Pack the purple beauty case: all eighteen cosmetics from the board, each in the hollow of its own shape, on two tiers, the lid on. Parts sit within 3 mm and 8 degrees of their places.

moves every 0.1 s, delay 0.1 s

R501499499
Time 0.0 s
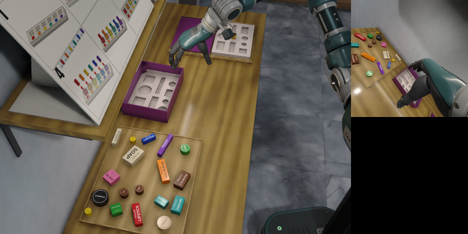C549 R507707489500600500401500487096t515488623i521606624m504606625r487607622l472604602e605659531

Rm500498500
Ri498500500m500481499r500489501l500498501
Ri496500500m500456485r500458494l502476507
Ri495500500m502445462r502437467l506446496
Rm502458456r503449447l507439468
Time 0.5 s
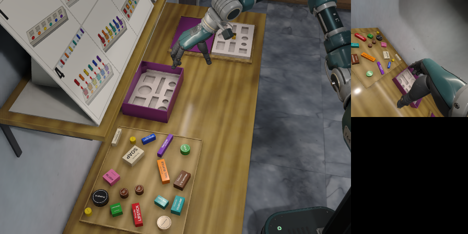C549 R507707489500600500401500487086t515488623i518605624m504573618r487578620l473590608e605659531

Ri498500500m502482469r502476456l505461455
Rr501496479l501489465
Rm500499494l500501483
Rm500500495r500500498
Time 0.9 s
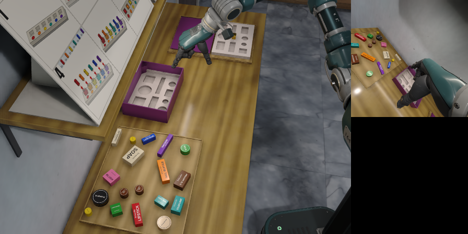C549 R507707489500600500401500487072t515488623i516605624m506544579r490539570l478539564e605659531

R502500499r500501496l501500497
R503500500 B500500501
R504499500r500500498 B501499502
R504499501r500500499 B502499503
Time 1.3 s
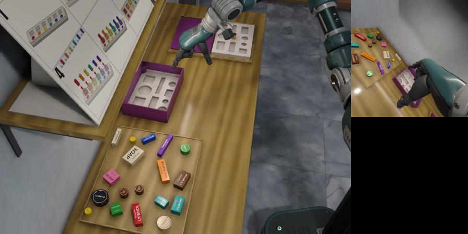C549 R508707489500600500401500487072t515488623i516605624m506544574r490540567l479539560e605659531

R505499501500501500500 B503499503
R506500502 B503499504
R507499502 B503498505
R508499504500501500500 B503498506
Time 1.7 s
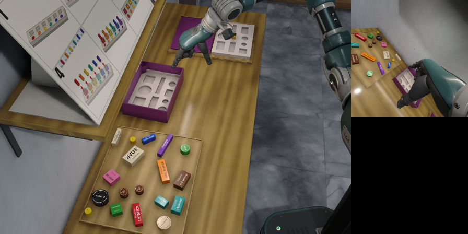C549 R508707488500600500401500487072t515488623i516605624m506544574r490540566l479539560e605660532

R509499505500502500500 B504498506
R510499505 B505498507
R510499504501502500500 B505497508
R510500505 B505497509
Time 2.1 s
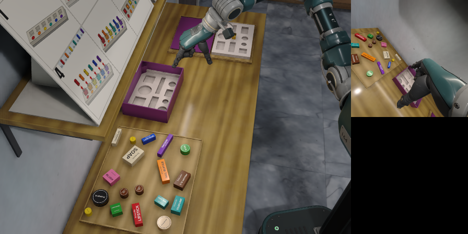C549 R508707489500600500401500487072t515488623i516605624m506544574r490540566l479539560e604663534

R511499506500502500500 B506497509
R513499506500502500500 B506497509
R513499507500502500500 B507497510
R513500507500502500500 B507497511
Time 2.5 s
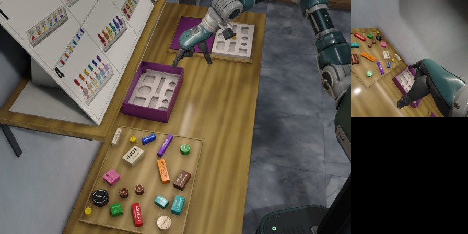C549 R508707489500600500401500487072t515488623i516605624m506544574r490540566l479539560e602667537

R514500507500502500500 B507497511
R514499507501502500500 B507496511
R515499507501502500500 B507496511
R514499508500503500500 B507496512
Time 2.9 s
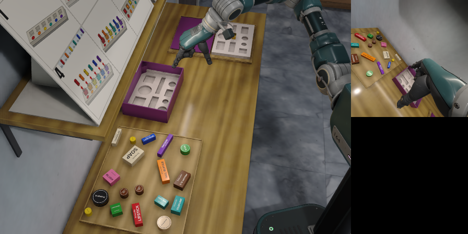C549 R508707489500600500401500487072t515488623i516605624m506544574r490540566l479539560e600672539

R514500508e509520508 B507497512
R515499508500502500500e510518507 B508496512
R515499507501502500500e510515506 B508496512
R515499507501502500500e512509504 B508496512
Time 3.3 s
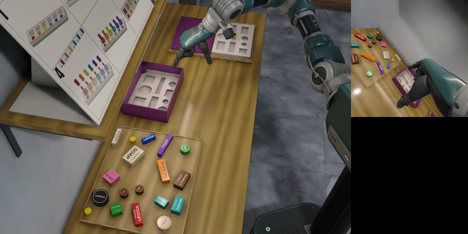C549 R508707489499600500401499487072t515488623i516605624m506544574r490540566l479539560e595681542

R514499508501502500500e516500503 B508497512
R515498507500503500500e520493502 B508496511
R514499507 B507496512
R514500507500502499500 B507496511
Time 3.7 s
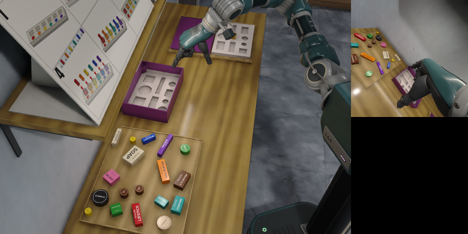C549 R508707489499600500401499488072t515488623i516605624m506544574r490540566l479539560e595681542

R514499508501502500500 B507497511
R513499507501502500500 B507497510
R512499507500502500500 B506497510
R512499506500502500500 B506497510
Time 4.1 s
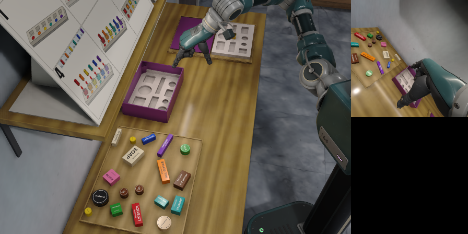C549 R508707489499600500401500487072t515488623i516605624m506544574r490540566l479539560e597676542

R512499506500502500500 B506497509
R511499505500502500500 B505497509
R509500505500502500500 B505497508
R509499504 B504498508
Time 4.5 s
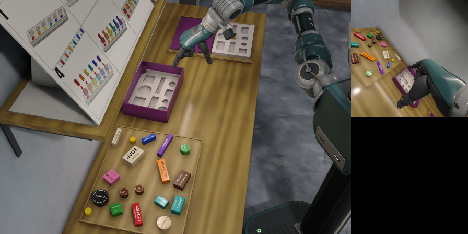C549 R508707489499600500401499487072t515488623i516605624m506544574r490540566l479539560e598674541

R509499504500501500500 B504498506
R507499503500501500500 B504498506
R507500503 B504498505
R505500502500501499500 B503499504
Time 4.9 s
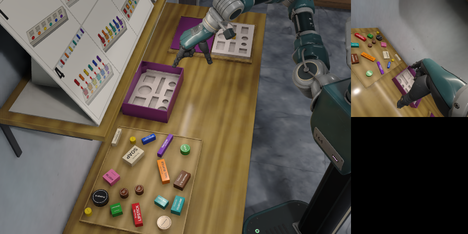C549 R508707489499600500401499487072t515488623i516605624m506544574r490540566l479539560e598673540

R504499501 B502499503
R504499501 B501499502
B501500502
R502500500
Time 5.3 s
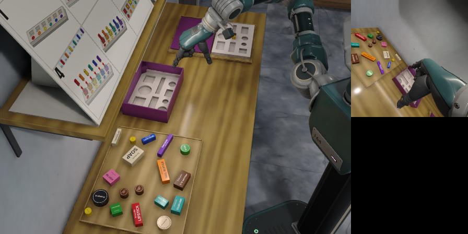C549 R508707489500600500401500487072t515488623i516605624m506544574r490540566l479539560e598673540

hold
hold
hold
R499504495t500504501i500497501
R497510489t500509501i500491501
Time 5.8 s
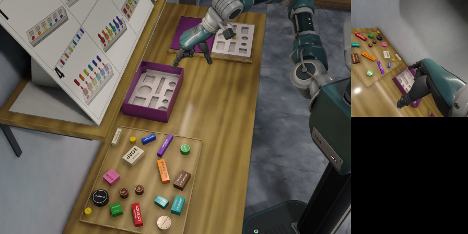C549 R508707489500600500401500487072t515488623i516605624m506544574r490540566l479539560e598673540

R493520479500499500500t500511501i500489501
R490527472t500513500i500488500
R487534466500499500500t500512500i500487500
R486537464500499500500t500513500i500487500
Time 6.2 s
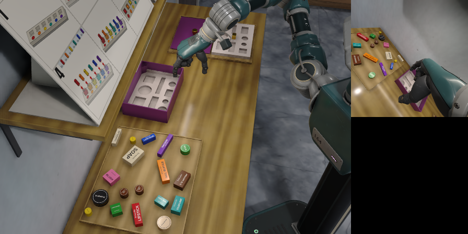C549 R506714483500600500401500486054t515500624i516593625m506544574r490540566l479539560e592674540

R486539462500498501500t500514500i500487500
R486538462500498501500t500513500i500489500
R487538461t500509499i500491499m500500499r500500499l500500499
R486538462500499500500t500498500i500499500m501500500r500501500
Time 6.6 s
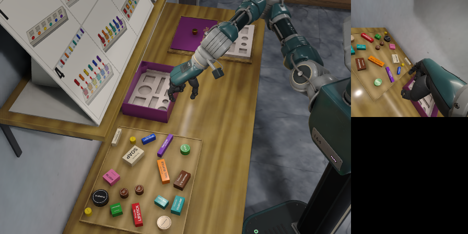C549 R499731466500600500401500484027t515518624i516576625m506544574r490540566l479539560e567692538

R486538462500498500500t500501500i500499500m500500501r500501500
R486537462500498501500t501509499i501490499m500500499r500500499e464560474
R487538461500498501500t502527494i503474493m500500497r500500497l500500498
R487537462t499500500i499501500m500499500r500499500l500500501
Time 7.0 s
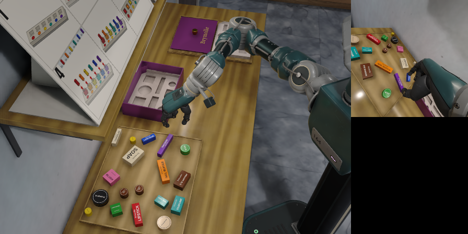C549 R492747452500600500402500481018t516523624i516568624m506544574r490540566l479539559e550718528

R487538463500498500500i498510502m500500501r500500501l500500501
R488535466t499486503m500500502
R490529471
R493522477500499501500
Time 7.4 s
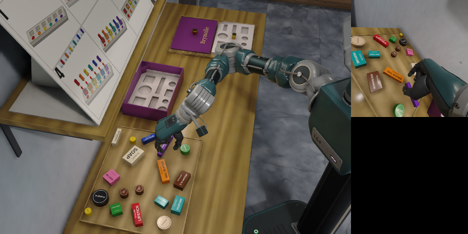C549 R487760439501600500402501479021t515522624i515572625m506543574r490540566l479539559e544730518

R495515484
R497510490
R499504495
R501501498
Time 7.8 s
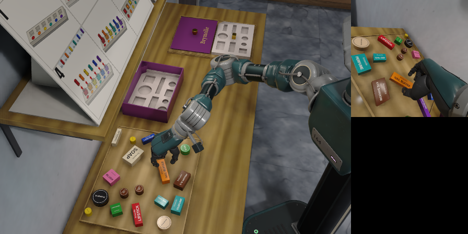C549 R484768432500600500402500478023t515520624i515573625m506543574r490540566l478539559e541737511

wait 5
R502499499
hold
hold
hold
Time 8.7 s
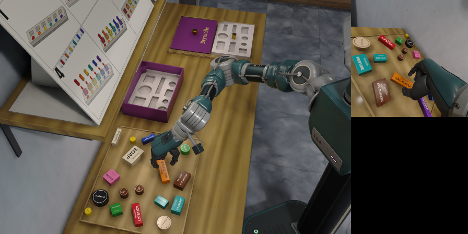C549 R485768431500600500402500478023t515520624i515573625m506543574r490540566l478539559e541737511

R499504499
R496510499
R496515499
R498515499501500501500
R501512499
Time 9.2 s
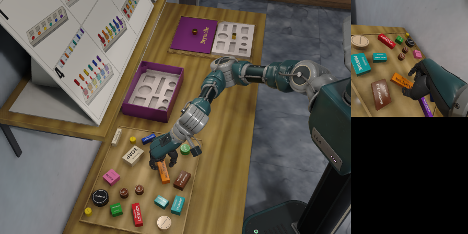C549 R483771431500600500402500478023t515520624i515573625m506543574r490540566l478539559e542738511

R501508500t500503500i500498500
R501504500t500506500i500495500
R501502500
Rt500505500i500495500
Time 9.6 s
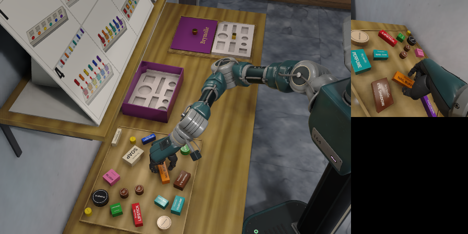C549 R483775431499600501402500478020t515523624i515571625m506543574r490540566l478539559e543740511

Rt500504500i500495500
Rt500504500i500495500
Rt500502500i500497500
Rt500505499i501495499m500500499
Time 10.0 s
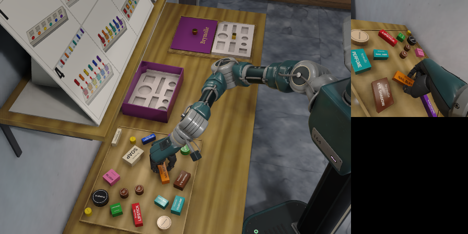C549 R483776431499600501402500478012t515528625i515566626m506543574r490540566l478539559e543740511

Rt501510497i502490497m500500497r500500497l501500498
Rt501514496i502486496
Rm500500497r500500497l501500497
Rt501514496i502486496m500500497r500500497l501500497
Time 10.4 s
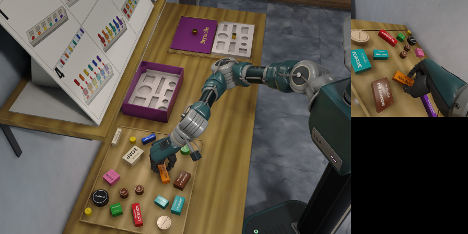C549 R483776431499600501402500478010t515529624i516565625m506544572r490540563l479539558e543740511

R501496499i502486496m500500497r500500497
R501489499m500500497r500500497l500500498
R500480504m500500497r500500497l500500498
R499472513500502500500
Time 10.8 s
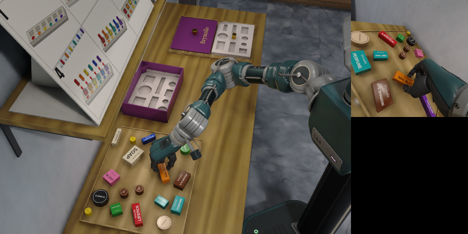C549 R483773431499600501402500478010t515529624i516565625m507544568r490540560l479539555e542739511

R498471526500505500500m500500497r500501497l500501498
R496476540500507500500
R494482550499509500500
R493484554499510500500m500501498r499501499l500501499
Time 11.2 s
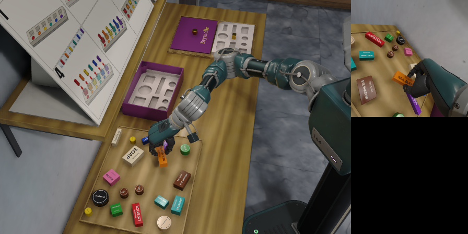C549 R481763443499600501401499485010t515529624i516565625m507544565r491541557l479540552e544732517

R494485554500511500500e523459533
R493486554500511500500
R493489555500511499500r500502499l500501499
R493491555500510499500
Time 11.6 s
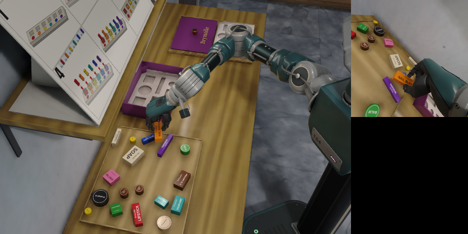C549 R478757466499600500400499500011t515529624i516565625m507545563r490542557l478541552e553717530

R494495555500510500500
R493496556500511501500
R493499556500511500500
R493499556500510500500
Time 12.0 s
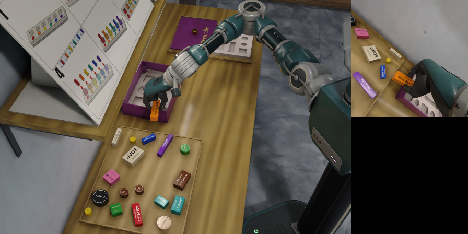C549 R476755488499600500401500515011t515529624i516565625m507545563r490543556l478542551e563698537

R494502553500510500500
R494503549500509500500
R495511536500506500500
R497523519
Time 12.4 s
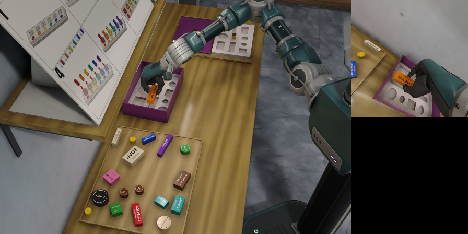C549 R472757511500600499404500528011t515529624i516565625m507545563r490543556l478542551e569685538

R500530504
R501528497
R501520496
R501513496
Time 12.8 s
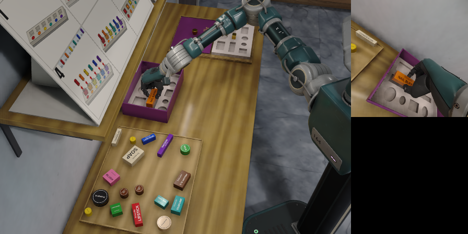C549 R472767512500600499404500528011t515529624i516565625m507545563r490543556l478542551e567689538

R501507497
hold
hold
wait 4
R501502500501501501500
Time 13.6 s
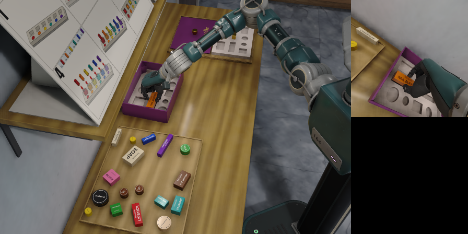C549 R472770511500600500404500528011t515529624i516565625m507545563r490543556l478542551e566691538

R501504501501502502500t502514496
R501506501
R501505500
R501504499
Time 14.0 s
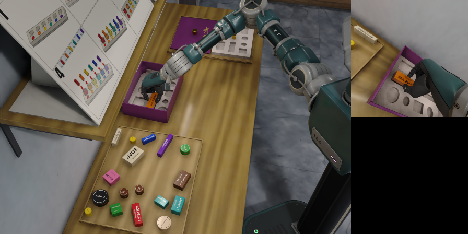C549 R472772512498600501405498530011t516529624i516565625m507545563r490543556l478542551e566692538

R501503499
R501502499
R501502500
R501502500
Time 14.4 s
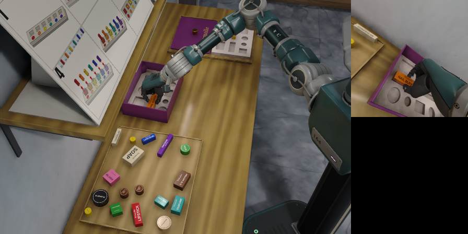C549 R472773511498600500405498530011t516529624i516565625m507545563r490543556l478542551e565693538

R501503499
hold
hold
hold
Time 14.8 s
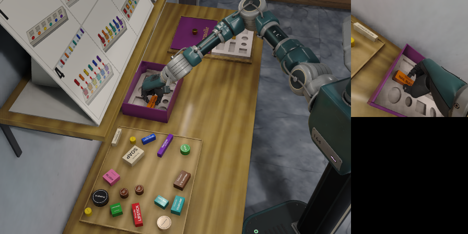C549 R472775511498600500405498530011t516529624i516565625m507545563r490543556l478542551e565694538

R502495500
R502491500
R501489500
R501490499
hold
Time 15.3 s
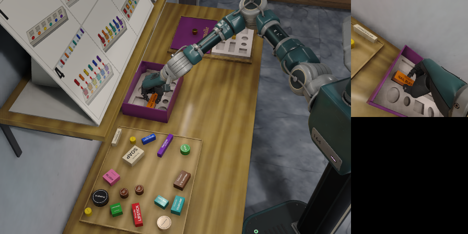C549 R472772512498600501405498530011t516529624i516565625m507545563r490543556l478542551e566692538

hold
hold
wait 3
R501502500502499500500
R501505500502498500500
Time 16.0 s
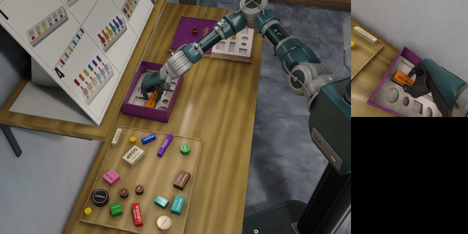C549 R472771512498600500405498530011t516529624i516565625m507545563r490543556l478542551e566691538

R501505500502498500500
R502504499
R502502499
R502502499
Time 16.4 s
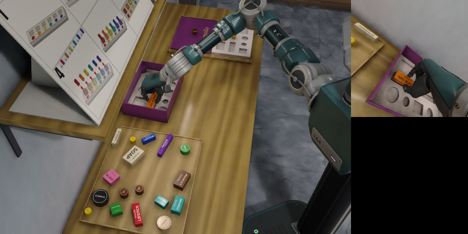C549 R472773512498600503404498528011t516529624i516565625m507545563r490543556l478542551e565693538

R501502500
R501503499
hold
hold
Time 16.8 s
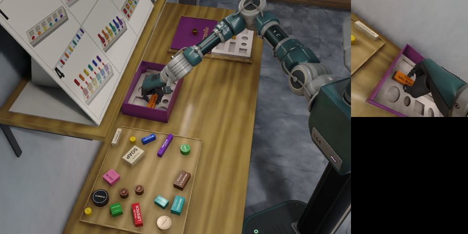C549 R472774512498600503404498528011t516529624i516565625m507545563r490543556l478542551e565694538

hold
R501500500
R501502500t501510498i501489497
Rt500503499i500496499
R501501499t500499500i500501500
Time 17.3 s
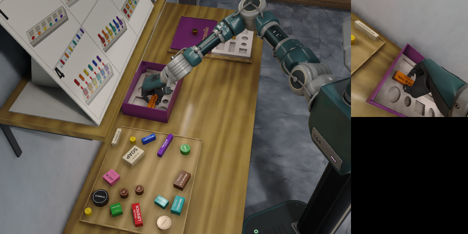C549 R472775512498600503404498528011t516529624i516565625m507545563r490543556l478542551e565694538

Rt500499500i500502500
Rt500499500i500502500
Rt500498500i500502500
Rt500496500i500504500m500500502r500499501l500499501
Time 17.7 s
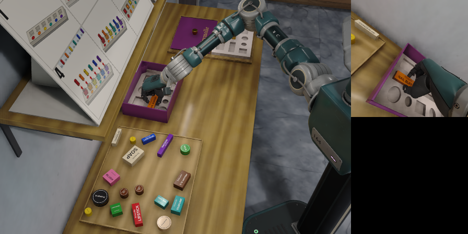C549 R472775512498600503404498528014t516527624i515567625m507545563r490543556l478542551e565694538

Rt500496500m500499506r500499502
Rr500498506l501498505
Rm500500506r500499504l501499503
R501498499m500500506r500499507l501499506
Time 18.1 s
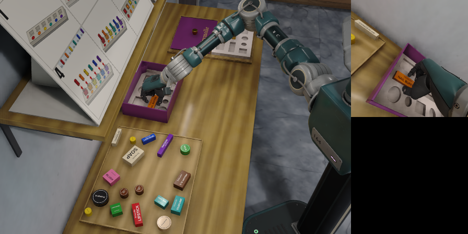C549 R472775512498600503404498528019t515523624i515571625m507544568r490541560l478540554e565694538

R501493499
R502486499r500499504l500499504
R502473500
R502463499t500502500i500497500r500500501
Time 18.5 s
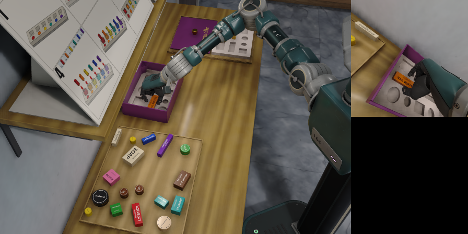C549 R472773512498600503404498528020t515523624i515571626m507544574r490540565l479539559e565693538

R503458491500501500500t500504499i500496499
R506462481500502500500t500502500i500498500
R511475465499503500500t500503499i500496499
R515489453499505499500t500508499i501492499m500500498r500500498l501501498
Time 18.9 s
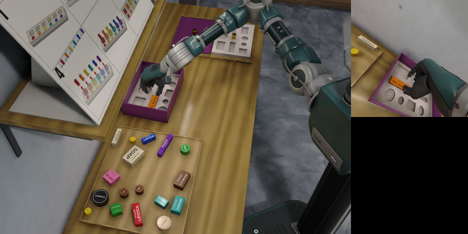C549 R473757507498600503405497530016t516526624i515569625m507544574r490540566l478539559e568687538

R517498445499505499500t499500500i500499500m500500501r499500500l501500500
R517500444499506500500t500504499i500496499m500500499r500500499l500500499
R517504444499506500500t500495501i499505501m499500502r500500501l500500501
R517509445499506499500
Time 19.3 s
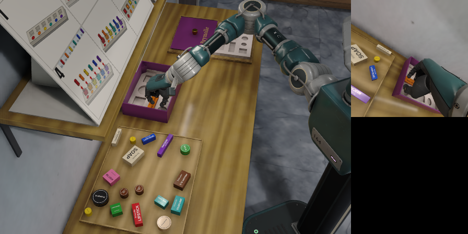C549 R479756485498600501407498537009t515529623i516564624m507544573r490540565l479539559e559706535

R516516448500505499500e472558473
R515521452500505499500e475548471
R513523461500504500500
R510521471499503500500
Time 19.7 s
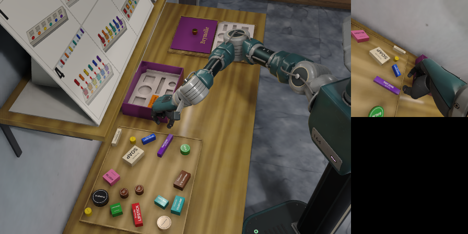C549 R485763465500600500410499543016t515525624i515568625m506544575r490540566l479539559e549727524

R507516482
R504511489500501500500
R502505494
hold
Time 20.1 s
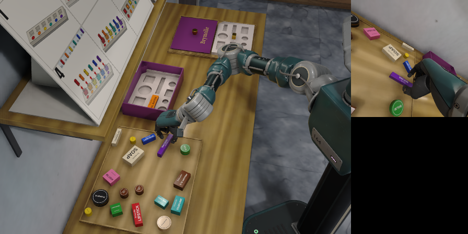C549 R487769458499600500411499545016t515525624i515568625m506544575r490540566l479539559e547732520

hold
hold
R498504501500500499500
R495508502
R495512501
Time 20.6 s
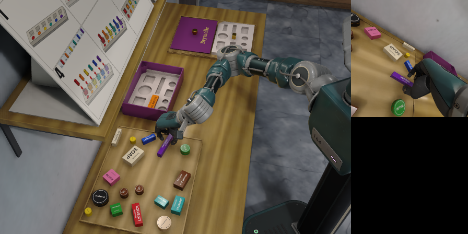C549 R486770458500600500411500545016t515525624i515568625m506544575r490540566l479539559e547732520

R498512500500499500500
R500511500
R501507500t500503500i500497500
R501503499t500505500i500495500
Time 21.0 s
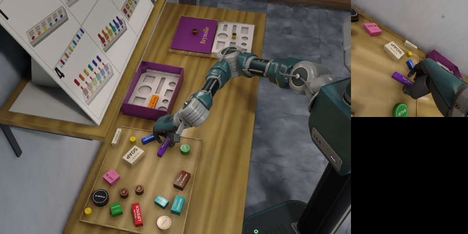C549 R485775459501600500411501545016t515525624i515568625m506544575r490540566l479539559e548734520

R501501499i500495500
Rt499504500i500494500
R501500500t499504500i500494500
Rt500504500i501494500
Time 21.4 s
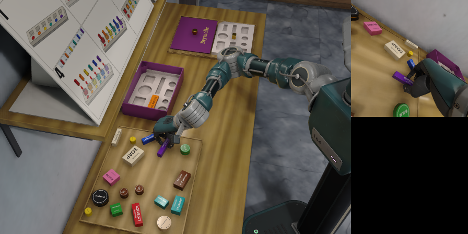C549 R485776459501600500411500545008t515530624i515563626m506544575r490540566l479539559e548734520

Rt500504500i500498500
Rt501503499i501495498m500500499
Rt501508497i502489496m500500497r500500498l500500498
Rt501513495i502485494r500500497
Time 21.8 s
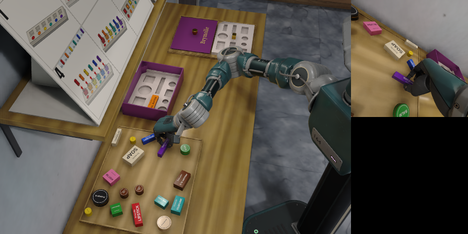C549 R485776459501600500411500545005t515532625i516560626m506544575r490540566l479539559e548734520

Rt501514495m500500497l501500497
Rt501514496m500500497r500500497
R501495499m500500497r500500497l501501498
R501488499m500500497l501501498
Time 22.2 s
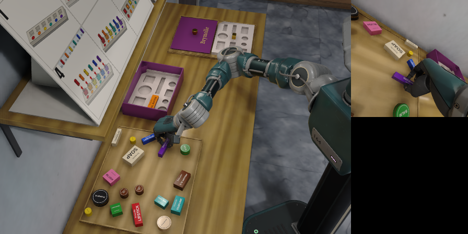C549 R485776459501600500411500545004t515532624i516558625m506544570r490540562l479539556e548734520

R501475499t502514496i502487496m500500497r500500497l500500498
R501462500500499500500m500500497l500500498
R501455506500498500500
R500458516500498500500m500500497r500501498l500501498
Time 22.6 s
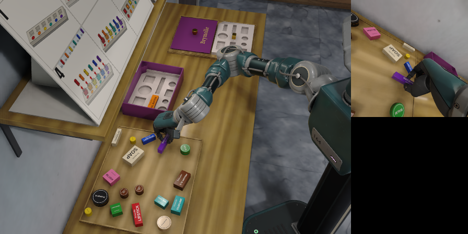C549 R485767459501600500410500544004t515533624i516558625m506544567r490540559l479540554e547732520

R498471530500497500500
R496486545500497499500
R496496555500496499500m500501498r500501498l500501499
R496499558500496500500
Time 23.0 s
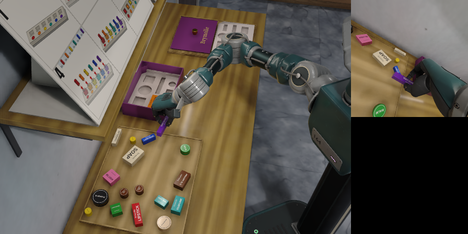C549 R484755470501600500409501541004t515533624i516558626m506544565r490541558l479541552e552720528

R495499557500496500500e535417521
R494499556500496500500r499502499e531425510
R494499557499497500500
R495499558499497500500
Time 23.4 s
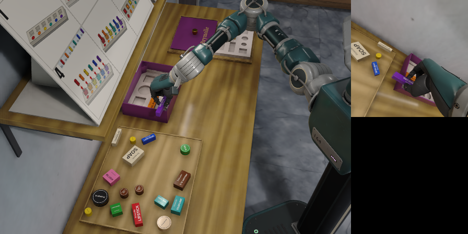C549 R481755496502600500406502535004t515533624i516558626m506545563r490543556l478542551e569685538

R495499559500497500500
R495499558500496500500
R495501556500496500500
R496504554500497500500
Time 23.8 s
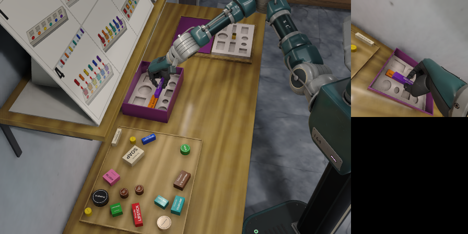C549 R479755517502600500405502532004t515533624i516558626m506545563r490543556l478542551e574675537

R498513545500498500500
R501526530
R503533516
R504531507
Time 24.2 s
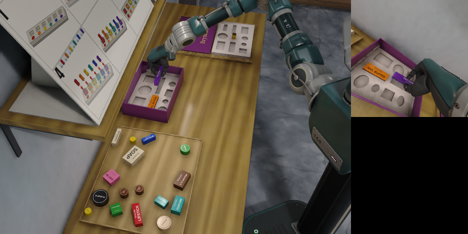C549 R478762536503600499404503528004t515533624i516558626m506545563r490543556l478542551e574676538

R503522503
R503514501
R502508500
hold
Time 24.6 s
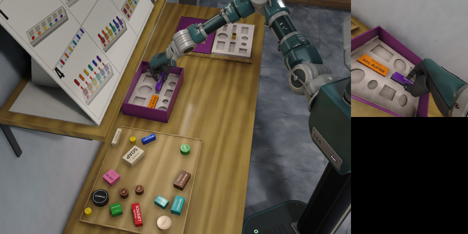C549 R479770538502600499404503528004t515533624i516558626m506545563r490543556l478542551e573679538

hold
hold
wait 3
R501502500500501501500
R501504501
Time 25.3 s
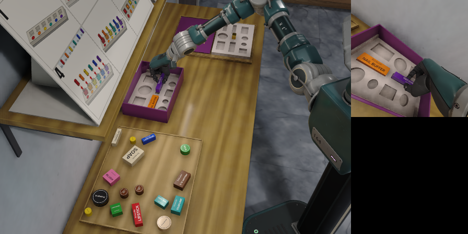C549 R479771538502600500404502528004t515533624i516558626m506545563r490543556l478542551e572679538

R501505500
R501503499
R501503499
R501502499
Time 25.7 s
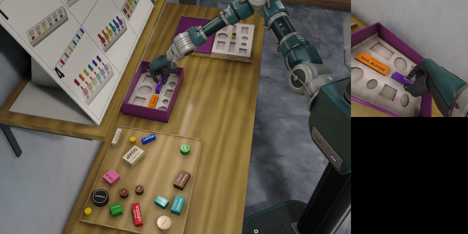C549 R479773539502600499404502529004t515533624i516558626m506545563r490543556l478542551e572680538

R501503499
R501503499
hold
hold
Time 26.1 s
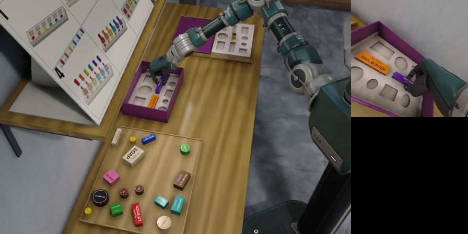C549 R479774539502600499404502529004t515533624i516558626m506545563r490543556l478542551e571681538

hold
R502500499
Rt502510497i502490496
Rt501503499i501496499
R501500499t500499500i500501500
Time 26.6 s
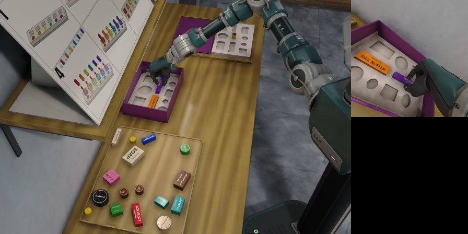C549 R479775539502600499404502529005t515532624i516558625m506545563r490543556l478542551e571681538

Rt500499500
Rt500498500i500502500
Rt500498500i500502500
Rt500495500i499507500m500500502r500499501l500499501
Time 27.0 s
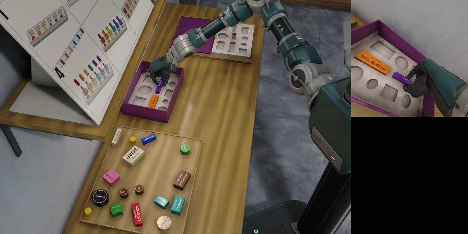C549 R479775539502600499404502529009t515530624i516561626m506545563r490543556l478542551e571682538

Rt500496500i499506500m500501504r500499502l500500503
Rt500499500m500499505r500498506l500499504
Rm500498507r500499504l501497504
R502498499r500499507l501498505
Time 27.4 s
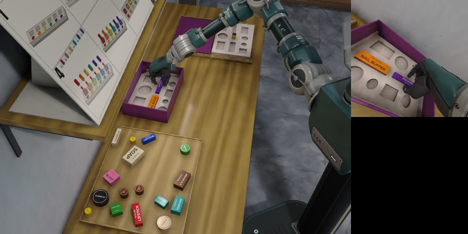C549 R479775539502600499404502529014t515527624i515567626m506544569r490541561l478540555e571681538

R502493499m500499504r500499505
R501486499m500500502r500499503
R501473499m500500502r500500502l500500501
R501462497t500497500i500502499r500500501
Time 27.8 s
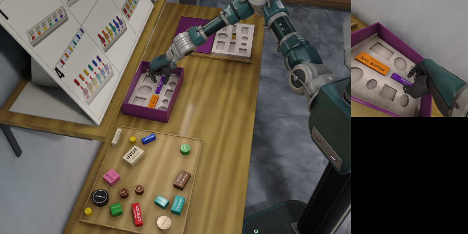C549 R479770539502600499404502529013t515527624i515567626m506543573r490540565l478539559e573679538

R498458489500501500500t500492500i500507499
R494463478500503501500t500486500i500513500l501500501
R489477463499505501500t500488500i500512500m500500501
R486490452498506501500
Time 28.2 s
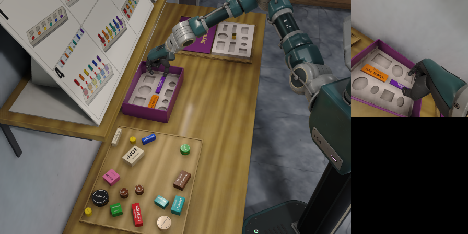C549 R477756533501600500405501532027t515518624i515576625m506543574r490540566l479539559e575674537

R484499444497506500500
R483500443498506501500
R483499443498507502500
R483499444498507502500
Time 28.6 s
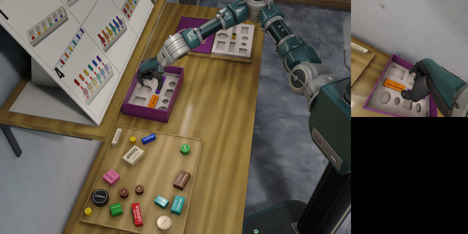C549 R469756509499600496409501541035t515513624i515581625m506543575r490540566l479539560e565691538

R483499444498507502500
R483500444498507501500
R483501443498507501500
R483503443498507501500
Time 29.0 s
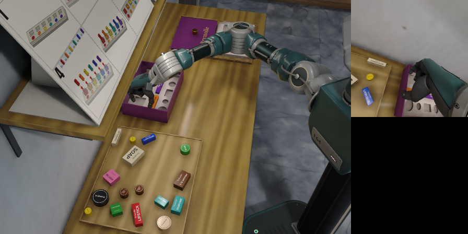C549 R461756486497600493413501550035t515513624i515581625m506543575r490540566l479539560e551721527

R484506443498506502500
R484509444498506502500
R484511444498507502500
R484512444499507502500
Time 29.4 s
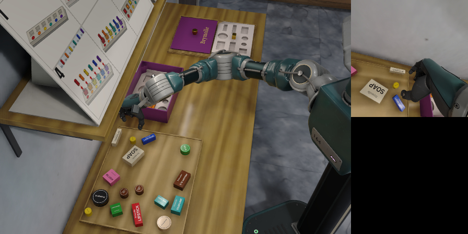C549 R455759467495599490417501556035t515513624i515581625m506543575r490540566l479539560e540732513

R484513444499507502500
R484514445498506502500e478510451
R484513446498506502500
R485512448498506502500
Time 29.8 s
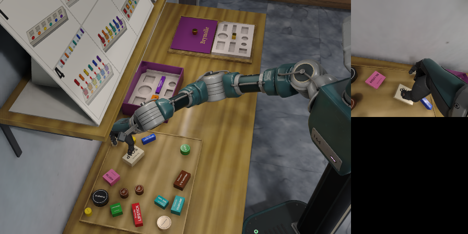C549 R447764444492599489423501564035t515513624i515581625m506543575r490540566l479539560e529739493

R488510455499505502500
R491509464499504502500
R494505476
R497503484
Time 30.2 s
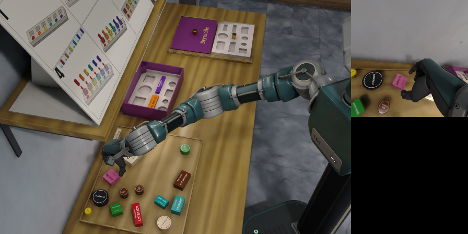C549 R442769428489599488427500569035t515513624i515581625m506543575r490540566l479539560e524740475

R499501493
hold
hold
hold
R498503501500501500500
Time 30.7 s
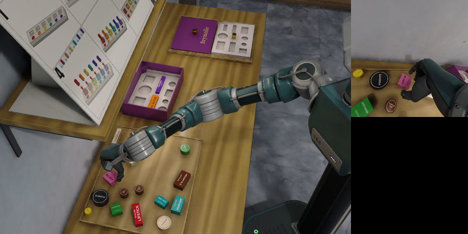C549 R441769425488599488427500569035t515513624i515581625m506543575r490540566l479539560e523740471

R496507503
R495511503
R498512502
R500510501
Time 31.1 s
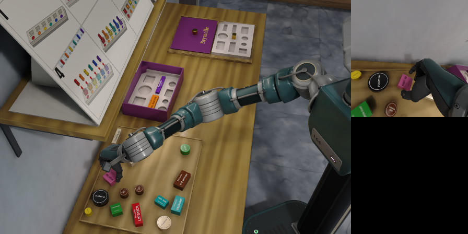C549 R439772426488599488428500569035t515513624i515581625m506543575r490540566l479539560e523741471

R501507500t500504500i500497500
Rt500506500i500495500
R501502500i500495500
Rt500504500i500495500
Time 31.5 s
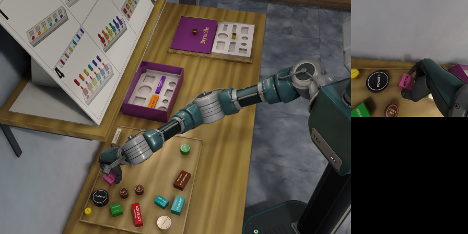C549 R439776426488599488428500569031t515515624i515579625m506543575r490540566l479539560e524742471

Rt500504500i500496500
Ri500496500
Rt500499500i500496500
Rt500503500i500497500m500500499
Rt501509499i501492499m500500497r500500498l500500498
Rt501515497i501488497r500500497
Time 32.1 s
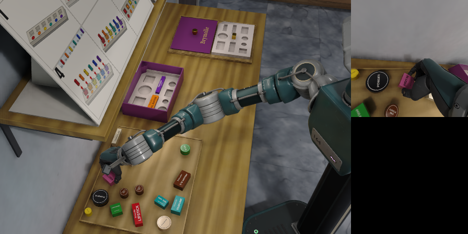C549 R439776427488599488428500569025t515519625i515573625m506543574r490540566l479539560e524742471

Rm500500497l501500497
Rt501515497i501486497m500500497r500500497l501501497
R501495499m500500497r500500497
R502488499m500500497l500500498
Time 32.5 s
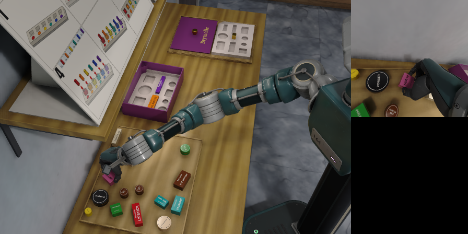C549 R439776427488599488428500569022t515521624i515573625m506543570r490540562l479540556e524742471

R503479504500502500500m500500497r500500497l500500498
R505473514500504501500e496490511
R507473528501507501500m500500497r500501497l500501498
R511479542501510501500
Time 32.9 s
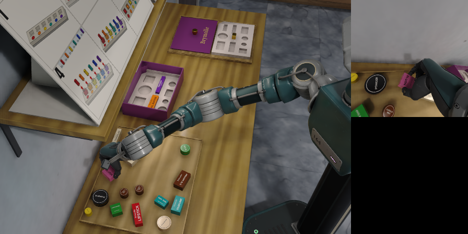C549 R440769429488599488430500571022t515521624i515573625m506543567r490540560l479540554e523740472

R514485551501514501500
R515487554501515501500t500515497m500501498r500501498l500501498
R514487555502515501500
R514487555502515501500e509494531
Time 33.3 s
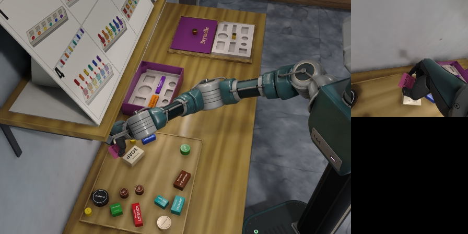C549 R444762447484598492443498582022t515521624i515573625m506544564r490541557l478541552e526739485

R514488555502516500500i502485497m500501499r499501499e510492531
R515488555502516500500
R515490555502516500500
R515491555502515501500
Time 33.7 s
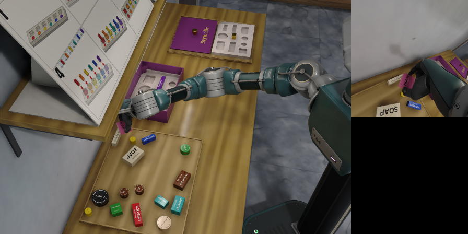C549 R450757470482598498461495592023t514521624i515573625m506545563r490542556l478541551e530736497

R514494555502515500500
R514496556503515500500
R514498556503515500500e515491525
R514498556502516500500e515489525
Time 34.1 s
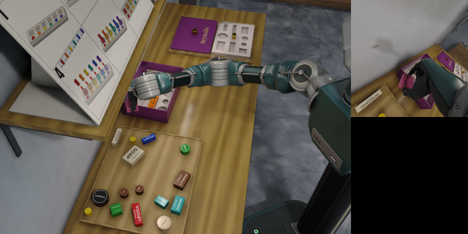C549 R456755495482598505484492598023t514521624i515572625m506545563r489542556l478541551e538733510

R515499556502516500500
R514499556502516500500
R514500555502515500500
R514499555502515500500
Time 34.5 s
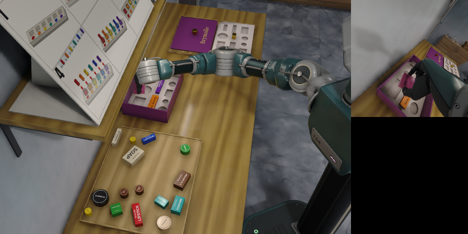C549 R461755515483598510503490599023t514521624i515572625m506545563r489542556l478541551e543730517

R514501555503515500500
R513502553503514499500
R511511544502511499500
R507524531501506500500e507498506
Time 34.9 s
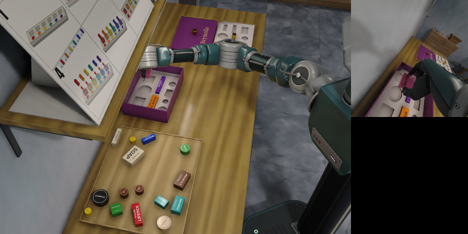C549 R466755538486598516523487596023t514521624i515572625m506545563r489542556l478541551e547727523

R503531518e505504502
R501528509
R500521504
R500514502
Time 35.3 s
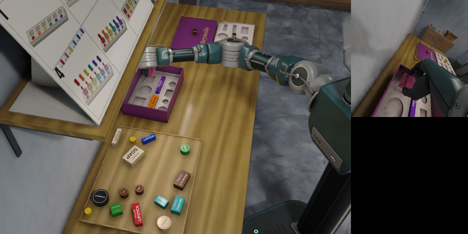C549 R467767548487598518528486595023t514521624i515572625m506545563r489542556l478541551e550728524

R501508501
hold
hold
hold
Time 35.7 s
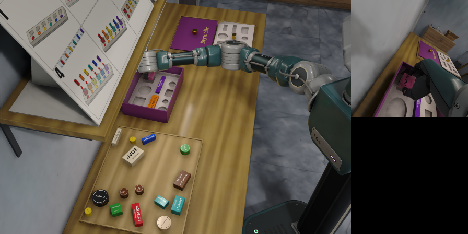C549 R467770548487597518528486595023t514521624i515572625m506545563r489542556l478541551e550729524

R501499499
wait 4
R502502498
R501506496499501499500
R501506496
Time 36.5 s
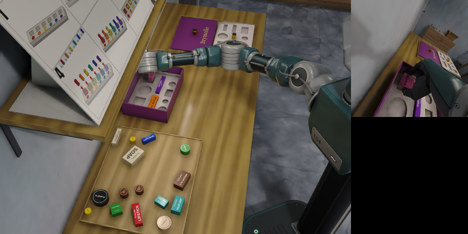C549 R467771548487598518528486595023t514521624i515572625m506545563r489542556l478541551e550729523

R501504498
R502503500
R502504499
R501504499
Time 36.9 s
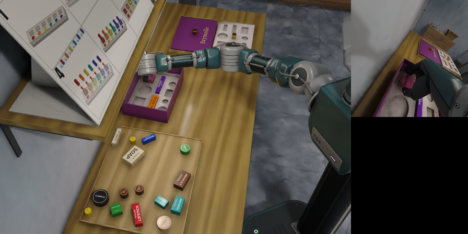C549 R467773547488598517529487595023t514521624i515572625m506545563r489542556l478541551e549730522

R501504499
R501503499t502514497r500501500
hold
hold
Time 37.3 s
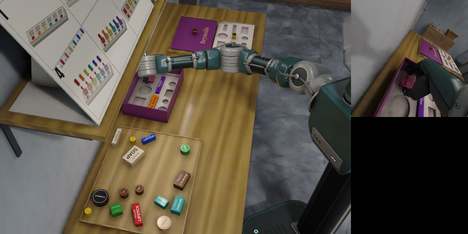C549 R467775547488598517529487595023t514521624i515573625m506545563r490543556l478541551e549731522

hold
Rt501507499i501492499
Rt500499500i500499500
Ri500501500
Rt500498500i500501500
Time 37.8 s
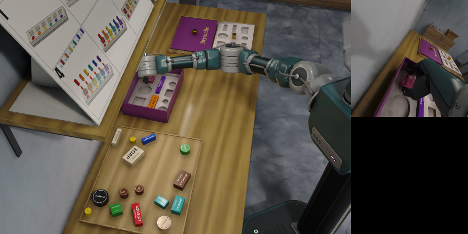C549 R467775547488598517529487595025t514520624i515575625m506545563r490543556l478541551e549731522

Rt500498500i500501500
Rt500497500i500502500
Rt500496500i500503500
Ri500502500
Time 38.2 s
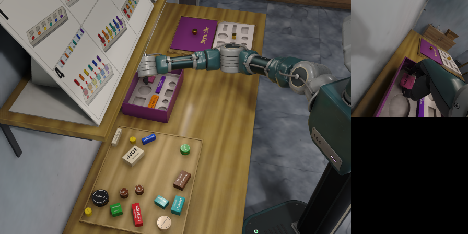C549 R467775547488598517529487595028t514518624i515577626m506545563r490543556l478541551e549731522

Rt500497500
hold
R502496499t500498500
R502490499
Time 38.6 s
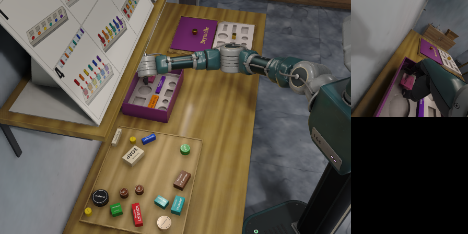C549 R467775547488598517529487595031t514516624i515578626m506545563r490543556l478541551e549731522

R501478500m500499503r500499502l500499501
R501464500m500499506r500500504l501497503
R502458493500498500500t501503500i501497500m500499511r500497509l501498508
R504461481500495499500t501508500i501492499m500499507r500498507l501499506
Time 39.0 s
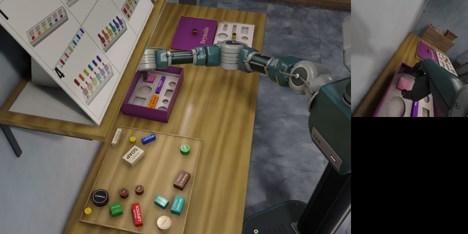C549 R467763547488598517528487595031t514515624i515578626m506544569r490542560l479539554e549727523

R504473466499491498500t501502500i500498500m500500505r500498506l500500505
R503486452498488497500m500500502r500500502e496500497
R501495444497486496500i500504500e493504493
R498499441498486496500i500502500e490497493
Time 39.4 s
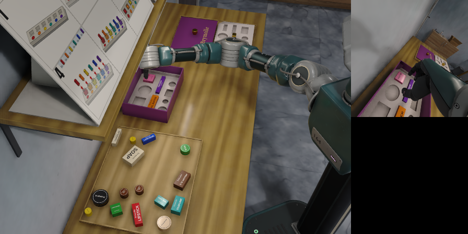C549 R468756532489598514515488598027t515518624i515575625m506543574r490540566l478539559e548726524

R497499441498486496500e486488493
R497499441498486496500e484482493
R497499441498485496500e482483490
R498499441498485496500e481485487
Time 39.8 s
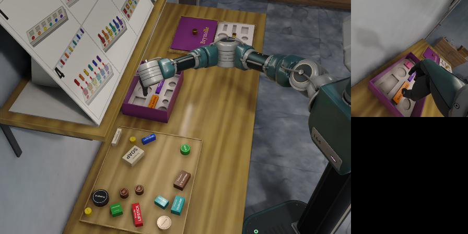C549 R466756509492599510495490599028t515517624i515577625m506543574r490540566l478539559e543723521

R500499441498485496500e480485485
R502499441499486496500e480486483
R505501440499486496500e480487481
R509502439499485496500e480490478
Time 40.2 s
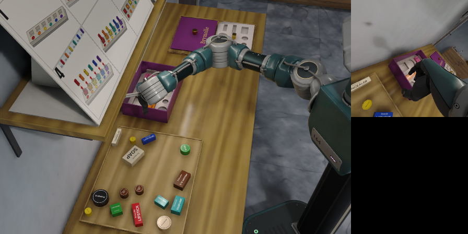C549 R465756485496600507475492597028t515517624i515577625m506543574r490540566l478539559e535717515

R511504445499487496500e483494479
R511504457500489497500e487495483
R510504466500492497500e490496486
R509503470500493498500e491497487
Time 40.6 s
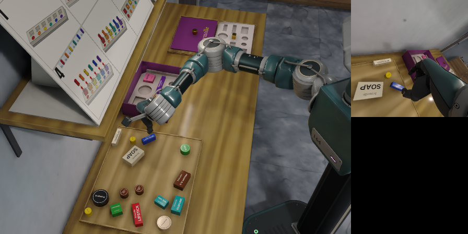C549 R469758464500600507458494590028t515517624i515577625m506543574r490540566l478539559e527713505

R509504469500493498500e491498486
R510504469500492498500e491499485
R511504469500493498500e491499484
R511505469500493498500e491500483
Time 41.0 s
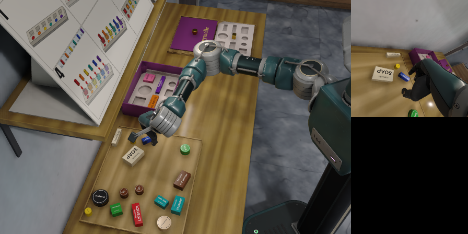C549 R473760452502600507449495586028t515517624i515577625m506543574r490540566l478539559e523713499

R511505469500493498500e491496483
R510505469500492498500e490490481
R510504469500492497500e490486481
R510504469501493498500e489484477
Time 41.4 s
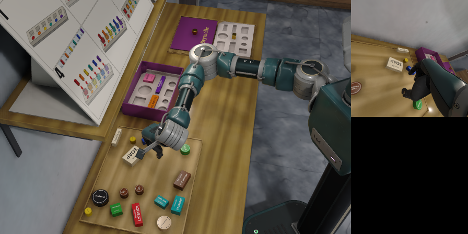C549 R476762441504600508441496581028t515517624i515577625m506543574r490540566l478539559e520711494

R510504469501493498500e490483477
R509504469501493498500e491480477
R508505469500493498500
R508505469500493498500e492481473
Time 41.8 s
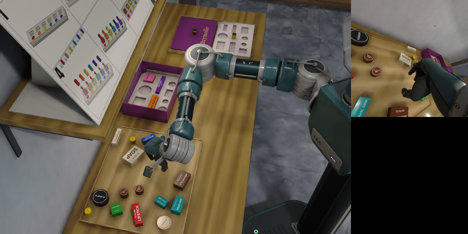C549 R479764427506599510433497574028t515517624i515577625m506543574r490540566l478539559e515703482

R509507464501491497500
R508506454501489497500
R509510450502488497500e494501457
R507507455501490498500e497499460
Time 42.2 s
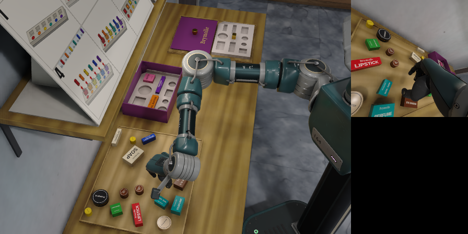C549 R482767413509599512424499565028t515517624i515577625m506543574r490540566l478539559e513700471

R505505467501493499500
R504503479500496499500
R503501488
hold
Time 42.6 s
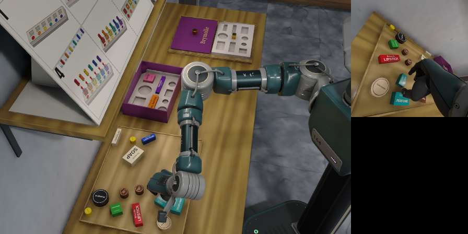C549 R483769401510599514419500558028t515517624i515577625m506543574r490540566l478539559e512700459

R501500498
hold
hold
R498503503501500500500
R496507506
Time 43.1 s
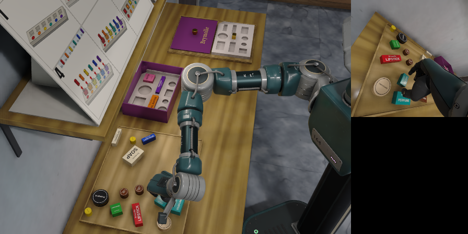C549 R483769400510599514419500558028t515517624i515577625m506543574r490540566l478539559e512701457

R495511506
R497513503
R499511501
R501507500t500503500i500497500
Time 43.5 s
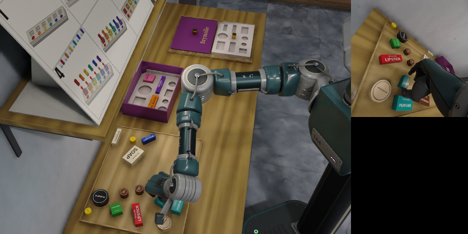C549 R481774402510598514419500558028t515517624i515577625m506543574r490540566l478539559e512703458

R502503499t500505500i500495500
R502502499i500495500
Rt500504500i500495500
Rt500501500i500497500
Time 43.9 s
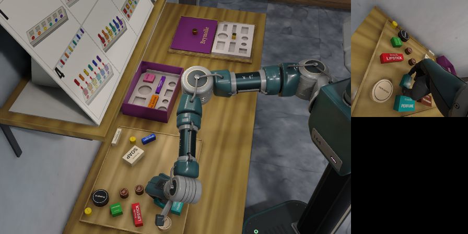C549 R481776402510598514419500558023t515521624i515574626m506543574r490540566l478539559e512704458

Rt501506499i501492498m500500498r500500498l501501499
Rt501512498i502487497m500500497r500500497l501501497
Rt501514497i502486497m500500497
Rt501514497m500500497r500500497l501500497
Rt501514497m500500497r500500497
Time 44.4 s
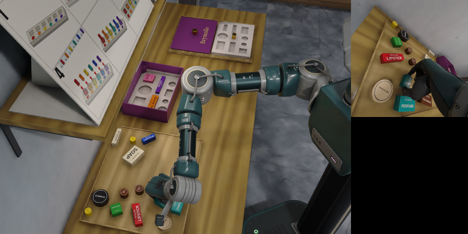C549 R481776402510598514419500558021t515522624i516572625m506544571r490540563l479540557e512704458

Ri501486497m500500497l500500498
Rm500500497r500500497l500500498
R501495500
R501488500m500500497r500501497l500501498
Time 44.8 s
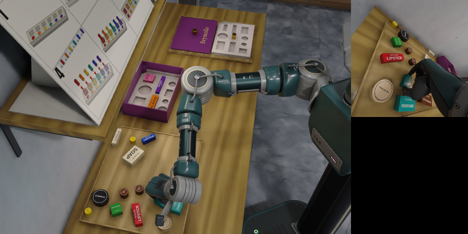C549 R481776402510598514419500558021t515522624i515572625m506544567r490540560l479540554e512704458

R501479505500498500500e499486508
R502474515500494500500m500500497r500501498l500501498
R501475528500489500500
R501482538500484500500
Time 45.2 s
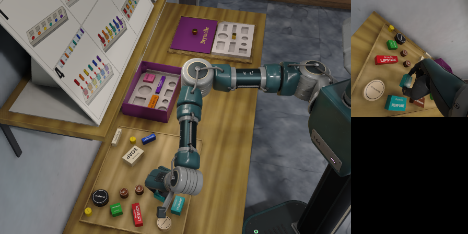C549 R481768406509598515416500554021t515522624i515572625m506544564r490541557l478541552e512699462

R502489543501481500500m500501499r500501499l500501499
R503492544501480500500e514489559
R502492544500480500500e519492560
R502492544500480500500r499502499e524495561
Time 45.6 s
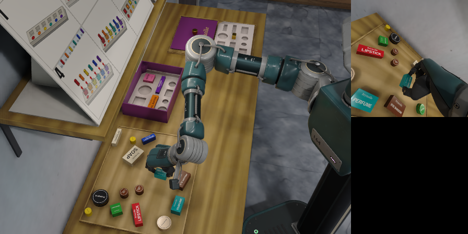C549 R482763425505598517404500527021t515522624i515572625m506545563r490542556l478542551e518694489

R503492545500480500500e530496561
R503492544500480500500
R503492544500480500500
R502492544500479500500
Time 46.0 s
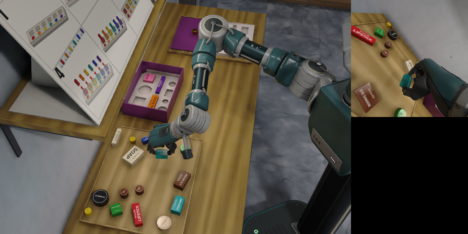C549 R482760441500598518400500503021t515522624i515572625m506545563r489543556l478542551e527693507

R502492545500479500500
R502492545500480500500
R502492545500480501500
R502493545500479500500
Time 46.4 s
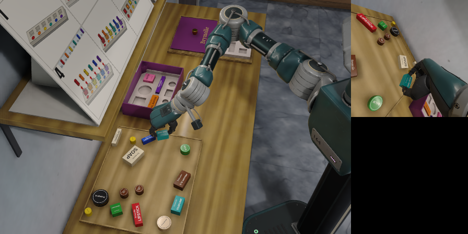C549 R483757459496599517403500475021t515522624i515572625m506545563r489543556l478542551e546696527

R502495545500479500500
R502495545500479500500
R502496545501480500500
R502497545501479500500
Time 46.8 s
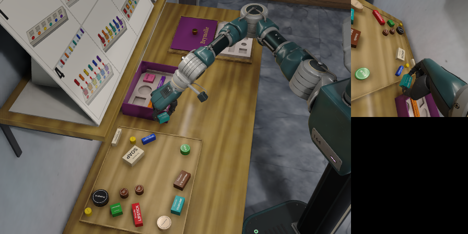C549 R483756477491599514414500448021t515522624i515572625m506545563r489543556l478542551e566702538

R502498545500479500500
R502499546500479500500e523510505
R502499546500479500500
R502499545500479500500
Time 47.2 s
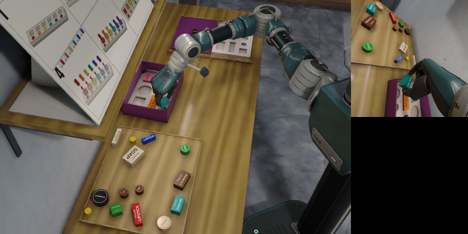C549 R484755498487599511435500424021t515522624i515572625m506545563r489543556l478542551e580706542

R502500545501479500500
R502499545501479500500
R502500544500479500500
R502502544500480500500
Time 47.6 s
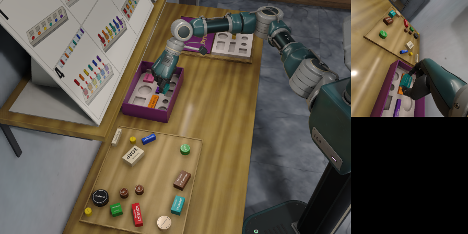C549 R485755514485599507455500411021t515522624i515572625m506545563r489543556l478542551e581707542

R504512536500485500500
R506525524501492500500e495501499
R508532512e499503500
R508530504e501504500
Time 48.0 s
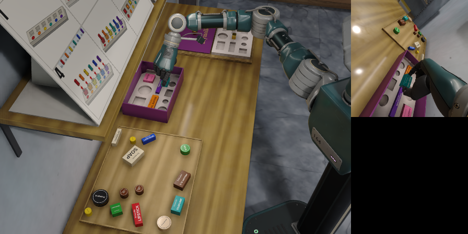C549 R486762527484599504472500404021t515522624i515572625m506545563r489543556l478542551e578706542

R506522500
R504515499
R503509499
hold
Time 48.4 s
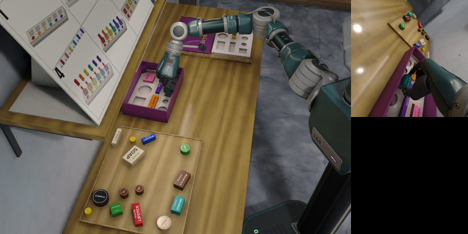C549 R488771527484599505471500404021t515522624i515572625m506545563r489543556l478542551e579708542

hold
hold
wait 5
R503502499
R504504499499499500500
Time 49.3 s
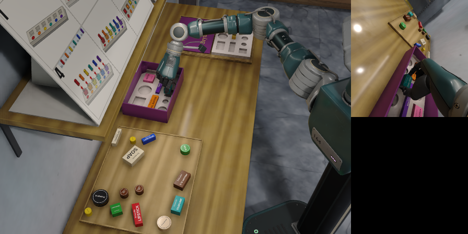C549 R488771527484599505471500404021t515522624i515572625m506545563r489543556l478542551e579708542

R504506499
R502505499
R501504499
R501503499
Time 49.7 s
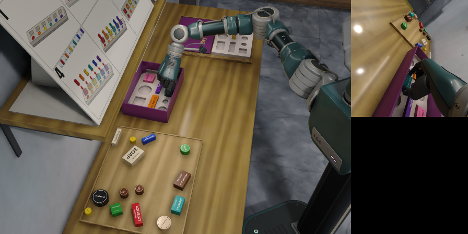C549 R489774527484599504472499404021t515522624i515572625m506545563r489543556l478542551e579708542

R501502499
R501503499
R501502499
R501502499
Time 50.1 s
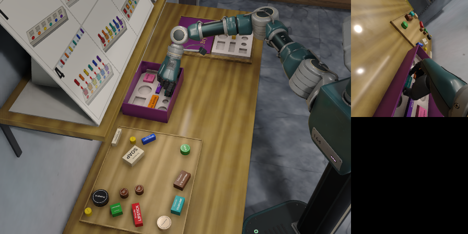C549 R489775527484599504472499404021t515522624i515572625m506545563r489543556l478542551e578707542

R502501499
hold
hold
R501499499
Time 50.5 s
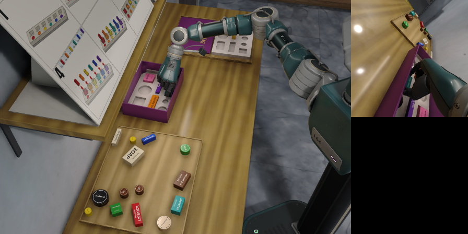C549 R489776527484599504472499404021t515522624i515572625m506545563r489543556l478542551e578707542

hold
hold
R501500499
R501502499t501510498i501490498
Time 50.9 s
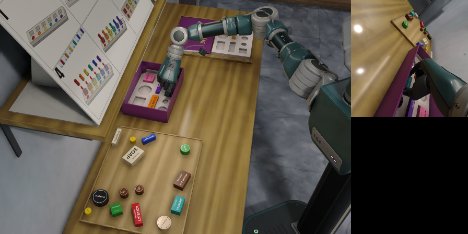C549 R489776527484599504472499404021t515522624i515572625m506545563r489543556l478542551e578707542

Rt500504500i500497500
Rt500499500i500501500
Rt500499500i500501500
Rt500498500i500501500
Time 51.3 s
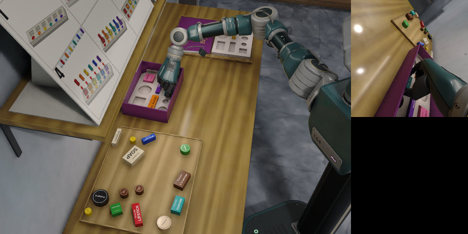C549 R489777527484599504472499404024t515520624i515574625m506545563r489543556l478542551e578707542

Rt500498500i500502500
Rt500496500i500504500
Rm500500501
Rm500499505r500499502l500499501
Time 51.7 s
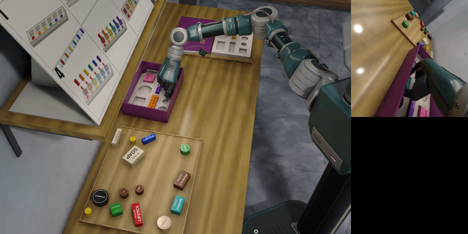C549 R489777527484599504472499404029t515517624i515577625m506545563r489543556l478542551e578707542

Rm500500506r500498506l501498505
R501498499t500499500m500500506r500498504l501498504
R501493499m500500506r500498506l501499506
R502485499m500499505r500499505
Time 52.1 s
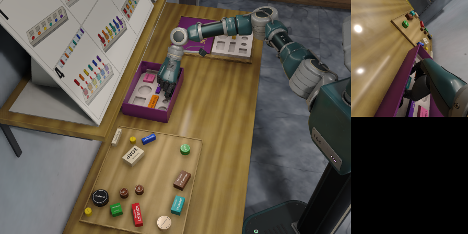C549 R489776527484599504472499404030t515516624i515578625m506544570r490541561l478540555e578707542

R502472499r500499505l500499504
R502461498500501500500m500500502r500500502l500500502
R503458489500503499500r500500501
R506464476500506496500
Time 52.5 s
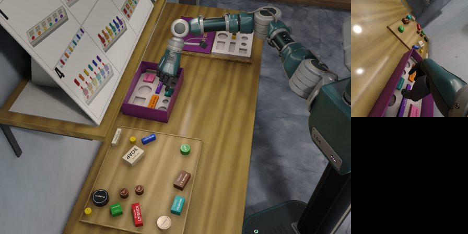C549 R489765527483599504471499404030t515516624i515578625m506543574r490540565l478539559e580707542

R509478460499510494500l501500500e507502501
R511490448498513493500e507502501
R513498442497515493500e506501501
R513500440496515493500e500499500
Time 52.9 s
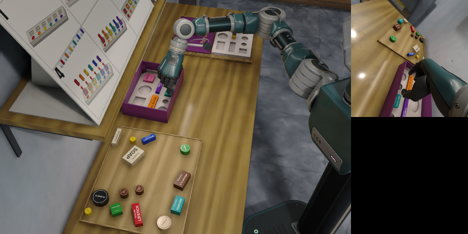C549 R493757507493600504455500410030t515516624i515578625m506544574r490540566l479539559e583708543

R514501440495515493500
R513501441495515493500
R513505442495515493500
R513510443495515493500
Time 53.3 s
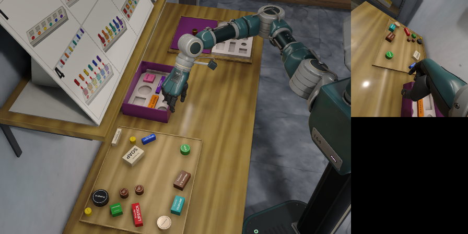C549 R498758484503600498438501421030t515516624i515578625m506544574r490540566l479539559e581706543

R513517444494515494500
R513520448494515495500
R511521457494513496500
R509518466496510497500
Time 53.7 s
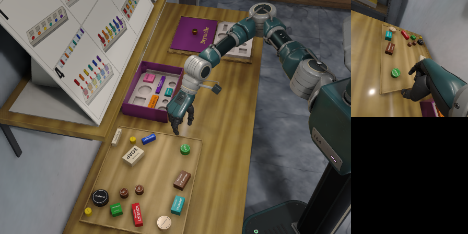C549 R502765463510599490424500435030t515516624i515578625m506544574r490540566l479539559e573703541

R506513477497506498500
R504508485
R503504493
hold
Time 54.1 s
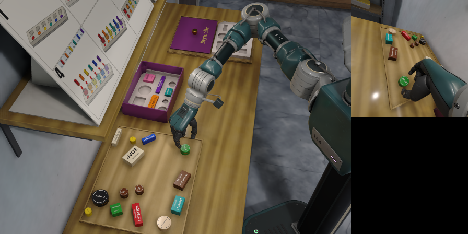C549 R503769456511598486421500439030t515516624i515578625m506544574r490540566l479539559e568702539

hold
hold
R499503496
R498507493
R498511493
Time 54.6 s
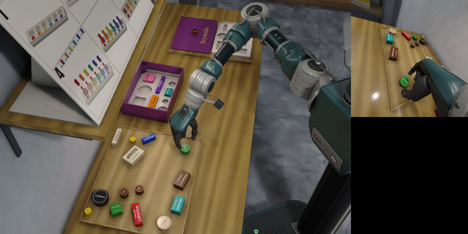C549 R503770455511598486421500439030t515516624i515578625m506544574r490540566l479539559e566702538

R500513496
R501511498
R501507499t500503500i500497500
R501503499t500505500i500495500
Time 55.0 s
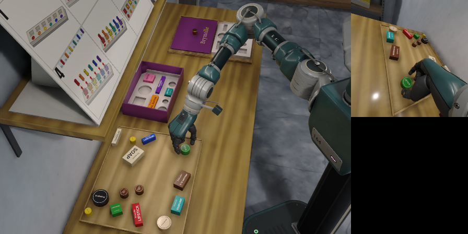C549 R503775454511599487421500439030t515516624i515578625m506544574r490540566l479539559e564702538

Ri500495500
R501500499t500504500i500495500
Rt500504500i500495500
Ri500495500
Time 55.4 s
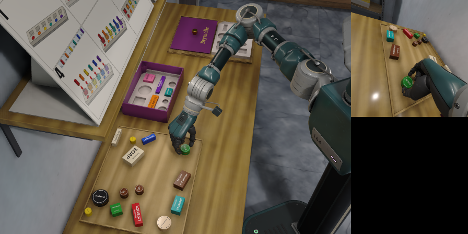C549 R502776454511599487421500439023t515520624i515572625m506544574r490540566l479539559e564702537

Rt500504500i500495500
Rt500503499i500497499
Rt501508498i501492498m500500498r500500498l500500498
Rt501513497i502487496m500500497r500500497
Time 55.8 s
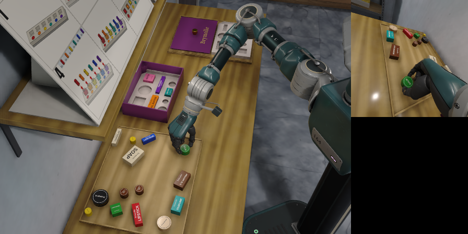C549 R502776454511599487421500439020t515522624i515570625m506544574r490540566l479539559e563702537

Rt501514497i502486496m500500497l501500497
Rm500500497r500500497
R502496499t501514497m500500497r500500497l501501498
R502489500m500500497l500500498
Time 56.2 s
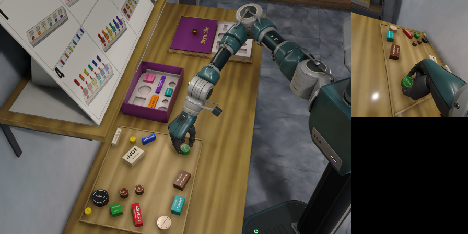C549 R502776454511599487421500439018t515523624i515568625m507544570r490540562l479539556e563702537

R500480504m500500497r500500497l500500498
R496471511
R491468522500499500500m500500497r500501497l500501498
R485471535500498500500e521506507
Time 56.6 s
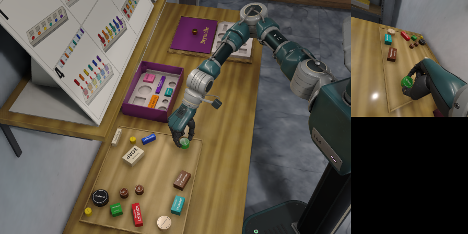C549 R501767457510599486421500439018t515523624i515568625m507544567r490540559l479540554e567702539

R481477545500497500500m500500497r500501498l500501498e520508505
R479482549500497500500
R479485549500497500500
R479490550500497500500i502487497m500501499r500501499l500501499
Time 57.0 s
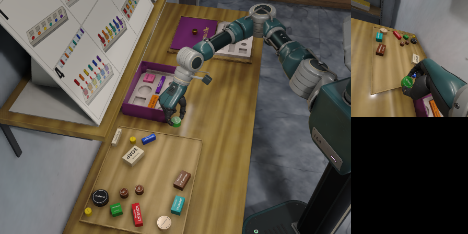C549 R493758478511598486423500436018t515523624i515568625m507544564r490541557l478541552e575704541

R478492550500497500500
R478496551500497500500
R480501547500497500500i501487497r500502499
R483506540
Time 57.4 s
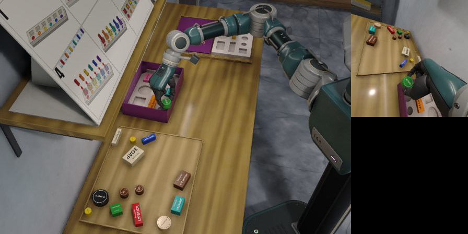C549 R484756498512598486426499433019t515523624i516568625m507545563r490542556l478542551e573704541

R489515527501498500500
R496526512
R501531500
R503528495
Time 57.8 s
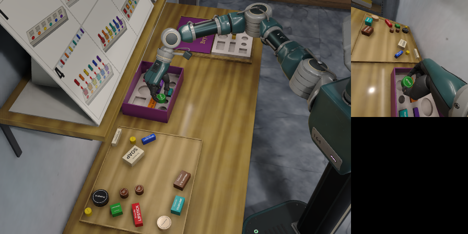C549 R481764505512598487427500431019t515523624i515568625m507545563r490543555l478542551e571703540

R502520495
R502513496
R502507498
hold
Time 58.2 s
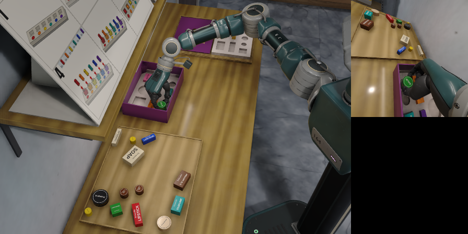C549 R481772504512598487427500431019t515523624i515568625m507545563r490543555l478542551e569702539

hold
hold
R501499499
hold
R501499498
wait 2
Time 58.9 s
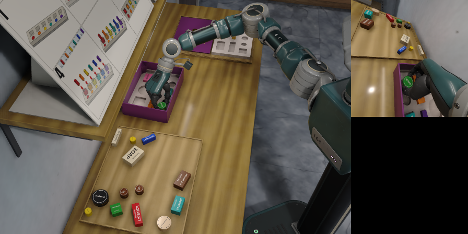C549 R481772504512598487427500431019t515523624i515568625m507545563r490543555l478542551e569702539

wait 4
R502501500
R502503501
R502504501499501500500
R501503500
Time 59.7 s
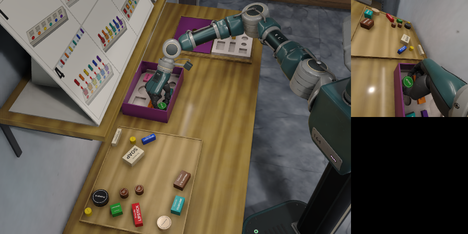C549 R482773504512598487427500431019t515523624i515568625m507545563r490543555l478542551e569702539

R502503499
R502503499
R502503499
R501502499
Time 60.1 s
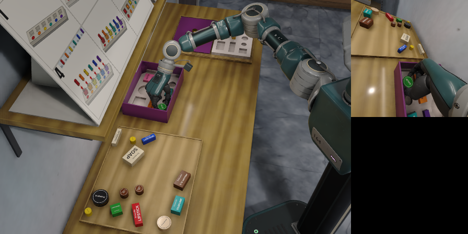C549 R482775504512598486427500432019t515523624i515568625m507545563r490543555l478542551e568702539

hold
hold
hold
R502501500
R502502499t500510498i501490498
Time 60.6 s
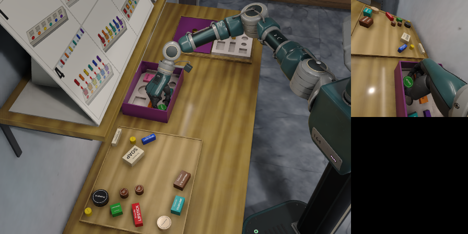C549 R482776504512598486427499432019t515523624i515568625m507545563r490543555l478542551e568702539

Rt500504499i500497499
R501500499t500499500i500501500
Rt500499500i500501500
Rt500498500i500501500
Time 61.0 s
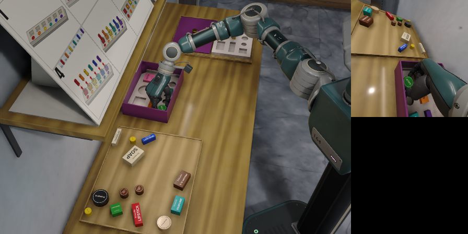C549 R482776504512598486427500432021t515522624i515570625m507545563r490543555l478542551e568702539

Rt500498500i500502500
Rt500496500i500504500
Ri500505500m500500501r500499501l500500501
Rt500498500m500499505r500498504l500498504
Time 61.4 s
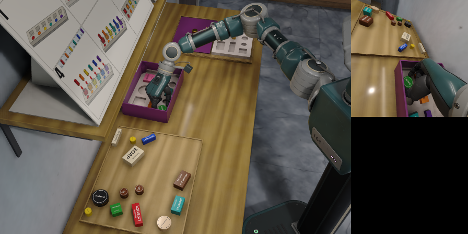C549 R482776504512598486427500432025t515519624i514573625m507545563r490543556l478542551e568702539

Rm500498507l500499503
R501498499m500499507r500498506l501498505
R501493499m500500506r500500504l501500503
R502485499r500500503l500500503
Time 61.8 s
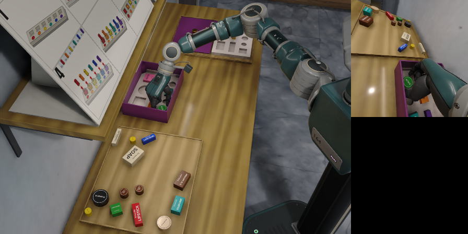C549 R482776504512598486427500432027t515517624i514576625m507543571r490541561l478540556e568702539

R502472500r500500502l500500502e508503502
R501462498501499501500t500497500i500503500m500500501r500500502e508504502
R497458490502499502500t500492500i500509500e503503501
R494463479503498503500t500486500i500514500r500500502l501500501
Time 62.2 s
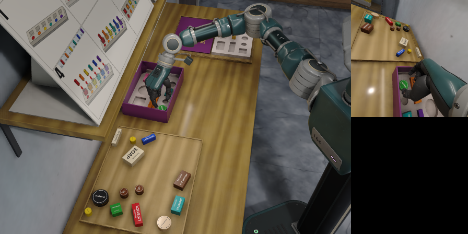C549 R481763503511599487427499431032t515515624i514579625m507543574r490541564l478540558e571703540

R487476464505497504500t501485500i501515500
R482490452506496506500
R479500445507496507500t500494500l500499501
R479505444507496508500
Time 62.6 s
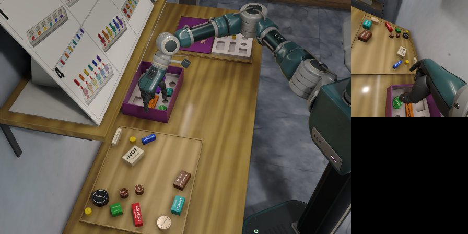C549 R474757486504600495431500428054t515500624i515594625m507543574r490541566l479539559e562701537

R480509444507495508500
R481513445507495508500e463487476
R481517447507496508500e461489473
R482518451506496508500e464492472
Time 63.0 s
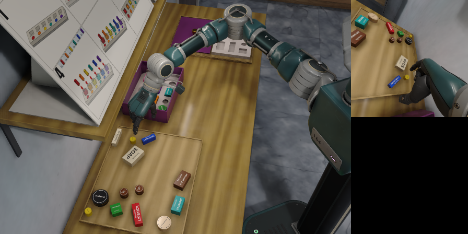C549 R464762465494600506435500424055t515499624i515594625m507543574r490541566l479539560e547696528

R486519458505496507500
R489515468503497506500
R493510478
R496506486501500502500
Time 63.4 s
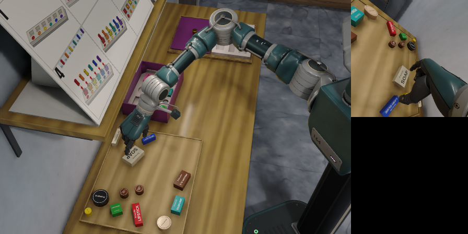C549 R459768452487599510439500421055t515499624i515594625m507543574r490541566l479539560e538695520

R499503493
R500501497
hold
hold
hold
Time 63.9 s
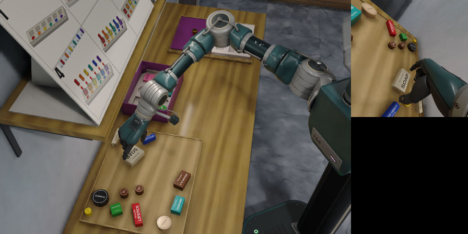C549 R457769450486598511438500421055t515499624i515594625m507543574r490541566l479539560e535695517

hold
hold
R502499500
hold
hold
R502499500
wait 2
R500502496
R498506493
R498511492
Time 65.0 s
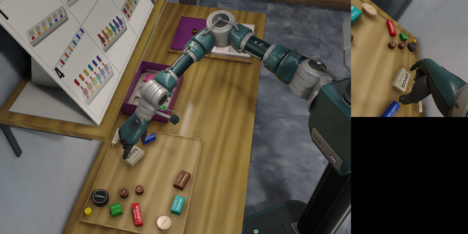C549 R457770450486598511438500421055t515499624i515594625m507543574r490541566l479539560e534695516

R499512495
R501510498
R501506499t500504500i499497500
R502503499t500506500i499494500
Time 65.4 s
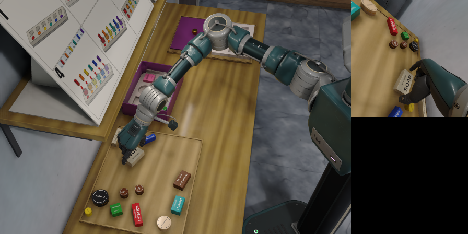C549 R456774448486598511438500421055t515499624i515594625m507543574r490541566l479539560e533696515

R502502499t501506500i500494500
Rt500506500i500495500
Rt500506500i500495500
R501499500t500506500i500495500
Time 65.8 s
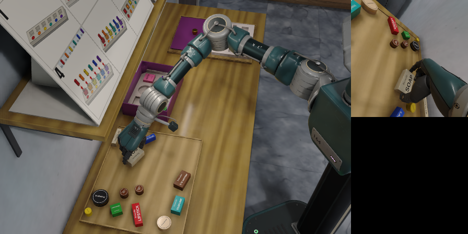C549 R457775448486598511438500421044t515506624i515587625m507543574r490541566l479539560e533697514

Rt500503500i500497500
Rt501508500i501492500m500500499r500500499l500501499
Rt500513500i501486500m500500497r500500497l501500497
Rt500516500i501484500
Rt500516499i501484499m500500497r500500497l501500497
Rm500500497r500500497l501500497
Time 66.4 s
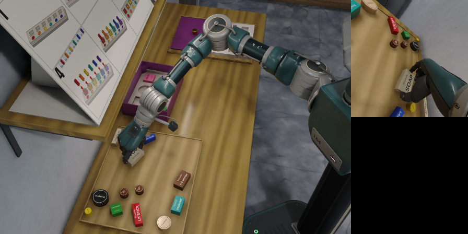C549 R456775448486598511438500421042t515508624i515585626m507543571r491541563l479539557e533697515

R501495499m500500497
R502487499t501516499m500500497r499500497l500500498
R502477505e507492507
R503470517499498501500m500500497r500501497l500500498e514493515
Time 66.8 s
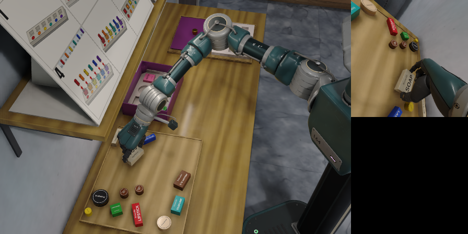C549 R457771449486598511438500421042t515508624i515585625m507543567r490540559l479539554e534696516

R503468533498495501500
R503473547498492501500m500500497r500501498l500501498
R503479556498490501500
R504483559497489501500
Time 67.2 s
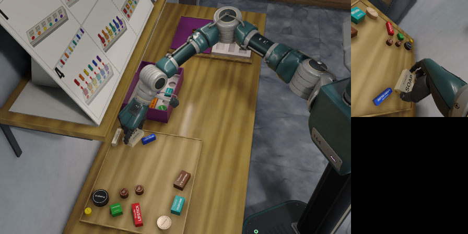C549 R457761463484598508444497417042t515507624i515585625m507543564r490541557l479540552e541695523

R504486560497489501500m500501499r500501499l500501499
R504489560498489501500
R503492560498489501500
R503495560498490500500
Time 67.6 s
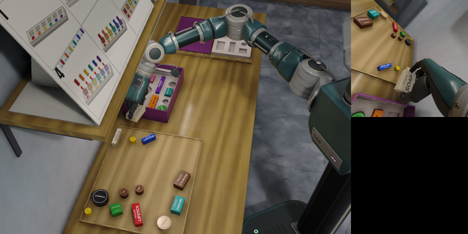C549 R459756490481598501459493409042t515507624i515585625m507544563r490542556l478541551e553699532

R503499560497490500500
R503501557498490500500
R501509546498493501500
R499522528500496500500e485502491
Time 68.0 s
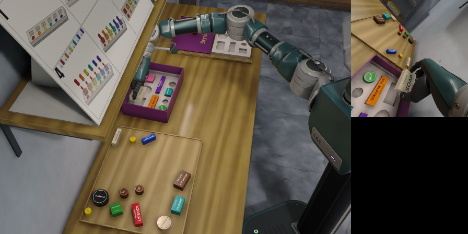C549 R460757512481598494470489405042t515507624i515585625m507544563r490542556l478541551e552700532

R498530511e483504490
R497529501e485504490
R498523497500500500500
R499515497
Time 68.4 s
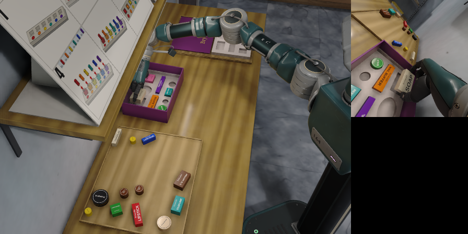C549 R458768515482598495472490405042t515507624i515585625m507544563r490542556l478541551e548701529

R500509498
hold
hold
hold
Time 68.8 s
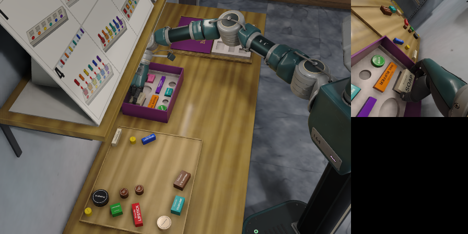C549 R458771515482598494472489405042t515507624i515585625m507544563r490542556l478541551e546702527

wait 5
R502501498501500501500
R502503498501500502500
R502503498
R502502499
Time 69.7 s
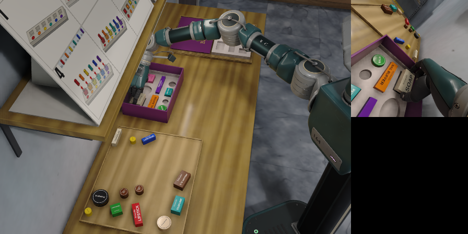C549 R458772514480598495472490405042t515507624i515585625m507544563r490542556l478541551e547702528

R502502499
R502503499
R502503499
R502502500
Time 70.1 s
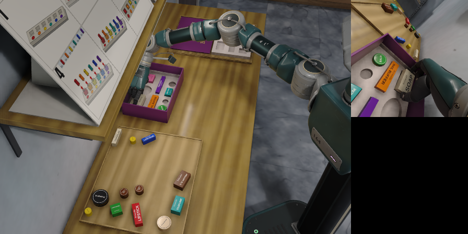C549 R458774514480598495472490405042t515507624i515585625m507544563r490542556l478541551e547703528

R502502500
R501502499
hold
hold
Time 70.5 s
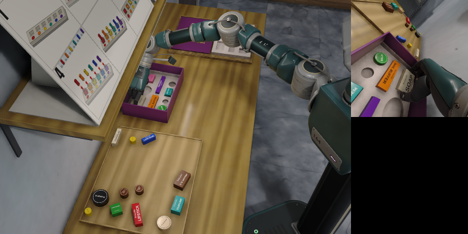C549 R458775515480598495472490405042t515507624i515585625m507544563r490542556l478541551e546703527

R502499499
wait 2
Rt500508500i500492500
Rt501500500i500499500
Rt500499500i500501500
Rt500498500i500501500
Rt500498500i500502500
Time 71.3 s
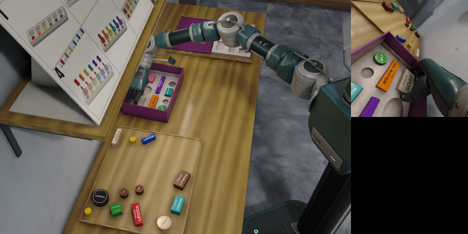C549 R458775514480598495472490405045t515506624i515587625m507544563r490542556l478541551e546703527

Rt500497500i500502500
Rt500496500i500503500
Rt500496500
Rt500496500
Rt500498500i500501500m500500501
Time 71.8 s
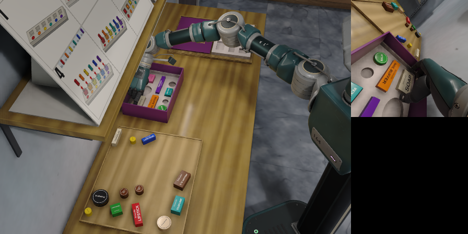C549 R458775514480598495472490405051t515502624i515590625m507544563r490542556l478541551e546703527

R502496499t500501500m500499505r500498503l501498502
R502490499m500498507r500498506l500499505
R502478500m500499507r500499505l500499504
R502465500m500500506r500500503
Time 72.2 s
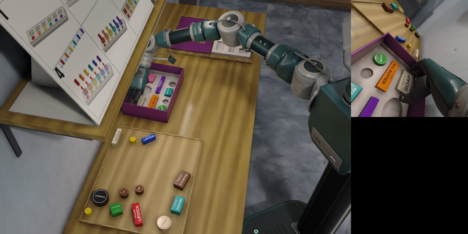C549 R458772514480598495472490404050t515502624i515591625m507543570r490540561l478540555e547702528

R500459494500502500500t500501500m500501505r500500505l501500505
R498461481501506499500t500505500i500495500m500501502r500500504l501500504
R495471466501510498500t500502500i500498500m500500501
R492485452501514497500t500503500i500498500l500500501
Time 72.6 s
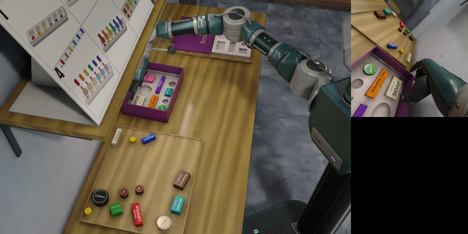C549 R456757508481598497465491407046t515505624i515588625m507544574r490540566l479539559e551699531

R489496443500517497500t501509500i501493500m500500499r500500499l500500499
R488500440500518497500t500502500i500498500m499500500r499500500l500499500
R489501440500519497500t500499500i500501500r500500501
R490503441500519497500m500500501r500500501l500500501
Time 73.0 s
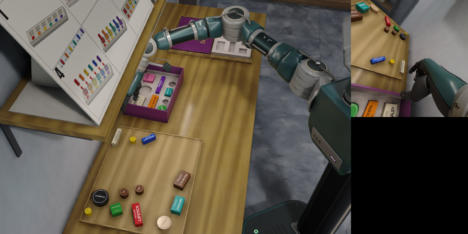C549 R452757489485599501446493416039t515509624i515584626m506543573r490540565l479539559e549699529

R490505441499518497500e477491480
R489506441499518497500
R489507441499519497500
R490509441499519497500
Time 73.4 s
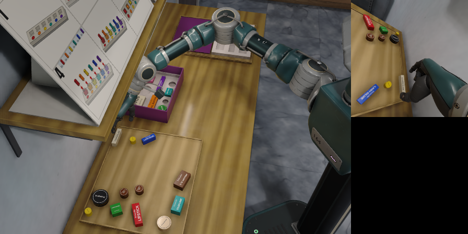C549 R447759465490599504427495432044t515506624i515587625m506543574r490540566l479539560e539695521

R489509442498519498500
R489510442498519498500e469490455
R489509442498519498500
R489508442498519498500
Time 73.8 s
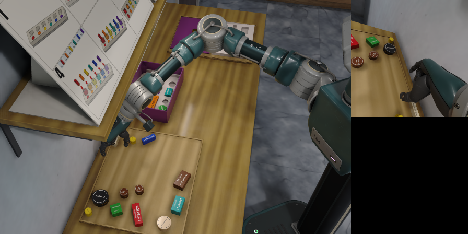C549 R441763442495600503412497453044t515506624i515587625m506543574r490540566l479539560e527692506

R490509442498518497500
R490509443498518498500
R491508449498516498500e483505444
R493507458498513499500
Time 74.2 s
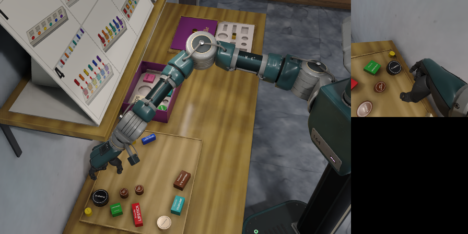C549 R436768417500600501402500478044t515506624i515587625m506543574r490540566l479539560e515692479

R495504470499509500500
R497503479500505500500
R499501488500502500500
hold
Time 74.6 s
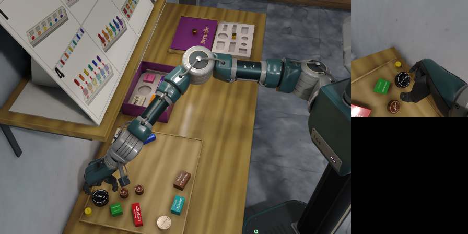C549 R434769408501600500401501487044t515506624i515587625m506543574r490540566l479539560e513694468

hold
hold
R497502497
R494506495500500501500
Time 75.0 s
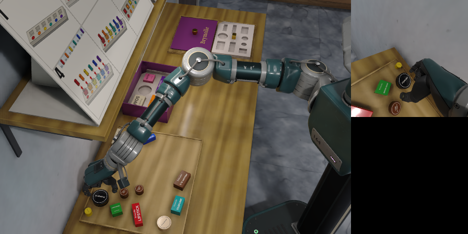C549 R433769407500600500401500487044t515506624i515587625m506543574r490540566l479539560e513694468

R494511495
R497513498
R500511499
R502507500t500503500i500498500
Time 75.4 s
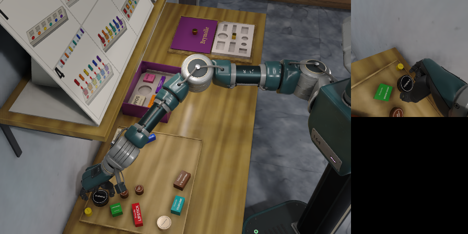C549 R431774406500600500401500487044t515506624i515587625m506543574r490540566l479539560e512698464

R502503500t500505500i500496500
Ri500496500
R501500500t500504500i500495500
Rt500504500i500495500
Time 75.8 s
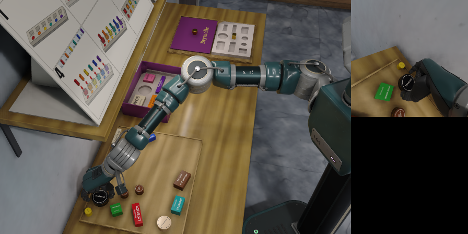C549 R431775406500600500401500487037t515511624i515583625m506543574r490540566l479539560e512699464

Ri500495500
Rt500503500i500495500
Rt500503500i500495500
Rt500499500i500498500
Rt501504499i501495499m500500499r500500499l500500499
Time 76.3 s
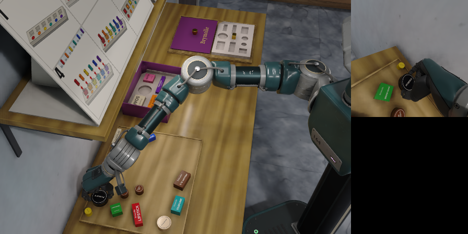C549 R431775406500600500401500487032t515513624i515577626m506543574r490540566l479539560e512699464

Rt501510499i501490499m500500497r500500497l500500497
Rt501516498i502486498l501500497
R502495499m500500497r500500497
R502487500t500516498i501485497m500500497r500500497l501501497
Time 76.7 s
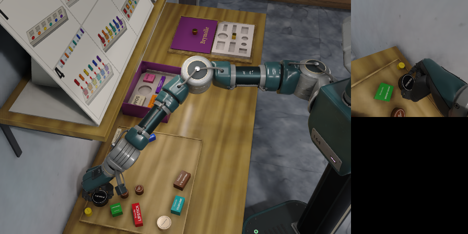C549 R431775406500600500401500487030t515515624i516576625m506543571r490540563l479539557e512698464

R503479506500502501500t501516498m500500497
R505473516500505500500m500500497r500500497e503482516
R510475531501509500500m500500497r500500497l500500498e504480525
R513481545501515500500e507482534
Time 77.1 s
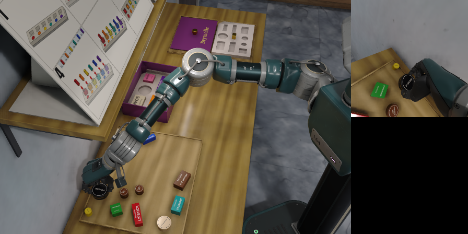C549 R432767410499600500400499491030t515515624i514575625m506544568r490540560l479540554e513694468

R516489555500519500500m500500497r500501497l500500498e509487540
R516491559500521500500e511490540
R516491559500521499500e513491538
R517490558501521499500m500501498r499501499l500501499
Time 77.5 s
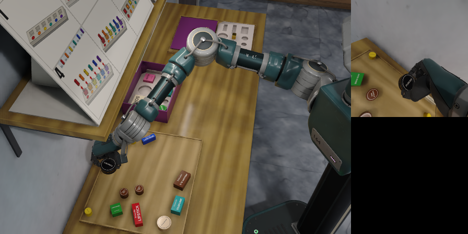C549 R439762435499600500402499520030t515515624i514575625m506544564r491541557l479540552e518686487

R517490558501520499500e516503539
R516490559501520500500
R516491560500521500500r500502499l500501499
R516491559500521500500
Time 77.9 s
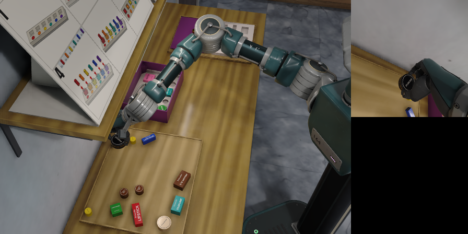C549 R445759458499600500412499547031t515515624i514575625m506545563r490542556l478541551e525687503

R517491558500521499500
R516492558500521499500e520501527
R516494559501521499500e520502525
R516496559501521500500e520505524
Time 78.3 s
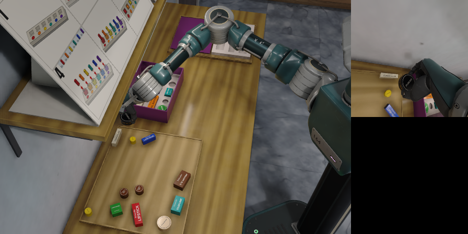C549 R452756482500600499429500570031t515515624i514575625m506545563r490543556l478542550e534688515

R517497559501521500500e521506523
R517498559500520500500e521510522
R517498558500520499500e520514520
R516499559500521499500e520512518
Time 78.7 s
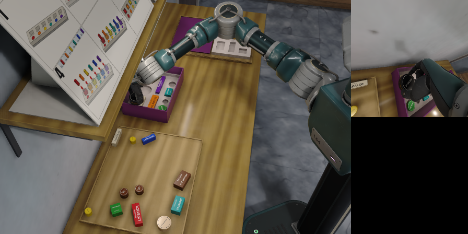C549 R458756503500600499448501585031t515515624i514575625m506545563r490543556l478542550e541690522

R516500557500520500500
R515502556501519500500
R511510546501515500500
R504524531
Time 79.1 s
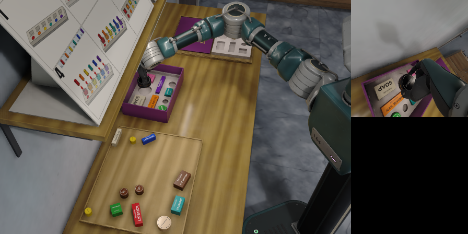C549 R464756526501600499473501596031t515515624i514575625m506545563r490543556l478542550e548695529

R499532515500502500500
R497531506
R497523501
R498515500
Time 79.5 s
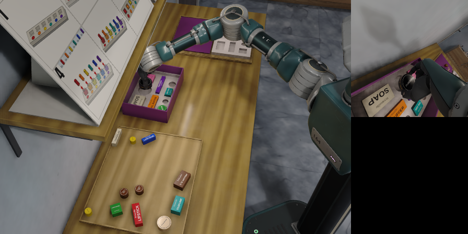C549 R463768532501600499477501597030t515515624i514575625m506545563r490543556l478542550e548697528

R500508500
R501503500t500516498
hold
hold
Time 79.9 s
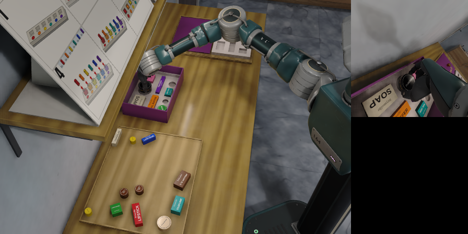C549 R463772532501600499477501597030t515515624i514575625m506545563r490543556l478542550e546698527

hold
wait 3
R500502500
R499505500
R500506499500500499500
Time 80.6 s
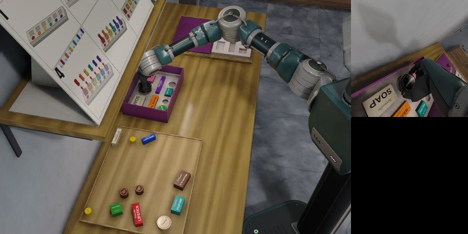C549 R463772532500600499477501597030t514515624i514575625m506545563r490543556l478542550e546698527

R501504499
R502502500
R502502500
R502502500
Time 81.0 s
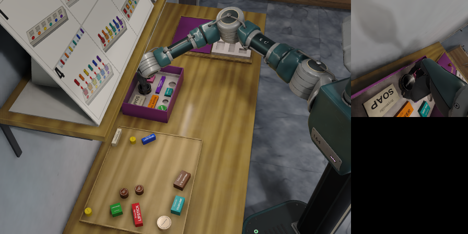C549 R462774532501600499477501597030t514515624i514575625m506545563r490543556l478542550e545698526

R501502499
R501501499
hold
hold
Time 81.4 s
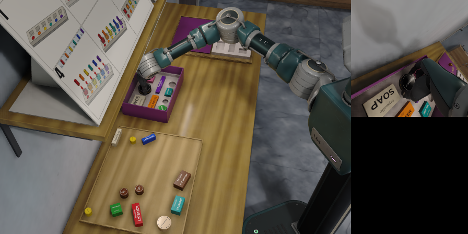C549 R462775532501600499477501597030t514515624i514575625m506545563r490543556l478542550e545698526

hold
R501500500
R501501500t501512498i502489498
Rt500504500i500496500
Rt500499500i500501500
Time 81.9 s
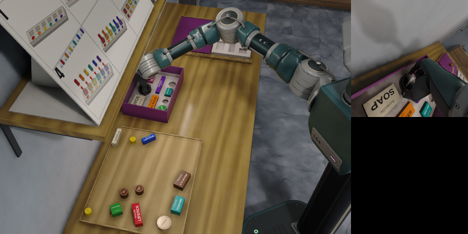C549 R462776532501600499477501597031t514514624i515576625m506545563r490543556l478542550e544698526

R502499499t500499500
Rt500498500i500502500
Rt500498500i500502500
Rt500495500i500506500m500500502r500499501l500499501
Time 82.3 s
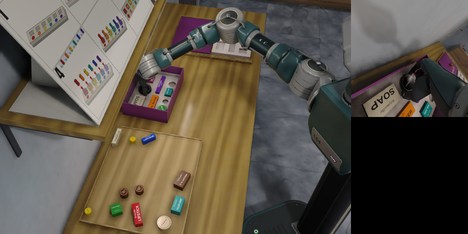C549 R462776532501600499477501597034t514512624i514578625m506545563r490543556l478542550e545698526

Ri500506500m500499506r500499502l501497503
Rt501498500r500499505l500499504
Rm500500506r500497505l500499503
R501498499m500500506r500498506l501499506
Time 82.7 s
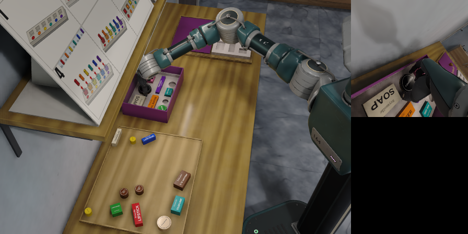C549 R462776532501600499477501597040t514509624i514584625m506544568r490542559l478540554e545698526

R501493499r500499505l501499504
R501485499i501500500l501500504
R502472500r500500502
R501461498t500502500i501498500m500500501
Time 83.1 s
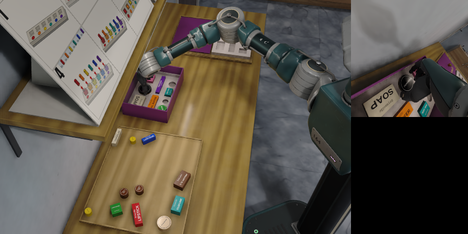C549 R462773532501600499477501597040t515509624i515584625m506544574r490540565l479539559e545698526

R499458490500498501500t500508500i500492500r500500501
R496463478500494501500t500512500i500488500
R492477463500490501500t500511500
R489490450500487502500t500503500
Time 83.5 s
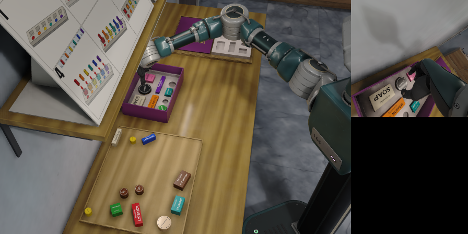C549 R461758527500600499472501596027t515518625i515575626m506544574r490540566l479539559e547696528

R487499443500486502500t500502500
R487499442499486502500t500500499i500497500e482494484
R488499442499486502500t500506499i500493499m500500498r500500499l500500499e481493482
R488500442499485502500t500501500i500499500m499500500r499500500l500499500e481495481
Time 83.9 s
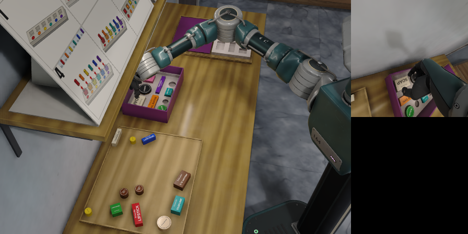C549 R455757505498600498454501589021t515521624i515571625m506544574r490540566l479539559e541694523

R487501443498485502500t500501501i500502500r499500500e480496479
R487502443498486502500m500500501r500500501l500500501
R487503443498486502500
R488504442498485502500
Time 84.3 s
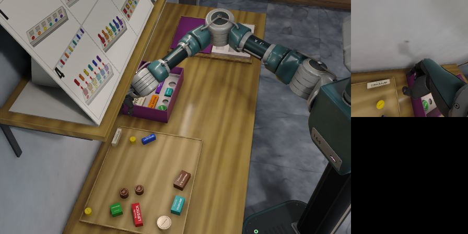C549 R448758479496600496435501576020t515522625i516571625m506544574r490540566l479539560e531692512

R487505443498485502500
R488506443498486502500e481501471
R487507443498486502500e481501468
R487507443498485502500e482503467
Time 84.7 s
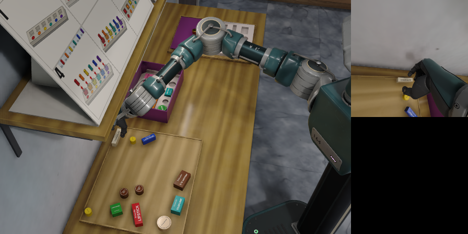C549 R443760459495600493423501564020t515523625i516571625m506544574r490540566l479539560e525692504

R487507444498485502500e483505466
R487507444498486502500e485505465
R487507443498486502500
R487507443498485501500
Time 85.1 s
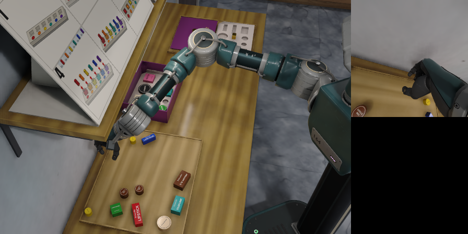C549 R436764434495599489411500545020t515523625i516571625m506544574r490540566l479539560e517694486

R487507443497485501500
R487507444497486501500
R488507444497486502500e492512456
R488506446498487502500
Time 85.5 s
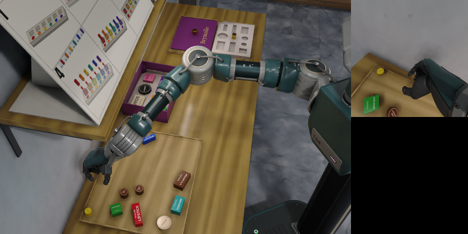C549 R430766414497599486404501528020t515523625i516571625m506544574r490540566l479539560e514698474

R490506455498489501500
R492505464498491501500
R495503476
R497501485500498501500
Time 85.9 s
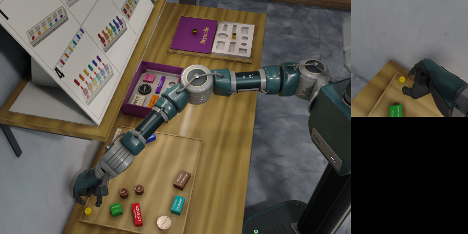C549 R425769396498598483401500513020t515523625i516571625m506544574r490540566l479539560e512703456

R500500493
R501499497
hold
hold
hold
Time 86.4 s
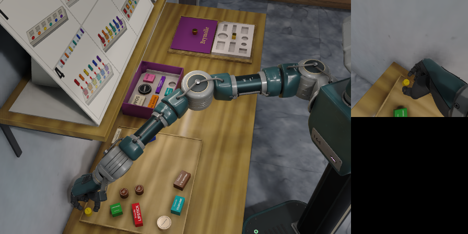C549 R425769394497598483401500513020t515523625i516571625m506544574r490540566l479539560e512704453

R499502502
R496506505500499500500
R496511505
R498513503
R501511500
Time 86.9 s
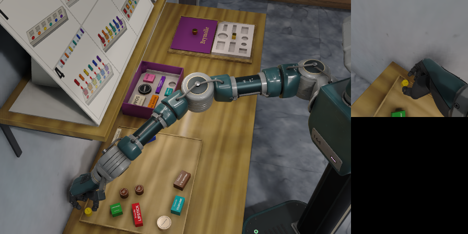C549 R423771396498598483401500512020t515523625i516571625m506544574r490540566l479539560e513706453

R502506499t500505500i500498500
R502503499t500507500i500495500
R502502500
Rt500506500i500495500
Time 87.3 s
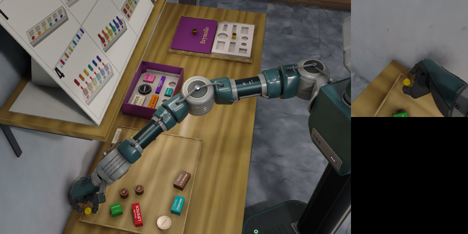C549 R423775395498598483401500512014t515527625i516569625m506543574r490540566l479539560e513708451

Rt500505500i500495500
Rt500505500i500495500
Rt500502499i500499499
Rt500507497i500494498m500500499r500500499l500500499
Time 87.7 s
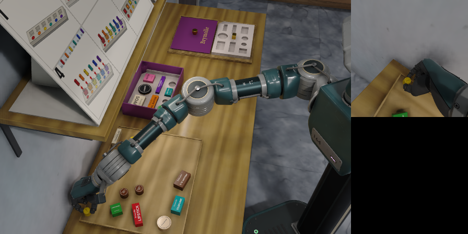C549 R423775395498598483401500512008t515531625i516565626m506543574r490540566l479539560e513709451

Rt501513496i501489497m500500497r500500497l501500497
Rt501515495i502486496
Ri502486496m500500497r500500497l501501497
Rm500500497r500500497l501500497
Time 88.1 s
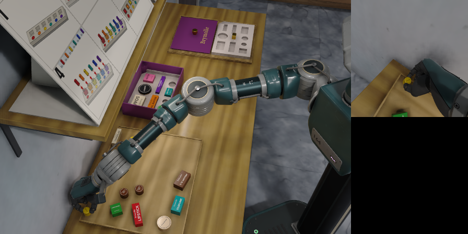C549 R423775396498598483401500512006t515533624i515565625m506544572r490540564l479539558e513709451

Rm500500497r500500497
R502498500i502486496m500500497r500500497l500500498
R502491500
R503483501m500500497r500501497l500500498
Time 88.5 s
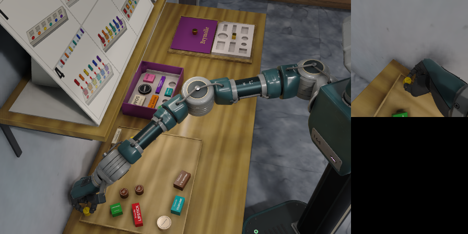C549 R423775396498598483401500512006t515533624i515565625m507544568r490540560l479539554e513708452

R506476509500499500500
R511474519500497500500t501513496m500500497r500501497l500501498e497479531
R517478535501495499500e500479549
R523486546501493499500m500501498r499501498e504485560
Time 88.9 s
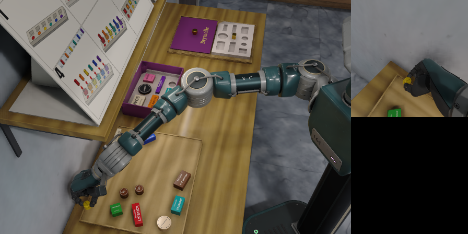C549 R425766400498598483400500510006t515533624i515564625m507544565r490541557l479540552e512700464

R526493553502492499500e510492564
R526492554501492499500m500501499r500502499l500501499e514490561
R527493553502492499500e519494559
R526492553501492499500e522497556
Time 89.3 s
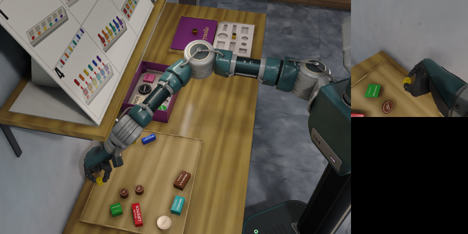C549 R434764419500599485400500501007t515533624i515564625m507545563r490542556l478541551e516697484

R526493553502491499500e525498552
R526493553502491499500e528499549
R526492553502491499500e531498546
R526493554502492499500
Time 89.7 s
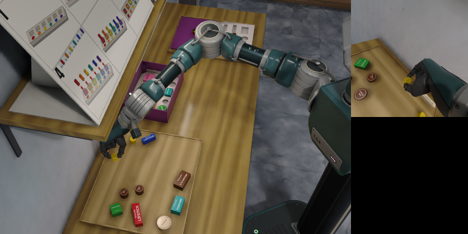C549 R444761440503599487401501489007t515533624i515564625m507545563r490543556l478541551e526695506

R526493553502492499500
R526493553502492499500
R526493553501492499500
R526493553501492499500
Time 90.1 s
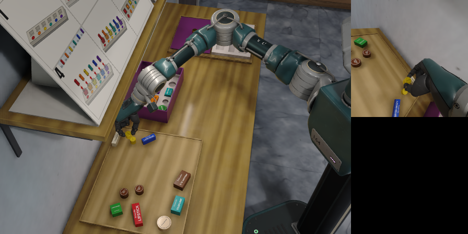C549 R456758464505599490403503477007t515533624i515564625m507545563r490543556l478542551e545697526

R526494553502492499500
R526495552502491499500
R526496553502491499500
R526497553502492499500
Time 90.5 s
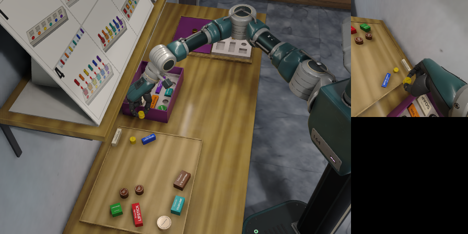C549 R466756485507599492406504466007t515533624i515564625m507545563r490543556l478541551e561701536

R526498553502492500500
R526499552502492500500
R525501549502492500500
R523506543501494500500
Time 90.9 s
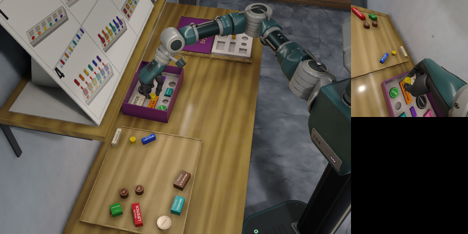C549 R476756504508600495410505458007t515533624i515564625m507545563r490543556l478542551e572703540

R518519528501496500500
R513530512
R508532500
R505526497
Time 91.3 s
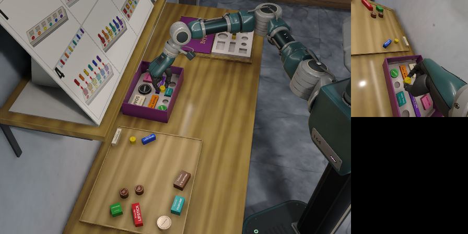C549 R483764517508600497412505452007t515533624i515564625m507545563r490543556l478542551e580704542

R504518497
R503512497
hold
hold
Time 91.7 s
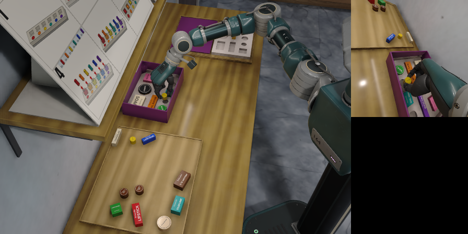C549 R484771516508600497412506452007t515533624i515564625m507545563r490543556l478542551e579704542

R501499499
hold
Ri503485495
hold
hold
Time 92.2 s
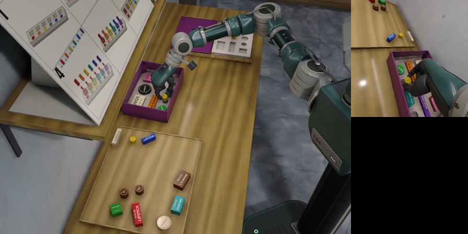C549 R484772516508600497412506452007t515533624i516564625m507545563r490543556l478541551e579704542

hold
hold
hold
R502502500496500498500
R503505500494500496500
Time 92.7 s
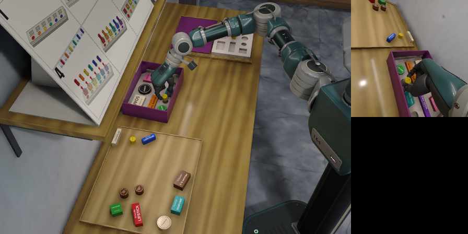C549 R484772516508600497412506452007t515533624i516564625m507545563r490543556l478542551e579704542

R502505501495500497500
R501504500
R501503499
R502504499
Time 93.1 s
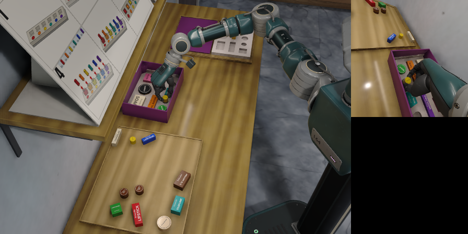C549 R485774516511599491412506452007t515533624i516564625m507545563r490543556l478541551e578704542

R502504499
R501504499
R501502499
hold
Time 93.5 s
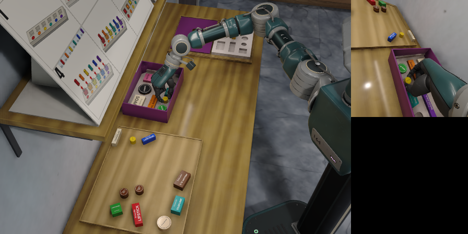C549 R485775516511599491412506452007t515533624i516564625m507545563r490543556l478542551e578704542

hold
Rt502510497i501489497
Rt501503499i500496499
Rt500499500i500501500
Rt500499500
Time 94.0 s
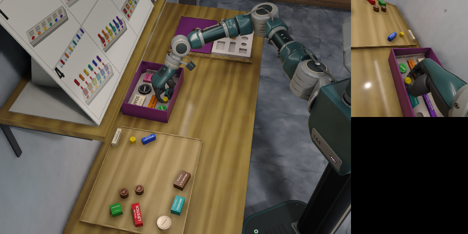C549 R485776516511599491412506452008t515532624i516564625m507545563r490543556l478541551e577704542

Rt500499500i501502500
Rt500498500i500502500
Rt500496500i500504500
Rt500496500i500503500m500500501r500499501l500500501
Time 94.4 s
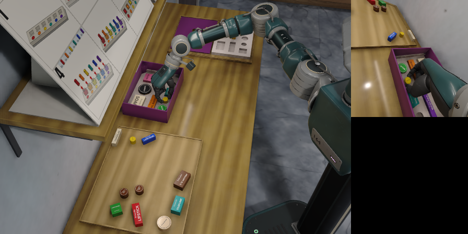C549 R485776516511599491412506452011t515530624i517567625m507545563r490543556l478542551e577704542

Rt500496500i499501500m500499505r500498504l500499504
Rm500500506l500499503
R501498499m500500506r500499507l501498505
R501494499m500500506r500499505l500500503
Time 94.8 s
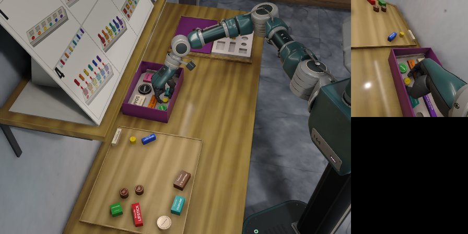C549 R485776516511599491412506452017t515525624i515569625m507544568r490541559l478540554e577704542

R501487499m500499504r500499504l500500503
R502474500m499499503r500500502l500500502e504504500
R501464498t501497500i500503500r500500502l501499503
R500459491t501494500i500506500m500500501l501500501
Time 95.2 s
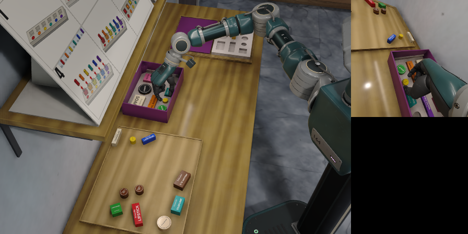C549 R485771516511599491413506452016t515525624i515569625m507544573r490540564l478540557e579704542

R498464481t500494500m500500501l500500501
R495475466499499500500
R492489452499498500500l500499501
R491498444499497500500
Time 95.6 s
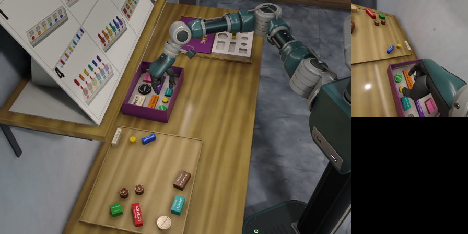C549 R484757509511599491413505452025t515519624i515575625m506543574r490540566l478540559e578704542

R490500443499497500500
R491500443499497500500
R491501443499497501500
R491503443499498501500
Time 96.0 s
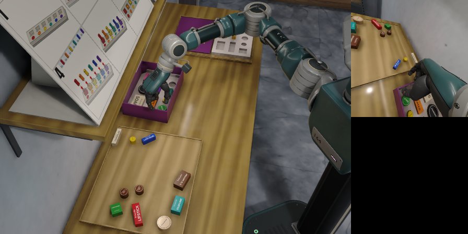C549 R479757484512599490415505448026t515519624i515575625m506543574r490540566l479539560e564700538

R492505444498498501500
R492507444498498501500
R492509444498497501500
R491510444499497501500
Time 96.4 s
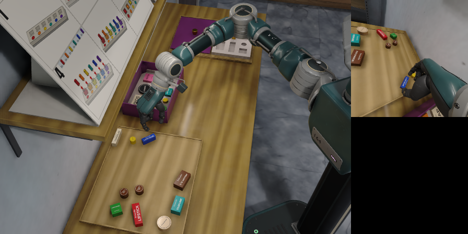C549 R475759465511599488416503445026t515519624i515575625m506543574r490540566l479539560e554699533

R491511445499497501500e464496471
R491510445499498501500e464494468
R492510445499498500500
R492510446499498500500
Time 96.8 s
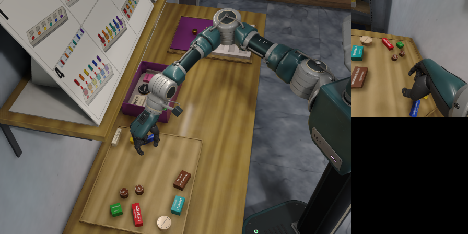C549 R470763442511599488419502442026t515519624i515575625m506543574r490540566l479539560e539697521

R492510449498498501500
R493509457498498501500
R495506466
R498504476
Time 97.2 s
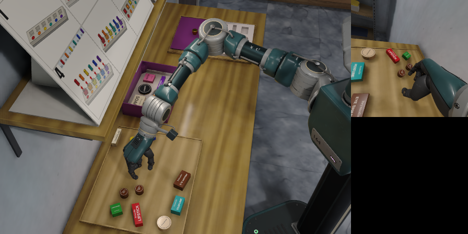C549 R466768421512598486421501439026t515519624i515575625m506543574r490540566l479539560e526698505

R499502484
R500501493500500501500
hold
hold
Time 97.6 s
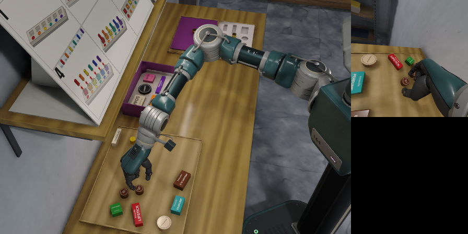C549 R465769415511598486421500439026t515519624i515575625m506543574r490540566l479539560e524698502

hold
hold
R499504497
R496508496501500501500
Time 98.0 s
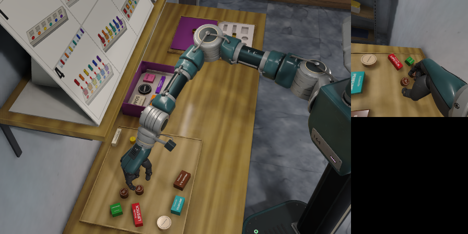C549 R465769415511598486421500439026t515519624i515575625m506543574r490540566l479539560e524698502

R496512496e495504491
R498512497e496503493
R500511499e498503496
R501507499t500503500i499498500
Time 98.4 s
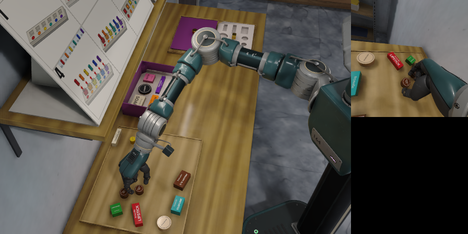C549 R463774414510599487421500439026t515519624i515575625m506543574r490540566l479539560e522699499

R501503499t500505500i499495500
R501501499t500505500i500495500
Rt500504500i500495500
Rt500504500i500495500
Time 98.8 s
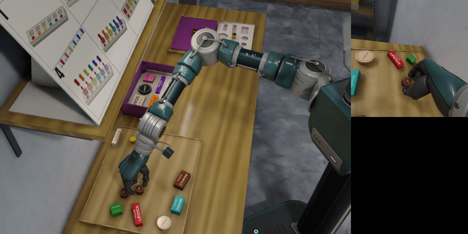C549 R463775414510599487421500439018t515524624i515570625m506543574r490540566l479539560e522700499

Rt500504500i500495500
Rt500504500i500495500
Rt500500499i500498500
Rt501505498i501493498m500500499r500500499l500500499
Rt501511497i502488496m500500497r500500497l501500497
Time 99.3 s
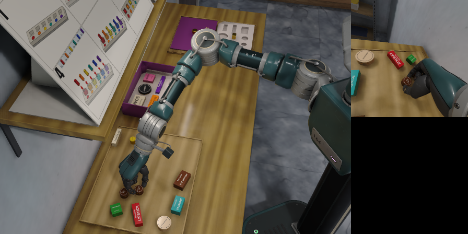C549 R463775414510599487421500439015t515526624i515567626m506543574r490540566l479539560e522700499

Rt501515497i502486496
Rm500500497r500500497l501501497
R502496499m500500497r500500497l501500497
R502488499m500500497
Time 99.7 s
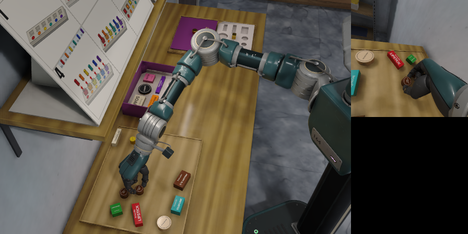C549 R463775414510599487421500439013t515527624i516566625m506543571r491540563l479539557e522700499

R503479505m500500497r499500497l500500498
R504473516
R507474531500499500500m500500497r500501497l500501498
R510481545
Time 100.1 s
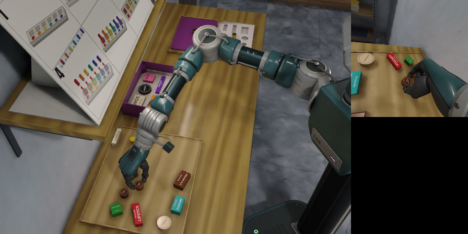C549 R463767418510599487421500439013t515527624i515566625m506543567r490540559l479539554e526697505

R512487554501498499500m500500497r500501498l500501498
R513490558501498499500
R513489557
R513489557500498499500m500501498r500501499l500501499
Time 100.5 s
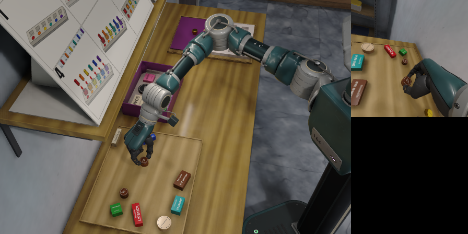C549 R468762440511599487422501437013t515527624i515566625m506544564r490541557l479541552e539698521

R513489557
R512490558501498499500
R512491558m500501500r499501499
R512492558501498499500
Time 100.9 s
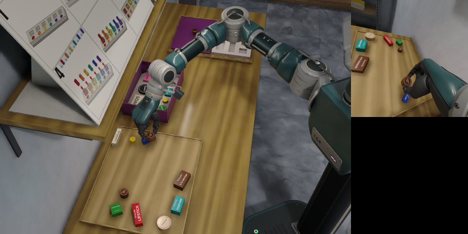C549 R473759460512599488423501436013t515527624i515566625m506544562r490542556l478541551e550699530

R513493558
R513495558
R513496558501499499500
R512498559501498499500e523505508
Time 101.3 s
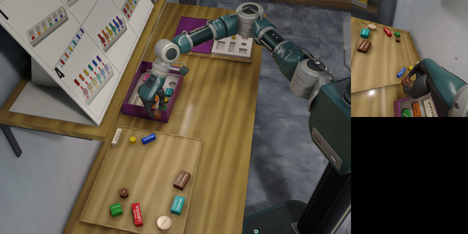C549 R478756487513599489424502435013t515527624i515566625m506545563r490542556l478541551e566700538

R512499559e520507507
R512499558500498499500
R513498558
R513499558501498499500
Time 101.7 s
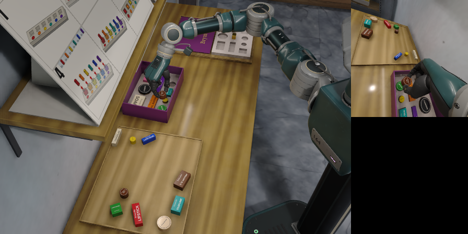C549 R483756510514598489426503433013t515527624i515566625m506545563r490542556l478541551e574702541

R513501558
R512502555501499499500
R511511546
R510524531
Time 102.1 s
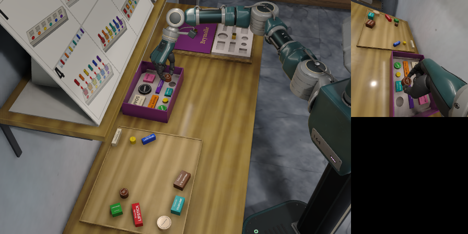C549 R488756533515598490427504432013t515527624i515566625m506545563r490542556l478541551e576702542

R509532517
R507530507
R505523502
R503515500500499500500
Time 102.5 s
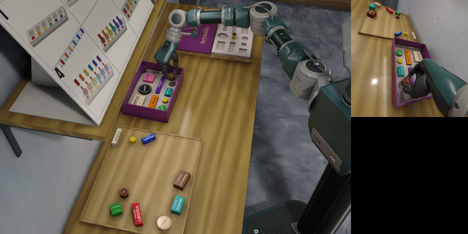C549 R491767540516598490427505432013t515527624i515566625m506545563r490542556l478541551e576702542

R503509500
R502503500500500500500
hold
hold
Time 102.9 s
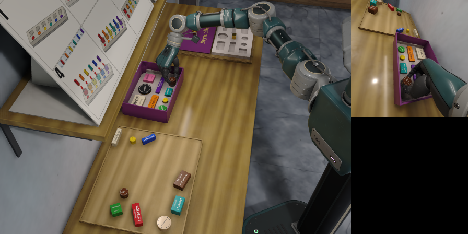C549 R492772541516598491428505431013t515527624i515566625m506545563r490542556l478541551e575702541

hold
R501499498
hold
hold
hold
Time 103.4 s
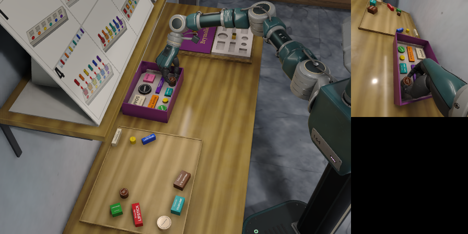C549 R492772541516598491428505431013t515527624i515566625m506545563r490542556l478541551e575702541

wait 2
R500502500500500499500
R500504500501500499500
R500505499501500499500
R501504499
R501503499
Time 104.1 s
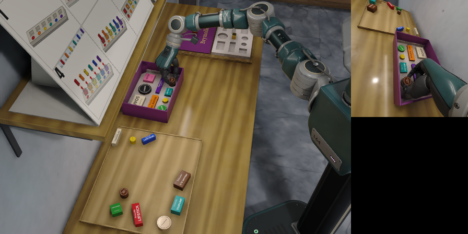C549 R491773541517598491428506431013t515527624i515566625m506545563r490542556l478541551e573702541

R502503499
R502503499
R502503499
R501502499
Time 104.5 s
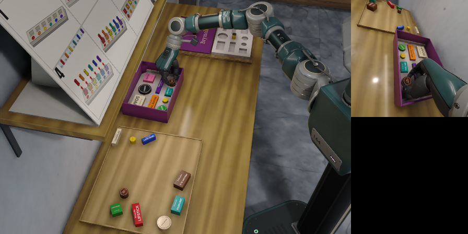C549 R491775541517598491428507431013t515527624i515566625m506545563r490542556l478541551e573702541

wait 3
Rt501507498i501493498
Rt500501500i500499500
Rt500499500i500501500
Rt500498500i500502500
Rt500498500i500502500
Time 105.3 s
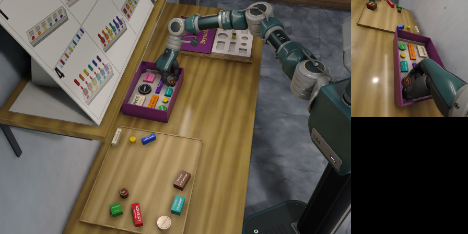C549 R491776541517598491428507431016t515526624i515568626m506545563r490542556l478541551e573702541

Rt500497500i500502500
Ri500503500m500499502r500499501l500499501
Rt500498500m500499505r501497503l501498503
Rm500500506r500499506l501498505
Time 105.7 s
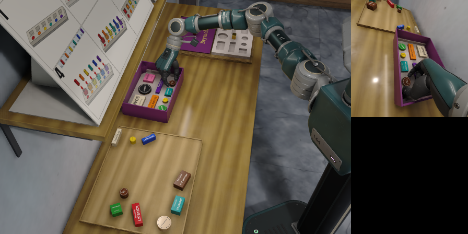C549 R491776541517598491428507431020t515523624i515570625m506545564r490542556l478541551e573702541

Rm500500506r500499504
R501496499m500500506r500500503
R501491499m500500502r500500502l500500502
R502481499m500500502r500500502
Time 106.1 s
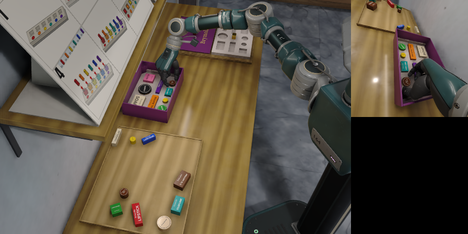C549 R491775541517598491428507431021t515522624i515572625m506544572r490540562l479539556e573702541

R502470499m500500502r500500502l500500502
R502464500t500498500i500502500m500500502r500500502l500500502
R501465499r500500502
R501472499m500500501r500500502l501500502
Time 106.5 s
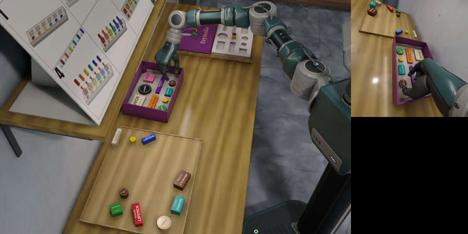C549 R491764541517598491427506431022t515522624i515573625m506544573r490540564l478539558e576702542

R501480499
R501488499
hold
hold
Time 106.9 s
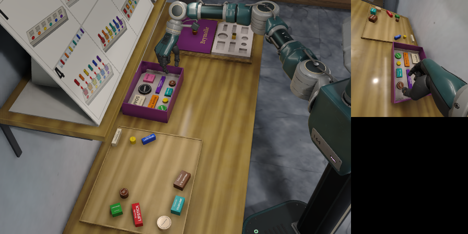C549 R492757541517598491428506431023t515521624i515574625m506544574r490540566l479539560e576702542

hold
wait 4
R506499504500501500500t500501500i500499500
R513499510500503501500t501506499i501494499m500499499r500500499l500500499
R524499521501507501500t501502500i500498500m500499500r500500501
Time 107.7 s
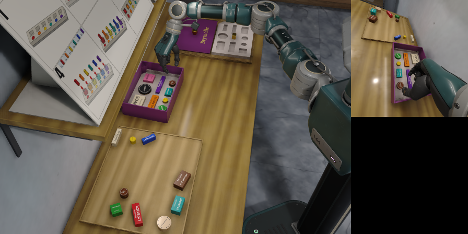C549 R492757541517598491427506432023t515521624i515574625m506544574r490540566l479539560e577702542

R533499530502511502500t500503500i500497500r499500500
R539499537502515503500t500507499i500493499m500500498r500500498l500500498e544504505
R542500539502516503500t500501500i500498500m500501500r500501500l500500501
R543501540502517502500t500498500i500502500r500500501l500500501
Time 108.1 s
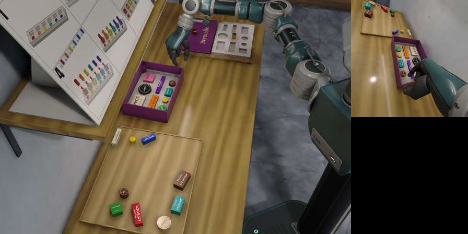C549 R503757552513599491418506442016t515525624i516569625m506543573r490540565l479539559e590702544

R543502540502517502500i499504501
R543502540502517502500
R543503540503517502500
R542504539503517502500
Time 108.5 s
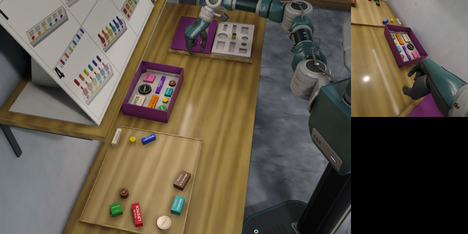C549 R523758570507599491406504466019t515524624i515570626m507544574r490540566l479539560e612703543

R542505539503517502500
R541506539503516502500
R542506540503516501500
R541506539503517501500
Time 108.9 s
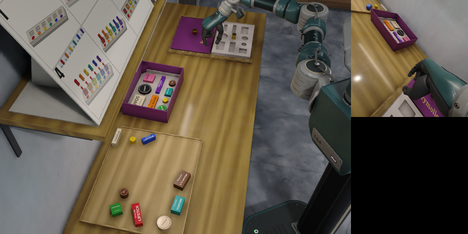C549 R538760584503600493401502486019t515524624i515570626m507544574r490540566l479539560e621704541

R541505539503517501500
R540505538504517501500
R539505537504516501500
R533504531503513500500
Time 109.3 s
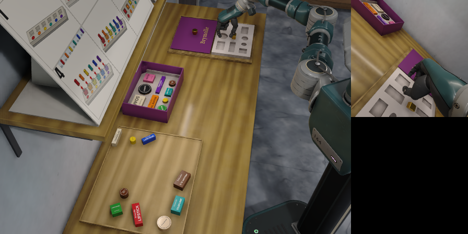C549 R554762601500600497400501509019t515524624i515570626m507544574r490540566l479539560e628706539

R525503524502509500500
R516502516502505500500
R510501510501503500500
R505499504
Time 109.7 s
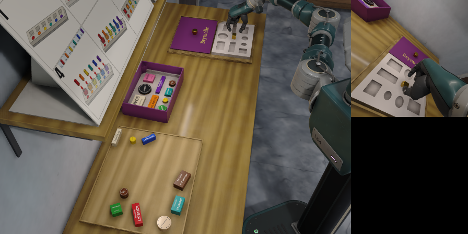C549 R566764612500600500403500523019t515524624i515570626m507544574r490540566l479539560e629708538

hold
R500499498
hold
hold
hold
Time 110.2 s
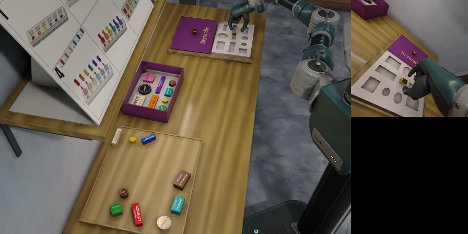C549 R567764613500600500403500524019t515524624i515570626m507544574r490540566l479539560e629708538

R499499498
R498499498
R497499498
R498499498
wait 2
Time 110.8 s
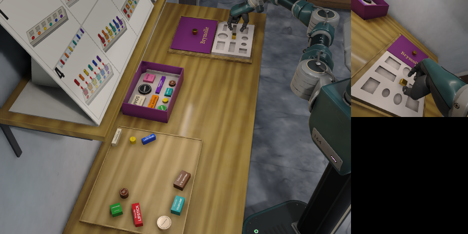C549 R567764613500600500403500524019t515524624i515570626m507544574r490540566l479539560e629707538

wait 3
R497506501501500500500
R495513504
R494518504
R497518503
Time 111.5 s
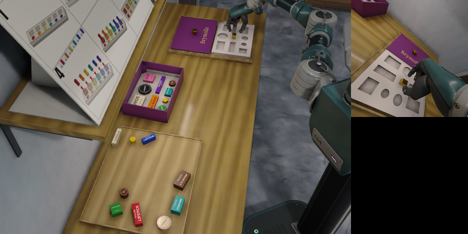C549 R565768614500600500403500524019t515524624i515570626m507544574r490540566l479539560e626710539

R499514500
R500510499t500502501i500496500
R500505498t500504501i500494500
Rt500504500i500493499
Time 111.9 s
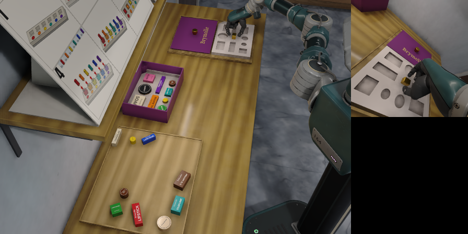C549 R565773615500600500403500524016t515525625i515567626m507544574r490540566l479539560e625713539

R499500498t500506500i501493500
Rt500505500i501494500
Rt500504500
Ri501494500
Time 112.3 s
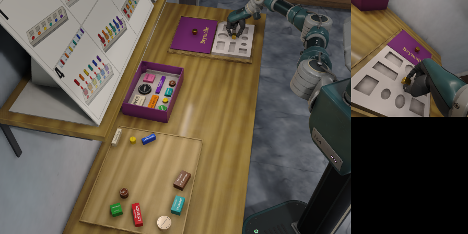C549 R565773615500600500403500524008t515530625i516561626m507544574r490540566l479539560e625713539

Rt500505498i500494498r500500499
Rt500511497i501489496m500500497r500500497l500500497
Rt501515495i502486494l501500497
Rm500500497r500500497
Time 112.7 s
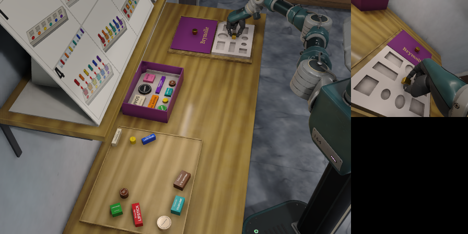C549 R565774615500600500403500524006t515531624i516559625m507544572r490540564l478539557e625713539

R500499498t501515495i502486495m500500497r500500497l501501497
Rt501515496m500500497
Rm500500497r500500497
R500496498m500500497r500501497l500500498e496495502
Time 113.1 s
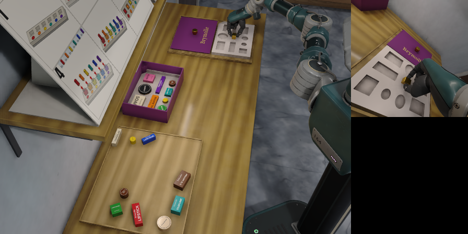C549 R565774615500600500403500524005t515532624i516559625m507544568r490540561l479540555e625713539

R500490498e497492502
R499479498m500500497r500501497l500501498
R499467498
R498457496m500500497r500501498l500501498
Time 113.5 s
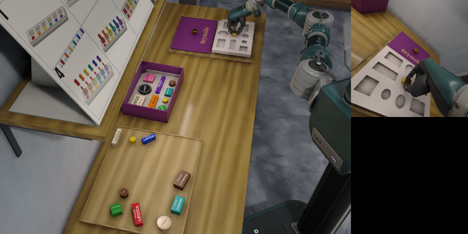C549 R565766615500600501403500524005t515532624i516559625m507545565r490541558l478541552e626708539

R496453494
R489460487500500499500
R478475478r500501499
R468488470e502487499
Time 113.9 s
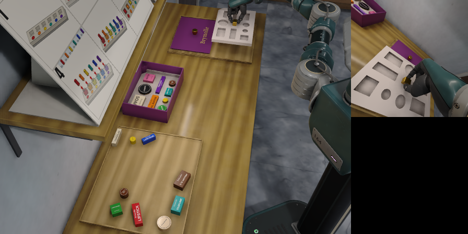C549 R562752612500600501403500524005t515532624i516559625m507545563r490542557l478541551e628701539

R464495467500501500500e500489500
R463498466e497487500
R463501465
R463500465
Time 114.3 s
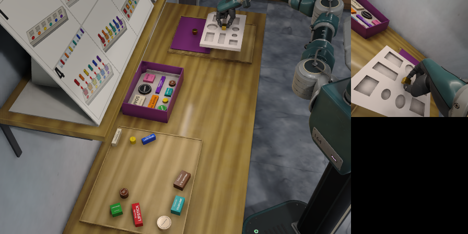C549 R548750600501600501403500525005t515532624i516559625m507545563r490542556l478541551e629695538

R463499465
R464499466500501500500
R464500466
R463500466
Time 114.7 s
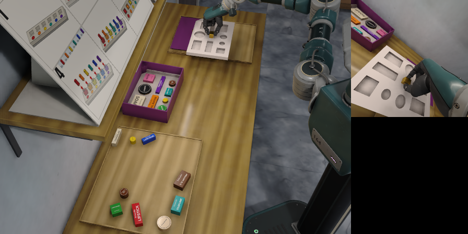C549 R532750585501600501403501526005t515532624i516559625m507545563r490542556l478541551e624689539

R463500465
R464500465500501501500
R464500465
R464500466
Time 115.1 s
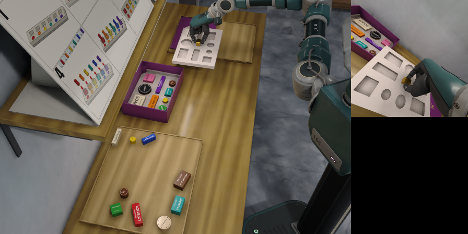C549 R519751574500600501404500527005t515532624i516559625m507545563r490542556l478541551e618685540

R463499466
R464500466500501500500
R464500466
R464500466
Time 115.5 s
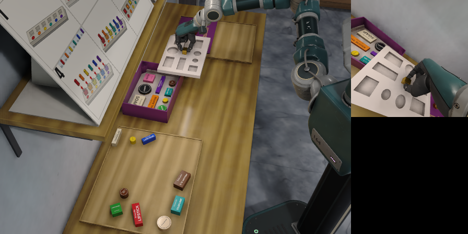C549 R502751559500600501404500527005t515532624i516559625m507545563r490542556l478541551e604681542

R464500466
R464501466
R465502466500501500500
R466502467
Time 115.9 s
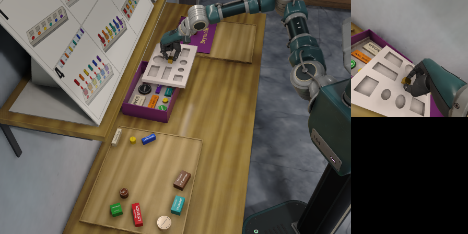C549 R489751548500600501404500527005t515532624i516559625m507545563r490542556l478541551e594682542

R468502469
R472501474
R479500480
R486499486
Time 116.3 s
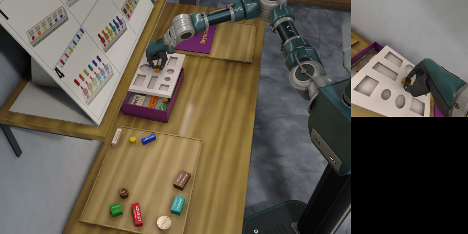C549 R475753536501600501404501528005t515532624i516559625m507545563r490542556l478541551e579690542

R492499490
R496500494
R499499497
hold
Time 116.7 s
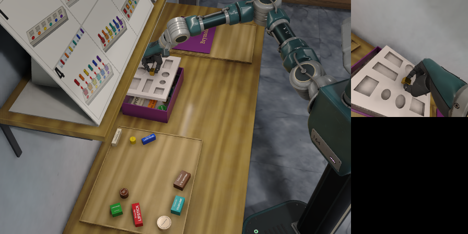C549 R472753534501600501404500528005t515532624i516559625m507545563r490542556l478541551e576691541

hold
hold
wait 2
R503499500t503514495r499501500
hold
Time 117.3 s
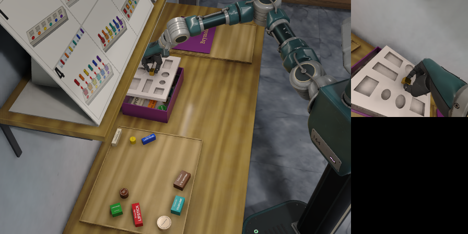C549 R472753534500600501404500528005t515532624i516559625m507545563r490542556l478541551e576691541

hold
hold
hold
hold
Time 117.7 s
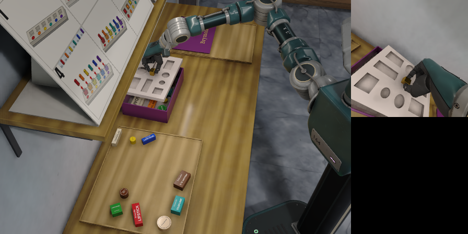C549 R472753534500600501404500528005t516532624i516559625m507545563r489543556l478541551e577691541

hold
hold
Rt500514496
hold
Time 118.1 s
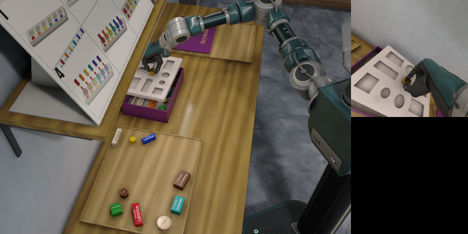C549 R472753534500600501404500528005t516532624i516559625m507545563r489543556l478541551e577691541

hold
R501499494502499503500
R501499489504498506500
R502500486506497508500
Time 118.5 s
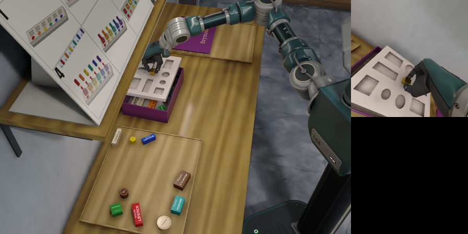C549 R472753533498600502404498527005t515532624i516559625m507545563r489543556l478541551e577691541

R502501487505498508500
R502503491503498506500
R502505495
R502504496
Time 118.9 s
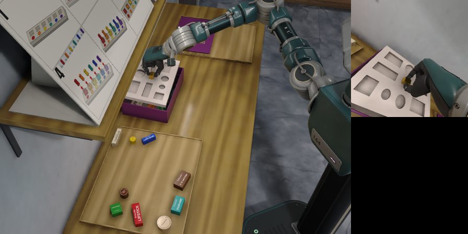C549 R472754529489599508404487524005t515532624i516559625m507545563r489543556l478541551e579690542

R501502494
R501500494
R502500495499500500500
R503502498497500501500
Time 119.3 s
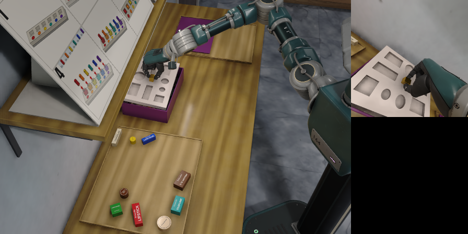C549 R472756527489599508404487524005t515532624i516559625m507545563r489543556l478541551e578690541

R504503500496500501500
R505502501497500501500
R506501499
R505500498
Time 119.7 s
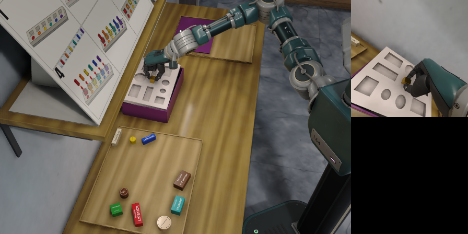C549 R473757527488599504404487524005t515532624i516559625m507545563r489543556l478541551e579689542

R504500498500500499500
R502501499499500496500
R499504500498500493500
R498505501498500492500
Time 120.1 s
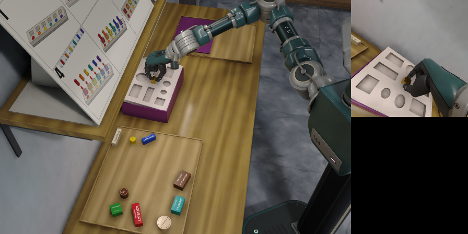C549 R474758527491600503404491525006t515532624i516559625m507545563r489543556l478541551e579690541

R498504500498500493500
R499501500
hold
hold
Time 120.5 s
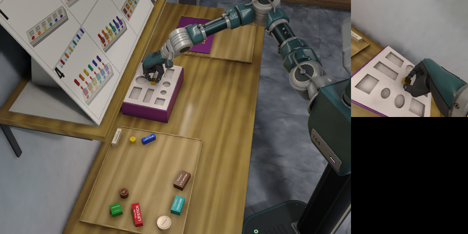C549 R473760527499600500403499525005t515532624i516559625m507545563r489543556l478541551e576691541

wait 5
R501498499
R501498499499500500500
R501498499498500499500
R501500500497500499500
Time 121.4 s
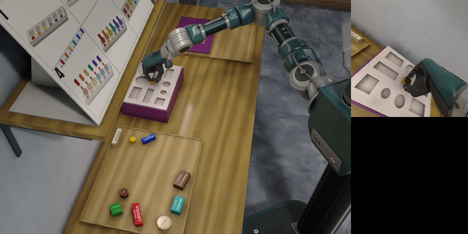C549 R473759527499600500403499525005t515532624i516559625m507545563r489543556l478541551e576691541

R500501500497500499500
hold
hold
hold
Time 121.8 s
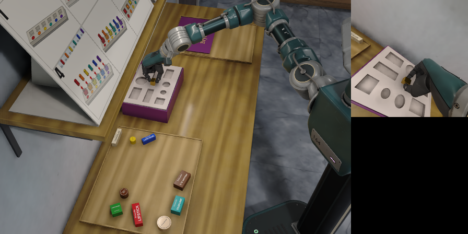C549 R473760527500600496403501525005t515532624i516559625m507545563r489543556l478541551e575692541

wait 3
R502504500
R502510500499501500500
R502515500
R501515500
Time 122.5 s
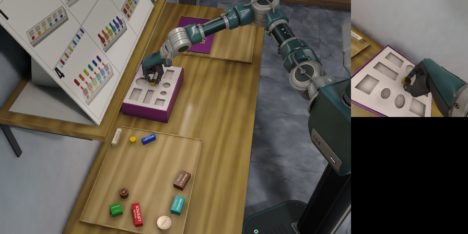C549 R473762527500600496403501525005t515532624i516559625m507545563r489543556l478541551e575692541

R501512499
R501508499
hold
hold
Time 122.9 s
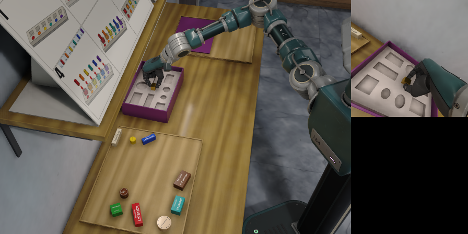C549 R473767527500600495403501526005t515531624i516559625m507545563r489543556l478541551e574693541

hold
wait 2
R501501500499500500500
R501501500498501500500
hold
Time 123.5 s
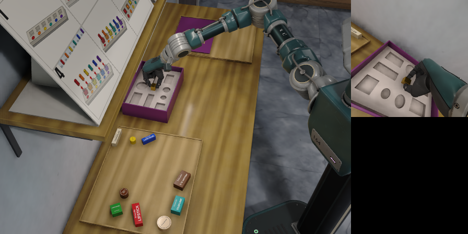C549 R473767527500600495403501526005t515531624i516559625m507545563r489543556l478541551e574693541

hold
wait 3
R501502499499500499500
R501503500
R501503500499500499500
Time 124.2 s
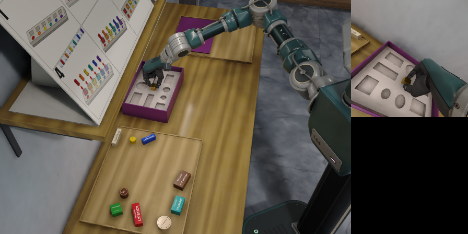C549 R473768528500600493404502526005t515531624i516559625m507545563r489543556l478541551e574693541

hold
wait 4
Rt500507498i501493498
Rt500501500i500499500
Rt500499500i500501500
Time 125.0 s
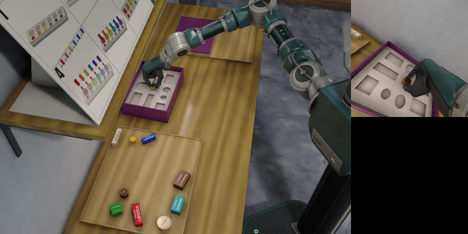C549 R473768528501600492404503526006t515531624i516559625m507545563r489543556l478541551e573693541

Rt500499500i500502500
Rt500498500i500502500
Rt500498500i499503500
Rt500494500i499509500m500500502r500498503l500500502
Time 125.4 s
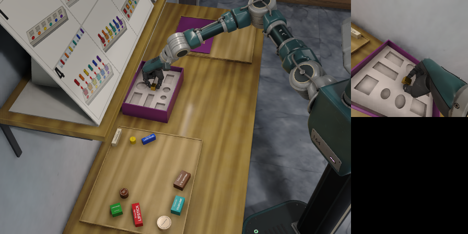C549 R473769528501600492404503526009t515529624i516561625m507545563r489543556l478541551e573693541

Rt500496500m500499507r501497504l500499503
Rt500498500i500505500m500500506r500498507l501498506
Rm500500503r500499505
R501496499m499500502r500500504l500500503
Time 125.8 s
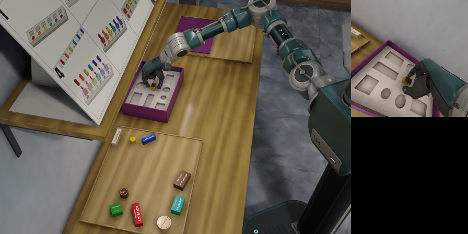C549 R473768528501600493404503526017t515524624i515569625m507544569r490540562l478540556e573693541

R501490499m499500502l500500502
R501481495t500495500i500505500r500500502
R500471489500499500500t500492500i500508500m500500502r500500502
R497471476500497500500m500500502l501500501
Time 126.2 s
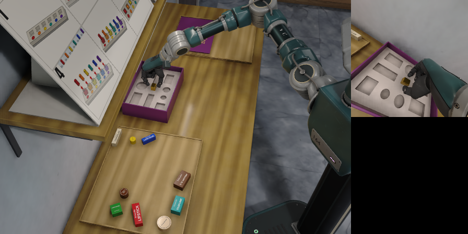C549 R473765527501600493404503526018t515524624i515570626m506544571r490540565l478539558e574693541

R494481460501494501500m500500502
R492493446501493500500m500500502
R490498440501492500500m500500502l500500501
R489499439501492500500
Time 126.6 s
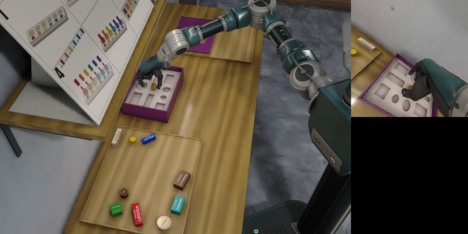C549 R470757513501600493402503520029t515517624i515577626m506544573r490540566l479539559e571695540

R490500439501492501500
R491500439501492501500e468521485
R491501440501492501500e467519482
R491502440501492500500
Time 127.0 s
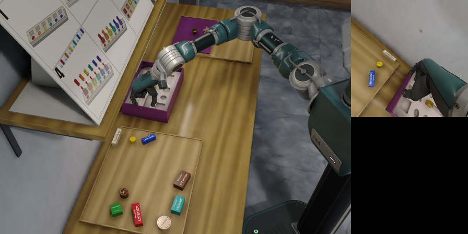C549 R465758486502600495400502508029t515517624i515577626m506544574r490540566l479539560e555706533

R490504440501492500500
R490506440501493501500
R491508440501493501500
R491508440500492501500
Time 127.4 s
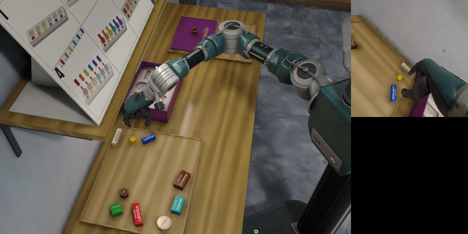C549 R460760462502600497400502497029t515517624i515577626m506544574r490540566l479539560e541714522

R491508441500492501500
R491508441501492501500
R491509440501492501500e473513459
R491509440501492501500e474509457
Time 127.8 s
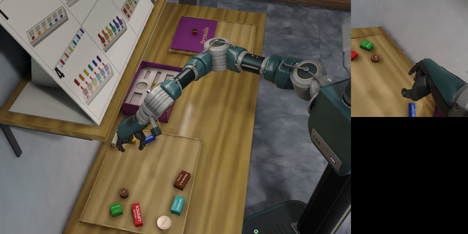C549 R456763439502600498401501486029t515517624i515577626m506544574r490540566l479539560e529721506

R491508440501492501500e477509455
R491508441501493501500
R491508442500493501500
R492508447500493501500
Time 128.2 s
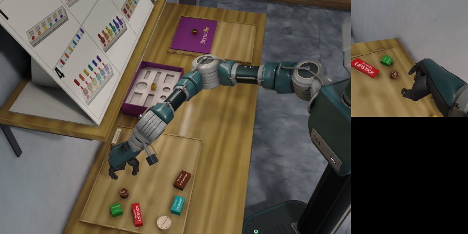C549 R451767415501600500403501476029t515517624i515577626m506544574r490540566l479539560e521724488

R494506456500494501500
R496504468
R498502479500498501500
R499501488
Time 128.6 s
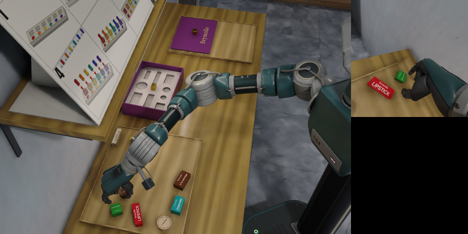C549 R448770399501600500405501469029t515517624i515577626m506544574r490540566l479539560e518726475

R500500494
hold
hold
hold
R498502498500500501500
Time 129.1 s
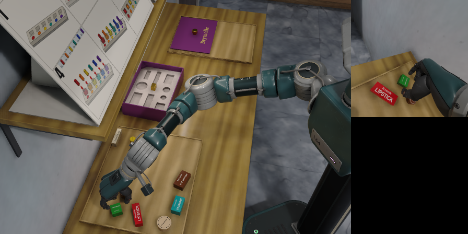C549 R447770397500600500405500468029t515517624i515577626m506544574r490540566l479539560e517726474

R496506496
R496510496500501501500
R498511497
R500509499
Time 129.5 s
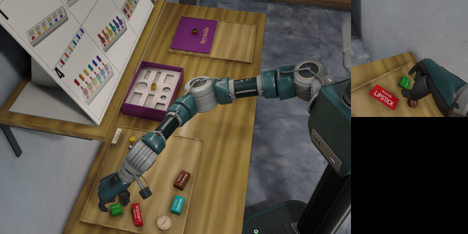C549 R446774396500600500405500469029t515517624i515577626m506544574r490540566l479539560e517727472

R501506500t500503500i500497500
R501503500t500505500i500495500
Rt500505500i500495500
R502500499t500505500i500495500
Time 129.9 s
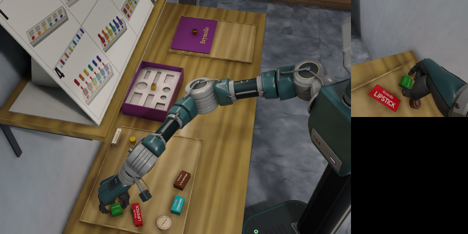C549 R445776396499600500405499469024t515520625i515574626m506544574r490540566l479539560e518728472

R502500499t500504500i500495500
Rt500504500i500494500
Rt500504500i500494500
Rt500501499i500498499
Rt500506498i500493498m500500499r500500499l500500499
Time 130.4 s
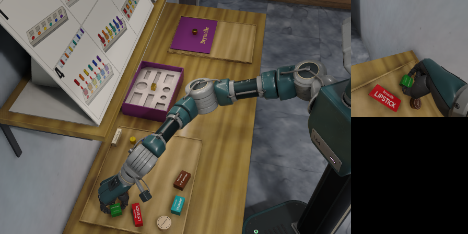C549 R445776396499600500405499469018t515524625i515569626m506544574r490540566l479539560e518728471

Rt501512497i502488497m500500497r500500497l500500497
Rt501515497i502486497l501500497
Rm500500497r500500497
R501495500t501515497m500500497r500500497l501501498
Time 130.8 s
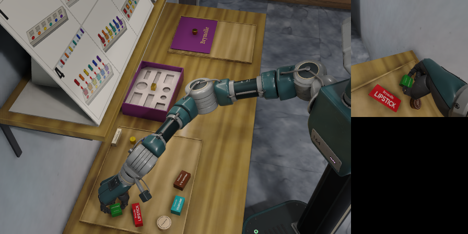C549 R445776396499600500405499469016t515525624i516568625m506544572r490540564l479539557e518728471

R501487500t501514497i501486496m500500497l501500498e497492501
R503479505m500500497r500500497l500500498
R506473515501502500500m500500497r500500497l500500498
R510476530501504499500
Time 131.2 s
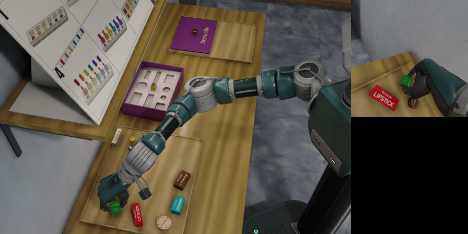C549 R446771397499600500405499469016t515525624i515568625m506544568r490540560l479540555e517725475

R513482544501507498500m500500497r500501497l500501498
R516489554500508498500
R517492557500509498500m500500497l500501498
R517492558501509497500e518491546
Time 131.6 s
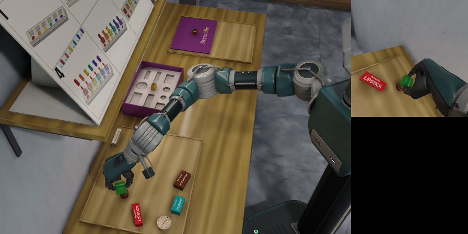C549 R451764415501600500402501479016t515525624i515568625m506544565r490541557l479541552e522723492

R517492557501509497500m500501498r500501499l500501499e519489543
R517492557501509497500e522487543
R518493557501509497500
R517491557500509497500r499502499
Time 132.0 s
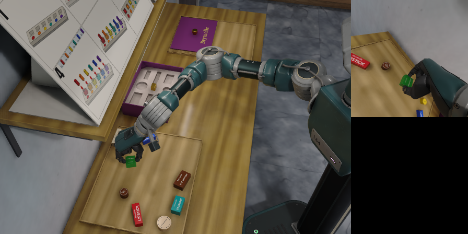C549 R458761438505600501400505491016t515525624i515568625m506545562r490542556l478542551e531718509

R518492557500509497500
R517492558500509497500
R517491557500509498500
R517492557500509498500
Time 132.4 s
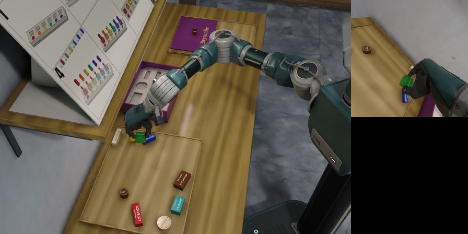C549 R465758461508600499400508504016t515525624i515568625m506545562r490543556l478542551e543712524

R517493557500509497500
R518495558500509497500
R517496557500509497500
R517499554500509498500
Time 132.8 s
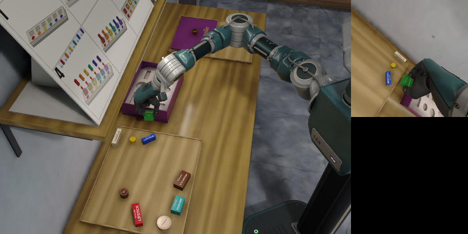C549 R472756484511599498402511516016t515525624i515568625m506545562r490543556l478542551e558703535

R515503549500508498500
R513510537500505498500
R509517520
R505519506
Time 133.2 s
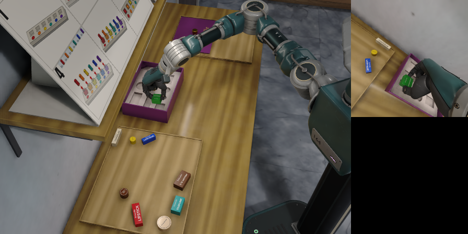C549 R478758502513599496404514525016t515525624i515568625m506545562r490543556l478542551e567697539

R502515499
R502509498
hold
hold
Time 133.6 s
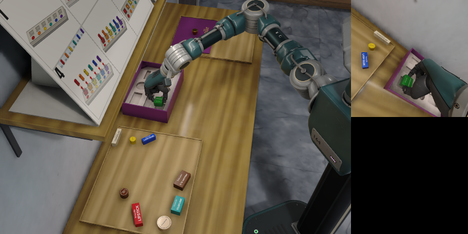C549 R478764503514599496404514525016t515525624i515568625m506545562r490543556l478542551e567697539

hold
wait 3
R501502498500500501500
R502504498
R502505498500500501500
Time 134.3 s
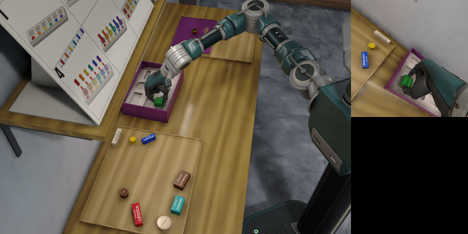C549 R478764502513599496404513525016t515525624i515568625m506545562r490543556l478542551e567697539

R502504499
R501504499
R501504499
R501504500t500514496
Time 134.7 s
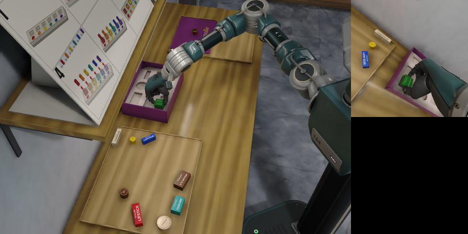C549 R479766502512599496404513525016t515525624i515568625m506545562r490543556l478542551e567697539

R501503500
hold
R501500499
hold
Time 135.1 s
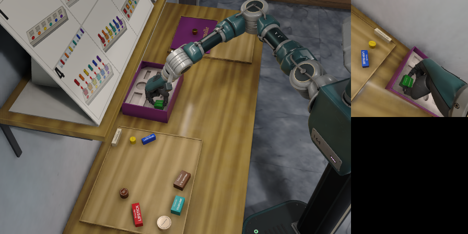C549 R478768502512599496404513525016t514525624i515567625m506545562r490543556l478542551e567698539

hold
Rt500507499i501493499
Rt501500500i500499500
Rt500499500i500501500
Rt500498500i500501500
Rt500498500i500502500
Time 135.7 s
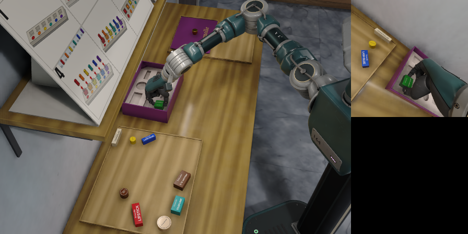C549 R478768502512599496404513525019t515523624i515569626m506545562r490543556l478542551e567698539

Rt500498500i500503500
Rt500497500i500503500
Rt500498500i500503500m500499505r500499502l500500502
Rm500498507r500498506l501498505
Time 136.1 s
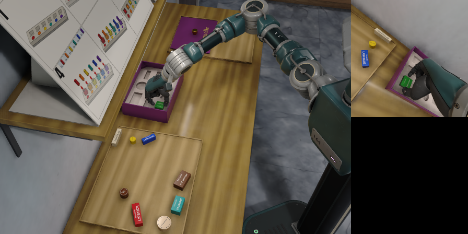C549 R478768502512599496404513525023t514520624i515572626m506545562r490543556l478542551e567698539

Rm500498508r500498504l500499503
R501496500t501500500m500500506r501497504l501498505
R501491500m500501505r500498504
R501482497t500501500i500499500m500500502l501499504
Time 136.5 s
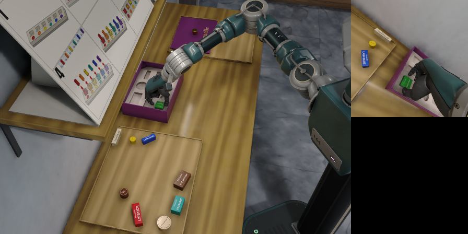C549 R478767502512599496404513525024t515520624i515574626m506543571r490540561l478540556e567697539

R501473492500499500500m500500502r500500502l500500502
R499472480500498501500t500501500r500501502
R497480465500496501500l500500501
R496491451500494502500
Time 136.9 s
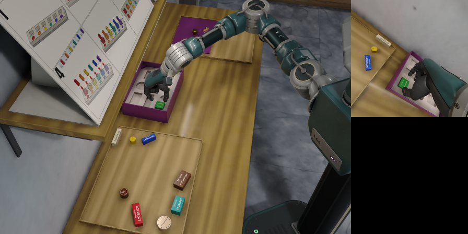C549 R478758497511599496404512524023t515521624i515573626m506543574r490540565l478539559e565699538

R495498445501493502500
R495501443501493502500
R495502442500493502500e467519480
R496504443500493502500e468519477
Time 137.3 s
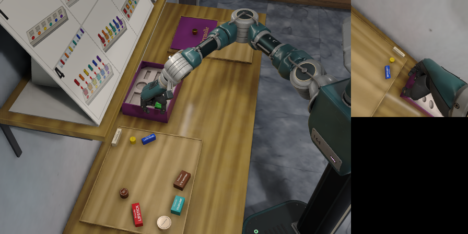C549 R475757476510600498402510514022t515521624i515573626m506543574r490540566l478539560e552708531

R496505443500493502500e467518473
R496508443500493502500
R495508443500493503500
R495508444500493502500
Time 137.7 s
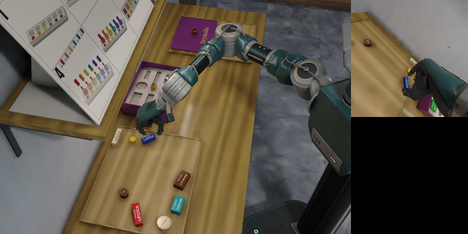C549 R473759456508600499400508506022t515521624i515573626m506543574r490540566l478539560e542713523

R495508443500493502500
R495508443500493502500
R496509443500493502500e477514462
R496508444499493502500e479511461
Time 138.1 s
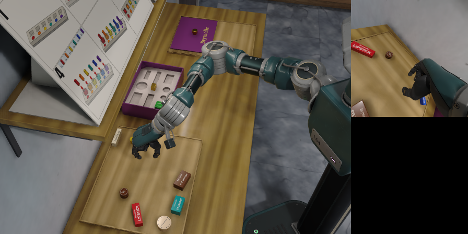C549 R469763431505600500400505495022t515521624i515573626m506543574r490540566l478539560e528722504

R496508444499493503500e481510459
R496508444499493503500
R496508445500494503500
R496507452500494502500
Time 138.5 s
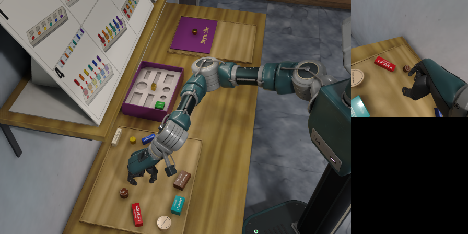C549 R467767411502600500401502486022t515521624i515573626m506543574r490540566l478539560e522725491

R497505460500495502500
R498504472499497501500
R500502480
R500501489
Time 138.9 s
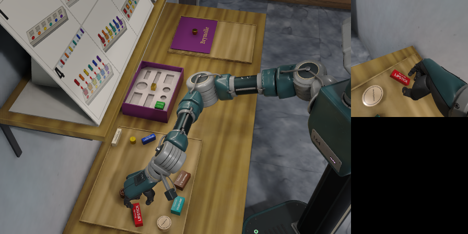C549 R465769394501600500402501480022t515521624i515573626m506543574r490540566l478539560e518728476

R501500495500500501500
hold
hold
hold
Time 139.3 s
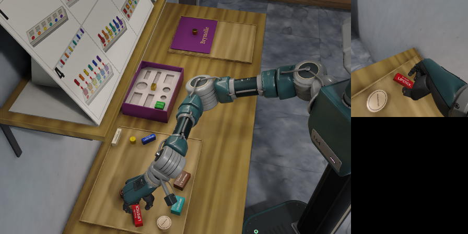C549 R465770392500600500402500479022t515521624i515573626m506543574r490540566l478539560e518728475

R498503499
R495508499
R495512499
R497512499
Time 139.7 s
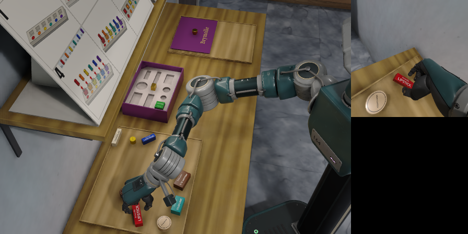C549 R464771392500600500402500480022t515521624i515573626m506543574r490540566l478539560e518729474

R499510499
R500506500t500502500i500495499e500500500
R501503500t500504500i500493499
R501501500t500504500i500494500
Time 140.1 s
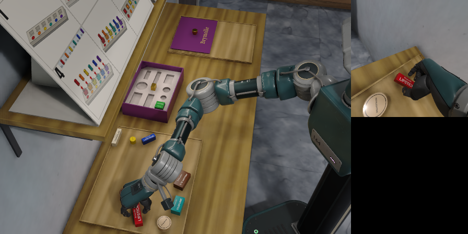C549 R462775392500600500402500479020t515522624i515571625m506543574r490540566l478539560e519730474

Rt500504500i500496500
Rt500504500i500496500
Rt500504500i500495500
Rt500504500
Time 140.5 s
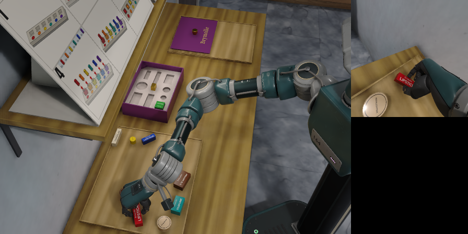C549 R462776392500600500402500480013t515526624i515565625m506543574r490540566l478539560e519730474

Rt500501500
Rt501504499i501495498l500500499
Rt501510498i502490497m500500497r500500498l501500497
Rt501514496i502486495r500500497
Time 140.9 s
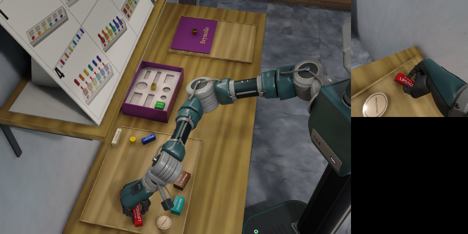C549 R462776392500600500402500480011t515527624i515563625m506543574r490540566l478539559e519730474

Rt501514496i502488496m500500497
R501495500t501515496i502487496m500500497r500500497l501500497
R501488500t501514496m500500497r500500497
R501480505m500500497
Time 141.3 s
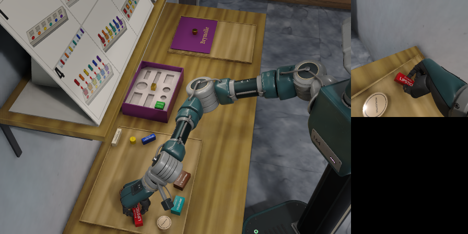C549 R462774392500600500402500480009t515529624i516562625m507543569r490540561l479539555e519729474

R502474514500501500500m500500497r500500497l500500498
R503475529500503500500
R503482544500505500500i502486496m500500497r500501497l500500498
R503490554501507500500e511491544
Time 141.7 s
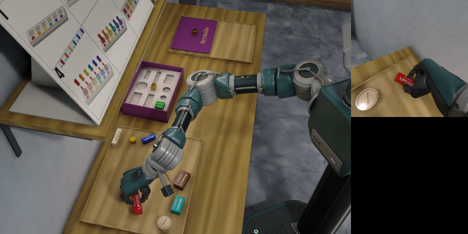C549 R463765402500600500401500483009t515529624i516563625m507543566r490540558l479539553e520726483

R503492558500507500500e514489546
R503491558500507500500m500501498r499501499l500501499
R504491558500507499500
R504491557501507499500
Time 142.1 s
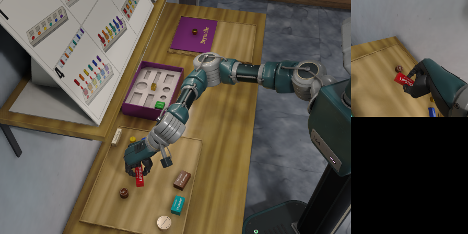C549 R464762426500600499400500493010t515529624i516563625m507544563r490541557l479540552e527722502

R504491557501507499500m500501499r500502499l500501499
R503492558501507500500
R503491558500507500500
R503492558500507500500
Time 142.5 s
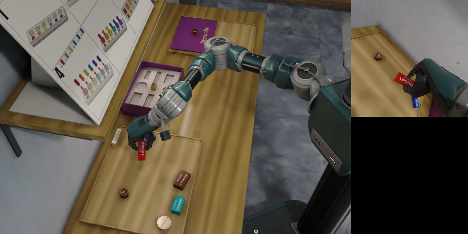C549 R465759449500600500400500503010t515529624i516563625m507545563r490543556l478541551e537717517

R503491558500507500500
R504493558500507499500
R503493558500507499500
R503495559501507500500
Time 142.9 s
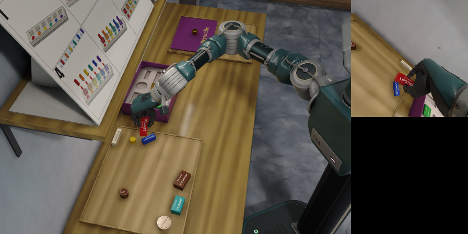C549 R467756473501600499401501513010t515529624i516563625m507545563r490543556l478541551e550709529

R503496559501508500500
R504498558500508500500
R503499558500507500500
R503501555500506500500
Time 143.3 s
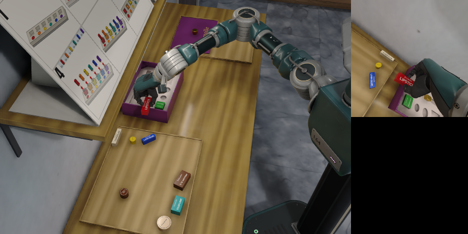C549 R468755496501600499403501523010t515529624i516563625m507545563r490543556l478541551e561701536

R503505547500505500500
R502512533500504500500
R501518516
R500519504
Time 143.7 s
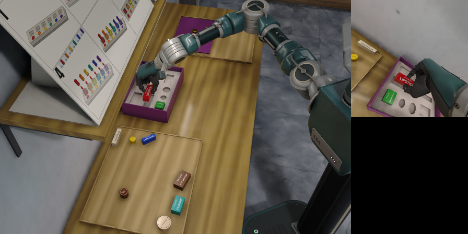C549 R469759511501600499404501528010t515529624i516563625m507545563r490543556l478541551e567698539

R500515498
R501509497
hold
hold
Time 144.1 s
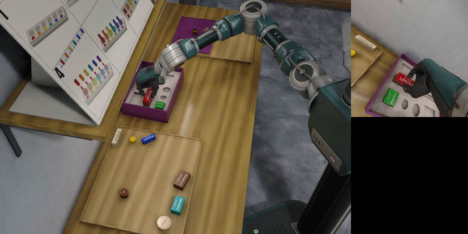C549 R468764511501600500404501528010t515529624i516563625m507545563r490543556l478541551e566698538

hold
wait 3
R501501499500500501500
R501504499
R501505500501501501500
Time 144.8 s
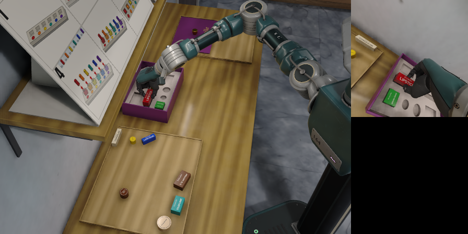C549 R468765510500600499404500528010t515529624i516563625m507545563r490543556l478541551e566699538

R501503500
R502502499
R502502499
R501503499
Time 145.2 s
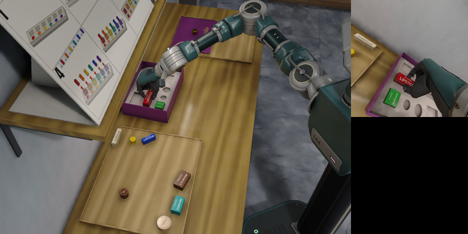C549 R468767510500600500404500529010t515529624i516563625m507545563r490543556l478541551e565699538

R501503500
hold
hold
hold
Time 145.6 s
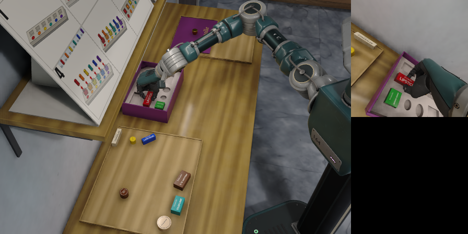C549 R468768511500600500404500529010t515529624i516563625m507545563r490543556l478541551e565699538

R501499499
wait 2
R501500499
R501501499t501510498i501490497
Rt500503499i500496499
R502501500t500499500i500501500
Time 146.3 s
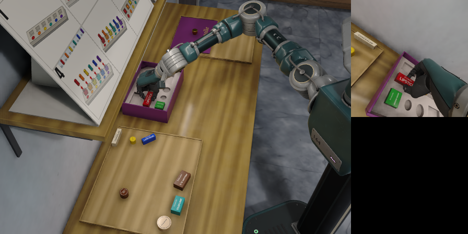C549 R468768510500600500404499529011t515528624i515563625m507545563r490543556l478541551e565699538

Rt500499500
Rt500499500i500502500
R501498499t500498500i500502500
Rt500497500i500504500
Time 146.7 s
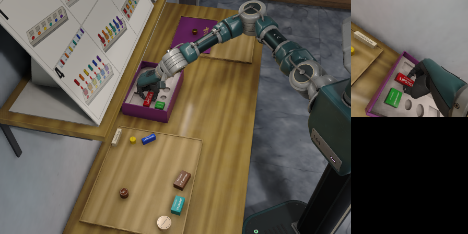C549 R468769511500600500404499529014t515527624i515565626m507545563r490543556l478541551e565699538

Rm500500501
Rt500499500i500503500m500499505r500498503l501498502
Rm500499506r500498507l501498505
Rm500500506r500499505l500499504
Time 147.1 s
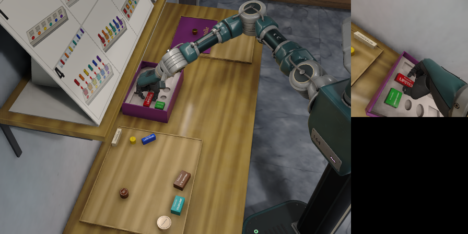C549 R468768511500600500404499529018t515524624i515569626m507544565r490542558l479540552e565699538

R501494499m499500506r500500503l500500503
R501488499t500501500i500499500m499499506r500499505l500500505
R500476497m500500502r500500502l500500502
R497469492m500500502r500500502l500500502
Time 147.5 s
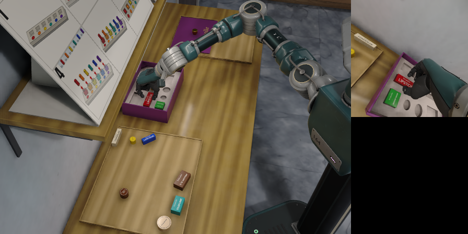C549 R468766510500600500404500529017t515525624i515569626m506543573r490540564l478539558e565699538

R489472480500499500500r500500501l501500501
R482483467
R475493457500498500500e465523483
R473498453e461521477
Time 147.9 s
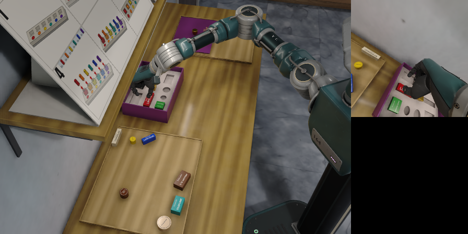C549 R461757499500600500404500528016t515525624i515569626m506544574r490540566l479539559e557705534

R472504452e461522473
R474510453500499500500e462521470
R475517455e466521469
R477521460500499501500e471520470
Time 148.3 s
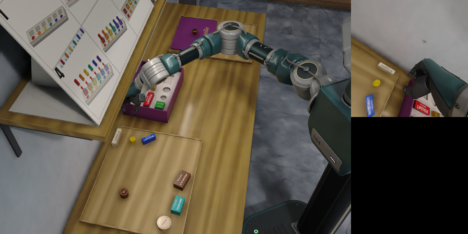C549 R450760481500600500403500526016t515525624i515569626m506544574r490540566l479539559e542713523

R483522468500499501500
R488520477
R493514484
R496510490
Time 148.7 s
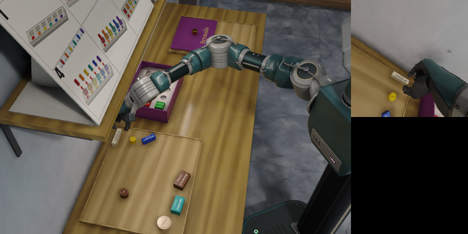C549 R443768470500600500403500525016t515525624i515569626m506544574r490540566l479539559e535718514

R499504495
hold
hold
hold
R496501500500499500500
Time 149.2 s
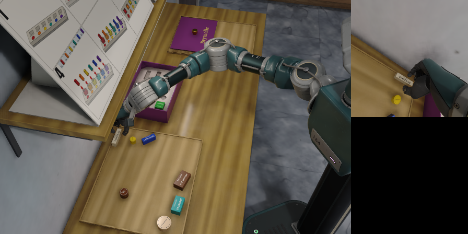C549 R443770469500600500403500525016t515525624i515569626m506544574r490540566l479539559e534719513

R492505500
R492509499500499500500
R496511499500499500500
R500510500
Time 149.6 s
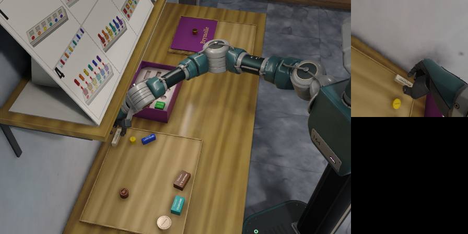C549 R440772469500600500403500524016t515525624i515569626m506544574r490540566l479539559e533720511

R501507500t500502500i500497500
Rt500505500i500494500
R501501499
Rt500504500i500494500
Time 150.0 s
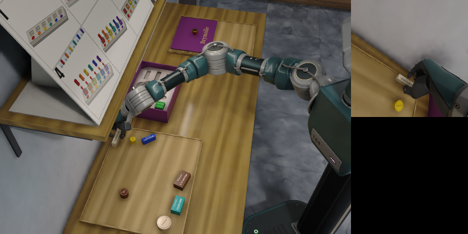C549 R440775469500600500403500523011t515528624i515565626m506544574r490540566l479539559e533721511

Rt500504500i500494500
Ri501494500
Rt500504500i501494500
Rt500503499i501495498
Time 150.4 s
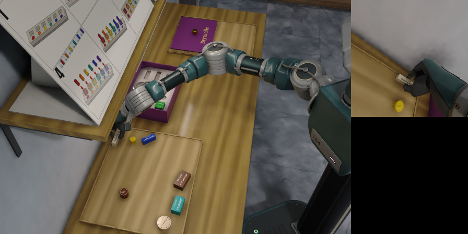C549 R440775469500600500403500523006t515531624i516560626m506544574r490540566l479539559e533722511

Rt500509497i501490496m500500498r500500498l500500498
Rt501514495i502486494m500500497r500500497
Rt502515495l501500497
Rm500500497r500500497
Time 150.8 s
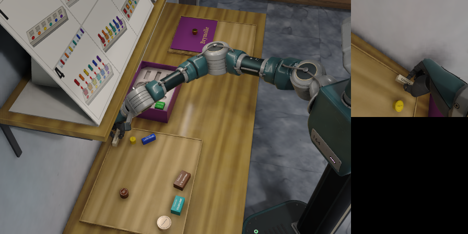C549 R440775469500600500403500523004t515532624i516558625m506544573r490540564l479539558e533722511

R501495500m500500497r500500497l501501498
R501489500m500500497l500500498
R503477503i502486495m500500497r500500497l500500498
R507466509
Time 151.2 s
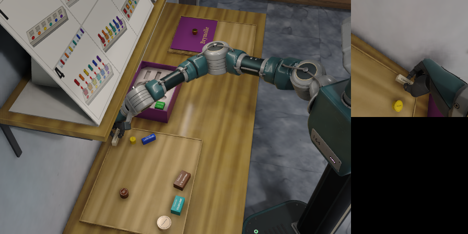C549 R439774469500600500403500523004t515532624i516558625m506544569r490540561l479540555e533721511

R512461521m500500497r500501497l500501498
R517464534500501500500
R522474544m500500497l500501498
R525482548
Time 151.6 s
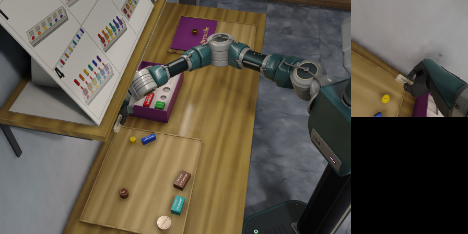C549 R443760477500600500403500524004t515532624i516558625m506544566r490541558l479540553e537715518

R526490550500501499500m500501497r499501499l500501499
R526494551
R526498551500501500500
R527499551500501500500r500501499
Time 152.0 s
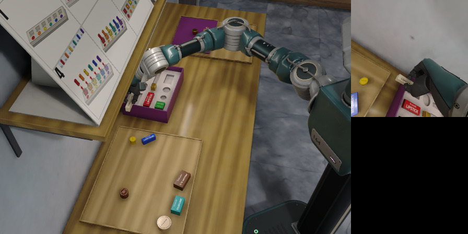C549 R453755497500600500403500525004t515532624i516558625m506545563r490542557l478541551e551708530

R527499551
R526499551500501500500
R526499551500502500500
R526500552e531482510
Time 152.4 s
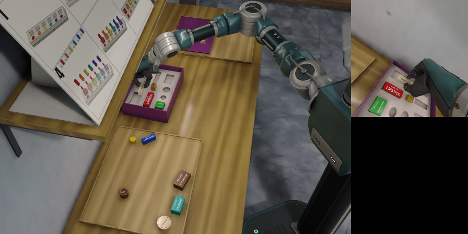C549 R464755518500600500404500527004t515532624i516558625m506545563r490542556l478541551e566698538

R525502549e527484507
R522507543500501500500e522488505
R517513532
R509517519
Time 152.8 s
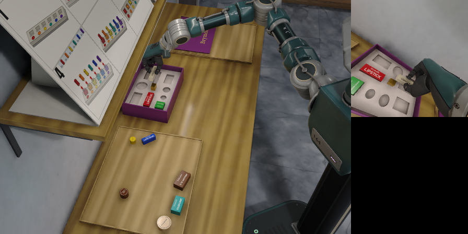C549 R475757539500600500404500529004t515532624i516558625m506545563r490542556l478541551e579690542

R504517509
R502514503
R501508501
hold
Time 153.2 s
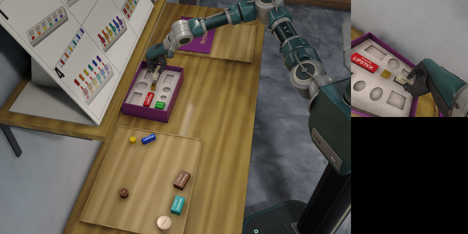C549 R476763543500600500404500529004t515532624i516558625m506545563r490542556l478541551e579690542

R501500499
hold
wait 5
R501501499501500501500
R501503499
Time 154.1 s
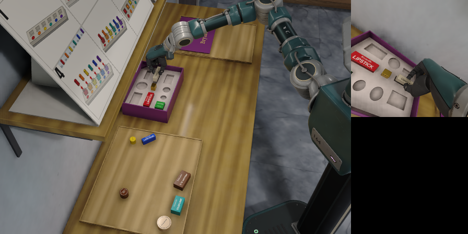C549 R476764543500600500404500529004t515532624i516558625m506545563r490542556l478541551e578690542

R502505499501501501500
R501504499
R501503499
R501502499
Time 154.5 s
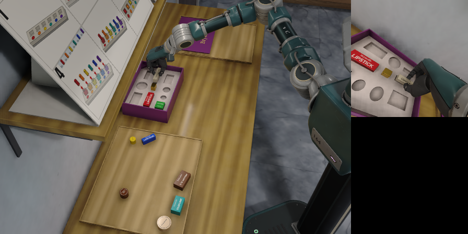C549 R476766543499600501404499530004t515532624i516558625m506545563r490542556l478541551e578690542

R501503499
R501503499
hold
hold
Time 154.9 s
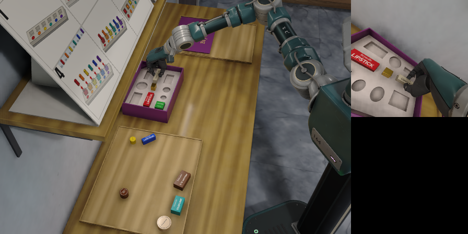C549 R476767543499600501404499530004t515532624i516558625m506545563r490542556l478541551e578691542

hold
R502501499
R502502499t502511497i502490497
R501502499t501504499i501496499
Rt500499500i500501500
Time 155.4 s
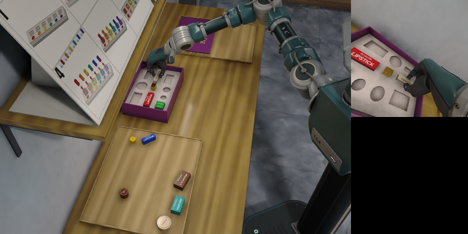C549 R476768543499600501404499530005t515532624i516559626m506545562r490542556l478541551e578691541

Rt500498500
Rt500498500i500501500
Rt500498500i500502500
Rt500496500i499506500m500500502r500499501l500499501
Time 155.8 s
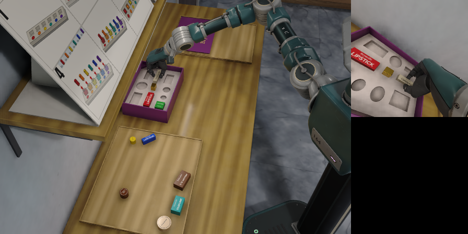C549 R476768543499600501404499530008t515530624i516560626m506545562r490542556l478541551e577691541

Rm500497504r500497503l500499504
Rt500499500m500497506r500499506l500499503
Rm500499504r500499505l501499506
Rm500500503
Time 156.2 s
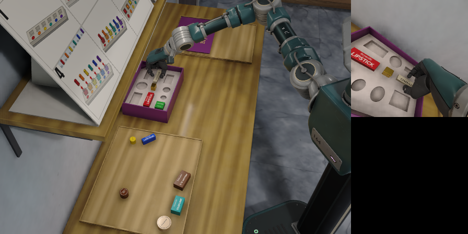C549 R476768543499600501404499530012t515527624i515566626m506542567r490540560l478540554e577691541

R501494499m500500502r500500502l501499504
R502487498t500498500i500502499m500500502r500500502
R502475496501499500500t500492500i500508499m500500502r500500502
R504469490501497500500t500487500i500513500m500500502r500500502
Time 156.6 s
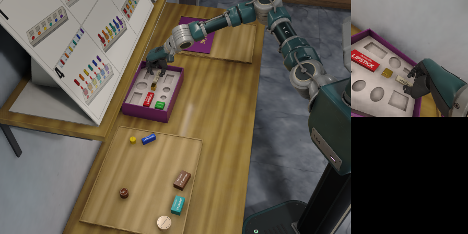C549 R476764543499600502404499529016t515525624i515569625m507543570r490540564l479539559e579690542

R506473475501492500500t500483500i500517500m500500502r500500502
R510483459501486499500t500482500i500517500m500501503
R511492448502483499500t500487500i500512500m500501503
R513497445502482500500
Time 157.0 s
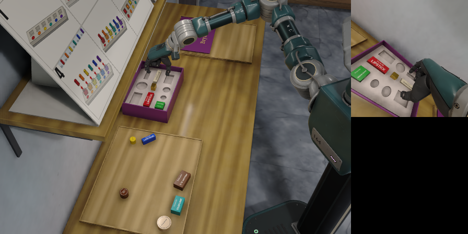C549 R479756529499600503401499514046t515505624i515589625m507543573r490540566l479539559e582688542

R513499443502481500500
R514500443502481500500i500501500
R513500442502482500500
R513500442502482500500
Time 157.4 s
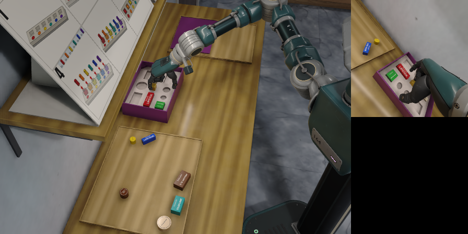C549 R483756510498600506400499491050t515502624i515591625m506544574r490540566l479539559e581687542

R513499442502481500500e488512499
R514500443502481500500
R513500443502481501500
R514502444502482501500
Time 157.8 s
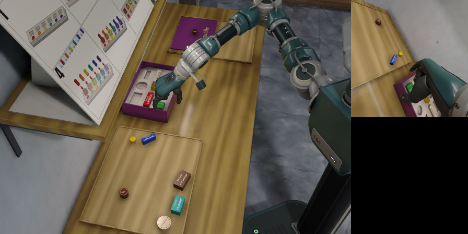C549 R488756484496600509407499463050t515502624i515591625m506544574r490540566l479539559e575693541

R514505444502482501500
R514507444502482500500
R513510444501481501500
R513511444501481501500
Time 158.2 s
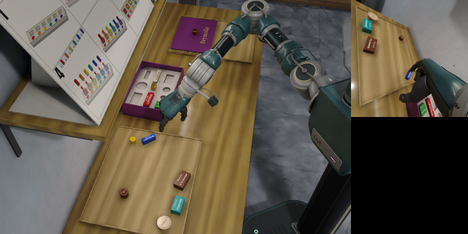C549 R492759462492599510419500441050t515502624i515591625m506544574r490540566l479539559e563700537

R513513445501482502500
R513513445502482502500
R513514446502482502500
R513513448501483502500
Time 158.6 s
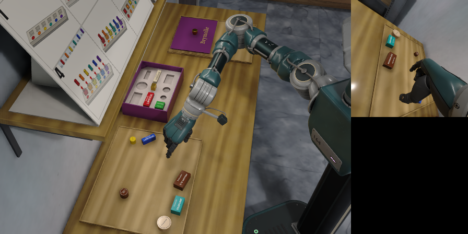C549 R496764440488599510437500422050t515502624i515591625m506544574r490540566l479539559e550712529

R511511457500486501500e476518478
R509508467500489501500
R506505477
R505504485
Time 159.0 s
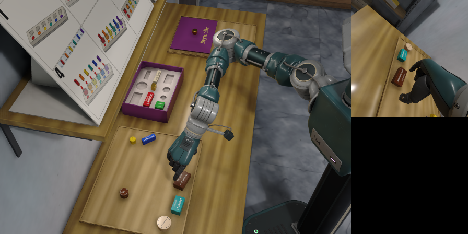C549 R499768426485598509450500414050t515502624i515591625m506544574r490540566l479539559e543717522

R503502492500499500500
R502500497
hold
hold
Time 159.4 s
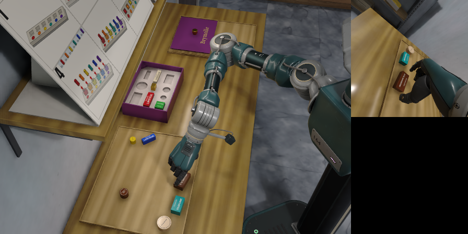C549 R500769423485598509451500413050t515502624i515591625m506544574r490540566l479539559e540719520

hold
R500504497
R499509495
R500513495
R500513498
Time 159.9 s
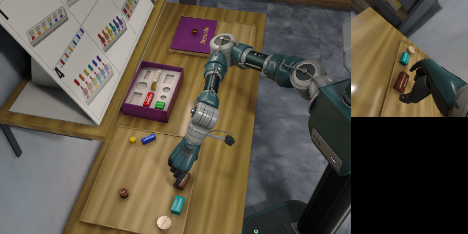C549 R499771423485598508451500413050t515502624i515591625m506544574r490540566l479539559e540720519

R501510499500501501500
R501506499t500504500i500497500
R502503499t500506500i500495500
Ri500495500
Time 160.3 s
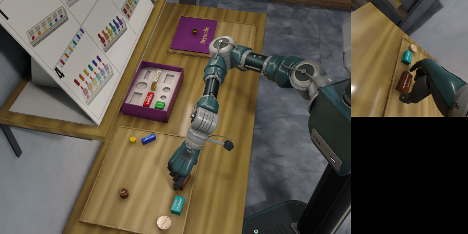C549 R499775422484598509450500413049t515503624i515591625m506544574r490540566l479539559e540722518

Rt500505500i500495500
Rt500505500i500495500
R501500499t500505500i500495500
Rt500501500i500499500
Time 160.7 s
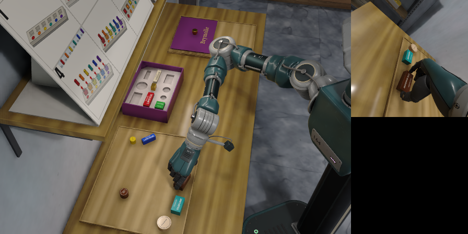C549 R499775422484598509450500413039t515510624i515584625m506544574r490540566l479539559e540722518

Rt500505500i500494500m500500499r500500499
Rt501511499i501489499m500500497r500500497l500500498
Rt501515499i501485499l501500497
Rm500500497r500500497
Rt501516499i501485499m500500497r500500497l501501497
R501495500m500500497r500500497
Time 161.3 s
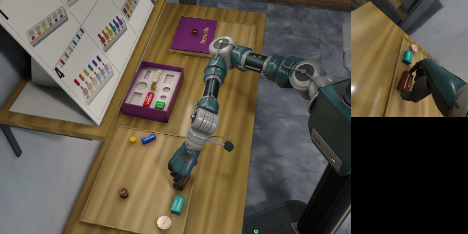C549 R499776422484598509450500413038t515510624i515582625m507544571r490540563l479539557e540722518

R501488500m500500497r500500497l500500498
R498479505500499500500m500500497r500500497l500500498
R494473514
R488474529500498501500m500500497r500501498l500501498
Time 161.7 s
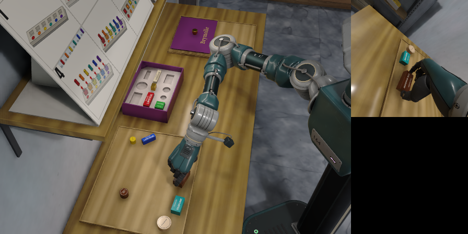C549 R499770423484598508451500413037t515511624i515583625m507544567r490540559l479540554e540721519

R482480542499497501500
R478486551498496501500
R476487554498495501500m500501498r499501499l500501499
R476488554498495501500
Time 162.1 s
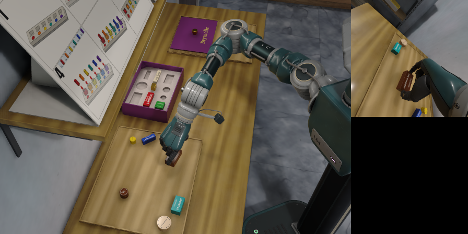C549 R491762441483598506454497411037t515511624i515583625m507544564r490541558l479541552e549711528

R476488553498496500500
R476489553498496500500r500501499
R476489554498496501500
R476491554498495501500
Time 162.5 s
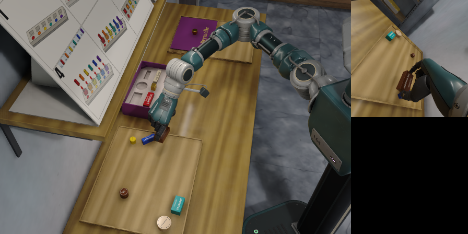C549 R481758462482598502460494409038t515511624i515583625m507545563r490542556l478541551e559704535

R475492554498495501500
R475495554498495501500
R475497554498496501500
R476498554498496500500
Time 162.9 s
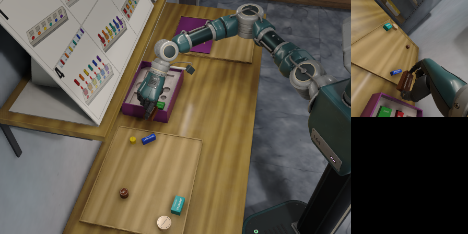C549 R471755485481598498466491407038t515511624i515583625m507545563r490542556l478541551e562701537

R475499555499495501500
R476500553499496501500
R477503549499496501500e473514484
R482508537
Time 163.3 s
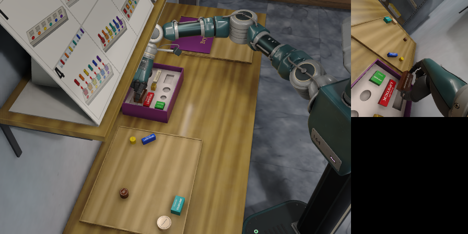C549 R460756509480598493472488405038t515511624i515583625m507545563r490542556l478541551e554707532

R487514522
R494518508
R498515501
R500509499500500500500
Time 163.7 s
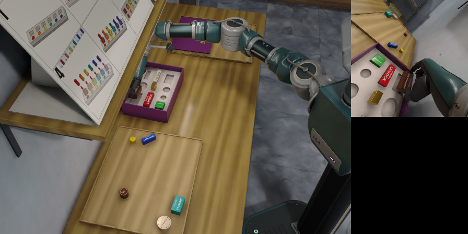C549 R456762515480598493473488405038t515511624i515583625m507545563r490542556l478541551e548710528

hold
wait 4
Rt500516498r500501499
hold
hold
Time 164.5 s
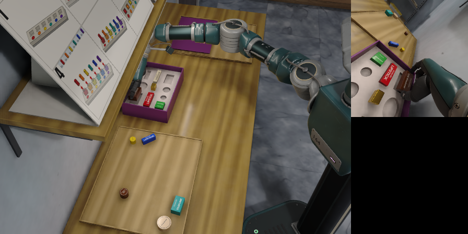C549 R456763515480598493473487405038t515511624i515583625m507545563r490542556l478541551e548710528

R502502498
R503505497501499500500
R503506497
R502504498
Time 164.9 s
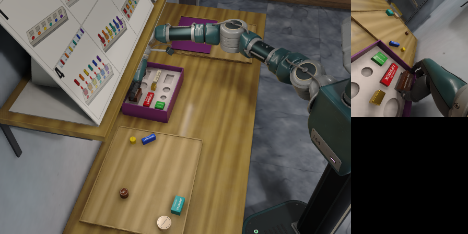C549 R456765514480598493474488404038t515511624i515583625m507545563r490543556l478541551e548711528

R502503499
R502502500
R502503500
R501503500
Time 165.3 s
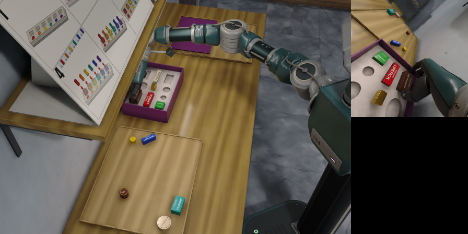C549 R456766515480598494473488404038t515511624i515583626m507545563r490543556l478541551e548711528

R501503499
R502502499
hold
R502500500
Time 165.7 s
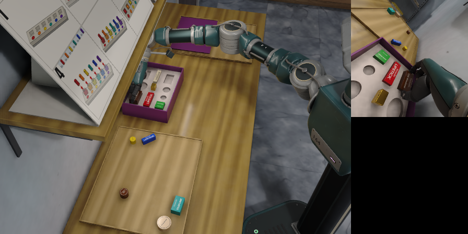C549 R456768514480598493473488404038t515511624i515583626m507545563r490543556l478541551e548712528

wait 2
Rt500511499i501488499
Rt500504500i500496500
Rt500499500i500501500
Rt500499500i500501500
Rt500498500i500502500
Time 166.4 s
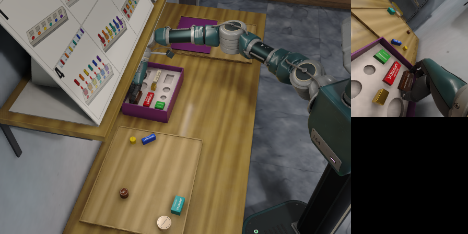C549 R456768515480598494473488404040t515510624i514585626m507545563r490543556l478541551e548712528

Rt500498500i500502500
Rt500494500i500505500m500500502r500499501l500499501
Rt500493500i500504500m500499506r500497503l500499504
Rt500493500i500502500r500498506l500499503
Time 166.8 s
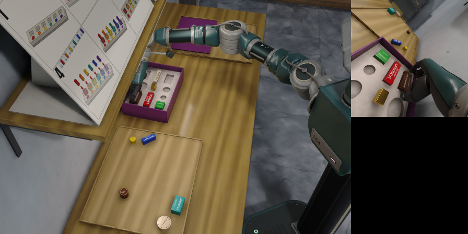C549 R456768515480598494473488404046t514506624i514589626m507544565r490541557l478541552e548712528

Rt501495500m500500506r500499504l501499506
R501498499t501498500m500500506r500500503
R502493499t501501500r500501504l501499504
R502486498500501500500t500503500i501498500r500500505
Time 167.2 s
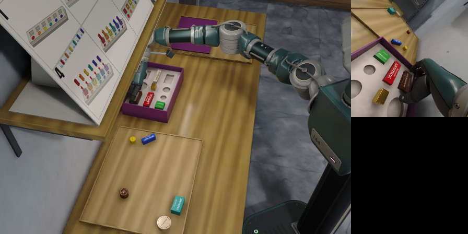C549 R456767515480598493473488404050t515502624i514589626m507544572r490540562l479540558e548712528

R502476494500502500500t500508500i501493500
R501470486500504499500t500512500i501489500
R501474470500510498500t500512500i500489500
R501485454501515497500t500510500i500495500
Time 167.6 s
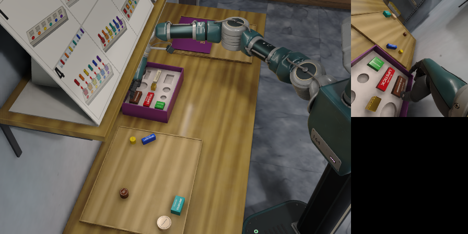C549 R456757509481598495467489406034t515513624i515579626m507544574r490540566l479539559e551708530

R501495443501518497500t500502500i500496500
R500498440501519497500t500502500
R500501440500519497500t500499500
R500502440499519497500t500506499i500493499m500500499r500500499
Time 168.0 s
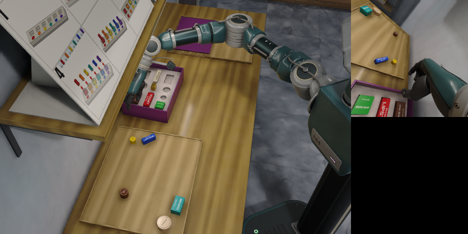C549 R455757487485599501444492417028t515517624i515575626m507544574r490540566l479539559e552707531

R500505441499519497500t500501500i500499500m500500501r499500500e485505489
R500506441499520497500t500506499i500494499m500500499r500500499e480504485
R500508441499520497500t500499500i500503500m500500501r500500501e476509480
R500509441499520497500e474513476
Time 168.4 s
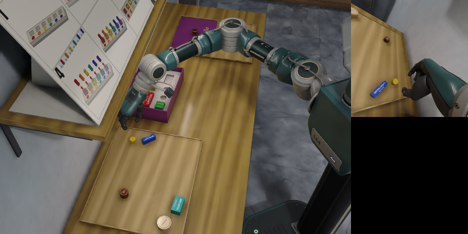C549 R455759466490599502426494433022t515521624i515571625m507544573r490540566l479539559e547709527

R500510442499520497500e471513471
R500510442499520497500
R500510442499519497500
R500510443498519498500
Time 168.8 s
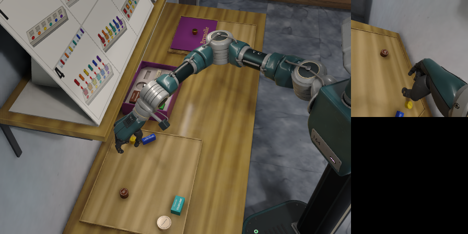C549 R454764440496600503410497457025t515519624i515575625m507544574r490540566l479539559e532715512

R499510444498519498500
R500510446498519498500
R500508453498515498500
R501506463499511499500
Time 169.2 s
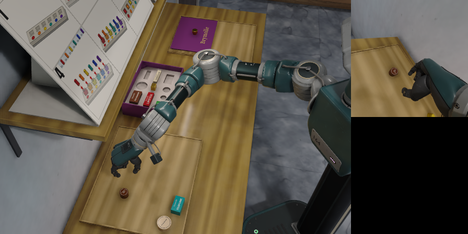C549 R453768419499600501402499480025t515519624i515575625m507544574r490540567l479539559e522721494

R501503476499507499500
R502502484
R501500492
hold
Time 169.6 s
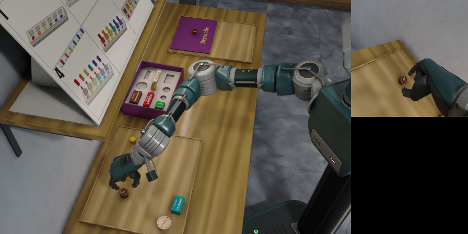C549 R453769412500600500401500487025t515519624i515575625m507544574r490540567l479539559e520723488

hold
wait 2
R498504500501500501500
R494508499e499500496
R494512499
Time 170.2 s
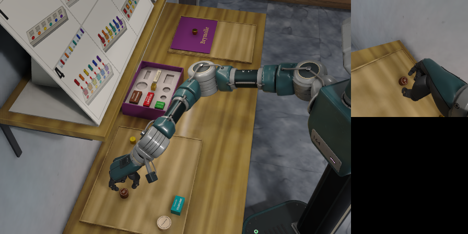C549 R452771411500600501401500487025t515519624i515575625m507544574r490540567l479539559e520723486

R496512499
R500510499
R501506499t500502500i500498500
R501503499t500505500i500496500
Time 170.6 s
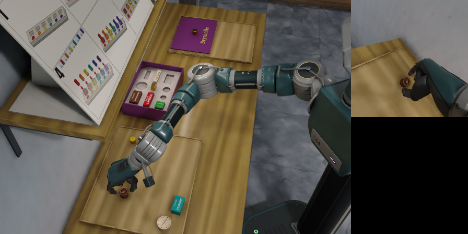C549 R451775411500600501401500486025t515519624i515575625m507544574r490540567l479539559e520724485

R501502500
Ri500496500
Rt500503500i500496500
hold
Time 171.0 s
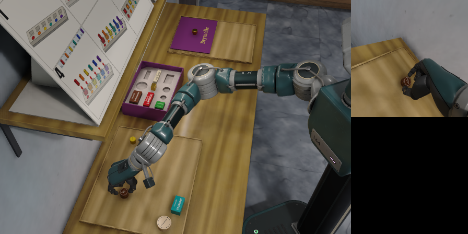C549 R451776411500600501401500486018t515524624i516570625m507544574r490540567l479539559e520725485

Rt500503500i500496500
Rt500503500i500496500
Rt499500500
Rt500503499i500497499m500500499r500500499
Rt501509498i501492498m500500497r500500497l500500498
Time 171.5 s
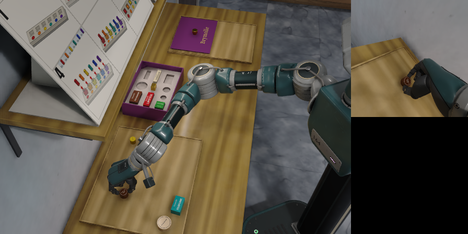C549 R451776411500600501401500486015t515525624i515567625m507544574r490540566l479539559e520725485

Rt501514496i501488496
R501496499t501513497m500500497r500500497l501500497
R501489499t501513497i502487497m500500497r500500497
R503480504m500500497r500500497l501501498
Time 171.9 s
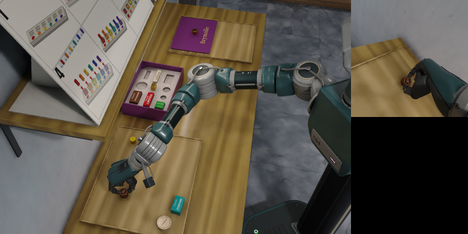C549 R450775411500600501401500487013t515527624i515566625m507544571r490540563l479539557e520725485

R506473513500498501500m500500497r500500497l500500498
R509474527500496501500m500500497r500500497l500500498
R513481542500494500500
R515488552500492499500i501487496m500500497r500501497l500501498e522486550
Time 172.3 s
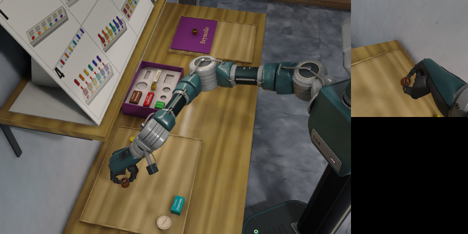C549 R453766418498600501401499483013t515527624i516566625m507544567r490540560l479539554e521721491

R517490555500491499500
R517490555500490500500m500500497l500501498
R517490554500491500500
R516491555500491499500m500501498r499501499l500501499
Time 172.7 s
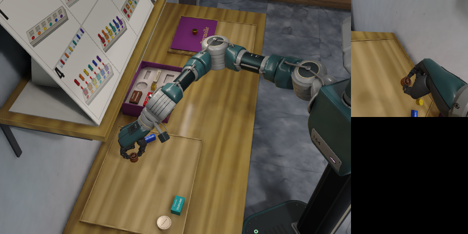C549 R459762440499600500404499471013t515527624i515565625m507544564r490541557l479541552e532716511

R516490555500491499500
R517491555500490499500
R517490555500491500500r500502499
R517491555500491500500
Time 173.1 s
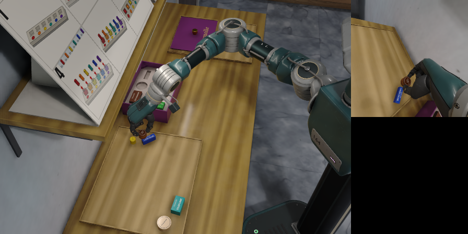C549 R467758465499600500409499458014t515527624i515565625m507545562r490542556l478541551e551707530

R517493555500491499500
R516495555500491499500
R516497555500491500500
R517498555500490500500
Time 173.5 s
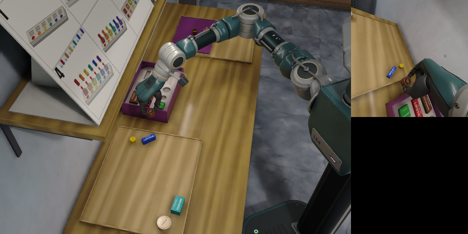C549 R472756485500600500414500448014t515527624i515565625m507545562r490543556l478541551e562701537

R517499556500490499500
R516499556500491499500e522492507
R516499555500491500500e521497506
R516501551500491500500e516498504
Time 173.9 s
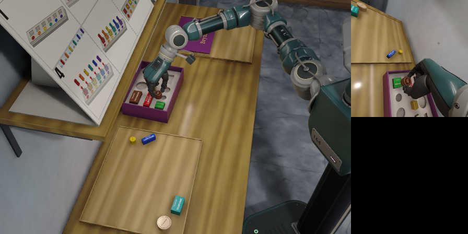C549 R479755507500600500421500438014t515527624i515565625m507545562r490543556l478541551e574695541

R516507546500492500500
R513513533
R510518518500498500500
R507518506
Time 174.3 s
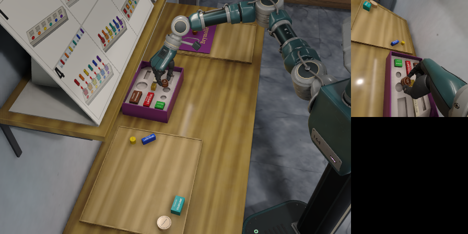C549 R485760524500600499427499431014t515527624i515565625m507545562r490543556l478541551e580694542

R505514501
R503508499
hold
hold
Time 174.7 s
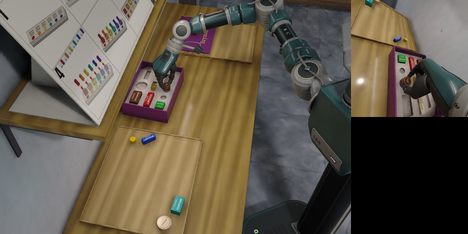C549 R486764525500600499427500431014t515527624i515565625m507545562r490543556l478541551e580694542

hold
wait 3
R500502499
R499504500501499499500
R500505500
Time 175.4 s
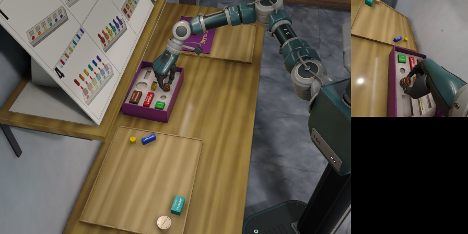C549 R486765525501600500428500431014t515527624i515565625m507545562r490543556l478541551e579694542

R500504500500500500500
R501503499
R501502499
R501502499
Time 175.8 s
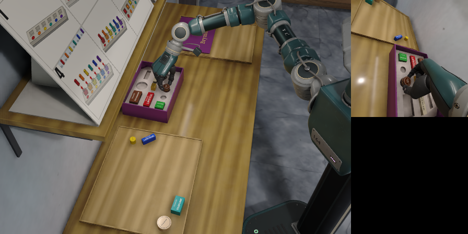C549 R485767525501600500428500431014t515527624i515565625m507545562r490543556l478541551e578695542

R501503499
Rt500513497
hold
hold
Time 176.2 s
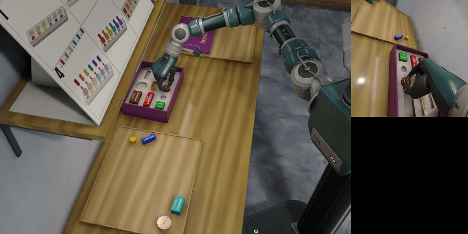C549 R485768525501600500428500431014t515527624i515565625m507545562r490543556l478541551e578695542

R501500499
R501501499t501510498i502491498
Rt500503499i500497499
Rt500499500i500501500
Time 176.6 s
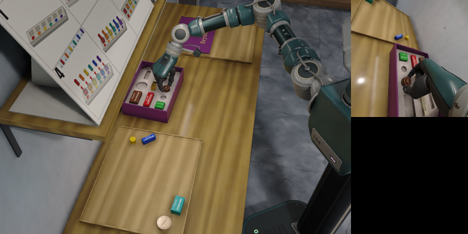C549 R485768525501600500428500431014t515526624i515565625m507545562r490543556l478541551e578695542

Rt500499500i500501500
Rt500498500i500502500
Rt500498500i500502500
Rt500496500i500504500
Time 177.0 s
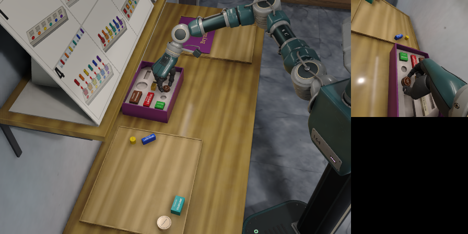C549 R485768525501600500428500431017t514524624i515568625m507545562r490543556l478541551e578695542

Rt500497500i500504500m500499503r500499502l500499502
Rm500499506r500499504l501497503
Rt501499500i500502500m499500507r500497505l501498505
Rm499500506r500499506l500499503
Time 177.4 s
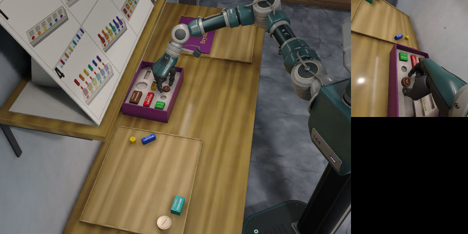C549 R485768525501600500428500431022t514521624i515572625m507544567r490542559l479539553e578695542

R502494499m500500506r500500504l500500502
R502486499t500497500i500503500m500499504r500501503l500500502
R501474495500501500500t500491500i500508500m500500502r500500502
R501468487500503500500t500490500i500509500m500500501l501500502
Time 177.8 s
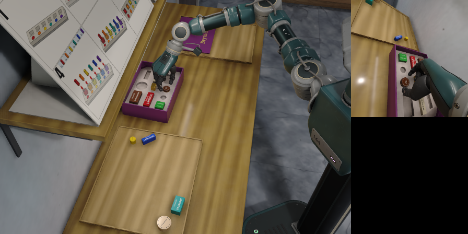C549 R486765525501600500428500431024t515520624i515575625m506543573r490541564l478539557e579694542

R502474470500507500500m500500501r500499501
R503485454501511500500r500499501l500500502
R502494443500513500500
R502498440500514500500r500500501l500500501
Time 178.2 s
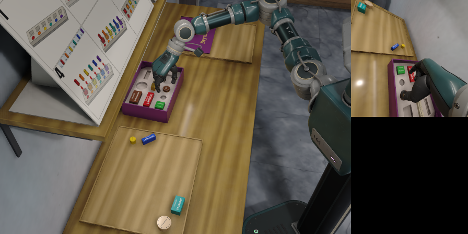C549 R486756509501600500419501441037t515511624i515582625m506543574r490540566l478539559e581691542

R502500439500514500500
R502499439500515500500
R502500439500515500500
R502501439500515500500
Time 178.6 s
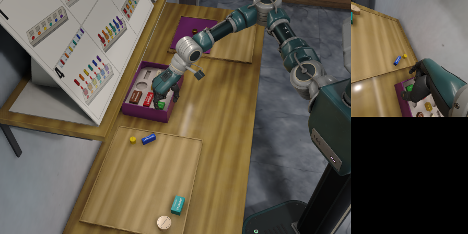C549 R486756488501600500410501456038t515510624i515582625m506543574r490540566l479539560e577691541

R501502439500514501500
R501503439499515501500
R501504440499515501500
R502506440500515500500e451533471
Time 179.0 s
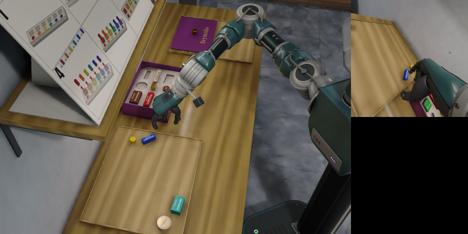C549 R486758461501600500403501477038t515510624i515582625m506543574r490540566l479539560e557705534

R502507440500514500500
R502507439500514501500
R503509440500514500500
R502508440500514500500
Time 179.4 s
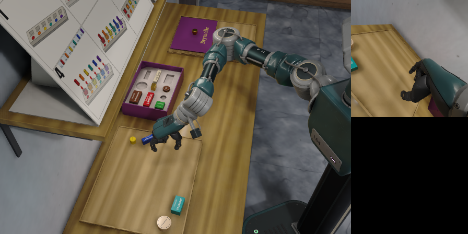C549 R486761440500600499400500493038t515510624i515582625m506543574r490540566l479539560e542715522

R502508440501515500500
R502508440501515500500e466521433
R503509440500514500500e473518432
R502508440500514501500e479514432
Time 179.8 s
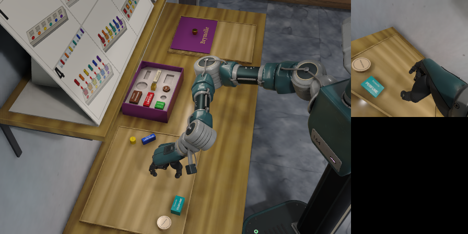C549 R485765413501600500401501516038t515510624i515582625m506543574r490540566l479539560e523728490

R503508441500514500500e485513430
R502507443500513500500e490509432
R502507451500511500500e496507442
R502506461500508501500e499504454
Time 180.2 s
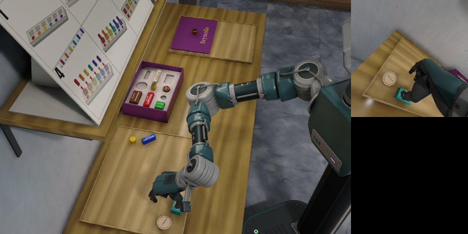C549 R486768390501600500406501533038t515510624i515582625m506543574r490540566l479539560e518732464

R502503474500505501500
R501501483
R501500492
R501500497500500500500
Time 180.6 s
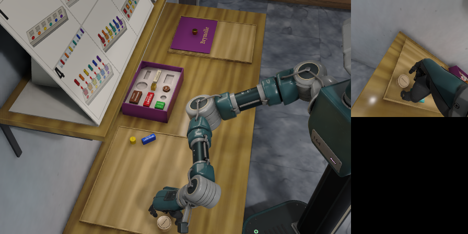C549 R486769383500600500407500538038t515510624i515582625m506543574r490540566l479539560e518732455

hold
hold
R499504500
R497508501
R496513502
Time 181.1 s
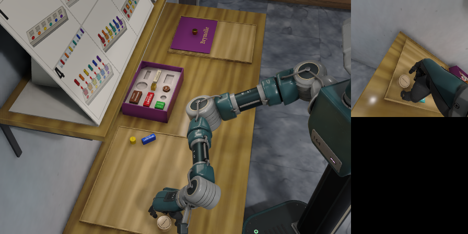C549 R485770383500600500407500538038t515510624i515582625m506543574r490540566l479539560e518733455

R498513501
R500511501
R501507500t500504500i500497500
Rt500506500i500495500
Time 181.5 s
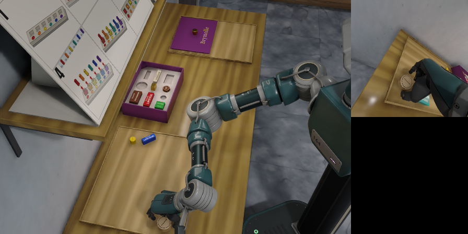C549 R484775383500600500407500538038t515511624i515582625m506543574r490540566l479539560e519735456

R501501499i500495500
R501500499t500504500i500495500
Rt500503500i500495500
Rt500503500i500495500
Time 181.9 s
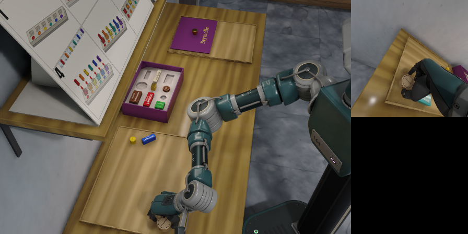C549 R484776383500600500407500538028t515516624i515576625m506543574r490540566l479539560e519735456

Rt500503500i500495500
Rt500504500i500499500
Rt500502500i500497499
Rt501508499i501491498m500500498r500500498l500501498
Rt501513498i502486497m500500497r500500497l501500497
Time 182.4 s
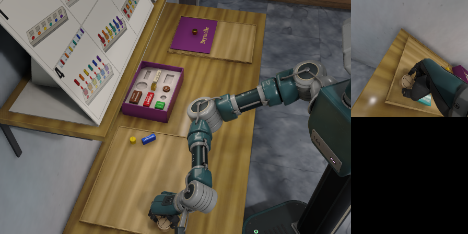C549 R484776383500600500407500538025t515518624i515574625m506543574r490540566l479539560e519735456

Rt501514497i502486497m500500497l501500497
R501495500t501514497m500500497r500500497l501501497
R501488500i501486497m500500497r500500497l501500498
R500480506500499501500t501514498m500500497r500500497l500500498
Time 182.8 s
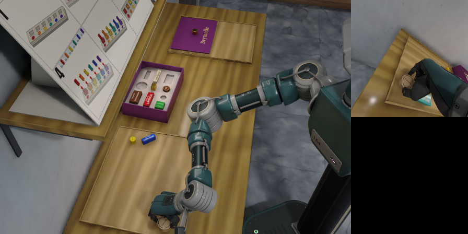C549 R484776383500600500407500538023t515519624i516572625m506543571r490540563l479539556e519735456

R499474515500497501500m500500497r500500497l500500498
R496476531500494500500e495486535
R494483546500490500500m500500497r500501497l500501498
R492490556501487500500
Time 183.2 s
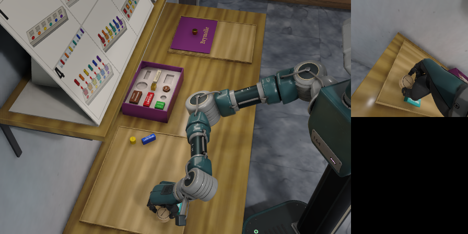C549 R483767389500600500406500534024t515519624i515572625m506543567r490540559l479540554e518731462

R492493559500486500500m500500497l500501498
R491492559500486500500m500501498r499501499e517486569
R492493559500486500500e522483568
R492492558500486500500e527481564
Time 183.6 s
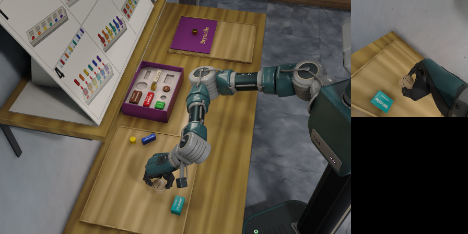C549 R480763412500600500401500516024t515519624i515572625m506544564r490541557l479541552e522727489

R492492558500486499500m500501499r500501499l500501499e532481561
R491492559500487500500e535476556
R492493559500487500500
R492492559500486500500
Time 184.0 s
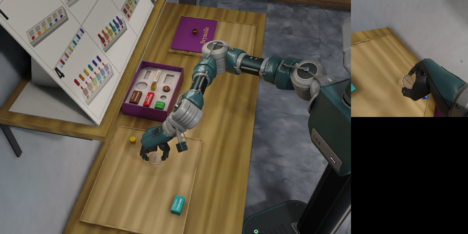C549 R476761436500600500400500497024t515519624i515572625m506545563r490542556l478542551e534719513

R491492559500486500500
R491492559500486500500
R491493558500487500500
R492493558500486500500
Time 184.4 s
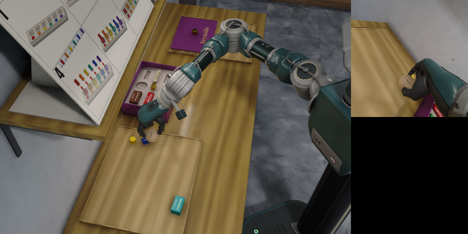C549 R472757463500600500403500476024t515519624i515572625m506545563r490542556l478542551e553707532

R492495559500486500500
R491496560500486500500
R491498559500486500500
R491499558500486500500
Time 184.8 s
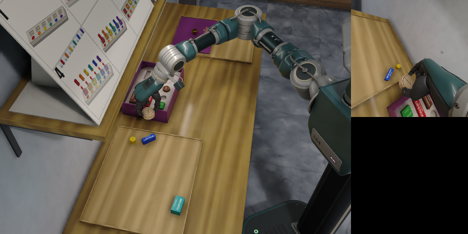C549 R469756484501600500408501460024t515519624i515572625m506545563r490542556l478542550e561702536

R492499558500486500500
R492499559500486500500
R492499559500486500500
R491502556501487500500
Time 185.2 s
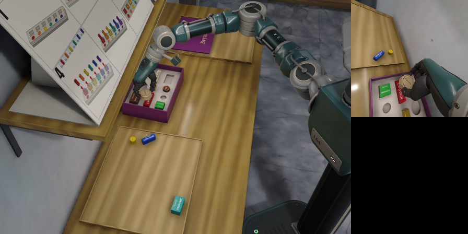C549 R465755511501600500418501442024t515519624i515572625m506545563r490542556l478542550e563700537

R491506551501488500500
R493512539501492500500
R495517523500496500500
R497518509
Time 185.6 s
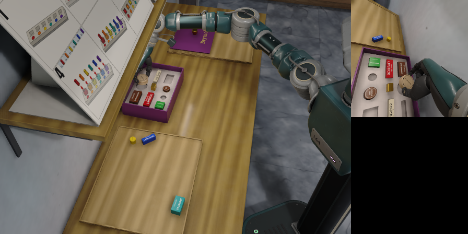C549 R462759530501600500427501432024t515519624i515572625m506545563r490542556l478542550e556705534

R498515502
R500509500
hold
hold
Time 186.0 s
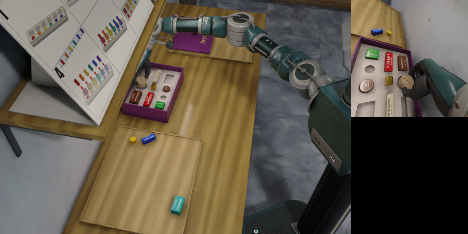C549 R461764532502600500428501431024t515519624i515572625m506545563r490542556l478542550e554707533

hold
R501499499
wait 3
R501501497502500500500
R501503496503500499500
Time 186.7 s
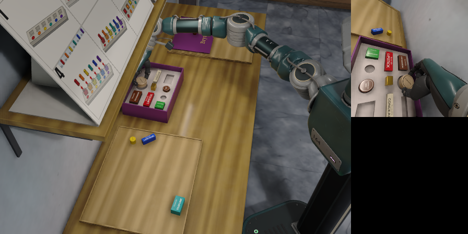C549 R460765532501600501427502431024t515519624i515572625m506545563r490542556l478542550e554707532

R501503496t500514497r500501500
R502503498
R502502499
R502502500
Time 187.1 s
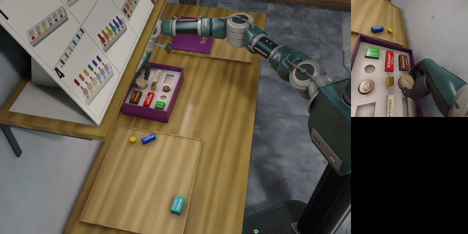C549 R460766531503600503428504431024t515520624i515572625m506545563r490543556l478542550e554708532

R502502499
R502503499
hold
hold
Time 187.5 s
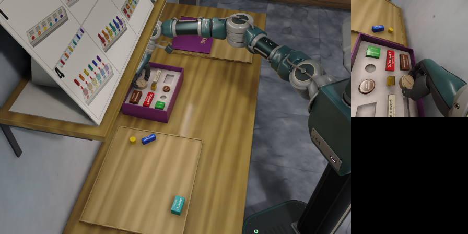C549 R461768531503600503428504431024t515520624i515572625m506545563r490543556l478542550e554708532

hold
R501500499
R501501499t500511498i501490498
Rt500504500i500497500
Rt500499500i500501500
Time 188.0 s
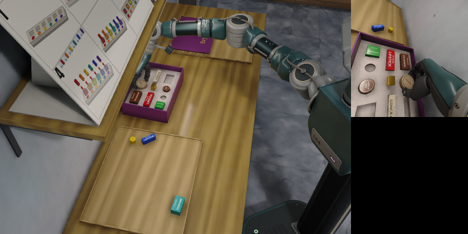C549 R460768531503600503428504431025t514519624i515572625m506545563r490543556l478542550e554708532

Rt500499500i500501500
Rt500498500i500502500
Rt500498500i500502500
Rt500496500i500504500m500499502r500499501l500499501
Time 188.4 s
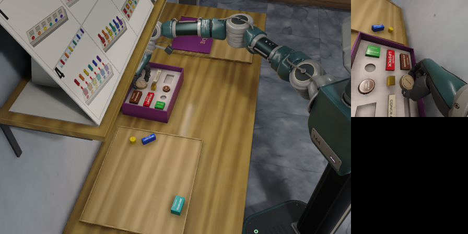C549 R460768531503600503428504431028t514517624i515575625m506545563r490543556l478542550e554708532

Ri500504500m500499505r500500503l501497503
Rm500500506r500499504l500499504
Ri500502500m500500506r500497504l501498504
R502498499t501500500m500500506r500498506l500499505
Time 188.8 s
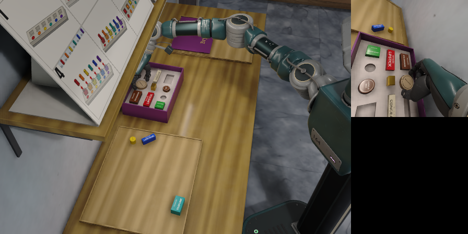C549 R460768531502600503428504431033t514514624i515579625m506545568r490542560l478540554e554708532

R502493499m500499505
R502486499t500504500i500497500m500499504r500500504l500500504
R501476495t500505500i500495500
R501469488t500505500
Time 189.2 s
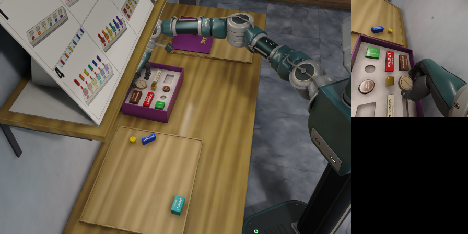C549 R461765531502600503427504431030t515515624i515578625m506543574r490540565l478539559e554707532

R500473473500501501500t500504500i500495500
R501484458500502501500t500504500i500496500
R500493446500502501500t500502500i500498500
R499497442499502500500t501507499i501493499m500500498r500500499l501500499
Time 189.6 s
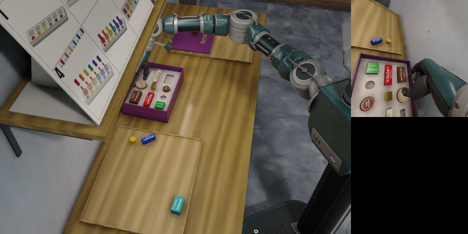C549 R460756516501600503426503433022t515521624i515572625m506543574r490540566l478539560e556705534

R499499440499503500500t500501500i500499500m500501500r500500501l501500500e493501497
R499500441499503501500t500505499i500495499m500500499r500500499l500500499
R500502441499503501500t500498501i500502501m500500501r500500501l500500501
R500507443499502501500
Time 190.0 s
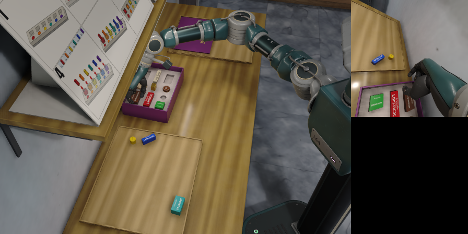C549 R458756495501600502424502435017t515525624i515569625m506543573r490540565l479539559e554705533

R500515445499502501500
R500521450499502501500t500499500
R500523460499502501500
R500521471
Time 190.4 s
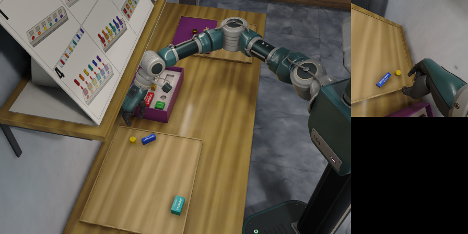C549 R457764473500600501422500438020t515522625i516571626m506543574r490540566l479539560e547710527

R501516482500501500500
R502511489500501500500
R501505495
R501502498
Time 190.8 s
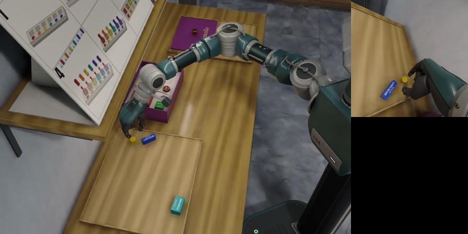C549 R457769468500600500421500439020t515522625i516571626m506543574r490540566l479539560e545713525

hold
hold
hold
R498502497
R494505494
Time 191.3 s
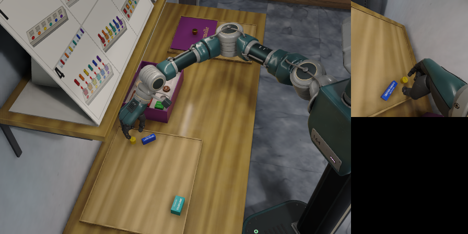C549 R457770468500600500421500439020t515522625i516571626m506543574r490540566l479539560e545713525

R494509494
R497512496500500501500
R500510498
R501507499t500504500i500496500
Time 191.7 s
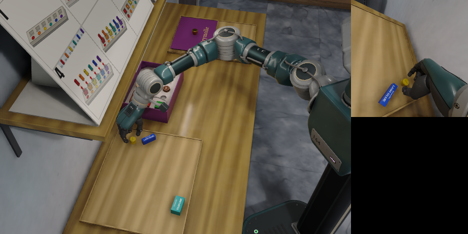C549 R455774466500600500421500438020t515522625i516571626m506543574r490540566l479539560e543715523

Rt500506500i500494500
R502502500i500494500
Rt500505500i500494500
Rt500505500i500494500
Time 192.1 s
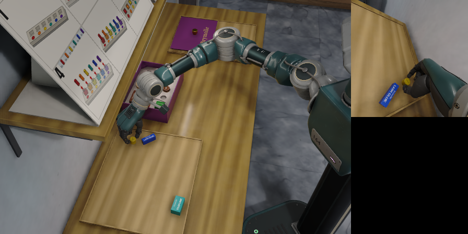C549 R455776466499600500421500438011t515528625i516565626m506543574r490540566l479539560e543715523

R501499499i500493500
Rt500502499i500496499l500500499
R501499499t500507498i501491497m500500499r500500498l500500498
Rt501513496i502487495m500500497r500500497l501500497
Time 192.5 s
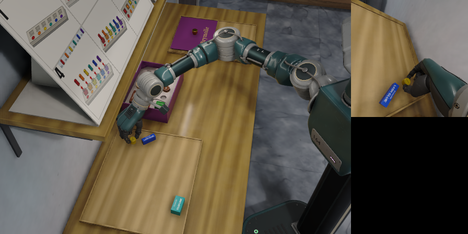C549 R455775466499600500421500439009t515529625i515562626m506543574r490540566l479539559e543716523

Rt501516495i502486495r500500497
Rt501517495i502486495m500500497r500500497l501501497
Rm500500497r500500497
R501495499t501515496m500500497r500500497l500500498
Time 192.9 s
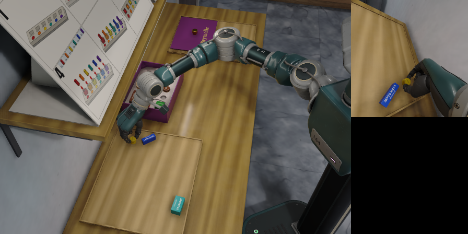C549 R455775466499600500421500439008t515530624i515561625m507544570r490540562l479540556e543716523

R501489500m500500497r500500497l500500498
R503478504
R507468510500501500500m500500497r500501497l500501498
R513464521500503500500
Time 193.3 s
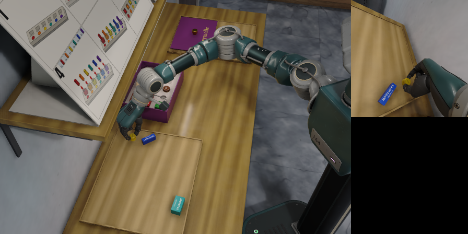C549 R455770467499600500421500439008t515530624i515561625m507544568r491540559l479540554e543714524

R519468533500504500500
R523475543500504499500m500500497r499501498l500501498
R525481547500505499500
R526486548500505499500
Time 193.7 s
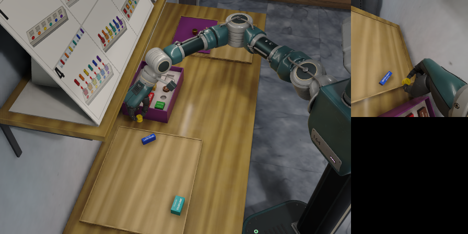C549 R463758481500600500418500443008t515530624i515561625m507544564r490541557l479541552e553707531

R527491548500505500500m500501499r500502499
R527495549500505500500
R527498550500505499500e537481513
R525502546500504499500
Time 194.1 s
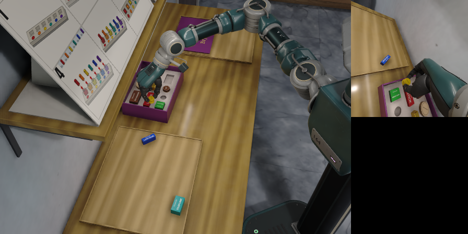C549 R474755503500600500413500450008t515530624i515561625m507545563r490543556l478541551e572695540

R522508538500503500500
R517514525500502500500
R511518511
R506518502
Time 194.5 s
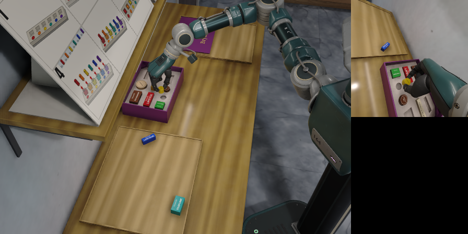C549 R481760514500600500412500453008t515530624i515561625m507545563r490543556l478541551e579691542

R504514498
R502508497
hold
hold
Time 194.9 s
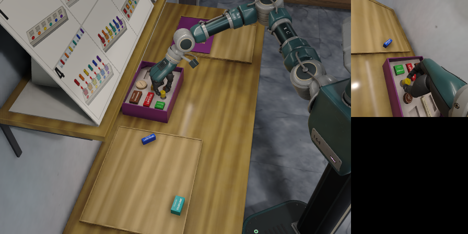C549 R482764514500600500412500453008t515530624i515561625m507545563r490543556l478541551e579692542

hold
hold
Rt502516495l500501500
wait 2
R502502500
R503505500
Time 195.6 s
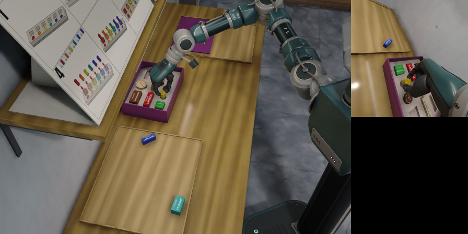C549 R482764514500600500412500453008t515530624i515561625m507545563r490543556l478542551e579692542

R503506500
R502504499
R501503499
R501502499
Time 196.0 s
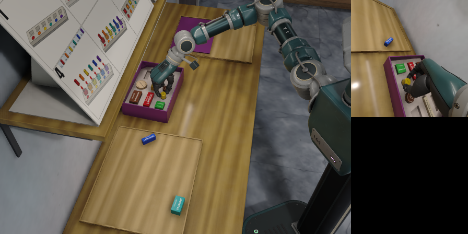C549 R483766514500600500412500453008t515530624i515561626m507545563r490543556l478542551e579692542

R501503499
hold
R501502499
hold
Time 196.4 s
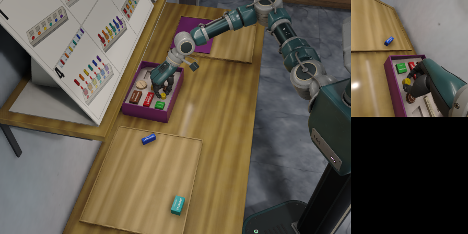C549 R483768514500600500412500453008t515530624i515561626m507545563r490543556l478542551e578692542

hold
hold
R501500499
Rt502511497i502489497
R501501499t501504499i501496499
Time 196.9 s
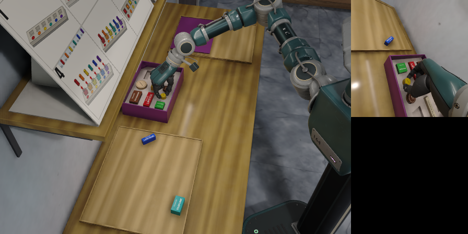C549 R482768514500600500412500453008t515530624i515561626m507545563r490543556l478542551e578692542

Rt500499500i500501500
hold
Rt500498500i500502500
Rt500498500i500502500
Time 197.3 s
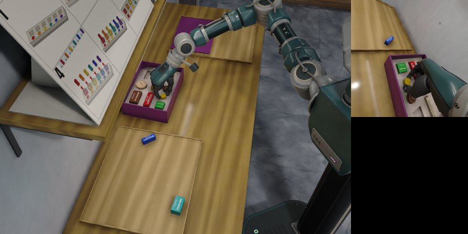C549 R482768514500600500412500453011t515528624i515563626m507545563r490543556l478542551e578692542

Rt500495500i500506500m500500502r500499501l500499501
Rr500499502l500500503
Rt500498500m500498507r500498506l500499504
Rm500498508r500499504l501498506
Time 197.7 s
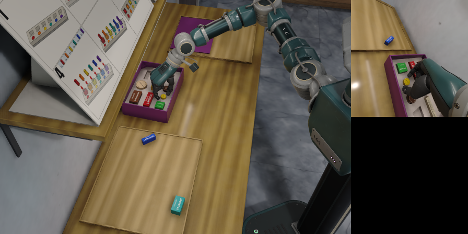C549 R482768514500600500412500453018t515524624i515569626m507544566r490542558l478542553e578692542

R501498499m499499507r500497504
R501493499m499501505r500498503l500499502
R502486499t500498500i500502500m500500502r500499503l500500502
R502475495t500494500i500506500m500501502r500500502
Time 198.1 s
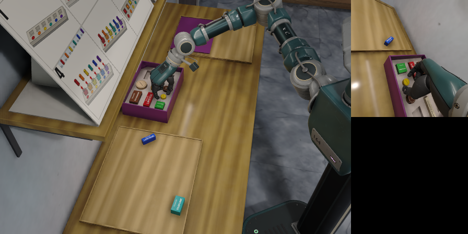C549 R482767514500600500412500453018t515524624i515570626m506543573r490539563l478540557e578692542

R503468488501502500500t500494500r500500502
R505473471501506500500r500500502
R507485456500509500500r500501501l501499501
R508494444500511500500r500501501
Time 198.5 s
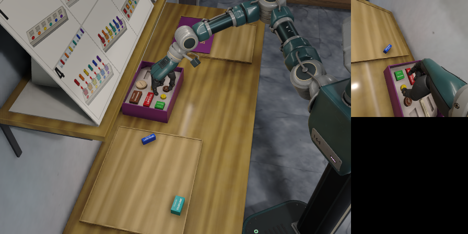C549 R484757504500600501409500459027t515518624i515576626m506544574r490539565l478540559e580689542

R508498441500512500500
R509500440500513500500
R509501440500513500500
R509502440500513501500
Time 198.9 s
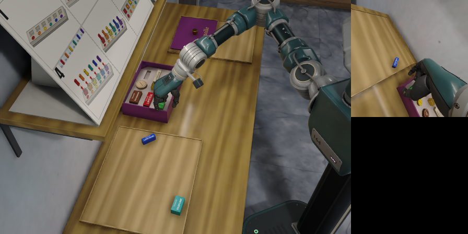C549 R486756484500600501404501472027t515518624i515576626m506544575r490540566l479539560e575691541

R508503440500513501500
R508505441499513501500
R509506441499513500500e451536471
R509508441500512500500e449536463
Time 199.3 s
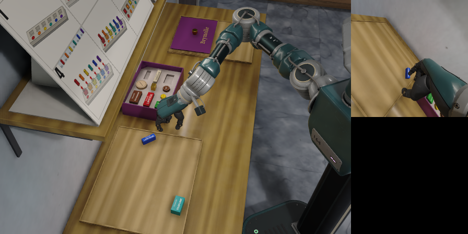C549 R489759457500600500400500492027t515518624i516576626m506544575r490540566l479539560e554708532

R509508441500512500500
R509510441500512500500
R509509441500513500500
R509510441501513500500
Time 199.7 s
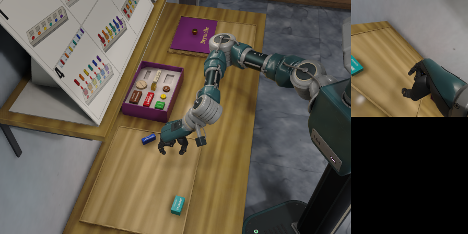C549 R492762437500600500400500506027t515518624i516576626m506544575r490540566l479539560e539719518

R509509441501512500500e466525434
R509509442500512500500e473520434
R509509445500511500500e480517436
R508508453500510500500e486512445
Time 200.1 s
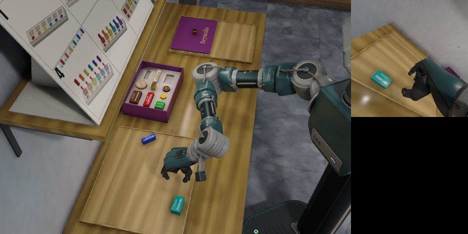C549 R495766410500600501403500525027t515518624i516576626m506544575r490540566l479539560e522731485

R507506462500507500500e488499458
R505503474500504500500e491492473
R503502484500502500500e494492484
R502501492e497496493
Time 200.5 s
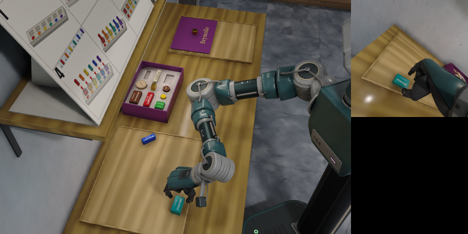C549 R496768399500600501405500532027t515518624i516576626m506544575r490540566l479539560e519731473

hold
hold
hold
R499504500
R497509501
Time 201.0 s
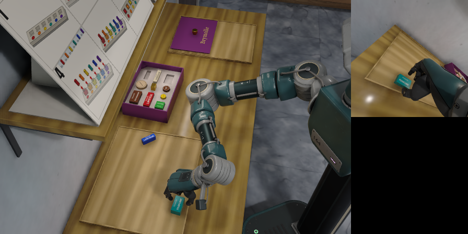C549 R496768398500600501405500532027t515518624i516576626m506544575r490540566l479539560e518730472

R497513501499500500500
R498514500
R500511499
R501507499t500503500i500496499
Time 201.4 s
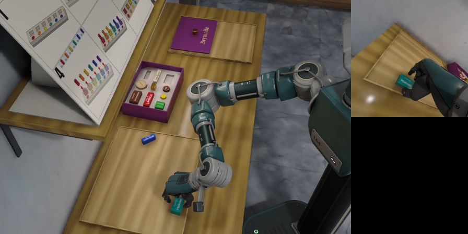C549 R495774399500600500405500532027t515518624i516576626m506544575r490540566l479539560e519732473

R502503499t500505500i500494499
Rt500505500
Rt500504500i500496500
Rt500504500i500497500
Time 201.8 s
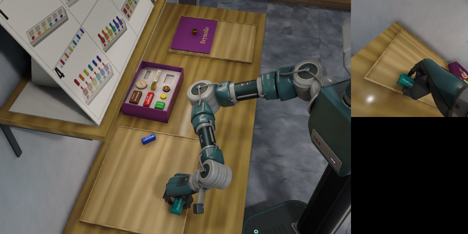C549 R495775398500600500405500532019t515523624i516570625m506544575r490540566l479539560e520733473

Rt500504500i500497500
R501500500t500504500i500496500
Rt500502500i500499500
Rt500507498i500494498m500500498r500500499l500500499
Rt501512497i501489497m500500497r500500497l500500497
Rt501514496i501487497m500500497l501500497
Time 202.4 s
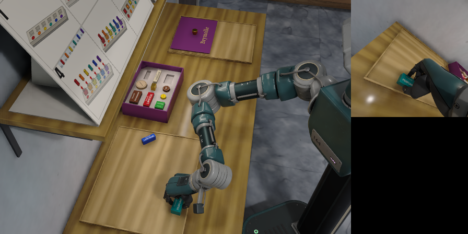C549 R495775398500600500405500532015t515526624i515568625m506544573r490540565l479539559e520733473

Ri502487497m500500497r500500497
R501495499m500500497r500500497l501501497
R501489499m500500497
R501480504m500500497r500500497l500500498
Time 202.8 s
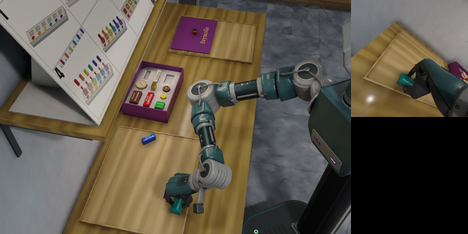C549 R495774398500600500405500532014t515527624i516568625m506544569r490540561l479540555e519732473

R500474513m500500497r500500497l500500498e495478513
R499475527e497473528
R498482542m500500497r500501498l500501498e504477544
R498490553500499499500e513485554
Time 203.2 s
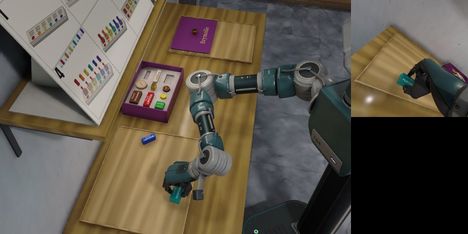C549 R494765406500600500405500532014t515527624i516568625m506544566r491540558l479540553e518726478

R497491557e519486558
R497491556500499499500m500501498r499501499l500501499e524486558
R498491555e528484556
R497491556501499499500e532481553
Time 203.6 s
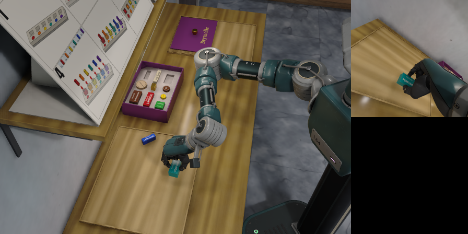C549 R493762428501600499405501531014t515527624i516568625m506545563r490541557l479541552e525720500

R497491557r500501499l500501499
R497491556500499499500
R498491556
R497491556
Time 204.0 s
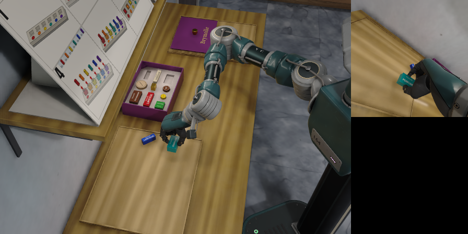C549 R492759451502600499405503530015t515527624i516568625m506545563r490542556l478542551e539712520

R497492557500500499500
R497494557500499499500
R497495557
R497497556
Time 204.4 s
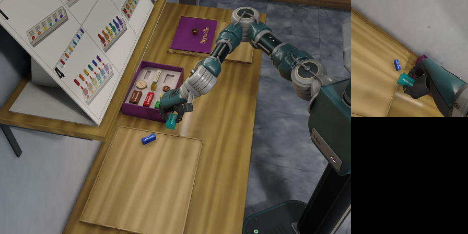C549 R491756474503600499404504529015t515527624i516568625m506545563r490542556l478542551e558703535

R496497556500500500500
R497498557500499499500
R497499557
R497500557
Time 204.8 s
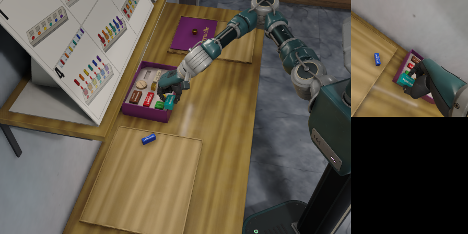C549 R489755500505600499404505528015t515527624i516568625m506545563r490542556l478542551e578692542

R497500557500500500500e526489504
R497499557e522493503
R497499557499499500500
R497501553
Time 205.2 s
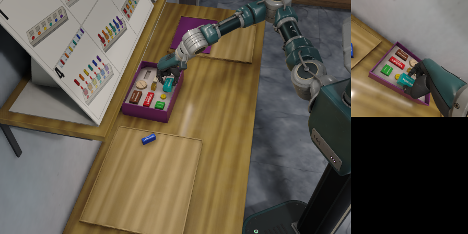C549 R488755520505600498404505528015t515527624i516568625m506545563r490542556l478542551e585689543

R498506548500499499500
R500511536
R501515522
R503516510
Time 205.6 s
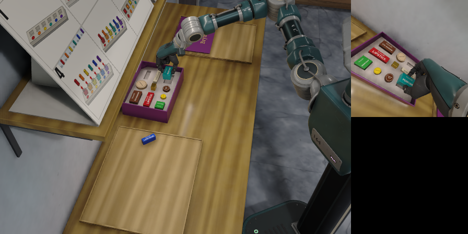C549 R488759539506600498404506527015t515527624i516568625m506545563r490542556l478542551e588688543

R503514502
R502509500
hold
hold
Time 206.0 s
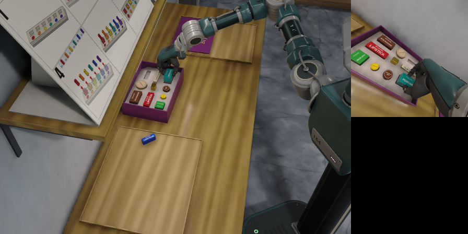C549 R488763540506600498404506527015t515527624i516568625m506545563r490542556l478542551e588688543

R501499499
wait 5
R501502499501501501500
R500504499
R500505499
R500503499
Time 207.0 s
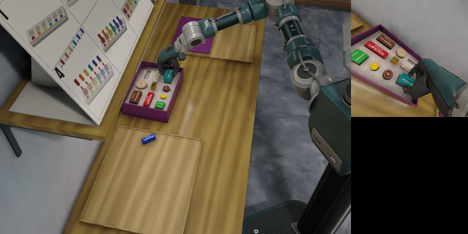C549 R488765540505600499404505528015t515527624i516568625m506545563r490542556l478542551e587688543

R501503499501500500500
R501503499
R501504499
R501504499
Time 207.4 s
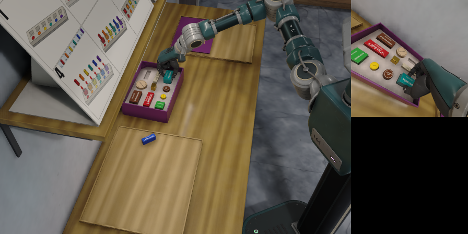C549 R488766540505600500404505528015t515527624i516568625m506545563r490542556l478542551e587688543

hold
hold
hold
R501501499
R501502499t501509498i501490497r500501500
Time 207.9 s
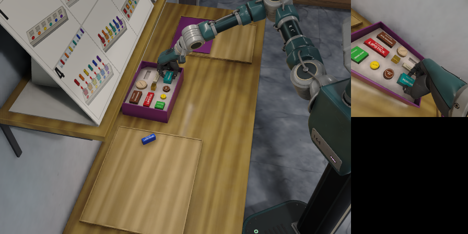C549 R488767540505600500404505528015t515527624i516568625m506545563r490542556l478542551e586688543

R501502499t500503499i500496499
Rt500499500i500501500r500499500
Rt500499500r500499500
Rt500499500i500502500
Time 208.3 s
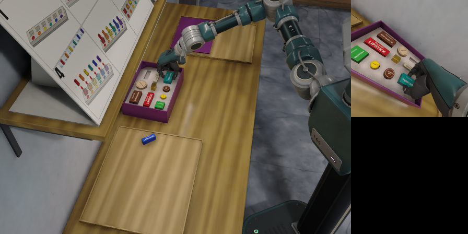C549 R488768540505600500404505528017t515525624i516569625m506545563r490542556l478542551e586688543

Rt500498500i500502500
Rt500497500i500503500
Rt500497500m500500501
Rt500497500m500499505r500499504l500499501
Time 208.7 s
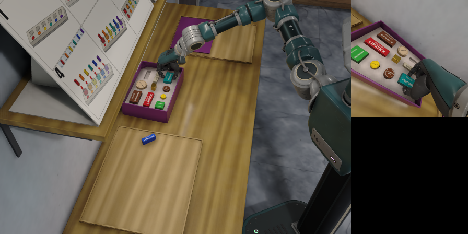C549 R488768540505600500404505528021t515523624i516572625m506545563r490542556l478542551e586688543

Rm500498507l501498505
R501498499t500498500i499501500m500498508r500499507l500498504
R501493499m500500506l501498506
R501486498t500503500i499498500m500501505r500500505l500499505
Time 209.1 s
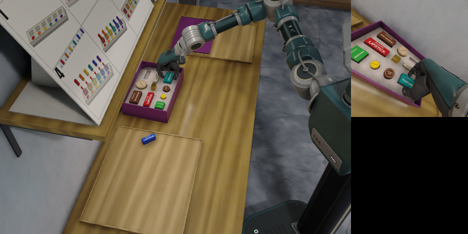C549 R488768540505600500404505528022t515521624i515573625m506543571r490540562l478540555e587688543

R500476494500502500500t500504500i500496500
R498470487500504500500t500504500m500500501l500500502
R495475471500508501500t500501500e494506500
R491486455500513501500t501506499i501494499m500500498r500500499l501500499
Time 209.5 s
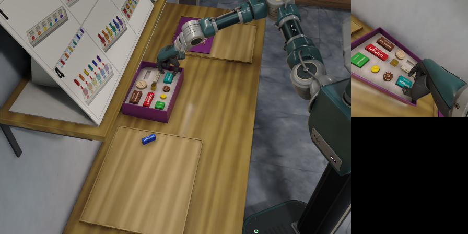C549 R488758537505600499405505531018t515524624i515570625m506544574r490540566l478539559e587688543

R489495444500516501500t500499500i500499500m500500501r500500501l501500500
R488498442501517501500t500504499i500495499m500500499r500500499l500500499
R488499441501517501500t499499501i499501501m500500501r500500501l500500501
R488499441500517501500t500502500i500498500l500501500
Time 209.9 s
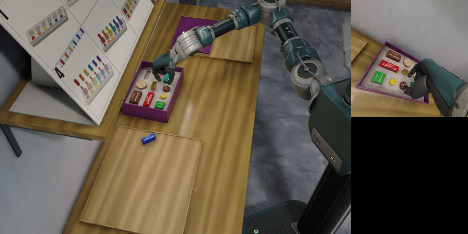C549 R483756519503600499413504548015t515526624i515567625m506543574r490540566l479539559e578693542

R489499441500517501500t501508499i501493499m500500498r500500498l500501498
R489500441501517501500t500499500i500501500m500500501r499500500l500500501
R489502441501517501500r500500501l500499501
R489506442501517501500
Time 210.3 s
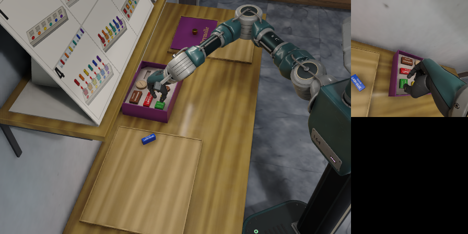C549 R477756492501600499428502570010t515529624i516565625m507543573r490540565l479539559e552707531

R490514445501517500500e451524459
R491521450501516500500
R493524460501513501500
R496524471500510501500
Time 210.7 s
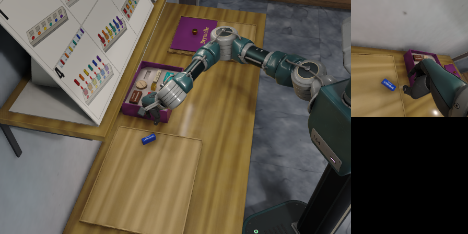C549 R472762471500600500446500584015t515526624i515568625m507543575r490540566l479539560e534716515

R498518483500506500500
R499512490500503500500
R501506495
hold
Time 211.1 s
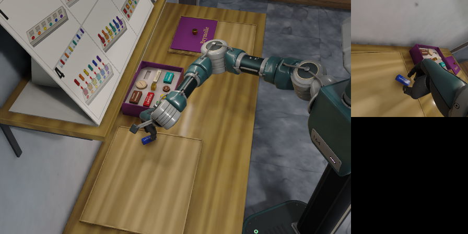C549 R471770465500600500452500588015t515526624i515568625m507543575r490540566l479539560e531720509

R501499499
hold
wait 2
R498501504500499500500
R496504508
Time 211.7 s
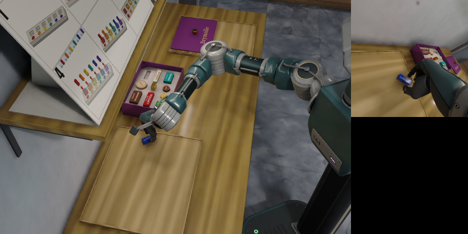C549 R471770464500600500452500588015t515526624i515568625m507543575r490540566l479539560e531720509

R496509508500499500500
R498512505
R500511502
R501507500t500502500i500498500
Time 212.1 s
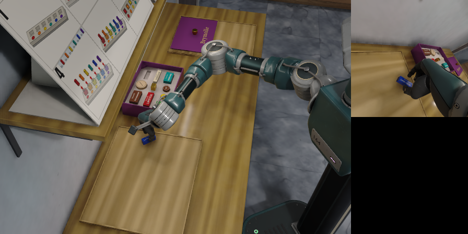C549 R469773467500600500451500587015t515526624i515568625m507543575r490540566l479539560e532720510

R502503499t500504500i500496500
R502501499i500495500
Rt500504500i500495500
R501500500t500503500i500495500
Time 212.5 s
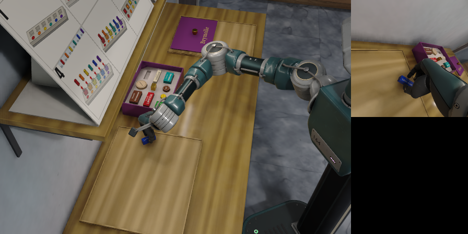C549 R469775467500600500451500587010t515529624i515565625m507543575r490540566l479539560e532721510

Rt500503500i500495500
Rt500503500i501495500
R501499499t500499500i500499500
Rt500505499i501494498m500500499r500500499l500500499
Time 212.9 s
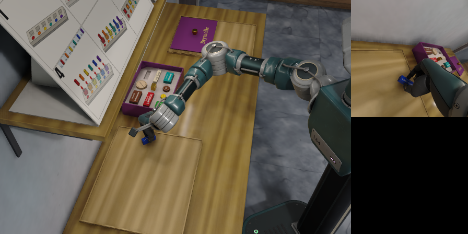C549 R469775467500600500451500587006t515531624i516560626m507543575r490540566l479539560e532721510

Rt501511497i502490496m500500497r500500497l501500497
Rt501515495i502487495
Rm500500497r500500497l501501497
R501495500t502514496i502487496m500500497r500500497l501500497
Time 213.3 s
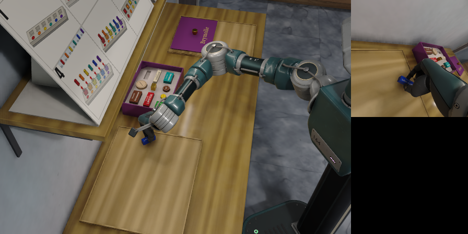C549 R469775467500600500451500587004t515532624i516558625m507544572r490540564l479539557e532721510

R501487500m500500497
R501474500500498500500m500500497r500500497l500500498
R502460500500495500500m500500497r500500497l500500498
R501455507500492501500
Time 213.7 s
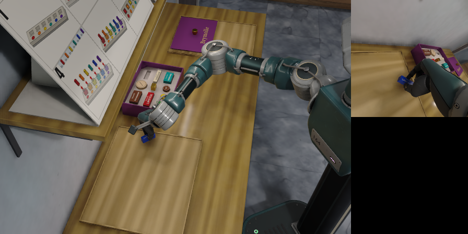C549 R469771467500600500450500587004t515533624i516558626m507544569r491540561l479539555e532720511

R500460519501489501500m500500497r499501497l500501498
R499474536501487500500
R499488550501485500500m500500497
R499496558501484501500
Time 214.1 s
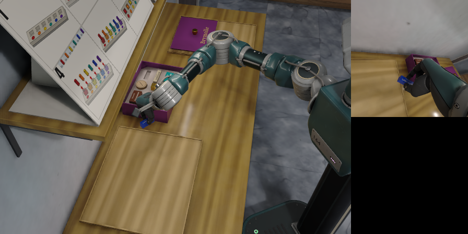C549 R469756474500600501439499579004t515533624i516558626m507544566r490541557l479540552e537713518

R499499560501484501500m500501498r500501499l500501499
R499499560500484501500
R498499560500484501500
R498499560500484502500
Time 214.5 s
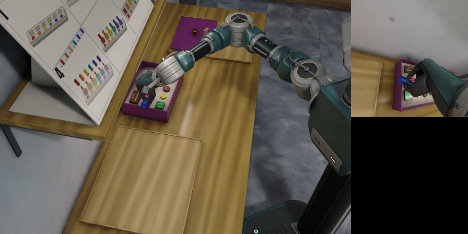C549 R468755498499600501423498564004t515533624i516558626m507545563r490541557l478541551e554705533

R498499560500484502500r500502499l500501500
R499500560500484501500
R499500561500484501500e524489509
R498502558500485502500
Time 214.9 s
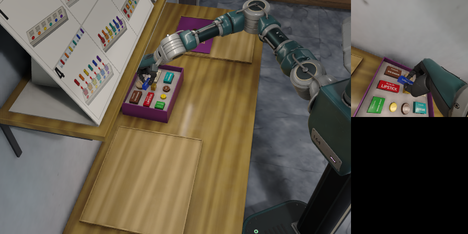C549 R467755523497600501411497545004t515533624i516558626m507545563r490543556l478542551e569697539

R497504554500486502500
R499511542501490501500
R499517526
R500519511
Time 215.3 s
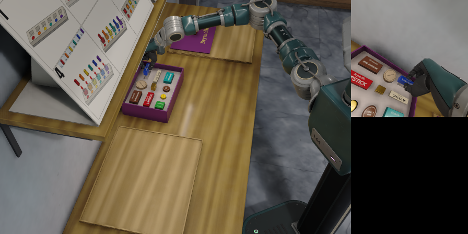C549 R466757544496600500404496528004t515533624i516558626m507545563r490543556l478542551e573695541

R500515503
R500509500
hold
hold
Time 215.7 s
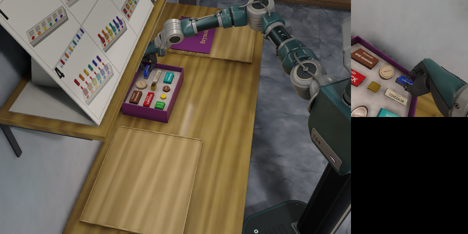C549 R466764548496600501404495527004t515533624i516558626m507545563r490543556l478542551e572696540

hold
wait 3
R502502499500503501500
R503504498501506502500t503513496
R503505498
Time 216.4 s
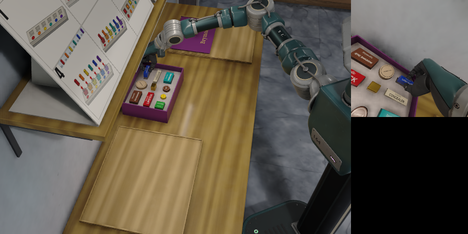C549 R466765548495600501404495529004t515533624i516558626m507545563r490543556l478542551e572696540

R502503498
R501503499
R501503500
R501503500
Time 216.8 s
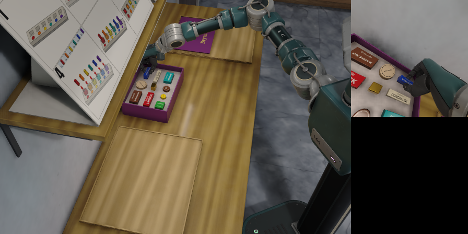C549 R466766547494600502405494532004t516533624i516558626m507545563r490543556l478542551e572696540

R501503499
hold
R502500499
R502499499
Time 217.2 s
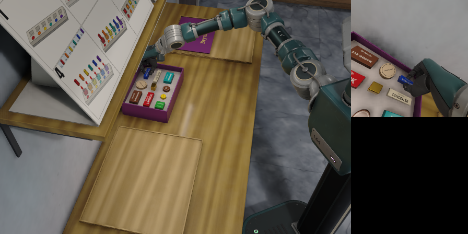C549 R466768548494600502405494532004t516533624i516558626m507545563r490543556l478542551e572696540

hold
hold
R501501499
R501502499t501510497i501490496
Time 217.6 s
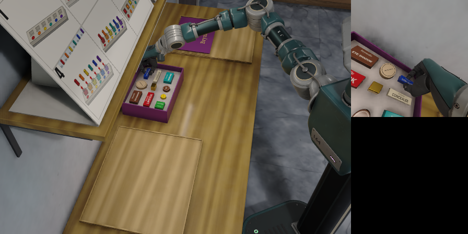C549 R466768548494600502405494532004t516533624i516558626m507545563r490543556l478542551e572696540

Rt500503499i500497499
R502500499t500499500i500501500
Rt500499500i500501500
Rt500498500i500502500
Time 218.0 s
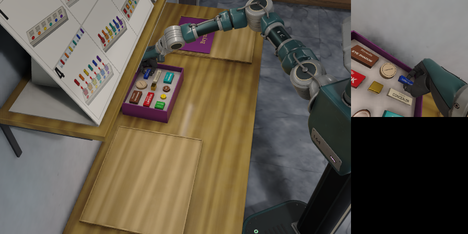C549 R466768548494600502405494532006t516531624i516560626m507545563r490543556l478542551e571696540

Rt501498500i500502500
Rt501495500i500506500m500500502r500499501l500499501
Rt500496500i499505500m500500504r500499502l500500503
Rt499498500m500499504r500498506l500499504
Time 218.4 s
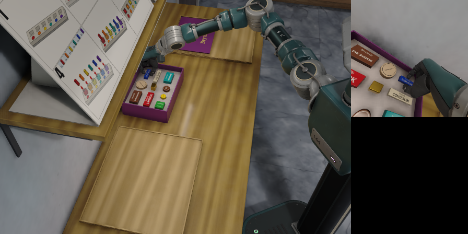C549 R466768548494600502405494532012t516528624i516564626m507545564r490543556l478542551e571696540

Rm500497505r500499504l501498506
R501498499m500498505r500498506
R501493499m500500503r500499505l500499502
R501486499m500500502l500500502
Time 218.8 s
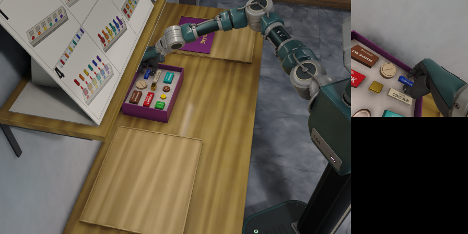C549 R466768548494600502405494532013t515527624i515566626m507542571r490540564l478540558e572696540

R501477499m499500502
R501471499t500499500i500502499r500500501
R502474499m500500502
R502482499i500501500m500501502l501499501
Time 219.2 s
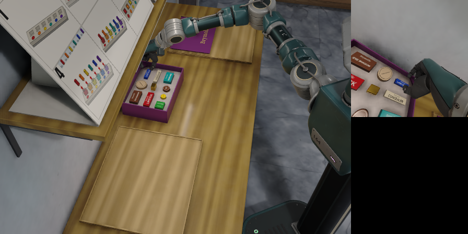C549 R466759548494600502405493532013t515526624i515567625m506542572r490540566l478540559e573695541

R501491499
hold
R501499499
hold
hold
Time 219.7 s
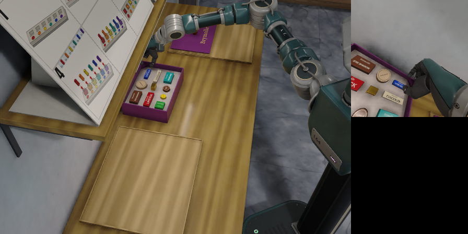C549 R466756548494600502405494532015t515526624i515568626m506543574r490540566l479539560e574694541

R506499506t500494500i500506500
R511499513500501500500t500493500i500507500
R520499526500504500500
R526500534500506499500
R532499543500508499500e521494504
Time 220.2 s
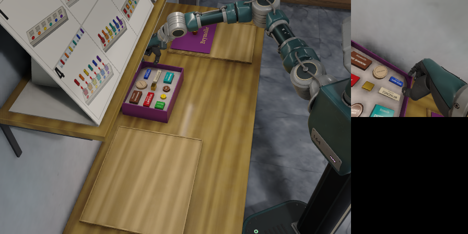C549 R471756555494600502406494535025t515519624i515575626m506543574r490540566l479539560e579691542

R534500546500508499500t500499500e521493503
R535501548499508499500e519493502
R535503548499508499500e515496502
R535504547499509499500
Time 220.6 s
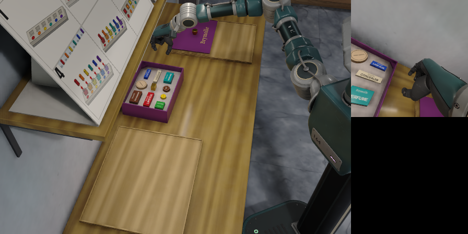C549 R483756571496600502410495543026t515519624i515575626m506543574r490540566l479539560e586689543

R535505547500509499500
R535506547500508499500
R534507547500508499500
R534507547500508499500
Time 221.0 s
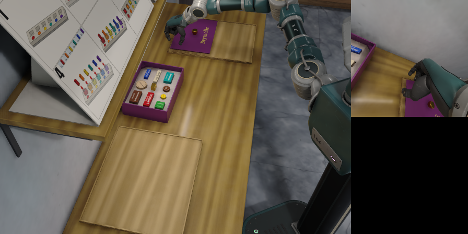C549 R497759590497600501416497554026t515518624i515575626m506543574r490540566l479539560e592688543

R534507547500508499500
R533506546499508499500
R532506544499508499500
R527506537500507499500
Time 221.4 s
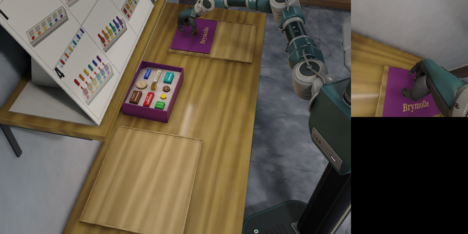C549 R513762611499600500423499564026t515518624i515575626m506543574r490540566l479539560e593694544

R522504529501505499500
R514502519501503499500
R510500511
R504500504
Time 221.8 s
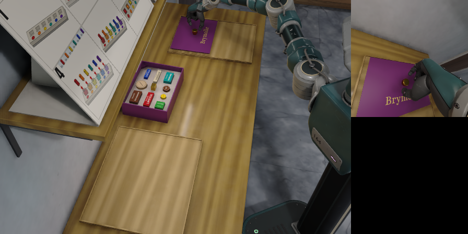C549 R520764622500600500427499569026t515518624i515575626m506543574r490540566l479539560e590697544

hold
hold
R501499497
hold
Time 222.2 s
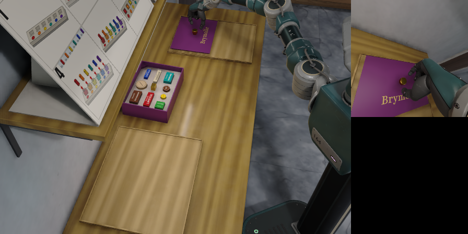C549 R521764624500600500427500569026t515518624i515575626m506543574r490540566l479539560e589698544

hold
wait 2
R500499496
hold
R500499496
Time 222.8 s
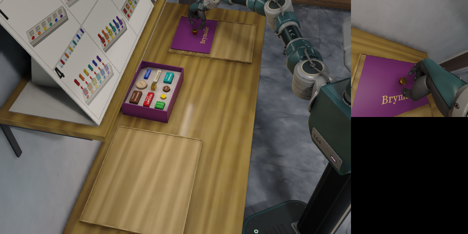C549 R521764624500600501427500569026t515518624i515575626m506543574r490540566l479539560e590698544

hold
hold
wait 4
R499505501500501500500
R497511504
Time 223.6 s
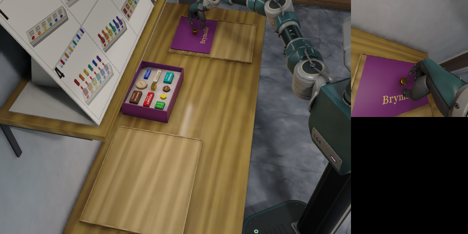C549 R521765624500600501427500569026t515518624i515575626m506543574r490540566l479539560e590698544

R495516503
R497516501
R500512498501500500500
R501507497t500503500i500497500
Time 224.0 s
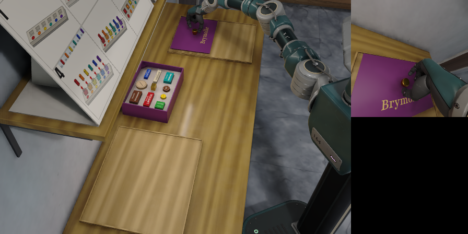C549 R520772626500600501428499569026t515518624i515575626m506543574r490540566l479539560e583703543

R502504496t500505500i500495500
Ri500495500
Rt500504500i500495500
Rt500503500i500495500
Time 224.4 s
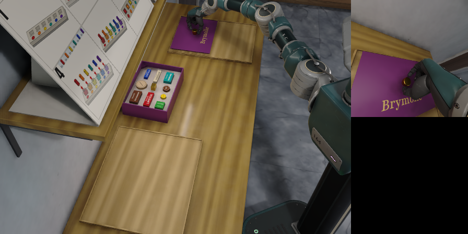C549 R520773626500600501428499569019t515523624i515570626m506543574r490540566l479539560e583704543

Rt500503500i500495500
Rt500503500i500494500
Rt500504500i500494500
Rt500499500i500494500
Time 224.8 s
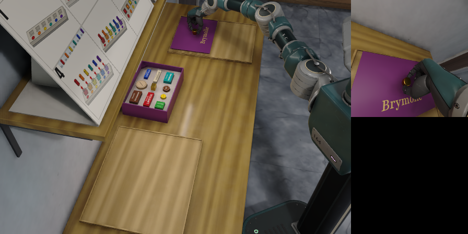C549 R520773626500600501428499569013t515526624i516563626m506543574r490540566l479539560e583704543

Rt499500500i500498500
R501499496t500506499i501494498r500500499l500500499
Rt501513497i502489496m500500497r500500497l500500497
Rt501516496i502486495l501500497
Rm500500497r500500497
Ri502486495m500500497r500500497l501501497
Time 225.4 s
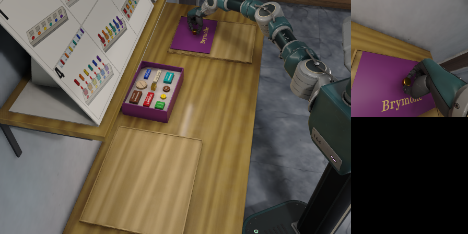C549 R520773626500600501428499569011t515527624i516561625m506543572r490540564l479539557e583704543

Rt502515496m500500497
R502497495m500500497r500500497l500500498
Rm500500497r500500497l500500498
R502497495
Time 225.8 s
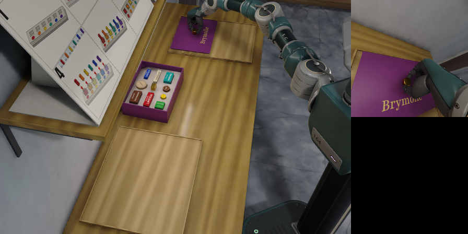C549 R520773626500600501428499569011t515527624i516561625m506544568r491540560l479539554e583704543

Rm500500497r500501498l500501498
hold
Rm500500497r499501498
R502495496
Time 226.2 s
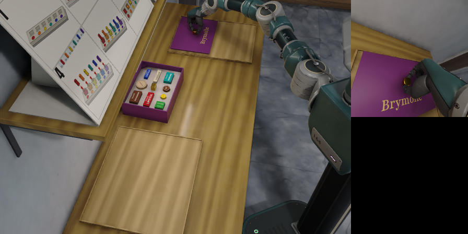C549 R520773626500600501428499569011t515527624i516561625m506544565r491541558l479540552e584704543

R502490496m500501498r499501499l500501499
R502480496
R501468496
R501458495500501500500r500502499
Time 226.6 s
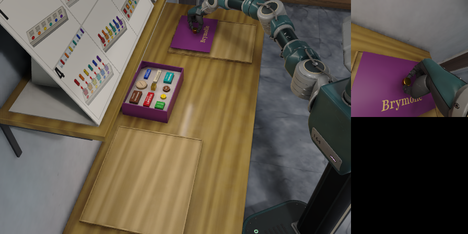C549 R520770626500600501428499569011t515527624i516561625m506544563r490541557l478541551e585702543

R500454493
R496460485
R489473474
R483486463
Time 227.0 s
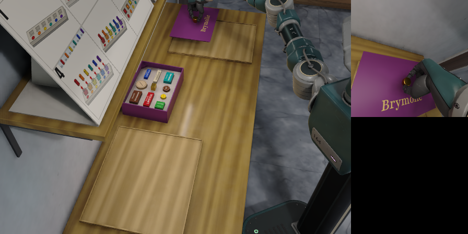C549 R519752622500600501429499570011t515527624i516561625m506545563r490543556l478541551e592692544

R480494458500501500500
R479498456
R479500456
R479500456
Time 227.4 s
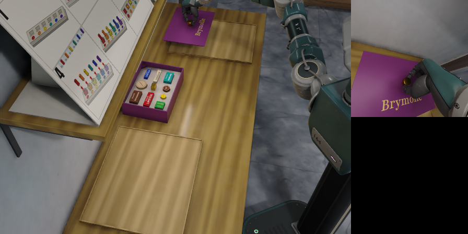C549 R510750607500600501429499571011t515527624i516561625m506545563r490543556l478541551e595684543

R480499456499501500500
R480499456
R480500456e489492497
R479500456
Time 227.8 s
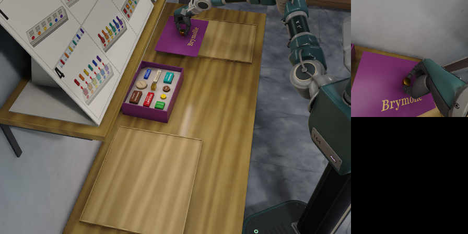C549 R502750590500600501430499571011t515527624i516561625m506545563r490543556l478541551e593679541

R479499457
R479499457499501500500
R480500457
R479500457
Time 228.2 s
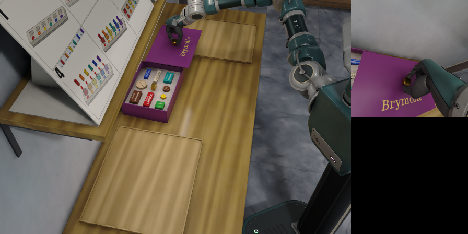C549 R493750573500600500430500572011t515527624i516561625m506545563r490543556l478541551e589679541

R479499457
R479499457
R480500457500501500500
R480501457
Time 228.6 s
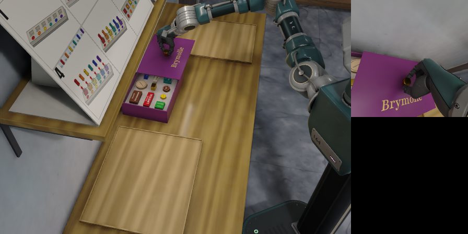C549 R484751556500600500430500572011t515527624i516561625m506545563r490543556l478541551e581683541

R480501457
R481501459
R482501462500501501500
R485501468
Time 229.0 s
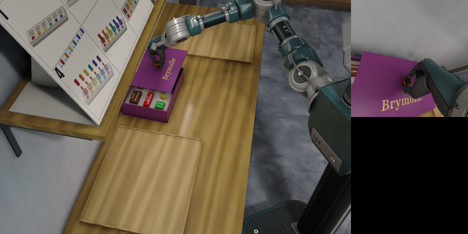C549 R475752540500600500431500572011t515527624i516561625m506545563r490543556l478541551e572691540

R489501474
R493500482
R496499488
R498499493
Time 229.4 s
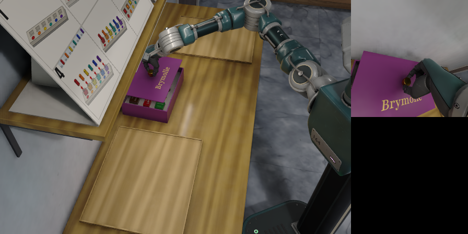C549 R471753531500600500432500573011t515527624i516561625m506545563r490543556l478541551e567695539

hold
hold
hold
hold
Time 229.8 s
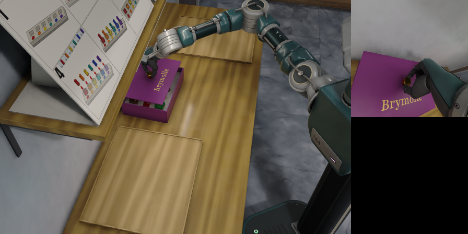C549 R470753529500600500432500573011t515527624i516561625m506545563r490543556l478541551e566697538

hold
R501499501
R501499502
R501499502
hold
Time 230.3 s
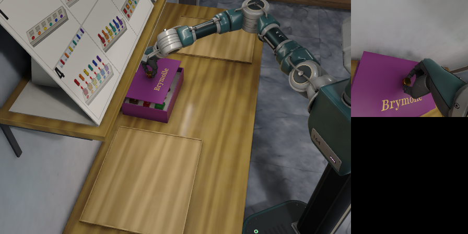C549 R470753530500600500432500573011t515527624i516561625m506545563r490543556l478541551e566697538

hold
hold
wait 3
R504499498502499502500
R507500497503498504500
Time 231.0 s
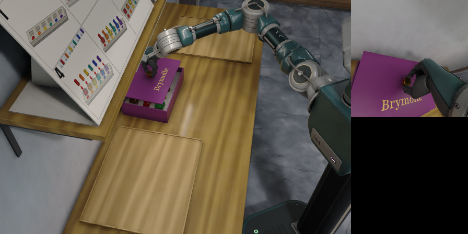C549 R470753530499600501431499573011t515527624i516561625m506545563r490543556l478541551e567696539

R509501496504498506500
R508501496503498506500
R506503494
R505504494
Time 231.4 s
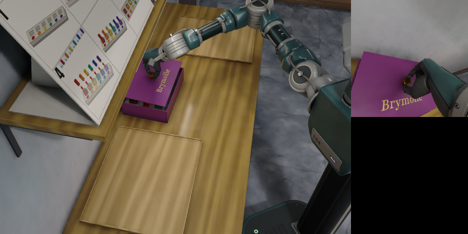C549 R472754529492600505430491571011t515527624i516561625m506545563r490543556l478541551e570693539

R503504494
R502503495
R502503497498500501500
R503504499496500501500
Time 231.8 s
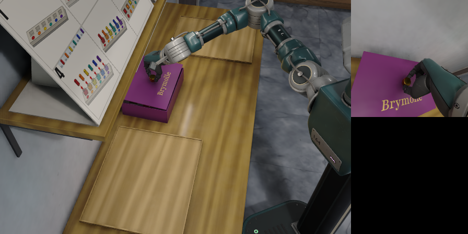C549 R473756527492600505430491571011t515527624i516561625m506545563r490543556l478541551e570693539

R504502501
R504501500
R504499499
hold
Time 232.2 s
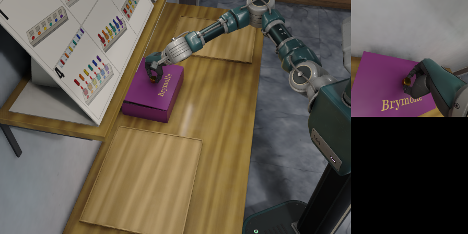C549 R474757527491600501430493571011t515527624i516561625m506545563r490543556l478541551e571692540

R501500499499500498500
R499503500498500495500
R498505500498500493500
R499504500498500494500
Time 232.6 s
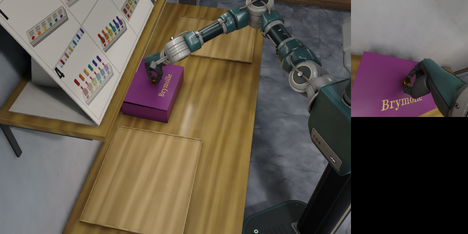C549 R473759527497600499430498571011t515527624i516561625m506545563r490543556l478541551e569694539

R500501499
hold
hold
hold
hold
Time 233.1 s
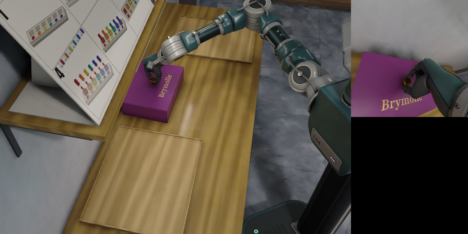C549 R473759527500600498430501571012t516526624i516562625m506545563r490543556l478541551e568695539

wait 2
Rt501508498i501493498
Rt500499500i500499500
Ri500501500
Rt500499500i500501500
Rt500498500i500502500
Rt500497500i500503500
R501500500t500494500i500509500m500499504r500498504l500500502
Rt500496500r500499503l500499503
Rt500499500m500500506r500498507l501498506
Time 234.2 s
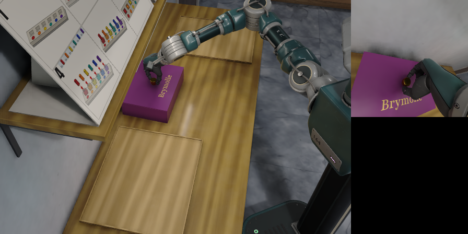C549 R473759527499600498430501571021t515521624i516569626m506544565r490542558l478541552e568695539

Rm500500506l501498505
R502497499m500500506r500500504l500500503
R502492499m500500505r500500502l500500502
R504484498t500495500i500505500r500500502l500500502
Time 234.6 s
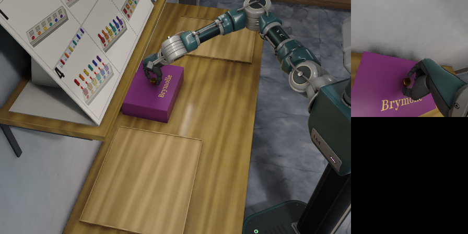C549 R473759527500600498430501571022t515521624i516572626m506544571r490541563l479539557e568695539

R508476496t500493500i500507500
R513468493t500494500r500500502
R517463492
R517464491
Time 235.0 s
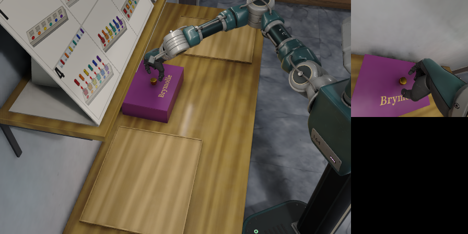C549 R476749526499600498430501571032t515515624i516579626m506544574r490541566l478539559e572690540

R514470493
R511478494
R508485496
R505491497
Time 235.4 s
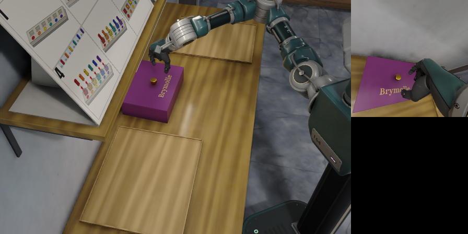C549 R481738523499600498430501571032t515514624i516579626m506544574r490541566l478539559e576687540

R502496499501500500500
hold
hold
hold
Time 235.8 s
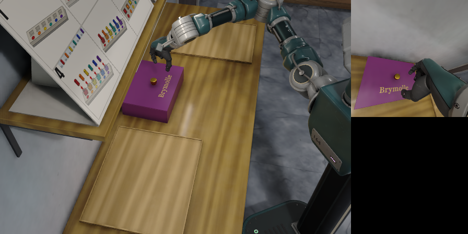C549 R482737523499600499430500571032t515514624i516579626m506544574r490541566l478539559e576687540

hold
hold
hold
hold
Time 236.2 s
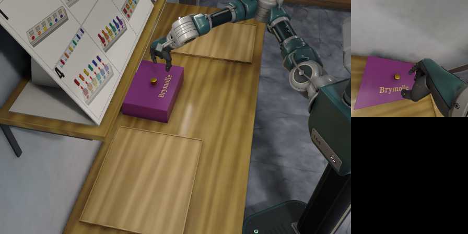C549 R482737523499600499430500571032t515514624i516579626m506544574r490541566l478539559e576687540

hold
hold
hold
hold
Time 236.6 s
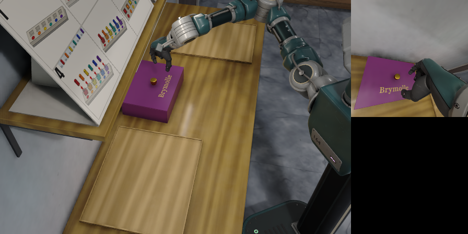C549 R482737523499600499430500571032t515514624i516579626m506544574r490541566l478539559e576687540

done
